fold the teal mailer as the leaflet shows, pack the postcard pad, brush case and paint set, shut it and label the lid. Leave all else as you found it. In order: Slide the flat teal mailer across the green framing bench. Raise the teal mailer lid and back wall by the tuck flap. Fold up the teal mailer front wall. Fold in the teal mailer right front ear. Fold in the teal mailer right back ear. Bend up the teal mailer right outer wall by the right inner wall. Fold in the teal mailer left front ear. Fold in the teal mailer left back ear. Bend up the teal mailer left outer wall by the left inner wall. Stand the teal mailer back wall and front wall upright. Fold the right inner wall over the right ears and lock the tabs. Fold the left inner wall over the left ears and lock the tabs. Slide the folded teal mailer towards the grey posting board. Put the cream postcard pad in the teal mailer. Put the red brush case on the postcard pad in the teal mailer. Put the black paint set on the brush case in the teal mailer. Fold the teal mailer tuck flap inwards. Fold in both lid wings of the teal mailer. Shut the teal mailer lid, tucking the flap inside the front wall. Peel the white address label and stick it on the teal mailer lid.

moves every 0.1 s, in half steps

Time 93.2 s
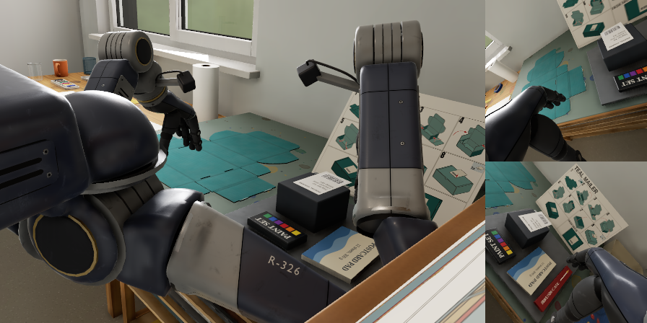C522 R552560394500600500550500586096t515488623i521606624m504606625r487607622l472604602e537558310 L470571443500600500450500413096t515512623i521394624m504394625r487393622l472396602e444570367

R498498498 L498498498
R498494498 L498496498
R496486501e500488500 L498486500e500488500
R496472501e500474500 L496472501e500474500
R496460499e500464500 L496462499e500462500
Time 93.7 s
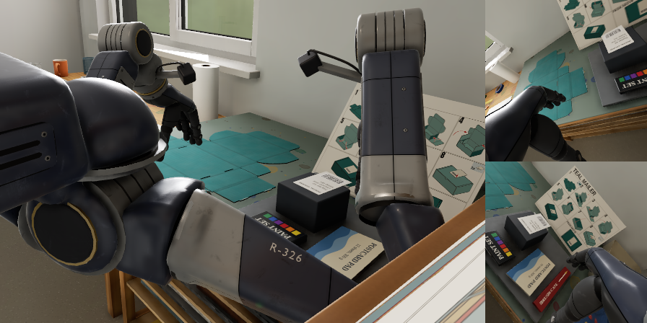C522 R552556394500600500550500586096t515488623i521606624m504606625r487607622l472604602e537554310 L470566443500600500450500413096t515512623i521394624m504394625r487393622l472396602e444567367

R498452498e500458502 L496452499e502456502
R498446498e503452504 L498446498e503450504
R498448498e502452502 L498450500e502452502
R498458500e500460500 L496458501e500460500
R498496498 L498500498e500502500
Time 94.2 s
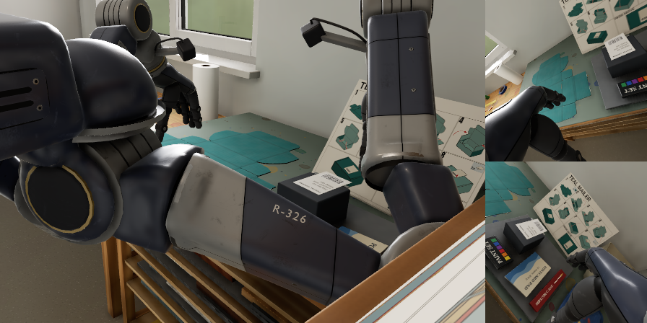C522 R551548394500600500550500586096t515488623i521606624m504606625r487607622l472604602e537545311 L470558443500600500450500413096t515512623i521394624m504394625r487393622l472396602e444558367

hold
hold
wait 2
R496498499
Re501510510
Re502518516
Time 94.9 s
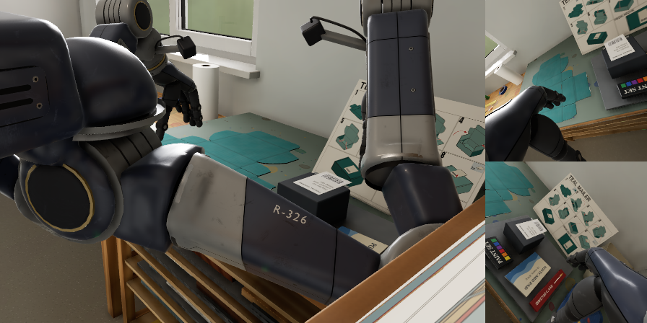C522 R551547393500600500550500586096t515488623i521606624m504606625r487607622l472604602e537546312 L471557443500600500450500413096t515512623i521394624m504394625r487393622l472396602e444558367

R498500500e503520518
hold
hold
hold
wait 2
B502504498
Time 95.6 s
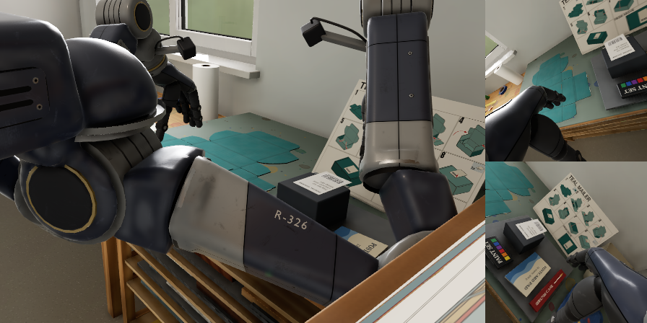C522 R551548394500600500550500586096t515488623i521606624m504606625r487607622l472604602e537548314 L471557443500600500450500413096t515512623i521394624m504394625r487393622l472396602e444558367

B505511495
B509519492
B513527488
B517535485
B520542482
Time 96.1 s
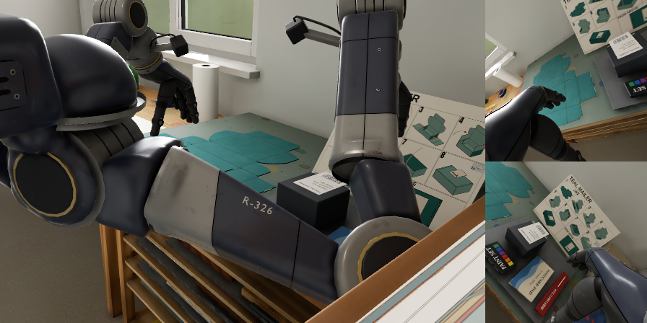C522 R546548399500600500553500585096t515488623i521606624m504606625r487607622l472604602e529548320 L467557452500600500447500415096t515512623i521394624m504394625r487393622l472396602e438558377

B523547479
B525552477
B527556475
B529559474
B531561473
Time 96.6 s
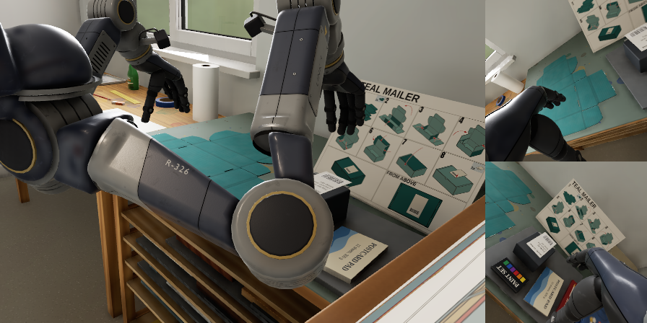C522 R534548412500600500560500580096t515488623i521606624m504606625r487607622l472604602e509548337 L460557471500600500440500420096t515512623i521394624m504394625r487393622l472396602e423558401

B531562472
B530562472
B529560474
B528557475
B526554476
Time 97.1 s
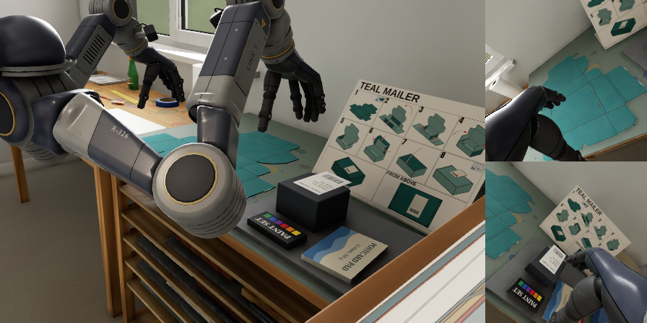C522 R519547433500600500568500573096t515488623i521606624m504606625r487607622l472604602e488548358 L452557499500600500432500427096t515512623i521394624m504394625r487393622l472396602e409558431

B524549478
B521544481
B518537484
B515530487
B511522490
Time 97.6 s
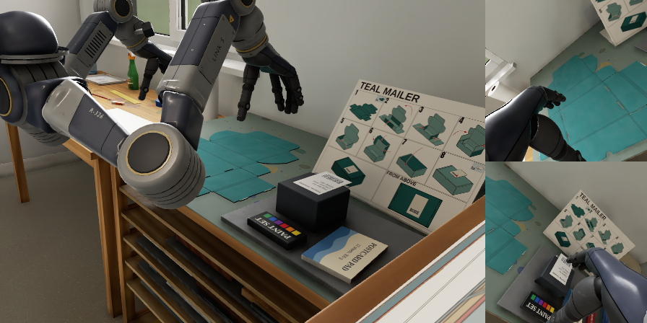C522 R511547446500600500573500568096t515488623i521606624m504606625r487607622l472604602e475549374 L449557518500600500427500432096t515512623i521394624m504394625r487393622l472396602e401558452

B507514493
B503506497
hold
hold
Rt504502501i500502499
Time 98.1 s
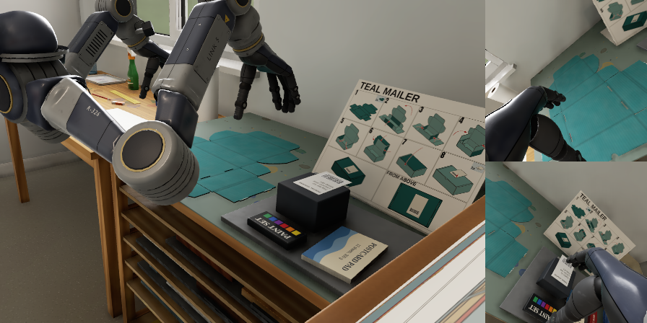C522 R511548448500600500574500567096t515488623i521606624m504606625r487607622l472604602e473549376 L449557520500600500426500433096t515512623i521394624m504394625r487393622l472396602e400558455

Rt531521502i501510496m500507499r500502499
Rt555551491i503526485m500518496r499512496l498504498
Rt555578471i505533477m500531489r497520491l494509493
Rt520589454i505528477m500537480r496532480l490515487
Rt489568460i503517483m501524485r496524482l490515485
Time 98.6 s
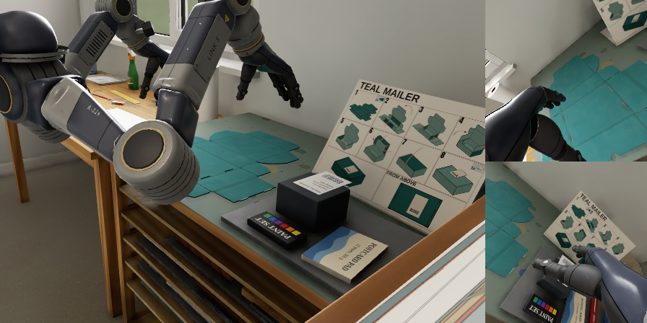C522 R511548448500600500574500567068t578549607i525632609m504632618r486623615l468609599e473548376 L449557520500600500426500433096t515512623i521394624m504394625r487393622l472396602e400558455

Ri501508491m501512490r498514488
Rt487512494i500501499m500505495r499501499l497504496
Rt495503499i499485510m500495504r500496504l499503497
Rt500499502i498462513m500471514r501480512l501493505
Rt503496502i497451506m500448512r503458512l504474511
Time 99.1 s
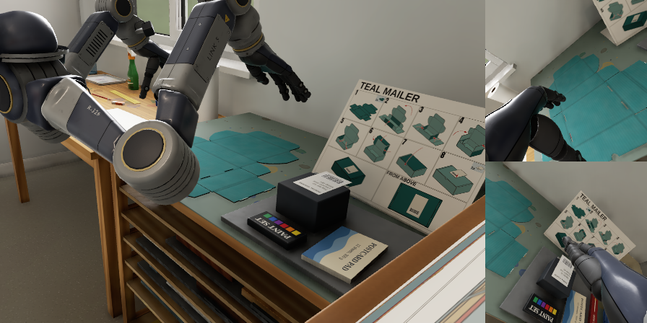C522 R511548448500600500574500567024t560601577i526631608m504647608r483638604l461620588e473548376 L449557520500600500426500433096t515512623i521394624m504394625r487393622l472396602e400558455

Rt504496503i498458493m500447500r503449502l507457506
Rt504496502m500464493r503460493l506460496
Rt502498501r501481493
Rm500494498r501493496
Rl501496497
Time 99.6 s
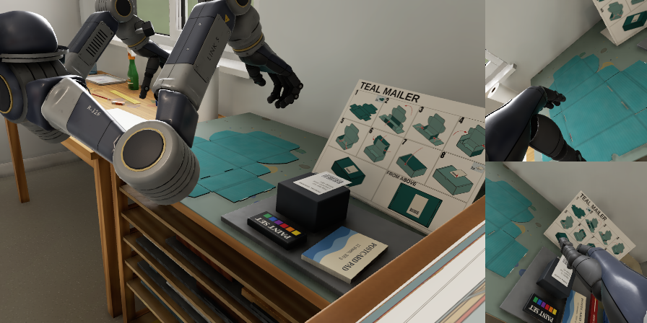C522 R511548448500600500574500567000t564596580i523581605m505585612r487581607l468572593e473548376 L449557520500600500426500433096t515512623i521394624m504394625r487393622l472396602e400558455

Ri500499500r500498499 Lt500501500i500499500
Lt500506498i500493497m500496498r500499499
Lt500514493i500484491m500489494r500492496l500496497
Lt502520487i500479485m500481487r500488493l499489492
Lt502518486i500483487m500481486r500481487l499485488
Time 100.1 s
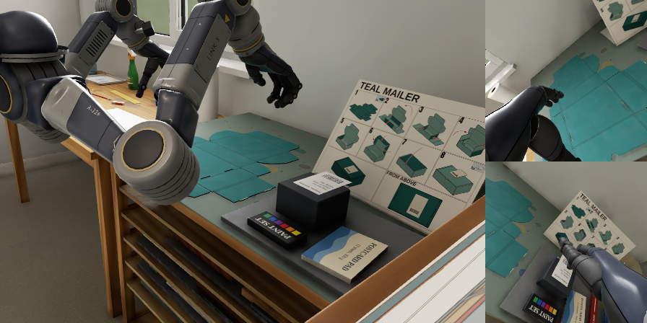C522 R511548448500600500574500567000t564596580i523580605m505584611r487578606l469569591e473548376 L449557520500600500426500433096t515521619i521386620m504387621r487389619l472394601e400558455

Lt499510491i500489490r500487490l498485486
Li500494494m500493494r500492493
Lt499501498r500494495
Lt500501498m500499499l499497496
hold
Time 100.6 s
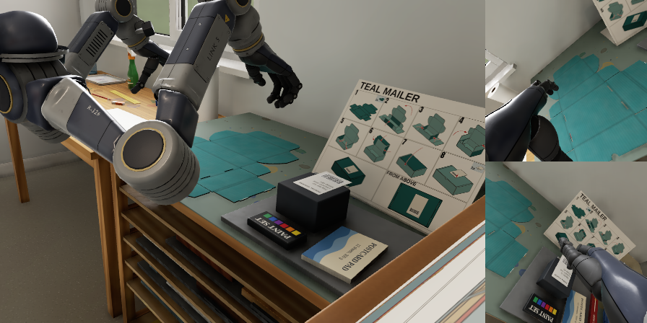C522 R511548448500600500574500567000t564596580i523580605m505584611r487578606l469569591e473548376 L449557520500600500426500433096t515536607i521370607m504369608r487370606l471380589e400558455

L499496504500500498500r500499499l499497496
L504488512501498496500e508502513
L509480519503498491500l499497496e513506522
L512474525504498487500e517508530
L517468532506498485500l499497496e520508539
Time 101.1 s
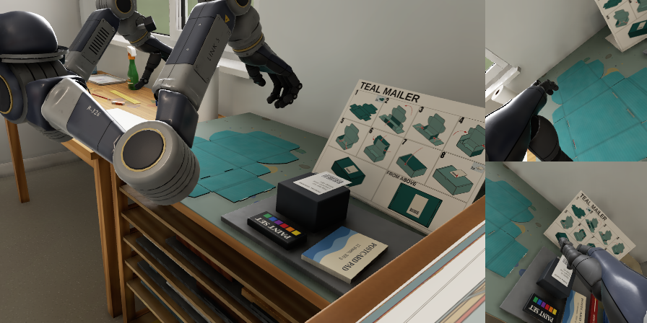C522 R511548448500600500574500567000t564596580i523580605m505584611r487578606l469569591e473549376 L451554524506600502427505432096t515536606i521370607m504370608r487369605l471379589e403559460

L520460537507498483500e521510547
L519454544509496482500l499497496e523512557
L520450550511496480500e524514565
L520448552513498480500l499497496e521516574
L518448554513500482500l499497496e519516582
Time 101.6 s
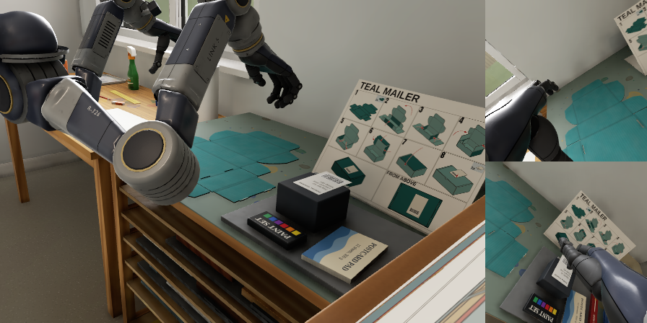C522 R511548448500600500574500567000t564596580i523580605m505584611r487578606l469569591e473548376 L458541537522597512431524431096t515536606i521370607m504370608r487369605l470378588e409562476

L516452554515502481500e513514589
L514458552516502483500l499497496e506520596
L512464553514502488500l499497496e499518603
L510474553515504494500e490516607
L508486551514504496500e481518604
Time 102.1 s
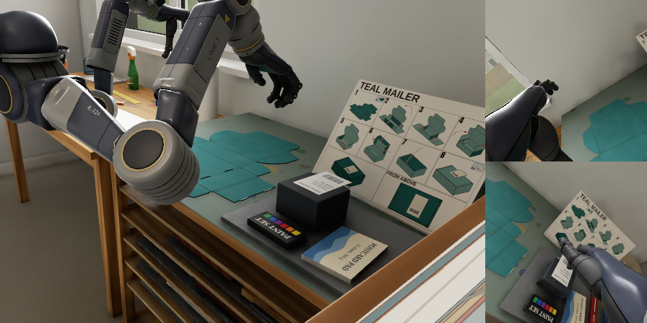C522 R511547448500600500574500567000t564596580i523580605m505584611r487578606l469569591e473548376 L463530552533591525433541438096t515536606i521370607m504370608r487369605l470377586e410566503

L504500550510504500500e471518605
L502516550507506505500e463518603
L496530553503506508500e454516598
L490546554500504512500e445516593
L484558553496504515500e438516586
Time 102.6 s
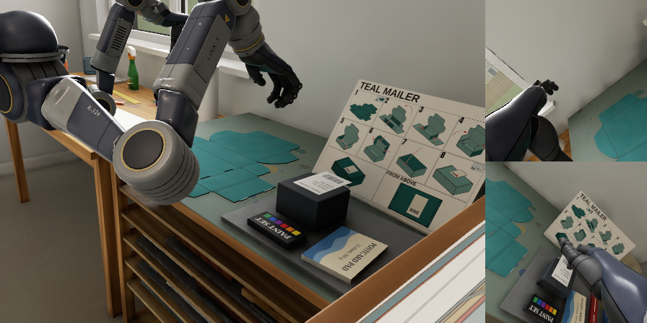C522 R511547448500600500574500567000t564596580i523580605m505584611r487578606l469569591e473548376 L463536566528591530428540443096t515536606i521370607m504370608r487369605l470377586e399570530

L478566552494502515500e433514579
L469574551491500518500e430514571
L463580548487500518500e428512561
L458582543482498517500e429510551
L453580539480496515500e432508543
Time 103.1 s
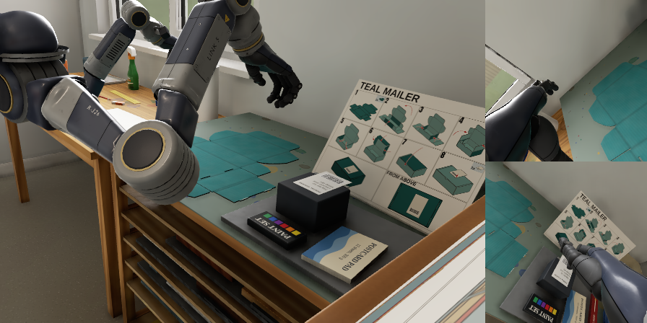C522 R511547448500600500574500567000t564596580i523580605m505584611r487578606l469569591e473548376 L456555578513597521423524441096t515536606i521370607m504370608r487369605l470377586e380574549

L451576536482496515500e435508536
L450572530482496515500e440506529
L453564523482494513500e447504522
L456554517483494511500e454504517
L461546512485496508500e461504512
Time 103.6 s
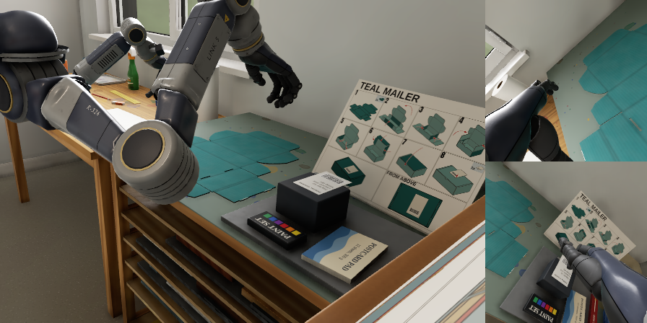C522 R510547448500600500574500567000t564596580i523580605m505584611r487578606l469569591e473549376 L442577586499600503424501435096t515536606i521370607m504370608r487369605l470377586e364576556

L467538509487496506500e469502509
L475528508491496505500e477500506
L483516505494498503500e486500504
hold
L498500498
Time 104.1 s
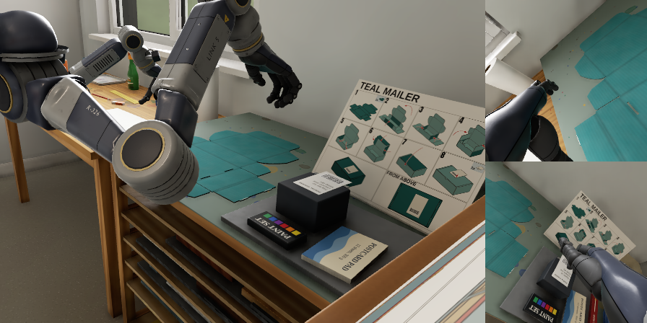C522 R510548448500600500574500567000t564596580i523580605m505584611r487578606l469569591e473549376 L436584587495600495426493433096t515536606i521370607m504370608r487369605l470377586e358576557

hold
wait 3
L496498501
hold
L496498501
hold
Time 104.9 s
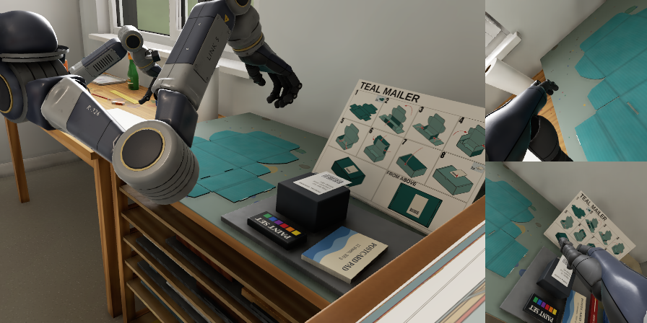C522 R510547448500600500574500567000t564596580i523580605m505584611r487578606l469569591e473549376 L436584587495600495426493433096t515536606i521370607m504370608r487369605l470377586e358576557

hold
R499504504 L498504498t500499501i500502501m500501501r500501501l501500500
R501528532502500498500 L498538498t500492507i500510508m500509508r500510508l502509509
R503552562505500495500 L498570500t500488510i500512510m500512510r500512510l502511511
R505564576505500493500 L498554500i500512509m500513509r500512509l501512510
R508566578505500493500 L498518500t500493505i500512508m500513508r500512508l500510508
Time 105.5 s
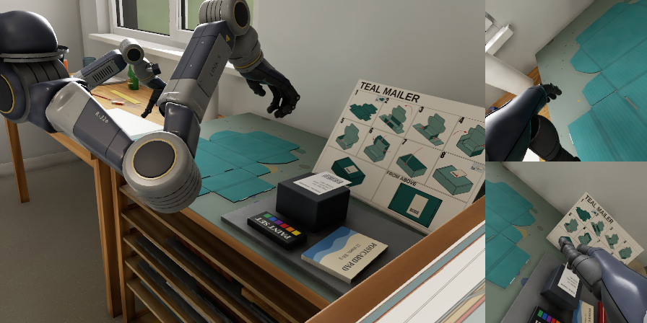C522 R512557459502600502574497567000t564596580i523580605m504584611r487578606l469569591e474555381 L436594587495600495426493433096t515526615i521381616m504381618r487380614l472388597e356582554

R505566576505500493500e507536533 L498500498t500495503i500512507m500512507r500513508l500504503
R505566574507500493500 Lt500496502i500510506m500507504r500505503l500504503
R507564574507500493500 Lt500496503i500505503m500504503r500505503
R507566576507500493500 Lt500495503i500503501m500502501
R505566576505500493500 Lt500492504m500502501
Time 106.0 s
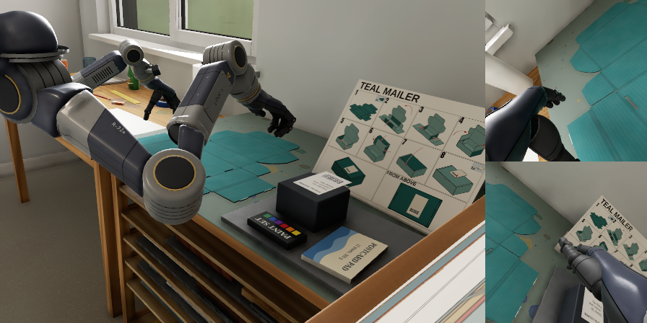C522 R514574478507599507574490567000t564596580i523580605m504584611r487578606l469569591e476565392 L436594587495600495426493433096t515519619i521393624m504392624r487391621l472395602e355582554

R507566574505500493500 Lt500493502i500505502m500504501
R507566574507500493500e498530543 Lt499500500i500499500m500501500
R507566576507500493500e499526545 Lt500496501i500499500m500501500
R507566576507500493500e497528549 Lt500499501m500499500
R507562570505500493500e495526547
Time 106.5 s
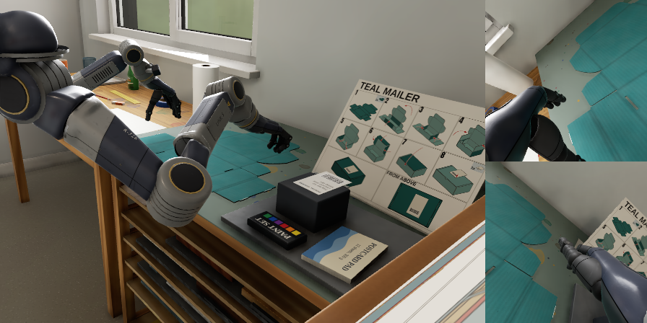C522 R517594502513598512573482566000t564596580i523580605m504584611r487578606l469569591e475573404 L436594587495600495426493433096t515512622i521395624m504394625r487393622l472395602e355582554

R504538542503500495500
R502510512
R500498498
L498498498
hold
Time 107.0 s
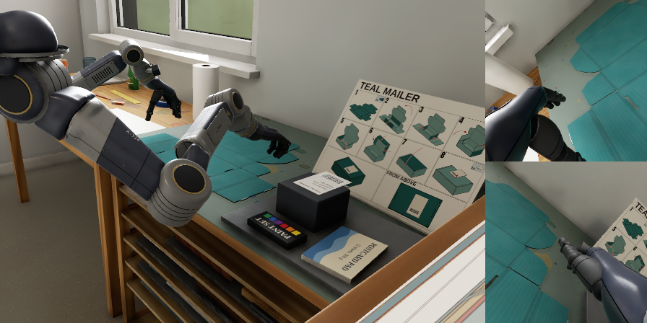C522 R518599507515598514572480566000t564596580i523580605m504584611r487578606l469569591e475575408 L436594587495600495426493433096t515512623i521394624m504394625r487393622l472395602e355582553

hold
R500498498
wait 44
R498504498 L500506498
R499542496 L500540498
R499580494 L501572496
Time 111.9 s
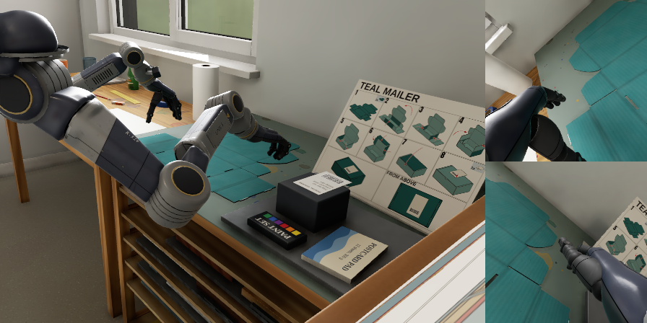C522 R518603507515598514572480566000t564596580i523580605m504584611r487578606l469569591e473577408 L436598587495600495426493433096t515512623i521394624m504394625r487393622l472395602e355584552

R497572494e477530493 L501566496
R497542496 L500540498
R500526498 L498526498
R498524498 L498522498
R498514500 L498514500
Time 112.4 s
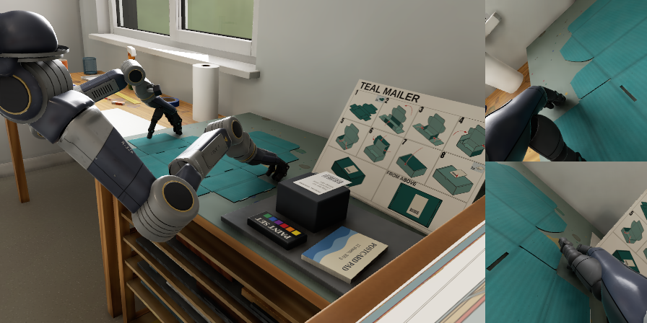C522 R518616506515598514572479566000t564596580i523580605m504584611r487578606l469569591e469583407 L437609587496600496426494433096t515512623i521394624m504394625r487393622l472395602e353589547

Le497496505
L498508500
hold
Rm501500501 Lm499499501
hold
Rm501500502 Lm499498501
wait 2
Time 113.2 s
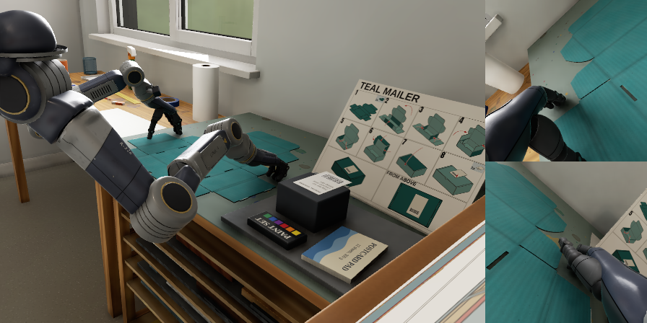C522 R518616506516598514572478566000t564596580i523580605m505584610r487578606l469569591e469583407 L437609587496600497426495433096t515512623i521394624m504395625r487393622l472395602e352589548

hold
Rm500500502
R496506499 L496508499m499497500
R486504490 L486506490
R477502481m500500502 L477504479
R470502474 L470502474
R469502472m500497501 L468502473m500505501
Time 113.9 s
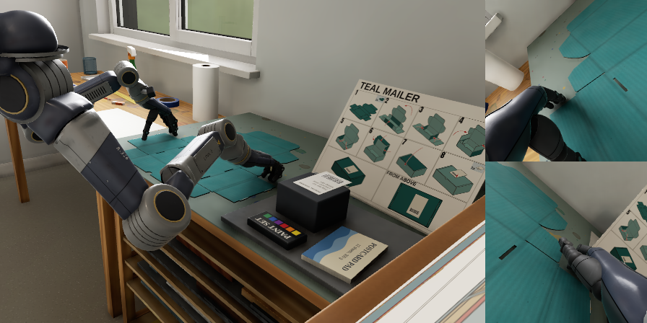C522 R514615503516598514572478566000t564596580i523580605m505587612r487578606l469569591e466585403 L433609584496600497426495433096t515512623i521394624m503388624r487393622l472395602e349592545

R467502471m500496501e482510476 L467502471m500506501
R465502471m500496500e480510475 L467502471m500506501
R463504467m500496500e473514472 L463502467m500506501
R458504462e467518471 L458502462
R456502460m500496500e463518469 L455502458m501505501
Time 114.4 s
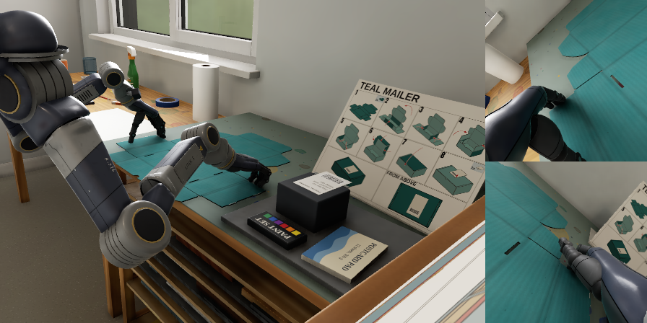C522 R504615494516598515572478566000t564596580i523580605m505585612r487578606l469569591e459589396 L423609575496600496426495433096t515512623i521394624m503392625r487393622l472395602e343597539

R453502459e461516468 L453502459i500501500m501505501
R453504459e459514468 L455502458
R456504460m499498499e457514468 L455502458
R458504462e459510470 L458502462m500503501
R460502464e461506471 L460502466i501497499
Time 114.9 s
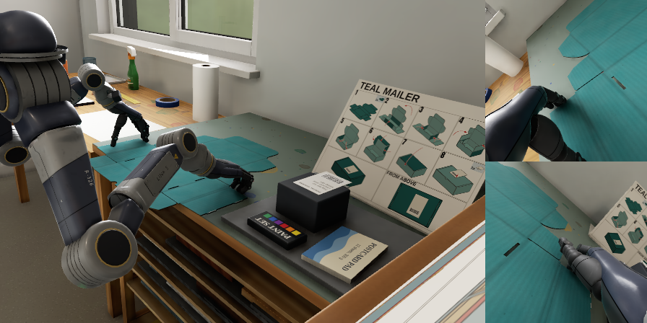C522 R493616484516598515572478566000t564596580i523580605m504583611r487578606l469569591e447593387 L412609564496600496426495433096t515512623i521397625m504395626r487393622l472395602e337603527

R465502469m500499500e468502475 L463504469i501496499
R470500474e474500478 L469504472i501496498m500501500
R481500485m501500501e486500486 L481504483i500496498
Re497500496 Li500499499
L496502499i499500500
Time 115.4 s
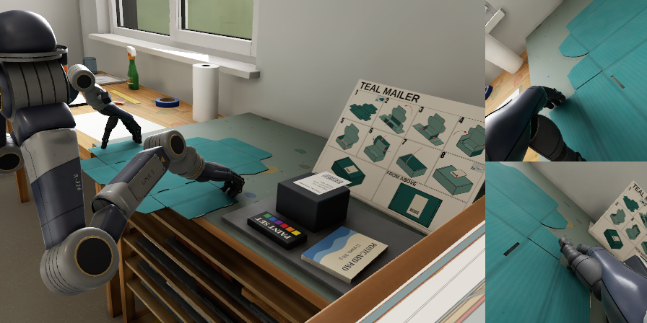C522 R488616479515598514572479566000t564596580i523580605m505583611r487578606l469569591e441594382 L407609560496600496426494433096t515512623i521393623m504393625r487393622l472395602e335606520

R498502500500500500500m500501501 Lm500503501
Li500501501
hold
R498496500i500491495r501491495l501492496 L498500498
R503462504i500494495m500493495r500493495l500495496 L505472495498502502500m500504501
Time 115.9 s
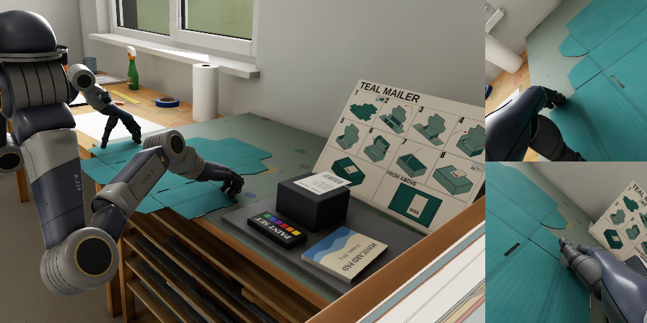C522 R488615479515598514572479566000t564596580i523575602m505584611r487573603l469564589e441594382 L407609560495600496426494433096t515512623i521394624m504394626r487393622l472395602e336606520

R510424511t499501500i500494496m500492494r500494496l500495496 L514442488498506500500
R517416530502496502500t497502499i500495497m500492495r500495497l500497498e580472534 L525450464500518498500m500499500
R524428549506492501500t496502499i500494497m500493496r500494497l501497498e587464539 L533478436502530498500
R530440564508490501500i499494496m500494496r500495496l501497498e578464547 L538492419502536498500
R534448576512488502500t497501500i499495497m500494496r500495497l500497498e569464552 L540496417501536496500m500499499
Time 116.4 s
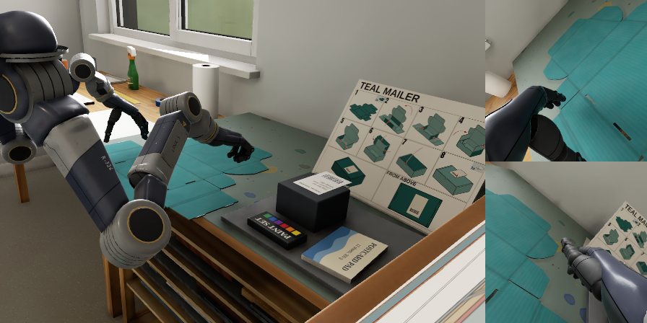C522 R494595492513597519568477569000t560598579i522567597m505571602r487565597l470559585e460587392 L416600545496600498412495452096t515512623i521394624m504395626r487393622l472395602e340602530

R535454584513488504500t504498501i500500501m500498500r500499500l500498499e561464553 L538496417501536496500
R533456584512488502500e554462552 L538496419501534496500
R533454584514486502500 L538494419501534496500
R535456584514486502500 L538496419499536496500
R533462584512488502500 L537504424499536496500e522492511
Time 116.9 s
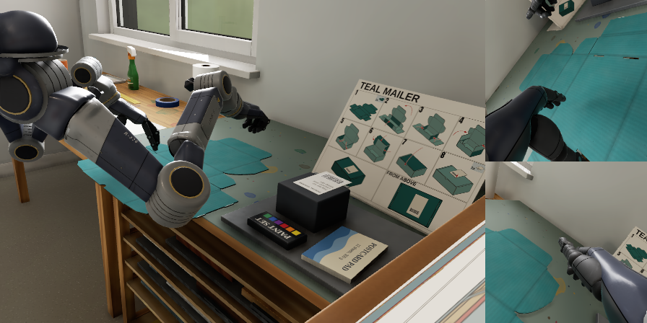C522 R503584514507595530561472574000t564596580i523568598m505569603r487564598l470558584e474576407 L426599526499600500402499480096t515512623i521394624m504394625r487393622l472395602e346601532

R529470587512490500500 L536516432499536496500e519492507
R524480591512492500500 L537522436500536498500
R517492597510492500500 L535526440500534498500
R515498599510492500500 L526528458500524498500
R515498599510494499500e503474576 L513528476500514500500
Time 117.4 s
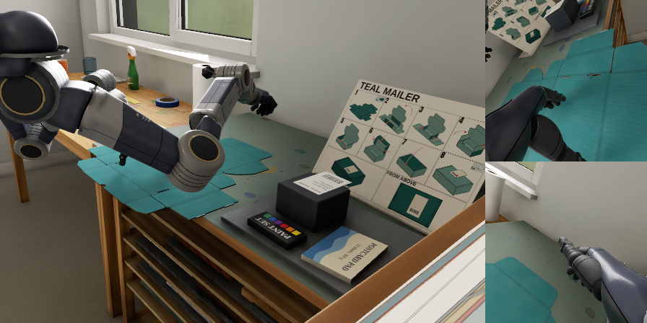C522 R509579543501592540554466577000t564596580i523568598m505569603r487564598l470558584e479568427 L436606509500600500401500512096t515512623i521394624m504394625r487393622l472395602e351600532

R515500597510494499500e500470579 L502526490
R515500597510494499500e492470582 L499522496
R515500597510494499500 L498514498
R516500593510494499500 L496506501500500498500
R513502559 L496506499507500491500m500499501
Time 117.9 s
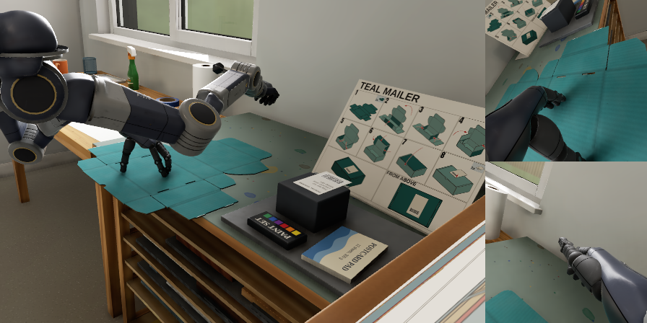C522 R512578570497588547549460577000t564596580i523568598m505569603r487564598l470558584e476559451 L437610508502600501401502514096t515512623i521394624m504394625r487393622l472395602e349602529

R507502519 L493506497518500483500
L491504493523500478500
L489506494525500476500e443530407
L489510496519500481500e445522405
R500502498500500500500 L496506499514500484500t501501500e461512427
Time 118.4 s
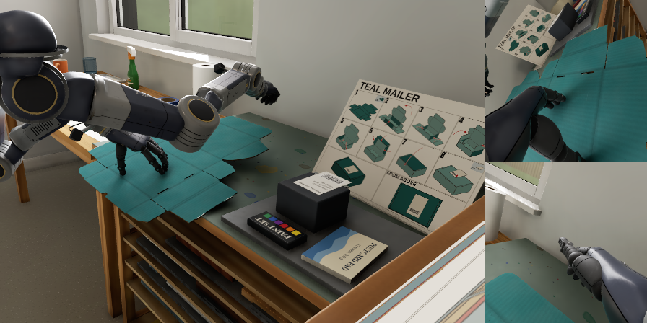C522 R513578570498588548549459577000t564596580i523568598m505569603r487564598l470558584e475558453 L435609507521596519403518515096t514510623i521394624m503391625r487393622l472395602e337608511

L502502502514500486500
L500502500514498486500m501502501
L496504499515500481500
L491506497519500477500m500501500
L491508497514500484500
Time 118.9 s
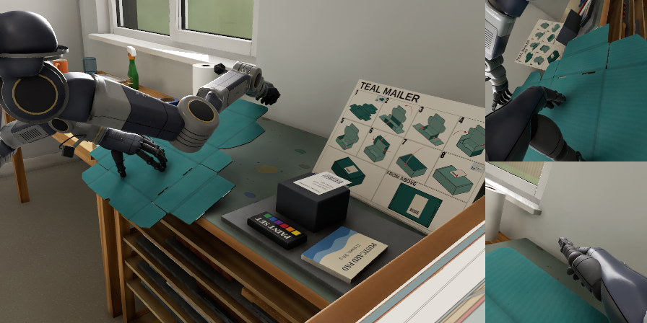C522 R513578570498588548549459577000t564596580i523568598m505569603r487564598l470558584e475558453 L435609507536587533407531519096t515513623i521394624m504393626r487393622l472395602e328605521

hold
hold
R480498485 Lt501500500
R459496472502498500500
R457500468500498500500 Lt502499500
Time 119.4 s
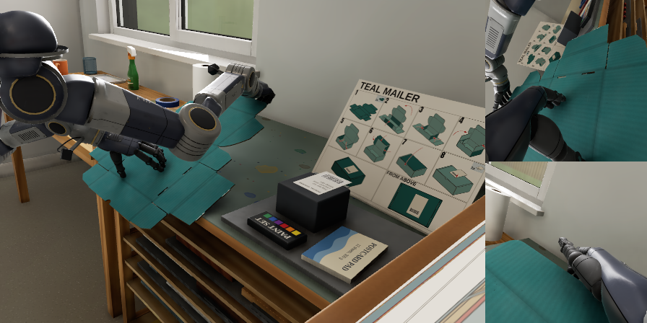C522 R508578566498587548549459577000t564596580i523568598m505569603r487564598l470558584e476561449 L435609507537587534407532519096t514513623i521394624m504393625r487393622l472395602e326604523

R465508471
R470510474496500503500e504514473
R474506476e505508477 Lt502498500
R483502484 Lm501502500
Lt502497501
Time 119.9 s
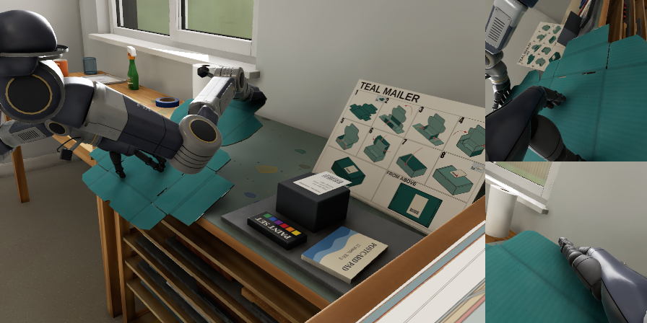C522 R502580561497588547549461577000t564596580i523568598m505569603r487564598l470558584e477565442 L435609507537587534407532519096t516513622i521394624m504394625r487393622l472395602e326603524

Ri500499499 Lt501498501i500501500
Lt499493502i500504501m500503500
R496500499 L501504504498500502500t499486503i499507502m499504501
R493498497 L503502508491500509500t499484504
R491498493l500500501 L505498509483498519500t499489503i500502501m500503501
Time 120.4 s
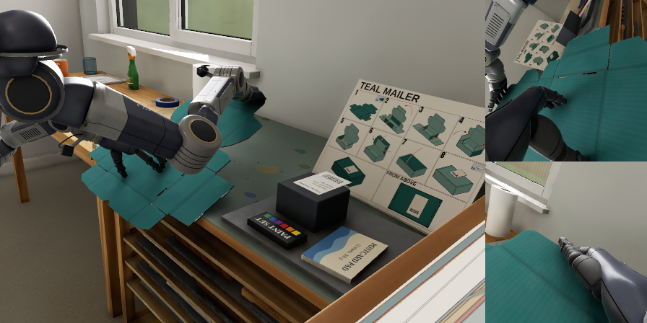C522 R501580560497589546549461578000t564596580i523568598m505569603r487564598l470558584e477565442 L435609507532590530406528518094t516506624i521401626m504395625r487393622l472395602e328604521

R491500493i500498499 L508498511483498521500t500496502i500499500m500501501
R493500495 L503506506484500517500t499501500i500497499
R491498495 L496512503486500516500t499503499i500497499m499498500e528506482
R491498495 L499510504487500518500t500504499i500497499e534494549
R491498495i500499500l500500499 L505508507483500521500t501506499i500496499
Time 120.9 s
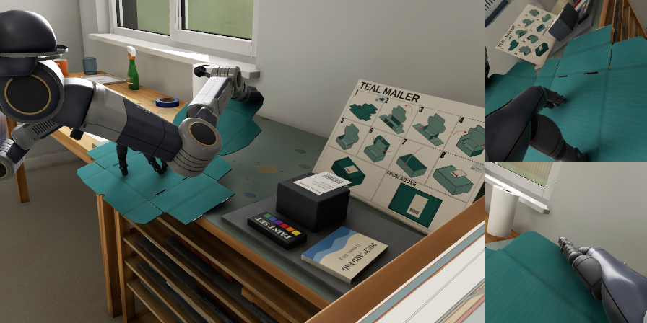C522 R500579559497589546549461578000t564596580i523567597m505569603r487564598l470558585e477566440 L435609507519597517403517515093t514505625i521399626m503395625r487393622l472395602e338608512

R489498494 L507508509477500524500m501500500
R488494490 L507510509476500528500t500504499i500497499
R483484484 L505512505480500525500
R472460474498500500500 L501512504488498516500m500498501
R458442464 L498510500
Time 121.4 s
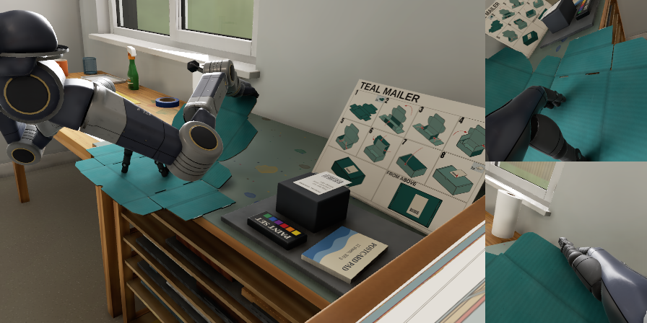C522 R494574554497589546550462578000t564596580i523567598m505569603r487564598l470558584e478567437 L437610508502600500401502513096t515509624i521395624m504396625r487393622l472395602e348603528

R453438455498498500500i500501500e514482476
R448444453496496499500 Lt500502499
R448448451495494497500
R446452450497494496500
R443460446497494494500
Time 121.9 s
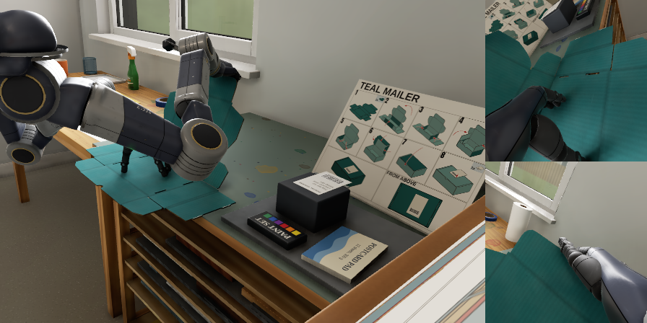C522 R480560541498590544546462580000t564596580i523568598m505569603r487564598l470558584e481564431 L437610508502600500401502513096t515510623i521395624m504396625r487393622l472395602e348603528

R441466444495494493500e510486474
R439472443495492493500e510482474
R438478441495492493500e508486474
R438488439495490493500i500499500
R438494439495486491500
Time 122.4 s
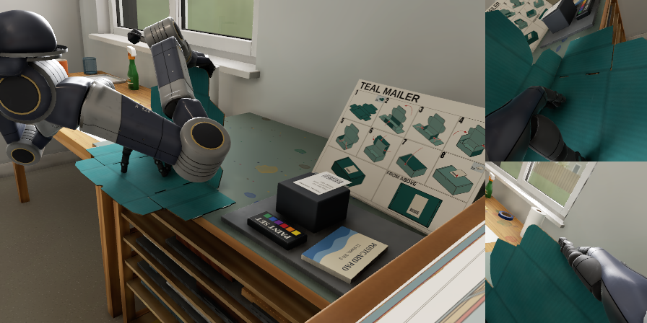C522 R464554525501591541536462585000t564596579i523568598m505569603r487564598l470558584e483561423 L437610508503600500401503513096t515510623i521395624m504396625r487393622l472395602e348603528

R438500439494484489500i499498500
R438504439493484491500e502496473
R438512439491484493500i500498499e502494473
R440518440489484496500t499499502e500498476
R441526442490488498500e499504478
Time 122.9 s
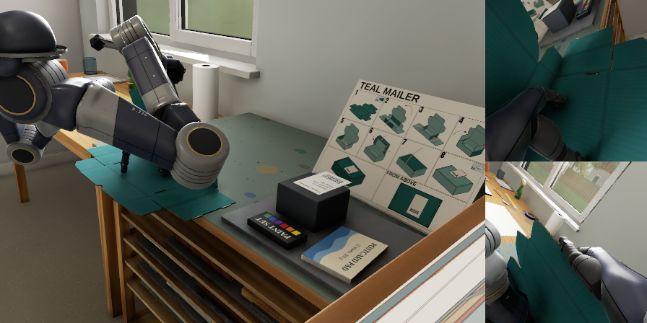C522 R447556508503593535521465591000t565596579i522567598m505569603r487564598l470558584e483561416 L437610508502600500401502513096t515510623i521395624m504396625r487393622l472395602e348603529

R443530444491490497500i500499499
R443532446491492497500t499499502
R460524462
R503500504496502503500
R541480540499506504500t500500499
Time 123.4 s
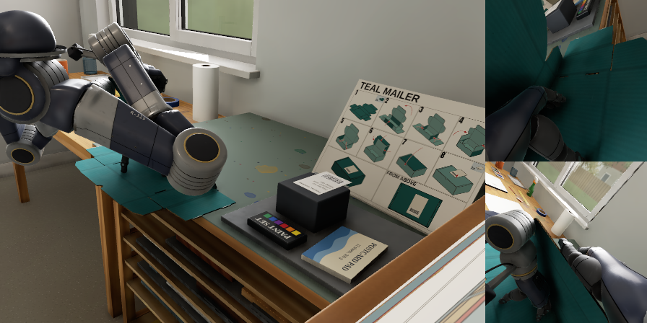C522 R440560501502595531519469593000t564595581i522567597m505569603r487564598l470558584e482563413 L437610508503600500401503513096t515510623i521395624m504396625r487393622l472395602e348603528

R557470556501510504500i500500501e512474525
R559470558501510504500t501500499i500501501e510472527
R560474560499512506500e509476531
R560480560497514509500t501500500e507478533
R562486559495514509500e505480536
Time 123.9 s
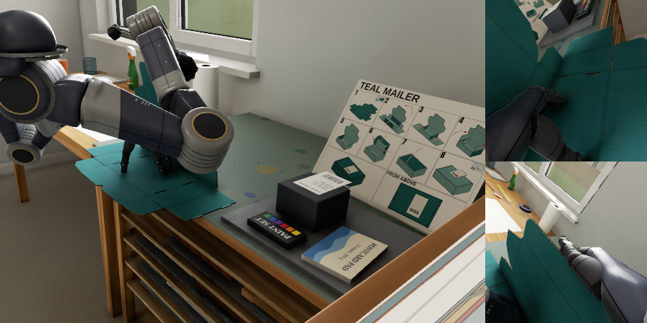C522 R457554517499596529531473591000t564596580i522567598m505569603r487564598l470558584e485556422 L437610508503600500401502513096t515510623i521395624m504396625r487393622l472395602e348603528

R562492561496514511500e503482536
R562500561496514511500
R562508559495514509500
R562512559495512507500
R562516559495510505500
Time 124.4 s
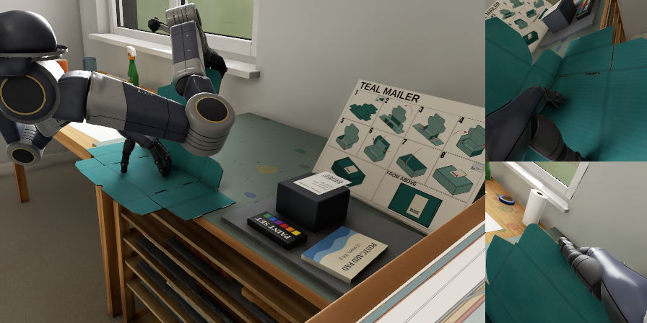C522 R474555534493597524543482588000t564596580i522567598m505569603r487564598l470558584e484552432 L437610508503600500401503513096t515510623i521395624m504396625r487393622l472395602e348603528

R561524557496506503500e495492533
R552528547
R528518524
R509506507
hold
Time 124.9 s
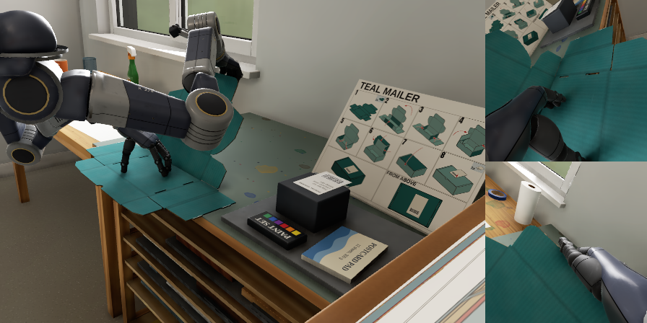C522 R483560542493597522545483588000t564596580i522567598m505569603r487564598l470558584e483551438 L437610508503600500401503513096t515510623i521395624m504396625r487393622l472395602e348603528

hold
R522496472 L498490510501508506500t500494502i500508501m500506500r500513500l500510505
R548494444 L498474525501516508500t500481504i500514502m500509500
R559494432e508510444 L501476534501524506500t501465504i500520503m500514500
R557492433e506506445 L500488540501530506500t502456499i500522501m500513500r500504500
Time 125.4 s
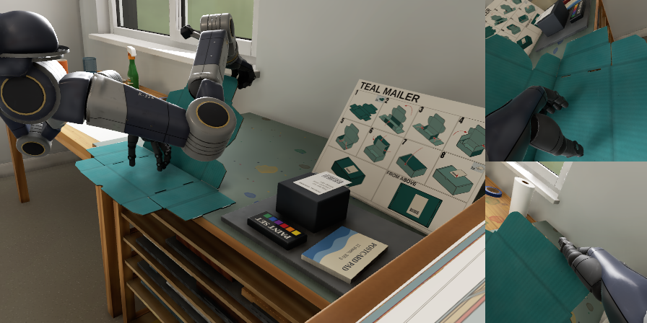C522 R493559531493597523545483587000t564596580i522568598m505569603r487564598l470558584e485553430 L437606514499600501404498527061t515486628i521413627m504407625r487406622l472405607e351599535

R555492435e504504447 L497496547501534504500t500509497i500498498m500503500r500502500
R553494437500500500500 L495498549501534504500t499523497i500491498
R553494437 L497498547503532504500t499506498i500507499m500511501r500517500l500510503
R550494442 L498498543503530504500t500496498i500508499m500510500r500512500l500510502
R529496467 L500500524t500501499i500499499m500500499r500500499l501503501
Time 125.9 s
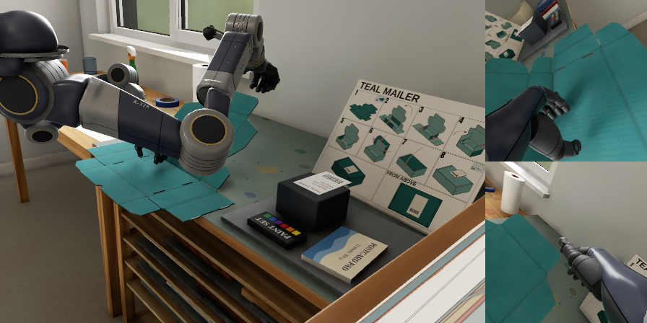C522 R507557516493597523545482587000t564596580i522568598m505569603r487564598l470558584e485555417 L436606525496600503415495553052t515486625i521421626m504418626r487419622l472413609e352592544

L499500506500504500500t500512499i500487499m500490499r500488500l501495499
R496498501 Lm500490500
Lt500506500r500495500l500497499
Ll500498499
hold
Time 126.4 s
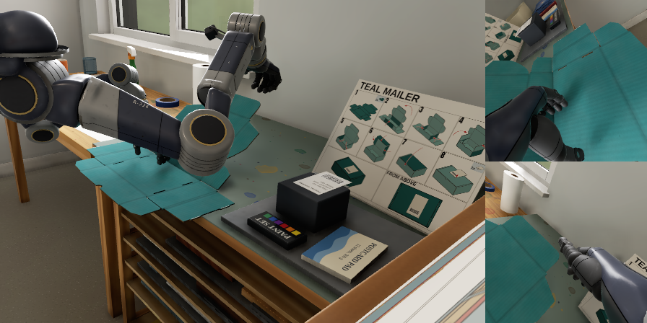C522 R508557515493597523545483587000t564596580i522568598m505569603r487564598l470558584e485555416 L436606526496600503416495554076t515499624i521408625m504408625r487407622l473409609e352592545

R500498498 L498500500500502500500
R501500496
hold
hold
R498498498
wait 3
R496498499
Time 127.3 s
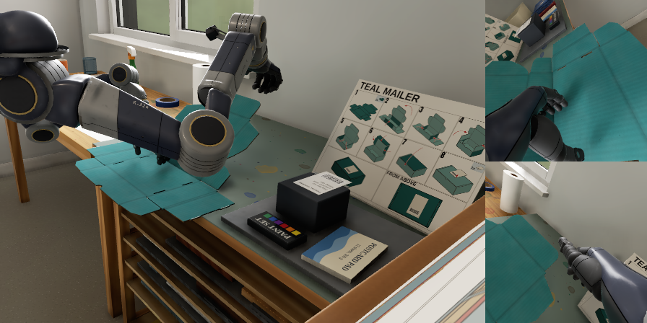C522 R508557514493597523545483587000t564596580i522568598m505569603r487564598l470558584e485555416 L436606527495600503417495555076t515499624i521408625m504408625r487407622l473409609e352592545

hold
hold
hold
L500500500
L500500502 B499500500
L503498504 B497500500
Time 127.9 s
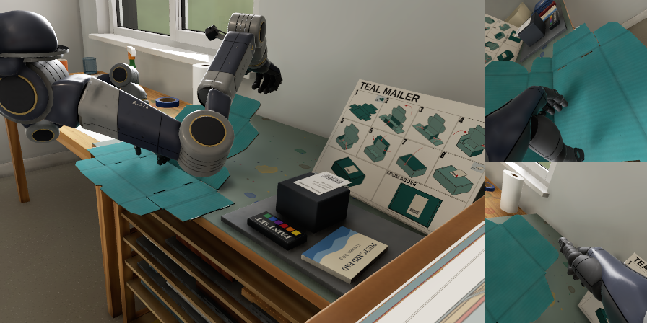C522 R508557514493597523545483587000t564596580i522568598m505569603r487564598l470558584e485555416 L437606527495600503417494555076t515499624i521408625m504408625r487407622l473409609e352591545

R496498499 L503498506 B496500500
L505498507 B495499500
L507498509 B493499500
L510500511 B491500500
L512500512 B490500500
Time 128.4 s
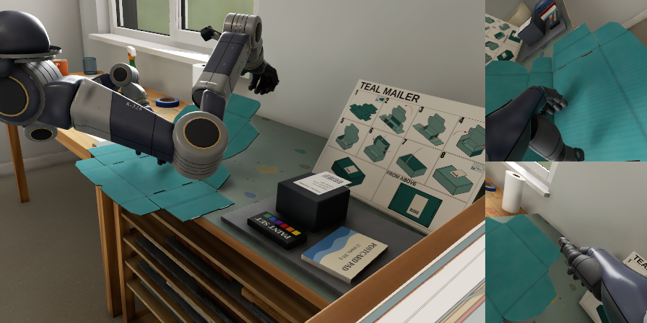C522 R505557511493597523545483587000t564596580i522568598m505569603r487564598l470558584e482555413 L437606527495600503417494555076t515499624i521408625m504408625r487407622l473409609e352590544

L512498514 B490499500
L515498516 B489499500
L517500518 B488499500
L517500520 B486499500
L517498520 B485499500
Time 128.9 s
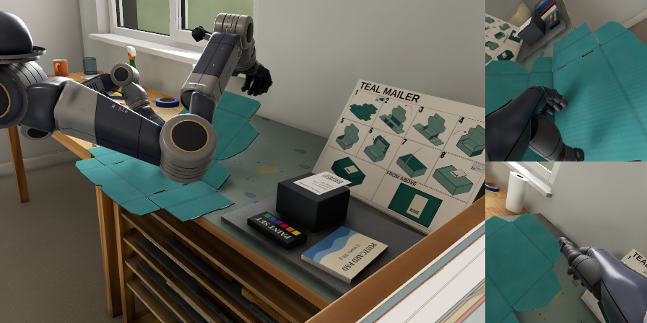C522 R501557506493597523545483587000t564596580i522568598m505569603r487564598l470558584e478555409 L437606527495600503417494555076t515499624i521408625m504408625r487407622l473409609e350587541

L517498520 B485499500
L519498521 B485499500
L522500523 B484499500
L522498525 B484499500
L520498523 B484499500
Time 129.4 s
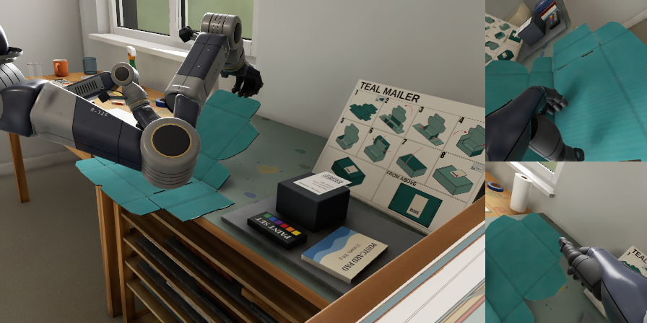C522 R494557500493597523545483587000t564596580i522568598m505569603r487564598l470558584e472555403 L437606527495600503417494555076t515499624i521408625m504408625r487407622l473409609e349584537

L522498523 B483499499
L522500523 B483499499
L521498521 B484499500
L520498523 B484499500
L520500523 B484499500
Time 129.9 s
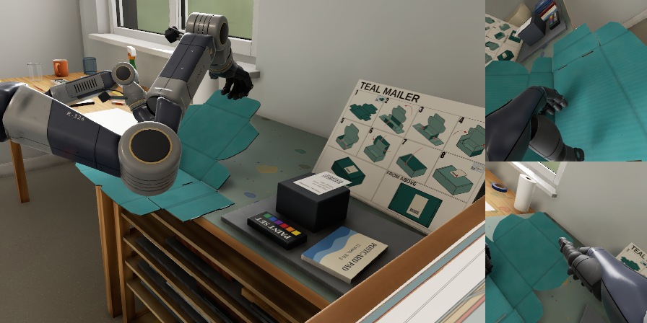C522 R489557494493597523545483587000t564596580i522568598m505569603r487564598l470558584e466555396 L437606527495600503417494555076t515499624i521408625m504408625r487407622l473409609e348579532

L519500521 B485499500
L517498520 B486499500
L517498518 B486499500
L517498518 B487499500
L515498516e515480506 B488499500
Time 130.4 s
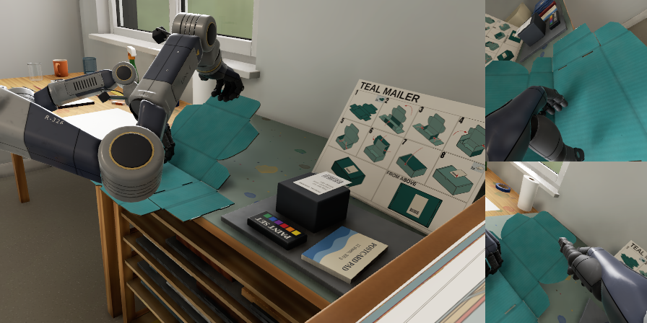C522 R483557488493597523545483587000t564596580i522568598m505569603r487564598l470558584e460555390 L437606527495600503417495555076t515499624i521408625m504408625r487407622l473409609e348575527

L512498514 B489500500
L510500515 B490500500
L510500513 B491499500
L510498511 B493499500
L507498507 B494500500
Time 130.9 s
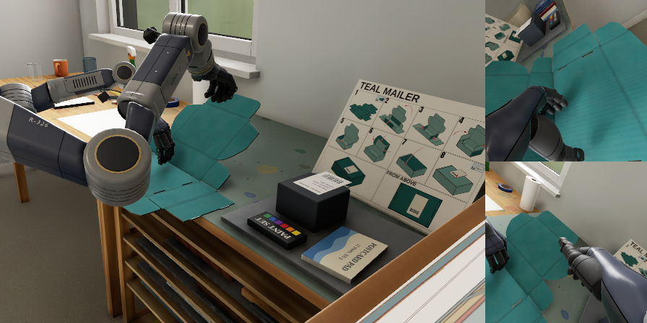C522 R480557484493597523545483587000t564596580i522568598m505569603r487564598l470558584e457555387 L437606527495600503417495555076t515499624i521408625m504408625r487407622l473409609e347572524

L503500506 B495500500
L501498504
B499500500
L500500500
hold
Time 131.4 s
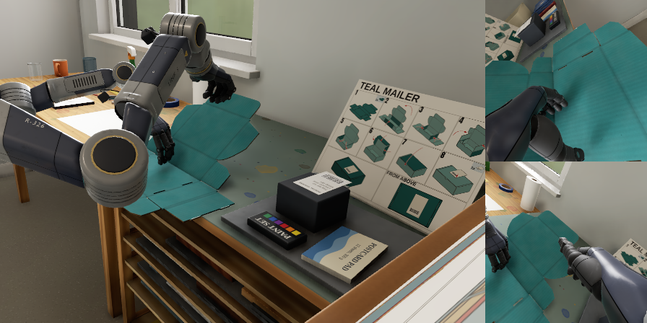C522 R479557484493597523546483587000t564596580i522568598m505569603r487564598l470558584e455555386 L437606527495600503417495555076t515499624i521408625m504408625r487407622l473409609e347571523

hold
hold
Re498510512
Re491532532
Re485546547
Re480546554
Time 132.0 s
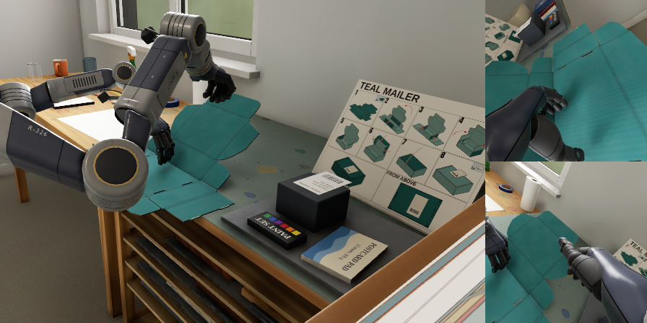C522 R479557484493597523545483587000t564596580i522568598m505569603r487564598l470558584e454561391 L437606527495600503417494555076t515499624i521408625m504408625r487407622l473409609e347571523

Re478542556
Re476538556
Re474532558
Re473526559
Re470522557
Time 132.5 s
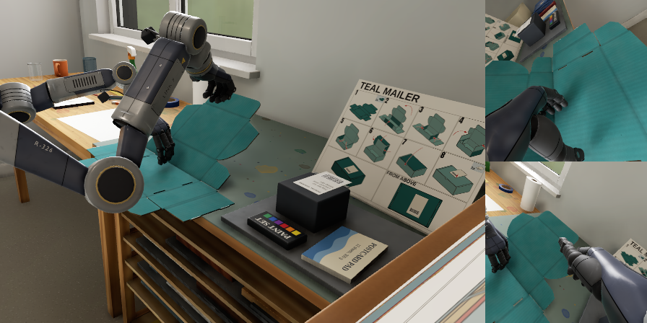C522 R479557484492597523546483587000t564596580i522568598m505569603r487564598l470558584e447571406 L437606527495600503417495555076t515499624i521408625m504408625r487407622l473409609e347571523

Re470518557
Re470512557
Re470508555
Re476504542
hold
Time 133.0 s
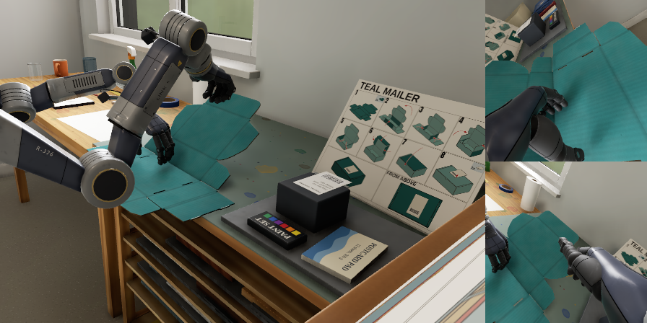C522 R479557484492597523545483587000t564596580i522568598m505569603r487564598l470558584e439575420 L437606527495600503417495555076t515499624i521408625m504408625r487407622l473409609e347571523

hold
R500498498
hold
R498500498i500504502m500505503r500504503l499503503
R472518490499504496500i501513507m500515508r500513508l499510507 L493506495500502500500
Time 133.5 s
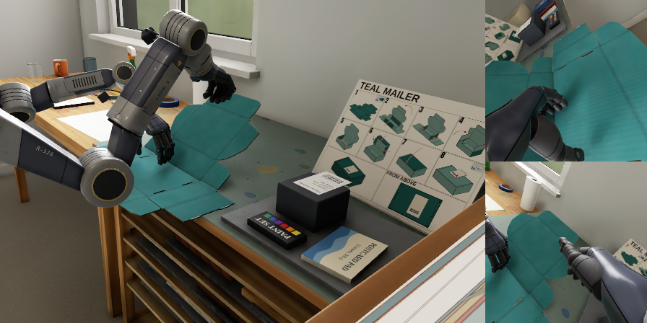C522 R479557484493597523545483587000t564596580i522568599m505570604r487565599l470559585e438575420 L437606527496600503417495555076t515499624i521408625m504408625r487407622l473409609e347571523

R438544479499508490500r500513507 L488518490500506500500
R419560474500508488500l499507503 L488524490
R415564472500508488500 L493524493
R415566472498510488500 L495522497
R417566472498510488500
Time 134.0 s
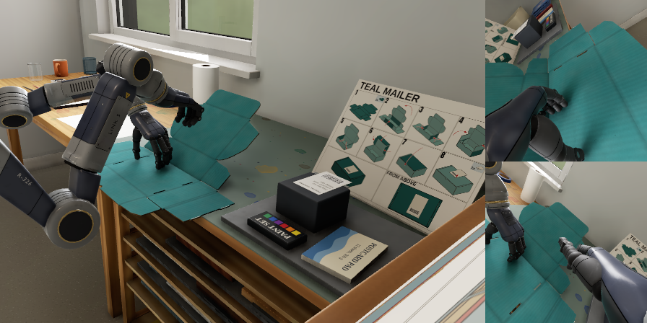C522 R459573477505597523551478583000t564596580i523580605m505584611r487578606l468569591e422595412 L436609525498600503418497557076t515499624i521408625m503409624r487407622l473409609e345574522

R419566474499510490500 Lm501498501
R419566474499508490500 Li501499501
R422568467502500490500
R427570460509490491500 Lm501498502
R431570458513484494500
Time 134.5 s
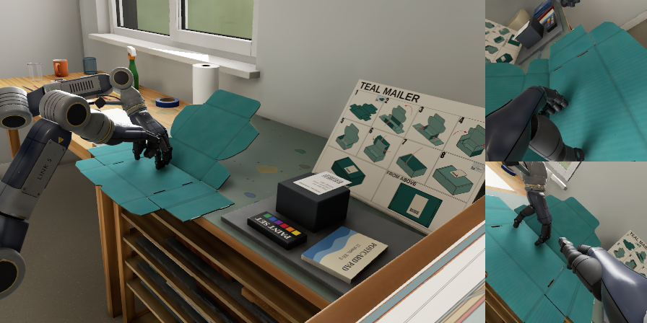C522 R438591468516595526550470581000t564596580i523580605m505584611r487578606l468569591e391609393 L436609526499600502418498557076t515499624i521408626m504408625r487407622l473409609e345574522

R435568455513482494500 Lm501498501
R435570455513482494500 Lm501497501
R433572458515480494500
R438574463517482493500
R445578472519486491500
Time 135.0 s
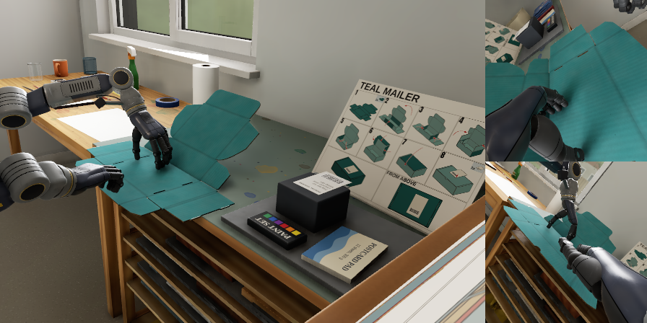C522 R420610458516589542533455583000t564596580i523580605m505584611r487578606l468569591e350598366 L436609526499600502418498557076t515499624i521408626m504408625r487407622l473409609e345574522

R461574486517490491500 Li500499499
R482564499517496493500
R494556511517500493500
R496554515515500494500e534502471 Lm501496502
R504556524517500493500e516516512
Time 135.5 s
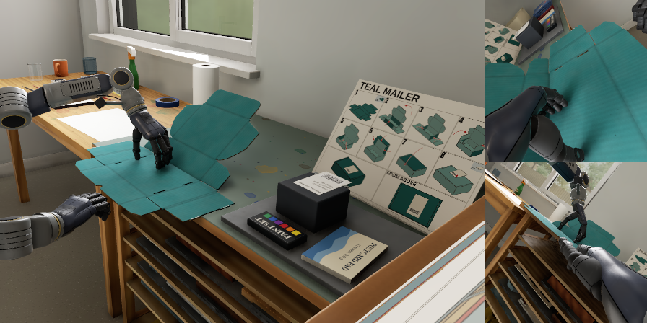C522 R414626458519581555526442577000t564596580i523580605m505584611r487578606l468569591e351591351 L436609526499600502418498557076t515499624i521408625m504409625r487407622l473409609e345574522

R516558536519500493500e498530555
R540538553519502493500e516546568 Lm501495502
R563512565515500494500
R552498549 Li500501500m501494502
R523496519502500500500
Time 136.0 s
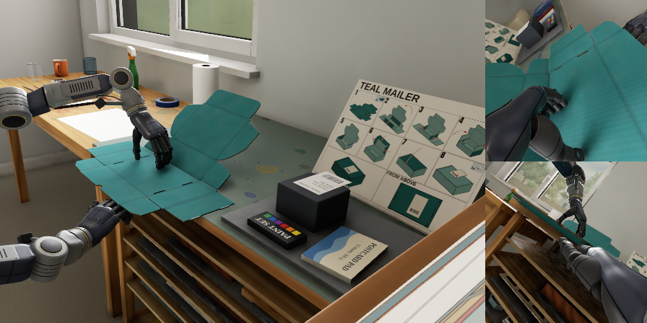C522 R424635471523571567523429567000t564596580i523580605m505584611r487578606l468569591e358602365 L436609526499600502418498557076t515499624i521407625m504409625r487407622l473409608e345574522

R502498502
Lm500493503
hold
R493486495496500501500
R488466488492500503500
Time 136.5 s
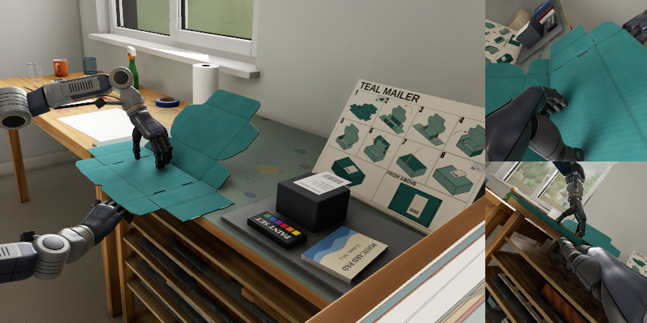C522 R425635472523571566523430567000t564596580i523580605m505584611r487578606l468569591e359602364 L436609526499600502418498557076t515499624i521408625m504409626r487407622l473409608e345574522

R486456486487498506500 Lm500493501
R490456489485498506500 Lm500492501
R495460493483500505500
R497460494479500507500 Li500500501
R501456496473500508500m501502500 Lm500491501
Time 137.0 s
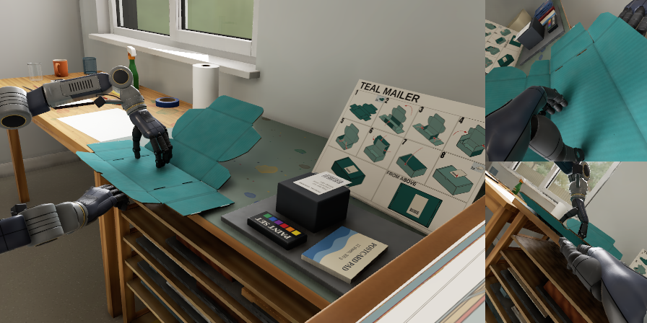C522 R422624469518582554526443578000t564596580i523580605m505583611r487577606l468569591e359601362 L436608526499600502418498557076t515499624i521408625m504409626r487407622l473409608e345574522

R508452499469500509500m501503500r500502500
R512450502467502511500
R517452506465500511500m500501500r499504500 Lm500496500
R524452513465500511500m499499500r499505500 Lt501500500m500498500
R529454520469500509500 Lm500499500
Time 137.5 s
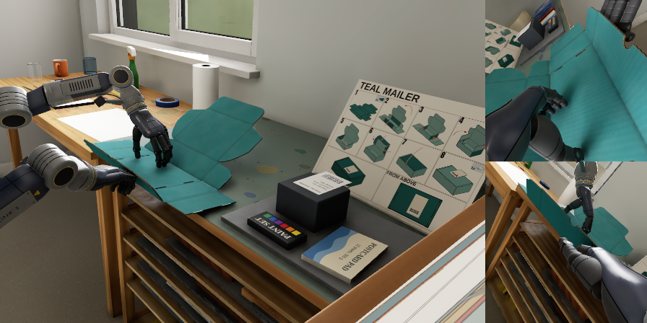C522 R425613468509596526532472591000t564596580i523580605m505585611r487576606l468569591e373609379 L436608526499600502418498557078t515498624i520407625m503403626r487407622l473409608e346574522

R534460527475500508500r500506500 Lm501500500
R539472532479498507500 Li502501500m501502500
R542484534483498505500 Lm502503501
R542496536484498504500 Li501501500m502504501
R542508536485498506500 Lm502505501
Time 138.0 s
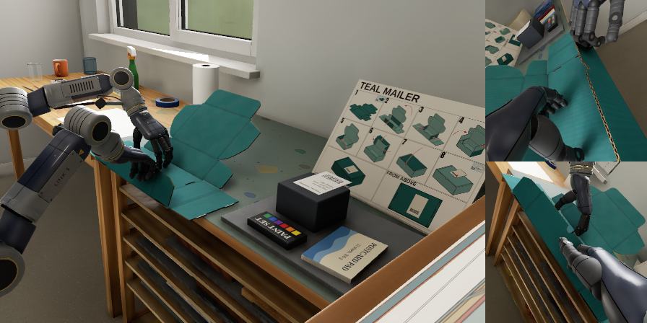C522 R435607476503600508533492594000t564596580i523580605m505584611r487579605l468569591e396608399 L436609526499600502418498557079t515498624i521407625m503402625r487407622l473408608e345574522

R528510524 Lm502506502
R491500491502500500500m500502500r499502500 Lm502507502
R456496464512500496500r499501500 Lm502508502
R440508452516498496500 Li501501500m502509501
R440520450519500495500r500499500
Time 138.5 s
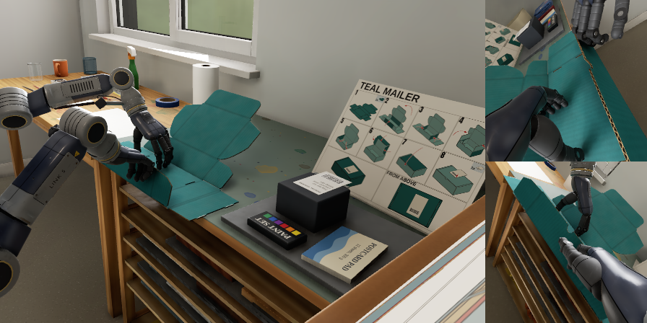C522 R431607472505599512533487594000t564596580i523580605m505584611r486581605l468569591e390610393 L436609525499600502418498557078t515498624i521408625m503403625r487407622l473408608e345574522

R452524453520504497500r500498500 Lm503510501
R469508454514512500500 Lm503510501
R489474451507522505500r500498500 Lm503511502
R500446445500528512500 Li501500501
R503436443498532514500 Lm502511502
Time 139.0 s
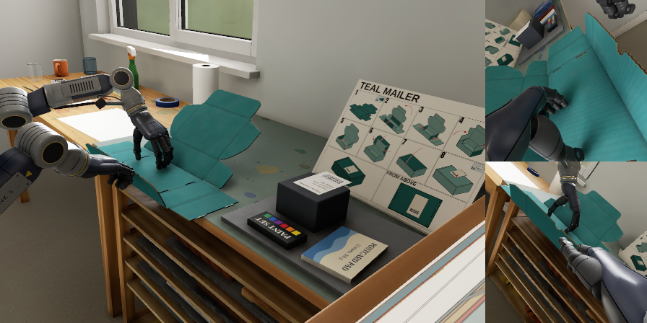C522 R425603459505597522547478585000t564596580i523580605m505584611r486579606l468569591e373609380 L437609525499600502418498557077t515499624i522408626m504406625r487407622l473408608e345574522

R503434443498532514500 Li499499500m502511501
R503434443496532515500
R503446453496526513500
R501472478497514509500 Lm501509501
hold
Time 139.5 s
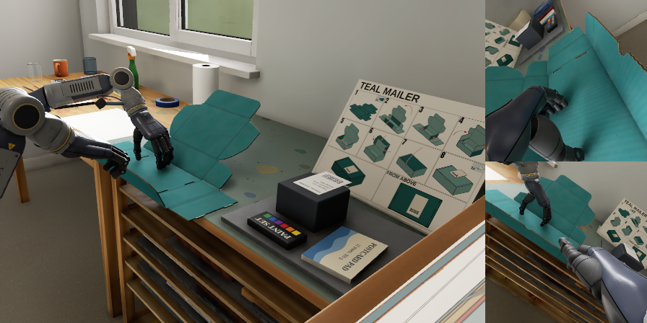C522 R426589446500598520569485571000t564596580i523580605m505584611r486578606l468569591e384610389 L437609525499600502418498557076t515499624i521408626m505408625r487407622l473408608e345574522

R500500500
hold
hold
Lm500508501
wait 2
R498500502 Li500500499
hold
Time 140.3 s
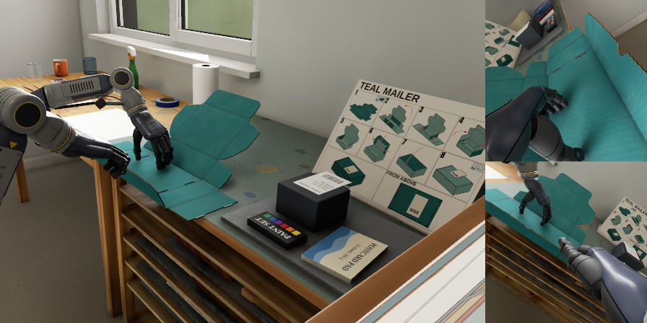C522 R426589446499598519569486571000t564596580i523580605m505584611r486578606l468569591e385610390 L436609525499600502418498557076t515499624i521408626m504408625r487407622l473408608e345574522

hold
R500500500
Li500500501
Rt507493503i500504502m500501500 Lm501507502
Rt518466517i499518507m500510502r500506503l500502502
Rt509430532i499536506m500525503r500521506l501514508
Rt477404533i498541500m499536500r501539503l502536506
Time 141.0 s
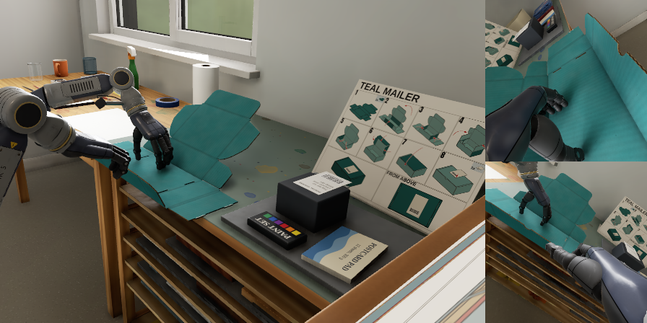C522 R426589446499598519569486571018t580564597i522599613m505595613r486586609l468573594e385610390 L436609525499600502418498557076t515499624i521408626m504408625r487407622l473408608e345574522

Rt439403513i498527495m499533495r501539497l502544497 Lm501507501
Rt442436499i499514495m499521494r501528494l501539485
Rt463465487m500510496r501515494l500521486
Rt491487492i500503499r500507497 Lm501506501
Rt496495495l501503497
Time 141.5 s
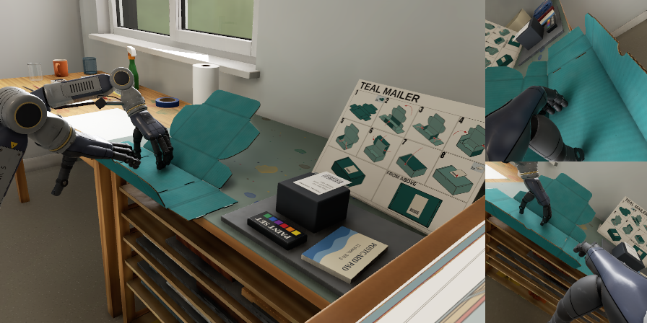C522 R426589446499598519569486571096t518465609i521629607m504630608r488629605l469624585e385610390 L436609525499600502418498557076t515499624i521408626m504408625r487407622l473408608e345574522

hold
Rt497502500i500498502m500498502r500499501l500499501
R527498518498502502500t499509507i500490508m500490508r500491508l502492509
R567496540497504509500t499512510i500487510m500488510r500489510l502489511
R591494555496504513500t500511508i500487509m500488509r500488509l502488510 Lm501506501
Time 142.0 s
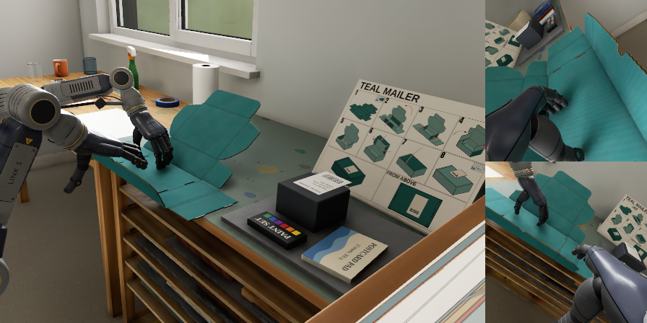C522 R430589449498598519569488571096t515469611i521624612m504625613r487626609l471619590e393609395 L436609525499600502418498557076t515499624i521408626m504408625r487407622l473408608e345574522

R596492558496504513500t500508504i500488508m500488508r500487508l501488509e593472555
R594492557498504512500t500505502i500489507m500488507r500487507l500489507
R591496553498504512500t500503502i500489506m500488505r500488505l499490506
R563530539497504509500t500503502i500487504m500488503r500489503
R528576522t500505503i500488502m500489501r500492501
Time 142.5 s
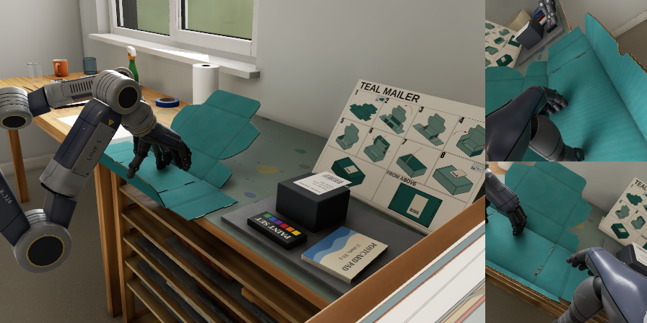C522 R456590465485598515573501568096t515481619i521603625m504604625r487604621l472597606e412602407 L437609525499600502418498557076t515499624i521408626m504408625r487407622l473408608e345574522

R515580518t500508504i500493501m500495500r500494500
R524550527t500512504m500496500r500495500 Li500500499
R532516540t500512503
R532490552t500502500m500499500
R523478559t500507502i500493500m500495500r500492500l501494503
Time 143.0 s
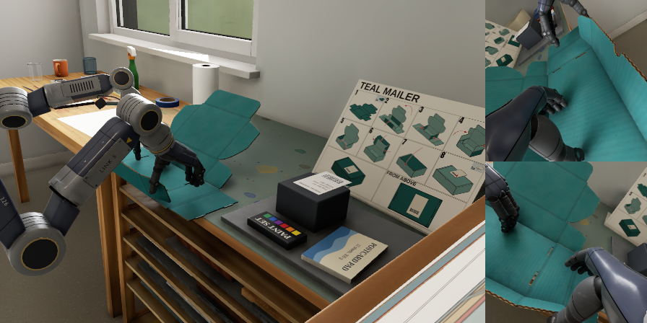C522 R463600473485598515573501568089t514493624i521596626m504596625r487597621l472597606e411602407 L436609525499600502418498557076t515499624i521408625m504408625r487407622l473408608e345574522

R512476565t501507502r500492500 Li500500501m501505502
R496480567t501510503i500492500m500494500r500492500l501493502
R480486566t501499500i500503500m500503500r500501500l500499500
R462492556t502501499i500507500r500507500l500506498
R448500546r500508500 Lm500505502
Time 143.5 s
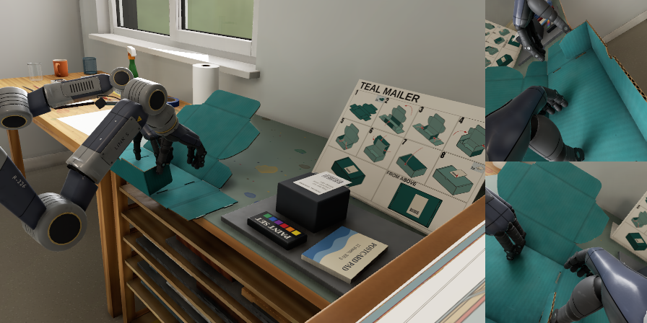C522 R461596490486598515573500568083t513496625i521593626m504595625r487592622l472592608e416597417 L436609525499600502418498557076t515499624i521408626m504408625r487407622l473408608e345574522

R438510532t503503499l500505498
R433518514t503501499
R448518502 Lm501504501
R469512497
R487500496 Lm501505501
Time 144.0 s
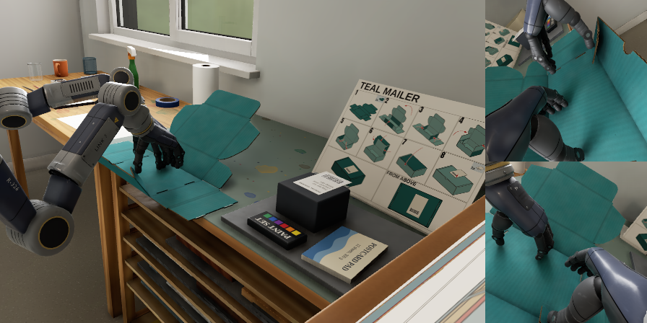C522 R447599494486598515573500568081t516500624i521596626m504596625r487596621l473594607e409600415 L436609525499600502418498557076t515499624i521408626m504407625r487407622l473408608e345574522

R498488498t501498500
R506466499
R514444500
R524436498t500498501
R534442495t499499501 Li500499499
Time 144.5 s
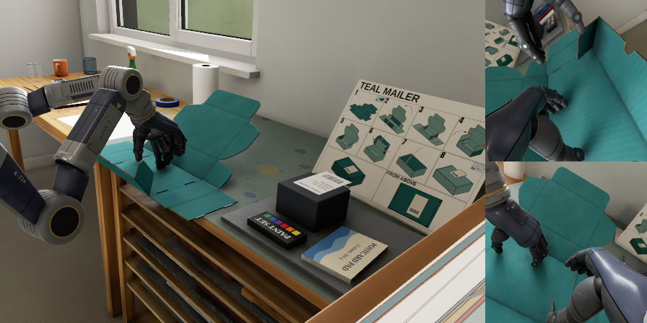C522 R449589494486598515573500568083t516498624i521596626m504596625r487596621l473594607e414595420 L436609525499600502418498557076t515499624i521408626m504407625r487407622l473407608e345574522

R559460491
R589482488
R601502483
R600518477
R595534471 Li500501501
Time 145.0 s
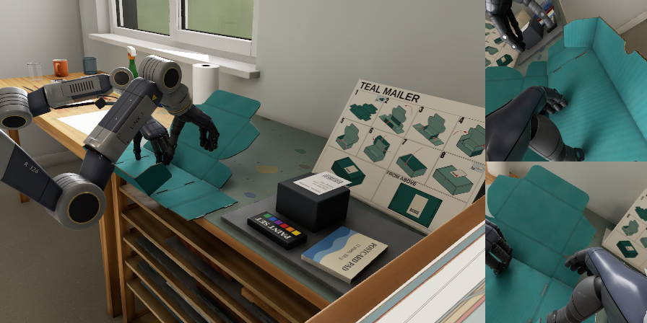C522 R472586490485598515573501568084t516497625i521596626m504596625r487596621l473595607e424588422 L436609525499600502418498557076t515499624i521407625m504408625r487407622l473407608e345574522

R588546466
R577560476
R564572496
R541570518
R515560534
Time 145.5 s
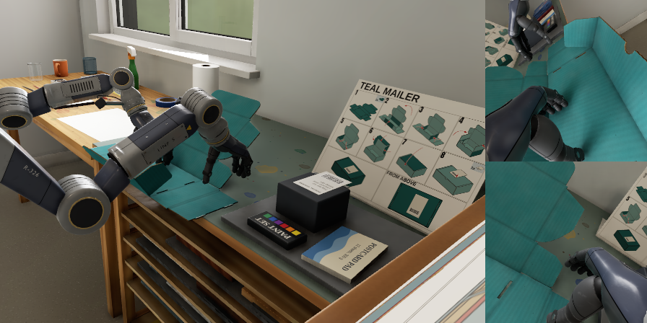C522 R491600486485598515573501568084t515497625i521596626m504596625r487596621l473595607e428588418 L436609525499600502418498557076t515499624i521408626m504408625r487407622l473407608e345574522

R484536531
R460508514
R449480498 Li500500499
R446464488i501499500
R443458495i502496500 Lm500504502
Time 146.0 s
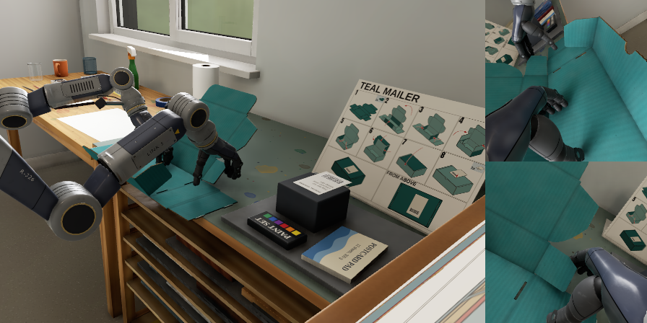C522 R485603490487598516574499568085t515497625i520599625m504596625r487596621l473595607e423592417 L436609525499600502418498557076t515499624i521408625m504408625r487407622l473407608e345574522

R440458507
R441464521i501497500 Li500500501
R442474533
R448490546
R456504555
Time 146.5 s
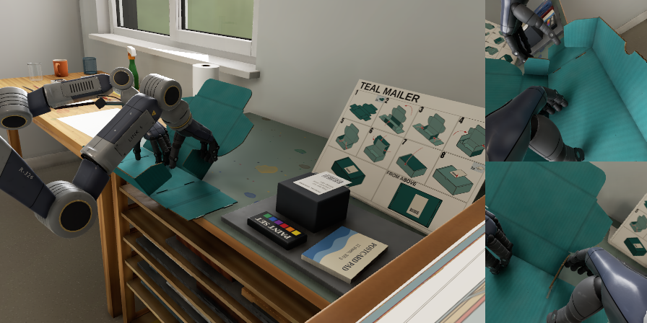C522 R468595496486598515573500568083t515497625i521594625m504596625r487596621l473595607e419592421 L436609525499600502418498557076t515499624i521408626m504408625r487407622l473407608e345574522

R468522557i501500501
R482534557
R492532544i501501500
R497520523i501501500
R501502508
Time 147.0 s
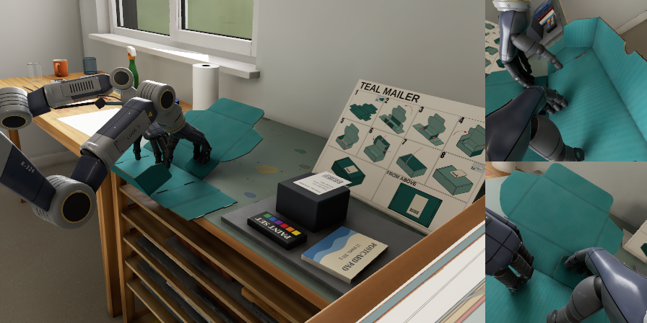C522 R464601508486598515573500568083t515497625i522594626m504596625r487596621l473595607e417591425 L436609525499600502418498557076t515499624i521408626m504408625r487407622l473407608e345574522

R502486500i500502500
R501464492
R502442486i499501499
R502430486
R502430484500500500500 Lm501504501
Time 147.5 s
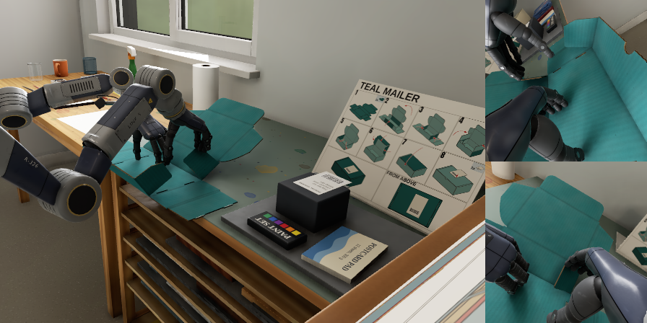C522 R464590506486598515573500568083t515497625i521596625m504596625r487596621l473595607e420588427 L436609525499600502418498557076t515499624i521408626m504408625r487407622l473407608e345574522

R512446462e526484496
R528468431
R539484409
R542490403
R530494431
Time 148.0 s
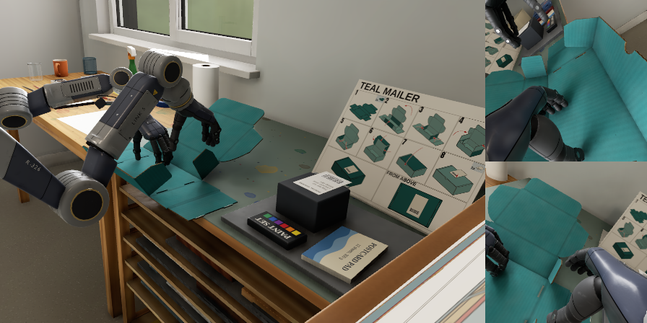C522 R471581490486598515573500568084t515497625i521596625m504596625r487596621l473595607e426588421 L436609525499600502418498557076t515499624i521408626m504407625r487407622l473407608e345574522

R510498472 Li500500499
hold
R498500502
R500500500 Lm500504502
R494518475502498490500 Li500500501
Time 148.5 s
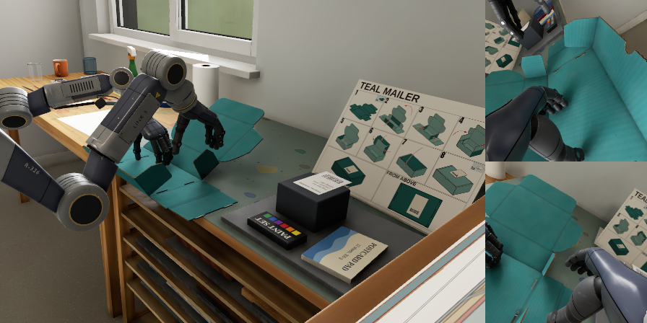C522 R473581484486598515573500568084t515497625i521596625m504596625r487596621l473595607e426588420 L436609525499600502418498557076t515499624i521408625m504408625r487407622l473407608e345574522

R486542437508494474500
R483556414511490464500
R480560410510490462500
R479560414511490464500
R477560416513490466500
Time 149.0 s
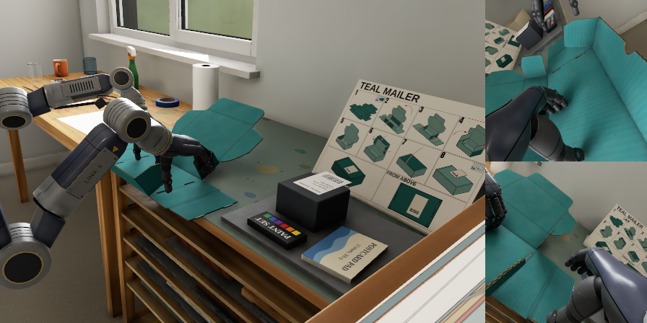C522 R470595463514596525563472572084t515497625i521596625m504596625r487596621l473595607e403607399 L436609525499600502418498557076t515499624i521408626m504408625r487407622l473407608e345574522

R469564426522492468500
R458566438532492471500 Li500500499
R457560446534492473500
R464554451531494475500
R469554456529496479500 Lm501504502
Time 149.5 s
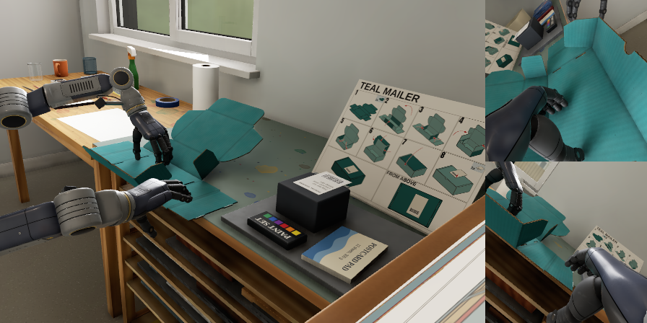C522 R461610447536579550546438564084t515497625i521596625m504596625r487596621l473595607e362607382 L436609525499600502418498557076t515499624i521408625m504407625r487407622l473407608e345574522

R480568473529496479500e442480505 Li500500501
R491586491531498477500e475492522
R505574509526500482500
R520542523514500488500
R527512534505500493500
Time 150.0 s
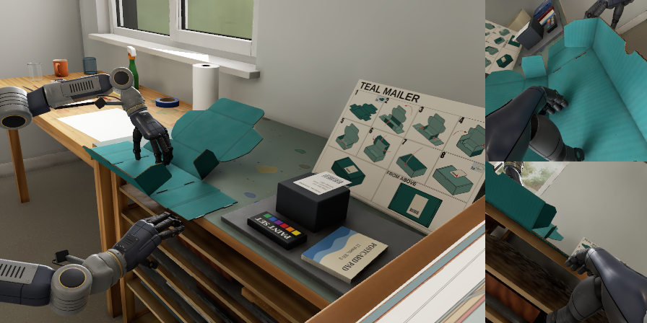C522 R460626445546559566534419548084t515497625i521596625m504596625r487596621l473595607e357605385 L436609525499600502418498557076t515499624i521408626m504408626r487407622l473407608e345574522

R530498540502500498500
R527476528500490500500 Lm501503501
R518450509500474500500
R510436499498462500500
R504436497492456503500
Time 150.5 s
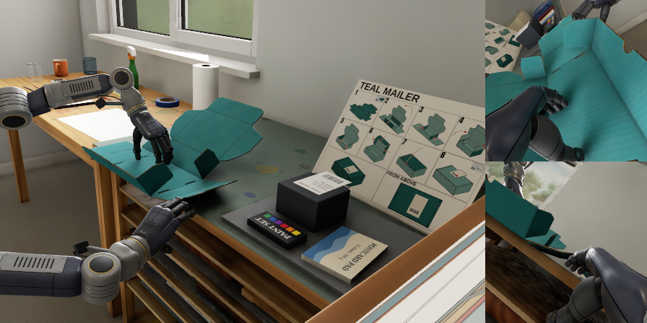C522 R466618452536557574524418552083t515497625i521596625m504595625r487596621l473595607e370609386 L436609525499600502418498557076t515499624i521408626m504408625r487407622l473407608e345574522

R502440500488452504500
R501444504486450504500 Li500500499m501502501
R500446510483452505500m499502500
R500450516480452501500
R498454525478452499500
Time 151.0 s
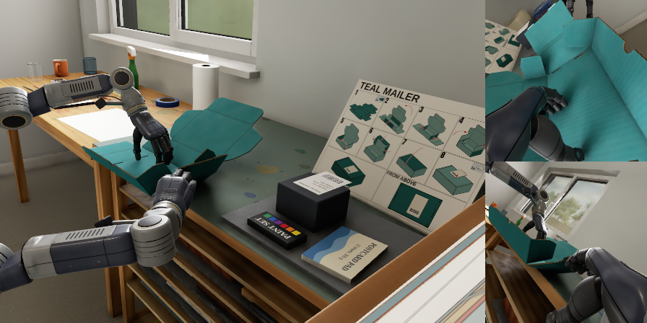C522 R465604454500568573499427568083t515497625i521595625m504596626r487596621l473595607e396609392 L436609525499600502418498557076t515499624i521408625m504408625r487407622l473407608e345574522

R496456529478454499500 Lm501502502
R493458531477456495500m501500500
R491462536474458492500m501499500
R486466543472460490500 Lm501501502
R479470550472460488500
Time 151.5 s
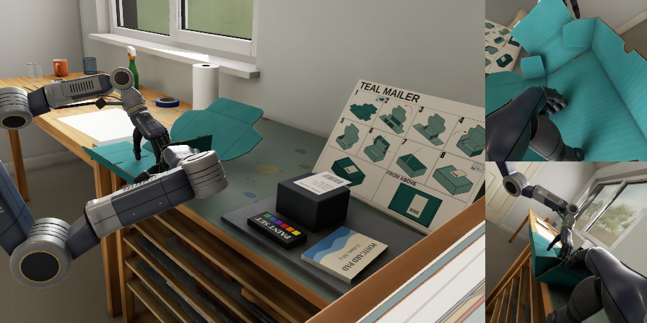C522 R463594462478584550465445576083t515497625i521594625m504596625r487596621l473595607e422599397 L436609525499600503418498557076t515499624i521408625m504408625r487407622l473407608e345574522

R474476557469466484500i501503501
R467484564469472480500e552454524
R470488553473480482500i500503500e541462516
R482490531480492485500e526474514
R502486502488502490500e520482497 Lm501501502
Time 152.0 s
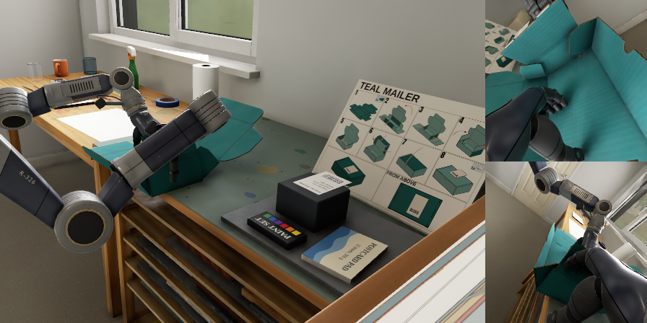C522 R457590474484596521441473576083t515497625i522594626m504596625r487596621l473595607e434588404 L436609525499600502418498557076t515499624i521408625m504408625r487407622l473407608e345574522

R524478470495510497500e521486466
R537476448498516498500i500503499e524486446
R542480441498520498500i500502499e521486438
R542484441498522498500i500499500e514490443
R540488441496522499500e509492452
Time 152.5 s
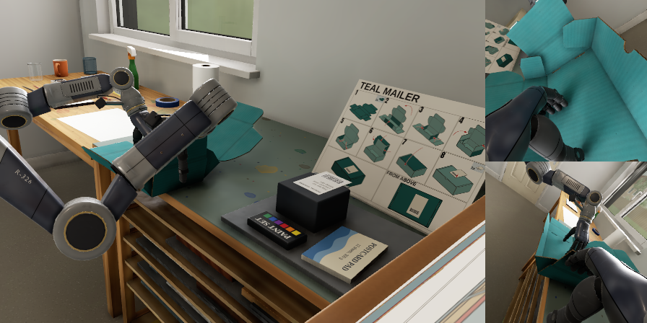C522 R466585461490597520453478585084t515497625i521598625m504595626r487596621l473595607e440584391 L436609525499600502418498557076t515499624i521408625m504408625r487407622l473407608e345574522

R538486442493524497500i500498500e509490450
R536478442493528497500e507488454
R526480458496522499500e504492471 Lm501501502
R511490482498510498500
hold
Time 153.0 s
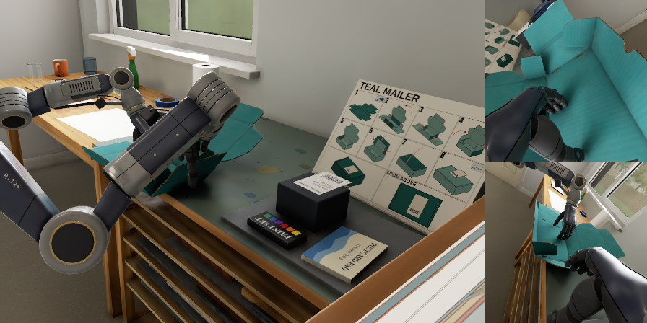C522 R474581449495598517470482594083t515497625i521596625m504595626r487596621l473595607e441582382 L436609525499600503418498557076t515499624i521408625m504408625r487407622l473407608e345574522

Lm501500502
Ri500498500m500499500r500499500l500499501
R485484522492504499500t500501500m499500500r500496500 L486498500501494508500t500504500i500496500m501496502r500497500l499496498
R464462556481510495500t500512501i500493501m500497500 L478462499501484506500m501495502
R451454578477510493500t500503500i500498500r500498500 L469434499500470502500t500503500r500497500
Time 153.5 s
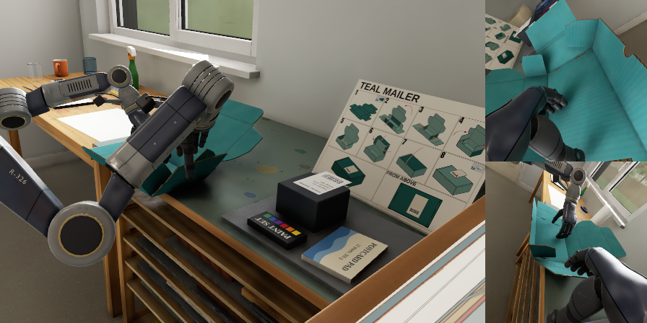C522 R472577455497599510473489596079t516500625i521593625m504595626r487593621l473594607e443580385 L434606525497600502415496552082t515502624i521405625m505404627r487405622l473407608e343574523

R448464583479508493500t500510501i500493501m500497500 L457426498500454498500m500499499
R452492584485502494500t501522499i500488500m500493500 L451434495500446498500m499501498
R459522589493496497500t500497499i500502500m500499500 L449436496497444496500e459510508
R465540590496492501500m500501500 L449444498495444497500e463508508
R465542590498490498500t499485499 L445456500493444497500
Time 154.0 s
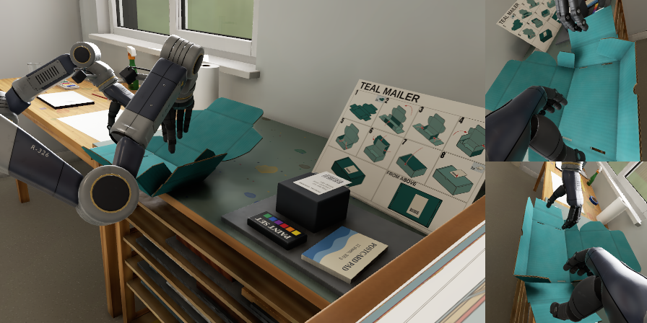C522 R460578478500600497473503596068t516507625i521589626m504591626r488593621l473594607e446574401 L422588525500600500400500506083t515502624i521404625m504404625r487404622l473407608e331578525

R463542591498490498500m500502500 L438474503491444497500
R463542591498490498500e490490554 L429492509487446496500
R468548582500492498500e487494547 L423506512485446494500
R475560564500494498500e483506535 L423510512485446494500
R484578539e478522517 L425508509485446494500
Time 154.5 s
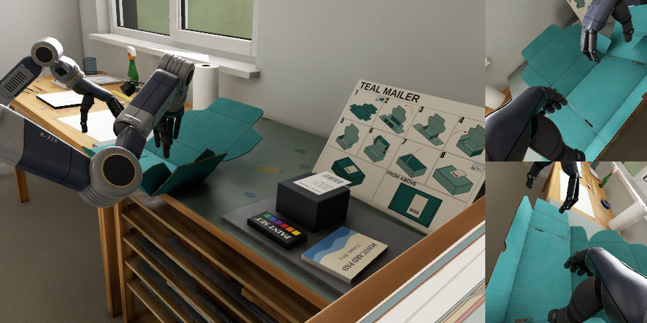C522 R451591501502600494465506593076t515502624i521592626m504592626r488593621l473594607e443572414 L403586527508599490411503455083t515502624i521404625m504404625r487404622l473407608e319589519

R494596513e475538496 L425508509483446494500
R500578498 L444506504488462498500
R499534496 L474504500494484501500
hold
hold
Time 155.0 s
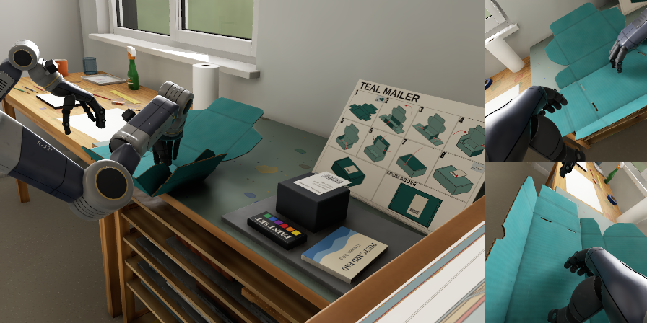C522 R450606503502600495465506593076t515502624i521592626m504592626r488593621l473594607e439578413 L392587528514598484427500432083t515502624i521404625m504404625r487404622l473407608e313595512

R500500498
hold
hold
R501498496 L501500496
hold
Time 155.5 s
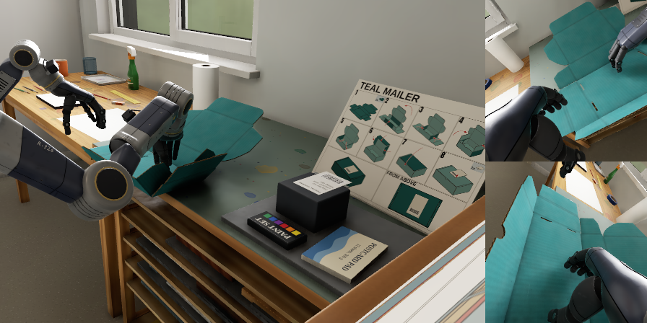C522 R451606503502600495465505593076t515502624i521592626m504592626r488593621l473594607e439579413 L392587528514598484427500432083t515502624i521404625m504404625r487404622l473407608e313594512

R499498496
hold
hold
R500510498500498500500
R500522498
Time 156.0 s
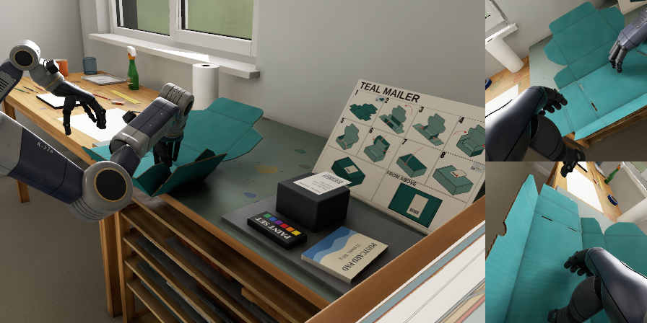C522 R451608502502600495464505593076t515502624i521592626m504592626r488593621l473594607e439579413 L392587528514598484427500432083t515502624i521404625m504404625r487404622l473407608e313594512

R500526498500498500500
R500522498500498500500
R499522496498498500500
hold
hold
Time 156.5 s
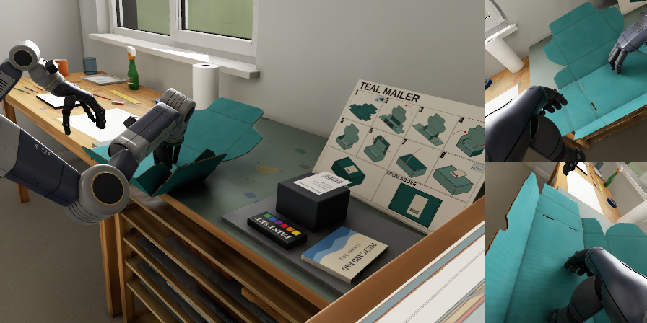C522 R451609503502600498463503593075t515502624i521592626m504591625r488593621l473594607e438580412 L392587528514598484427500432083t515502624i521404625m504404625r487404622l473407608e313594512

Rm500502501
L500506500
L506538499500498500500
Ri500501500 L512572502500496500500
Rm499503501 L520576509
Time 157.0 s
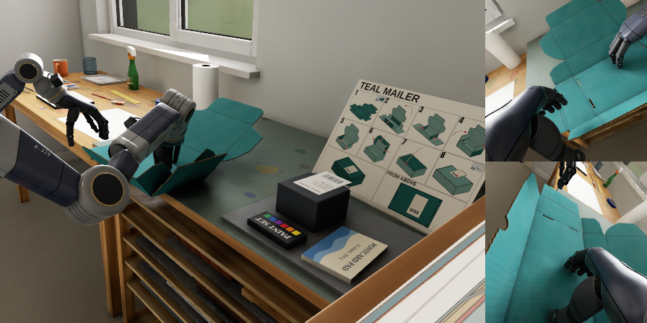C522 R451609503501600498463502593075t515501624i521592626m504591625r488593621l473594607e438580412 L394598528514598484428499431083t515502624i521404625m504404625r487404622l473407608e311599506

L525558520
L537524529
L550492533
Rm499503502 L557472528e537462559
L559468517e540460553
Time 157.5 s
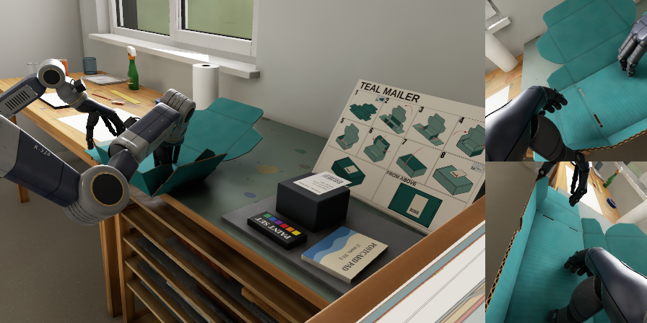C522 R451609503502600498463502593075t515501624i521592626m504591625r488593621l473594607e438580412 L404600535514598484428499431085t514504624i521404625m504404625r487404622l473407608e316595511

Ri500501499m499504502 L562472499t502498501e546466538
Ri500502499 L562476482t502497501e548472525
Rm499505502 L557486465e544482511
Ri500500501 L549496452e538490500
Ri500499501m499506502 L538508442t504497500e529500490
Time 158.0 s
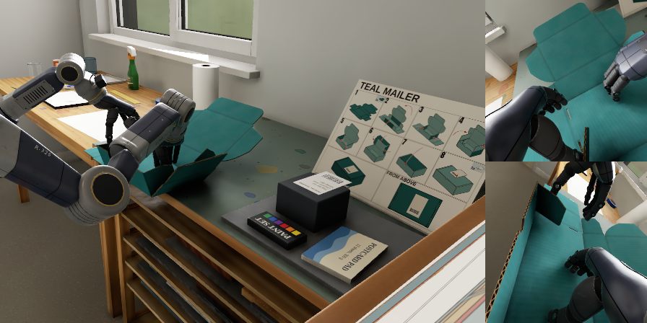C522 R451609503502600498462502593076t515501624i521593625m504591625r488593621l473594607e438581412 L421595528514598485427500431082t513501625i521404625m504404625r487404622l473407608e328589517

L523518438t505498500e517510481
Rm499506502 L508522444t504500500e505516479
Rm499507502 L497520456t503501500
L494514477t502502500
Ri500499500 L497502492t501502500
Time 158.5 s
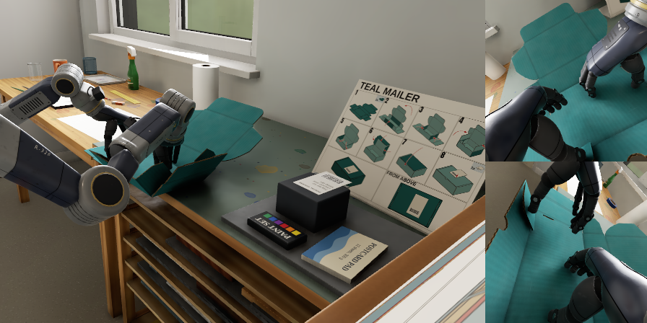C522 R451609503502600498462502593076t515501624i521593626m504592625r488593621l473594607e438581412 L422600516514598485428500431081t517500625i521404625m504404625r487404622l473407608e330592512

Rm499507502 L501478506t500502500
Ri500499500 L504454516t500502500
L505440519t499502499
L504438526
Rm499508502 L501452548t498501500
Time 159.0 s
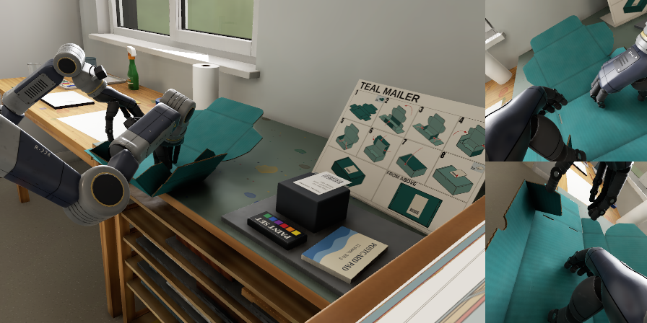C522 R451609503502600498462502593076t515501624i521592626m504592625r488593621l473594607e438581412 L423586522514598485428500431083t516503624i521404625m504404625r487404622l473407608e335585518

L499468573t498500500
L496484594e488474528
L491496602e482478525
L483520600e472494514
L474542593
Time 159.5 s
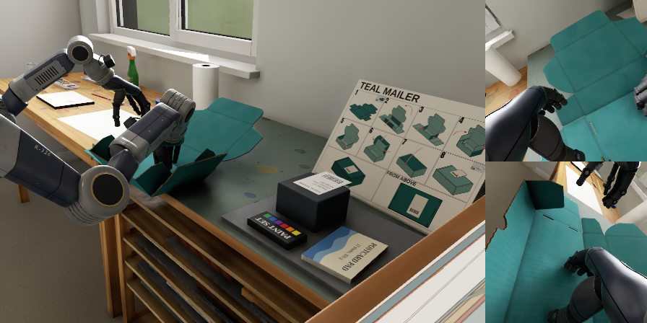C522 R451609503502600498462502593076t515501624i521592626m504592625r488593621l473594607e438580412 L420586547514598484428499431083t515502624i521404625m504404625r487404622l473407608e331580524

Rm498508502 L471554587
L476556583
L502570568
Rm498509502 L530578548
L547562513
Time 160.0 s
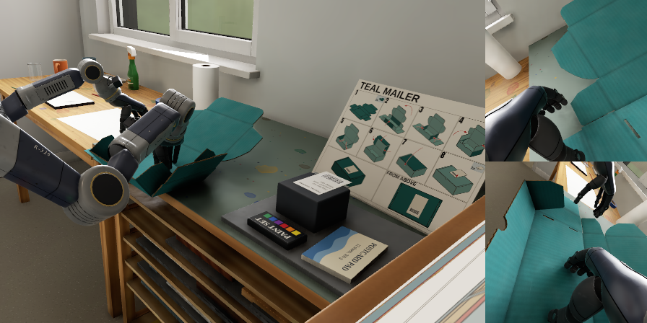C522 R451609503502600498462502593075t515501624i521592626m504591625r488593621l473594607e438580412 L420604565514598484428499431083t515502624i521404625m504404625r487404622l473407608e328582523

L546534481
R499520496 L516510459
Rm498510501 L485494452e478522487
L479472453i500501501e479514495
L488456449e496502501
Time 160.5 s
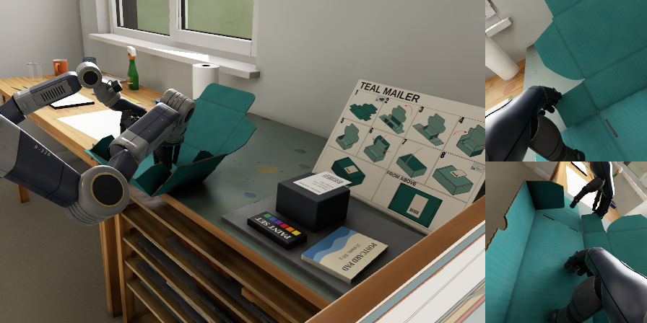C522 R451609502502600498462502593076t515501624i521592626m504592625r488593621l473594607e438581412 L422603557515598486428501430087t515502624i520397623m504404625r487404622l473407608e328585520

L503456443i502509503e510494502
Rm499510501 L518460443i502508502e519490503
Rm499510501 L532470443e529488502
L542484443e536488499
L551502450e537492492
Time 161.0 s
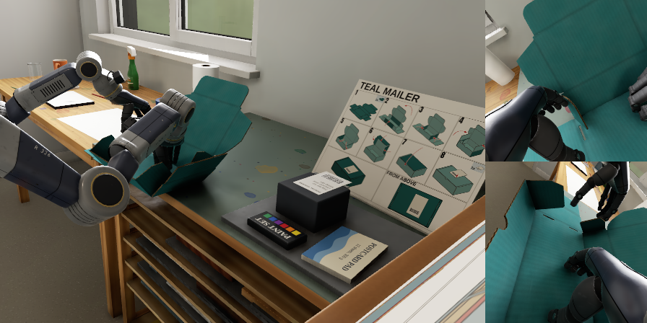C522 R451609502502600498462502593076t515501624i521592626m504593625r488593621l473594607e438581412 L427594542514598485428500431082t515502624i521407626m504404625r487404622l473406608e333583520

L555520459i501500500e535494489
L553536474500500500500
L545542487i501498499
L527528494
Rm498509502 Li500497499
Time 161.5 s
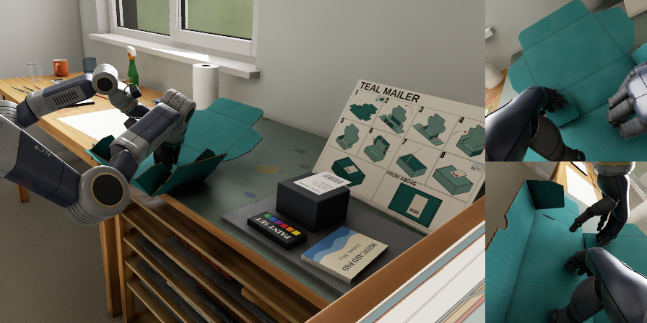C522 R451609502502600498462502593076t515501624i521592626m504593625r488593621l473594607e438580412 L440602535514598485428500431082t515502624i522406625m504404625r487404622l473406608e341582517

Ri500501500 L496488503
L492470503
L488450502i499498500
Ri500499500 L484436500
Ri500499500 L482432501
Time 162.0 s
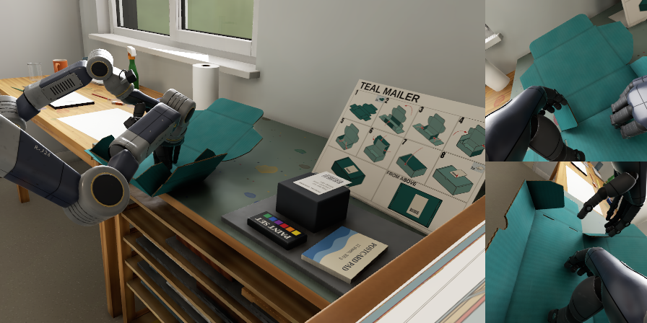C522 R451609502502600498462502593076t515501624i521592626m504593625r488593621l473594607e438581412 L437590535515598485428500431084t515502624i521403625m504404625r487404622l473406607e342580519

L476434504i500501500
L452454519e477488522
Rm498508501 L425478538e450506520
L408490548e437518514
L410492546
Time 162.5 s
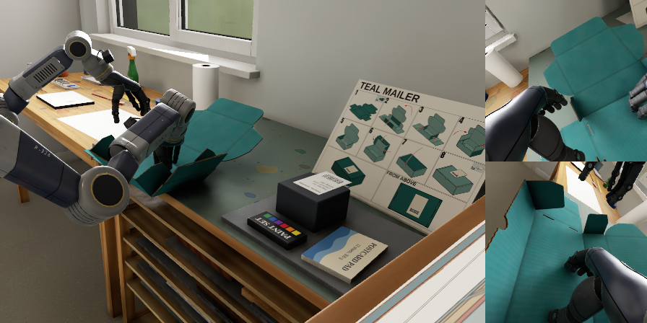C522 R451609502502600498462502593076t515501624i521592626m504592625r488593621l473594607e438581412 L419581543515598485428500430083t515502624i521405625m504404625r487404622l473406607e333579524

L446496528
L483500509
hold
hold
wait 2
L500502502
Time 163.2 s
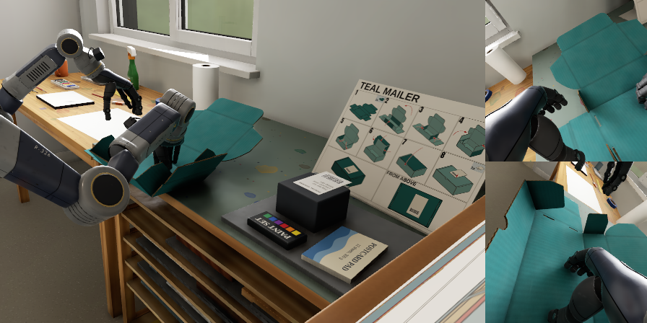C522 R451609502502600498462502593076t515501624i521592626m504593625r488593621l473594607e438581412 L415581545514598485428500431083t515502624i521405625m504404625r487404622l473406607e329580524

Rm499509502
L500502502
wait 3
Le514510488
Le528522473
Rm498509502 L502500500e535524466
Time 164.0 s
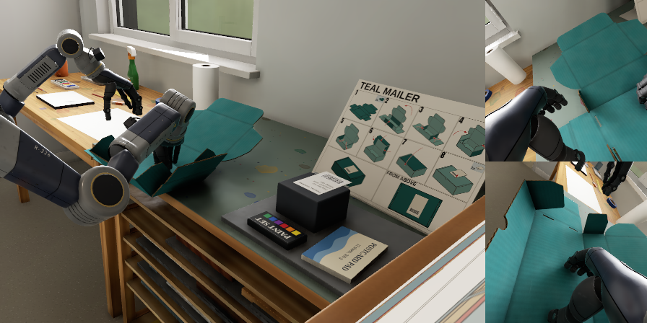C522 R451609502502600498462502593076t515501624i521592626m504592625r488593621l473594607e438581412 L415581545515598485428500431083t515502624i521405625m504404625r487404622l473406607e331583522

Le535522464
Le535520464
Le535516464
L500502500e530512469
Rm498509501 Le516506483
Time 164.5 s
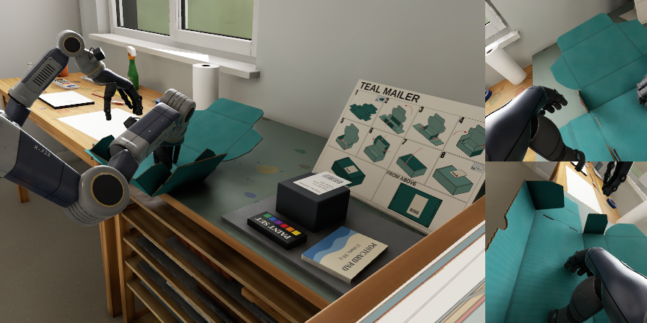C522 R451609502502600498462502593076t515501624i521592626m504592626r488593621l473594607e438581412 L415581545515598485428500431083t515502624i521405625m504404625r487404622l473406607e341587512

hold
hold
L461526496515504494500
L424552491531508489500
L407560488536510486500
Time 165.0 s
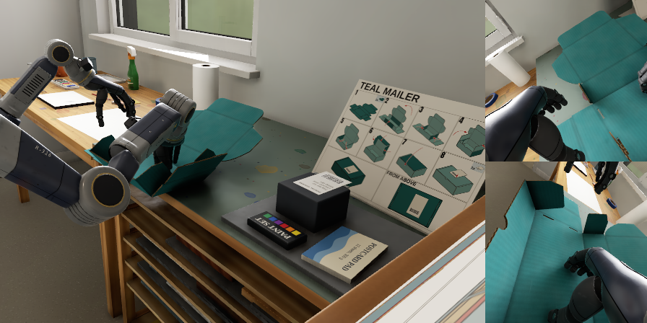C522 R451609502502600499462502593076t515501624i521592626m504593625r488593621l473594607e438581412 L407586545518598496426511433083t515502624i521405625m504404625r487404622l473406607e332596505

L409560487536510486500
L413562485534510485500
L420562480532510483500
L431560472529510475500
Rm498508501 L442560466525508468500
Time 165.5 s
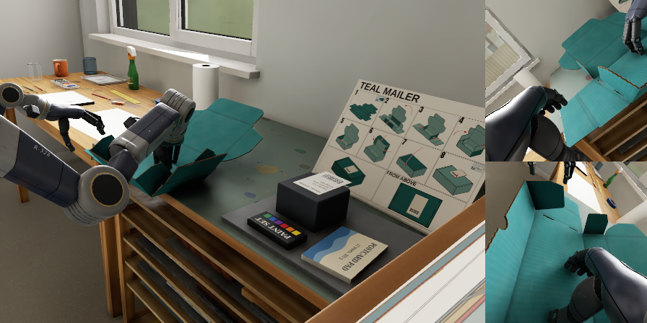C522 R451609502502600498462502593076t515501624i521592626m504593625r488593621l473594607e438581412 L387601541533592522425540447083t515502624i521405625m504404625r487404622l473406607e311610464

L450556465522506468500
L455552470520504471500
L456550474518504473500
L469564480518504471500e511476442
L491582491520504469500e526490474
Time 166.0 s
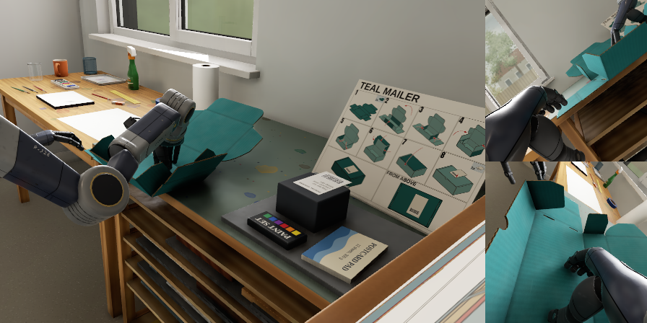C522 R451609502502600498462502593076t515501624i521592626m504593625r488593621l473594607e438581412 L374616533561570537440571463083t515502624i521405625m504404625r487404622l473406607e307602433

Rm499508501 L509578507518500473500
L525546518512500484500
Rm499507501 L534518527505500493500
L541500530502500498500
L532482527500506500500
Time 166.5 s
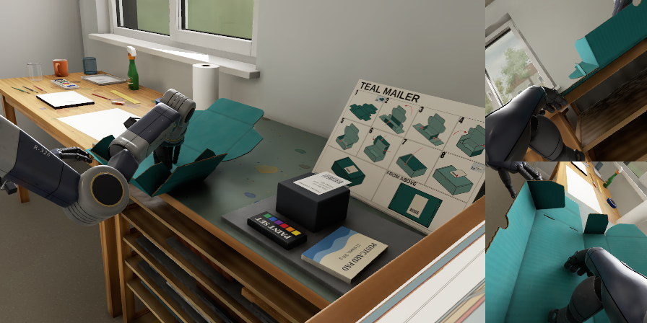C522 R451609502502600498462502593076t515501624i521592625m504593625r488593621l473594607e438580412 L381627538570557543451582470083t515502624i521405625m504405625r487404622l473406607e310605439

L513458520500522500500
L500440514500534502500m500499500
L499436508499542506500
Rm499506502 L501440504497548509500
L503444504496550513500m500498500
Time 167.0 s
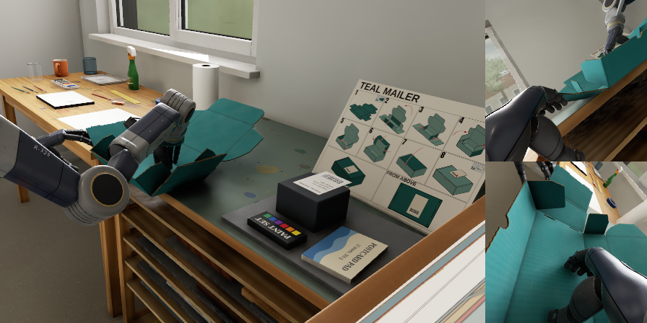C522 R451609502502600498463502593077t515501624i521592625m504593625r488593621l473594607e438580412 L383614540577559523443580484083t515502624i521405625m504405625r487404622l473406607e311609457

L508446501496548517500
L514450498499548518500
Rm500506502 L521454495501546520500
L523456494504546524500
Ri500501500 L529458492506546523500i500498500
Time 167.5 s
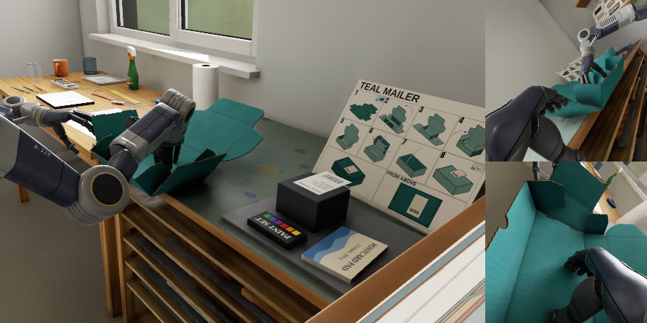C522 R451609503502600498463502593076t515501624i521592626m504593625r488593621l473594607e438581412 L387600539566574486428568516083t515502624i520406625m504403625r487404622l473406607e315607486

L535462491508544523500i501497500m500501500
L540466486510542525500
L546470481514538528500
L553476474519534530500i501497499
L559482465521530529500
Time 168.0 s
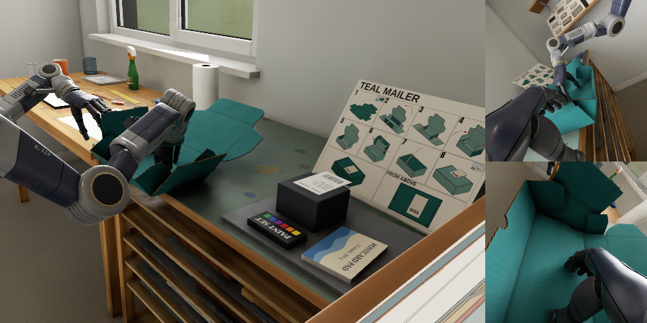C522 R451609503502600498463502593076t515501624i521593626m504592625r488593621l473594607e438581412 L397592534537590475426544551083t515502624i521405626m504404625r487404622l473406607e323595510

L553486466520522525500e537458545
L537490476517512522500
L510488497512500514500i499497500
Rm499506502 L477480522505490507500i499496500
L453476539502484502500
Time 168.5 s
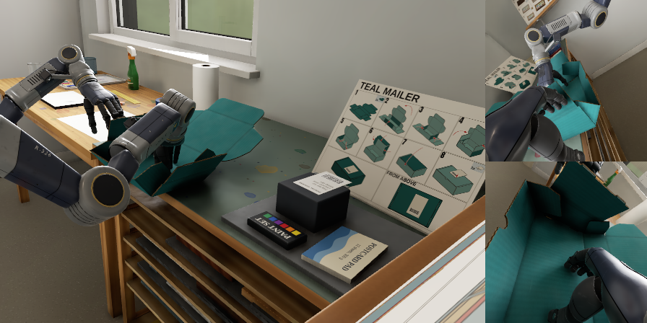C522 R451609503502600499463502593076t515501624i521593626m504593625r488593621l473594607e438581412 L403589530518597485426524562083t515502624i521404625m504404625r487404622l473406607e329588517

L444480547500482500500e454492519
L444486547500480502500e439488523
L442490547503478504500i500502500e444490519
L444486543503476506500e453492511
L445478541503472508500i500502500e451486513
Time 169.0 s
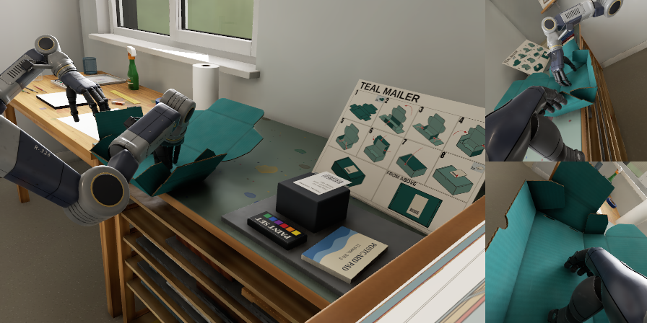C522 R451609503502600498463502593076t515501624i521593626m504593625r488593621l473594607e438581412 L387584544518598490413521545084t515502624i521403625m504405625r487404622l473406607e315586521

L456478533503476508500e461486512
L478490515
hold
L502500500500500500500
hold
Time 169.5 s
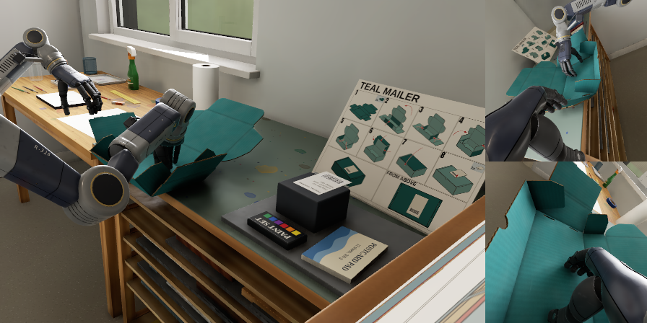C522 R451609503502600499463502593076t515501624i521593626m504593625r488593621l473594607e438580412 L381581548516598494408517536083t515502624i521404625m504405625r487404622l473406607e310584523

L512490488500490500500
L539470464501468504500
L558458443501452506500
L563464436499448506500
L555484439493446505500
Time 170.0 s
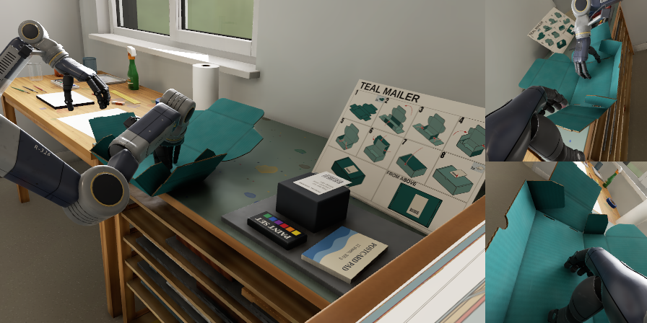C522 R451609503502600499463502593076t515501624i521593626m504593625r488593621l473594607e438581412 L391574538514599498401514506083t515502624i521404625m504405625r487404622l473406607e315585522

L546510442486446504500
L540530441482446503500
L538536442482446503500
L538536442483446505500
L538536444483446505500
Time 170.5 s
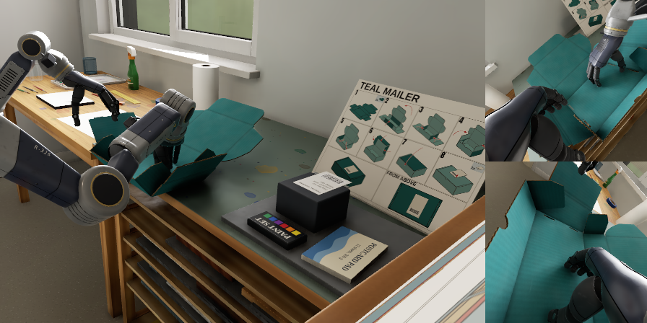C522 R451609503502600499463502593076t515501624i521593626m504593625r488593621l473594607e438580412 L403580522513599490411507455083t515502624i521404625m504405625r487404622l473406607e323591515

L535542448484452502500e529516475
L532552457488464502500e516520471
Rm499505501 L528560469492478501500e503524467
L526564482e491524465
L526552496500498500500
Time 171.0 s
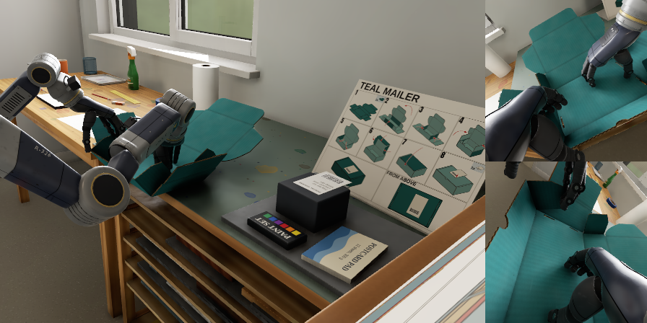C522 R451609502502600498463502593077t515501624i521593626m504593625r488593621l473594607e438581412 L411595512514598485427500432083t515502624i521404625m504405625r487404622l472406607e326597507

L530524514
L534502525l500497499
Ri500499500 L535494529
L526486524
Rm500504502 L513472516t501498501
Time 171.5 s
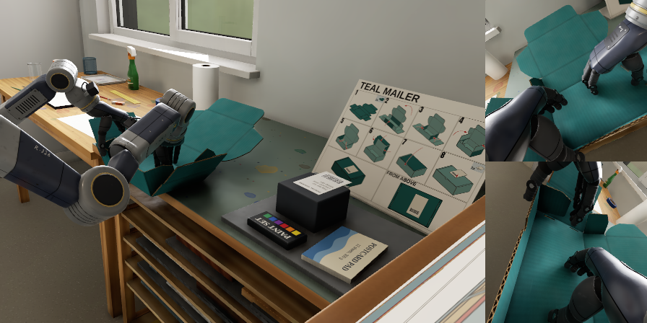C522 R451609503502600498463502593076t515501624i521593625m504593625r488593621l473594607e438581412 L420596517514598485427500432084t515504624i521404625m504405625r487404622l472403606e331594509

L499452506
L487432496
L485438492
L489468496
hold
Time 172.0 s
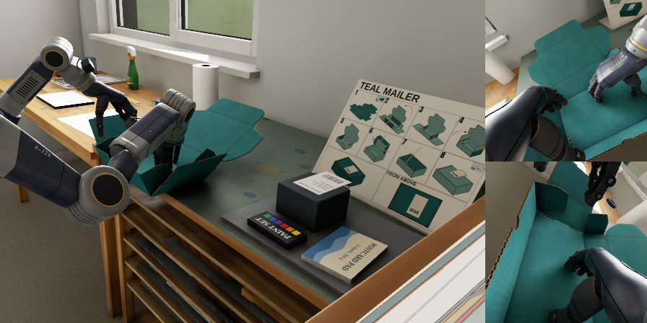C522 R451609503502600499463502593076t515501624i521592625m504593625r488593621l473594607e438581412 L418583517515598485427500431083t515502625i521404625m504405625r487404622l472403606e335588514

L500500500
hold
L512500510495494497500t500508499i500496501m500491500r500492500l500494497
L533500531484482488500t500516495i500484495m500483496r500484497l500490494e507494503
Rm499504502 L547500545475472482500t500520492i500477489m500481493r500479492l499481486
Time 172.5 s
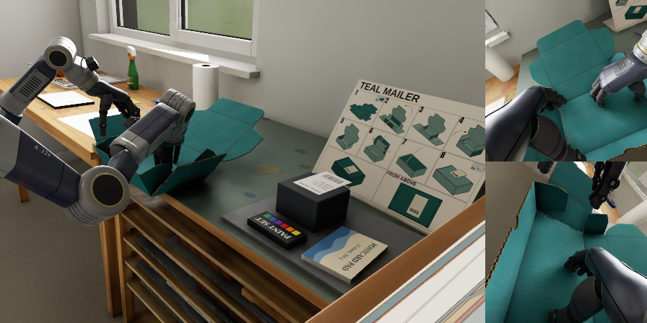C522 R451609503502600499463502593076t515501624i521592625m504593625r488593621l473594607e438581412 L421583520519596481431499427096t515509624i521397625m504396625r487396621l472398604e336588515

L552498551473468480500t500523488i500477485m500478487r500475485l498480484
L554498550475468480500t497520486i500481485m500480486r500483488l497481482
L556500550475466480500t499512490i500488490
L544500540479472483500t500505494r500495495
L521500521490486489500t501502497
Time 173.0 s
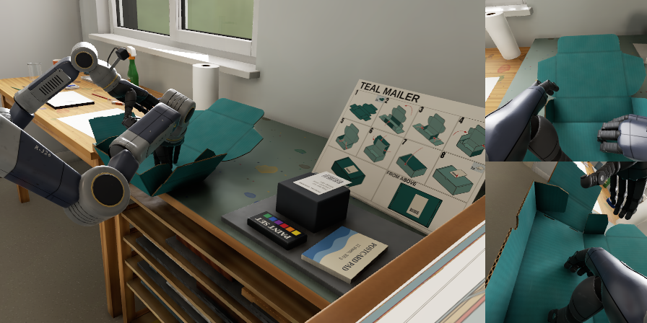C522 R451609503502600499463502593076t515501624i521592626m504593625r488593621l473594607e438581412 L436582532543584468454490412096t514535608i521371608m504370608r487371606l470377586e342586513

L505500505497496496500
hold
hold
hold
L505520505
L510538511
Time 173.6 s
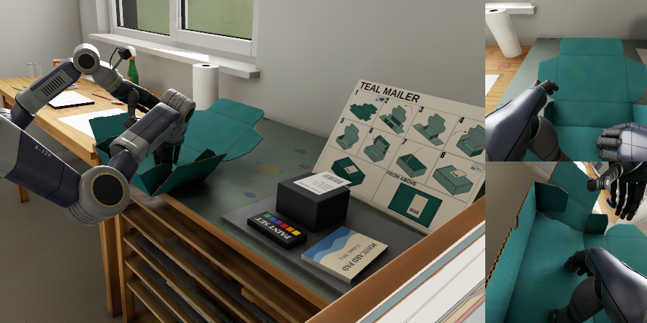C522 R451609503502600499463502593076t515501624i521592626m504593625r488593621l473594607e438581412 L437584533545583468455489411096t515536606i521370607m504369608r487369604l470377586e341587513

L512546512
L510544511
L500532502
L491518491
L483506484e483510496
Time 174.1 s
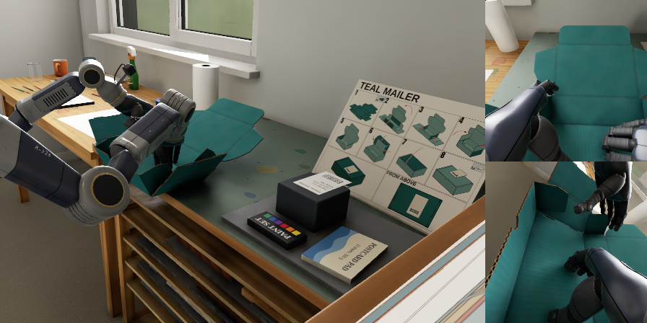C522 R451609503502600499463502593076t515501624i521592626m504593625r488593621l473594607e438581412 L438593534545583468455490411096t515536606i521370607m504369608r487369604l470377586e339591510

L479500481
L474496478
L472494474
L472496474m499501501
Rm500504503 L472500474r501501501
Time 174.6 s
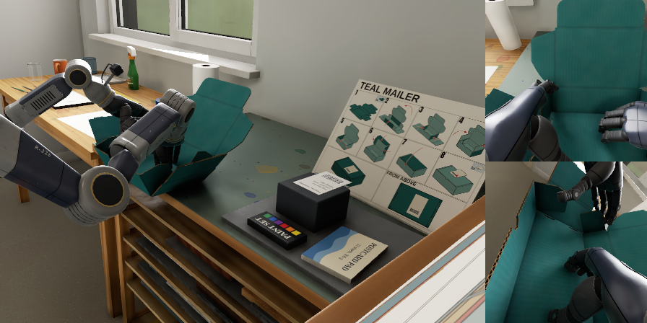C522 R451609503502600499463502593076t515501624i521592626m504593625r488593621l473594607e438581412 L431592528545583468455490411096t515536606i521370607m505369608r487368604l470377586e334594507

L472504474m498502501
L472508474
Rm500504502 L474512474m497502501r501502502
L476516477
Rm500504501 L484512486r501503502
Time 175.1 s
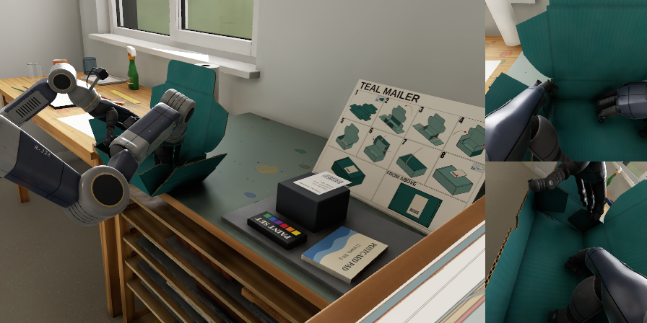C522 R451609503502600499463502593076t515501624i521592626m504592626r488593621l473594607e438581412 L425594522545583468455490411096t515536606i521370607m505370608r487368604l470377586e329599501

Rm499504501
Lm496500500r501504502
hold
L498502500498502500500r502503502
Rm499504501 L492502501498510500500m496499499r502503502
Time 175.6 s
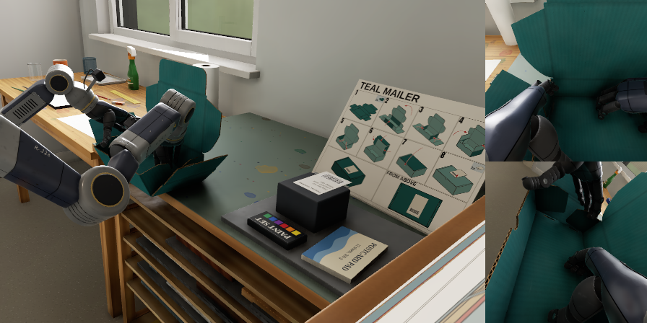C522 R451609503502600499463502593076t515501624i521592626m504593626r488593621l473594607e438581412 L423595520545584468454490412096t515536606i521370607m505371609r487369604l470377586e329600501

L484502502498518500500
L482504503502518498500m496499499
L486508502505512495500r503504502
Ri500501500 L492510501509506495500m496499500
Rm499503502 L496512499513502492500
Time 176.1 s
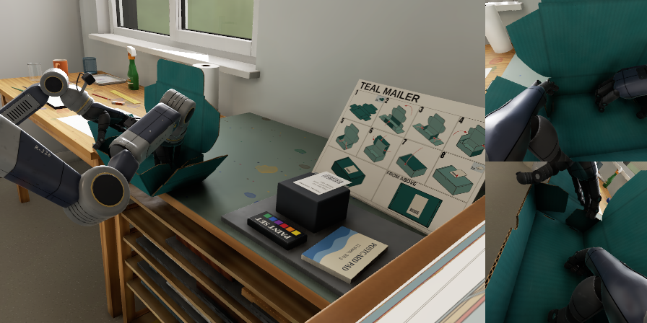C522 R451609503502600499463502593076t515501624i521592626m504593625r488593621l473594607e438581412 L420596521542584466443496418096t515536606i521370607m505370608r487369604l470377585e324602498

L498514498515500490500m495499500
L498514498513498490500
Rm500503502 L498508498507498493500
hold
Lm496500499r503504502
L500502500500498500500
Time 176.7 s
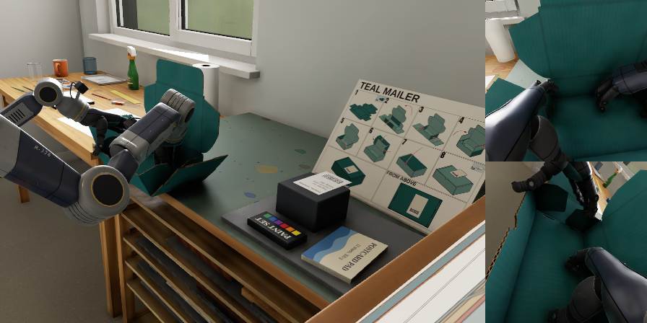C522 R451609503502600499463502593076t515501624i521593626m504593625r488593621l473594607e438581412 L420598521548584473442507419096t515537606i521370607m504369608r487369604l470377585e320605492

Lt500496504i500505504m498505504r502506505l501505505
Lt500488510i500513510m500512510r501512511l502510510
L498500500m500512510r501512510l501505506
L498500502t499492508i500504503m499504503r501507505
L501502506t499498500i500497497m499497496
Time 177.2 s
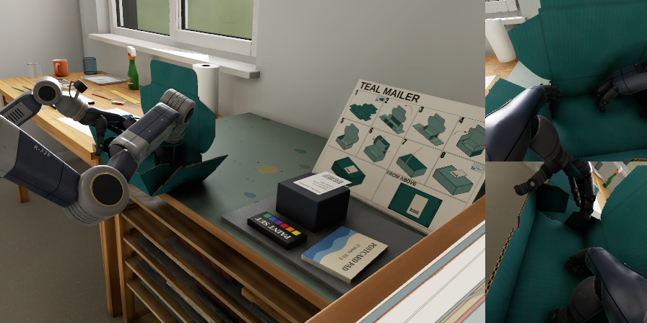C522 R451609503502600499463502593076t515501624i521593626m504593625r488593621l473594607e438581412 L419598521548584473443507418096t517531613i521382616m505379617r487378613l472385595e320605492

L503502508l500497497
L501500508502498498500t498498500i500502501m499501500r501503502l500499499
L501498508t498494505r501507504l500502501
L501498508t498494505
L501498508
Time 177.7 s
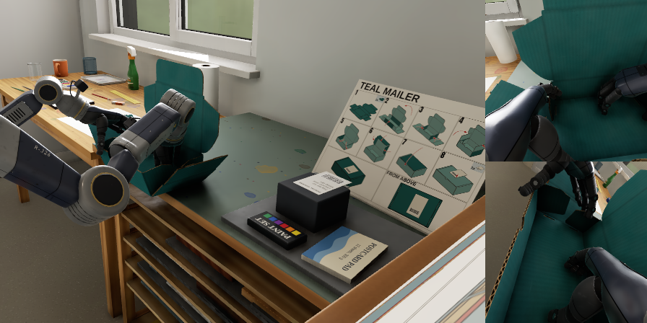C522 R451609503502600499463502593076t515501624i521593626m504593625r488593621l473594607e438581412 L420597522549584474443508418096t517529613i521382616m506380616r487379613l472388597e321605493

L501498508502500500500t498496502r501504503l499499499
L501498510t498496502i500501501m498501501r501505503
L501498508i500502501l499499499
Lt499496502i500503502m498502502r501506503l499499499
Lt499495502i500504502m498502501r501506503l499500500
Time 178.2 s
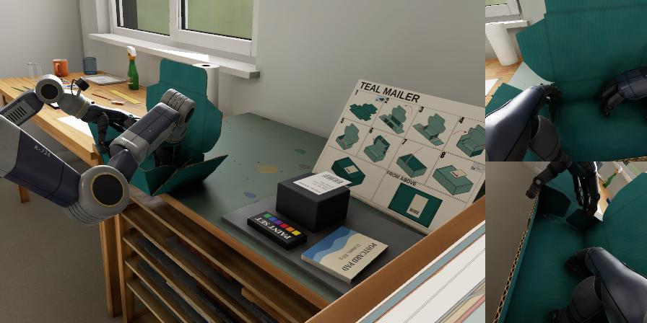C522 R451609503502600499463502593076t515501624i521593626m504593625r488593621l473594607e438581412 L420596524549584475443509418096t516524616i521384617m506382617r487382615l472391599e321604494

Lt500494503i500504503m498502502
Lt500493503i500504502m498502501r501506503l500499500
Lt500492503i500504502m498503502
Lt500491503i500505502m498504502r501506503l500501500
Lt500492503i500504502
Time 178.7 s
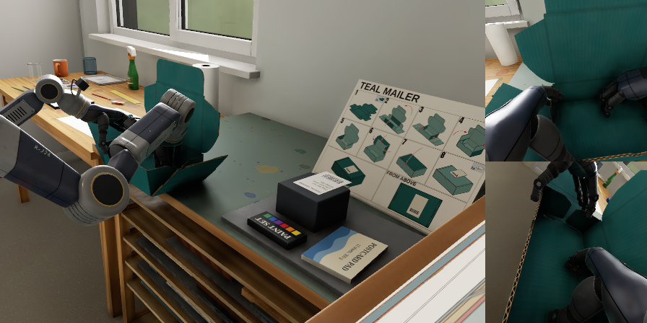C522 R451609503502600499463502593076t515501624i521593626m504593625r488593621l473594607e438581412 L420596524549584475443509418096t516517619i521389620m506386620r487385618l472392599e321604494

L500502502t500492503i500504502m498503501r501505503l500502501
Lt499494502m498502501r501505503l500501501
Lt499498501i500500501r501506503l500502502
Rm499502502 Lt499501499m498501501l500502502
Lt499502499m498501501r501506501
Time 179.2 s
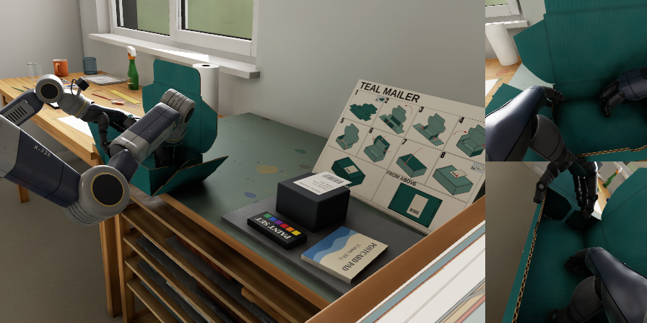C522 R451609503502600499463502593076t515501624i521593626m504593625r488593621l473594607e438581412 L420596524549584475443509418096t515513621i521393623m506390622r487389620l472395602e321604494

Lt500503499m498500501l500502501
Lt500503500i500499500
Lt500502500
Lr501504501
Lm498500501r501505501l500501501
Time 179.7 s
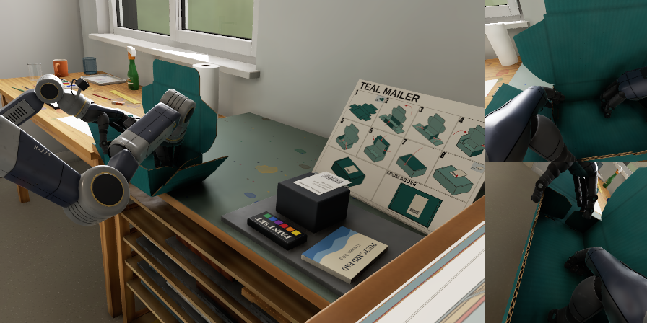C522 R451609503502600499463502593076t515501624i521593626m504592625r488593621l473594607e438581412 L420596524549584475443509418096t515517620i521392623m506391623r487391620l472397603e321604494

Rm500503502 L500504498500500498500
L500504498502500498500
L500506498503500495500
L500506500503500495500
L500506500501500496500
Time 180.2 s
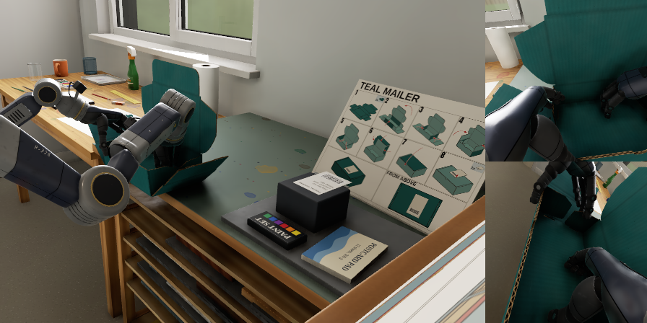C522 R451609503502600499463502593076t515501624i521593626m504592625r488593621l473594607e438581412 L420597524551583478443513419096t515517620i521392623m506391624r486393620l472398603e319605491

L500504500
hold
hold
L500504500502498498500
L500506498505498495500
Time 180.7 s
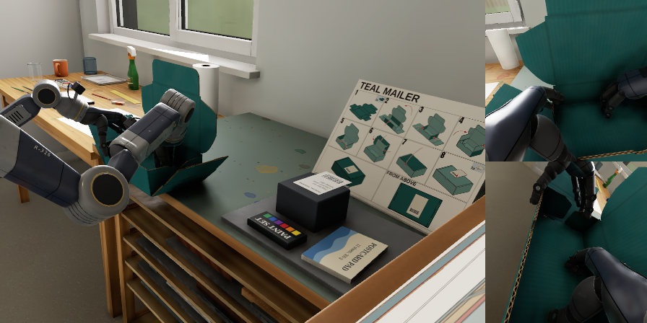C522 R451609503502600499463502593076t515501624i521593626m504592625r488593621l473594607e438581412 L420597524553582479444515419096t516518620i521392623m506391624r486393621l472398603e319606490

L500508498505500493500t499500500
L500508500505500493500
hold
L500504500
hold
hold
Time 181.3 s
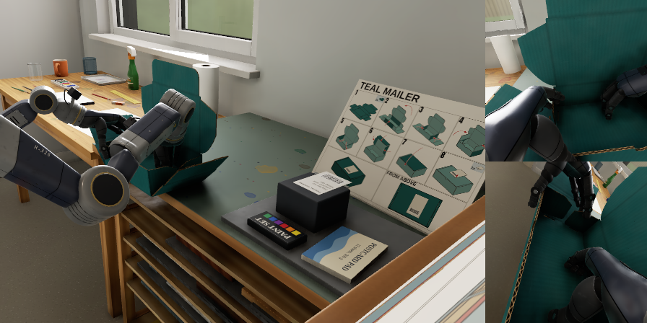C522 R451609503502600499463502593076t515501624i521593626m504592625r488593621l473594607e438581412 L420598524556581482445521419096t515518620i521392623m506390624r486393621l472398603e317607486

R497502494t500508500i500492500m500492501r500491500l500490502
R493480493t500512500i500489500m500488500r500488500
R491450491t500512500i500489500m501489499r500489500l500491501
R489422492t500504500i500496500m500495499l500496500
R488406490t500498500i500501500
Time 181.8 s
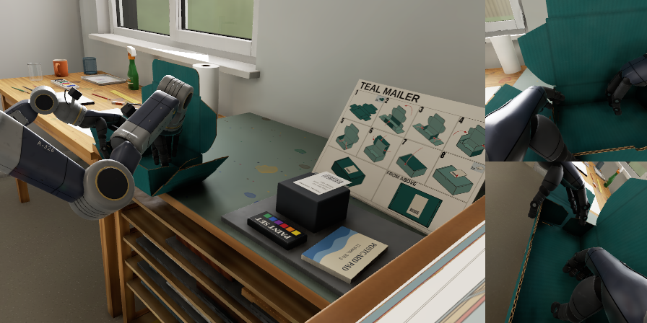C522 R450602501502600496463505593054t515513624i521581626m504582625r488581621l473583609e440577413 L420598524556581482445521419096t515518620i521392623m506391624r486394621l472398603e317607486

R492404487500500500500t500508500i500495500m500496500e526458508
R511418466506504501500t500502500i500498500m500498500
R532438443511508504500t500510499i500494500m500497500
R547454426515512508500t500498500i500501500m500499500
R555460421519514507500i500501500m500500501
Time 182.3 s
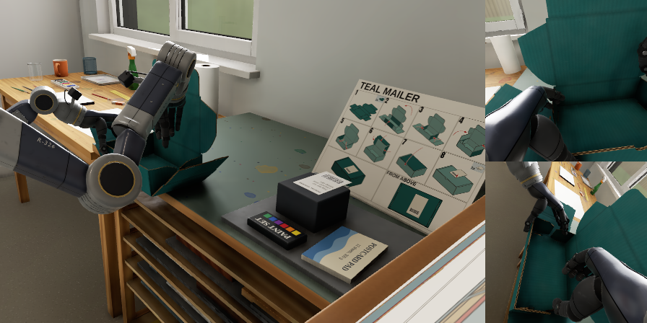C522 R454580492500600502467499594045t515518624i521578626m504579625r488580622l473582609e445574407 L420598524556581482445521419096t515518620i521392623m506390624r486394621l472398603e317607486

R556462419519514505500m500501500
R555468421519516505500
R546486428523526505500
R539508435527538504500e458558438
R535522440529544502500
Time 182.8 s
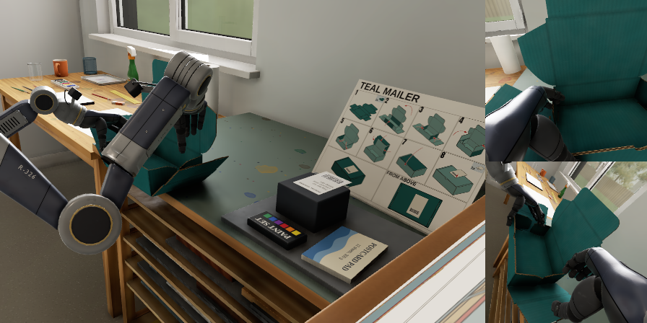C522 R469574471498597526491474596050t515515625i521579626m504580625r488580622l473582609e440584390 L420598524556581482445521419096t515518620i521392623m506390624r486393621l472398603e317607486

R530524447526544500500
R517516467516528502500
hold
hold
hold
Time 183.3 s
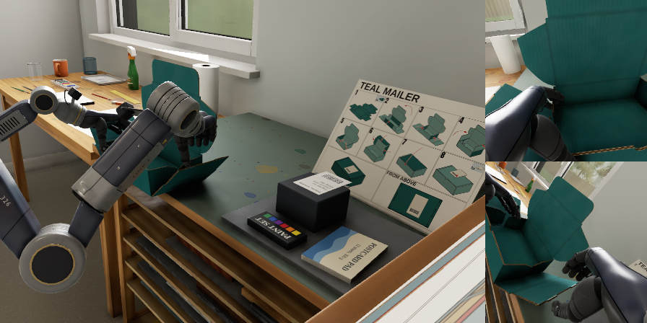C522 R474577464504592538511462592050t515515625i521579626m504580625r488580622l473582609e430593384 L420598524556581482445521419096t515518620i521392623m506390624r486394621l472398603e317607486

hold
hold
R496498503
hold
hold
hold
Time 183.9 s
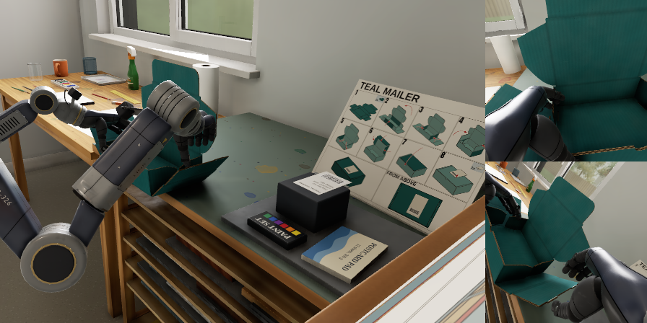C522 R474577464504593537511462592050t515515625i521579626m504580625r488580622l473582609e430593385 L420598524556581482445521419096t515518620i521392623m506390624r486394621l472398603e317607486

R522528474508500499500
R545558451516500498500
R541576453520500497500
R524578472520500497500
R495560505516498498500
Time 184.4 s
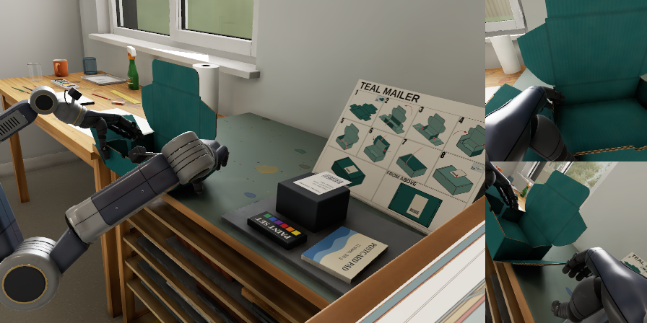C522 R481590456506588548510452587050t515515625i521579626m504580625r488580622l473582609e420600382 L420598524556581482445521419096t515518620i521392623m506390624r486394621l472398603e317607486

R471534533514494498500
R462500544508484499500
R464472546500476500500
R466458544494472499500
R468456541490472500500
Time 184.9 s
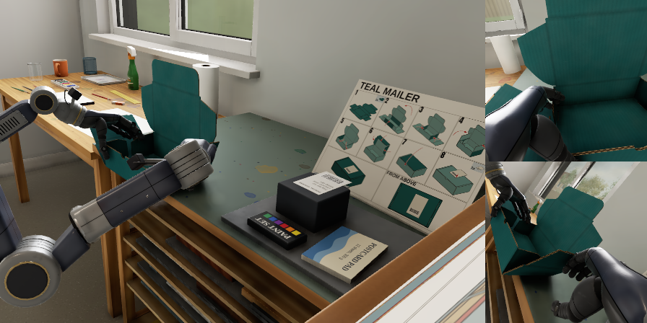C522 R473591467498584554495446584050t515515625i521579626m504580625r488580622l473582609e421600385 L420598524556581482445521419096t515518620i521392623m506390624r486394621l472398603e317607486

R471460539488472498500
R473464538488470498500
R475468538488468498500
R475472538488468498500e555448528
R476482540491466495500e547450531
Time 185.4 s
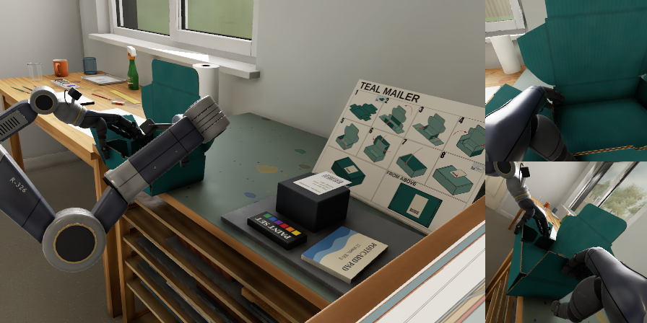C522 R466582477485590540469457585050t515515625i521579626m504580625r488580622l473582609e437588392 L420598524556581482445521419096t515518620i521392623m506390624r486394621l472398603e317607486

R476494540493466497500
R475506538498470500500
R475516536505474503500
R477528532507478503500
R478536530507482503500i501504500
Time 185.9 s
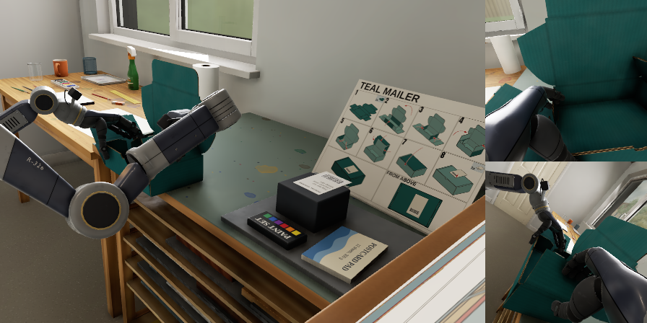C522 R460585487475590535448457573049t515515625i521577625m504580625r488580622l473582609e441581401 L420598524556581482445521419096t514518620i521392623m506390624r486394621l472398603e317607485

R480540525505488503500
R483540519502492502500i501504500
R489524510
Ri500501500
R496502501i500499500
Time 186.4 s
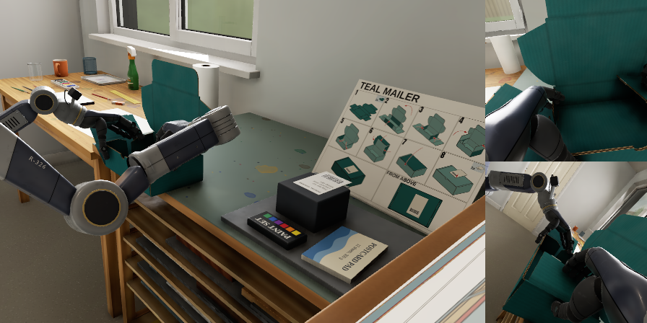C522 R456592491471589535443454569051t515514625i522581625m504579625r488580622l473582609e440582404 L420598524556581482445521419096t515518620i521392623m506390624r486393621l472398603e317607485

hold
hold
R496506503488500490500m500501501
R494512503477502481500t500502500
R492512503472502478500
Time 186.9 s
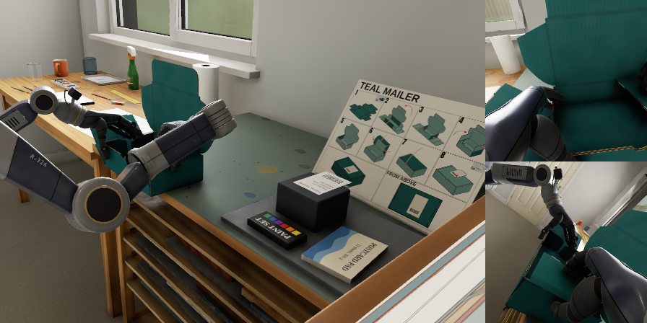C522 R456593491475592530441461571051t515513625i522580625m504579625r488580622l473582609e440581405 L420598524556581482445521419096t515518620i521392623m506390624r486393621l472398603e317607485

R493514505472502478500
R493518507474500478500
R491518507477500479500
R493512505484500488500
hold
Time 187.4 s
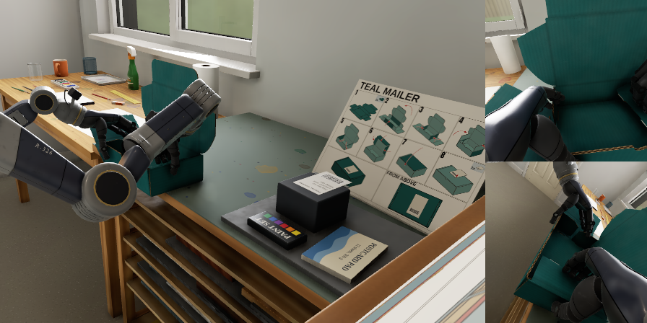C522 R455598492494600508437490577051t515514625i522580625m504580625r488580622l473582609e443576408 L420598524556581482445521419096t515518620i521392623m506390624r486394621l472398603e317607485

hold
hold
R502506500498498498500t501500500i499495500m500495500r500495500l500495500
R506512499495496497500
R510514499495494495500i500495500m500500499r500495500l500495500
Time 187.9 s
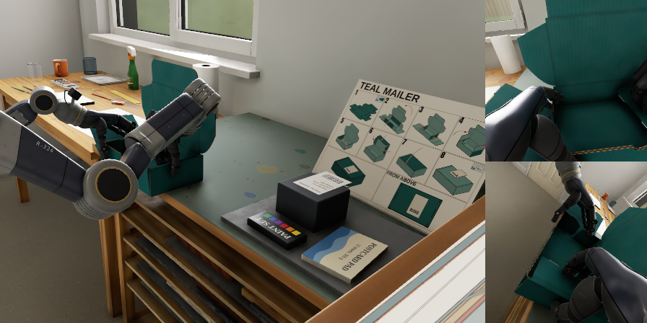C522 R456598492496600506436493577050t515513625i521578625m504579626r488578622l473579609e443576409 L420598524556581482445521419096t515518620i521392623m506390624r486394621l472398603e317607485

R512512498495494495500t500501500i501500500m500499500r500495500l500496500 Lt501501500i500497499m498498499r501497499l500496497
R510510499495496495500t500508499i500497499m500498499 Lt500503498i500494496m498494496r501490495l500491494
R508512499493496497500m500497500l500498500 Ll500489493
R506514499495496497500t500507499i499496500m500497500r500499500l500498500 Lt500501499i500497498m498497498r501495498l500496497
R504516499t500505500i500496500m500497500r500499500l500497500e504494499 Lt500501499i500498499m498496498r500498499l500496497
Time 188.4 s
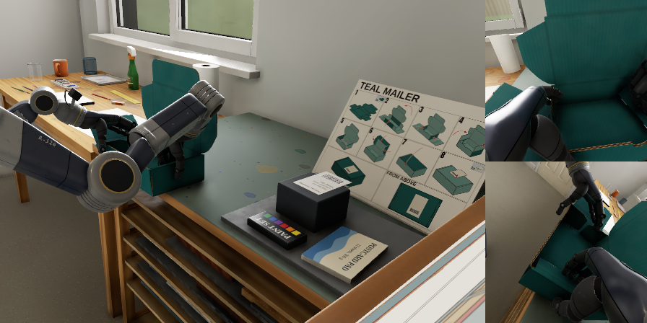C522 R458602492499600501432499574041t516520624i521574625m504576625r488573622l473574609e444573411 L420599524556581482444521419096t515521618i521386619m506387621r487385616l472390598e317607485

R500518500i500496500m500497500l500497500 Lm498496498r500499500
R498518498t500504500i500496500m500497500l500497500 Lm497496498l499496497
R498520500i500496500m500497500r500499500l500497500 Lm497496499l499498498
R498520500t500505499i500496500m500497500l500497500 Ll500499499
Rt500506499i500495500m500497500l500497500
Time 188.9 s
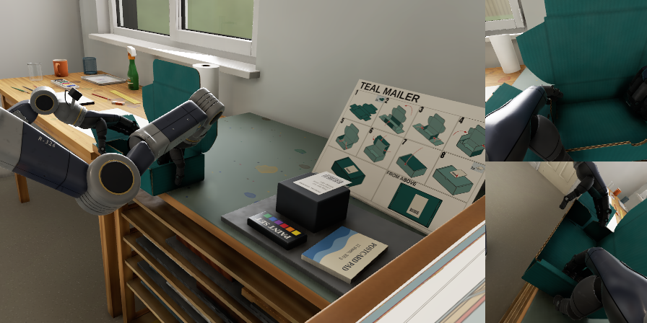C522 R459607492500600500432500573032t515524624i521570625m504571625r488571622l472569609e443574411 L420599524556581482444520419096t515521617i521385619m504383620r487383616l472387596e317607485

Rt500507499i500495500m500497500r500499500 Lr501501500
Rt501508499i500494499m500496500l500498500
Rt500506499l500498500 Lm498499499
R496500501t500504500i500497500l500497500
Rt500503500i500498500m500499500 Lm498500500r502503501
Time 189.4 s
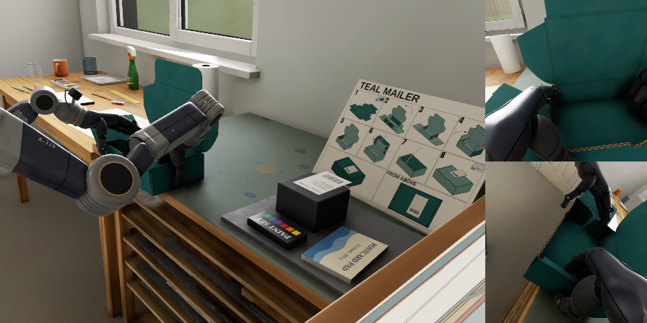C522 R459607492500600500432500573027t515526624i521567625m504568625r488570621l472566609e443575410 L420598524556581482445521419096t515521617i521385619m504382619r487382615l472387595e317607485

R498500498t501514497i499493498m500497499r500498500 Lm498501500
R499500496t501515496i499492498
R501500496t502518495i500490497m500494498l500498500 Lm498501500r502503501
R501500496i500489497r500498500 Lm498501501
R501500496t502517495
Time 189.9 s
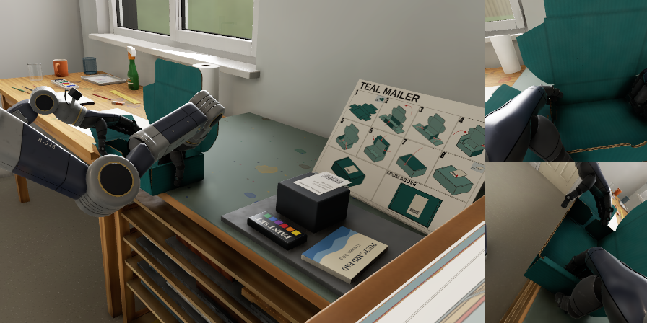C522 R459608491500600500432500573023t515529624i521566625m504567625r488568621l472563609e443575410 L420598524556581482445521419096t515521617i521385619m504383619r487383615l472387595e317607485

R501500496t502518495i499488497m500493498r500498499
R503498495t502519494i499487497r500497499 Lr502503502
R503498493
R503498493t503522493i500485496m500492498r500499500l500499500 Lm498501500
R503498495t503523492i500485495m500491497r500499500l500498500 Lr502503501
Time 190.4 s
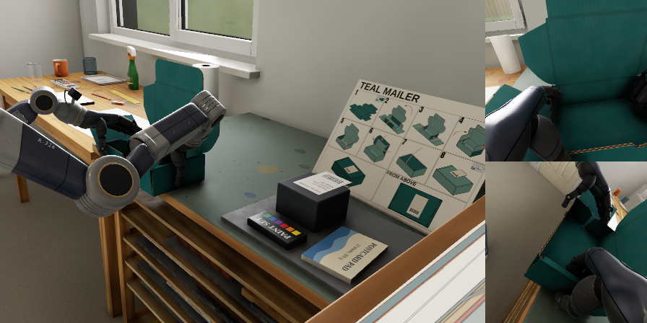C522 R460607490500600501432500573022t515529624i521566626m504566625r488566621l472563609e443575410 L420598524556581482445521419096t515521617i521385619m505384620r488384616l472387595e317607485

Rt503524491i500484495
Lm497500500
Rt503525490i499484494m501491497r500498500l501498500
Rt503526490i499484494r500498500
Lm497499500
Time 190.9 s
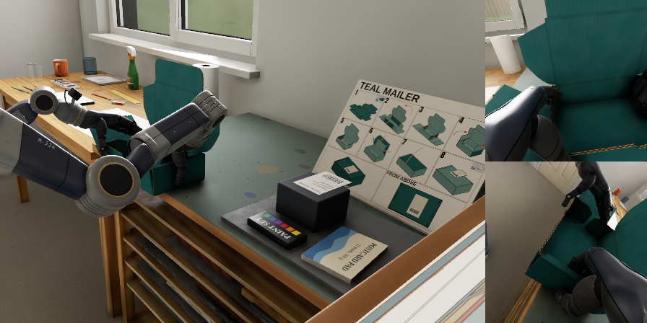C522 R461607490500600500432500573015t515532623i521562624m504563624r488565621l473561609e444574409 L420598524556581482445521419096t515521617i521385619m505385620r488384616l472387595e317607485

Rt503526490i499484495m500492498r500497499l500497499
Rt503525490i499484495m500492498 Lr501502500
Rt503521491i499484495m500493498 Lm496500500
Rt503524489i499483493m500492497r500498500
Rt504526488i499482493m500491497 L498490498r502502501
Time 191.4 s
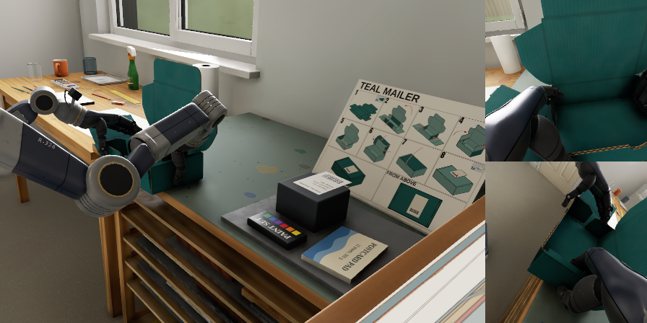C522 R460607490500600500432500573004t516539622i520557624m504558624r488561620l472559609e444574409 L420598524556581482445521419096t515521617i521385619m504384620r487384615l472387595e317607485

Rt504528486i500481492m501490496 L498472498
Ri500480492m501490496r500498500 L498458498e509490535
Rt504530484i498480491m501489495 L497450496
Rt503532484i495480491r500498500 L495442497m498500499r503501501
L497432496m498499499
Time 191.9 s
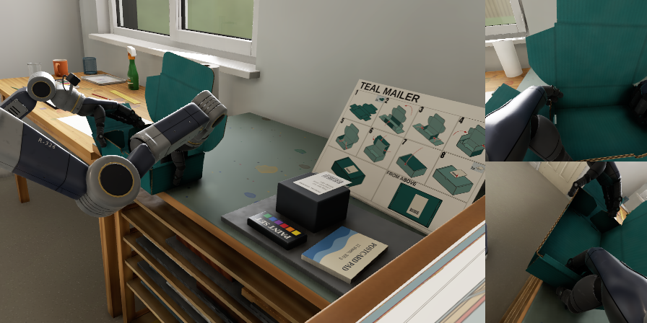C522 R460607490500600501432500573004t517538623i524556625m505557624r488559620l473558608e444575409 L420588524556581482445520419096t515521617i521385619m503385620r487385616l472387595e320605493

Rt503533483r500498500 L498444498r503500500
L498474498m502499500r500499499
Ri503478490r500498499 L498494498r499498499
R498498498 Lm502500500
hold
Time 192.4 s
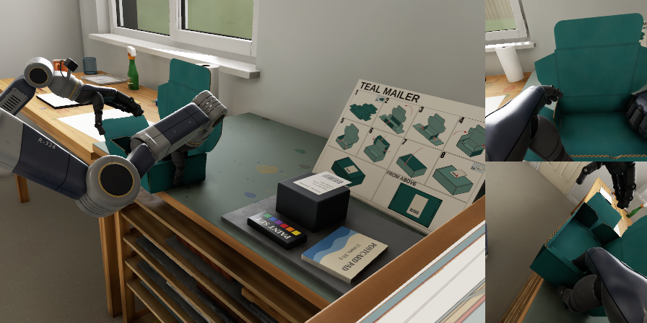C522 R460607490500600500432500573003t516539623i521557625m505557624r488557620l473558608e444575409 L419581523556581482445520419096t515521617i521385619m504384620r488384616l472387595e323602499

hold
hold
L498498498
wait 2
L498498498
Rt502531483
Lt502503500i500507504m500508505r499508505l498505504
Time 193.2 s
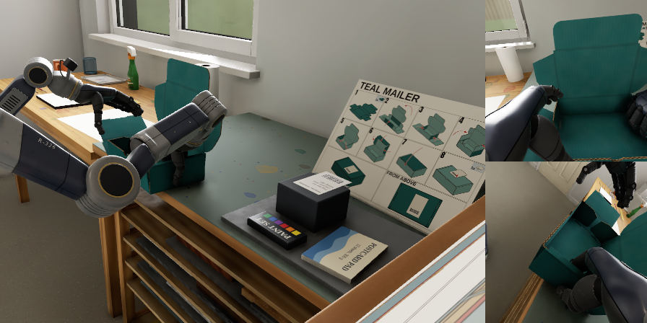C522 R460607490500600500432500573003t517539623i522557625m505557624r488557620l473558608e444575409 L419580523556581482445520419096t515522617i521385619m504384620r488384616l472387596e323602499

Lt501495503i501516505m500515503r499517505
Lt500486507i501517505m499517503r498517505l497513508
Lt497486505i503517504m498513503r497517503l495514508
Lt497481505i503509503m498507504r496516502l496515507
Lt498466504i502509503m499507504r498515502l497515505
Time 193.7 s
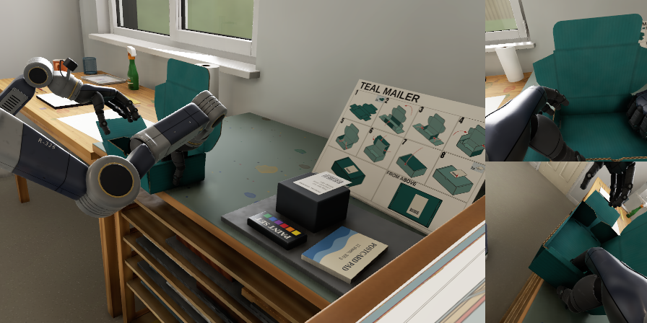C522 R460607490500600500432500573003t517539623i522557625m505557624r488557620l473558608e444575409 L419580523556581482445520419083t513504625i524408626m502404626r484411623l466406607e323602499

Lt499465503i500510502m500509503r500513501l498516504
Rt502530484i497478489m500490495r501499500 Lt502465499i499512501m500511502r501512501l499516503
Lt502477497i499513500m501512501r502512500l501515502
Li499512500m501513500r502512500l504514500
Li499511500m501513500r502512499l505513500
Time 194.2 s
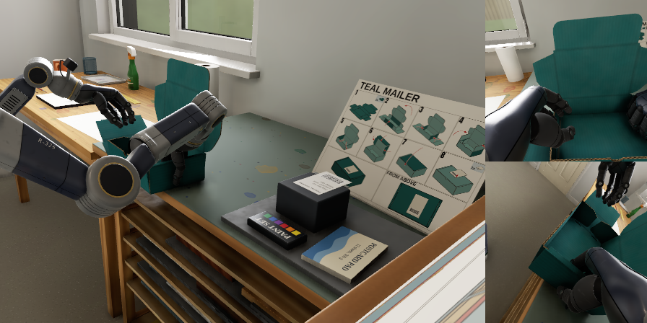C522 R460607490500600500432500573003t517539623i522557625m505557624r488557620l473558608e444575409 L419580523556581482445520419023t514462624i523426628m503422629r486430624l467430610e323602499

Li499510500m500512500r501512499l505511499
Li499511499m500512499r501512498l504510499
L499498496504504501500i499512498m501513498r501510498l503507499
R505498505 L508498485515516506500i499512498m501513497
R511498508 L516496471528528512500m501510497
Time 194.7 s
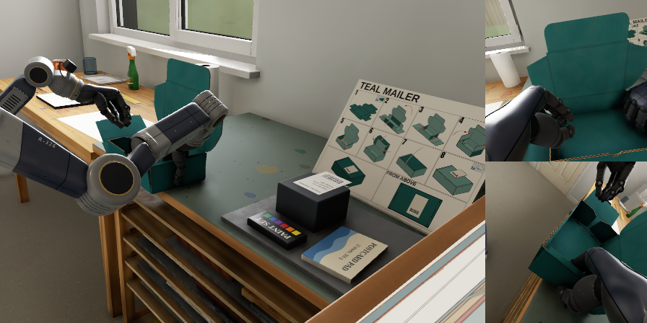C522 R461607491500600500432500573003t517539623i522557625m505557624r488557620l473558608e444574410 L420580522554583483440523423005t515461624i522442626m504440627r487445622l472442609e323602499

R509498507 L521496466535534515500
L521496464537536517500
L519496463537538517500m500501500
R498498498 L519496463535536517500e520470537
L519496463535536515500e522468537
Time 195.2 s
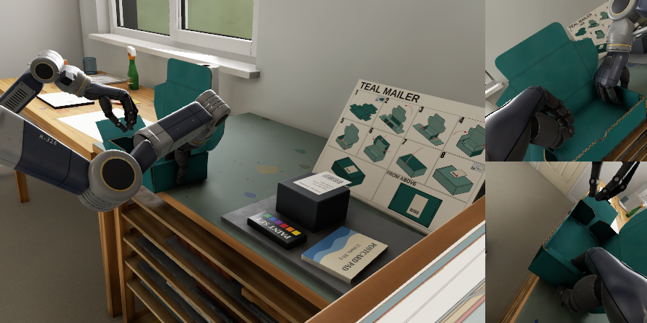C522 R462607492500600500432500573003t516539623i522557625m505557624r488557620l473558608e444573411 L426580512535594500413532462000t515461624i521446626m504445625r487445621l472443609e328595508

L522498460532532513500
L539504448521510505500
L557510437510488497500
L564514430505478491500
Rt502529485m500489494r500498499 L566514427502478490500
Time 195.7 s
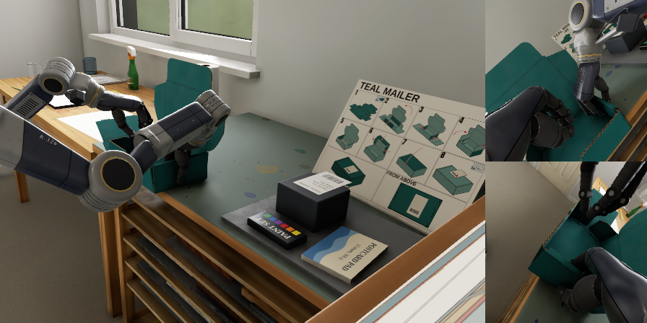C522 R462607492500600500432500573003t516539623i522557625m505557624r488557620l473558608e444573411 L440582497533593514413536466000t515461624i521446626m504446625r487445621l472443609e340591508

L566514427502478490500e566484468
L561512434503478491500
L534506460503486493500
L510500486
hold
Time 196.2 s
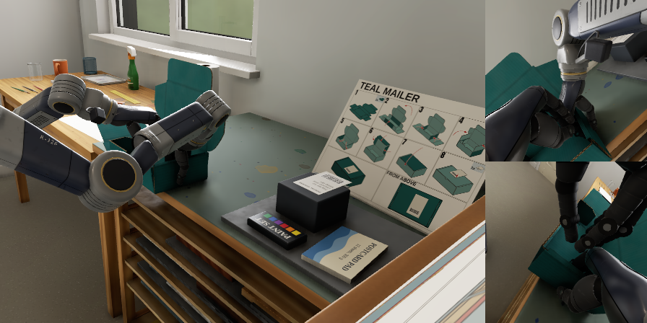C522 R462607492500600500432500573003t516539623i522557625m505557624r488557620l473558608e444573411 L450585486536591520420541456000t515461624i521446626m504446625r487445621l472443609e353588501

hold
hold
hold
L499520496500498500500
L499540494500494500500
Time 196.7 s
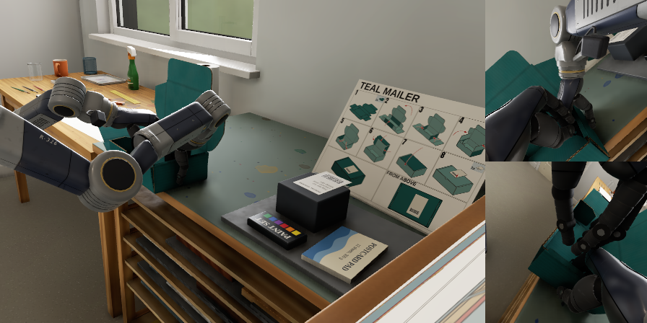C522 R462607492500600500432500573003t516539623i522557625m505557624r488557620l473558608e444573411 L450588486535591520420541455000t515461624i521446626m504446625r487445621l472443609e352589501

L499538494
L500524498
L498516500
L496518503
L496524503i500499499
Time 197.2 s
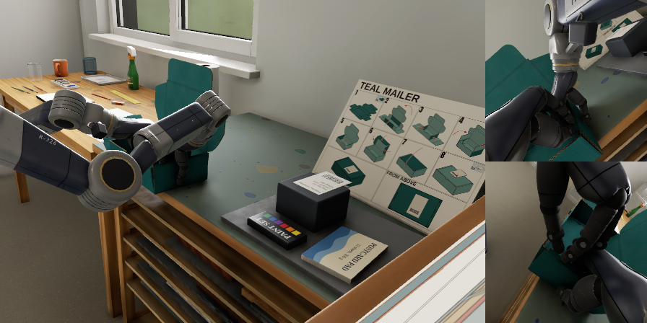C522 R462608492500600500432500573003t516539623i522557625m505557624r488557620l473558608e444573411 L451592486537591521422542454000t514461624i521446626m504446625r487445621l472443609e350591499

L496528503i499499499
hold
L499526504t501500501i499502500
Lt502500501i500505500
Li500508499
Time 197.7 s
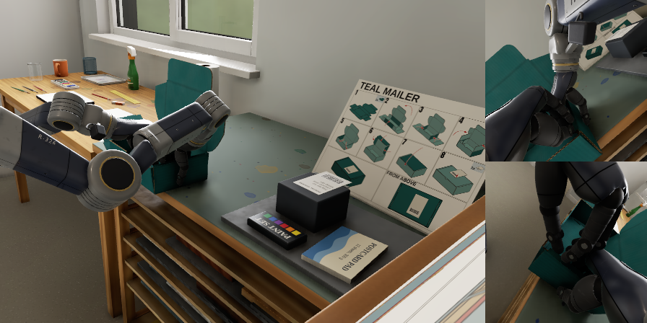C522 R462608492500600500432500573003t516539623i522557625m505557624r488557620l473558608e444573411 L451592485538590521422543455000t514461625i521445626m504446625r487445621l472443609e349592499

Rt502522490i498483492m500491495 Lt503501501
Rt500508498i499494498m500497499r500499500 Lt504501500i500508498
Rt500499500i500501500m500501500r500501500l500501500
Rt500498500i501502500m500502500r500502500l500502500 L498528502
Rt500498500i501503500m500503500r500504500l500504500
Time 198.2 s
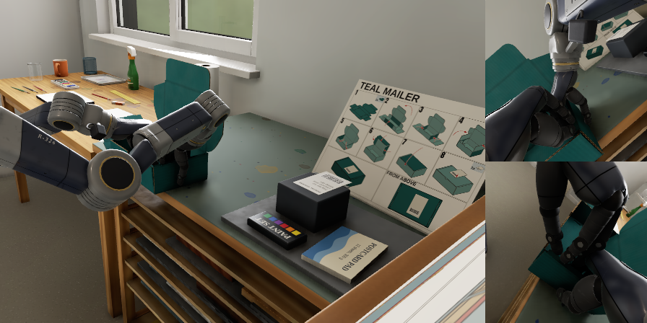C522 R462607492500600500432500573008t516536623i521559625m505558624r488558620l473559608e444573411 L451592486538590521422544455001t516462625i522446626m504446625r487445621l472443609e349592499

Rt500497500i501504500m500504500r500505500l500505500
Rt500493500i500506500m500506500r500506501l500507501
Rt500494501m500505501l500506501
Rr499503501
Rm499502501r499502501
Rt500499500
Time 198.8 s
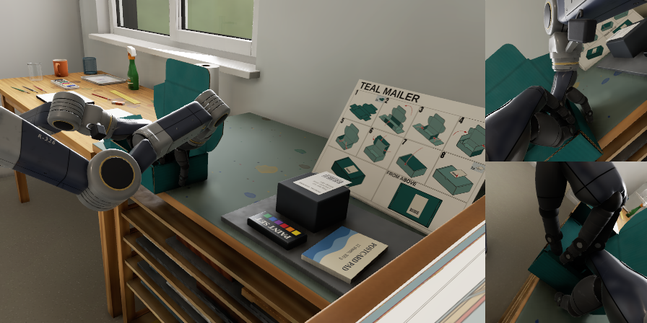C522 R462607492500600500432500573022t515528624i522565625m504566625r487566622l473568609e444573412 L451592486538590521422544455001t516462625i522446626m504446625r487445621l472443609e349592499

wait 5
R500500500
R502500500
hold
hold
hold
Rt500504500i499495500m500494500r500495500l499495500 Lt499499500i500499500
Lt500499500i500499500
Rt500504500i500495500m500494500r500495500l500495500 Lt500502500i500499500m500498500r500498500l500498500
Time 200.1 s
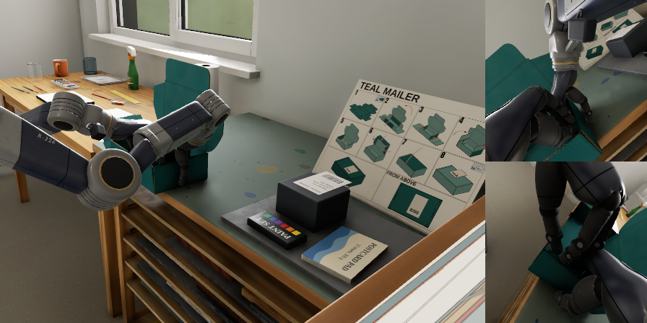C522 R462607491500600500432500573015t515531624i521561625m504561626r487562622l472563609e444572412 L450592486538590521422543454000t516461625i522445626m504446625r487445621l472443609e349592499

Rt500504500i500495500m500494500r500495500l500494500 Lt501504500i500498500m500497500r500497500l500497500
Ri500495500m500494500r500495500l500494500 Lt501506500i500496500m500495500r500495500l500495500
Rt500504500i500495500m500494499r500495500l500494500 Lt500509500i500490499m500491500r500492500l500492500
Rt500504500i500499500m500500499r500494500l500494500 Lt500518500i500485499m500485500r500488500l499487500
Rt500504500r500494500 Lt500531499i500475499m500473500r500484500l500482500
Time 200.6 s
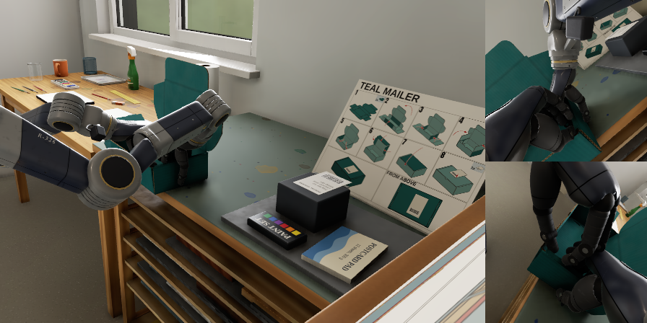C522 R462607492500600500432500573007t516535624i521557626m504556626r487556622l472555610e444572412 L450593486537590521422543454009t516464623i522438624m504441623r487437621l472433609e349592499

Rt500506498i500494498m501496498r501498499l500496500 Lt500544498i499467498m500465500r499478501l498476500
R495502497500498498500t502521492i499485495m501491497r501495498l501498499 Lt500546496i498463496m500458498r500471499l500483500
Rt503535482i498479491m501489496l501497499 Lt501544495i499479498m500460497r501473498l502492499
Rt503538479i498479490m500489495r500498499 Li500496501m500461497r501474498l502496498
Rt502540479i496479490m500489495r500499500l500499500 Lt503538494i500503502m500463496r502477497l501497499
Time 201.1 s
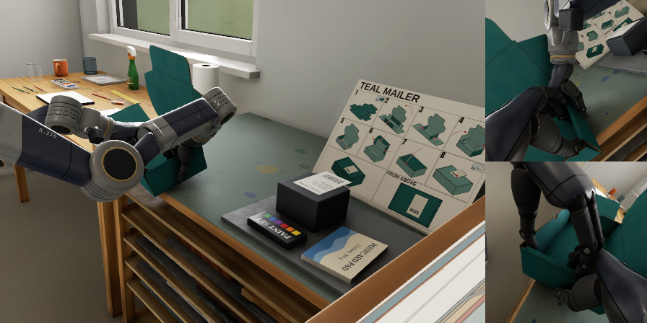C522 R463605492494600499434497575003t519535625i525553625m505552624r488551619l473551609e445569414 L449593485538590522423544454059t516483624i521400623m505419623r487417621l472410609e348593498

Rt502540478i494480490r500501501 Lt502535494i500506502m500465496r502477497l500497499
Rr500501501 Lt502534495i500506502m499466496r502476496
Rl500499500 Lt500536496m498485501r501490500
Lt499527499i500506501m498491502r501495500
Lt499523499m498493502r501496500
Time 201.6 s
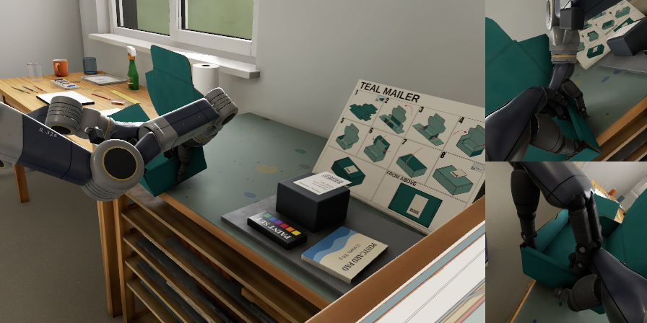C522 R463605492493600498434497575003t519535625i521554625m504553624r488552618l473550609e445569414 L450593485538590522423544453059t515487627i521406625m506420624r487416622l472407608e348593498

Lt500514497
Lt500514497
hold
Lt500510498i500503500m499489500
Lt500497499i500510501m499492500
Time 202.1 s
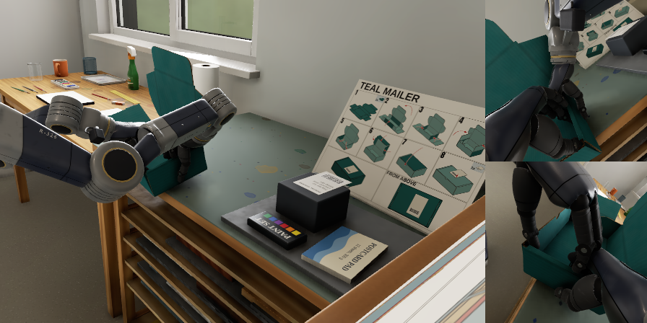C522 R463605492495600499433498575003t518536624i521554625m503553624r488552619l472551609e445570414 L450594485538590522423544454052t515482625i521409625m505422625r486418622l472407608e349593498

Lt501490498i500514500m499494500
Lt500499500i500509501m499492501
Lt500508501i500506500m499490501
L505498507t500514501i500503500m499489501
L505478507t500516501i500502500m499488501
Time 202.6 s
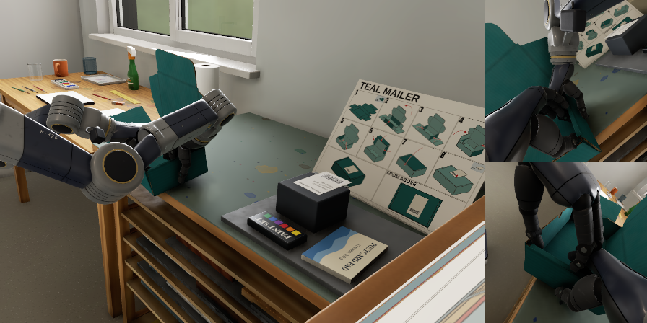C522 R463606492495600499433498575003t518536624i521554626m503553625r488553620l472551609e445570414 L450594485536591521422542453044t516477624i521413625m505423625r486418622l472407608e349593498

R489510496 L498458516497502507500t500516501i500501500e519476519
L485444533t499510500i500505500m498494501r501499499l500506501e512476528
L466442556497502507500t499515500i500496500m498483501r501492499l500501500
L448454573496500511500t500509500m498481500l500498499
L437462578496500511500t500506500i499488500m500490500l500498500
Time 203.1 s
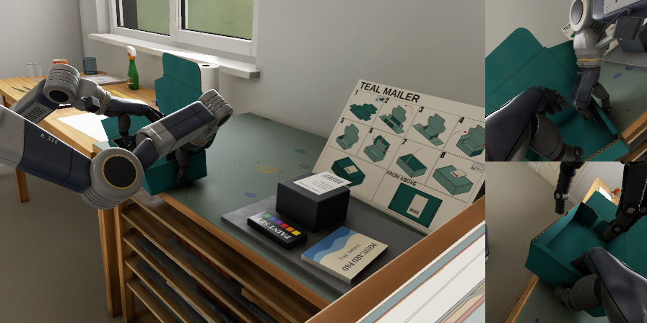C522 R462607491498600499432500573003t518536624i521555626m503553625r488553620l473550609e444572412 L441582497531593518419536453073t515497625i521410626m504407625r488409621l472408608e348589504

L433464579495500509500i500497500m500499500r500498500
L435466579493500509500l501500500e465490536
L435466579494500511500l500499500
L437468580495502509500i500501500
L444476583497508509500
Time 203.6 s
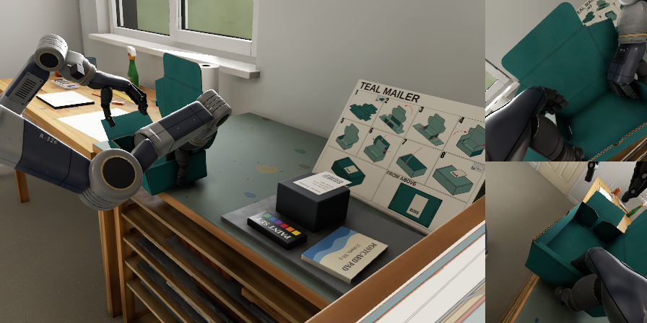C522 R462607491500600500432500573003t518536624i521555626m503553625r488553620l473550609e444572412 L424573519523596513416527452074t515497625i521409626m504409626r488408621l472408608e339588513

L449484591497512507500
L452488594497514505500
L454490594499514504500e458486531
L456492596499514504500
L451502588500522500500
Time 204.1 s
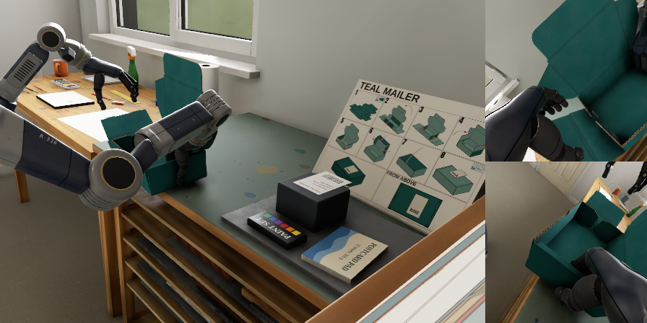C522 R462607492500600500432500573003t518536624i521555626m503553625r488553620l473550609e444572412 L411571544520598508409522465073t515497625i521409626m504409626r488408621l472407608e328585521

L444520571502534490500
L436538558503542481500
L433550551503548477500
L449540536503540481500
L476518516502520490500
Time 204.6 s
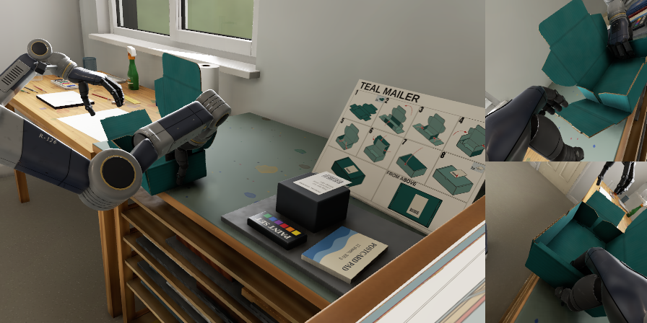C522 R462607492500600500432500573003t518536624i521555626m503553625r488553620l473550609e444572412 L397580557536593500407536497073t515497625i521409626m504409626r488408621l472407608e314591517

Rt502538479i498478489m502488493l500499500
hold
hold
hold
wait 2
Rl501499499 L499498496
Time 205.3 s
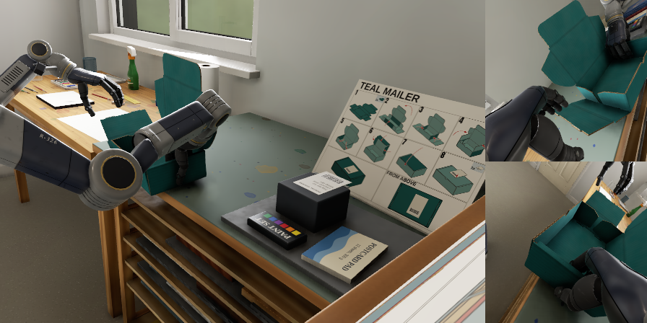C522 R462607492500600500432500573003t519536624i522554626m507553625r488553620l473549609e444572412 L397580558537593500407537500073t515497625i521409626m504409626r488408621l472407608e314591516

hold
hold
hold
Lt500493500i500507500m500508500r500509500l500508501
Lt500489500i500511500m500512500r500512500
Rm498487493l501500500 Lt500497500i500500499m500503500r500505500l500504501
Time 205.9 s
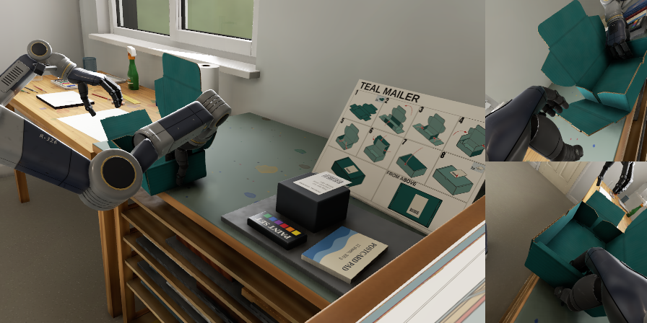C522 R462607492500600500432500573003t519536624i522554626m507553625r488552620l474549608e444572412 L397580557537593500407537500061t515492625i521415626m504415626r488416621l472414609e314591516

Lt501490499i500504499m500502499r500504500l500503500
Lt500499500i500504500m500503500l500504500
Rt502538479m504490494l501500500 Lt500497500
Lt500488499i500507500m500505500l500501500
Rl499500500 Lt500499500i500501500m500501500
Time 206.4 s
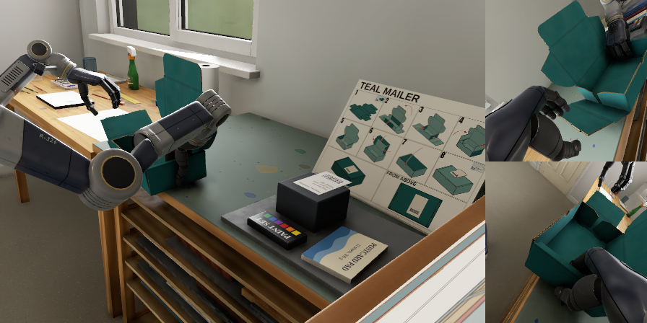C522 R462607492500600500432500573002t519536624i522554626m504553625r488552619l475550609e444572412 L397580557537593500407537500049t515484624i521421625m504421625r488419621l472418609e314591516

hold
Rm500488493 L500498498
hold
hold
R500502500498496502500
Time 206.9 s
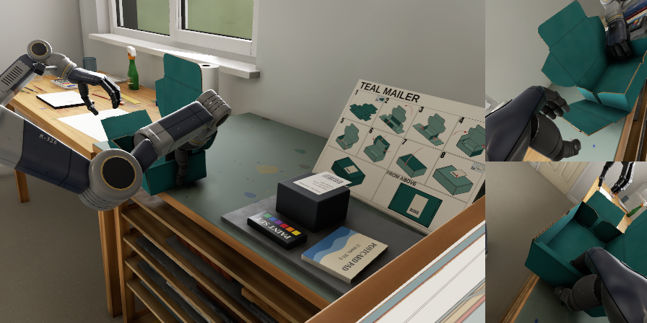C522 R462607492500600500432500573002t519536624i522554626m503553625r488552619l473550609e444572412 L397580557537593500407537500050t515485624i521421625m504421625r488419621l472418609e314591516

R502504500495494505500
R502504502493494505500
R502502502493494505500
R500502502495492505500
R500502500495492505500
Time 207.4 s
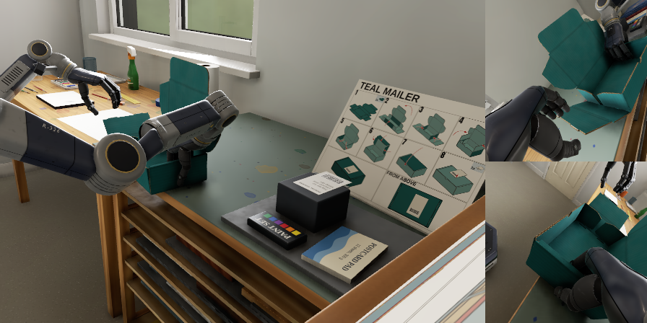C522 R463608492494600494428500569002t520536624i522555626m503552625r488552619l473550609e445567418 L397580557537593500407537500050t515486624i521421625m504421625r488419621l472418609e314591516

hold
R500500498
hold
R500500498500500500500
hold
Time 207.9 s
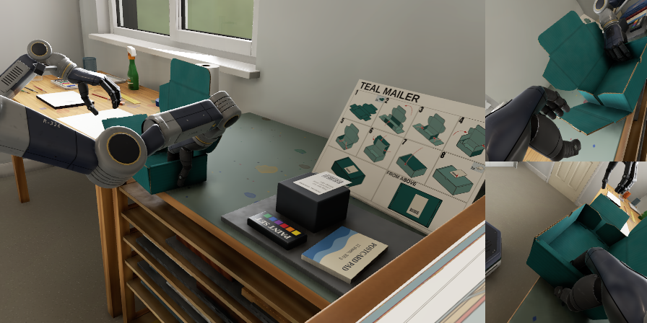C522 R463608492492599492426500568002t520536624i522555626m503552625r488552619l473550609e445565420 L397580557537593500407537500050t515486624i521421625m504421625r488419621l472418609e314591516

hold
L495530533500506490500
L491562562499514482500
L489580550499510480500
L495578519501504480500
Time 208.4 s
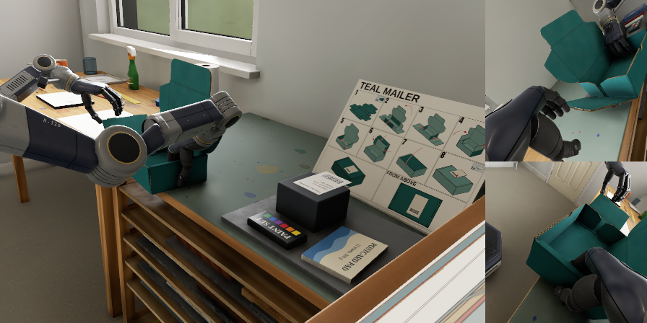C522 R463609492492599491426500568002t520536624i522555626m503552625r488552619l473550609e445565420 L396591566547588497412547505050t515486624i521421625m504421625r488419621l472418609e314593515

L512554484499504482500
Rt500538479i497477489m501489494 L528518459500508486500
L537484452501514492500
L538462456500520498500
L536452458501524506500
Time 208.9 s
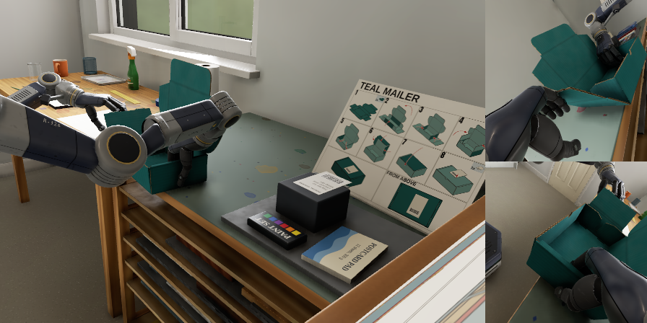C522 R463608492492599491426500568002t519537624i521555626m502552625r488552619l473550609e445565420 L403594558555583491418556514050t515486624i521421625m504421625r488419621l472418609e317596510

L534454460501526510500e519462546
L533456463504528512500
L533460465506530513500
L533466467506532513500
L534470469506534511500i500499500
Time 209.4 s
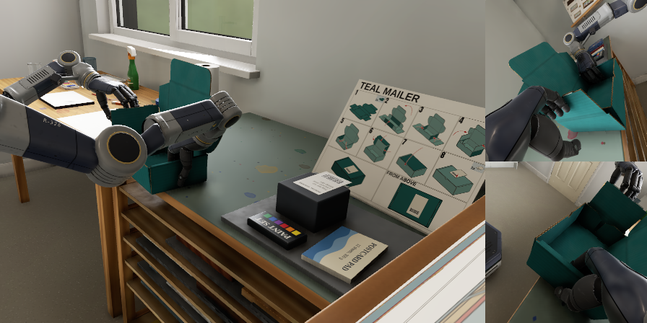C522 R463608492492599491426500568002t519537624i521555626m502552625r488552619l473550609e445565420 L411584549543588482419547536050t515486624i521421625m504421625r488419621l472418609e324584522

Rt500537480 L536480468505536509500
L535492466503536506500
L533504467500532502500
L531514467498528498500
L528526469495522495500
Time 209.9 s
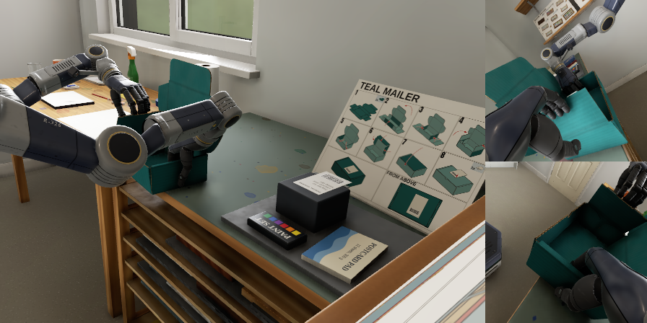C522 R463608492492599491426500568002t518536624i521555626m501552625r488552619l473550609e445565420 L421583540530591471434542563049t515486624i521423625m504421625r488419621l472418609e337573527

L524536472495518493500i500497501
L520542475497512496500i501496501
L515540480500508498500
L508526487500504500500i501497500
hold
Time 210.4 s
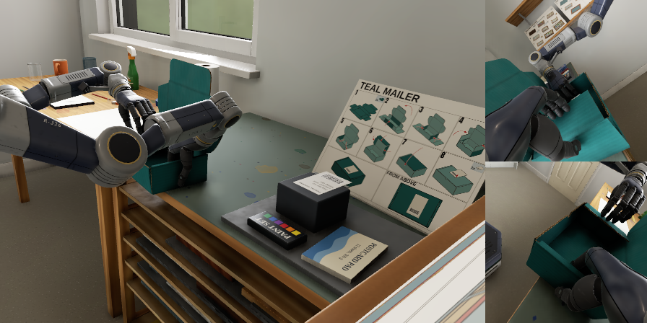C522 R463608492492599491426500568002t518536624i521555626m501552625r488552619l473550609e445565420 L426592534529589465443546568051t515487624i522419626m504421625r488419621l472418609e342573524

Rt499538480m503488494 Li499501500
hold
L499500496502500502500t500498500m501499500
L499506496511498508500
L499510494521498517500
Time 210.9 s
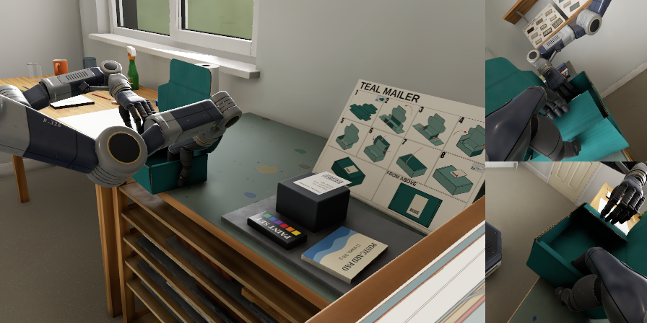C522 R463608492492599491426500568002t518536624i521555626m501552625r488552619l473550609e445565420 L426593534527591468441542569051t515487624i521420626m504420625r488419621l472418609e342573524

L499512492526496522500t500498500
L501512494526496522500
L503516491526498522500m500501501e507482507
Rm504488493 L504518489523500521500t500501500
L503512493516500514500
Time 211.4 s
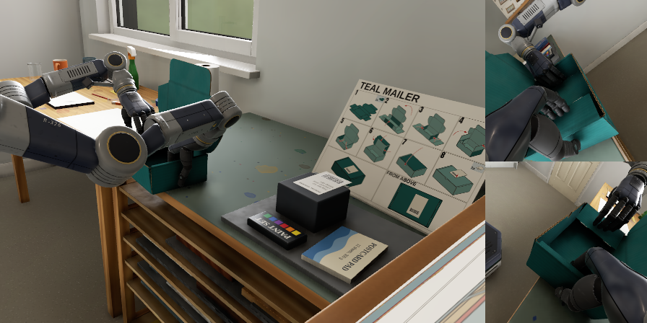C522 R463608492492599492426500568002t518536624i521555626m502552625r488552619l473550609e445565420 L427597533508599491434512574050t515485624i521420626m504420625r488419621l472418609e343570525

hold
Rt499538480m500489494
Lt500499500
L498502500i500505500r500504500l500504500
L498506502502502502500r500505500l500505500
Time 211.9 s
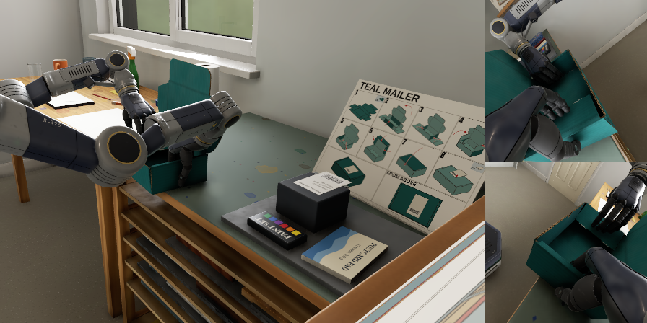C522 R463608492492599492426500568002t518536624i521555626m505552625r488552619l473550609e445565420 L427598533506600494434508575050t515486624i521423626m504420626r488421621l472420609e344570526

L499510506505504503500i500506500
L500512510505506505500t500492499i500504499m500503499r500505500l500504500
L502512512505506505500i500503499
L501512510507506503500t500492499i500505499m500504499r500504500l500504500
L500512510507504503500m500503500r500501500
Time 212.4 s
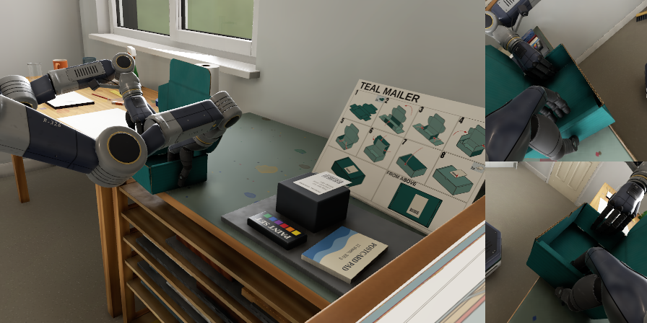C522 R463608492492599492426500568002t518536624i521555626m505553625r488552619l473550609e445565420 L427601536501600499438502579039t515478624i521425625m504424625r488428621l472426609e347567526

L501512506505502503500t500496500i500505500m500503500l500503500
L501514504502502502500t500497500i500505500m500503500l500503500
L500518500t500497500i500505500
L500520498t500496500i499505499m500503500l500503500
L497520496
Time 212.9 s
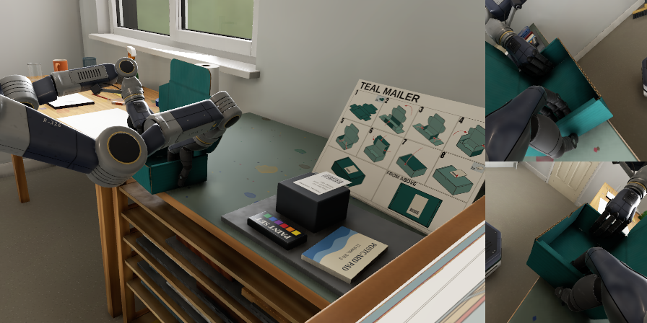C522 R463608492492599492426500568002t518536624i521555626m505553625r488552619l473550609e445565420 L427605537500600500439500579032t515476624i521430625m505428625r488428621l472430609e348566525

L497518496t500495499i500504499m500503500l500502500
L499512496t501493499i500504500m500503500l500502500
R498500498 L499506496r500501500
Lt500495499i500502500
Lt500498500i500501500m499500500
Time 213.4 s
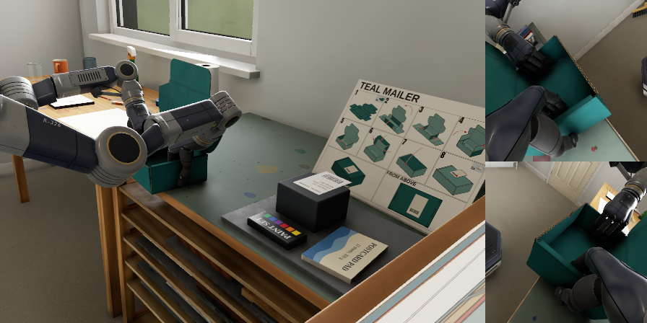C522 R463608492492599492426500568002t518536624i521555626m505552625r488552619l473550609e445565420 L427607537500600500439500579028t515474624i521433625m505431625r488428621l472433609e348567525

Lt500499500i500499500
L499502496t500496499i500501500
L498502498t501485496i500506499m500503499r500501500
Lt501484496
L496500501t501483495i500509498m500504499r500502500l501502500
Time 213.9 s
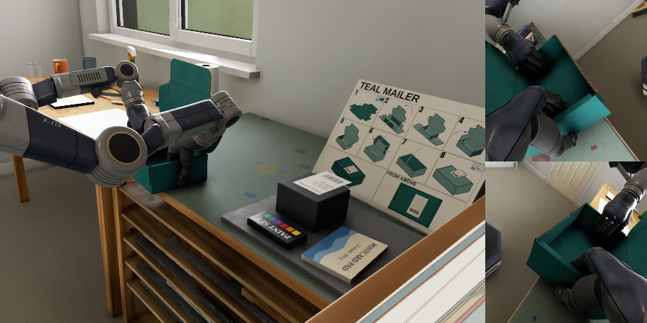C522 R463608492492599492426500568002t518536624i521555626m505552625r488552619l473550609e445565420 L427607537500600500439500579025t515473623i521433625m504432624r488429621l472433609e348567525

Lt501483495i500510498m500504499
L496500501t501483495m500505499r500502500l500502500
L496500501t501482495i499512497r500502500
Rt500538480m500488493 L494498503t502481494i499513496m501506498l500501500
L494498503t502480493i499513496m501507498r500502500l500502500
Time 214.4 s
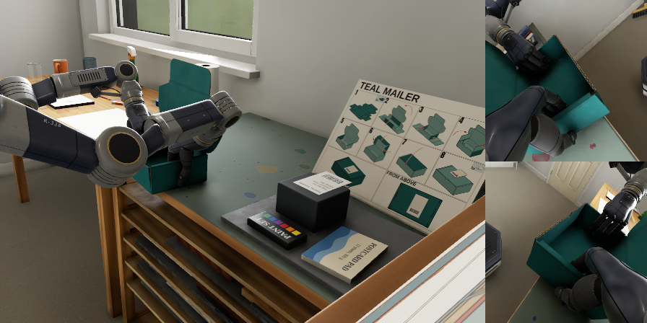C522 R463608492492599492426499568002t519536624i521555626m506553625r488552619l473550609e445565420 L427607538500600500439500579022t515470623i521433625m504432625r488432621l472435609e348567525

L494498503t502479493i500515496r500502500
L494498503
L494498503t502478492i499516495m500508497r500503499
hold
Lt502477491i499518494m500509497l501502500
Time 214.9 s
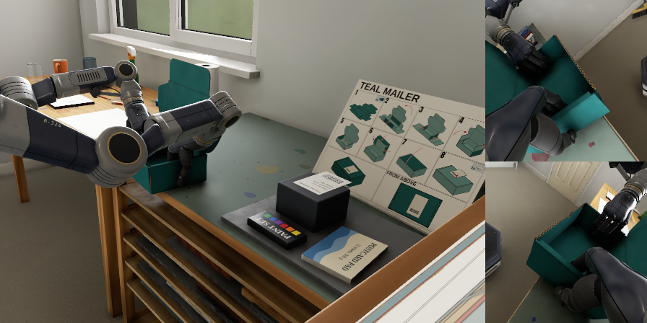C522 R463608492492599492426499568002t519537624i521555626m507553625r488552619l473550609e445565420 L426607538500600500439501580021t515469623i521433625m504433625r488433621l472436609e347567525

Lt502475490i499519494m500510497
Lt503475490r500502500l500503499
Lt503474490i499518495m500509498r500502500
Lt503474489i500517494r500502500l500502499
Lt503474489i500517495m501508498r500502500
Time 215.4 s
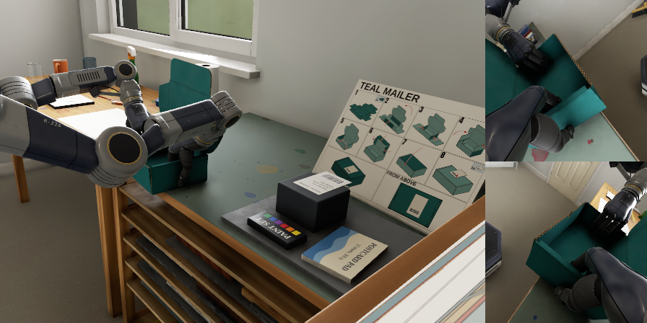C522 R463608492492599491426500568002t519536624i521554626m507552625r488552619l473550609e445565420 L426607539500600500439500579004t515461621i521442624m504441623r488436621l473440608e347567525

Rt500533483i499482491 Lt503475488i500516494m501506498r500502500
Rt499515495i499492497m499495498 Lt503474488m501507498r500502500
Rt500499500i501501500m500501500 Lt503472486i499518492m500508497r500503500
Rt500499500i503503501m501502500r500502500l500502500 Lt503471485i498519492m500509497
Rt500498499i501504500m501503500r500504500l500504500 Lt503470484i497520492r500503499
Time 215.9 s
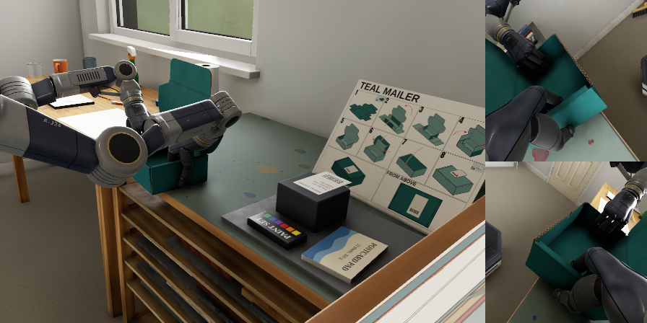C522 R463609492492599491426500568007t519532625i521556626m507554625r488553619l473551609e445565420 L426607539500600500439500579004t516461622i523443625m504442624r488440621l473440608e347567525

Rt500498499i501505500m501504500r500505500l500505500 Lm500509496r500503499
Rt498493499i500511500m500509500r500510501l498514501
Rt497493500m499509500r499510502l499514501
Rt496495500m498508500r499508502
Rt497500500i500502500l501506500 Lt505469484i502521491m501510496
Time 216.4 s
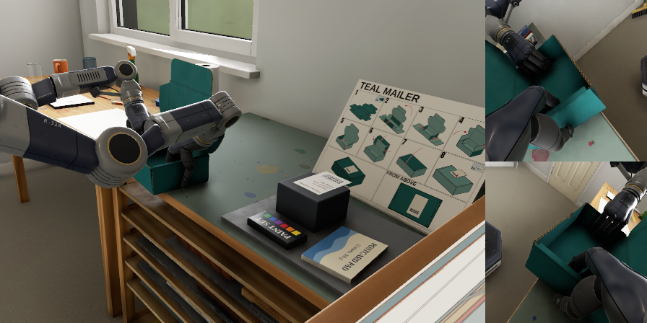C522 R463609492492599492426500568026t516525624i521567626m506565625r487565621l472567610e445565420 L426607538500600500439500580003t514461622i518443625m504442624r487441620l473440608e347567525

Rt499502500m498502500
Rr500501500
hold
Rt500501500m499500500 Li504522490m501510495r500501500
hold
hold
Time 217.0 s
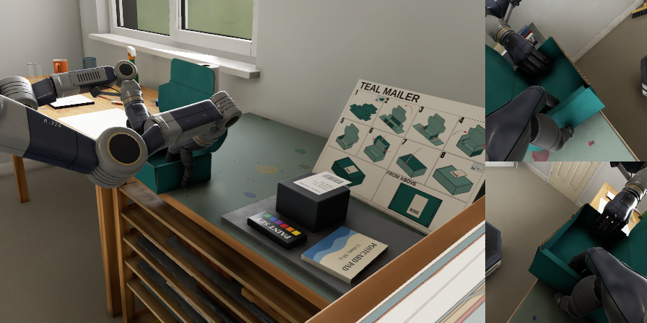C522 R463609492492599492426500568024t515527624i521566625m504567625r487567621l473569610e445565420 L426607538500600500439500579003t514460622i518442625m504442624r487441620l473440608e347567525

hold
R497498496
R495496497
hold
hold
R497472496
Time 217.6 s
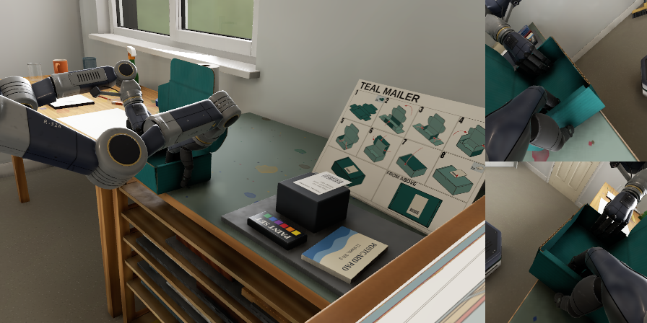C522 R463608492492599492426500568024t515527624i521566625m504567625r487567621l473569610e445565420 L426607538500600500439500579003t515460622i518442625m504442624r487441620l473440608e347567525

R497444496
R498432498 Lt505470484i501521490m500511494r500502500
R498434498
R498434498
R498438498 Lt502470484i496517492m501509495
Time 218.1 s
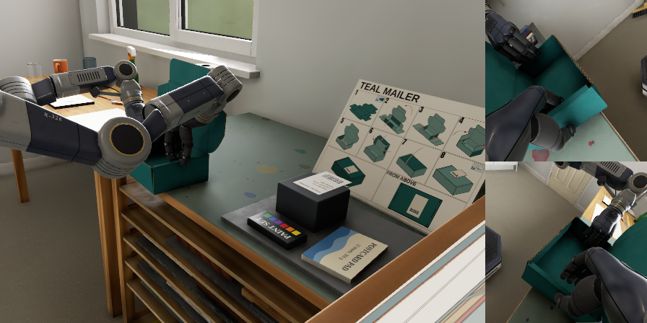C522 R463592492492599492426500568024t515527624i521566625m504567625r487567621l473569610e447560420 L426607539500600500439500579003t518461623i525443625m503443624r487442621l473440608e347567525

R498462498
hold
R498498498 Lt501470484m501510495r500503499
hold
R496498499502504500500t500504500i500495500m500496500r500496500l499496500
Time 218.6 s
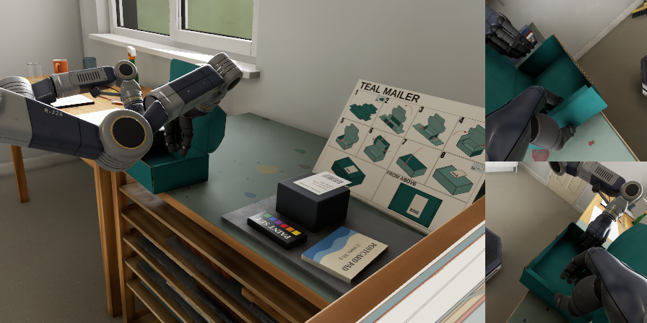C522 R463587492492599492426500568024t515527624i521566625m504567625r487567621l473569610e447557421 L426607538500600500439500579003t517461623i524443625m505442624r487442621l473440608e347567525

R482496501506522497500t500505500m500495500r500495500l499495500e503530469
R466492505510542497500i500495500m500495500l500495500
R456490505514552498500t500504500i500494500m500495500r500495500l500494500
R455488507516554498500t500504500i500495500m500495500r500495500l500494500
R455488509516556498500t500504500i500494500m500495500r500495500l500494500 Lt500470485i496518492m500511494r501503499
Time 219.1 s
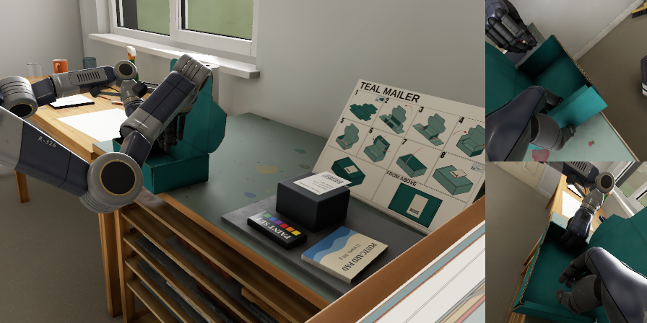C522 R453585495495600506460493592009t516534624i521557626m504558625r487558622l472559610e445572409 L426607538500600500439500579003t517461623i524443625m505442624r487442621l473440608e347567525

R453488509516556498500t499504500i500494500m500495500r500495500l500494500
R453488507516556498500t499504500i500494500m500495500r500495500l500494500
R453488509516554498500t500504500m500495500r500495500
R453490509516554498500t500505500m500496500r500496500
R453490509516556498500t500505500
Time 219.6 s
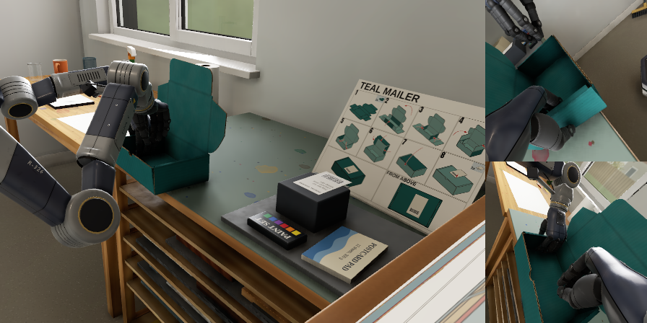C522 R443582497503598520506480598000t515539625i521552626m504552626r487552622l472553610e436587403 L426607538500600500439500580003t517461623i522443625m504443624r488442621l473440608e347567525

R453490509514556498500t501508498i500495498m500497499
R453490513514554498500t502518492i499489495m500495497e473518524
R453496535514546498500t503521491i499487495m501494497
R451504562512536496500t502516493i499489496m501496498
R447512579509528495500t501507497i499494497m500498499
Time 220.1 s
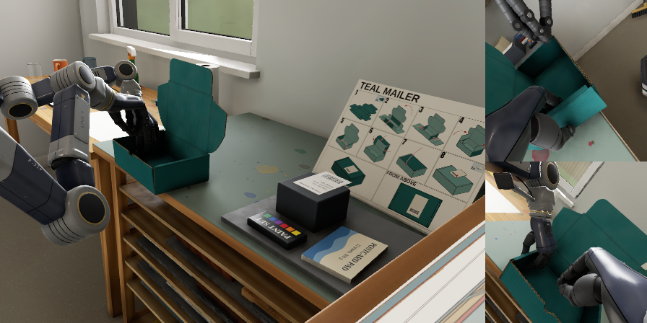C522 R430581506516595528547467582000t515545623i522551626m504549625r487551622l472553610e428591412 L426607538500600500439500580003t517461623i522443625m504443624r488442621l473440608e347567525

R448514585509526493500t500499500i499498499m499500500 Lt500471485i498519491r501504499
R448516587509526493500t500500499e474472581
R450514582507524495500
R468508553506514497500m501500500 Li493516493
R487502518
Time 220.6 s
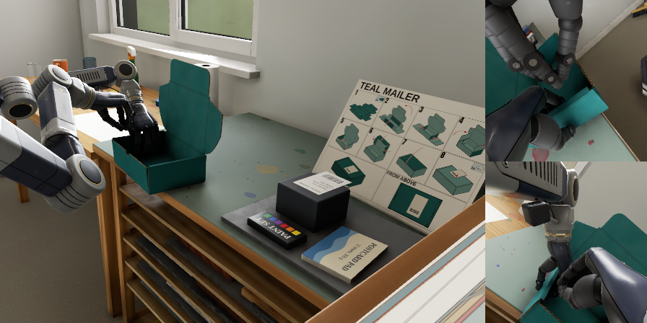C522 R418585528527591530561459568000t514542623i521551626m504549625r487551622l472553610e420585431 L426607539500600500439500579003t516461623i523443625m504443623r488442621l473440608e347567525

hold
Li498519491r500504498
R501498496
hold
R502500498 Li502521491
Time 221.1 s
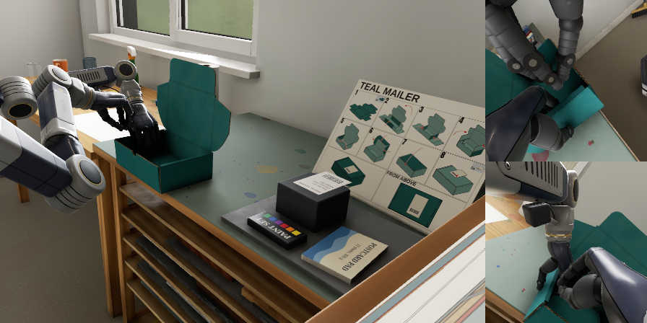C522 R418585528527591530561459568000t514541623i521551626m504550625r487551622l472553610e420585431 L426607539500600500439500579003t513461623i517443625m504443623r488444621l473440608e347567525

R504500497 L500498498
Ri500497499
Rt501503500 Li497518492
hold
hold
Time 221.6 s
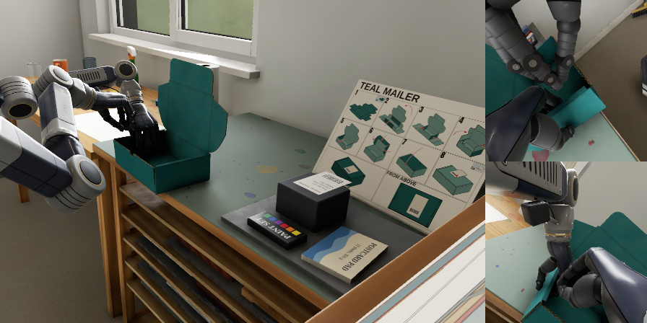C522 R418585528527591530561459568000t515541624i522551626m504550625r487551622l472553610e420585431 L426607539500600500439500579003t515461623i522443625m504443623r488443621l473440608e347567525

R500520500
R502540502500498500500
R502536502
R502522500
R500516498
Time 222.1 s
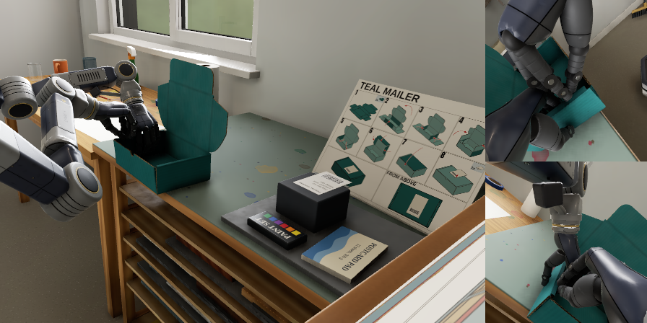C522 R419591529527591531560459569000t515542624i522551626m504550625r487551622l472553610e419588429 L426607539500600500439500579003t514461623i521443625m504443623r488443621l473440608e347567525

R499520496
R501526496
R502532498 Lt504471485i499519491
hold
R502532498494500501500
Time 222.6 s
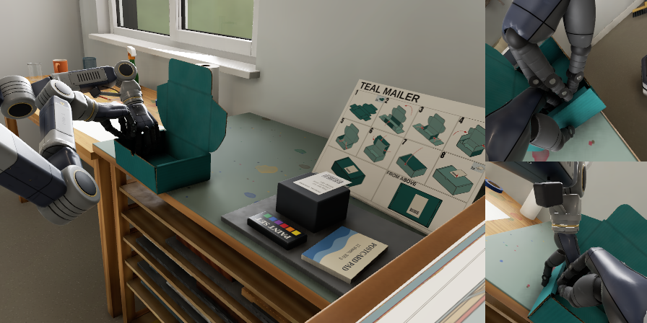C522 R418592528527590533559457568000t515542624i522552626m504550625r487551622l472553610e419589427 L426607539500600500439500579003t515462623i526444625m504443623r488443621l473440608e348567525

Lt503470485i494517493
hold
hold
Rt501503499 Lt505470485i497518491
Lt505471486
Lt502486495i499509497m500505498r500501499
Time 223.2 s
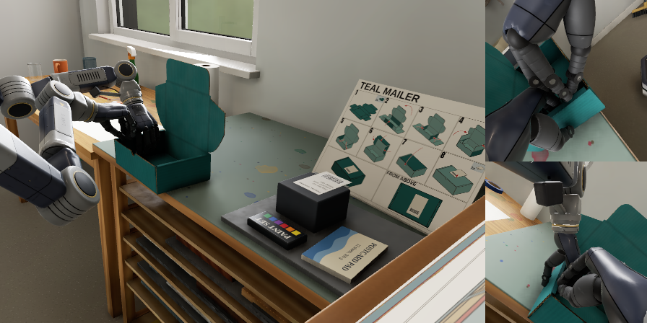C522 R418592528528590534559456568000t515542624i522552626m504550625r487551622l472553610e419589427 L426607538500600500439500579004t514462623i522443625m504443623r488443621l473440608e348567525

Lt499500500i500500501m500499500r500499500
Lt500501500i500498500m500498500r500498500l500498500
Lt500502500i500497500m500497500r500497500l500497500
Lt500503499i500496499m500496500r500496500l500495500
Lt501507500i499493500m500494501r500494501l500494500
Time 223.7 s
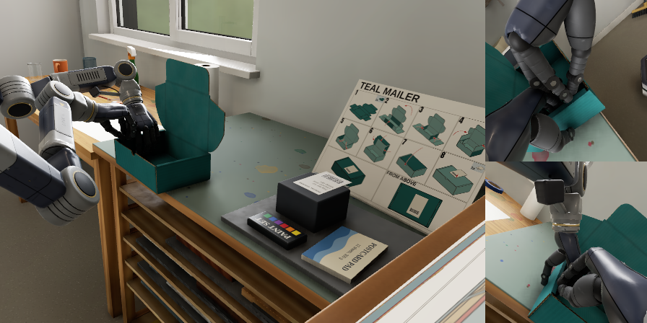C522 R418592528528590534559456568000t515542624i522552626m504550625r487551622l472553610e419589427 L426607538500600500439500579010t514465623i522440626m504441624r488441620l473438608e348567525

Lt501507501m500496501r500495501l500496501
Lt501505501m500497501r500496501l500497501
hold
hold
Lm500499501r500499500
hold
Lm500499500
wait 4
L500502502
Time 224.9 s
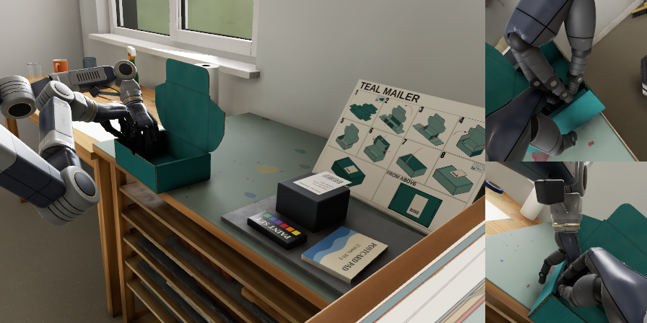C522 R418592528528590534559456568000t515542624i522552626m504550625r487551622l472553610e419589427 L426607538500600500439500579023t515472624i522434626m504434625r488434622l473432609e348567525

hold
hold
R502526500 Lt500501500r500499500l500499500
R502508500t501500500i499498499m500502500r500503500l500503500
R504488497t500491501i500508501m499509501r500509500l499508500 L500498502
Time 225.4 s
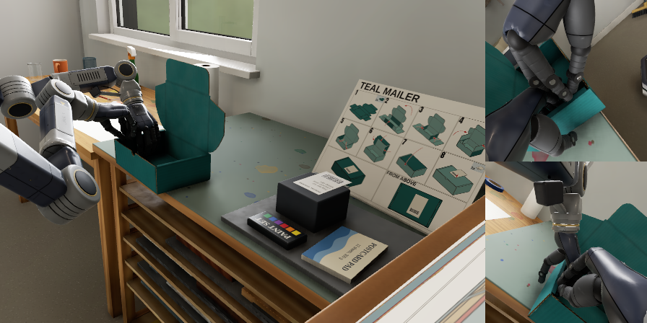C522 R418592528527591533559458568000t515542624i522552626m504550625r487551622l472553610e419589428 L426607539500600500439500579024t514472624i522434626m504434625r488433622l473431609e348567525

R508474487492502503500t500482501i500515501m499522503r500519500l499517500e514484510 L500486500
R514464470493502507500t500481500i500517500m500516500r500515500l501515500e519484503 L497470496
R528472447488504512500i499514499m500513499r500510500l500511500 L497448494
R544484429484506515500i499507499m500513499r500506500l501507499 L497432494
R547492420480506517500m500507499 L499426496
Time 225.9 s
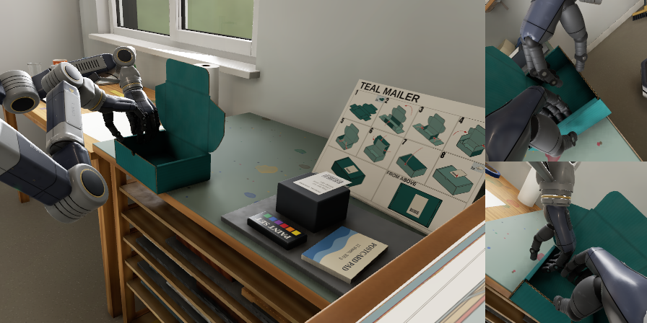C522 R426586516519596521565472570035t515522624i521572626m504573625r487571622l472573609e423587426 L426595539500600500439500579024t514473624i521434626m504434625r488433622l473431609e348563527

R547494420481506519500m500502500 L496428499500498500500
R545492422481506519500 L479434507497486496500e476488518
R540492427482506515500 L458442516493472491500
R523494454487502510500 L437452526490460485500
Rm500499500 L426456529487452482500
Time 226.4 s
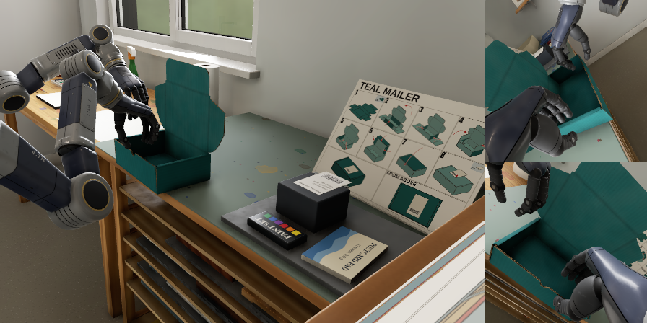C522 R435585499506600506571491570036t515521624i521572626m504573625r487572622l473574609e427588420 L416579543509600496422510562024t514473624i521434626m504434625r488433622l473431609e338565531

L422458532487448482500
L422460530487448482500
L416466521489452483500
L412474509492458487500
L405482498497466490500
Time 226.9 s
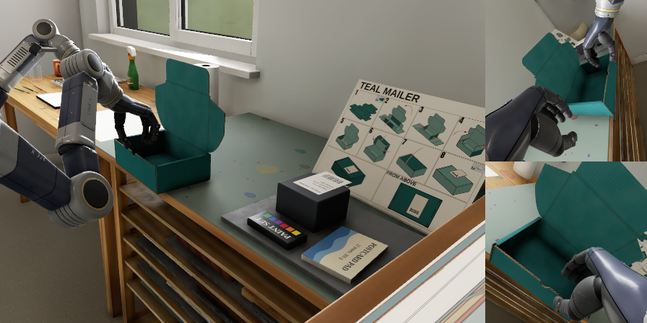C522 R435585499506600506571492570036t515521624i521572626m504572625r487572622l473574609e427587420 L394570549527596495406528521024t514473624i521434626m504434625r488433622l473431609e317580526

L400488491499470492500e436544463
L397492485499472492500e439542457
L394492484499474492500
L397492485499474492500
L397492485499474494500
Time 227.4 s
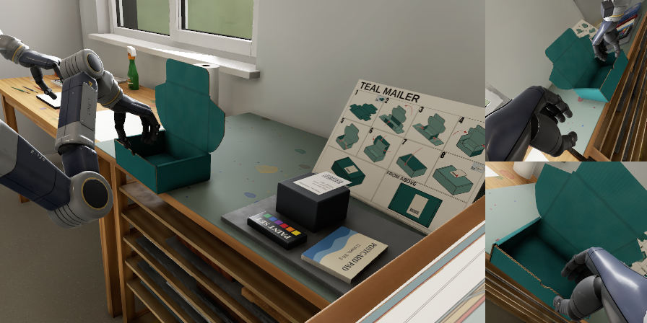C522 R435585499506600506571492570036t515521624i521572626m504572625r487572622l473574609e427587420 L366568546536593503407536495024t514473624i521434626m504434625r488433622l473431609e302592514

L397492485501474494500
L397492485501474494500e448518453
L397492485499474494500e436512451
L403492486499476494500e446508454
L440496491499486496500e474506474
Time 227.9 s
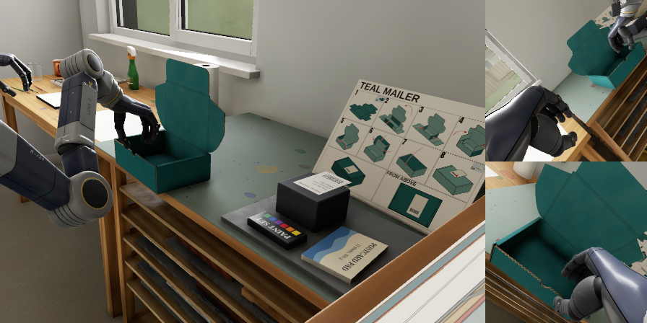C522 R435585499506600506571492570036t515521624i521572626m504572625r487572622l473574609e427587420 L341565543540591512413542474024t514473624i521434626m504434625r488433622l473431609e289598500

Le493502493
hold
hold
hold
hold
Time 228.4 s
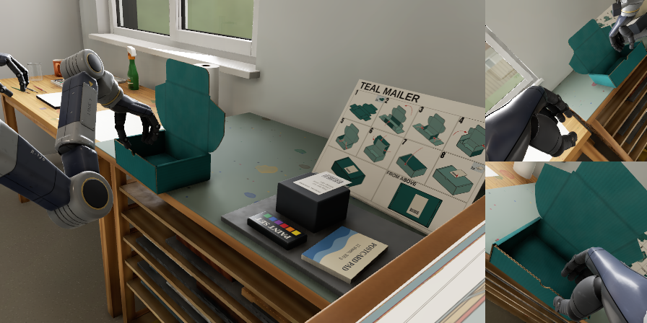C522 R435585499506600506571492570036t515521624i521572626m504572625r487572622l473574609e427587420 L338566543540591513414542473024t514473624i521434626m504434625r488433622l473431609e288598499

L497496496
R499498496 L497496494
hold
hold
hold
R502522498
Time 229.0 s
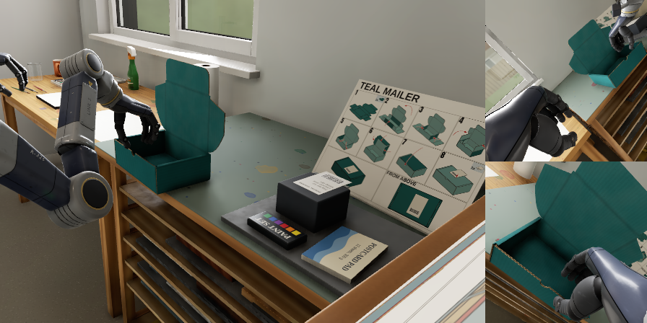C522 R435585499506600506571492570036t515521624i521572626m504572625r487572622l473574609e427587420 L338565543540591513413542473024t514473624i521434626m504434625r488433622l473431609e288598499

R506544497e492520475
R506548497e492522473
R502542498e488520477
R500540498
R500534498
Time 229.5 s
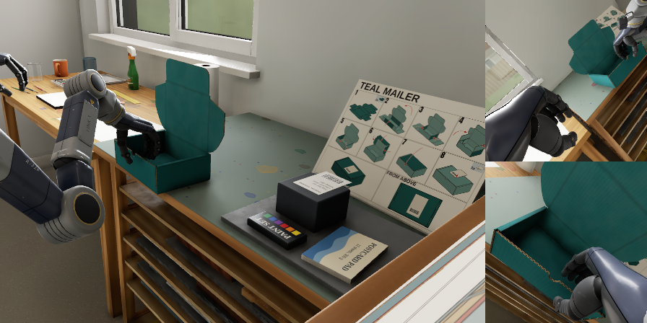C522 R436597499506600506571492570036t515521624i521572626m504572625r487572622l473574609e424593414 L338565543540591513413542473024t514473624i521434626m504434625r488433622l473431609e288598499

R500520498
R499506496
hold
hold
Rt500503500i500495499m500497500r500496500l500495500
Rt500504500i500494499m500496500r500495500l500494500
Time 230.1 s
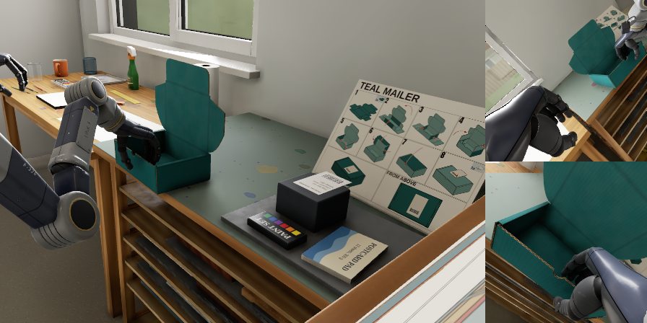C522 R436600499506600506571492570034t515522624i521571625m504572625r487572622l473573609e423594412 L338565543540591513413542473024t514473624i521434626m504434625r488433622l473431609e288598499

Rt500504500i500495500m500496500r500495500
R500500498t500503500i500496500m500496500r500495500l500495500
Rt500503500i500497500m500496500r500495500l500495500
Rt500503500i500495500m500496500r500495500
Rt500503500m500496500r500495500l500496500
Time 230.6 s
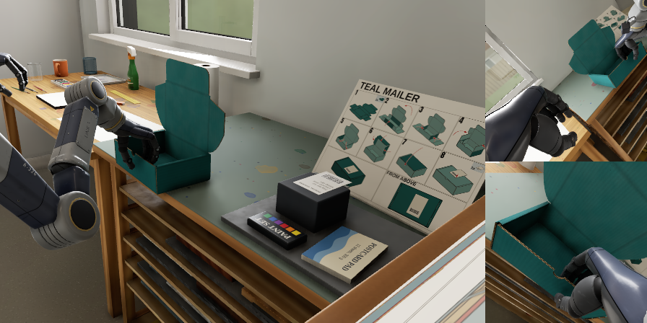C522 R436600499506600506571492570022t515527624i521563625m504565625r487563622l473565609e423594412 L338565543540591513413542473024t514473624i521434626m504434625r488433622l473431609e288598499

Rt500504500i500496500m500496500r500495500l500496500
R500498498t500504500i500495500m500496500r500495500l500496500
Rt500504500m500496500r500495500l500496500
Rt500504500i500495500m500496500r500495500l500496500
Rt500504500i500495500m500496500r500495500l500496500
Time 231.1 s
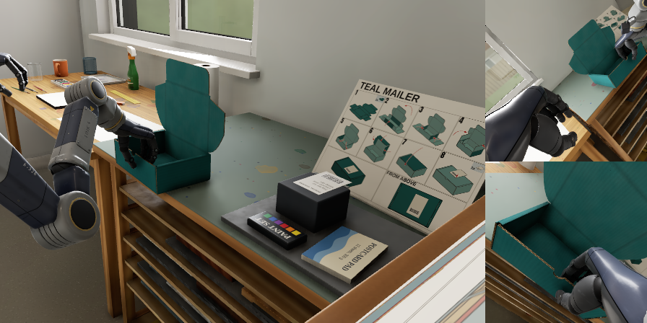C522 R436600499506600506571492570010t515533624i521557625m504559625r487556622l472559609e423594412 L338565543540591513413542473024t514473624i521434626m504434625r488433622l473431609e288598499

Rt500504500i500495500m500496500r500495500l500496500
Rt500504500i500495500m500495500l500496500
Rt499504500i500499500m500495500l500497500
Rt499504500m500495500
Rt501513495i500491496m500498498r500497500l500496500
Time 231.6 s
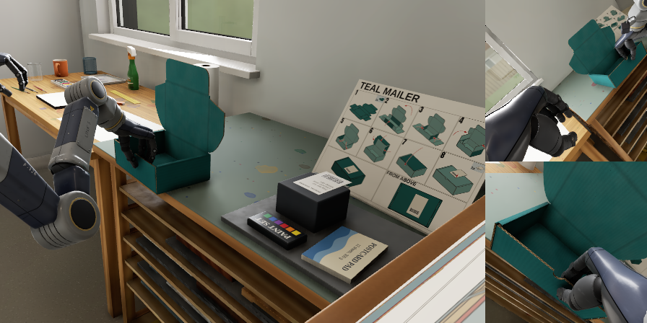C522 R436600499506600506571492570001t515537625i521553626m504552625r487551622l472553609e423594412 L338565543540591513413542473024t514473624i521434626m504434625r488433622l473431609e288598499

Rt503527487i499482492m500495496
Rt505537479i498477488m501492494
Rt505535480r502493496
Ri500476489m501491496r502492496l500499500
Rt505534481
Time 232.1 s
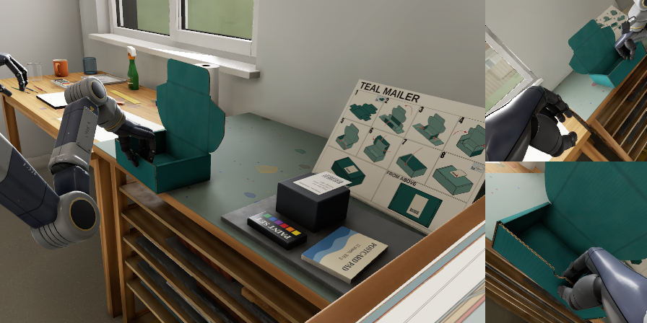C522 R436600499506600506570492570000t516540623i521552625m505552624r487550622l472550609e423594412 L338565543540591513413542473024t514473624i521434626m504434625r488433622l473431609e288598499

Ri498476488r501494497l500499500
Rr501494497
hold
hold
R502500498
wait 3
R520498497500498500500
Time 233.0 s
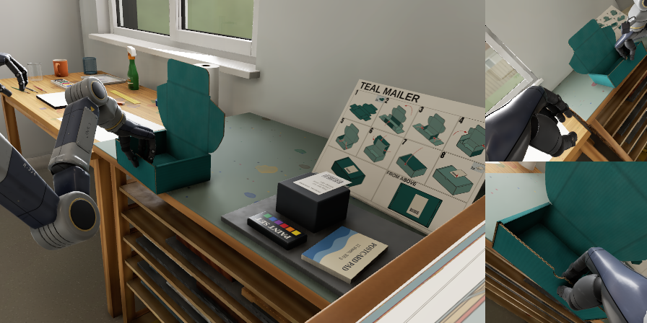C522 R436600499506600506570491570000t516540623i521552626m505551624r487549622l472549609e423594412 L338565543540591513413542473024t514473624i521434626m504434625r488433622l473431609e288598499

R540498498500496500500
R556498498500494500500
R564500496500494500500m500493496r502493497
R568498496502494500500
R566498496502494498500
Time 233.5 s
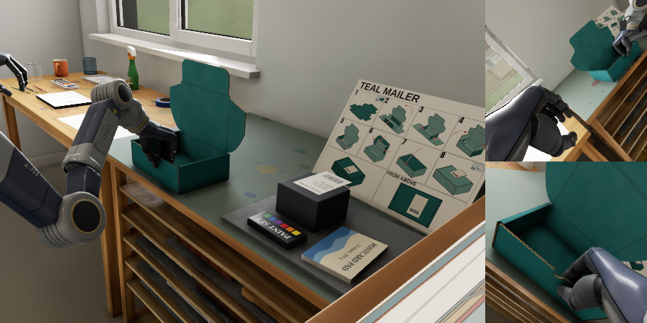C522 R450600499505600506566492574000t516540623i521552626m504551624r487549622l472549609e427592410 L338565543540591513413542473024t514473624i521434626m504434625r488433622l473431609e288598499

R558498497500496498500
R546500497500496500500
R526498498
hold
hold
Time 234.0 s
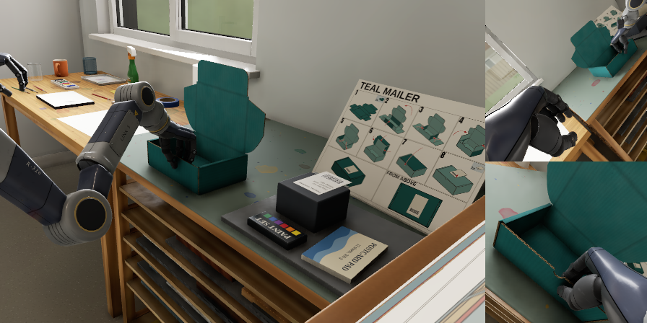C522 R461600499506600507564491576000t516540623i521552626m504551624r488548622l472549609e430590409 L338565543540591513413542473024t514473624i521434626m504434625r488433622l473431609e288598499

L500498498
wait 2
Rt501519492i499487494m500497498r501497498
Rt500501500i500499500m500499500r500499500
Rt500499500i500501500m500502500r500502500l500502500
Rt500498500i500502500m500503500r500503500l500503500
Rt500497500i500504500m500504500r500504499l499505500
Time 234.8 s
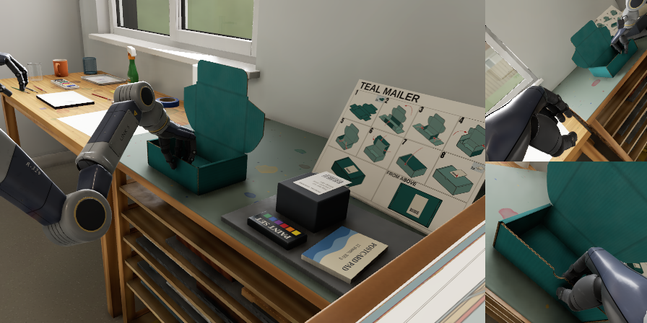C522 R461600499506600507564491576001t516536624i521552626m504553624r488550622l472551609e430590409 L338565543540591513413542473024t514473624i521434626m504434625r488433622l473431609e288598499

Rt500493499i500511499m500508500r501507499l499513501
Rt499484499i500522498m500516500r500518501l499519500
Rt499477500i500525498m500521501r500526500l501523500
Rt499484501m500518501l500516500
Rr500512499l501511500
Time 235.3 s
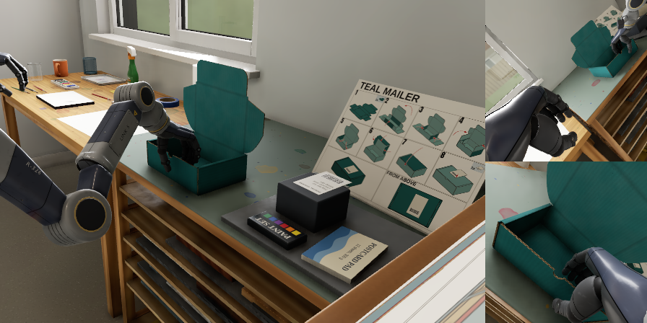C522 R461600499506600507564491576046t515515624i521578625m504575625r488576622l472576610e430590409 L338565543540591513413542473024t514473624i521434626m504434625r488433622l473431609e288598499

Rt500499500i500502500l501506500
Rm500502500
hold
hold
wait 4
R500482498
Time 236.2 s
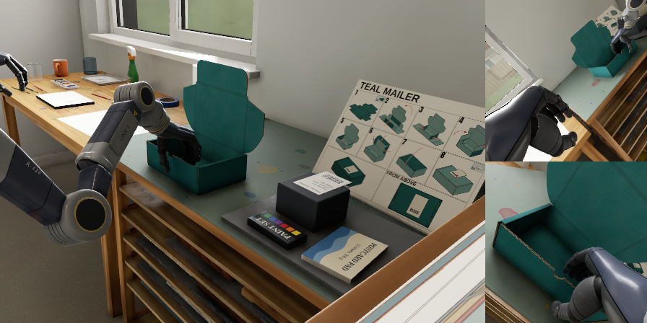C522 R460599499506600507564491576050t515514624i521580625m504580625r488580621l473582610e430590409 L338565543540591513413542473024t514473624i521434626m504434625r488433622l473431609e288598499

R500454498e522476511
R500426498
R500410498
R498424498
R498462498
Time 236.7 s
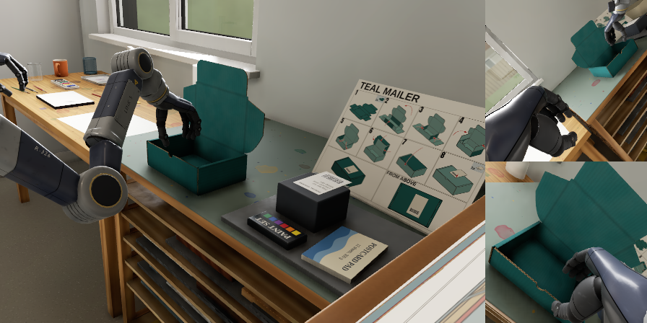C522 R460582499506600507564491576050t515514624i521580625m504580625r488580621l473582610e436581414 L338565543540591513413542473024t514473624i521434626m504434625r488433622l473431609e288598499

hold
hold
R513496455500518500500t500496500i500504500m500504500r500504500l500504500
R527494413500534502500t500487500i500512500m500512500r500513500l500512498
R533492396500540502500t500479500i500520500m500520500r500517500l499517495
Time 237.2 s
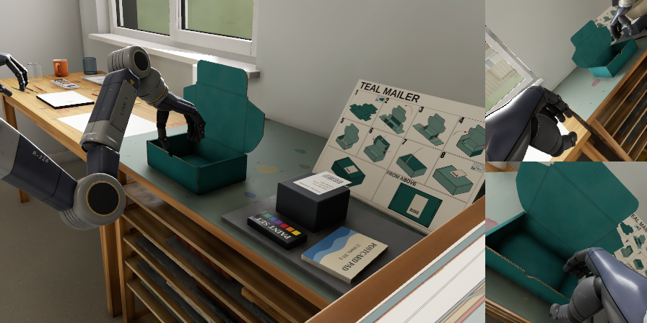C522 R464580488506600506576491565066t515507624i521588625m504587626r488588622l473591609e436583411 L338565543540591513413542473024t514473624i521434626m504434625r488433622l473431609e288598499

R533492398498542502500t500476498i500517500m500524499r500525499l499519491e502514461
R537496409499546504500t501478494i500523493m500524494r500522495l500519489e505506469
R545498422499550504500t500483493m500516494r500516495
R553500437499554504500t500491495r500509496
R559502451498556502500l499504497
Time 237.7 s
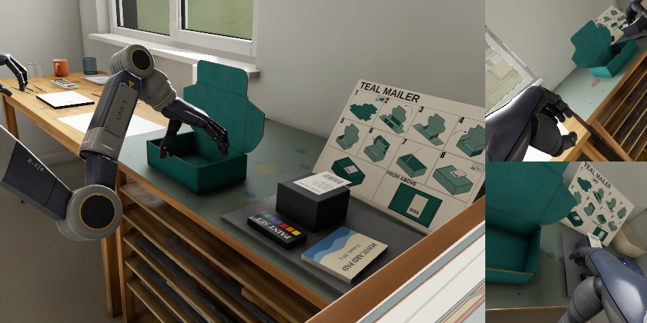C522 R476579467505600504597495524096t515479618i521614619m504615620r488615617l473611597e437585404 L338565543540591513413542473024t514473624i521434626m504434625r488433622l473431609e288598499

R562504458498558502500r500502499
R564504458498558502500
R562504456501558504500
R562502456501558504500
R562502458498556502500
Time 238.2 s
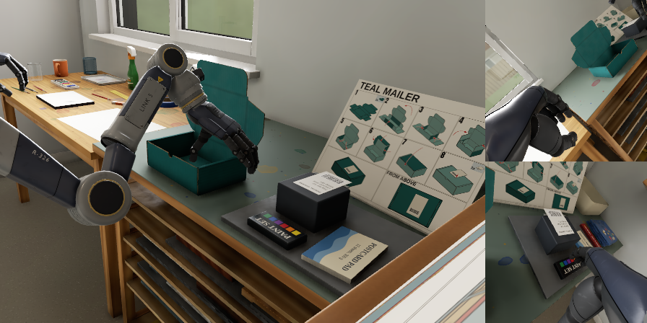C522 R494581455502600501595498469096t515479618i521615618m504615620r488616616l472613596e440580408 L338565543540591513413542473024t514473624i521434626m504434625r488433622l473431609e288598499

R562502458498556502500e522464513
R562502458500558502500
R558502459500554502500
R533502475500532502500
R509500491
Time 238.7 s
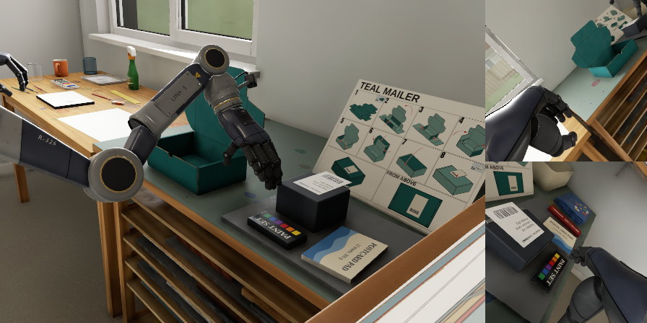C522 R507582447500600501574501433096t515479618i521615618m504615620r488616616l472613596e445570412 L338565543540591513413542473024t514473624i521434626m504434625r488433622l473431609e288598499

hold
hold
hold
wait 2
R498500500
hold
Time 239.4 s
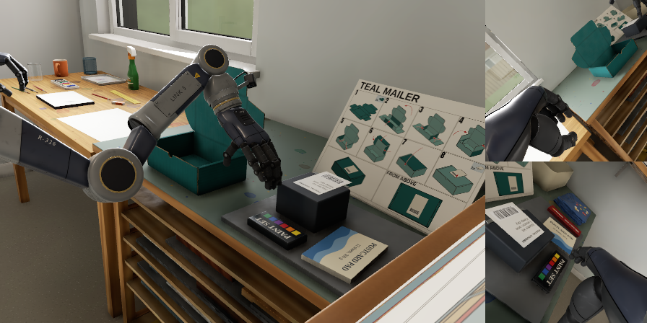C522 R507582447500600500575500433096t515479618i521615618m504615620r488616616l472613596e445570412 L338565543540591513413542473024t514473624i521434626m504434625r488433622l473431609e287598499

hold
hold
B501497500
B504488500
B509475500
B514463500
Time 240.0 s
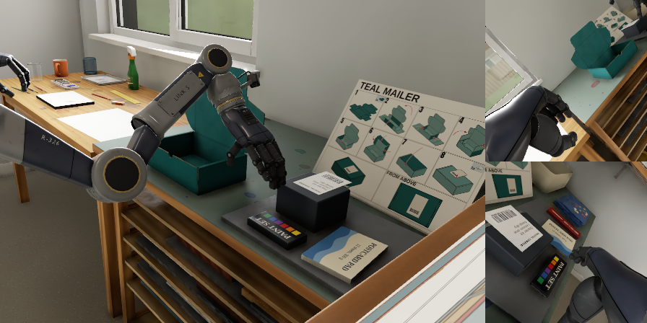C522 R511581445501600500575500434096t515479618i521615618m504615620r488616616l472613596e450571409 L342566541541591512414543473024t514473624i521434626m504434625r488433622l473431609e292598497

B517453500
B519446500
B521443500
B521444500
B519447500
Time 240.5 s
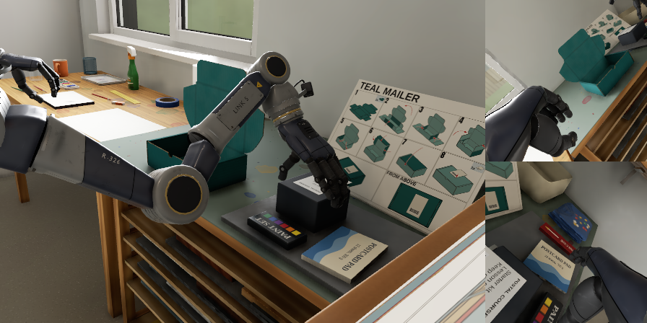C522 R536582432500600501575500433096t515479618i521615618m504615620r488616616l472613596e477570395 L368565527540591513413542473024t514473624i521434626m504434625r488433622l473431609e319598482

B517453500
R496496499 B514463500
B509475500
B504488500
hold
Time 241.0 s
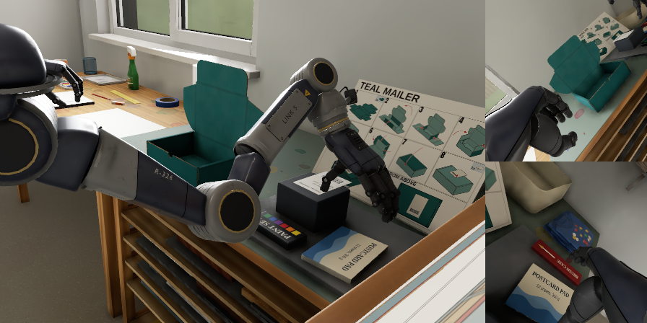C522 R556582421500600501575501433096t515479618i521615618m504615620r488616616l472613596e494571386 L388565517540591513413542473024t514473624i521434626m504434625r488433622l473431609e336598473

hold
hold
hold
hold
hold
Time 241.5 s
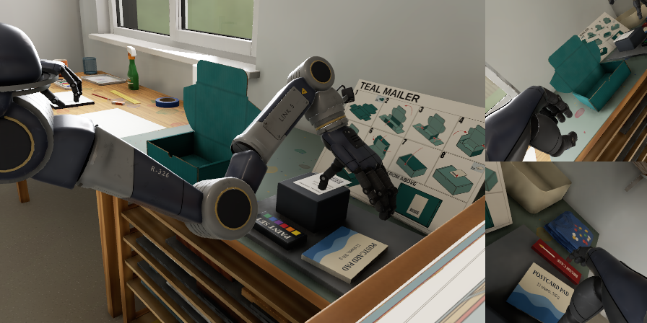C522 R555582422500600500575500434096t515479618i521615618m504615620r488616616l472613596e493570386 L386565517540591513413542473024t514473624i521434626m504434625r488433622l473431609e336598474

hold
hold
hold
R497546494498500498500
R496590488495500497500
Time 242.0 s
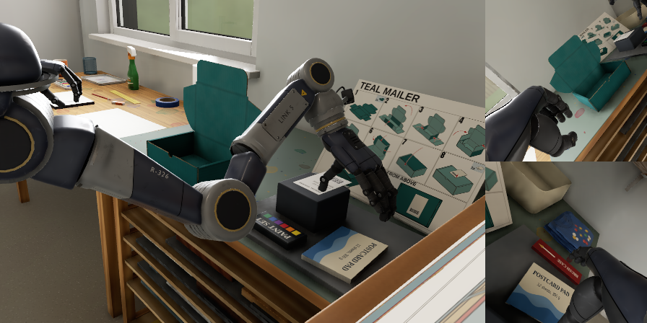C522 R555585421501600500575499433096t515479618i521615618m504615620r488616616l472613596e492573386 L386565517540591513413542473024t514473624i521434626m504434625r488433622l473431609e336598474

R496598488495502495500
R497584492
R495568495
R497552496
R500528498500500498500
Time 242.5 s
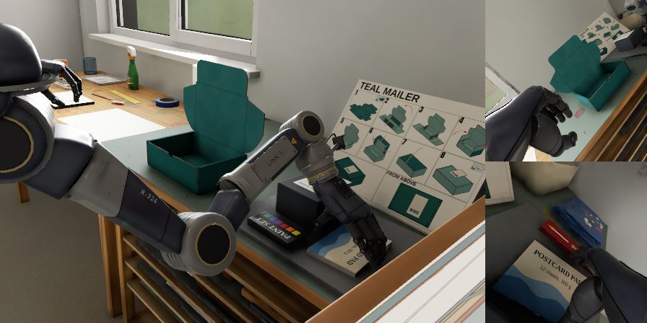C522 R555606420503600497574496433096t515479618i521615618m504615620r488616616l472613596e486584382 L386565517540591513413542473024t514473624i521434626m504434625r488433622l473431609e336598474

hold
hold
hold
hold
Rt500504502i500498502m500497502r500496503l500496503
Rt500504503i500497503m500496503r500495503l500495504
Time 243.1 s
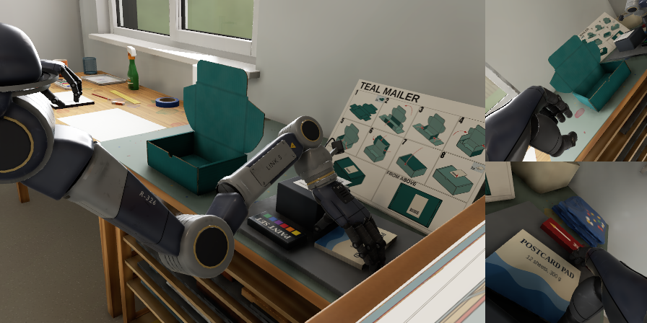C522 R555608420503600497574496433096t515480618i521614619m504614621r488614618l472611598e485584382 L386565517540591513413542473024t514473624i521434626m504434625r488433622l473431609e336598474

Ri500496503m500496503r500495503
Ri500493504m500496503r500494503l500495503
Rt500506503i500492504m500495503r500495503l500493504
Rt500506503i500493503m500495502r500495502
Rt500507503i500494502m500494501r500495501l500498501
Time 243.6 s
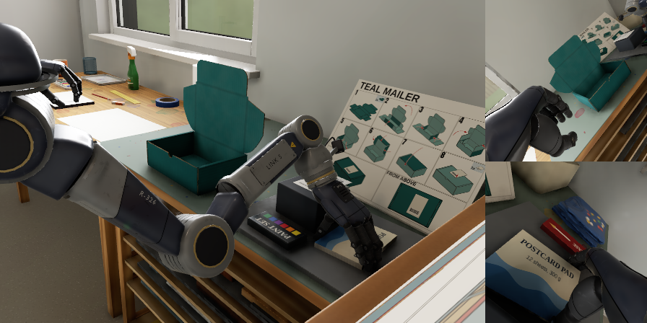C522 R555608420503600497574496433096t515483621i521605624m504607625r488606622l472602603e485584382 L386565517540591513413542473024t514473624i521434626m504434625r488433622l473431609e336598474

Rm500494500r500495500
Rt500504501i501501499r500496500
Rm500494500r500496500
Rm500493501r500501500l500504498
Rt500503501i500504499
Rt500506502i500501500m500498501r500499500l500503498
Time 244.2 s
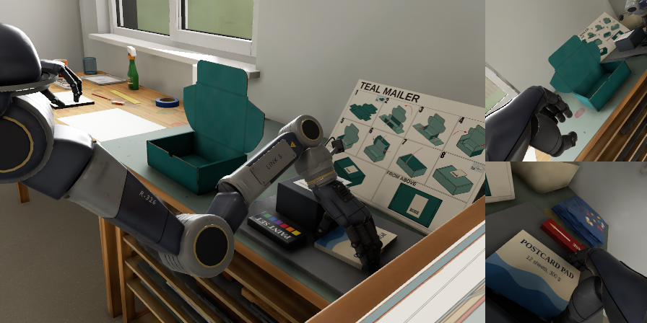C522 R555607420503600497574496433096t515484622i521605624m504602625r488603622l472605602e485584382 L386565517540591513413542473024t514473624i521434626m504434625r488433622l473431609e336598474

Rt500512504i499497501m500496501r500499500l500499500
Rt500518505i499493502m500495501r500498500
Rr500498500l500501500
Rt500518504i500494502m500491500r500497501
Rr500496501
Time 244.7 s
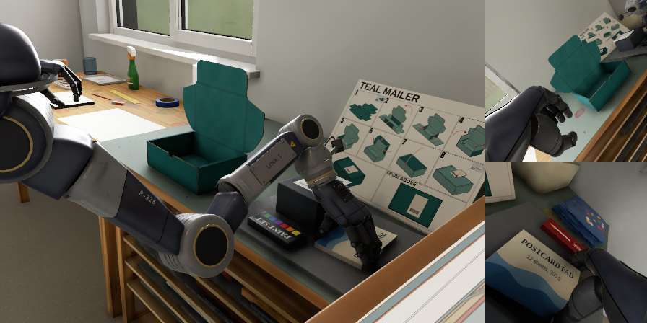C522 R555607420503600498574496433096t515486622i521604625m503603625r488603621l472607600e485584382 L386565517540591513413542473024t514473624i521434626m504434625r488433622l473431609e336598474

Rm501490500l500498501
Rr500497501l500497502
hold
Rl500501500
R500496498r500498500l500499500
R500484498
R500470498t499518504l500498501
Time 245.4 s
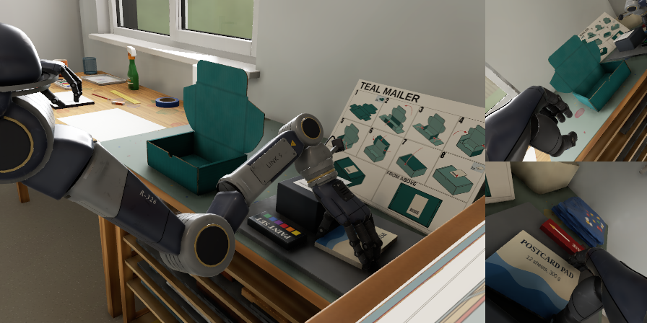C522 R555607420503600497574496433096t515486622i521604625m504602625r488603622l472603603e486583382 L386565517540591513413542473024t514473624i521434626m504434625r488433622l473431609e336598474

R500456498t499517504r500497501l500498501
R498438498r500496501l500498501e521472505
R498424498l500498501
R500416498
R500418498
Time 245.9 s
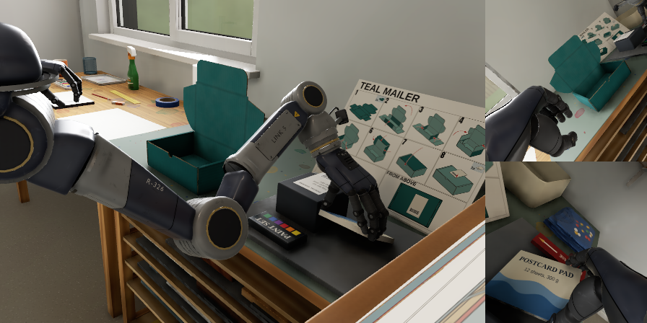C522 R555589420504600497574495433096t516487623i521600626m504603625r488603622l473596606e491576384 L386565517540591513413542473024t514473624i521434626m504434625r488433622l473431609e336598474

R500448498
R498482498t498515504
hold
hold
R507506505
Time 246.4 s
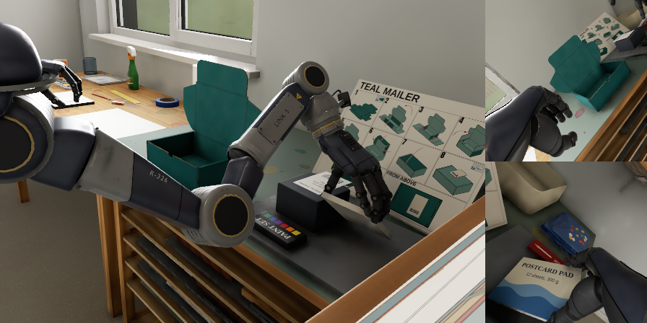C522 R555583420503600497574496433096t516487623i521599626m504603625r488603622l473596606e492573385 L386565517540591513413542473024t514473624i521434626m504434625r488433622l473431609e336598474

R516512510t497514503
R518516511
R516516512
R507518505
R497522496
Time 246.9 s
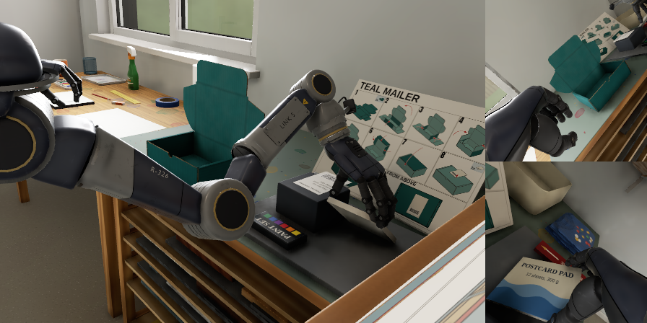C522 R559587423503600497574496433096t515487623i521599626m504603625r488603622l473596606e492572387 L387565517540591513413542473024t514473624i521434626m504434625r488433622l473431609e336598474

R490528487
R485532484
R483534484
R486536486
R488538488
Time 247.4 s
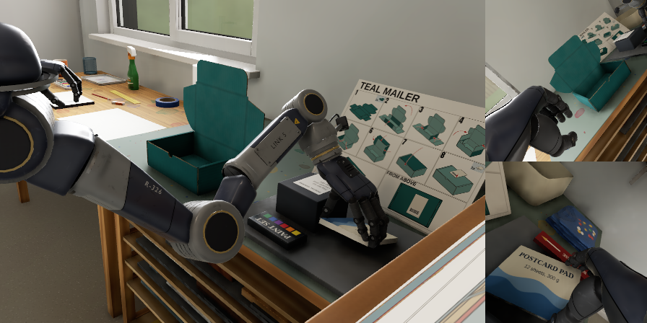C522 R555596420504600497574495433096t515487623i521599626m504603625r487603622l473596606e488579384 L386565517540591513413542473024t514473624i521434626m504434625r488433622l473431609e336598474

R488540490
R493534491t502515502i500495501m500493500r500499500l499499501e492516487
R495530495t502511501i500495501m500495500
R497522496t502497498i500499499m500495500r500497499l500496502
Rt501494498m500495500l500498501
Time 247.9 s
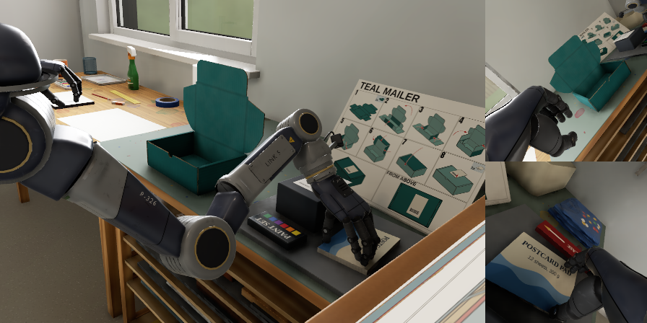C522 R554604418504600498574496433071t514506626i521594627m504589625r488599622l472595607e486584381 L386565517540591513413542473024t514473624i521434626m504434625r488433622l473431609e336598474

R500498498500500500500t501496498i500501498m500495500r500496500l500497501
R500498500t500501499i500498499m500495500r500495500l500495501
Rt500504500i500496500m500495500r500495500l500496501
Rt500506500i500494500m500495500r500495500l500493501
Rt500506500i500494500m500495500r500495500l500494500
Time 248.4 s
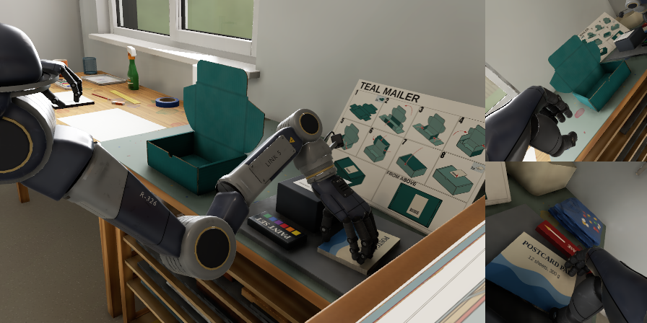C522 R554604418504600498574496433066t515506624i521592625m504582625r488591622l473587609e486584381 L386565517540591513413542473024t514473624i521434626m504434625r488433622l473431609e336598474

Rt500505500i500495500m500495500r500495500l500495500
Rt500505500i500494500m500495500r500495500l500496500
R500500498t500501500i500494500m500495500r500495500l500495500
R497512496i500495500m500495500r500495500l500495500
R497524494498500500500i500495500m500495500r500495500l500495500
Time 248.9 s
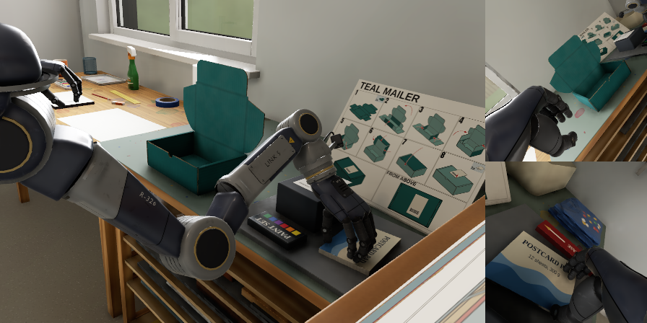C522 R554604418504600498574495433054t514509624i521582625m504574625r488583622l473578609e486584381 L386565517540591513413542473024t514473624i521434626m504434625r488433622l473431609e336598474

R495524495i500495500m500495500r500495500l500495500
Ri500495500r500495500l500495500
R497524496i500495500m499496500r500495500l500495500
Ri500495500m499496500r500495500l500495500
Ri500495500r500495500l500495500
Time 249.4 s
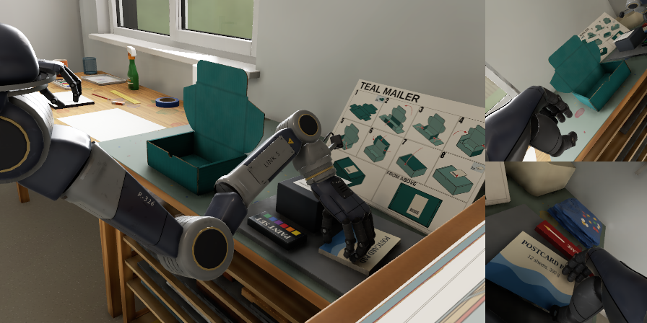C522 R554604418504600498574495433050t515508624i521576625m504570625r488576622l473571609e486584381 L386565517540591513414542473024t514473624i521434626m504434625r488433622l473431609e336598474

Rm500496501r500495500l500495500
Ri500495500m500496501r500495500l500495500
Ri500495500r500495500l500495500 L504498497
Ri500495500m500495500r500495500l500495500
Ri500495500r500495500l500495500
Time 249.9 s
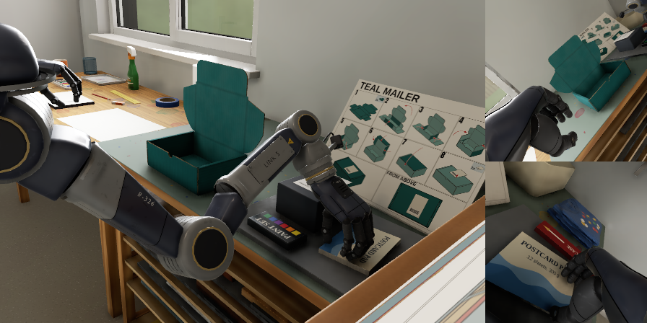C522 R554604418505600497574495433048t515507624i521572625m504567625r488569622l473564609e486584381 L386565517540591513414542473024t514473624i521434626m504434625r488433622l473431609e336598474

Ri500494500m500495500r500495500l500495500
Rm500496501r500495500l500495500
Rt500505500i500512499m500520500r500518500l500523500
Rt500497501i500524498m501532499r500528500l499533500
Rt500486500i500536496m501544497r500529501l500536495
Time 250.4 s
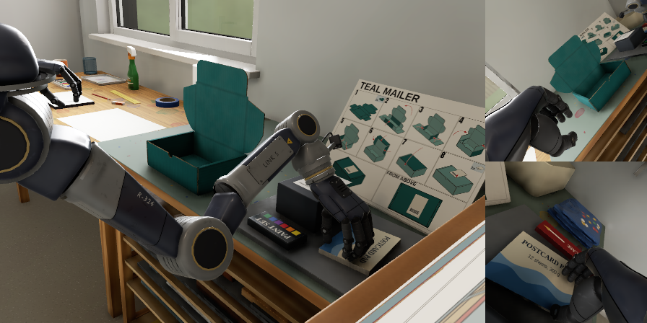C522 R554604418505600497574494433048t515509624i521575625m504570625r488572622l471570611e485584381 L386565517540591513414542473024t514473624i521434626m504434625r488433622l473431609e336598474

Rt501477499i500532495m502542493r500528499l500524493
Rt501468492i500521494m500528493r500521497l501518491
Ri500508497m499510498r500516496
Rt501472489m499499501r500510496
Rt501485492m499495502l500504497
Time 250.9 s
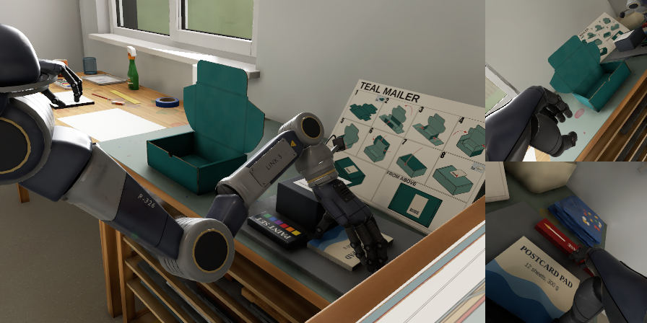C522 R554606417503600498574497433096t516480618i521614620m504617620r488612619l473604602e485584380 L387565517540591513413542473024t514473624i521434626m504434625r488433622l473431609e336598474

R494512501m500497501
Rr500501499
Rt497500499 L500498498
Rt502500499
Rt501500499
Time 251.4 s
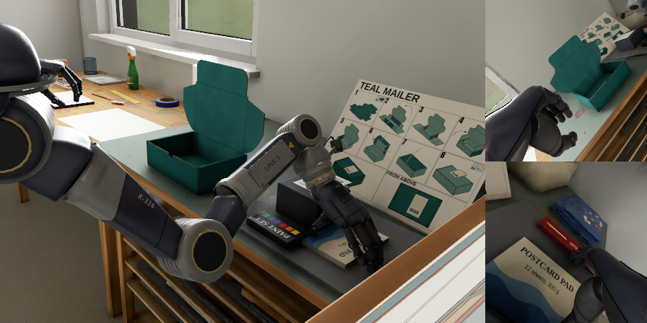C522 R553607418503600498574496433096t516475615i521614620m504614621r487614617l474605602e485585381 L387565517540591513414542473024t514473624i521434626m504434625r488433622l473431609e336598474

Rt501500499
Rt500499499
Rt499499499l499504498
Rt498501500
Rt501499500l499504497
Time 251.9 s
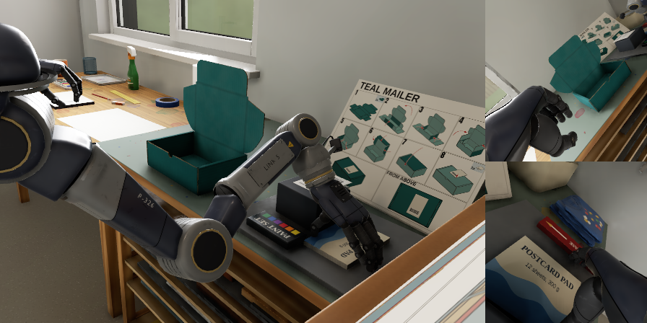C522 R553607418503600498574497433096t517478616i521614620m504614621r487614617l473608600e485585381 L386565518540591513414542473024t514473624i521434626m504434625r488433622l473431609e336598474

Rt501499500l499504497
Rt501501501
Rt499503501
Rt497503501
Rt497503501
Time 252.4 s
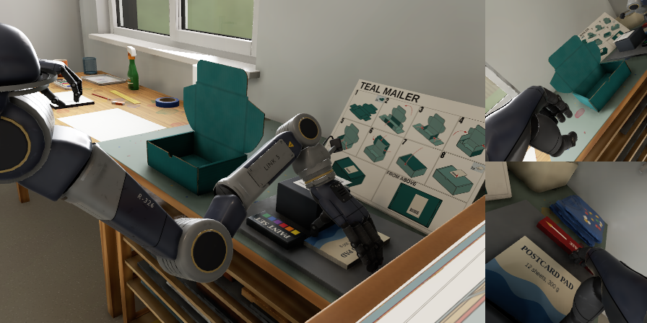C522 R553606418503600498574497433096t517478616i521614620m504614621r487614617l472611597e485585380 L387565518540591513414542473024t514473624i521434626m504434625r488433622l473431609e336598474

Rt501503501
Rt501503501
Rt501503501
Rt499502501
Rt500502501
Rt502502501
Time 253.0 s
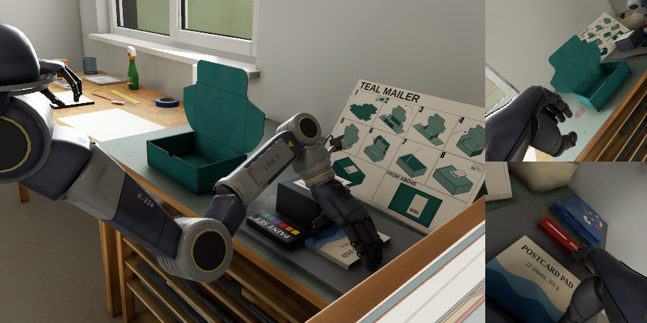C522 R553606418503600498574497433096t518480618i521614620m504614621r487614617l472611597e485585381 L386565518540591513414542473024t514473624i521434626m504434625r488433622l473431609e336598474

hold
Rt501502501
R501504496
R498492498495504497500
R492488501497508496500
R481492509498514498500t500502501
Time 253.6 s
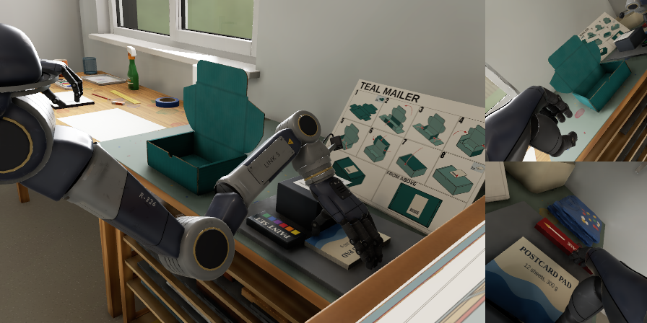C522 R553605418503600497572496431096t518481618i521614620m504614621r487614617l472611597e485584381 L387565518540591513413542473024t514473624i521434626m504434625r488433622l473431609e336598474

R477502512498516500500t498499500
R487514508t497499500
R496518501
Rt498499500
R500502498
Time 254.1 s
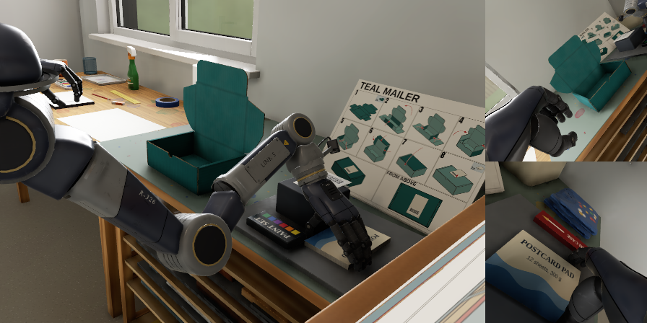C522 R550608420503600496567495426096t516481619i521614620m504614621r487615617l472611597e484584384 L387565517540591513413542473024t514473624i521434626m504434625r488433622l473431609e336598474

hold
hold
Rt500505503i500494503m500495503r500495503l500495503
hold
Rt500505503i500494503m500495503r500495503l500495504
Rt500506502i500496502m500495502r500495502l500496503
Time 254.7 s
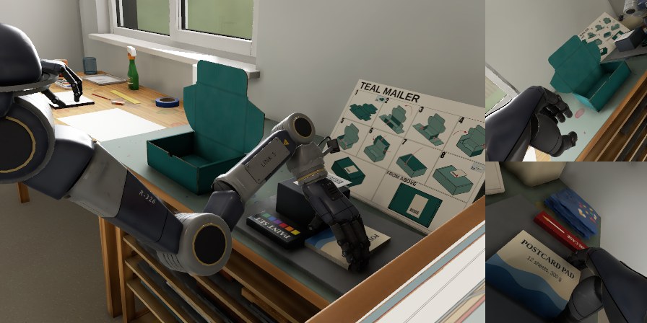C522 R550607420503600496567495426096t515483621i521608623m504609624r488610620l472607600e484584384 L387565517540591513413542473024t514473624i521434626m504434625r488433622l473431609e336598474

Rt500506503i500497502m500495502r500495501
Rt500507503i500497502m500495501r500495501l500496502
Rt500502501i500497501m500495500r500494500l500498501
Rt500501500i501500500m500500499r500494500
Rt500508502i500499500m500499500r500499500l500498501
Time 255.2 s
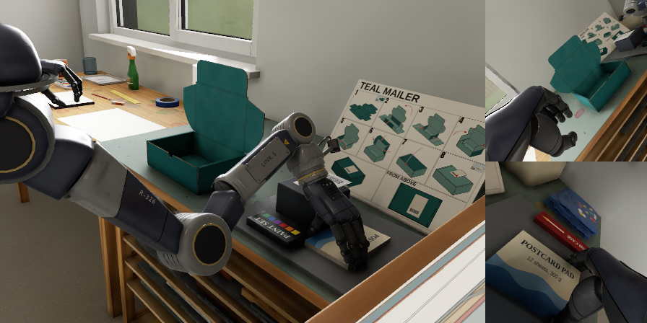C522 R550607420503600496567496426096t515484622i521605624m504604625r488602621l472602603e484584384 L387565517540591513413542473024t514473624i521434626m504434625r488433622l473431609e336598474

Rt500515504i500496501r500498501
Rt500519505i500493502m500497501r500496501l500498501
Rm500496501
Ri500492503m500494501r500496501l500499501
R499502496500502498500t500517504r500496501
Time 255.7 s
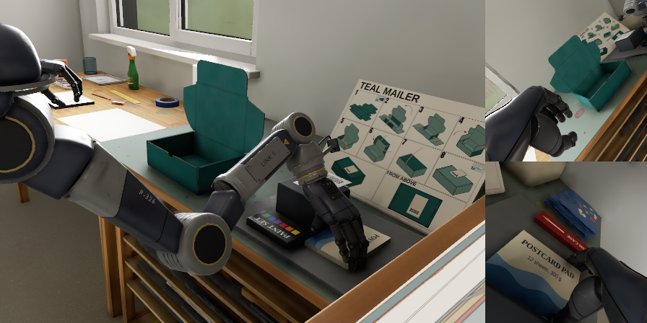C522 R550607420503600497568496426096t515487623i521604625m504604625r487603621l472600604e484584384 L387565517540591513413542473024t514473624i521434626m504434625r488433622l473431609e336598474

hold
hold
R504504485
R506504473
R499502468
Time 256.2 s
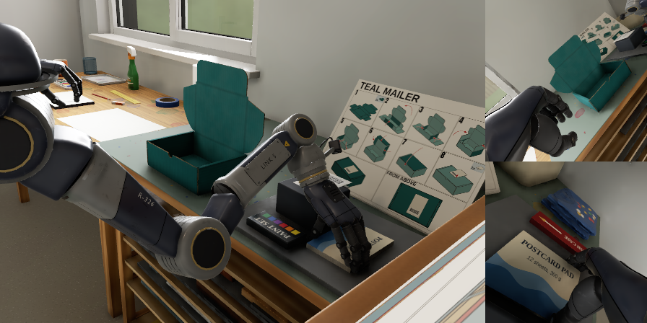C522 R550607418503600497567495426096t516486623i521604625m504603626r487603621l472599605e484585382 L387565518540591513413542473024t514473624i521434626m504434625r488433622l473431609e336598474

R491502469
R485504470
R484502472
R489502481
Rt497517504m500496500
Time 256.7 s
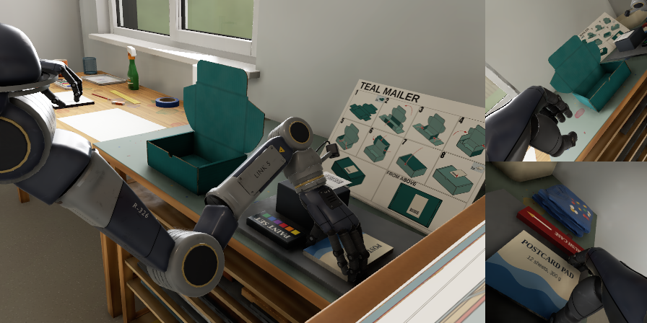C522 R548607412504600497567495426096t517487623i521604625m504603626r487603621l472599605e482589378 L387565517540591513413542473024t514473624i521434626m504434625r488433622l473431609e336598474

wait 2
Rt498509502i500496501m500498500r500498500
Rt501500500i500499500m500500501r501500500
Rt500499499i500501499m500501500r500502500l500501499
R498502498t500498499i500503499m500503500r500503500l500502499
Rt500496497i500504498m500504498r500504500l500504498
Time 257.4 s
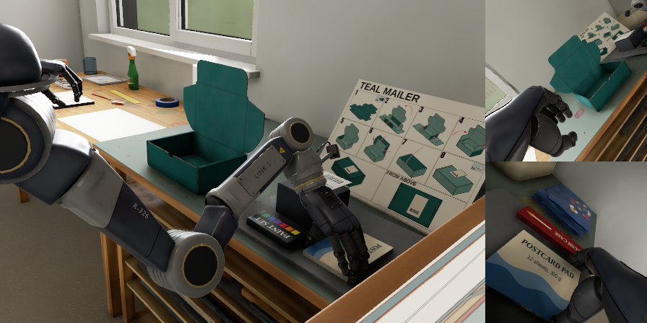C522 R548607411503600497567495426096t517485622i521606624m504605625r488605621l472600604e482589378 L387565517540591513413542473024t514473624i521434626m504434625r488433622l473431609e336598474

Rt501492496i500508496m500509496r500510496l500508495
Rt501491495
Rt500495496
Rt501501500l500504497
Rt499504502
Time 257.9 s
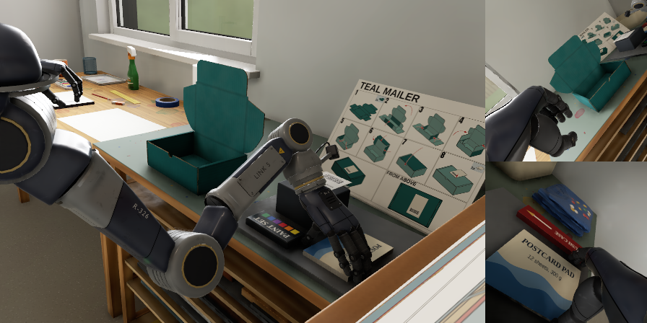C522 R547608412503600496567495426096t518476617i521613620m504614622r488615617l473605601e482589378 L387565517540591513413542473024t514473624i521434626m504434625r488433622l473431609e336598474

Rt498503502
Rt497502500
hold
hold
R509490507
R519484517
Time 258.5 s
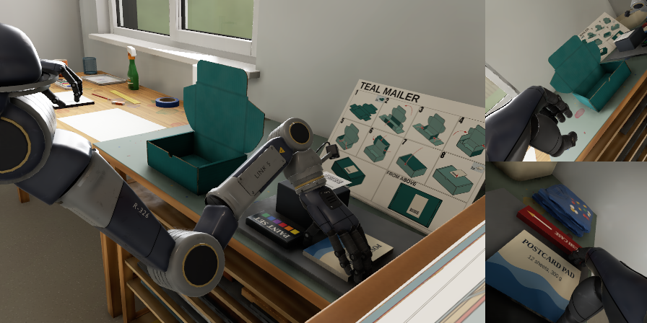C522 R548607412503600496567495426096t515481619i521614620m504614622r487615617l473606601e482588379 L387565517540591513413542473024t514473624i521434626m504434625r488433622l473431609e336598474

R526486522
R526496522500502500500
R524502523
R521504519500502500500l499504498
R519508515
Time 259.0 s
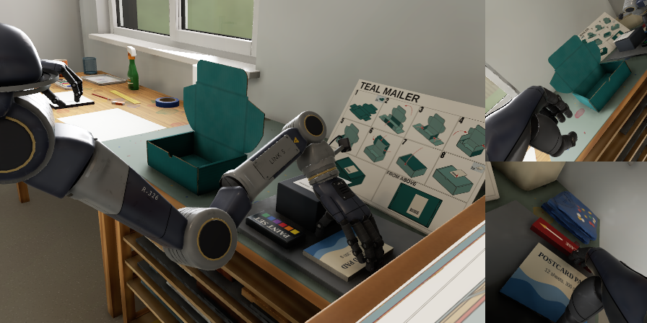C522 R555606419503600496566495425096t515481619i521614620m504614622r488615617l473607601e486581385 L387565517540591513413542473024t514473624i521434626m504434625r488433622l473431609e336598474

R514512510l499504497
R505508505l499503498
R500502500
hold
hold
Rt500504503i500494504m500494503r500494503l500493505
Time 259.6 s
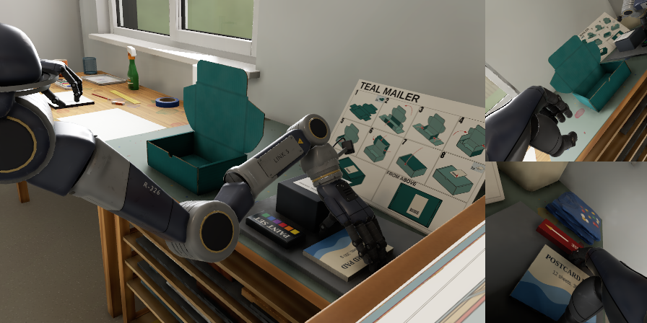C522 R557608420503600496566495425096t515481619i521614620m504614622r488615617l472612597e487580386 L387565517540591513413542473024t514473624i521434626m504434625r488433622l473431609e336598474

Rl500490506
Rt500505503i500493504m500494503r500495503
Rt501507503i500493503m500495502r500496502
Rt500508503i500498501m500495501r500495501l500501500
Rm500495500r500495501
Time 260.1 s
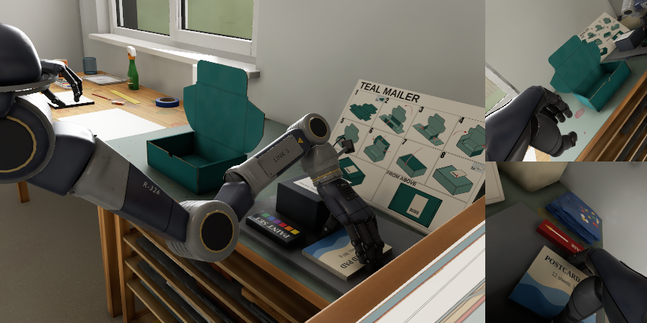C522 R557607420503600496566495425096t515484621i521606624m504606625r488608621l472602603e487580386 L387565517540591513413542473024t514473624i521434626m504434625r488433622l473431609e336598474

R499502496500500500500t500507503m500495500r500494500l500505497
Rt500505502i500498501m500500501l500502499
Rt500511503i500495501m500499500r500499500l500499500
Rt500517504i500493502m500497500r500497501
R500504498t500518505m500496500l500501500
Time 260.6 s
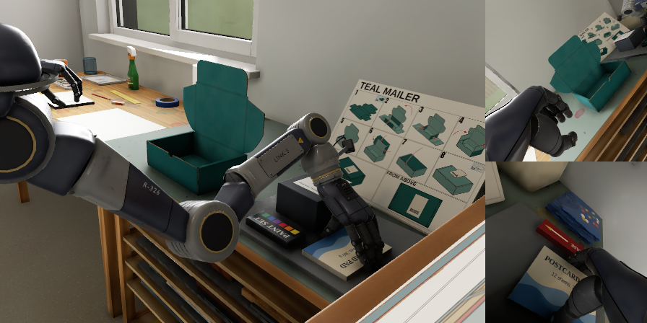C522 R557607420503600497566496425096t515485621i521604624m504604625r488604621l472603603e487580386 L387565517540591513413542473024t514473624i521434626m504434625r488433622l473431609e336598474

Rl500504498
Ri499494502r500497501
Rl500501500
Rt500516504l500498501
R499500496i500493502
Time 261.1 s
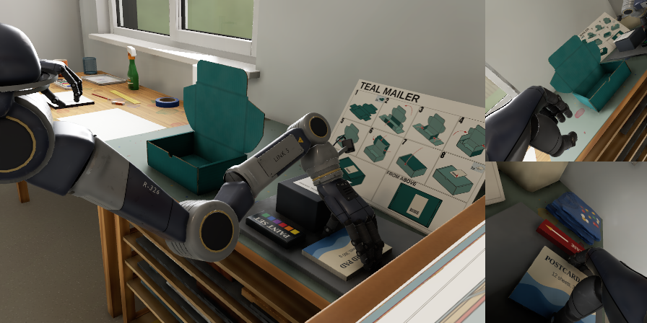C522 R557607421503600497566496425096t515487623i521605625m504604625r487604621l472605602e487580386 L387565518540591513413542473024t514473624i521434626m504434625r488433622l473431609e336598474

R499490496
R499476496l500501499
R500462498e514482500
R500448498
R498432498
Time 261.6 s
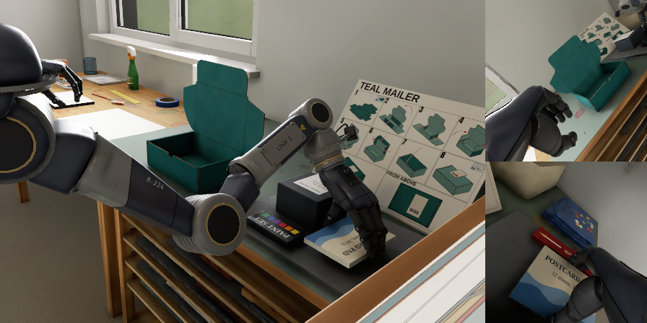C522 R557600420503600496566495425096t515488623i521605624m504604625r487604621l472606601e489577386 L387565517540591513413542473024t514473624i521434626m504434625r488433622l473431609e336598474

R498418500
R498412500t499514503m500495501l500501500
R498432498
R500468498
R500492498l500498501
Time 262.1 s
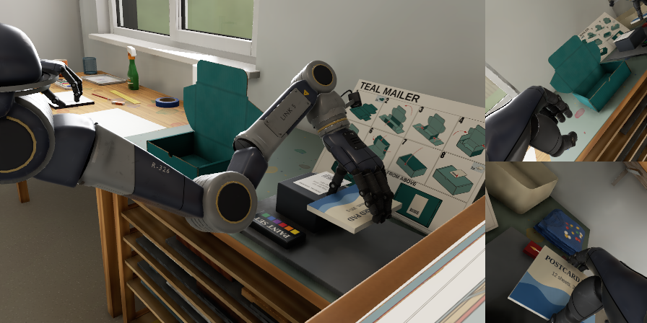C522 R557583420503600496566495425096t515488623i521605624m504604626r487604621l472607601e493569389 L387565517540591513413542473024t514473624i521434626m504434625r488433622l473431609e336598474

hold
hold
R482498513500482500500
R463496526500462500500t498513503l500502499
R456494531500454500500
R458494531500454500500
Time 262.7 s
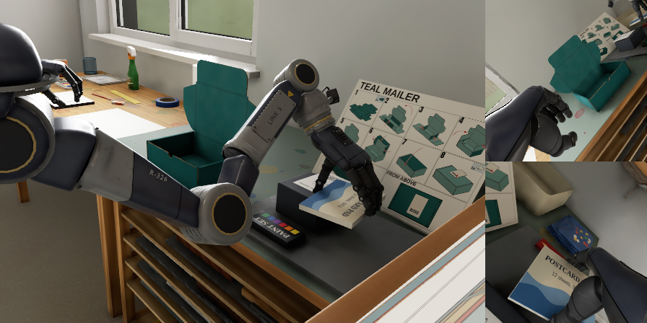C522 R551582425504600497581495442096t514487623i521605625m504604626r487604621l472607601e491574387 L387565517540591513413542473024t514473624i521434626m504434625r488433622l473431609e336598474

R458496531500456500500l500498501
R458496529500456500500
R458494529500456500500
R458494531500456502500l500501499e494514487
R458496531500454502500e496512486
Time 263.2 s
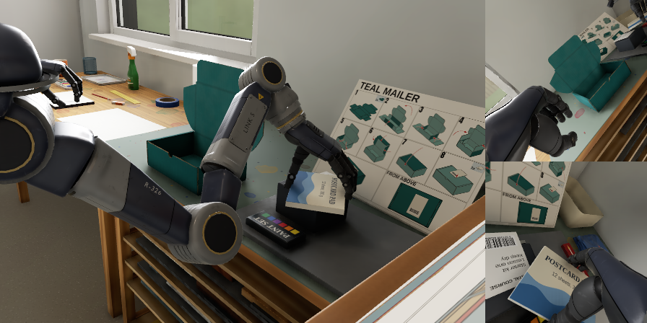C522 R539581434505600498598495480096t514487623i521605625m504604626r487604621l472605601e488580383 L387565517540591513413542473024t514473624i521434626m504434625r488433622l473431609e336598474

R460496530500454500500
R460494530500456500500
R458494531502456502500
R458494531502456502500
R460494530500456500500
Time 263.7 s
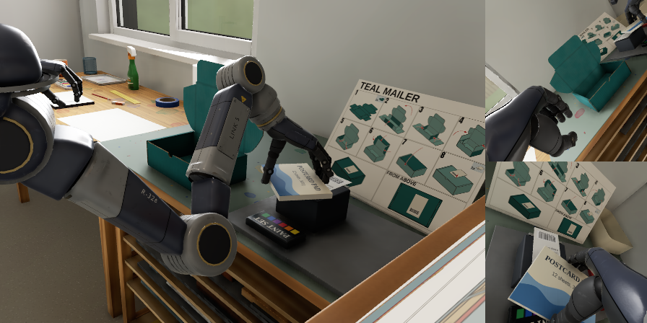C522 R528580443505600501597495523096t514487623i521605625m504604626r487604621l472606601e486584381 L387565517540591513413542473024t514473624i521434626m504434625r488433622l473431609e336598474

R460494530500454500500
R458496531500456500500
R456496533500460500500
R454496541500464502500t500513503i500493502e499496508
R446498559502478502500e498490525
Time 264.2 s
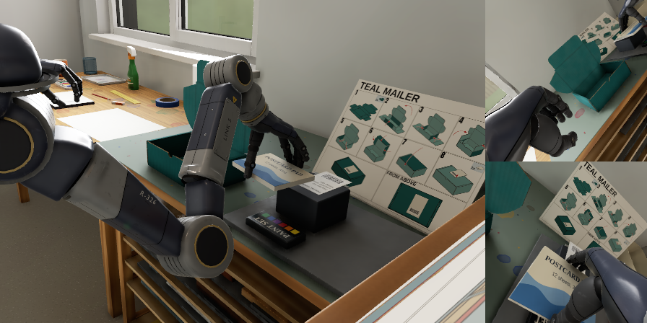C522 R517579453504600502581496559096t514487623i521605625m504604626r487604621l472606601e485584382 L387565517540591513413542473024t514473624i521434626m504434625r488433622l473431609e336598474

R438502572502492500500e492488544
R435504579500496500500e490486554
R435504581
R435504581502498500500
R435502581502498500500
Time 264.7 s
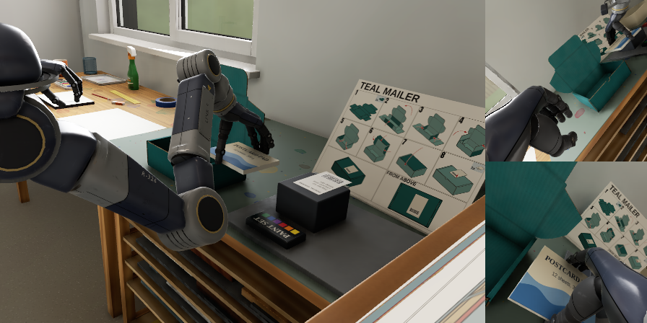C522 R499581475504600502577496563096t514487623i521604625m504604626r487604621l472606601e482580396 L387565518540591513413542473024t514473624i521434626m504434625r488433622l473431609e336598474

R437502578500496500500
R437504578
R435504579502498500500
R435502579502498500500e470468555
R437502578502496500500e468462555
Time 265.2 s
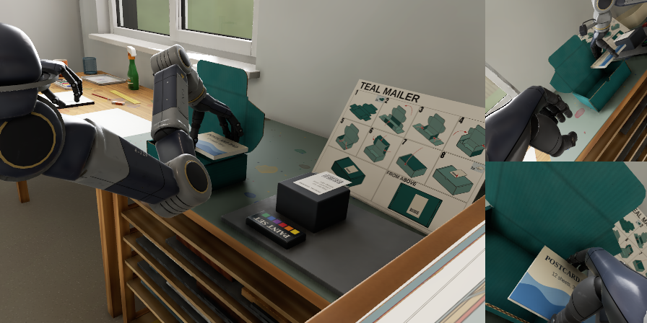C522 R482582498504600502576496565096t514487623i521604625m504604626r487604621l472606601e474573413 L387565518540591513413542473024t514473624i521434626m504434625r488433622l473431609e336598474

R439504578
R442508573502496500500
R451516564
R480536543
R505556521
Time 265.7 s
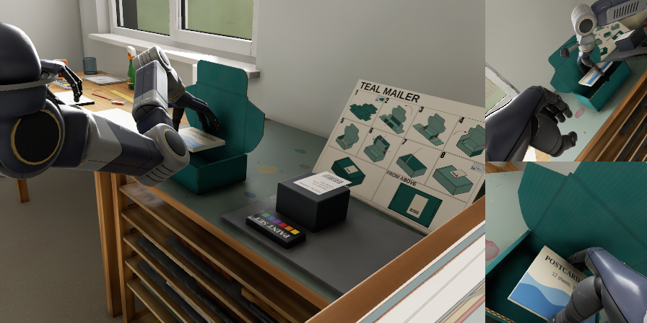C522 R469587516504600502574496567096t514487623i521604625m504604626r487604621l472606601e463565425 L386565518540591513413542473024t514473624i521434626m504434625r488433622l473431609e336598474

R513566504
R506566497
R501562496
R499558496
R499546496500500500500
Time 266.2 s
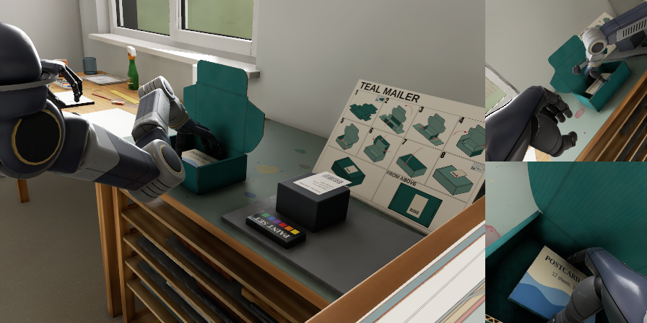C522 R470605517504600503574495567096t514487623i521604625m504604626r487604621l472606601e461572421 L387565518540591513413542473024t514473624i521434626m504434625r488433622l473431609e336598474

R500532498
R502516498
hold
hold
Rt500509503i500495502m500496501
Rt500503501i500498501m500499500r500499500
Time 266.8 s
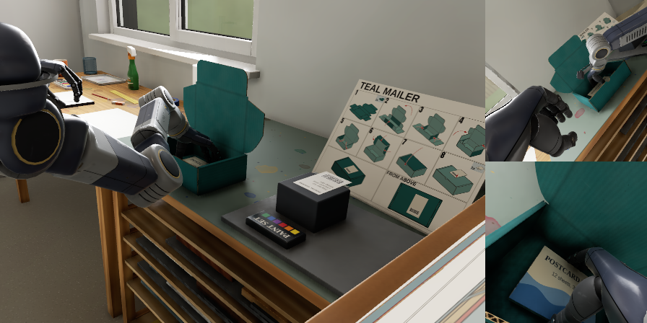C522 R470609517504600503574496567096t514487623i521604625m504604626r487604621l472606601e460574421 L387565518540591513413542473024t514473624i521434626m504434625r488433622l473431609e336598474

Rt500499500i500501500m500501500r500501500l500501499
Rt500499499i500502499m500503499r500503500l500502498
Rt500498499i500503499m500504499r500504500l500504497
Rt500497499i500504498m500505498r500505499l500505497
Rt500494497i500511495m500506497r500505497l500506496
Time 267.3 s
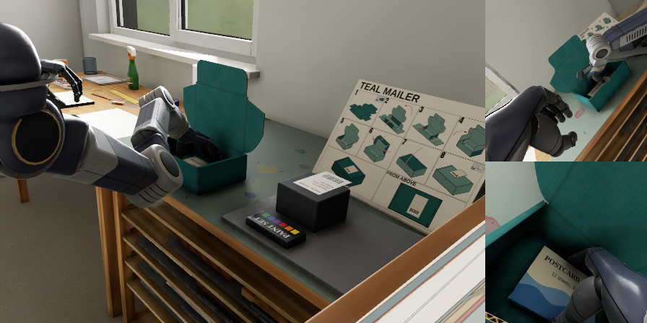C522 R470610517504600503574496567096t515484621i521606624m504608625r487608621l472610598e460574421 L387565518540591513413542473024t514473624i521434626m504434625r488433622l473431609e336598474

Ri500506496m500503498l500502499
Rt501498498i500504498l500499501
Rt502502500r500501500l500496503
Rt501503501i500502499
Rt499502501i500503498
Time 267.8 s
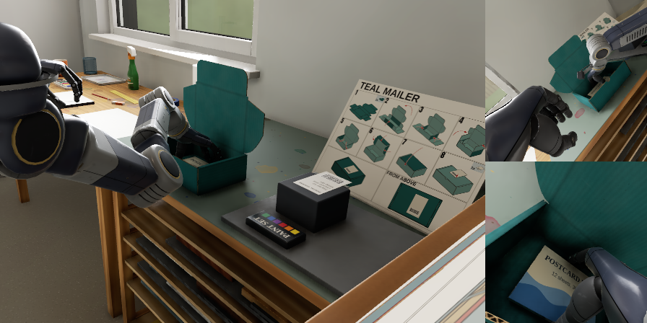C522 R470610517504600502574496567096t516482620i521608623m504611623r487612619l472610598e460574421 L387565518540591513413542473024t514473624i521434626m504434625r488433622l473431609e336598474

Rt499501501
hold
R500494498
R500470498
R499442496e512476510
R499422496
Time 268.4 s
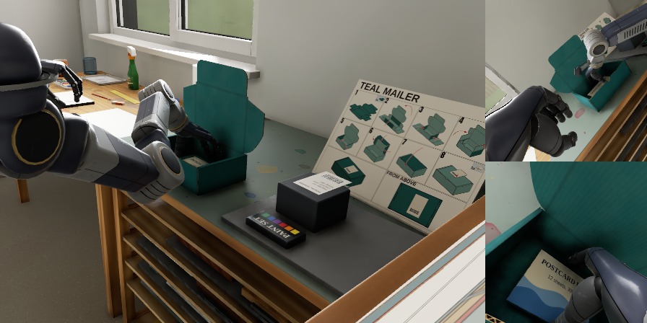C522 R470603517504600503574495567096t515482620i521607624m504611623r487612619l472609599e462572422 L387565518540591513413542473024t514473624i521434626m504434625r488433622l473431609e336598474

R497416496
R491412491
R483418484
R488448488
hold
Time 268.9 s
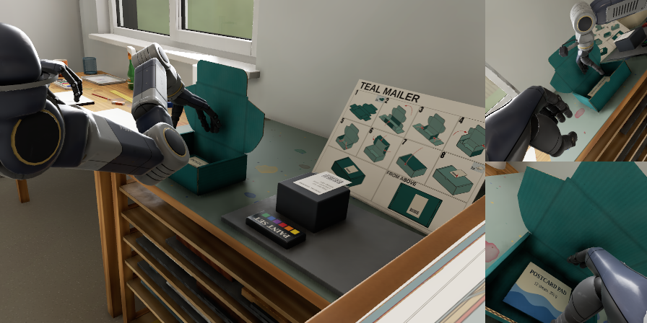C522 R468583515504600503574495567096t515482620i521607624m504611623r487612619l472609599e463564425 L387565518540591513413542473024t514473624i521434626m504434625r488433622l473431609e336598474

hold
hold
R524494460500512500500t500504502i500495502m500496502r500495502l500496503
R549490424500522500500t500513504i500487502m500488503r500487503l500490506
R559492412500526502500i500487501l500490506e542528457
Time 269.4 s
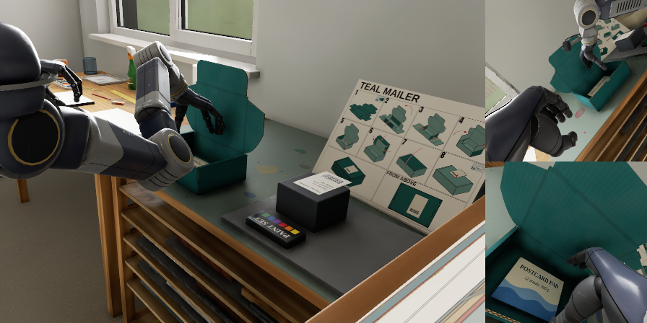C522 R471583510504600502578495562096t515484621i521604625m504609624r487609620l472607600e466568421 L387565518540591513414542473024t514473624i521434626m504434625r488433622l473431609e336598474

R559492412500528502500t500511502i500489500m500490501r500490501
R558492412500528500500t500504500i500491499m500488500r500488500
R558492412498528500500t500501500i500496500m500488500r500489500l500498501
R558492412498528502500t500504500i500495500m500488500r500489500
R559492412498528502500t500512500i501496500m500495500r500495500
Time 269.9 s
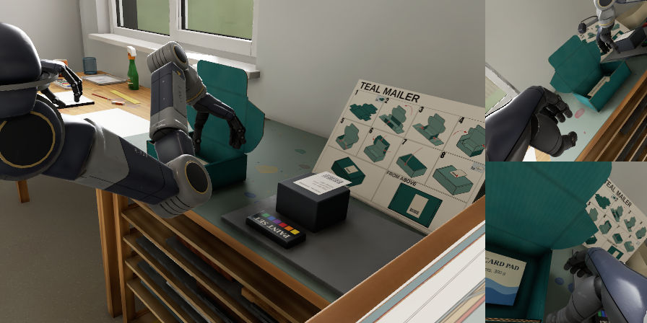C522 R489580485503600502592496538076t515497624i520587625m504588625r487588622l472598606e475575410 L387565518540591513413542473024t514473624i521434626m504434625r488433622l473431609e336598474

R564494413498528500500t500513500m500496500r500496500e528514459
R567496419500528500500t500502500l500502499e528510459
R571500424500530500500t500505500i500495500m500496499l501490504e525508462
R574502428498530500500t500501500i500499500m500499500l501496502
R576502430498530502500t500508500i499497500m500499500l501491503
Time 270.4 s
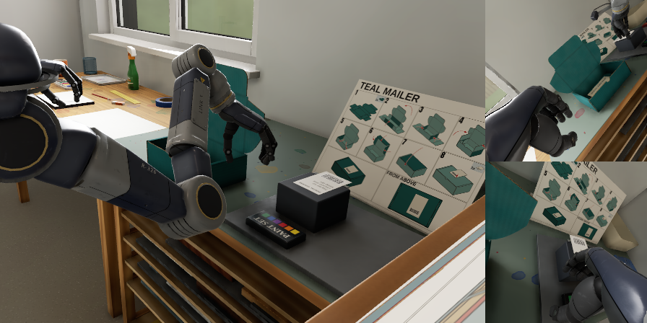C522 R508580464503600501599497512058t515509624i521581625m504582625r487584622l472592608e482578399 L387565518540591513413542473024t514473624i521434626m504434625r488433622l473431609e336598474

R576504430500532502500t500502500i500502500m500501500l500494501e506512475
R576504430500532500500e503512477
R577504432500530500500
R577502432500530500500i500501500
R576504430500530500500
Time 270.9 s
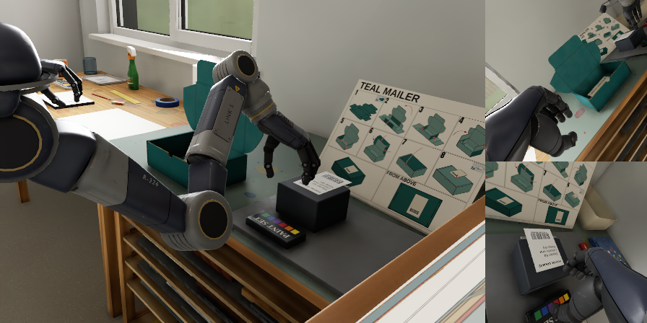C522 R529581445502600501598498483057t515511624i521583625m504583625r487584622l473586609e485580392 L387565518540591513413542473024t514473624i521434626m504434625r488433622l473431609e336598474

R576504430500530500500
R577502432500530500500
R577502432500530500500
R577504432500530500500e525480478
R575504432500532500500
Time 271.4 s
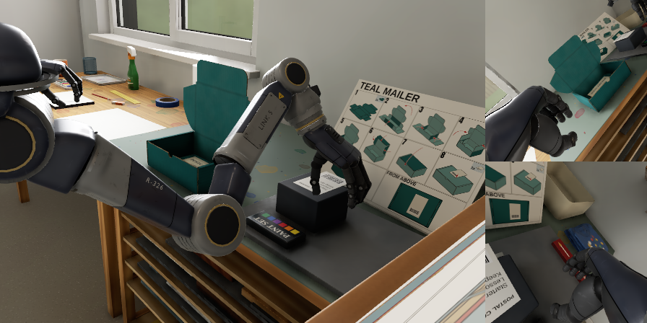C522 R548582429501600500591499458058t515511624i521583625m504583625r487584622l473586609e490576385 L387565517540591513413542473024t514473624i521434626m504434625r488433622l473431609e336598474

R574502430500532500500
R574502430500530500500
R577502432500530498500
R577504432500530498500
R569502437500528500500
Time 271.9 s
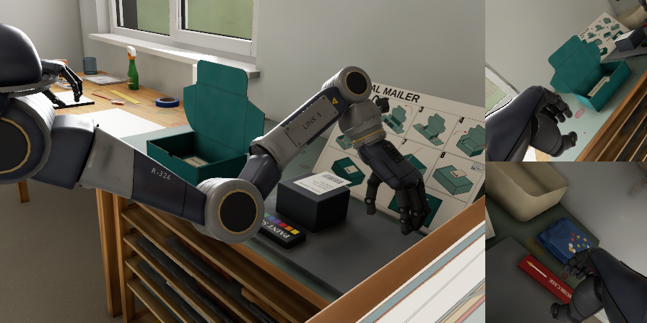C522 R571584408500600500573500431058t515511624i521583625m504583625r487584622l473586609e497567383 L387565517540591513413542473024t514473624i521434626m504434625r488433622l473431609e336598474

R541500461500518500500
R512498486
R500498498
hold
R498506500
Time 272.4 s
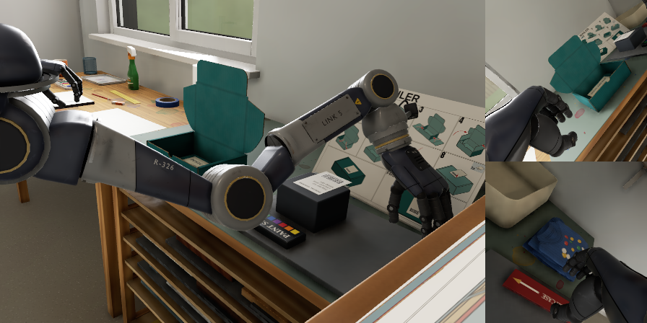C522 R577584403500600500567500426058t515511624i521583625m504583625r487584622l472586609e499563383 L387565517540591513413542473024t514473624i521434626m504434625r488433622l473431609e336598474

R498540500
R498574500
R498584498
R498574498
R498558498
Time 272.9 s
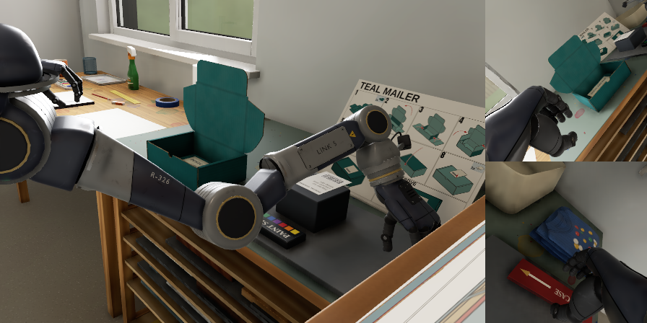C522 R577601404500600500567500426058t515511624i521583625m504583625r487584622l472586609e495571382 L387565517540591513413542473024t514473624i521434626m504434625r488433622l473431609e336598474

R498544498
R498524498
hold
hold
Rt500504500i500496500m500496500r500496500l500496500
Rt500505500i500495500m500495500r500495500l500495500
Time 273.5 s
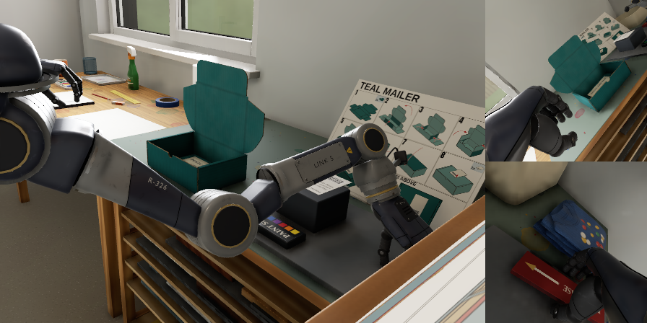C522 R577607404500600500567500426057t515511624i521582625m504583625r487583622l473585609e494573382 L387565517540591513413542473024t514473624i521434626m504434625r488433622l473431609e336598474

Ri500495500r500495500l500495500
Rt500504500i500495500m500495500r500495500l500495500
Rt500504500i500495500m500495500r500495500l500495500
Rt500504500i500495500r500495500l500495500
Rt500504500i500501500m500495500r500494500l500495500
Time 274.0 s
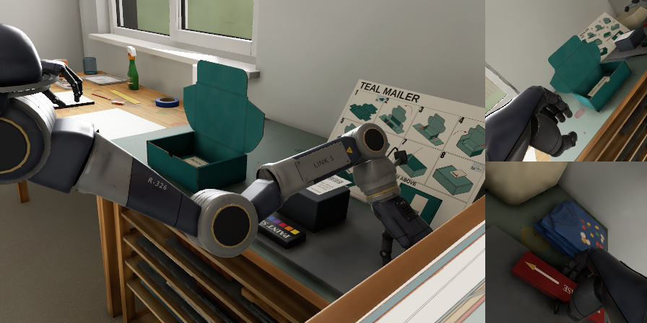C522 R577607403500600500567500426043t515517624i521576626m504575625r487575622l473576609e494573381 L387565517540591513413542473024t514473624i521434626m504434625r488433622l473431609e336598474

Rt500504500i500501500m500496500r500494500l500495500
Rt500505500m500496500r500494500l500495500
Rt499500500m500495500r500499500l500495500
Rt500503500i500498500m501500500r500498499l500499500
Rt500509498i500495499m500499499
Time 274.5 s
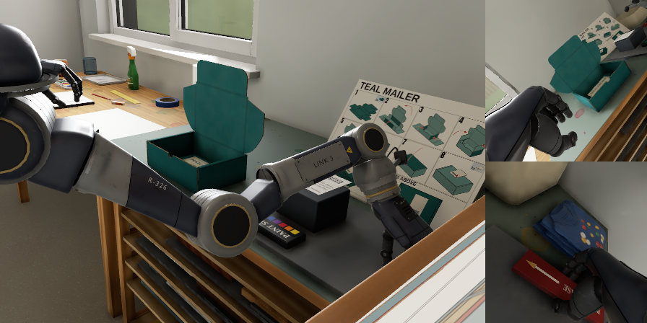C522 R577607404500600500567500426040t515518625i521577626m504571625r487570622l473569609e494573381 L387565517540591513413542473024t514473624i521434626m504434625r488433622l473431609e336598474

Rt501515497i500493499m500498499
Rt500515497i500494499
Rt500514497i500494499m500494498r501497499l500499500
hold
hold
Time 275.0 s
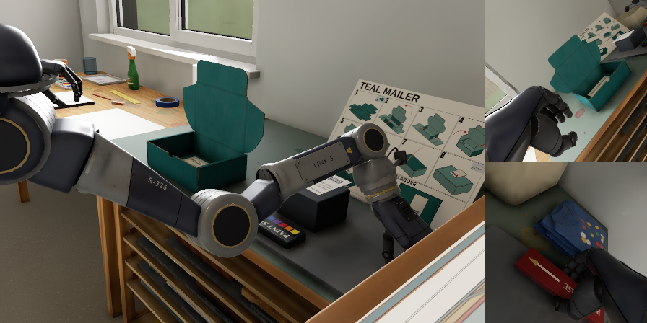C522 R577607404500600500567500426035t516522624i521573625m504571625r488570621l473570609e494573382 L387565517540591513413542473024t514473624i521434626m504434625r488433622l473431609e336598474

R500490498t499513497m501494499r500498500
R500480498e506490497
R498470500e510486497
R498462498
R500444498
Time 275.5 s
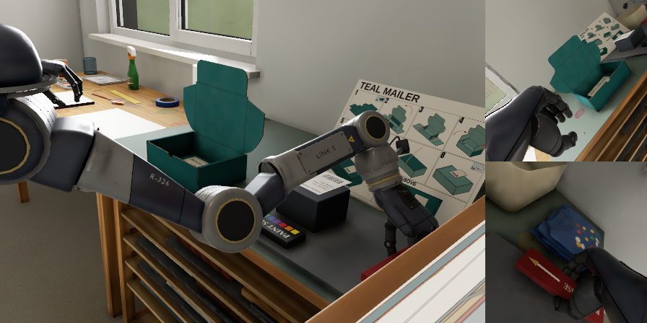C522 R577601404500600500567500426035t516522624i521573625m504571625r487571622l473570609e495571381 L387565517540591513413542473024t514473624i521434626m504434625r488433622l473431609e336598474

R498428498
R498418500
R498422500
R498450498
hold
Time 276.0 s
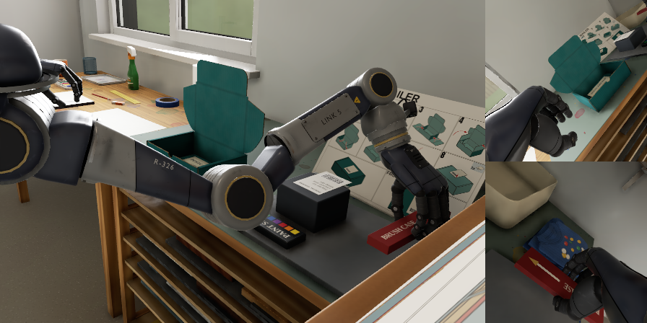C522 R577583404500600500567500426035t516522624i521573625m504571625r487571622l473570609e499563382 L387565517540591513413542473024t514473624i521434626m504434625r488433622l473431609e336598474

hold
hold
R473498520500480500500
R444494543500460500500t498513497r501497499
R433494553500454498500
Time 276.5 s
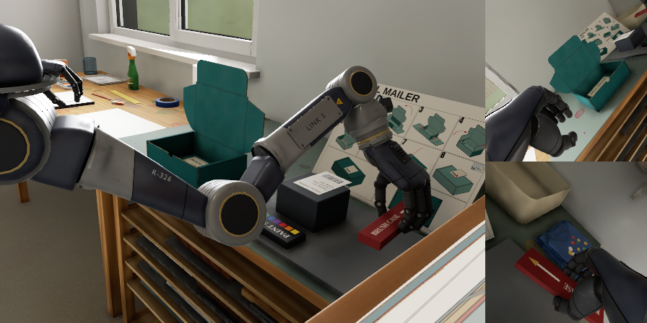C522 R569582410500600500580500440035t516522624i521573625m504571625r488570622l473570609e496568381 L387565517540591513413542473024t514473624i521434626m504434625r488433622l473431609e336598474

R433494553500454500500
R435494552500454502500e480532491
R437494550500454502500
R436496548500454500500
R435496550500454500500
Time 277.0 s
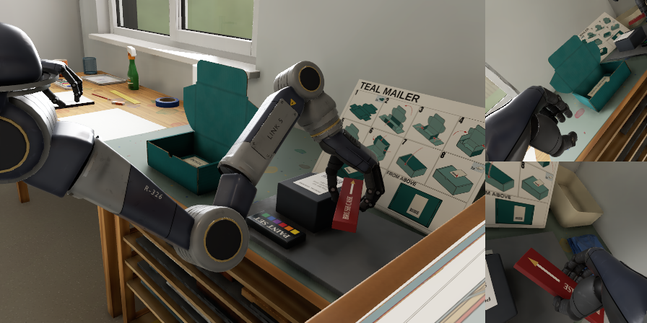C522 R552581424501600499598499479035t516522624i521573625m504571625r488570622l473570609e491578379 L387565517540591513413542473024t514473624i521434626m504434625r488433622l473431609e336598474

R435494550500454500500
R437494550500454502500
R437494550500454502500
R437494552500454500500
R437494550500454500500e494508503
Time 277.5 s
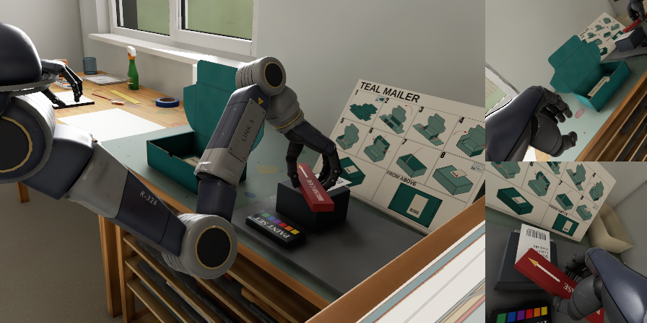C522 R534580439501600499597499523035t516522624i521573625m504571625r488570622l473570609e486583381 L387565517540591513413542473024t514473624i521434626m504434625r488433622l473431609e336598474

R435494550500454502500
R437494550500454502500
R437496552500456502500
R436496556502464500500
R435498564502474500500
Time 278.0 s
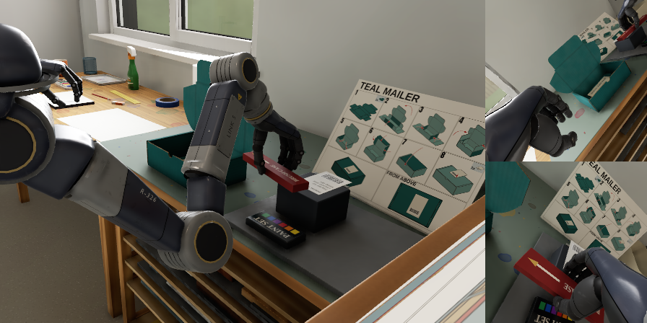C522 R517579454501600500581500558035t516522624i521573625m504571625r488570622l473570609e484584384 L387565517540591513413542473024t514473624i521434626m504434625r488433622l473431609e336598474

R434502573500484502500
R435504579
R436504583500498500500e488480552
R434504583502498500500e486478553
R433502581502496500500t498513498m500493498
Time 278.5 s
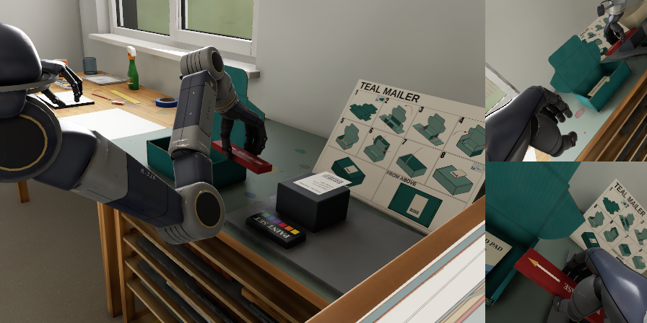C522 R501581474500600499578500563035t516522624i521573625m504571625r488570622l473570609e481580398 L387565518540591513413542473024t514473624i521434626m504434625r488433622l473431609e336598474

R433504581
R435504581500498500500
R435504581502496500500
R435504581
R433504581502498500500
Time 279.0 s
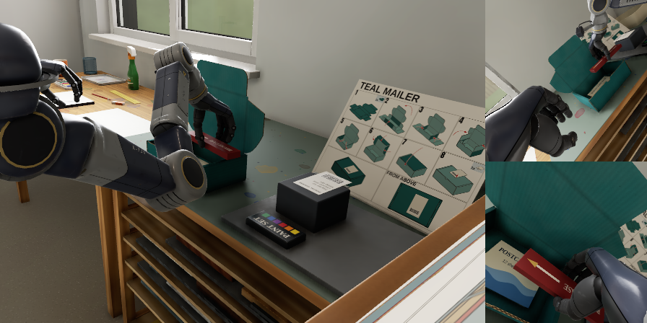C522 R481582499500600499576500565035t515521625i521572625m504571625r488570621l473570609e472573414 L387565518540591513413542473024t514473624i521434626m504434625r488433622l473431609e336598474

R433502581500496500500
R439506578e457456551
R461522561502498500500
R484542541t500514497r500498500
R501556520
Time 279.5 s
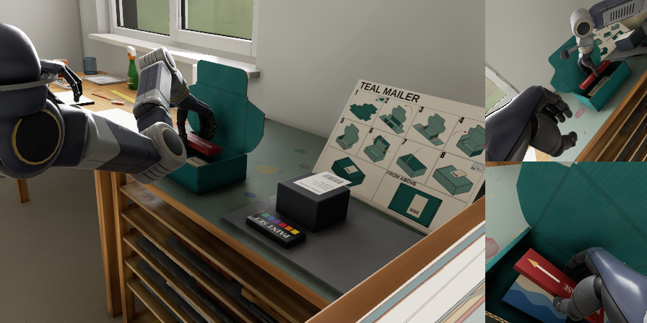C522 R470589517500600499574501567035t515521625i521572625m504571625r488571622l473570609e462565425 L387565518540591513413542473024t514473624i521434626m504434625r488433622l473431609e336598474

R507564507
R506566501
R502564498
R499550496
R499532496
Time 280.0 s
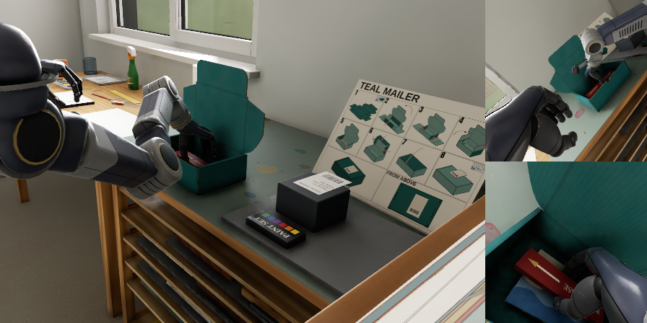C522 R471606517500600499574500567035t515521624i521572625m504571625r488570622l473570609e460571423 L387565518540591513413542473024t514473624i521434626m504434625r488433622l473431609e336598474

R499516496
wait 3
Rt500507499i500498500m500497499r500499500
Rt500501500i500501500m500500501r500500501
Rt500498500i500502500m500502500r500502500l500502500
Rt500497500i500503500m500503500r500503500l500503500
Rt500496500i500504500m500504500r500504499l500505500
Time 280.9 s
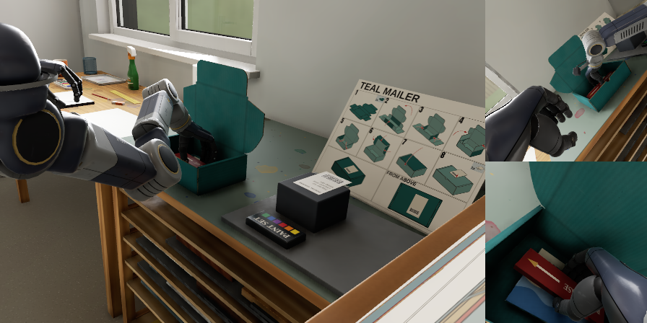C522 R471606517500600500574500567039t515520624i521574625m504573625r488572622l473571609e460572422 L387565518540591513413542473024t514473624i521434626m504434625r488433622l473431609e336598474

Rt500494500i500505500m500507500r500507500l500510500
Rt500493500i500502500m500507500
Rt500493500i500501500m500506500r500504500
Rm500504500
Rt500496500
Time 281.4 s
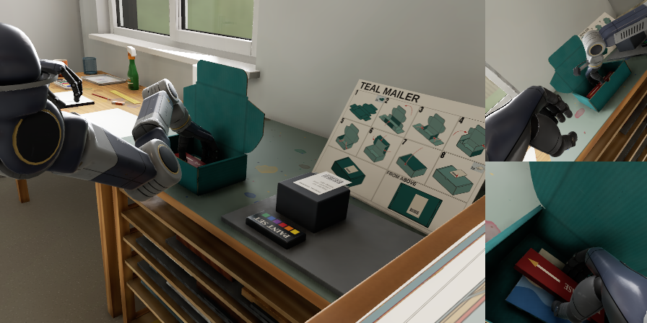C522 R471606517500600500574500567050t515514624i521578625m504580625r488579622l473581609e460572422 L387565518540591513413542473024t514473624i521434626m504434625r488433622l473431609e336598474

hold
Ri499501501m500501501
R499490496t499500500i499500500m500502500
R499468496t500507500i500497500m500499500
R500444498t501514499i500494499m500497499
R501428496t501516498i500493499m500495499
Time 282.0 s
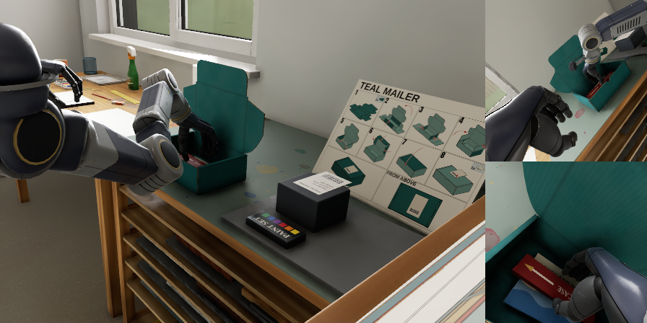C522 R471598517500600500574500567041t516521624i521574625m504580625r488579622l473581609e460570423 L387565518540591513413542473024t514473624i521434626m504434625r488433622l473431609e336598474

R495420493t500496500i500503500m500499500e510464515
R486414486m500500501
R485434484i500506501
R493468491
hold
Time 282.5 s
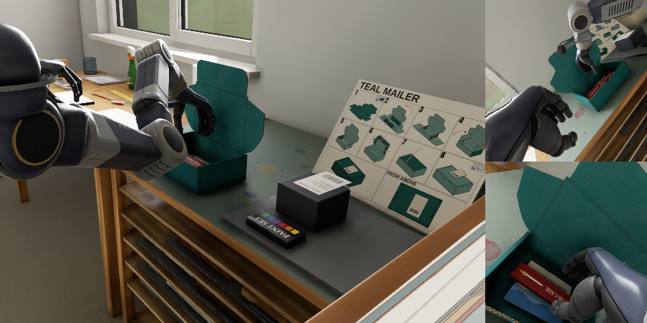C522 R468583515500600500574500567049t515515624i521579625m504579625r488579622l473581609e462563426 L387565517540591513413542473024t514473624i521434626m504434625r488433622l473431609e336598474

hold
R523496462t500496500i500504500m500504500r500504500l500504500
R546492428t500488500i500512500m500512500r500512500l500509499
R558492414t500487500i500513500m500513500r500513500l500510499
R556492415
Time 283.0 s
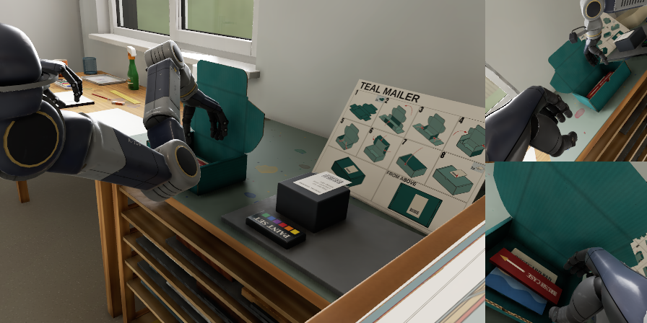C522 R478582501500600500574500567072t515504624i521591626m504590625r488591622l472591608e469570419 L387565517540591513413542473024t514473624i521434626m504434625r488433622l473431609e336598474

R554492415i500503500
R554492417l500502499e538528446
R556492417e536524444
R556492415e530524445
R554492415e524522446
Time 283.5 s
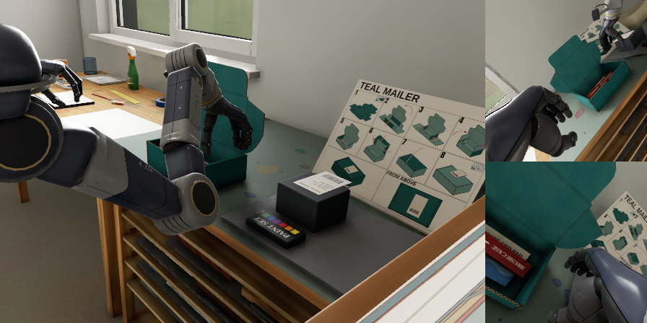C522 R491580481500600500574500567076t515501624i521592626m504592625r488593622l473591609e478578403 L387565518540591513413542473024t514473624i521434626m504434625r488433622l473431609e336598474

R554494417
R552502417
R552508417
R554510417500502500500
R554510417
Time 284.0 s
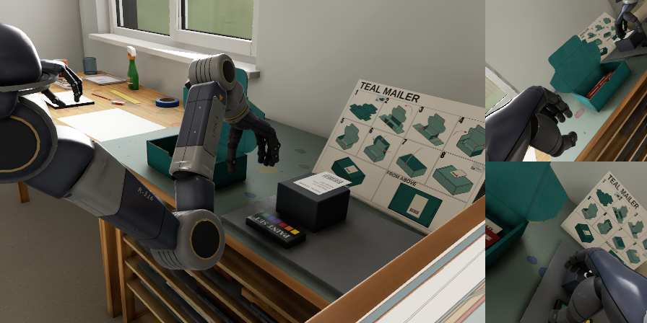C522 R507581457500600500575500566076t515501624i521592626m504592625r488593622l473591609e481586388 L387565518540591513413542473024t514473624i521434626m504434625r488433622l473431609e336598474

R552508417
R552508417e501516443
R552510417e500514445
R549510422e497514454
R529506451
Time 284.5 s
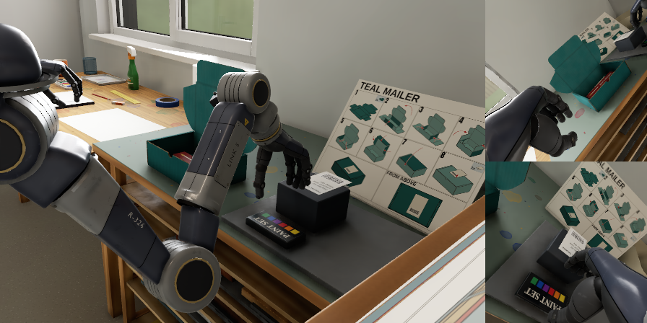C522 R521584436500600500575500566076t515501624i521592626m504592625r488593622l473591609e481591373 L387565517540591513413542473024t514473624i521434626m504434625r488433622l473431609e336598474

R509500482
hold
hold
R498540502500502500500
R496578503500504500500
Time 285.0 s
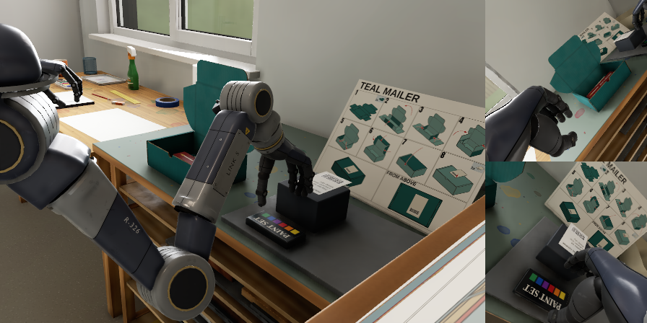C522 R522587436500600500575500566076t515501624i521592626m504592625r488593622l473591609e479593371 L387565518540591513413542473024t514473624i521434626m504434625r488433622l473431609e336598474

R496586501
R498574500
R500564502
R503556504m500504500
R505550503
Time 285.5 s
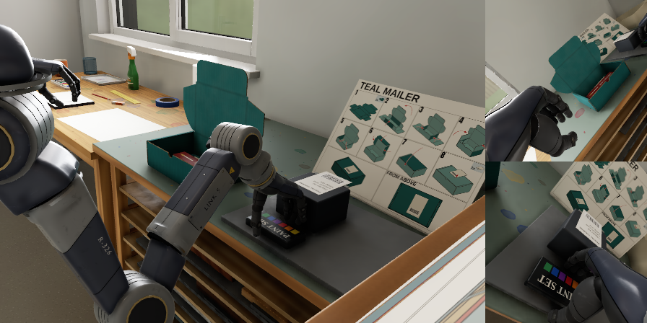C522 R520606436502600501576497565076t515501624i521592626m504592626r488593622l473591609e466602367 L386565517540591513414542473024t514473624i521434626m504434625r488433622l473431609e336598474

R509524503495500507500
hold
Rm500503499
Rt500506500i500497500m500497499r500497500l499496501
Rt500507500i500496499m500496499r500496500l499495501
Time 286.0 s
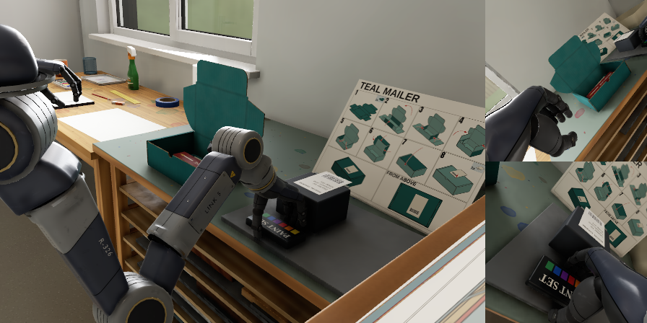C522 R521607436503600501576497565071t515504624i521591626m504588625r488592622l473587610e465602367 L386565517540591513414542473024t514473624i521434626m504434625r488433622l473431609e336598474

Ri500496500m500495500r500496500l499497500
Rt500506500i500495500m500495500r500496500l499501499
Rt500505500i500494500m500495500r500496500l499503498
Rt500506500m499500500r500496500l499503498
Rt500506500i500495500m500502500r500495500l499508498
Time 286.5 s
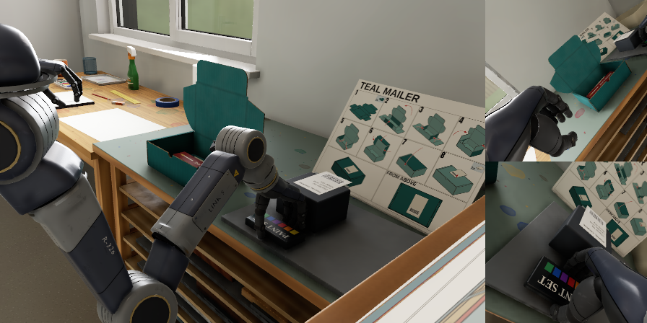C522 R521607436501600500576499565058t515509624i521583625m504581625r488586622l473583611e466602367 L387565518540591513413542473024t514473624i521434626m504434625r488433622l473431609e336598474

Rt500501500i500495500r500495500
Ri500495500r500495500
Rt500503500i500499500m500499500r500493500
Rt500510500i500497500m500498500
Rt501516499i500495499m500497499r500498500
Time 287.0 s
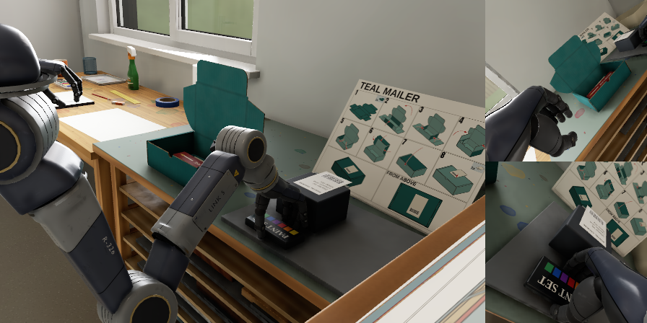C522 R521607436501600500576499565055t515510624i521580625m504581625r488579622l472590609e466602367 L387565517540591513413542473024t514473624i521434626m504434625r488433622l473431609e336598474

Rt501518499i500494500r500498499
Ri500493499m500496499
hold
Rt500516498r500498500
hold
R500500500
R500492500
R500482498
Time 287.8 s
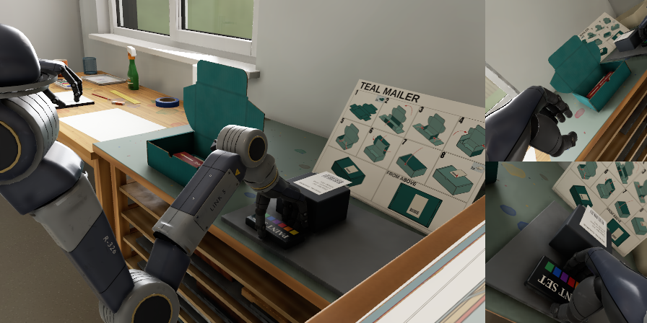C522 R521607436500600499576500565053t515512624i521580625m504580625r487580622l472590609e467601367 L387565517540591513413542473024t514473624i521434626m504434625r488433622l473431609e336598474

R502470498
R500458500
R500440500
R500424500e551464515
R500416500e555458516
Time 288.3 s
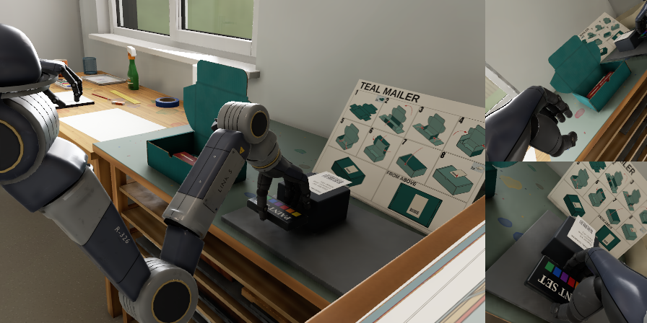C522 R521596436500600500576500565053t515512624i521580625m504580625r487580622l472590609e475596370 L387565517540591513413542473024t514473624i521434626m504434625r488433622l473431609e336598474

R498420498
R498448498
hold
hold
hold
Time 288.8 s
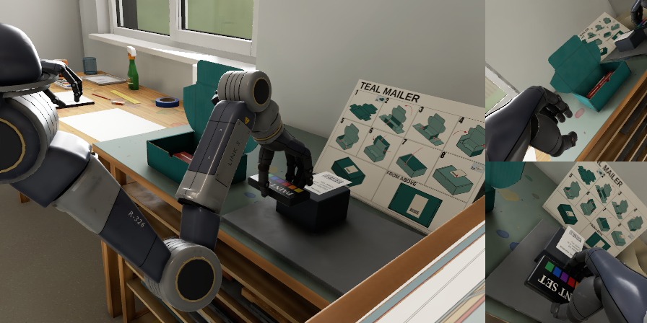C522 R521583436500600499576500565053t515512624i521580625m504580625r487580622l472590609e481590373 L387565517540591513413542473024t514473624i521434626m504434625r488433622l473431609e336598474

R490488538500498500500
R479478578500496500500
R468478594
R459486589500498500500
R448494583
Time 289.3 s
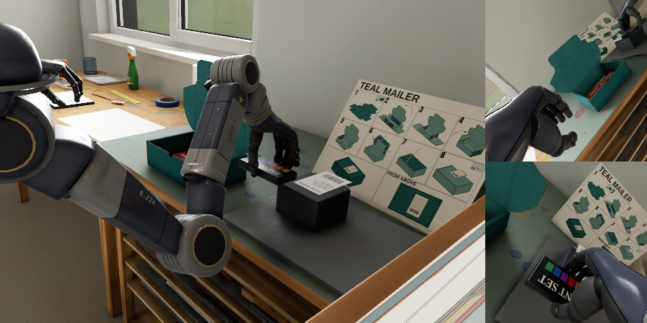C522 R515580455500600499575501567053t515512624i521580625m504580625r487580622l472590609e484584385 L387565518540591513413542473024t514473624i521434626m504434625r488433622l473431609e336598474

R441500578
R437502576e489484548
R437504578
R437504578
R437504578
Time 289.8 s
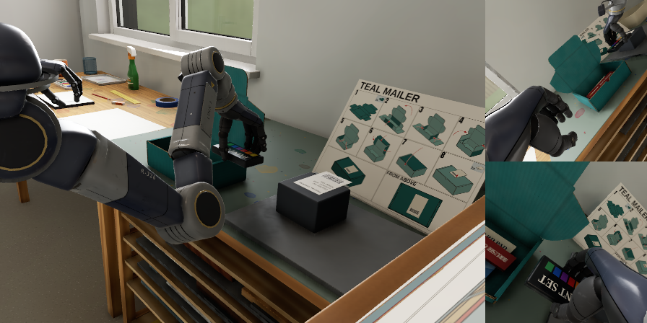C522 R500581475500600499575501567053t515512624i521580625m504580625r487580622l472590609e480579400 L387565518540591513413542473024t514473624i521434626m504434625r488433622l473431609e336598474

R439502576
R437502576t499515498m500496500r501497500l500499500
R437502576
R437504576
R439504576l500499500e465464552
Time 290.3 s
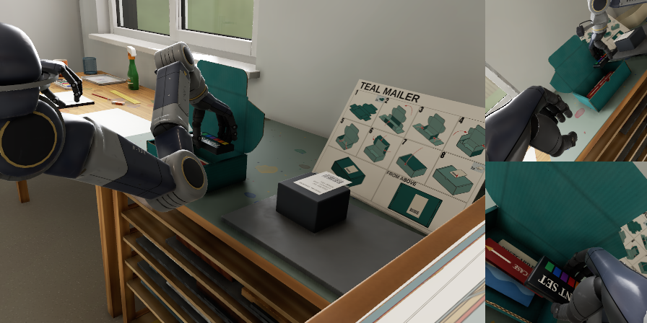C522 R481582499500600499575501567053t515512624i521580625m504581625r488580622l472589609e471572415 L387565518540591513413542473024t514473624i521434626m504434625r488433622l473431609e336598474

R441504576
R450510568
R462522556l500498500
R485540537
R505556517
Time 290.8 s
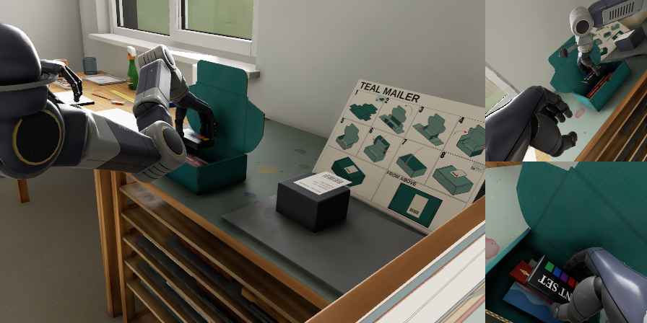C522 R469587516500600499574501567053t515512624i521580625m504581625r488580622l472587609e461564426 L387565518540591513413542473024t514473624i521434626m504434625r488433622l473431609e336598474

R510564502
R506558497r500497499l500499500
R501546496
R499532496
R499514496
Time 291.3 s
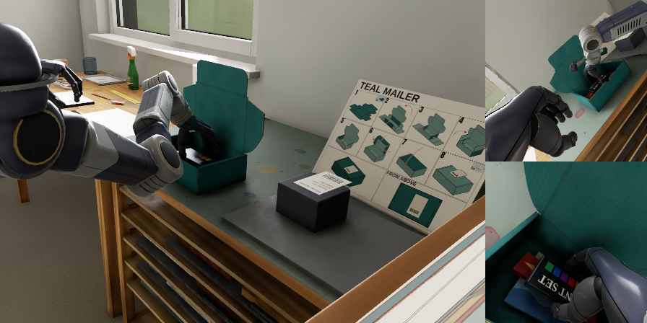C522 R471602517500600499575500567053t515512624i521580625m504581625r488580621l473585609e460570423 L387565518540591513413542473024t514473624i521434626m504434625r488433622l473431609e336598474

Rl500499500
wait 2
R500502498t500508500i500496500m500498500r500499500
Rt500501500i500500501m500499500r500500501l500501500
Rt500499500i500502500m500502500r500502500l500502500
Rt500498500i500503500m500503500r500503500
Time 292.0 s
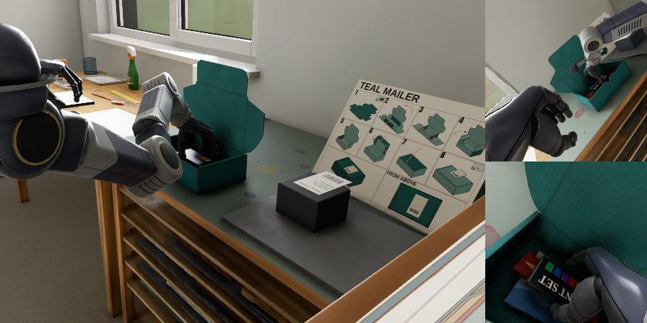C522 R471603517500600500575500567056t515510624i521581626m504581626r488581622l473585609e460570423 L387565518540591513413542473024t514473624i521434626m504434625r488433622l473431609e336598474

Rt500497500i500504500m500504500r500504499l500505500
Rt500494500i500505500m500506500r500506500
Rt500496500i500504500
Rt500498500
hold
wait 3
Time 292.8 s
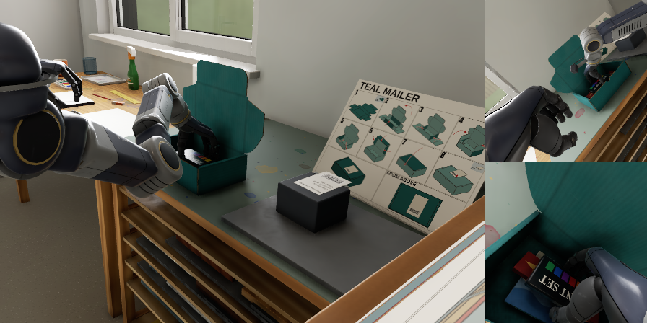C522 R471603517500600499575500567067t515505624i521587625m504588626r488588622l473590609e460570423 L387565518540591513413542473024t514473624i521434626m504434625r488433622l473431609e336598474

R499480496
R499444496
R495416495
R488406488e510462515
R485428484
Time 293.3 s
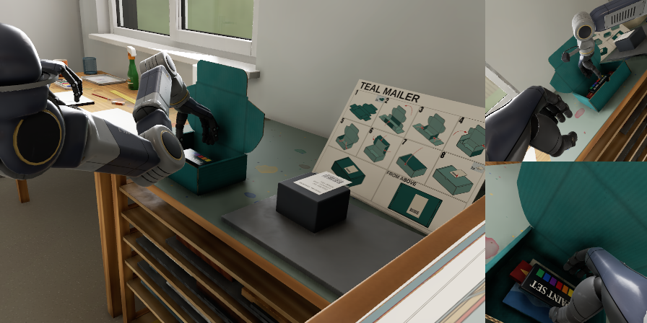C522 R470590517500600500575500567067t515505624i521587625m504588626r488588622l473590609e461565426 L387565518540591513413542473024t514473624i521434626m504434625r488433622l473431609e336598474

R492464489
hold
hold
hold
R493460491t500509500i500492500m500492500r500492500l500492500
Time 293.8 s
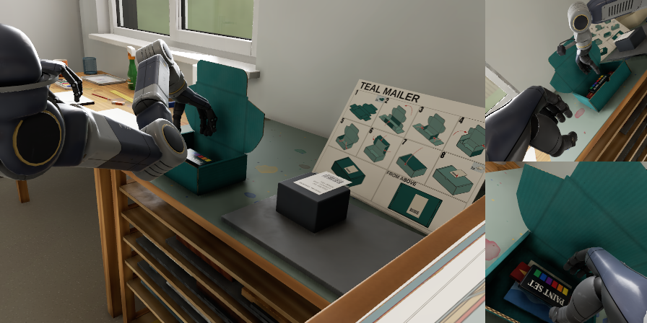C522 R468583515500600499575500567067t515505624i521587625m504588625r488588622l473590609e462563426 L387565518540591513413542473024t514473624i521434626m504434625r488433622l473431609e336598474

R486420486t500503500i500499500m500499500r500494500l500494500
R483402484t500507500i500497500m500498500r500495500l500495500
R485406482t500504500i500495500m500495500r500496500l500497500
R492412477502498498500i500495500m500495500r500495500l500495500
R501420467503498495500t500504500i500495500m500495500
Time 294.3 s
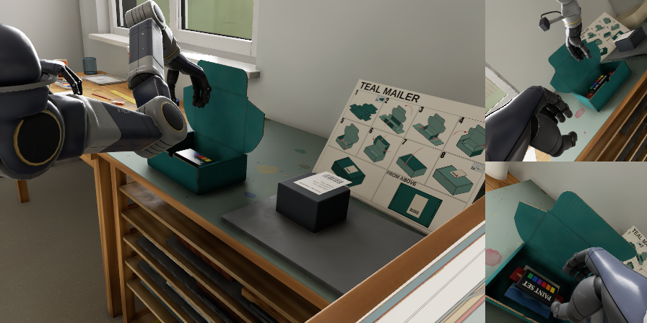C522 R465560511501600500574499567052t515514624i521580625m504581626r488579622l473581609e462553430 L387565518540591513413542473024t514473624i521434626m504434625r488433622l473431609e336598474

R520434448507496493500t500501500i500499500m500499500
R536448432509496491500t500506499i500496499m500498499e550508470
R545456424511496490500t500502500i500498500m500497500
R545456424511494490500t500504500i500497500m500498500
R545456426508494489500t500499500i500500501m500498500
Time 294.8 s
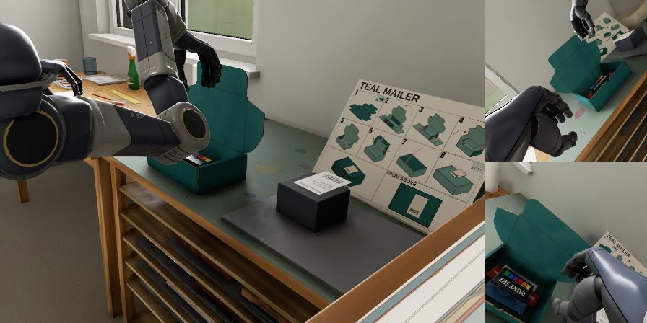C522 R473546497508599509571488569044t515518624i521576625m504578625r488577622l473579609e473554423 L387565517540591513413542473024t514473624i521434626m504434625r488433622l473431609e336598474

R543454427510494488500t500499500
R543454427510496488500i500501500
R542458431509496491500
R526474456505496493500
hold
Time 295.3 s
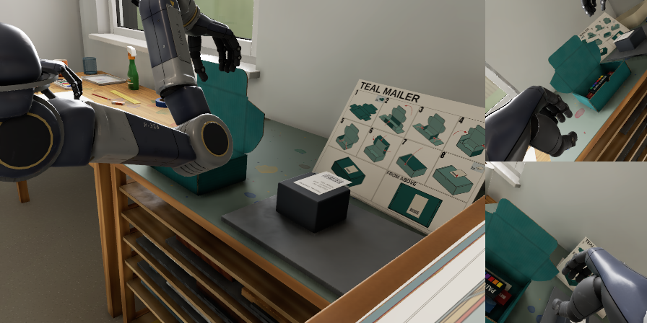C522 R485535479518597519566474570044t515517624i521576625m504576625r488577622l473579609e483556414 L387565517540591513413542473024t514473624i521434626m504434625r488433622l473431609e336598474

R500498498
hold
hold
R499500496
hold
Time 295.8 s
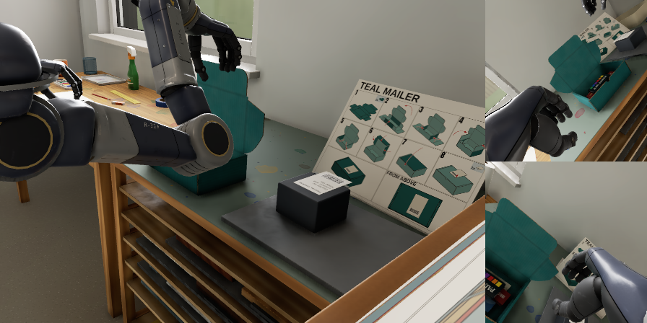C522 R485534478518597518566474571044t515517624i521576625m504576625r488577622l473579609e483556414 L387565518540591513413542473024t514473624i521434626m504434625r488433622l473431609e336598474

R499500494
hold
hold
hold
B502504500
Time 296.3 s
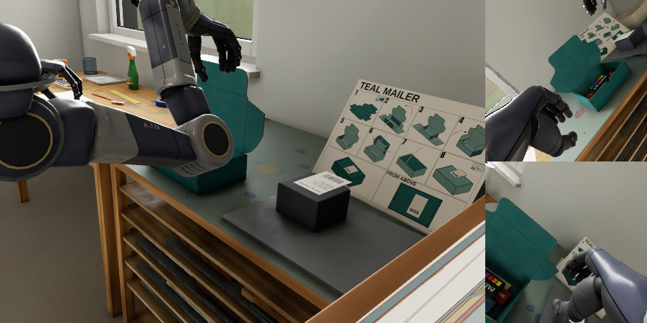C522 R485535478518597518566474571044t515517624i521576625m504576625r488577622l473579609e483556414 L387565518540591513413542473024t514473624i521434626m504434625r488433622l473431609e336598474

B506514500
B512528500
B517540500
B521548501
B522551501
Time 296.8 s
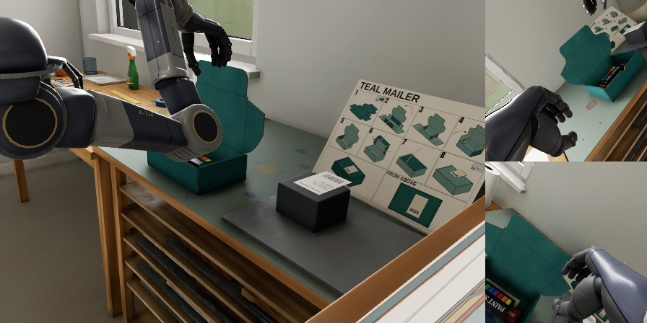C522 R478535498518597518566474571044t515517624i521576625m504576625r488577622l473579609e477556431 L380565538540591513414542473024t514473624i521434626m504434625r488433622l473431609e330598490

B521549500
R501496492 B517541500
B512528500
B506514500
hold
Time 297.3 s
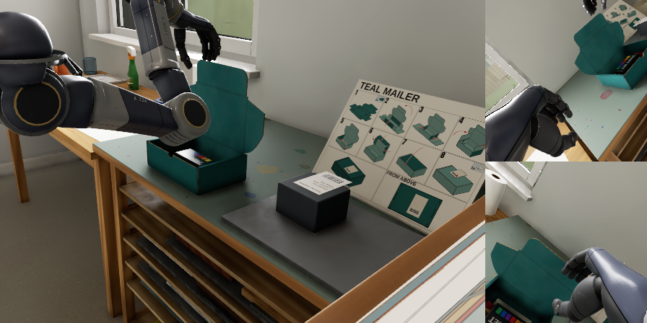C522 R472535515518597518566474571044t515517624i521576625m504576625r488577622l473579609e471556450 L374566555540591512414542473024t514473624i521434626m504434625r488433622l473431609e323598510

hold
hold
hold
hold
hold
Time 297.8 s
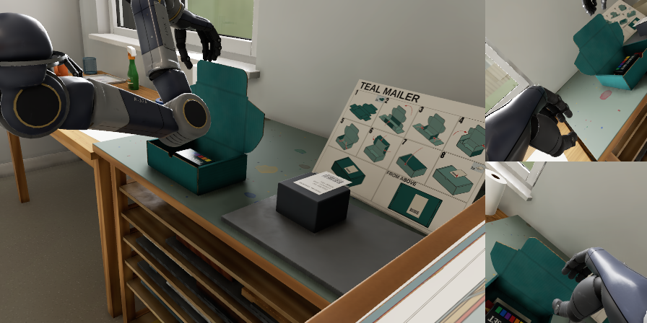C522 R473535515518597518566474571044t515517624i521576625m504576625r488577622l473579609e471556450 L374565554540591513414542473024t514473624i521434626m504434625r488433622l473431609e323598510

hold
hold
hold
R527478520
R555462544502500502500
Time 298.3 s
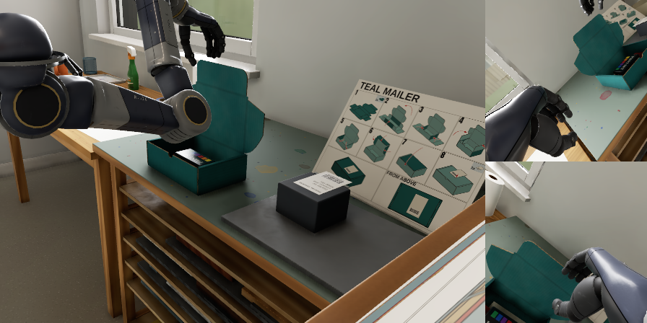C522 R475533516518597518566474571044t515517624i521576625m504576625r488577622l473579609e471554451 L374565554540591513414542473024t514473624i521434626m504434625r488433622l473431609e323598510

R567478555
R565504553
R541528532
R516540510
R502548498
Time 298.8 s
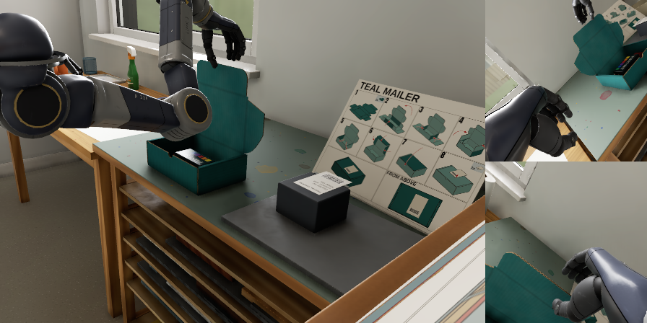C522 R487535527517597519566475571044t515517624i521576625m504576625r488577622l473579609e471553451 L374565554540591513414542473024t514473624i521434626m504434625r488433622l473431609e323598510

R499544496
R500526498
R500508498
hold
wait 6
Rt500505500i500495500m500495500r500495500l500495500
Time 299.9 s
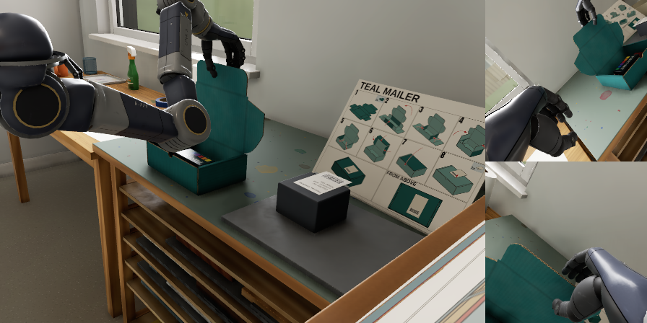C522 R487542527517597519566474571044t515517624i521576625m504576625r488577622l473579609e471558449 L374565554540591513414542473024t514473624i521434626m504434625r488433622l473431609e323598510

hold
Ri500495500m500495500r500495500l500495500
Rt500504500i500495500m500495500r500495500l500495500
Ri500495500m500495500r500495500l500495500
Rt500504500i500495500m500495500r500495500l500495500
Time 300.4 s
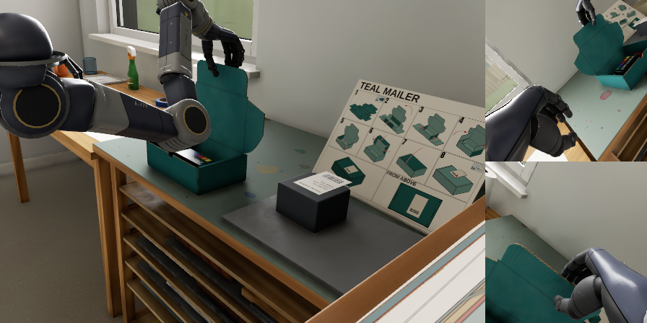C522 R487542527517597519566474571030t515524624i521568625m504568625r488569622l473570609e471558449 L374565554540591513414542473024t514473624i521434626m504434625r488433622l473431609e323598510

Rt500504500i500495500m500495500r500495500l500495500
Rt500504500i500495500m500495500r500495500l500495500
Rt500504500i500495500m500495500r500495500l500495500
Rt500504500i500494500m500495500r500495500l500495500
Rt500504500i500494500m500495500r500495500l500495500
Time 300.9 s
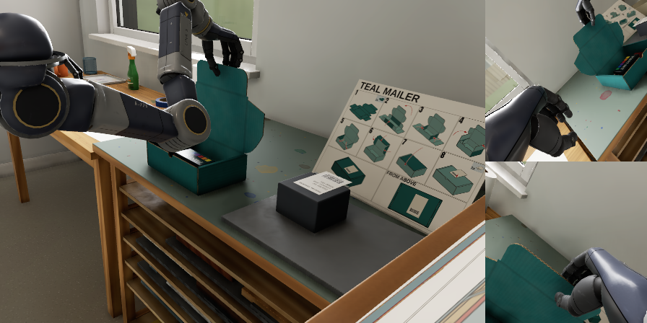C522 R487542527517597519566474571017t515529624i521561626m504561625r488561622l473563609e471558449 L374565554540591513414542473024t514473624i521434626m504434625r488433622l473431609e323598510

Rt500504500i500494500m500495500r500495500l500495500
Rt500505500i500494500m500495500r500495500l500495500
Rt500505500i500494500m500495500r500494500l500495500
Rt500505500i500495499m500495500r500494500l500495500
Rt500505500i500496499m500496500
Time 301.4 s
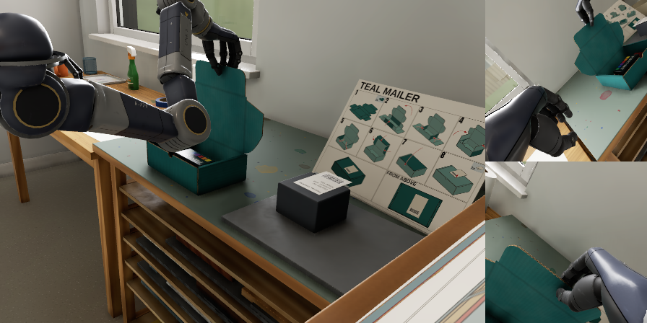C522 R487542527517597519566474571003t515535624i521553626m504554625r488554622l473556609e471558449 L374565554540591513414542473024t514473624i521434626m504434625r488433622l473431609e323598510

Rt500501500m499500500r500496500l500496500
Rt501515495i499490497m500497498r500495500l500495500
R500498498t503529486i498482492m500493495
Rt505538478i498477488m501490494r501493497
Rt505537479m501492495r502492496l501497499
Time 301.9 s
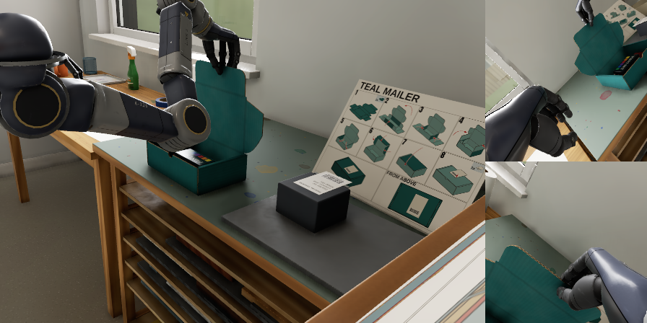C522 R487542527517597519566474571000t516538624i522551626m504550624r487549623l472550610e471558449 L374565554540591513414542473024t514473624i521434626m504434625r488433622l473431609e323598510

R492498489502500498500t505537479i497477488m501491496
R476500475507500495500l502497499
R469502468512500488500i498476488r501494497e505534477
R475506471518502483500
R483510478523502478500
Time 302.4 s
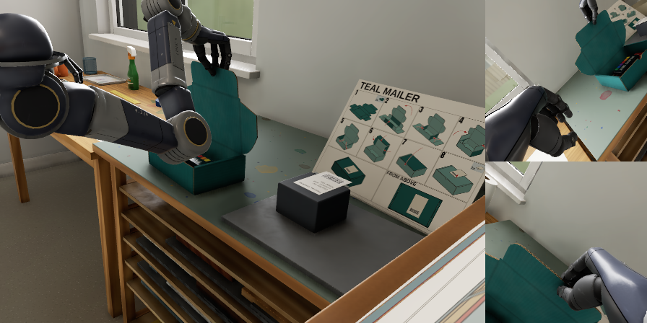C522 R483542523524594525563465569000t516539624i521551626m503550624r488548622l473548609e471565445 L374565554540591513414542473024t514473624i521434626m504434625r488433622l473431609e323598510

R487516484527502476500
R490520485527500476500
R492526487527500478500l500499499
R497534490527502478500
R499542494527502478500
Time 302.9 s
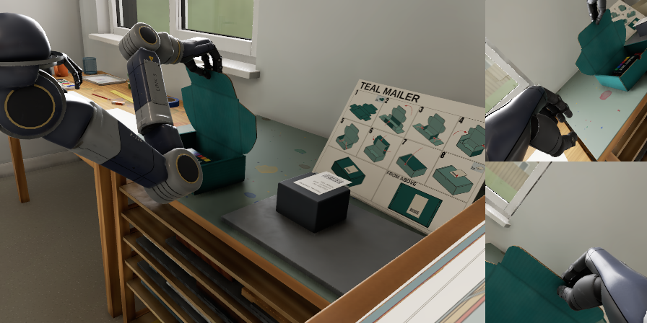C522 R479544520545574549550433555000t516540623i521552626m503550624r488548622l473549609e468581433 L374565553540591513414542473024t514473624i521434626m504434625r488433622l473431609e323598510

R503548495527502478500
R506552497525502478500e457568428
R508552499525502478500e451562431
R508550499527502478500e441558434
R510552500527502478500e436550441
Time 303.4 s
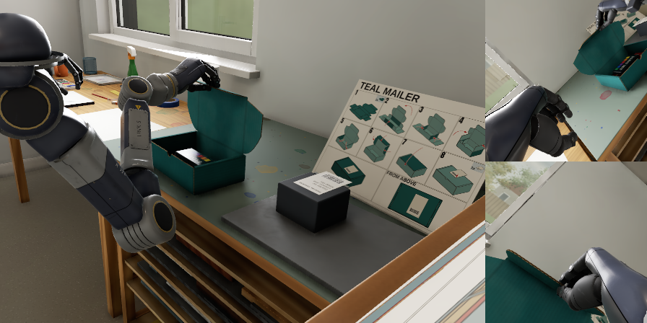C522 R479552520560546565531411534000t516538624i521551626m503550624r487549622l473548608e456598415 L374565554540591513414542473024t514473624i521434626m504434625r488433622l473431609e323598510

R514554502527502478500t505538479i498478489r501494497e438540451
R513550504520500485500
R509538505
hold
R509522503
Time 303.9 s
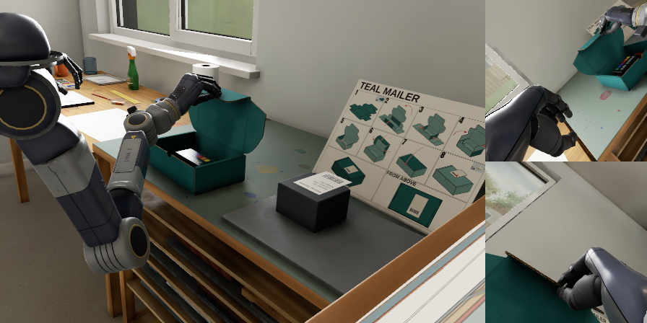C522 R480557521566526570517403520000t515538624i521551626m503552625r487551623l473547608e448604408 L374565553540591513414542473024t514473624i521434626m504434625r488433622l473431609e323598510

hold
R508512501492500513500t502521491i499488495m501494497r501496498
R504494497485500520500t500499500i500499500m500499500r500499500
R501480494480500525500t500499500i500501500m500502500r500502500l500502500
R497470492477500524500t500498500i500503500m500503500r500503500l500503500
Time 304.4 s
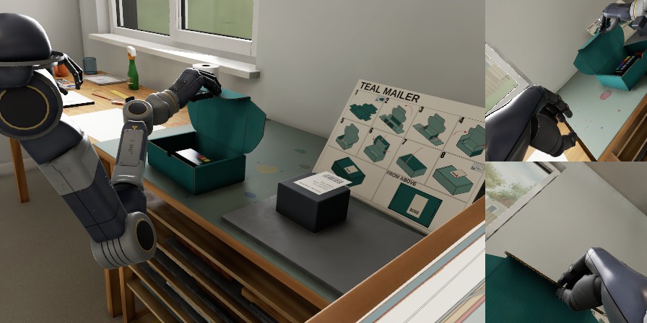C522 R480555520563538568526407528002t515535625i521552626m503553625r487551623l473548608e451602412 L374565554540591513414542473024t514473624i521434626m504434625r488433622l473431609e323598510

R492464489477500522500t500498500i500506501m500505500r500505500l499504500
R488464488479500521500t500493499i500512500m500508500r501508499l499512501
R481464483482498517500t500485499i500521498m500514500r500518500l499521501
R472464474486498512500t500483500i500525497m501515500r501520500l499521501
R465466467489500510500t500488500i500516498m501515500r500514500l500516500
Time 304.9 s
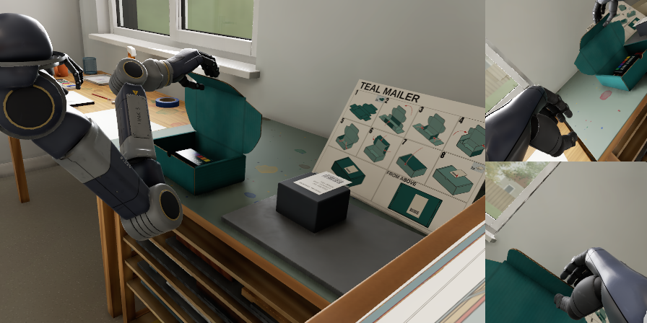C522 R475546516555559559540419544032t515522624i521571625m503567625r487569622l472569610e460593424 L374565554540591513413542473024t514473624i521434626m504434625r488433622l473431609e323598510

R462466465491500507500i500506500r500508499l501510500
R471474472495500507500t500499500i500499501
R488486486m500501501
hold
hold
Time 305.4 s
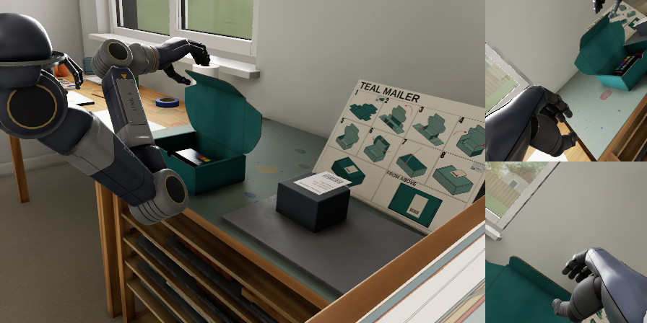C522 R469541511552564557544423547044t515517624i521576625m504576626r487577621l473578610e462589429 L374565554540591513414542473024t514473624i521434626m504434625r488433622l473431609e323598510

hold
Lt500501501i499498500
Lt500509502i498488502m500507496r500505497l500501500
Lt500523502i496474501m501521476r501518485l503513495
Lt501533499i496469499m502522460r502528464l506527479
Lt501530497i496473496m502513459r502521454l506528461
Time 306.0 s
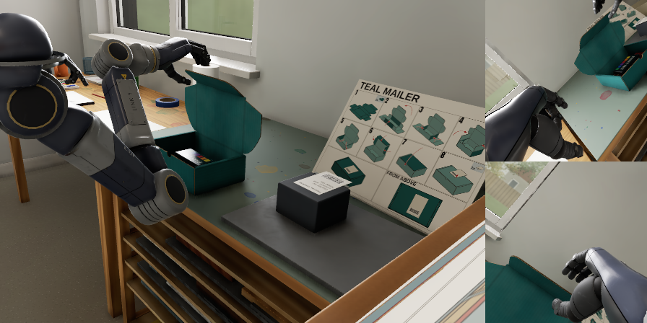C522 R469541511552564557544423547044t515517624i521576625m504576626r487577621l473578610e462589429 L374565554540591513414542473047t514494626i518410627m505454601r489452605l476446603e323598510

Lm500502474r501508462l503515461
Lm501500489r500499482l500502474
Lm500500496r500498495l500499488
Lr500500498
Lr500500498
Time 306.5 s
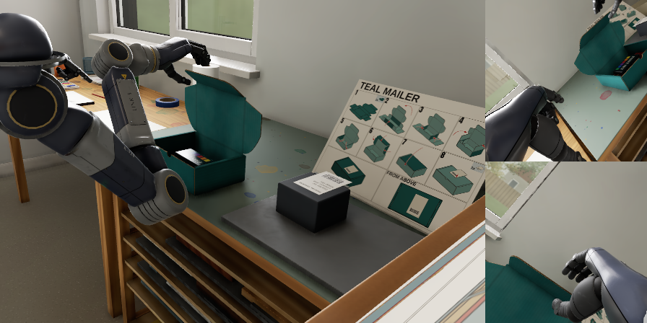C522 R470541511552564557544423547044t515517624i521576625m504576626r487577621l473578610e462589429 L374565554540591513414542473071t515512623i516394624m506457575r490460567l479461561e323598510

Ri500501500 Ll500500499
Rt500495501i500507501m500492496r500497499 Ll500500499
Rt500485501i498517501m501478483r501479490l501489498
Rt500476500i496524499m502469463r502465470l504471487
Rt500476498i495520498m502477457r503469453l506462466
Ri496512497m501490472r502484460l505474455
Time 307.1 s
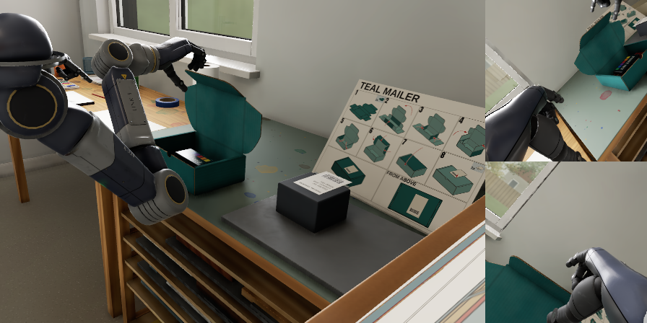C522 R470541511552564557544423547059t515499625i518598626m505548598r489547601l476556602e462589429 L374565554540591513414542473071t515512623i516394624m506457574r490460566l479461560e323598510

Rm501500486l501491467
Rm500500494r500500494l500500484
Ri500501500r500501495l500501495
hold
hold
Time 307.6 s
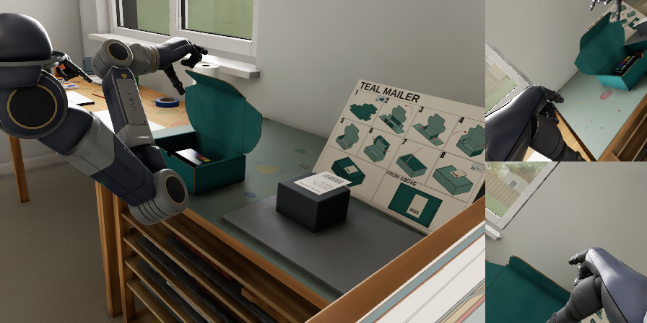C522 R470541511552564557544423547072t515488623i515606624m506544575r490540567l479539560e462589429 L374565554540591513414542473071t515512623i516394624m506457574r490460566l479461560e323598510

R516512461491504491500t500511501i500488502e508508471 L530500499484486488500t500489502i500512502
R533526424481508483500t500516502e507522440 L559502503468472477500t500484502i500518502
R541532409479510481500t500514501i500488501e497532428 L571504501464466473500t500485501
R541532409479510483500t500511500i500489500e485534425 L571502499464466473500t500490500i500511500
R539530411477510483500t500510500i500489500e474534423 L569504502464466473500t500492499i500511499
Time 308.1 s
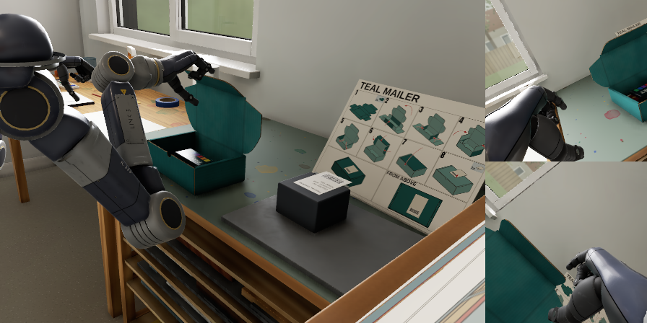C522 R477547496562564545538425554050t515503625i515592626m506544574r490540566l479539560e461595415 L387566554553585502429546447047t515496625i516412626m506457574r490460566l479461560e331602505

R538530415480512485500t500512500i500489500e460536423 L569504504464466473500t500488500i500511500
R535526434493512497500t500511500i500489500e455532440 L569504502464466473500t500489500i500505500
R532522455510510515500t500499500i500499500e456526462 L569506502464466473500t500491500i500505500
R530520473525510531500t500509499i501489499m500500498r500500499l500500498e465518481 L569506502464464473500t500498500
R530516485534510537500t500500499i500497500m501500500r499500500l500499500e472514490 L571506501464464473500t500498500
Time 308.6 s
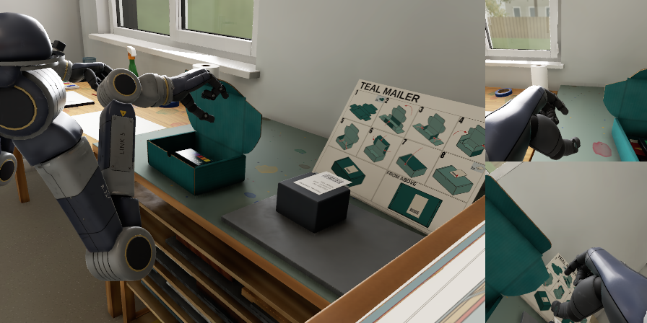C522 R488555478564567537547428551031t515515625i515578626m506544574r490540566l479539560e450603401 L409567556575566495466532412026t515482625i516425625m506457574r490460566l479461560e340607497

R529516490539510541500t500504500i500497500r499500500e477510495 L571506499464466473500t500493499i500508499m500500499r500500499l500500499
R528516488539510543500t500508499i500492499m500500501r500500499l501500500 L569504500464466473500t500498500i500501500m500499500r500499500l501500500
R530516485537510541500t500501500i500501500r501500500 L569504500462466473500t500491499i500509499m500500499r500500499l500500499
R528516488537510541500i500502500 L566506498466468475500t499503500i499497500m500500501r500500501l500500501
R528516488539510541500r500500501 L540502498479478483500t500503500
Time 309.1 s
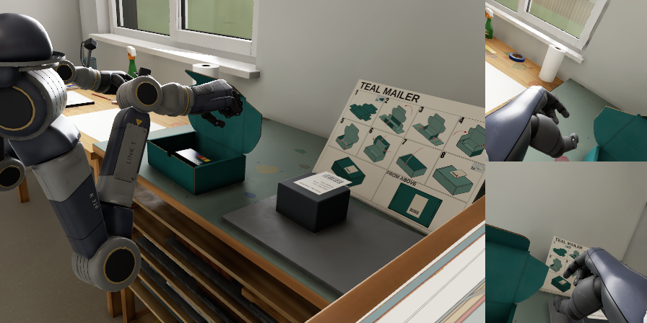C522 R494559476542572555574437524020t515522624i515571625m506543574r490540566l479539559e444606399 L427568556588547500497506400017t515476624i516431625m506457574r490460565l479461559e346608495

R528518488539510541500
R526518486539510541500 L498498500
R526518486537510541500
R526518488537510541500
R527518490539510541500
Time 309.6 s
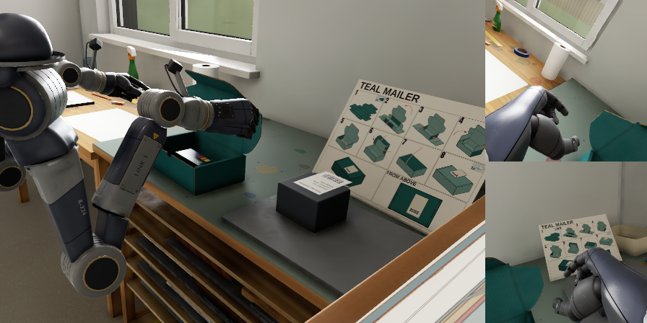C522 R502564473520558579596472496025t515519624i515574625m506543574r490540566l479539559e438607399 L430568556591542504504500400024t515480624i515426625m506457575r490460566l478461560e347608495

R526520488539510541500
R525520488534510539500
R515512492520506523500
R504504497507502507500
hold
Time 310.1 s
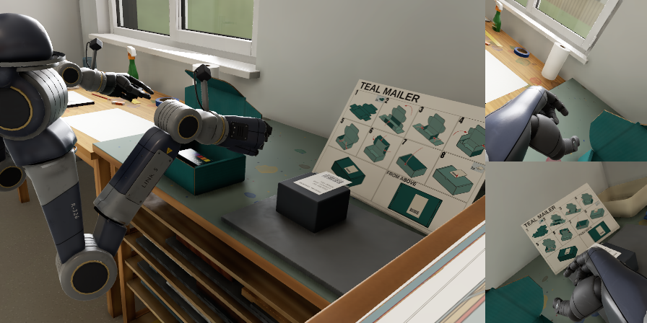C522 R507568472512542590599500486025t515519624i515574625m506543574r490540566l479539559e435608399 L431568556591542504504500400024t515480624i515426625m506457575r490460566l478461560e347608495

hold
R498498498
hold
R498498498 L498500498
R496498501 L496502499
hold
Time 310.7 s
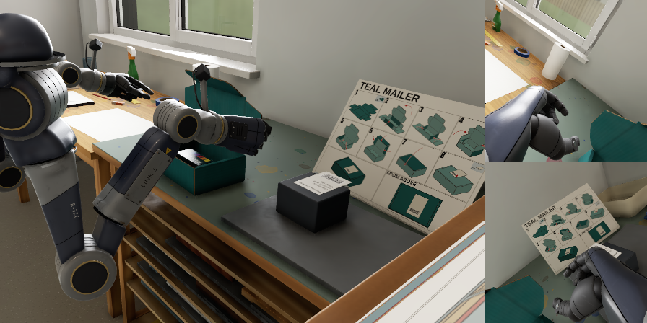C522 R507568472512542590599500486025t515519624i515574625m506543574r490540566l479539559e435608399 L430568556590542504504500400024t515480624i515426625m506457575r490460566l478461560e347608495

hold
L498498500
hold
R515498516500502500500 L516498512500502500500
R542496550500506500500e560484509 L550496533500504500500
R548496578500506500500 L572496550500506500500
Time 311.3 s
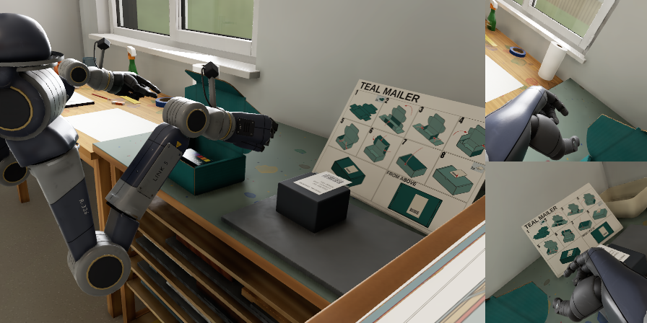C522 R513567479515542589599500484025t515519624i515574625m506543574r490540566l479539559e441607400 L437567561591542502502500400024t515480624i515426625m506457575r490460566l478461560e348606500

R528498589500504500500 L579498555500506500500
R498496579500504500500 L574496531
R476496558 L566494492
R466496544 L553496466500500498500e524490514
R466498540 L540498459
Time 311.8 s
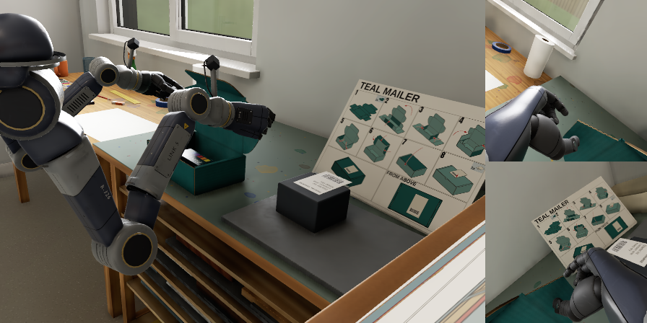C522 R510567497517542589598500482025t515519624i515574625m506543574r490540566l479539559e450603407 L455567563591542499499500400024t515480624i515426625m506457575r490460566l478461560e356601513

R472500531 L533498463500500500500
R486500514 L530500461
L522500470
L510498484
hold
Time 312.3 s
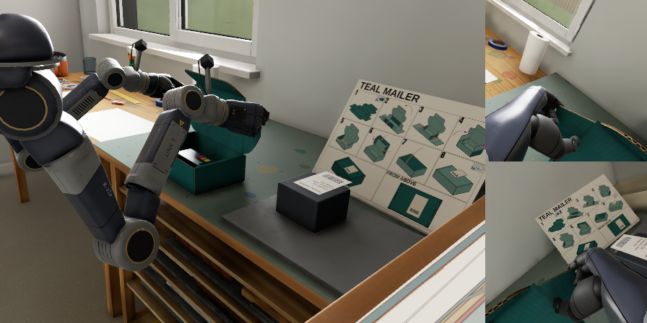C522 R508567500517542589598500482025t515519624i515575625m506543574r490540566l479539559e450602410 L461567556591542499499500400024t515480624i515426625m506457575r490460566l478461560e360600512

Li500500501
hold
Rt500505500i500495500 Lt500495500i500499500
hold
Ri500495500
Rt500504500i500501500 Lt500496500
hold
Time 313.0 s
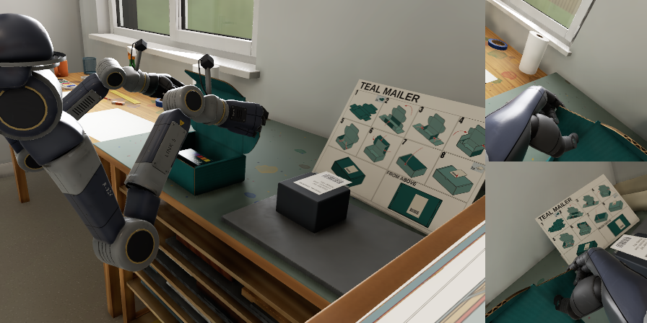C522 R508567500517542589598500482018t515525624i515571626m506543574r490540566l479539559e450602409 L461567556591542499499500400019t515475624i515424625m506457575r490460566l478461560e360600512

Rt500503500 Lt500497500
Rt500503500 Lt500497500
Rt500504500 Lt499497500
Lt499497500
Rt500503500 Lt500497500
Rt500503500 Lt500497500
Rt500503500 Lt500497500
Rt500503500 Lt500497500
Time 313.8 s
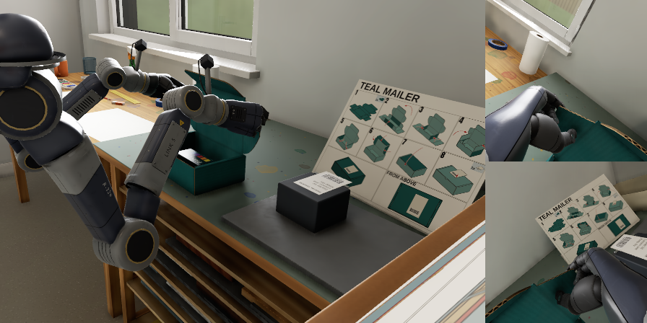C522 R508567500517542589598500482011t515532624i515573626m506543574r490540566l479539559e450602409 L461567556591542499499500400012t515468624i515424625m506457575r490460566l478461560e360600512

Rt500503500 Lt500497500
Rt500503500 Lt500497500
Rt500503500 Lt500497500
Rt500503500 Lt500497500
Rt499504500 Lt500497500
Rt500506498i500492499r500500499 Lt500497500
Rt502517493i502480495m500500497r500500497l500500498 Lt500497500
Rt502517493 Lt500497500
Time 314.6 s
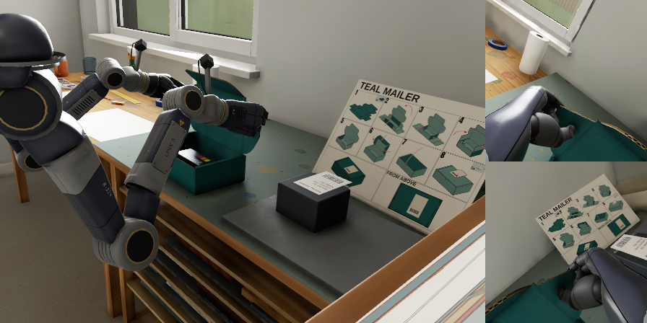C522 R508567500517542589598500482000t515540623i516567625m506543574r490540565l479539559e450602409 L461567556591542499499500400006t515461624i515424625m506457575r490460566l478461560e360600512

Rt502515494i502485496m500500497r500500497l500500497 Lt500496500
Rt502514495i501491498m500500497r500500497 Lt500498500
Rt502515494m500500497r500500497l501501498 Lt501487495i502515498m500500498r500500498l501500498
Ri501491498m500500497r500500497l501501498 Lt503474486i504529492m500500497r500500497l501500497
Rt502515494i501490497m500500497r500500497l500501498 Lt505466479i505538486m500500497
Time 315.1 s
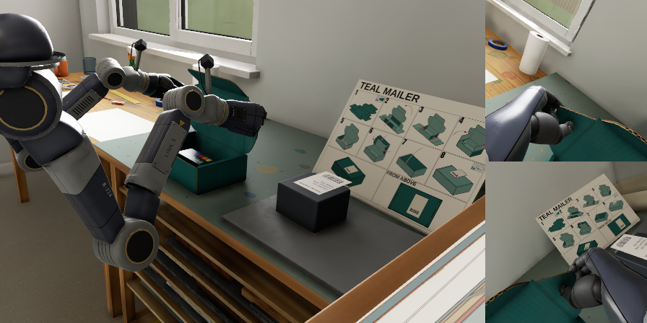C522 R508567500516542589598500482000t515545622i516561623m506543568r490540561l479540555e450602409 L461567556591542499499500400000t515452622i516434624m506457573r490460565l479461558e360600512

Rt503515494i502487496m500500497l500500498 Lt505472482i504528488m500500497r500500497l501500497
Rm500500497r500501497l500500498 L498498498t505473484i503527489m500500497r500500497
Rt503515493i502486495m500500497l500501498 Lm500500497l501500498
Rm500501498 Lm500500497r500500497l500500498
Rm500501498r499501499l500501499 Lt507473483i505527488m500500497l500500498
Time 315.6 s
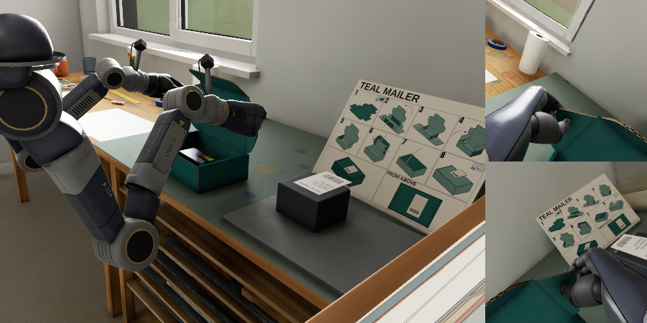C522 R508567500516542589598500482000t516546622i516560624m506544564r490541557l479541552e450602409 L461567556591542499499500400000t514449621i516437623m506457568r490460561l479461555e360600512

hold
R491498495t502512495i501490497m500501499r500502499 L495500493m500500497r500499497l500499498
R478496491 L489498479
R468496489500502500500 L485496468
R462496492500506500500t503513495i502486496 L486494462500498500500t506474484m500499498r500499499l500499499
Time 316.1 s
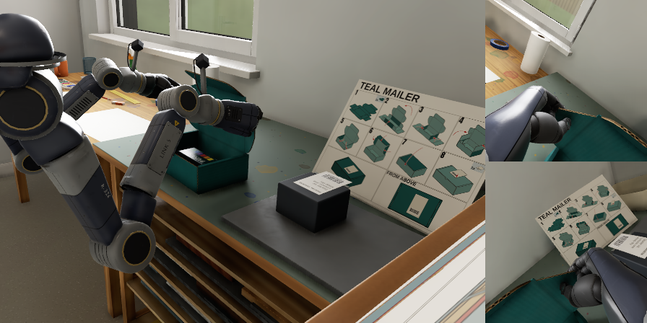C522 R504567499517542589598500481000t515548621i516561624m506545562r490542556l478542551e448603409 L459567553591542500500500400000t515448620i516437624m506456565r490460557l479460552e359602510

R460498500500512500500t504515493i503482493r499501500 L492498459500490500500
R457500511500520500500t505516492i504476490 L501500453500480500500
R456502515502524500500t505517491i505472487 L509500450502474498500t507478486i505529486m500499499r499499499l500499499
R456502517504524497500t505520489i506468484 L511500450501474496500
R458506515508520497500t505523486i507466482 L507504454501478492500
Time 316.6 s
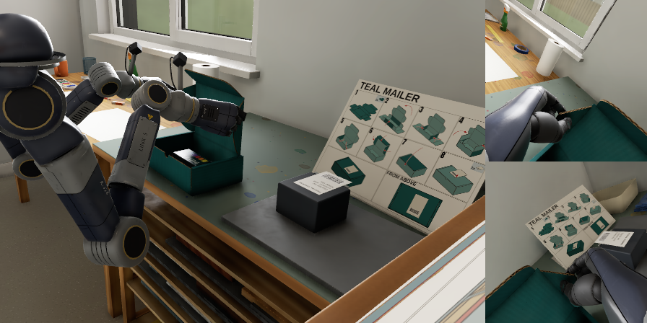C522 R496567499535541584592500462000t516550621i516562624m506545562r490543556l478542551e445604413 L458567544589541518520500402000t516448621i515436623m506455563r490458556l478458551e363603505

R460508514513514494500t504525484 L506508457504486485500t505475484i505528487r500498499
R462512506515508494500 L500512460504494483500
R463516497513502494500i507468483 L490514463504500485500
R471514496510496497500 L491512467502504490500
R482510501
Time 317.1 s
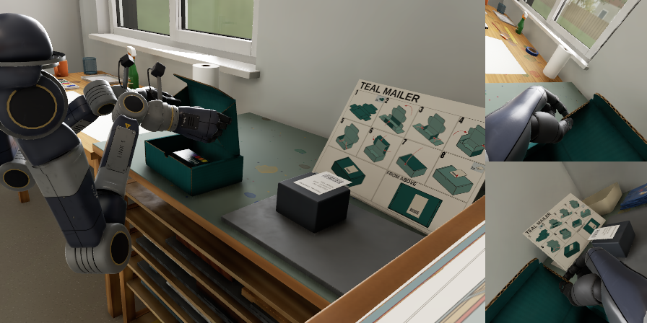C522 R489569498544530584589500454000t517548622i516561624m506545562r490543556l478542551e437607410 L455569538591530528529500404000t518449621i517436623m506455563r490457555l478458551e358607495

R489506506500496500500 L508502485
hold
hold
hold
R480516499502494500500 L497514478501506496500
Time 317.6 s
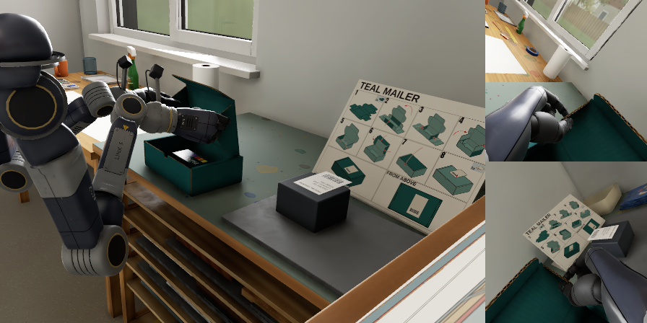C522 R488569498545529585588499453000t517548622i516561624m506545562r490543556l478542551e437607409 L455570537591529528529500404000t518449621i517436623m506455563r490457555l478458551e358607495

R466530491506494499500 L485528470501506494500
R462540488508496499500 L483536466501506494500
R468542491508496499500 L485540468501506492500
R471546492 L490542471
R473546496500494502500 L494542475
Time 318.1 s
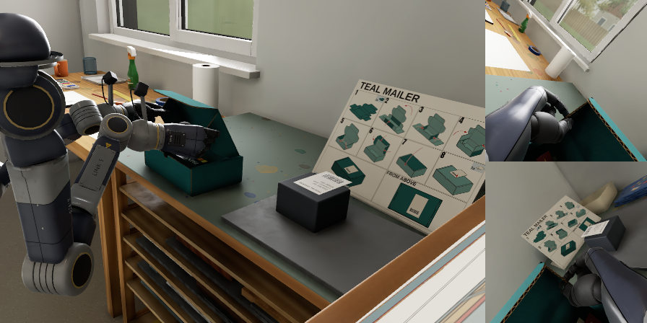C522 R482576492546522586588499453000t517548622i516561623m506545562r490543556l478542551e423610398 L448577532593522529529501404000t518449621i518436623m506455563r490457555l478458551e345610479

R482534503 L501530482498506500500
L508516487
hold
hold
R496510511t502521489i505475489r500500499l500500499 L509506493t503481489i501523491
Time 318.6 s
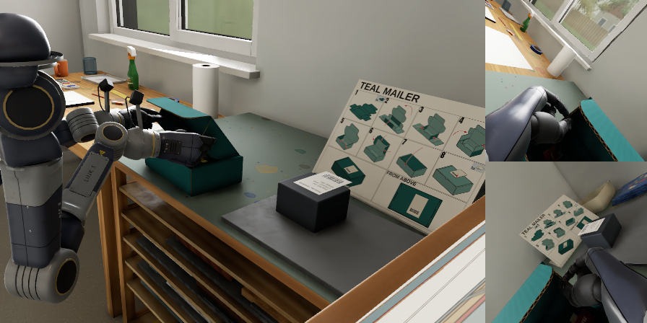C522 R480579491546521586588499453000t516548622i516560623m506545562r490543556l478542551e419610395 L447580531593521529529501404000t517449621i518436623m506455563r490457555l478458551e342610474

R497510509t500514493i503482493 L509506495t502489494i500516495
R499510506t500509496i502487496 L508506497t502494497i500510497
R501508504t500505498i502491498 L504506499t502497499i501506499
Rt499504499i501494499 Lt501498500i500503500
Rt499502499i500495499 Lt500499500i499501501
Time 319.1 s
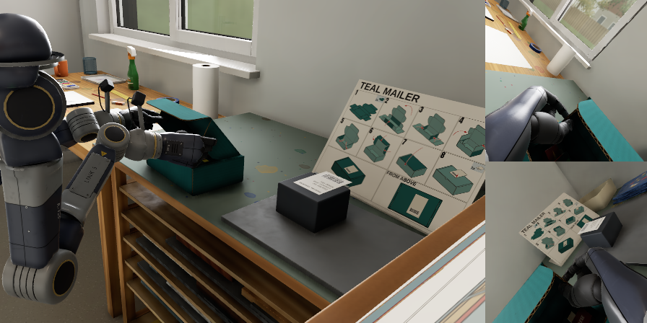C522 R481580491544522587589500454000t516545623i516561624m506545562r490543555l478542550e418610395 L447581531594522527528500404000t518452622i516435623m506455563r490457555l478458551e342610474

Rt499501499i500496499 Li499500501
Ri500497499 Lt499500500i499500500
Ri500498500m500500501r500500501l500500501 Lt498499500i500502500r500500501
Rt499501500i500499500 Lm500501501l501500501
Rt500501500 Lt499498500i501502500r500501501
Rt500499500i500499500m500500499r500500499l500500499 Lm500501502r500501501l501501501
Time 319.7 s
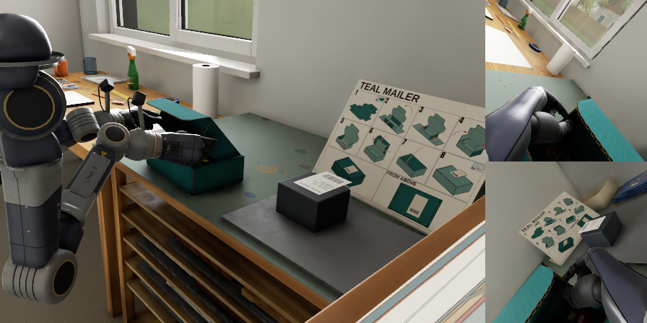C522 R481580491544522587589500455000t515544623i516562624m507545563r490543556l478542551e418610395 L447581531594522527527500404000t516452623i515433625m506455563r490457556l478458551e342610474

Rt500498500i500500499 Lr500501501l500501501
Rt500497500i500502500 Lt500499500
Rt500496500i500503500 Lm500500501r500500501l500500501
hold
Ri500501500 Lm500500501
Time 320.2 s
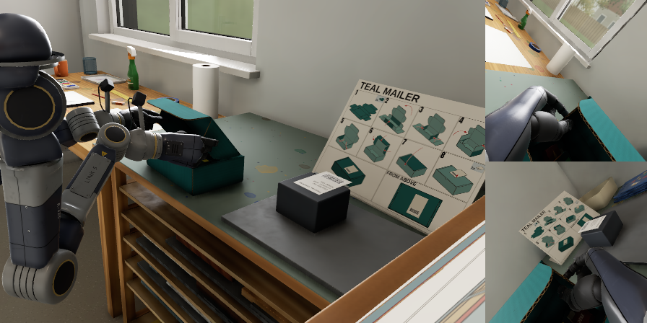C522 R480581492544523587589500455000t515541623i515567624m507545562r490543555l477542550e418610395 L447581531594522527527500404000t516451623i516432625m506456565r490458558l478459553e342610474

Rt500499500
Rt500499500 Lt500500499
hold
hold
Ri500498499 Lt499500500i500502500
Lr500500501
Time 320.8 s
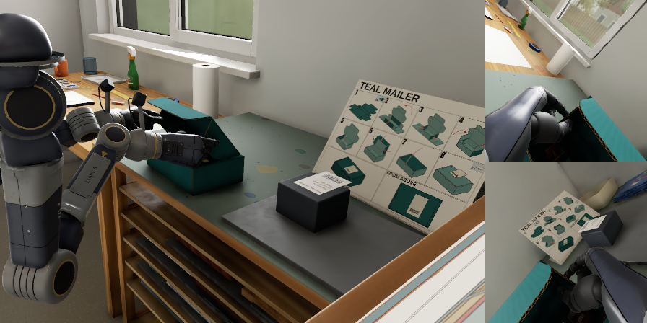C522 R480581492543523587589500455002t515539622i515567624m507545562r490543555l477542550e418610395 L447581531594522527527500404000t516451622i516432625m506456566r490458558l478459553e342610474

R489500492i501498499
R470504474
R456506460i501497499 Lt500499500
R451506455e425482449
R462502447i500497500
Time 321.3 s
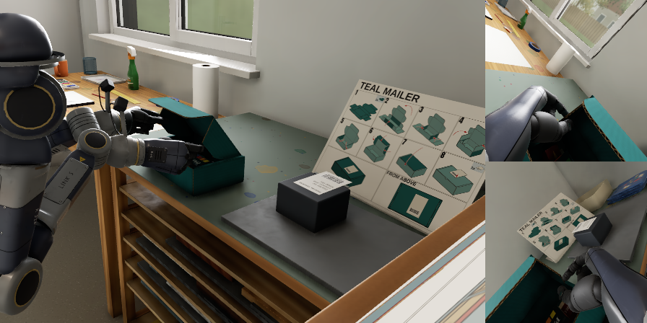C522 R471582483543523587590500456001t515539622i516565623m507545562r490543555l477542550e406608386 L448581531594522526527500404000t516451623i516432625m506456566r490458559l478459553e342609474

R490494431t500494501i499500501m500499503r500499502l501499502
R514482421t500491502i499502502m500498507r500499504l501499503 Li500503499
R534466418t500490501i499501501m500498508r500498507l501498506
R535464434t500493501m500498505r500500505l501499504
R519478467i500499500m500500505r500499503
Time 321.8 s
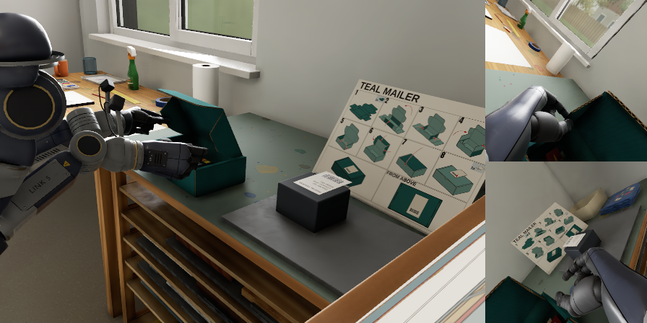C522 R476576466543523587590500456010t515529624i515566625m507543570r490541561l478540555e390599375 L448581531594522526527500404000t516451623i516433625m506456566r490458559l478459553e342609474

Rm500501504r500500502l500500502
Rr500500502
Rr500500502
Rm500500501r500500502l501500502
Ri500500501
Rt500496501i500505502m499500504r500500502
Rt499485502i500515502m499504520r500498511l500499504
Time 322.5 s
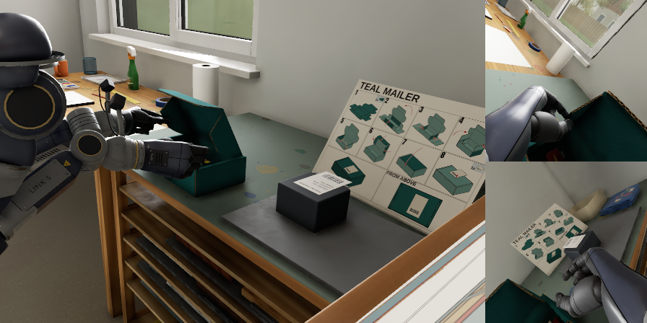C522 R477576465543523587590500455013t515527625i515567626m506543575r490541565l479539559e390599375 L448581531594522526527500404000t516451623i516433625m506456566r490458559l478459553e342609474

Rt500472501i501529500m497525542r499507536l501499523
Rt500467498i503529498m497549545r497542554l498519545
Rt501474497i506524497m499557530r498559544l493555542
Rm501536509r499555519l492563519
Rm501519500r500527501l496541500
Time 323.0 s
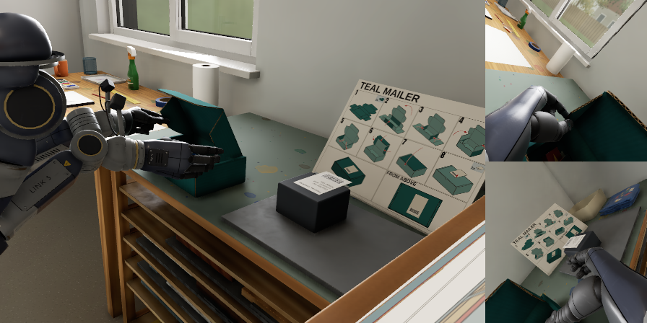C522 R477576465543523587590500455096t515489623i520605624m504599626r488593624l473585609e390599375 L448581531594522526527500404000t516451623i516433625m506456566r490458559l478459553e342609474

Rr500514498l499518493
Rl500507497
hold
R498498498500500498500t500506501i500498501m500497500r500498500l500497502
R498488500484494490500t500515501i500490501m500488500r500489500l500492504
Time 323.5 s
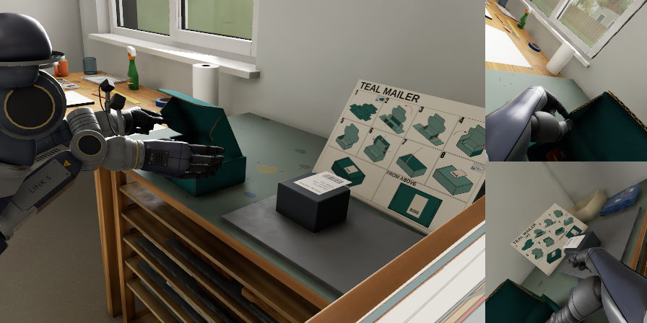C522 R477576465543523587590500455096t515488623i521606624m504606625r488607622l472603603e390599375 L448581531594522526527500404000t516451623i516433625m506456566r490458559l478459553e342609474

R495476505464488479500t499516501i500489501m500488500r500489500
R495468509455486470500t499513500i500488500m500488500r500489500l500492503
R495466509453486471500t500513500i500489500m500488500r500489500l501492503
R495466509451486471500t500507500i500488500m500488500r500489500l500490502
R493466509451486471500t500503500i500494500m500494500r500493500
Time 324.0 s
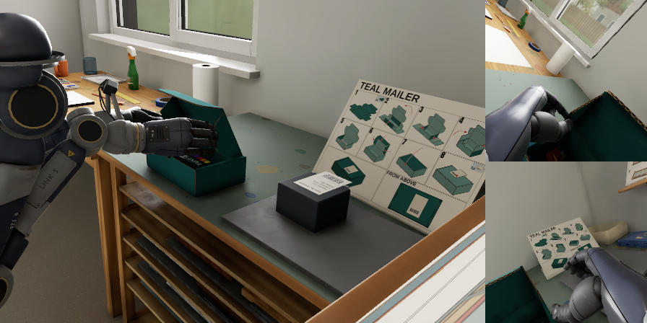C522 R476569467541546579589463474059t515511624i521586626m504585625r488587622l473588609e400604379 L448581531594523526527500404000t516451623i516433625m506456566r490458559l478459553e342609474

R493468509453484471500t500511499i500497500m500499500r500495500l500496500
R494468511453484471500t500501500i500499500m500498500r500499500
R494468511451486469500t501507500i500495500m500497500r500496500l500498500
R492468511451486469500t502519497i500486499m500491499
R491468509453484471500t500499500i500499500m499500500l500498500
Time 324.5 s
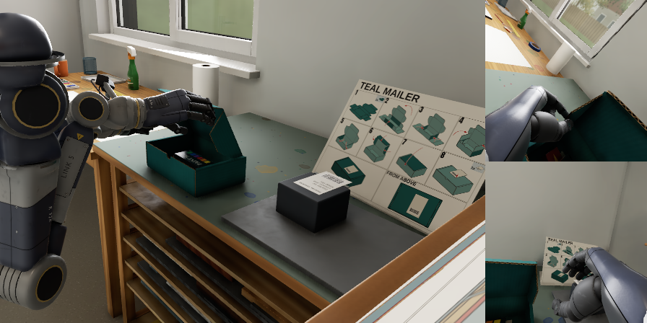C522 R475562469547564561578437506048t515517624i521580626m504581625r488582622l472583609e416609393 L448581531594523526527500404000t516451623i516433625m506456566r490458559l478459553e342609474

R491470509453484471500i500502500m500500501
R491470509451486471500
R492470511451486471500
R492470511451484471500t500498500m500500499
R492472511451484471500
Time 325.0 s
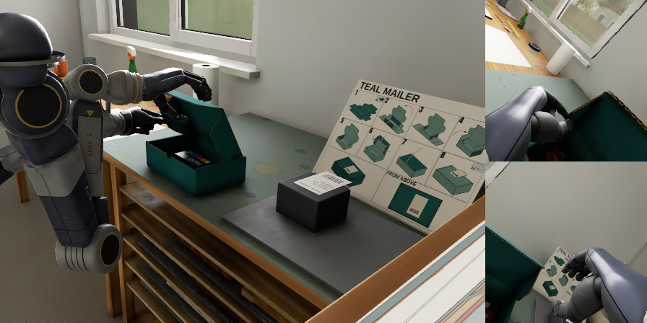C522 R473553471560572535553431550049t515515624i521579625m504579626r488580622l472582609e435607414 L448581531594523526527500404000t516451623i516433625m506456566r490458559l478459553e342609474

R492472511453484471500
R492474511453486473500
R494484529462494500500
R498494553474506530500e528424617
R500496557482512541500e458438622
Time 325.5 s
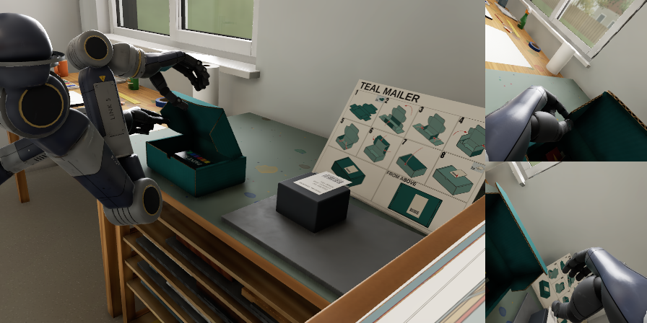C522 R472548478562577512544452576050t515515624i521579625m504580625r488580622l472582609e448593438 L448581531594523526527500404000t516451623i516433625m506456566r490458559l478459553e342609474

R497498549486512539500e407454605
R494502543487510536500e399454584
R499504549486512539500e406440577
R503504558483514545500e416418573
R504506566479516550500e431404567
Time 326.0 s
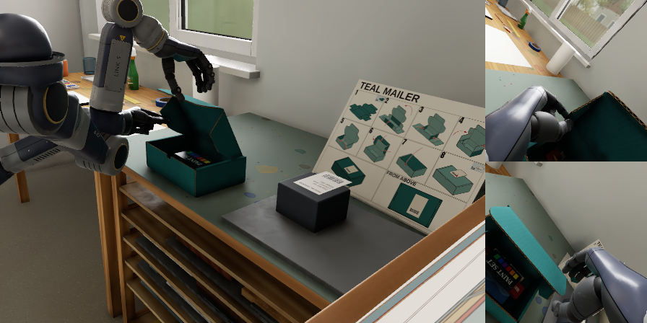C522 R471550491532595496563482575050t515515624i521579625m504580625r488580622l472582609e424576462 L448581531594522526527500404000t516451623i516433625m506456566r490458559l478459553e342609474

R504506566479516550500e452396556
R504508566481516549500e474394544
R504508564481516549500e495392533
R505510558483516545500e515406522
R506514550487514536500e526428512
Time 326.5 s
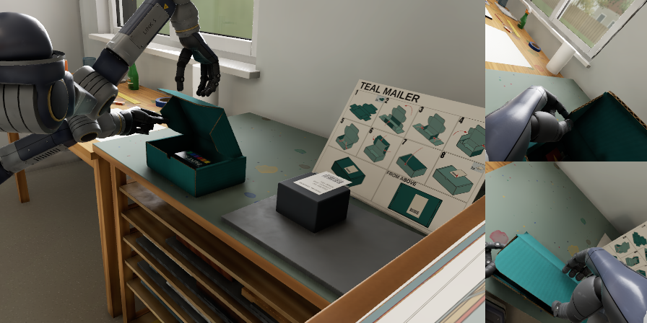C522 R469552509482595475570530565050t515515624i521579625m504580625r488580622l472582609e418547474 L448581531594522526527500404000t516451623i516433625m506456566r490458559l478459553e342609473

R502520528495510521500e509464505
R497526505505506503500e476500500
R493530491509502491500e455522497
R492530487508502487500e450526493
R487528484510502486500e446528490
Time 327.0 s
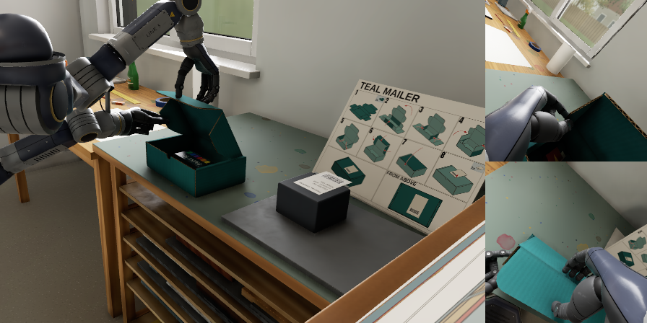C522 R467559513473593476570536561051t515514624i521580625m504580625r488580622l472582609e412545474 L448581531594522526527500404000t516451623i515433624m506456566r490458559l478459553e342610474

R483526480514500484500m500499501e437530485 Lt500499500
R481524479515500481500e436540479 Li500501500
R481522479515500481500e446548476
R485516484510500486500m500498500
Ri500499500
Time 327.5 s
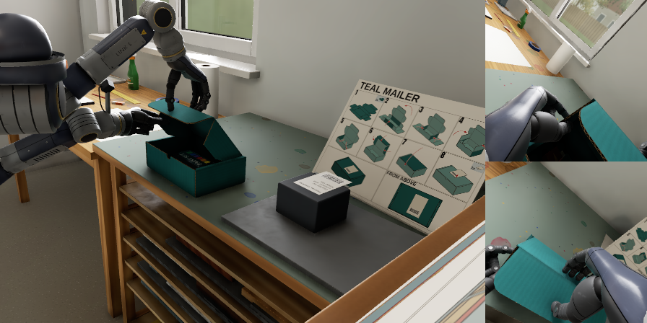C522 R463564509487599489574517565052t515514624i521580625m504581626r488580622l472582609e397555469 L448581530594522526527500404000t515453624i516434624m506456566r490458559l478459553e342610474

Rt500501500
R501504496
Rt499502500 Li500501500
Rm499497500 Lt501500500m500500502r500501501l501501501
Ri499499500 Lt501509501i500500501m500502504r500500502l500500502
Lt500517501m500502505r500503504l500501505
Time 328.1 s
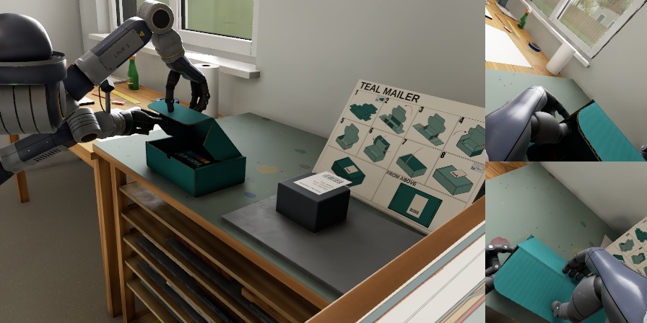C522 R463565509488599489574516565050t515514624i521579625m504579625r488580622l472582609e397555468 L448581531594522526527500404000t515458624i516434625m506457568r490458560l478459554e342610474

Rm500497500 Lt500517500m500502504r500502504l500501504
Lm500500503r500502504l500500503
Lm500500503l500500502
Lm500499504r500500502
Rt500501501i501500500 Lm500498504r500499501l501501501
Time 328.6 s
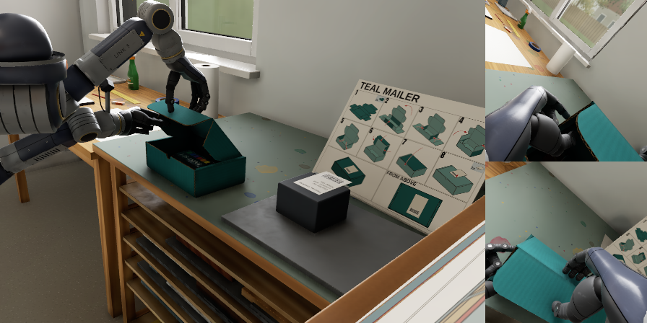C522 R463565509488599489574517565049t515514624i520579625m504579625r488580622l472582609e397555468 L447581531594522526527500404012t515472624i516434626m506458573r490461565l478460559e342610474

Lm500498504r500499501
Rm500499500 Lm500499501
Rt500501500i500501500 L493498495499502504500
L484496490500508510500m500500499
Rt500501499 L471494484498514516500m500500499
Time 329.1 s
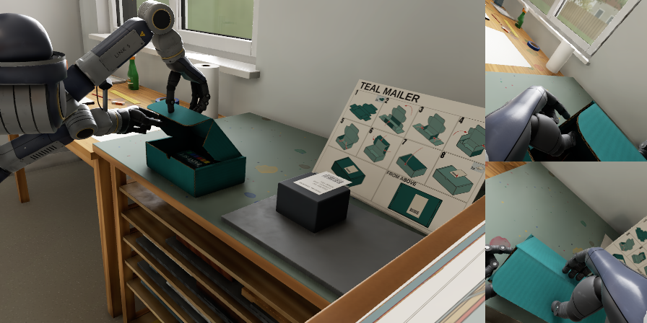C522 R463565509487599489574517565050t515514625i521579625m504578625r488580622l472582609e397555468 L445581529594528522523501403012t515473624i516434625m506456575r490460566l479461559e341609472

L461494480495520523500
Rm500500499 L450492491494518527500
L443488513496514529500
L437484538496510529500
Rm500501500 L432482559498504527500
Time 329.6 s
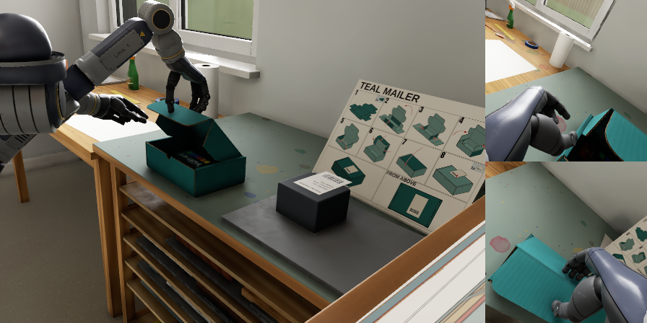C522 R463565509487599489574517565049t515515624i521579625m504579625r488580622l472582609e397555468 L430579533586551509510500401012t515473624i516434625m506456575r490460566l479461559e342609470

L462480570500508526500
Rm500501501 L507478576500516526500
L539474583500520526500e560470669
L554470587500522526500
L542474562501516518500
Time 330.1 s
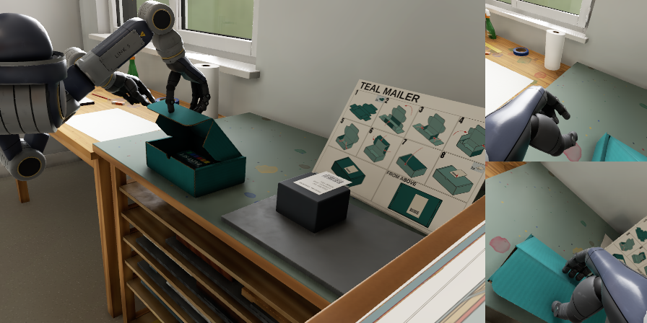C522 R463565509487599489574517565051t515514624i521580625m504580626r488580622l472582609e397555468 L434573555572570496494500400012t515473624i516434625m506456575r490460566l479461559e356604505

Rt500501500 L520486523501508506500
Rt501501500
L499496496
hold
hold
hold
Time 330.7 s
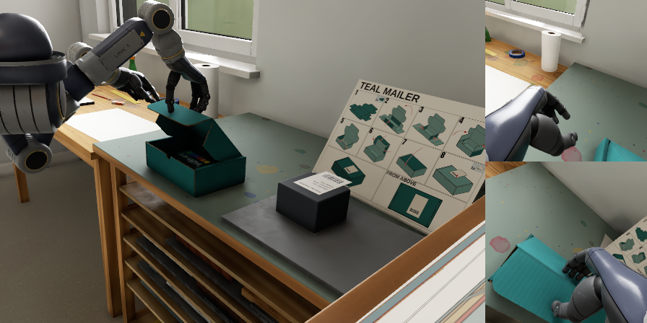C522 R463565509487599489574517565050t515514624i521580625m504580626r488580622l472582609e397555468 L436572556571570495492500400012t515473624i516434625m506456575r490460566l479461559e358601511

hold
L501500496
hold
hold
L502498498502504502500i499501500
L510502502511522504500t500496500i500505500
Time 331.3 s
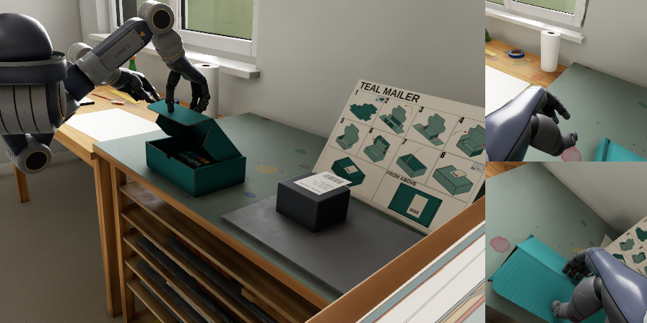C522 R463565509487599489574517565050t515515624i521580625m504580626r488580622l472582609e397555468 L436573556570571494491501400012t515473624i515434625m506456575r490460566l479461559e358601511

Rt500500501 L520504509519540507500
L524506513525550506500t500496500i500506500
L526506512527552506500t500496500i500505500
L526506510525552506500t500496500i501505500
Rt500499500 L526504510525552506500t500496500i501506500
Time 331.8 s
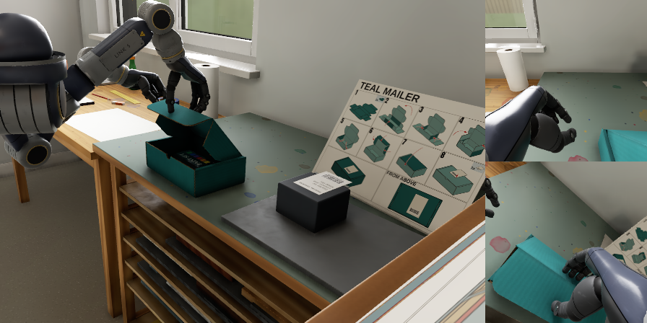C522 R463565509487599489574517565050t515515625i521580625m504580626r488580622l472582609e397555468 L442575559560578481449519416002t515467624i516442626m506456574r490460566l479461559e356599516

Rt500499499 L526504510525552506500t500496500i501506500
L526506508527552506500t500496500i501506499e499468545
L526506508527552506500t500496500i500504499
L526506508525552506500t500496500
L529506504525552506500t500495500
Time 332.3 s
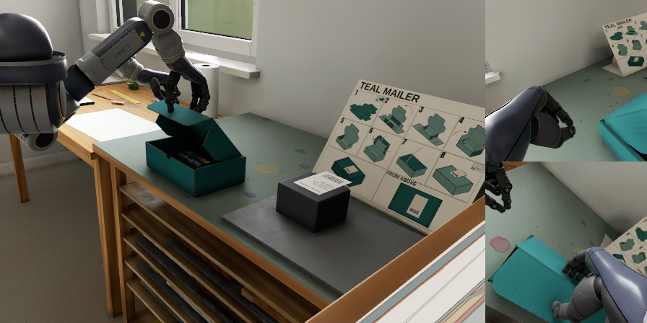C522 R463565509487599489574517565051t515514624i521580625m504580626r488580622l472582609e397555468 L449577562543587475415530457000t515462624i517448625m506456574r490460566l479461559e357590528

L533508501527550506500t500496500
L538512496528550508500t501490496i502511496m500500499r500500499
L541514492528552508500t500495498i501506498m500500497r500500497l500500497
L541512488525552506500
L541512488525552506500m500500497r500500497
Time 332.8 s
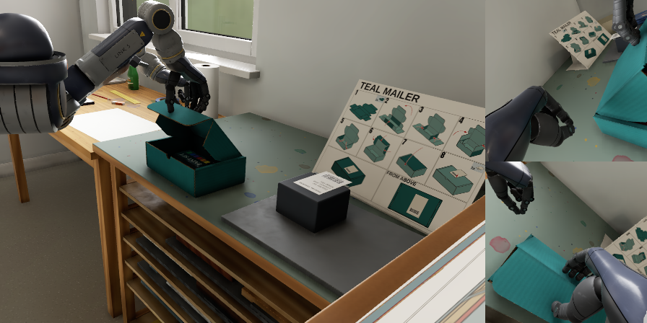C522 R463565509487599489574517565051t515514624i521580625m504580626r488580622l472582609e397555468 L458581562525595481404527510000t515460624i517449625m506456572r490460564l479461557e367577537

L541514488527552506500t501496499m500500497r500499498l500499498
L542516485525548506500m500500497r500499498
Rt500500501 L549522466517534506500i501504499
L556528445510518502500
Rt500501501 L561534432t500496498
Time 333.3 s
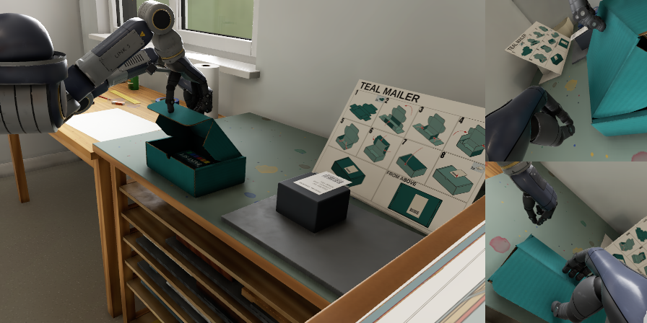C522 R463565509487599489574517565051t515514625i521580625m504580626r488580622l472582609e397555468 L471587555515598491414517548000t515460624i517449626m506456569r490459561l479460555e381566537

L562536426
L563538424e532512473
Rt500500499 L560536428
L536522456
L512506484t500496499
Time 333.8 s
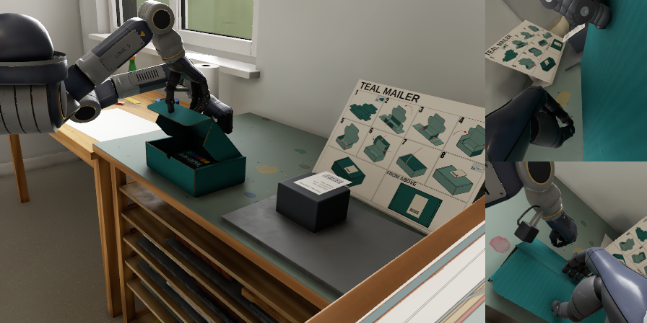C522 R463565509487599489574517565050t515514624i521580625m504580626r488580622l472582609e397555468 L486597538514599491414517548000t515461624i517449625m506456569r490459561l479460555e389569530

hold
hold
hold
hold
L498496498
hold
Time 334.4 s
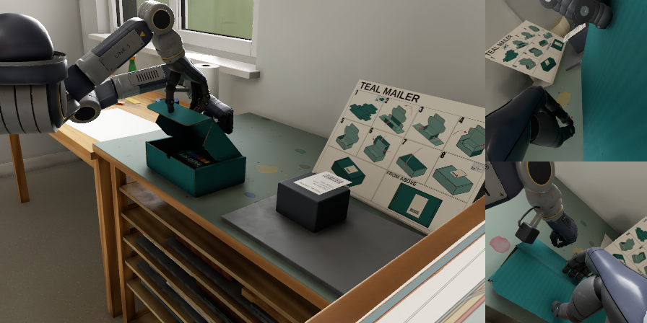C522 R463565509487599489574517565051t515514624i521580625m504580626r488580622l472582609e397555468 L486597538515598491414517548000t515461624i517450625m506456569r490459561l479460555e389570530

hold
hold
Rm500499499 L493498491i500503499
L483498484
L479500481
R497500496504500497500 L481498481t500497499
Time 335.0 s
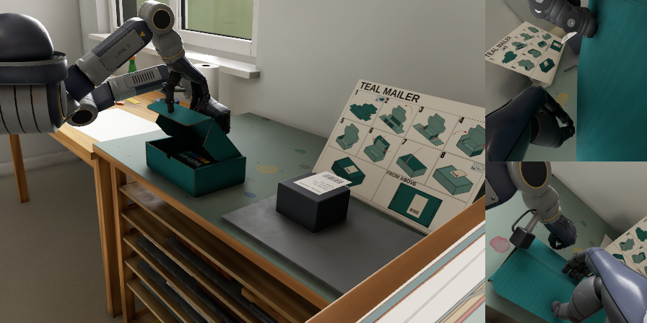C522 R463565509487599489574517565050t515514624i521580625m504579625r488580622l472582609e397555468 L484596536515598492414517548000t515461624i517449625m506456569r490459561l479460555e386573530

R495510495512500488500m500500501 L490498485500502500500
R493520493519500477500t500500501
R490524489524502472500 Li501502499
R492526489524502470500
R497526494520500475500
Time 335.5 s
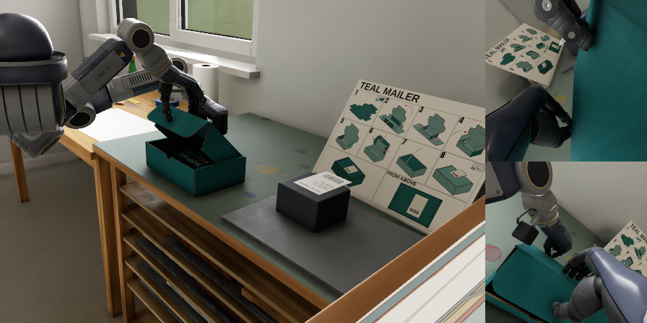C522 R462569509504600504576495565051t514513625i521580625m504579626r488580622l472582609e389571458 L483596535515598491414517549000t514461624i517449625m506456569r490459561l479460555e385574530

R502528500517500479500t501502500 L500500498t501497499
R506530501514500484500
R509532503512500486500e496546458
R504534501514500484500t501504499 Li500503499
R499532496515500481500
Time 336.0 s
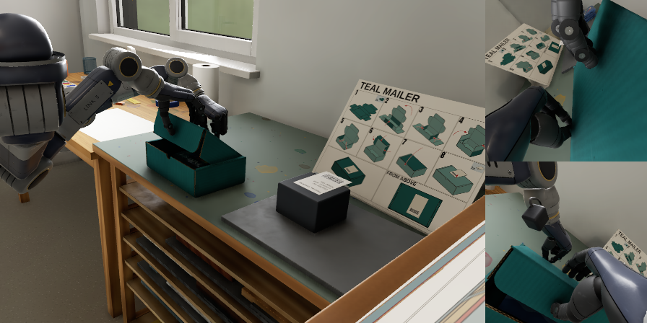C522 R463577509522596519572471563053t515512625i521580625m504579626r488580622l472582609e387585446 L482596535515598491414517549000t514460624i517449625m506456569r490459561l479460555e385574530

R499520496512500488500t501505499
R502510498t501505500
hold
Li501504499
Rt501504500
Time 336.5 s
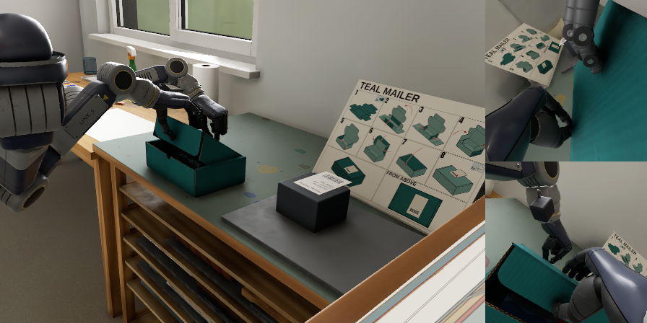C522 R463579509527593523571464561051t515514624i521580625m504579626r488580622l472582609e388590440 L482596535515598491414517549000t514460624i517448625m506456569r490459561l479460555e385574530

R502504498502500498500 Lt501497499
R497514496507500491500t501505500
R493526493513502482500
R493532491517502479500
R493532491519500479500
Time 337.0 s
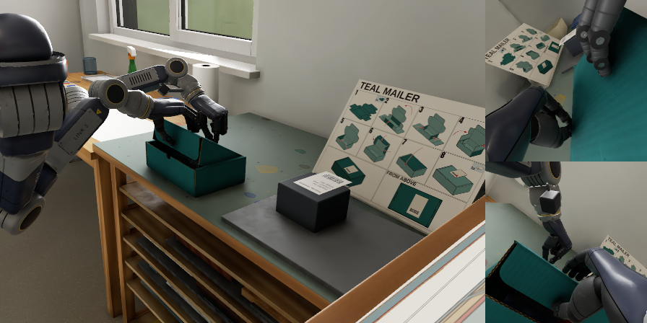C522 R462582508535589529568455558050t515515624i521580625m504580626r488580622l472582609e390598427 L482596535515598491414517549000t514460624i517449626m506456569r490459561l479460555e385574530

R490528489517500479500i500499500m500500499e552550403
R488524488515500481500e563542411
R493516491t500502500e546524444
R497506496503500495500t500502501m500498500e517508481
R500502498t500501501 L498500498t501497499
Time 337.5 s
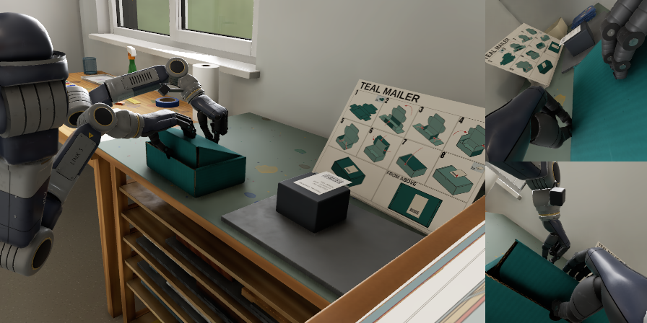C522 R460587507547579540560439551050t515516624i521581625m504581625r488580622l472582609e401607410 L483596535515599491414517549000t514460624i517449625m506456569r490459561l479460555e385573530

R500502498500500500500i500497500
hold
Rm500498500 Li500503499
R500502498498500502500
R498498498492500511500t500502500
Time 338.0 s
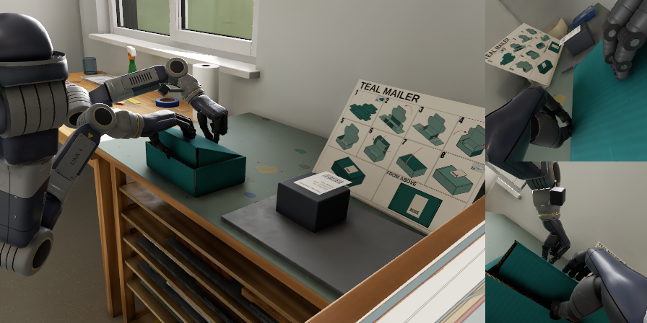C522 R460588506546580539561440552051t515514625i521580626m504580625r488580622l472582609e401607410 L482596535515598491414517549000t514460624i517449626m506456569r490459561l479460555e385574530

R498494498483500519500t500502499m500498500e473480561
R496492499477500524500i499497500
R496492499478500526500t500506499r500494500l500495500
R496494499478500528500t500509499i500495499m500496499
R496498499478500528500t500506500 Lt501498499i501503499
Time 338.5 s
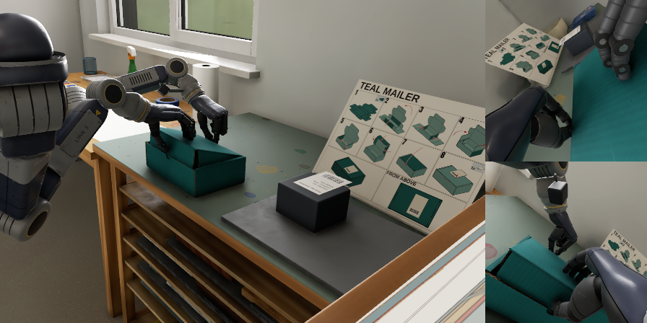C522 R459586506530592525570461560051t515515624i520580626m504582626r488577622l472579609e392598430 L482596535515599491414517549000t514460624i517449626m506456569r490459561l479460555e385574530

R498500498478498528500
R498502498478498526500t500502500i500498500r500498499 L498496502
R497510496483500521500t500503499i500498500r500502500l500501500 L500484528
R495522497488500516500t500501500r500505500l500505500 L500470555
R497528496491500509500t500494500i500503500m500499500 L481462562
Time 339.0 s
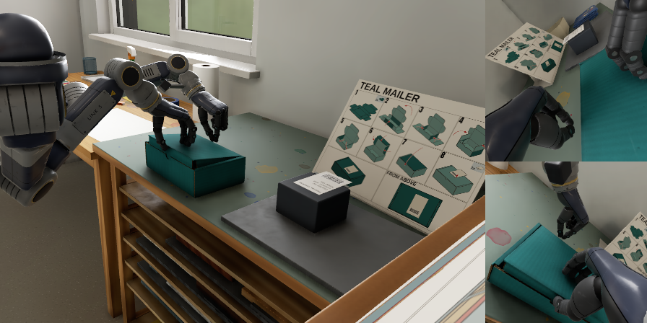C522 R457589505506600506575491565042t515521624i521577625m504579625r488576622l472579609e391588444 L483593541515598491414517548000t515461623i518449625m506456569r490459561l479460555e387570532

R497526494495500505500 L460460557
R499520494i500504501 L449458552
R500512498r500501500 L447456551
R500502498i500502501m501500501 L449458552e476472528
R502492498 L455462549
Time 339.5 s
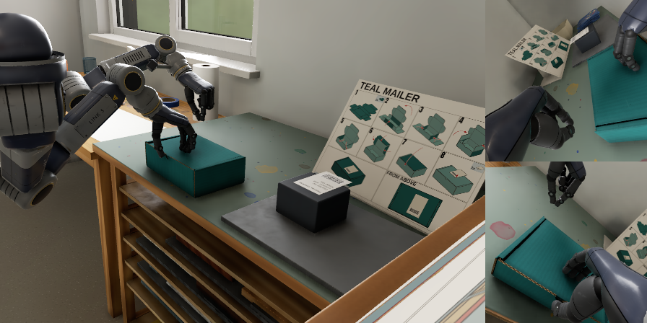C522 R457592505505600504575494565050t515515624i521580626m504579625r488580622l472582609e391589443 L470582556516598492414518548000t515461623i518449625m506456569r490459561l479460555e381564539

R502470498 L472476531
R502448498i500499500e494462537 L491490507
R500438498m499500499e486448543 Lt500497499
R500440498e490452540
R499462496500500500500e500472524
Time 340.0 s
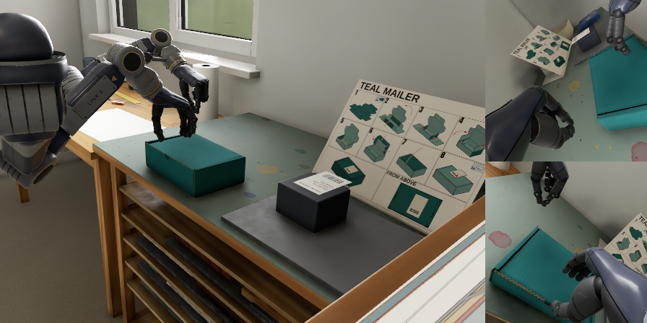C522 R457580505504600504576494565050t515515624i521580626m504579625r488580622l472582609e389580451 L466579560515598491414517548000t515461623i518449625m506456569r490459561l479460555e379562540

Li500503499
hold
R500500498
hold
hold
R499500496 L499498496
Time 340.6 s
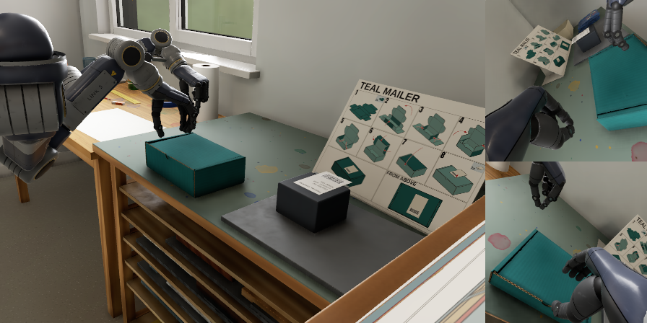C522 R457578505504600503576495565050t515515624i521580626m504580625r488580622l472582609e389579452 L466579560515598491414517548000t514461623i517449625m506456569r490459561l479460555e379562540

R503500491 L503498491 B500501501
R506498487500502500500 L506498487 B501503502
R508498485 L509500482 B502505504
R509500480500502500500 L513500480500502500500 B503506505
R511500476 L517500477 B503508506
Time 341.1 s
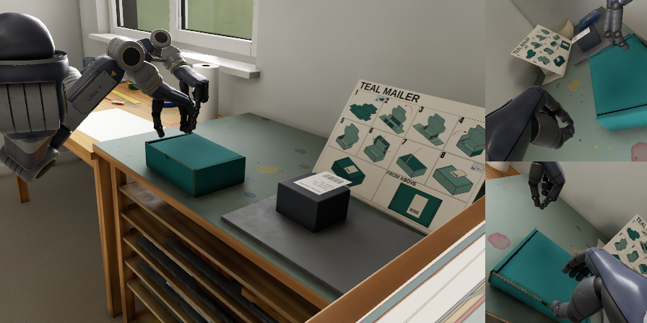C522 R457578505504600503576495565050t515515624i521580626m504580625r488580622l472582609e388580454 L466580560515598491414517548000t514461623i517449625m506456569r490459561l479460555e379562541

R514500472500502500500 L520498471500504500500 B503509506
R515498467500504500500 L521498466 B503510507
R517498465500504500500 L523496462500504500500t501496499 B504511509
R519500463500504500500 L526498460 B504512510
R520500461500504500500 L528500459500504500500 B505513510
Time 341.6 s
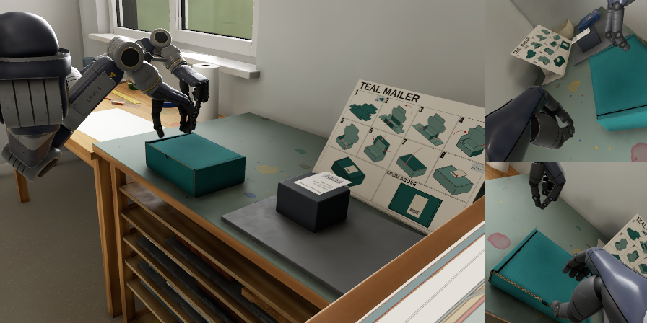C522 R457578505504600503576495565050t515515624i521580626m504580625r488580622l472582609e387582460 L466580560515599491414517548000t515461623i517449625m506456569r490459561l479460555e377563545

R522498456500504500500e507500505 L530500455 B505514510
R524498456500504500500e507498507 L531498453502504500500 B505515511
R523500454500504500500 L531498453500506500500 B505515511
R523498452500506500500 L531496451500506498500 B506515512
R525498452500506500500 L533498450500504498500 B506515512
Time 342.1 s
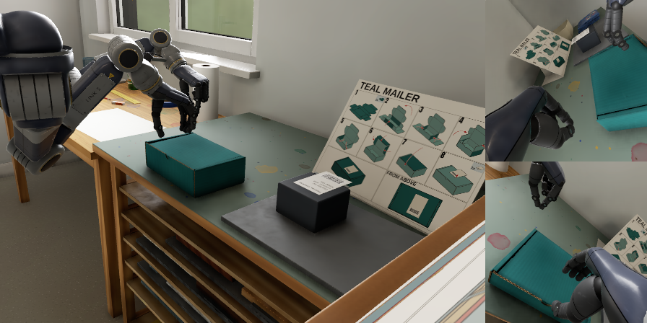C522 R457578504504600504576495565050t515515624i521580626m504580625r488580622l472582609e385582469 L466579560515598491414517548000t515461623i517449625m506456569r490459561l479460555e374563550

R525500454500504500500 L535500450500504500500 B505516512
R523500454500504500500 L533500452500504500500e523492488 B505516511
R521498454500504500500 L529498453500504500500 B505515511
R522498456498504500500 L530498455500504500500 B505514511
R524500458498506500500 L530498455500504500500 B505514511
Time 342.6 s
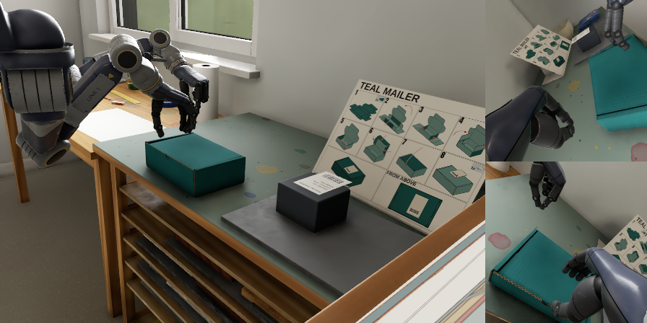C522 R457578504504600503576495565050t515515624i521580626m504580625r488580622l472582609e384583480 L466580560515599491414517548000t515461623i517449625m506456569r490459561l479460555e372562554

R520500461 L528498457500504500500 B505513510
R519500463500504500500e514494512 L525498462500504500500 B505512509
R517498465 L523498464t500497499 B504511508
R514498470500502500500 L522500468502502498500 B503510507
R512500474500502500500 L518500473502504498500 B503508507
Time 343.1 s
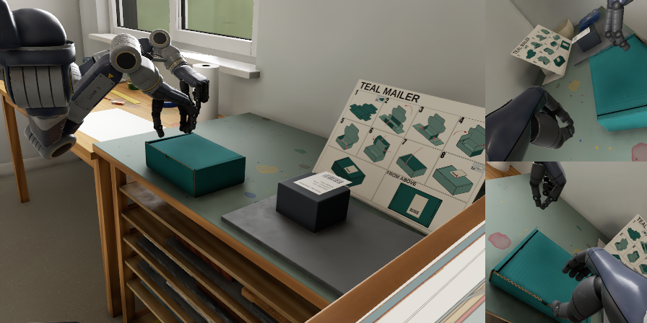C522 R457578505504600503576495565050t515515624i521580626m504580625r488580622l472582609e384581490 L466580560515598492414517548000t514461623i517449625m506456569r490459561l479460555e370561557

R511500476500504500500 L513498476 B503507506
R509500480 L511498480500502500500 B502506504
R506498487 L508500487 B501505503
R503498491 L505498491
R501498494
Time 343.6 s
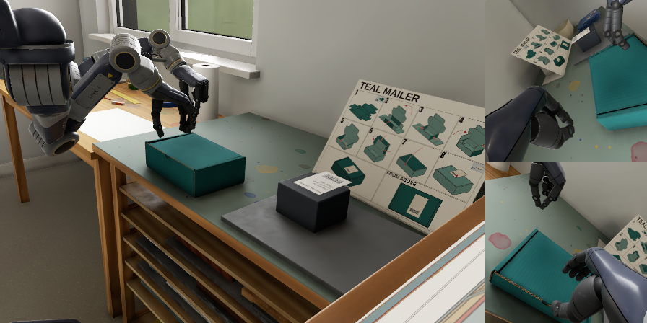C522 R457578505504600503576495565050t515515624i521580626m504580625r488580622l472582609e384581495 L466580560515598492414517548000t514461623i517449625m506456569r490459561l479460555e369560558

L501498494
hold
hold
hold
hold
Lt500501500i500497501m500500502
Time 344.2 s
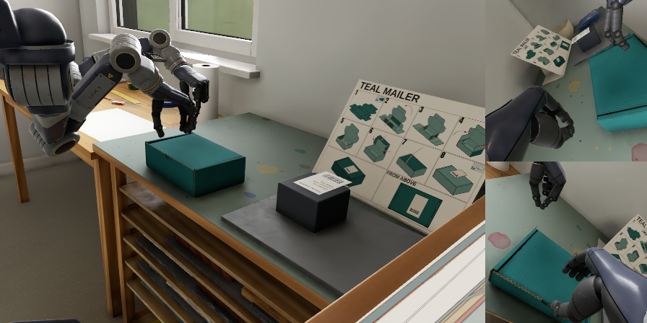C522 R457578504504600503576495565050t515515624i521580626m504580625r488580622l472582609e385581495 L467580560515598492414517548000t514461623i517449625m506456569r490459561l479460555e369560558

Lt500514503i499479504m499501516r500504506l500501501
Lt499534503i499459502m498487542r499497535l503505519
Lt501544500i504453497m498455552r495466558l500489545
Lt501536497i505468496m498443539r495440552l494453550
Li504485497m500457515r495442525l489435528
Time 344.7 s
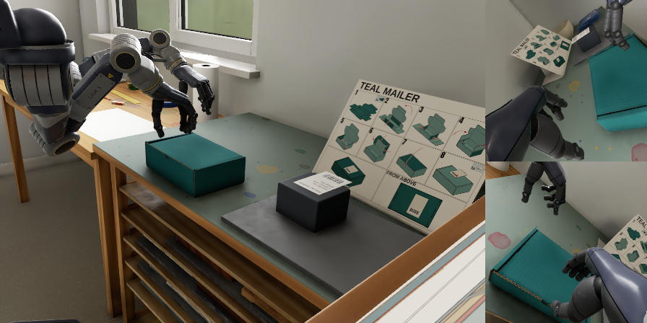C522 R457578504504600503576495565050t515515624i521580626m504580625r488580622l472582609e385581495 L467580560515598492414517548076t515502625i520404627m504419624r485432619l478450601e369560558

Lt500511497i501490497m500481501r502467503l494452505
Lm500488499r502485498l498475493
Lr502491499l501490495
Lt500501500i500498499
Rt500501500i500499499r500499500l500499500 Lt500497501i500501500m500500499r500499499l500499500
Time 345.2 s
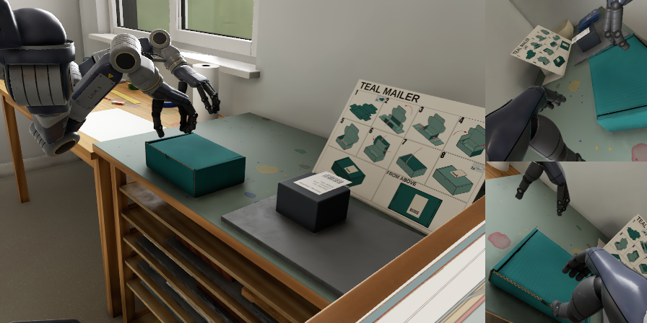C522 R457578504504600503576495565050t515515624i521580626m504580625r488580622l472582609e385581495 L467580560515598492414517548096t515513622i521396625m504394626r487393622l472396603e369560558

R525500504503510495500t500505500i500494499m500491500r500495500l500491500 L485494484499494496500t500484502i500509501m500510500r500510499l500509505
R565502512507524491500m500490500l500490500 L466488463497484492500t500483502i500510500m500512500r500512500l500508504
R588504517508532487500m500496500r500495500l500496500 L452486449494478489500t500486500m500512500r500512500l500507503
R594502518510534484500t500504500i500496500m500497500r500495500l500497500 L449484445494478487500t500490500i501503498m500512500r500512500l500507503
R595502516509534482500i500496500r500495500 L449484443494478489500t500489500i501506499m500512500r500512500l500511502
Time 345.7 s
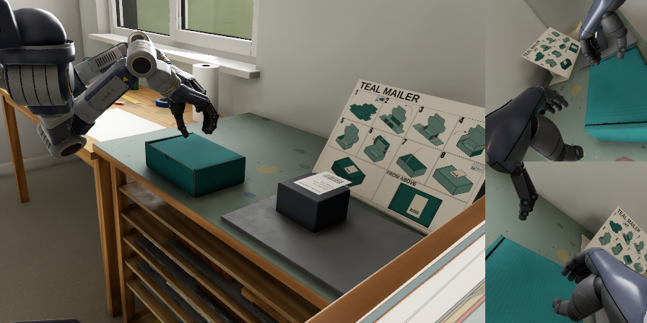C522 R472579507511599506585487550039t515519624i521574625m504572625r488574622l472574609e390583495 L459577552523597492410524537072t515495624i521409626m504407625r487407622l472405607e358574558

R596502508507536483500t500503500i500496500e525504504 L451484443494478489500t500486500i500510500m500512500r500512500l500517502
R597500501507538481500t500501500i500501500m501500500e525500506 L463488459497484490500t500488500i500511500m500512500r500512500
R597500501507540479500t500511498i500496499m500497499 L483494480t500491500i500511500m500512500r500512500l500511500
R597500497505542479500t499502500i500499500m500499500 Lt500492500i500512500m500512500r500512500l500504500
R597498489503544477500t500509498i500495499m500498499 Lt500498500i500512500m500505500r500505500l500505500
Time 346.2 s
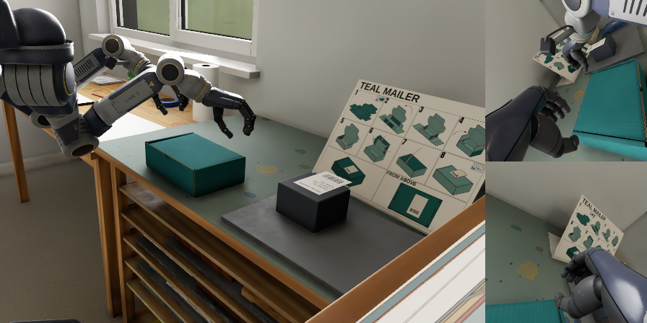C522 R502579509531595504594469513026t515528623i521569624m504568624r488570622l472572609e398583497 L451574542532595492408532523036t515478625i521425626m504428625r487428622l472426609e352583555

R594496480500544476500t500496501i500501501m500501501 L500498498t500497500i500506500m500504500r500504500l500504500
R589494476498546474500 Lt500496499i500503499
R585492473496548472500 Lt501485496i500506498m500505499
R580492470494550473500 Lt501496499i500504499m500501499
R570492467492550475500 Lt501490498i500507499m500503499
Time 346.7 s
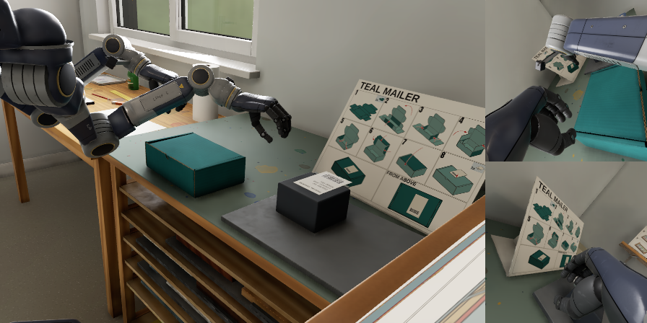C522 R527578502549585484582448475030t515524624i521569625m504569625r488570622l472572609e411582498 L451574542531595492408532524017t516467622i521435624m504434625r487432622l472430609e352582555

R558490467490550477500 Lt499507502i500497501m500499501
R544488467488550477500 Lm500499501
R534488469487550478500 Lt499508502
R526486474485550478500
R519486477483550480500
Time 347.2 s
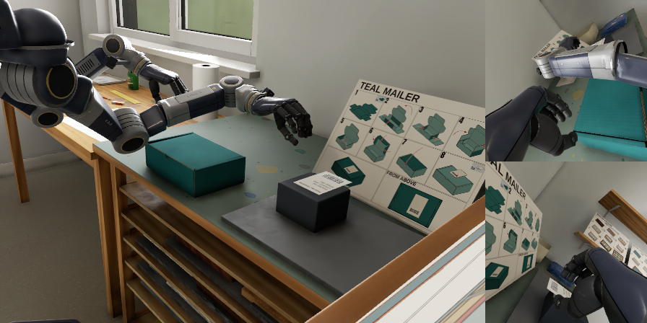C522 R539575493550571450550429450030t515524624i521570625m504569625r488570622l472572609e431577497 L451574542531595492408532524026t515473624i521433625m504433625r487432622l472430609e352582555

R509490482486536486500
R503494491
hold
hold
hold
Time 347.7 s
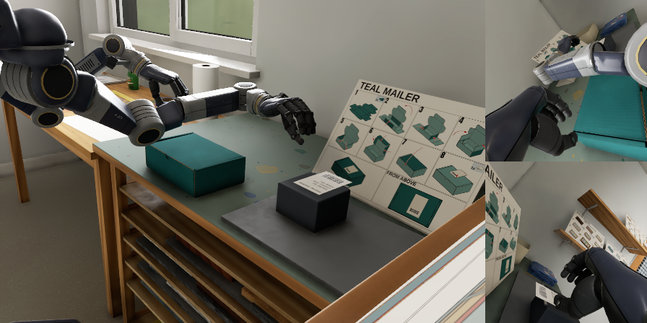C522 R540573491545564438537423448030t515524624i521570625m504569625r488570622l472572609e439572496 L451574542531595492408532524026t515474625i521433625m504433625r487432622l472430609e352582555

hold
hold
L496500501
R496500499
hold
hold
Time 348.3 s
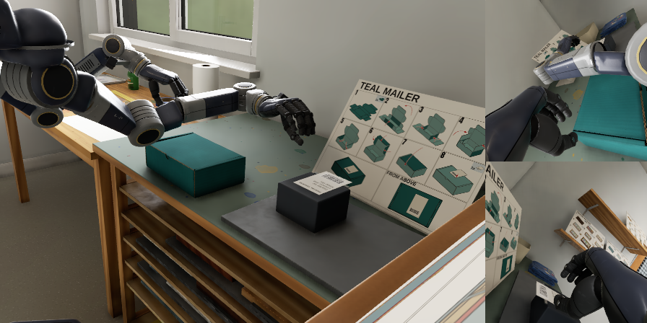C522 R540574491545564438538423448030t515524624i521570625m504569625r488570622l472572609e439572496 L451575542531595492408532524026t515474625i521433625m504433625r487432622l472430609e352583555

R500502498
R508520487
R514538476498500498500e512508488
R520548471e514510484
R520548471498500498500e517510481
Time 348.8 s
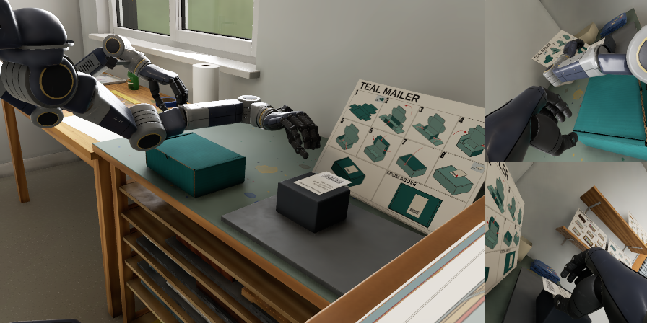C522 R544582486545563437537423449030t515524624i521570625m504569625r488570622l472572609e441574494 L451575542531595492408532524026t515474625i521433625m504433625r487432622l472430609e352582555

R518550471498500498500e519510479
R516544473498500498500e519508481
R509526482
R501508494500500498500
L498498498
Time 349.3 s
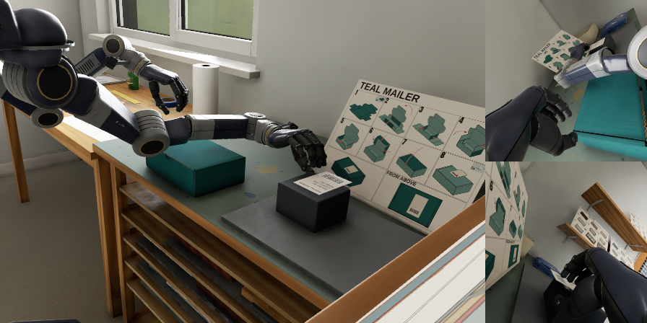C522 R547590482546562436536421450030t515524624i521570625m504569625r488570622l472572609e444577490 L451575542531595492408532524026t515474625i521433625m504433625r487432622l472430609e352583555

hold
hold
hold
R498496498
R498494498
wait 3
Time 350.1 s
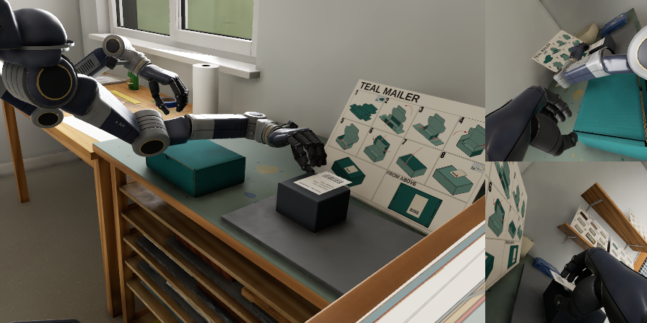C522 R547590482546562436536421450030t515524624i521570625m504569625r488570622l472572609e444577490 L451575542531595492408532524026t515474625i521433625m504433625r487432622l472430609e352583555

R504498489
R511500480
R513500476
R513500478
R515498478
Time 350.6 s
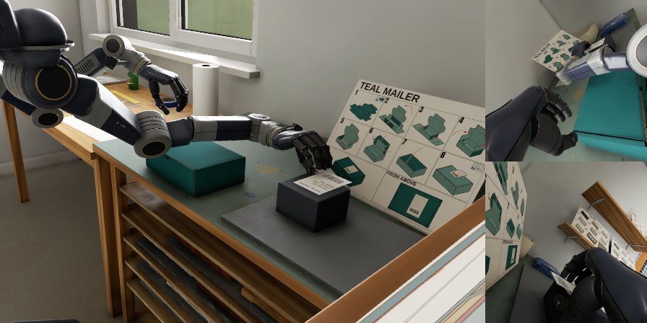C522 R550590478546562436536421450030t515524624i521570625m504569625r488570622l472572609e446577488 L451575542531595492408532524026t515474625i521433625m504433625r487432622l472430609e352583555

R513498478
R506498485
hold
hold
Rt500504500i500496500m500496500r500496500l500496500
Rt500505500i500495500m500495500r500495500l500495500
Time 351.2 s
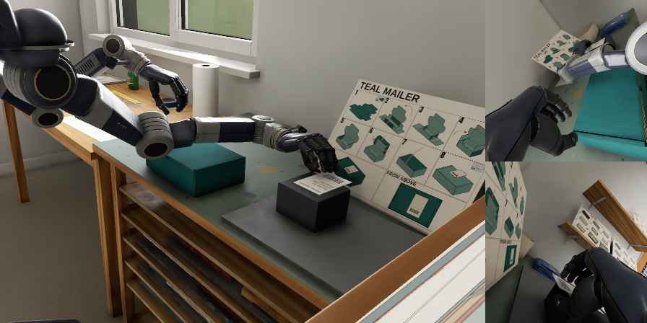C522 R553590474546562436536421450029t515525624i521569625m504569625r488569622l472571609e447577487 L451575542531595492408532524026t515474625i521433625m504433625r487432622l472430609e352583555

Ri500495500m500495500r500495500l501495500
R498498498t500504500i500494500m500495500r500495500l501494500
Rt500504500i500495500m500495500r500495500l500494500
Ri500494500m500495500r500495500l500495500
Rt500504500i500494500m500495500r500495500l500494500
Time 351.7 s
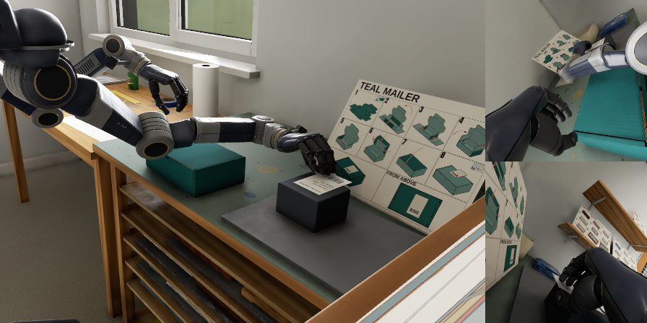C522 R553590474546562436536421450014t516532624i521560626m504560625r488561622l472561609e447577487 L451575542531595492408532524026t515474625i521433625m504433625r487432622l472430609e352583555

Rt499504500i500494500m500495500r500495500l500494500
Rt499504500i500494500m500495500r500495500l500494500
Rt500504500i500494500m500494500r500495500l500495500
Rt500505500i500498500m500494500r500495500
Ri500499499m500500499
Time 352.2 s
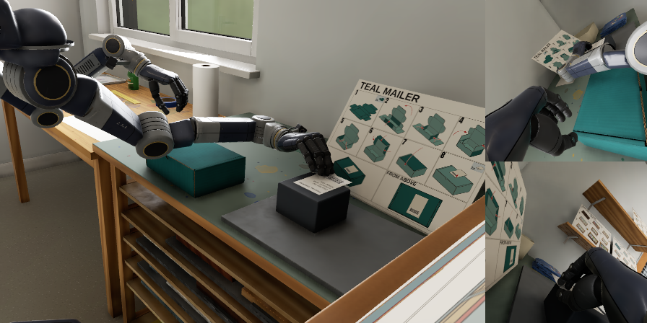C522 R553590475546561436536421450004t515536625i521554627m504555627r488553622l472553610e447577487 L451575542531595492408532524026t515474625i521433625m504433625r487432622l472430609e352583555

Rt500503500i500498499m500498499r500497500l500499500
Rt502516494i499489496m501493497r500497499l500496500
Rt504530486i498481492m501489496r500495498
Rt506540477i498476488m501487493r501494497
Rt505536479r501493496
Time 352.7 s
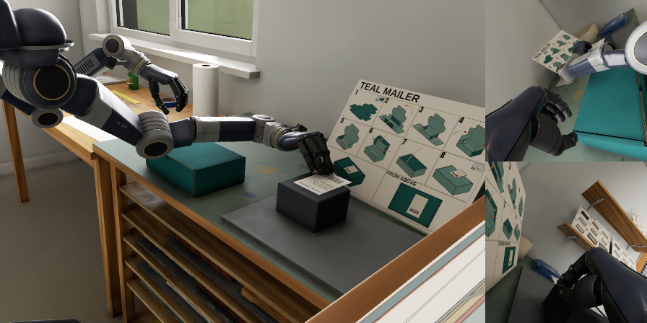C522 R553589474547561436536421450000t515540624i522550626m504552626r487552622l472550610e447577487 L451574542531595492408532524026t515474625i521433625m504433625r487432622l472430609e352583555

Rt505536480i496476488m500487493
Rt505535480
hold
hold
R501500506
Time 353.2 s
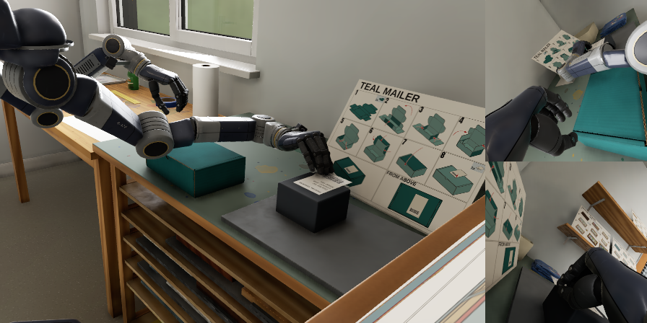C522 R553589474547561436536421451000t515541623i522550626m501552626r487551621l472549610e447577487 L451575542531595492408532524026t515474625i521433625m504433625r487432622l472430609e352583555

R504490512
R505478517
R504468524
R495460521
R490454516
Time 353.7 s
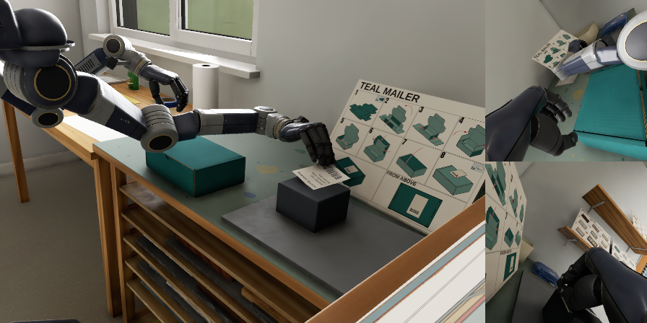C522 R554585478546562436536421450000t515541623i522550626m502549625r488549620l472549610e449573489 L451575542531595492408532524026t515474625i521433625m504433625r487432622l472430609e352583555

R484448513i497475487r501496499
R480446513e485486520
R476444514e481486523
R472442514
R468442513
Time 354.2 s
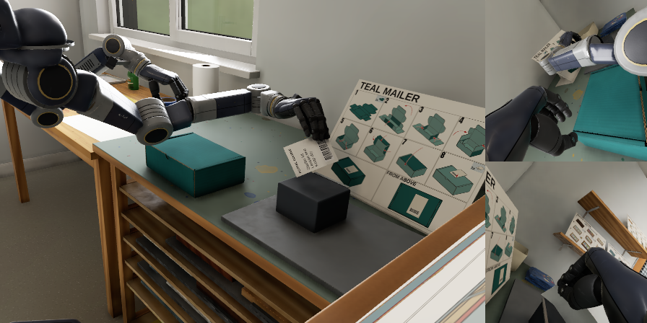C522 R549569483546562436536421450000t515541623i521551626m502549625r488548621l472549610e444570494 L451575542531595492408532524026t515474625i521433625m504433625r487432622l472430609e352583555

R469444511
R481464505t504534481r501496498
hold
hold
hold
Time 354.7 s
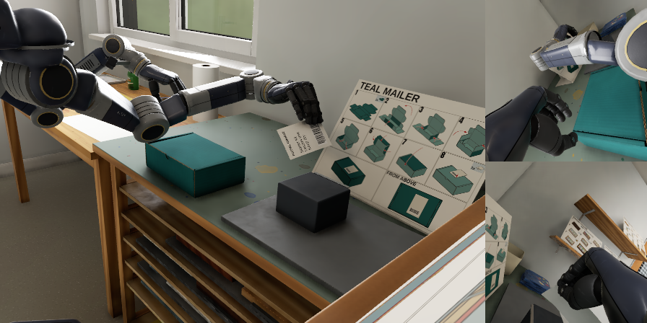C522 R545562484546562436536421450000t515541623i521551626m502549625r488548621l472549610e442570496 L451575542531595492408532524026t515474625i521433625m504433625r487432622l472430609e352583555

R517500504500476500500
R532502509500452500500
R531502516500444498500e458548490
R526502522500442498500e458540492
R517502530500440498500e462534490
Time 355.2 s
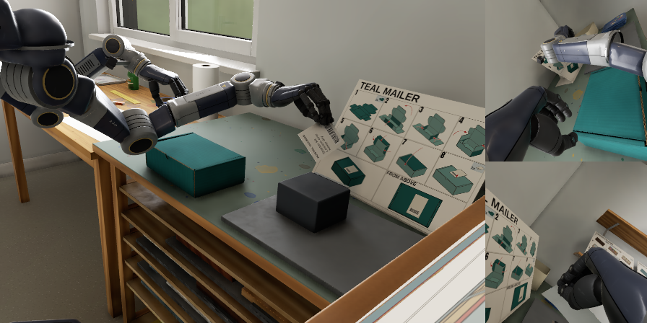C522 R553562489567562458552421467000t515541623i521551626m502549625r488548621l472549610e434579495 L451575542531595492408532524026t515474625i521433625m504433625r487432622l472430609e352583555

R507502533500442498500e465526493
R499500535499448496500e466516501
R493500535500452498500e471506508
R489500532500456498500t503534481i497474486
R486496526501462496500
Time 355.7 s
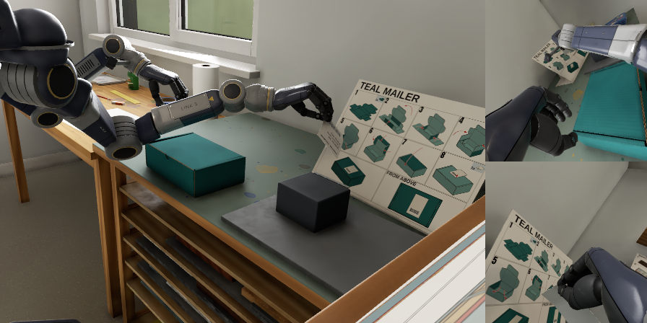C522 R554563500579561493561421495000t515541623i521551626m502549625r488548621l472549610e425583495 L451575542531595492408532524026t515474625i521433625m504433625r487432622l472430609e352583555

R484496527502466498500e512548448
R482498529500464498500e528564417
R471502537500456500500e535566396
R458504543502450500500e537558385
R445506549502446500500e532544388
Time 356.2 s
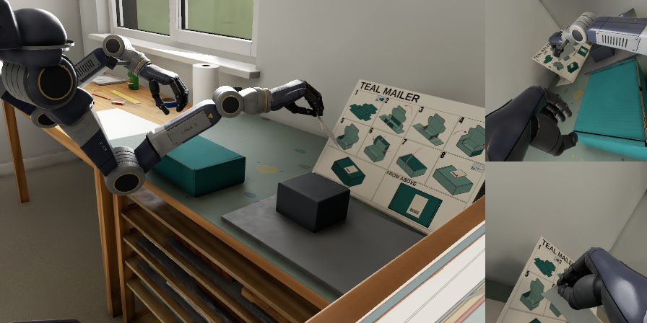C522 R547563510577559523556419517000t515541623i522551626m502549625r488548621l472549610e432598473 L451575542531595492408532524026t515474625i521433625m504433625r487432622l472430609e352583555

R437508550502442500500e522528408
R430506545502440500500
R425504540502440500500
R420502534500442500500
R418500531502442500500
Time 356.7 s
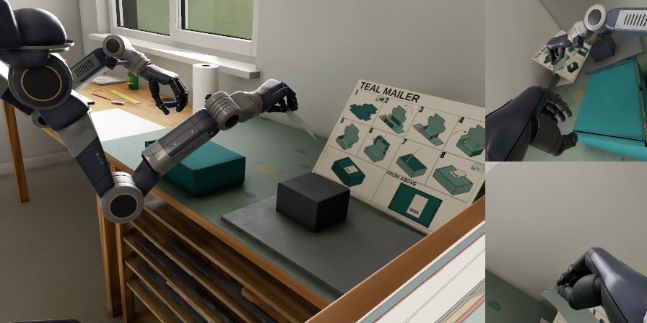C522 R527565523555559559539419543000t515541623i522551626m502549625r488548621l472549610e435603454 L451575542531595492408532524026t515474625i521433625m504433625r487432622l472430609e352583555

R413502523502440500500
R411502515502440500500
R410500506502442500500t502534481i496473485
R409500498502442500500
R409502486500440502500
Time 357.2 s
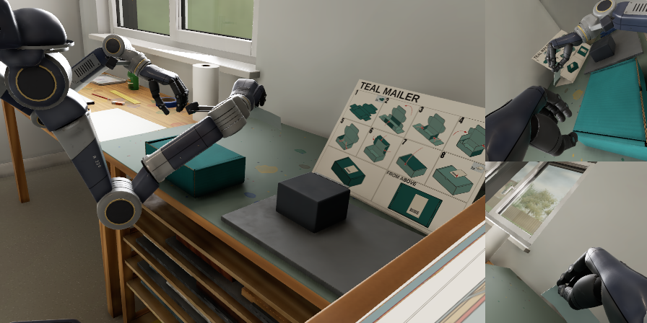C522 R502565527517557580511418556000t515541623i522551626m502549625r488548621l472549610e436603449 L451575542531595492408532524026t515474625i521433625m504433625r487432622l472430609e352583555

R412502477500440502500
R414502467500442500500
R417502458500442502500
R421502449500442502500
R428504440500442502500
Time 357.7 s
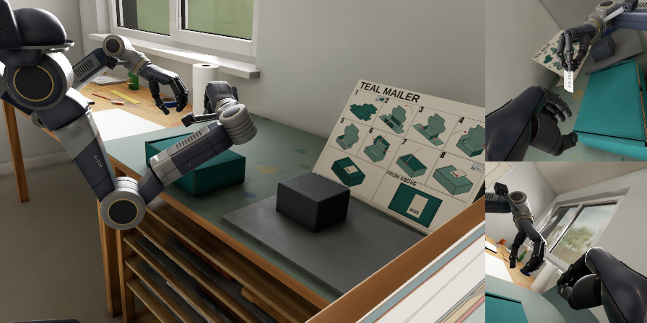C522 R480566519477556580484417554000t515541623i522551626m502549625r488548621l472549610e439602447 L451575542531595492408532524026t515474625i521433625m504433625r487432622l472430609e352582555

R435504431498440500500
R443504428498444500500e526488484
R464502451498464500500e519492481
R485500480
hold
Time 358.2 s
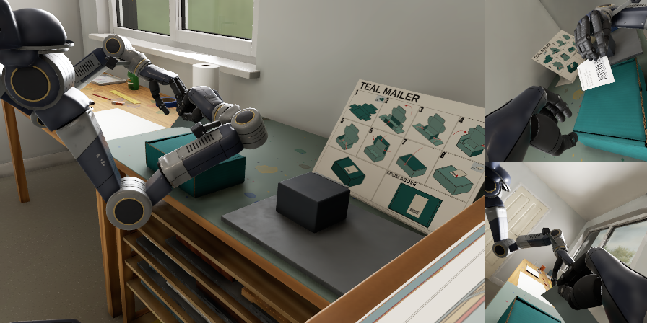C522 R465567503447556564464417542000t515541623i522551626m502549625r488548621l472549610e443600444 L451575542531595492408532524026t515474625i521433625m504433625r487432622l472430609e352583555

R498498500498498500500
Rt501533481i496472485m503489494
R498502500 L500500498
R495522505m502491495e492504489 L515510490501504504500
R493546509m499495498e481510483 L531520479503510510500
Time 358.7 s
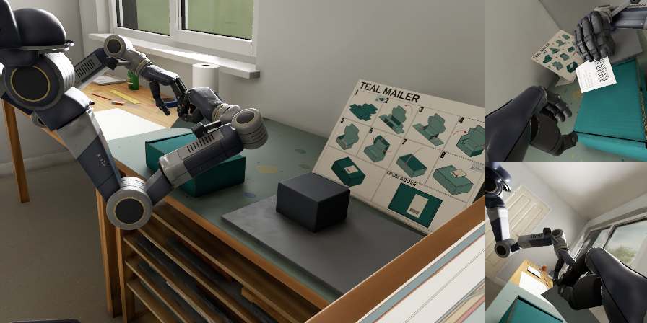C522 R465569504446556563463417542000t515541623i522550626m506549625r488548621l472549610e443601443 L453576541530595492408531525026t515474625i521433625m504433625r487432622l472430609e353582555

R497546505e483510484 L541526476504512512500
R499532496m500493497e490506487 L541526476503512510500
R502524488m501492495e497500482 L526516484
R503524481498500498500e503498477
R505522479495500497500e506498475 L496498499500500500500
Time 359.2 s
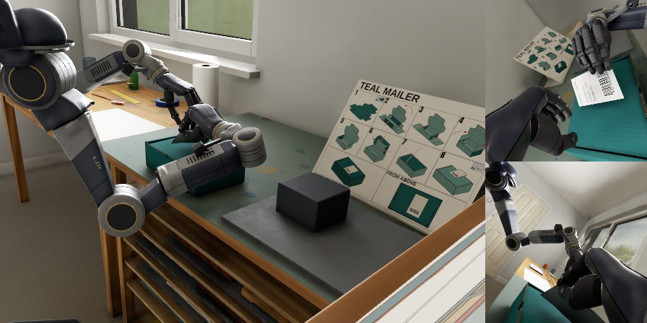C522 R466579503446557562463418543000t515541623i521551626m505550625r488549621l472549610e440602438 L461581537522597492409524533026t515474625i521433625m504433625r487432622l472430609e360577554

R505522479495500495500t501533482m500494497e506496475
R507522481495500495500e509494476 L498498500
R508522485493498495500e509492476
R506520487491498491500e512490474
R504518489488500490500e512490474
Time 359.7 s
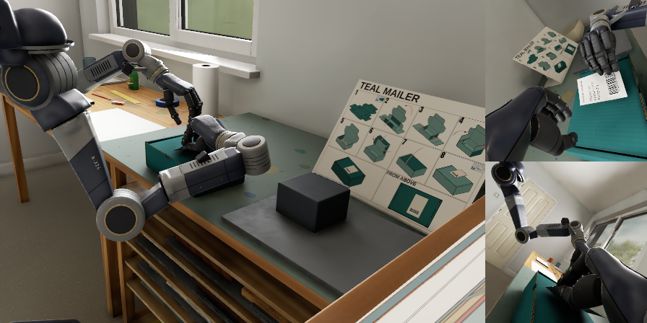C522 R468585498448562559460421547000t515541623i521551626m505550626r488549621l472549610e442600431 L461581537522597492409523533026t515474625i521433625m504433625r487432622l472430609e360577554

R501512494491500493500e509492482
R500502498497500496500
R498498500
hold
hold
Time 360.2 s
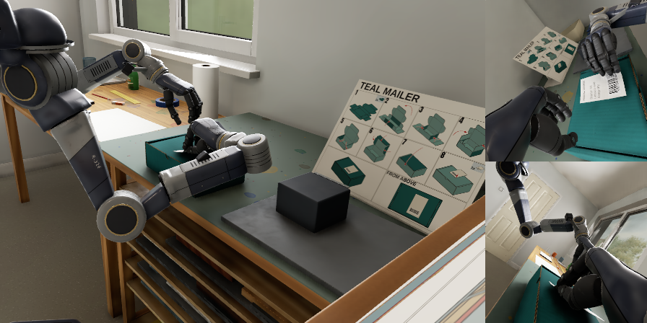C522 R469587497451567556456425550000t515541623i521551626m505550626r488549621l472549610e443599429 L461581537522597492409524533026t515474625i521433625m504433625r487432622l472430609e360577554

hold
R496498501 L520504473503510508500
Re503498493 L544508445508520515500
R496500503 L557510433511522519500
Rt502533482r501494497e504496489 L555512435509522519500
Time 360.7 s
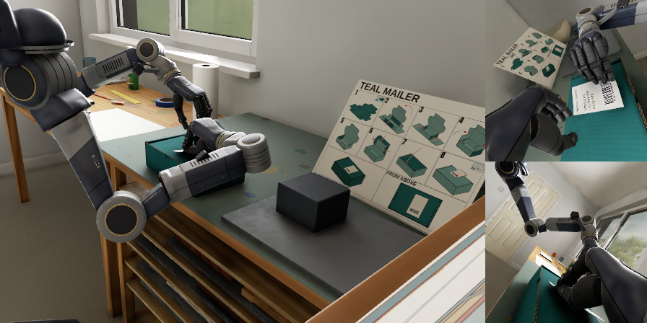C522 R468587497451567556456425550000t515541623i521551626m505550626r488549621l472549610e443599428 L469583527512599495411513544026t515474625i521433625m504433625r487432622l472430609e372569551

R494498501 L549522438509520517500
L544530445508518513500
L529530463507512507500
L511526482505506503500
L501522496
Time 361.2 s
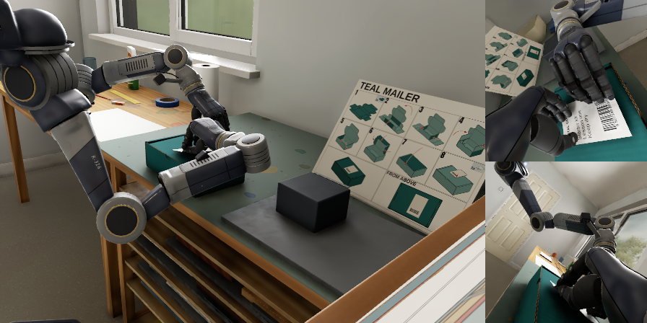C522 R468587497451567556456425550000t515541623i521551626m505550626r488549621l472549610e443599427 L478590516500600500418499557026t515474625i521433625m504433625r487432622l472430609e385560540

L498516498
L496512501
Lm500499500
Lt501499500
hold
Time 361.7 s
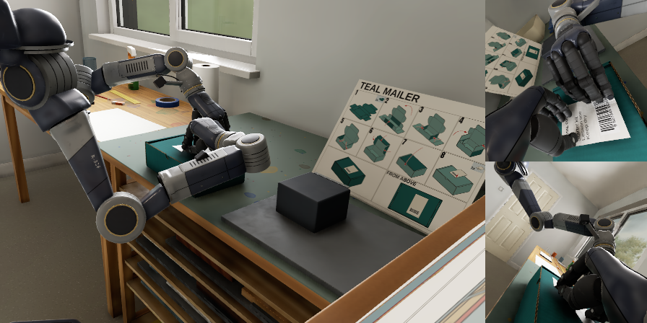C522 R468587497451567556456425550000t515541623i521550626m505550626r488549621l472549610e443599427 L479591516500600501418500557026t515474625i521433625m504433625r487432622l472430609e385560539

Rt502526488i497478490m500495498r500496498
Rt500509497i499493497m500498499r500499499 Li500500501m500499501
Rt500499500i500501500m500501500r500501500l500501500 Lm500498501
Rt500498500i500503501m500503500r500503500l500503500
Rt500497500i500503500m500504500r500503500l500504500 Lt501498499
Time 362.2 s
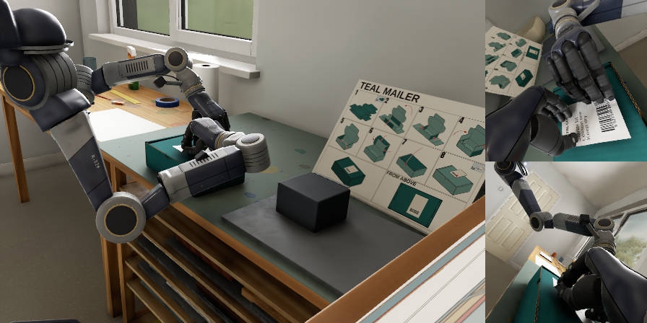C522 R468587497451567556456425550000t515539624i522553626m506551626r488550621l472550609e443599427 L479591515500600500418500557026t515475625i521434626m504433625r487432622l472430609e385560539

Rt500496500i500505500m500504500r500505500l500505500 L496512501
Rt500490500i500510500m500510500r500509500l500513500 Li500498500
Rt500489500m499508499r500509500 Lt500501500
Rt500489501i500510500m499506500r500507501l500508500
Rt500493501i500502499m499502500l500503500
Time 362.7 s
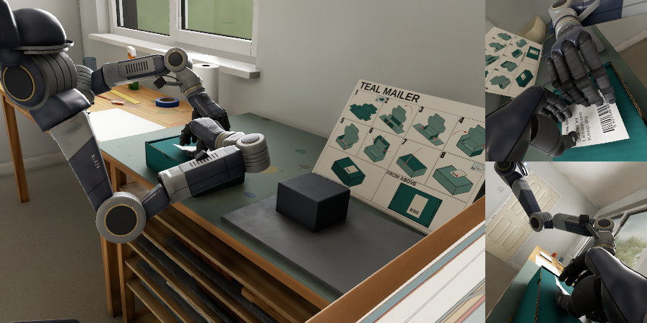C522 R468587497451567556456425550019t515528624i521563627m505562625r488561621l472564609e443599427 L479591515501600500418501557024t515473624i521434625m504433625r487432622l472430609e385561539

Rt500495501r500502500 Li500497501m499498501
Lt499502501i500496501
Rt500499500
hold
Rt500501500
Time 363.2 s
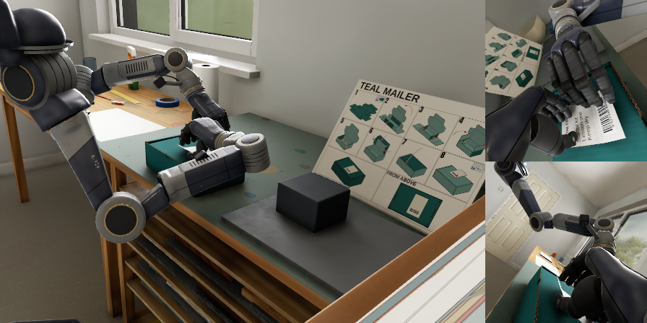C522 R468587497451567556456425550022t515525624i521562626m504562625r488563621l472565609e443599427 L479591515501600500418501557024t515473624i521434625m503433625r487432622l472430609e385560539

Rt500501500 Li500496501
Rt500504500 Lt499503501m500498502
R498500502t500506500 Li500495501
R500500502
Lm501497501
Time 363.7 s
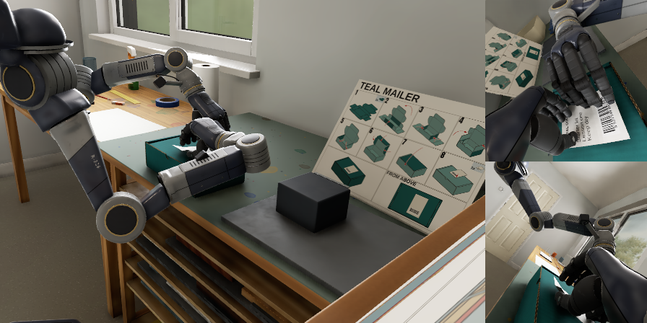C522 R468588498451567556456425550017t515530624i521562626m504562625r488563621l472565609e444599427 L479591515501600500418500557025t515473625i521432626m504433625r487432622l472430609e385560539

R498500500 Lt499503500i500497500
hold
Lt499504500i500498500
hold
R495498493
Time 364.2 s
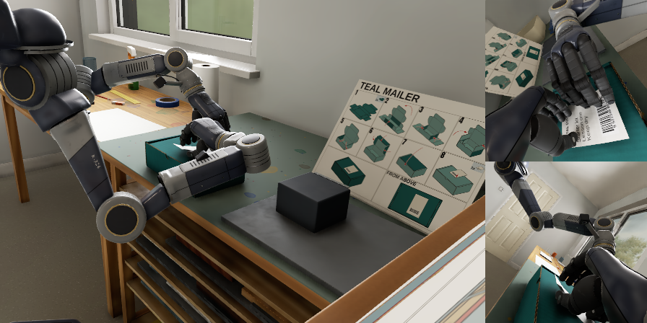C522 R468588498451567556456425550016t515531624i521562626m504562625r488563621l472565609e444599427 L479591515501600500418500557027t515474624i521431625m504433625r487432622l472430609e385560539

R489498483e493500481 Li500499500
R484498476e491498469
R482496472e489498469
R489492467e491494469 Lt499501500m500498501
R498482458e501488465 Lt500495499i500502500m500501500
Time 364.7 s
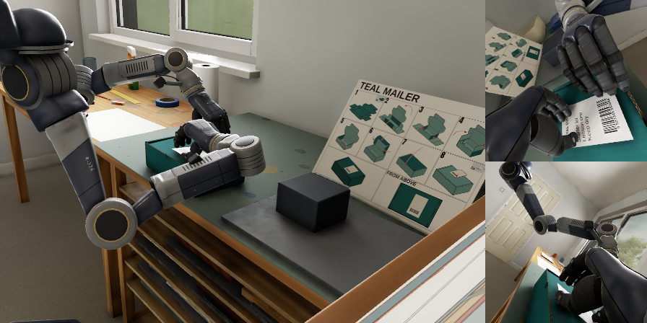C522 R465587491451567557456425550016t515531624i521562626m504562625r488563621l472565609e441599420 L479591515501600500418500557027t515474624i521431625m504433625r487432622l472430609e385560539

R511468450e517474453 Lt501490497i500505499m500502499
R524452444e532460447 Lt501486497i500507499m500503499
R534440444e540446445 Lt501490498
R535432448e544444455 Lt499508503i500500501m500498501
R525444464 Lt499512503
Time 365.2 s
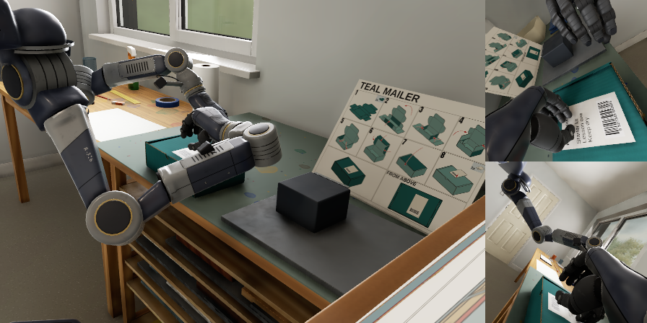C522 R473573476451567556456425550016t515531624i521562626m504562625r488563621l472565609e449588407 L479591515501600500418501557013t516463622i521435625m504435624r487432622l472430609e385561539

R510472484
Lt500506501i500498501
Lt500505500
hold
Lt499504500
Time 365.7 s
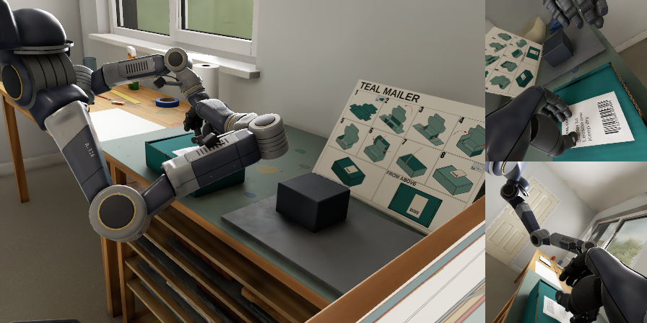C522 R474570474451567556456425550016t515531624i521562626m504562625r488563621l472565609e450586406 L479591515501600500418501557026t515474624i521433626m504433625r487432622l472430609e385561539

R500498498t500496500i500504500m500504500r500504500l500504500 L494508503t500501500i500498500
R506492487t500488500i500512500m500512500r500511500l500511500 L490494500t500499500
R513484476t500480500i500520500m500515500r500514501l500517500 L483482494
R514480470t500475500i500525500m500519501r500519501l500520500 L468484477e486508516
R511478468t500473500i500526499m500522501r500525500l500521497 L456500466i500501500
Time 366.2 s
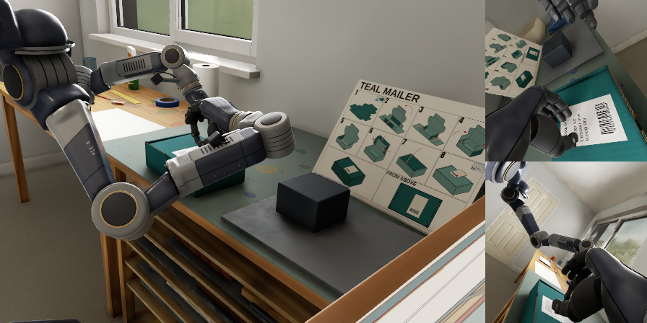C522 R476568471451567556456425550044t515517625i521577626m504575625r488575622l472579610e452584405 L477589514500600500418500557027t515475624i521431626m504433625r487432622l472430609e383562542

R511478468t500478499i500522499m500528500r500523500l501518494 L468514477
R512482472t500484498r500517499l500515493e511472480 L487518492
R507488483i500507498r500510499e507476481 L498514498
R501496494r500507499
L496500501
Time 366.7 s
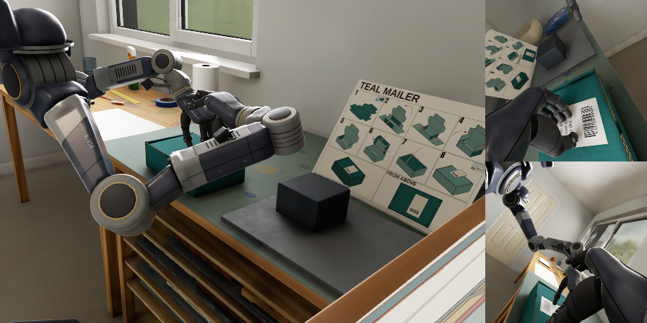C522 R480564464451566557456425550096t515488623i521603625m504605626r488604622l472603603e453579401 L472591510501600500418500557026t515474624i521434625m504434625r487432622l472430609e381565543

L491490497t500499500
L473482480
L456482466
L461500471
L477514483
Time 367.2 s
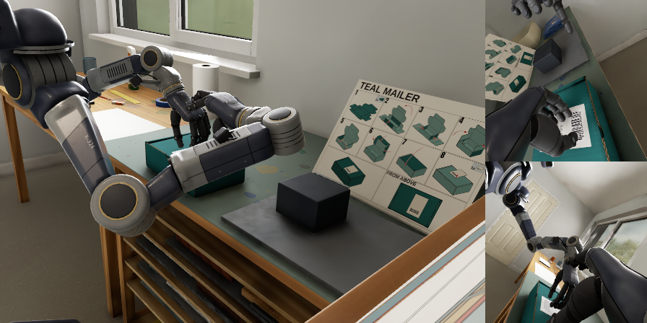C522 R480564464451567556456425550096t515488623i521602626m504606626r488607621l472603603e453579401 L466589505500600501418500557026t515473624i521433626m504433625r487432622l472430609e378568544

L491520491
L498516498
L498506500
L496498501
L496474501
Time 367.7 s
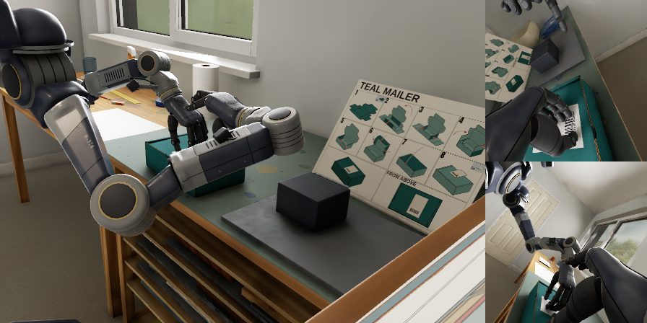C522 R480564464451567556456425550096t515488623i521602626m504606626r488607621l472603603e453579401 L465592504500600500418500557026t515473624i521433626m504433625r487432622l472430609e377570543

L498454500
L498462498
hold
hold
hold
hold
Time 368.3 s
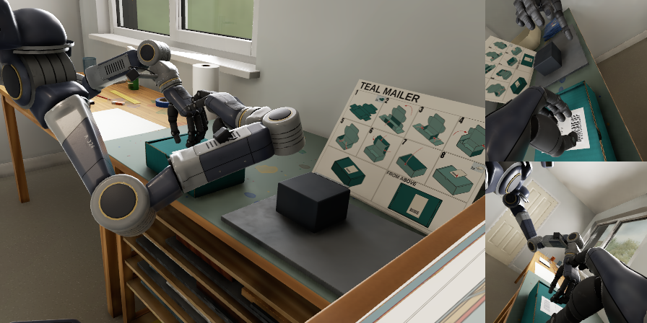C522 R480564464451567556456425550096t515488623i521602626m504606626r488607621l472603603e453579401 L465585504500600500418500557026t515473624i521432626m504433625r487432622l472430609e379567544

hold
L480472529495492493500t500504500i500497500m500496500r500496500l500497500
L462450558492484485500t500512500i500488500m500488500r500488500l501489500
L450450572489480481500t500520500i500480500m500480500r500480500l500480500e440524547
L444460573491478481500t500525500i500475499m500477500r500481501l500480498
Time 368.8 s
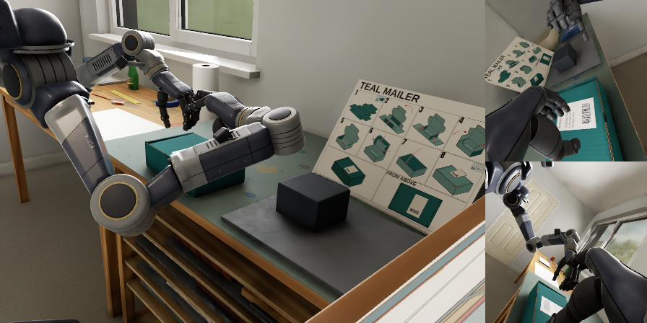C522 R480564465451567556456425550096t515488623i521602626m504606626r488607621l472603603e453579401 L457576516511599495412512546056t515488624i521417626m504417625r487417622l472413610e370570551

L442466571491476481500t500523500i500476499m500476500r500476500l500482494
L440470570491476481500t500519499i500484499m500480500r500482499l500486494
L440472570491476479500t500512499r500488499l500490495
L443474567493478481500i500496499r500494499
L464482542496486488500l500496498
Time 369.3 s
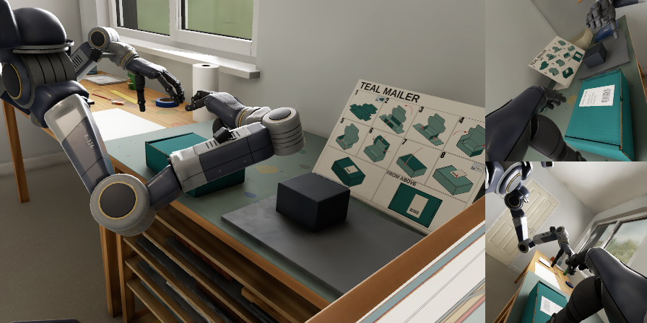C522 R479564464451567556456425550096t515488623i521602626m504606626r488607621l472603603e453579401 L443568534531595492409532524096t515512623i521396624m504394626r487394622l472398604e351582555

hold
hold
L500500498
hold
hold
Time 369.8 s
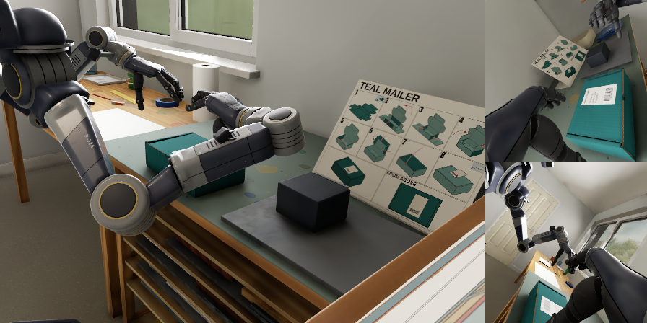C522 R480564464451567556456425550096t515488623i521602626m504606626r488607621l472603603e453579401 L443568535531595492408532524096t515512623i521395624m504394626r487394621l472396602e350583555

hold
hold
hold
hold
hold
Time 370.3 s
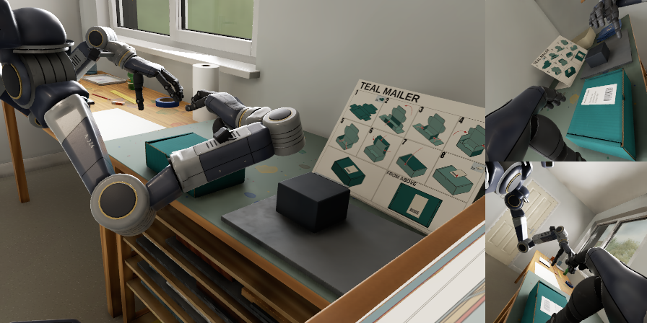C522 R480564464451567556456425550096t515488623i521602626m504606626r488607621l472603603e453579401 L443568535531595492408532524096t515512623i521395624m504394626r487394621l472396602e350583555

hold
hold
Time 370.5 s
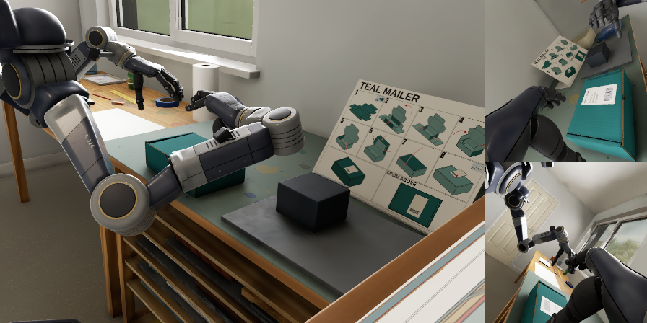C522 R480564464451567556456425550096t515488623i521602626m504606626r488607621l472603603e453579401 L443568535531595492408532524096t515512623i521395624m504394626r487394621l472396602e350583555

hold
hold
hold
hold
hold
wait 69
done
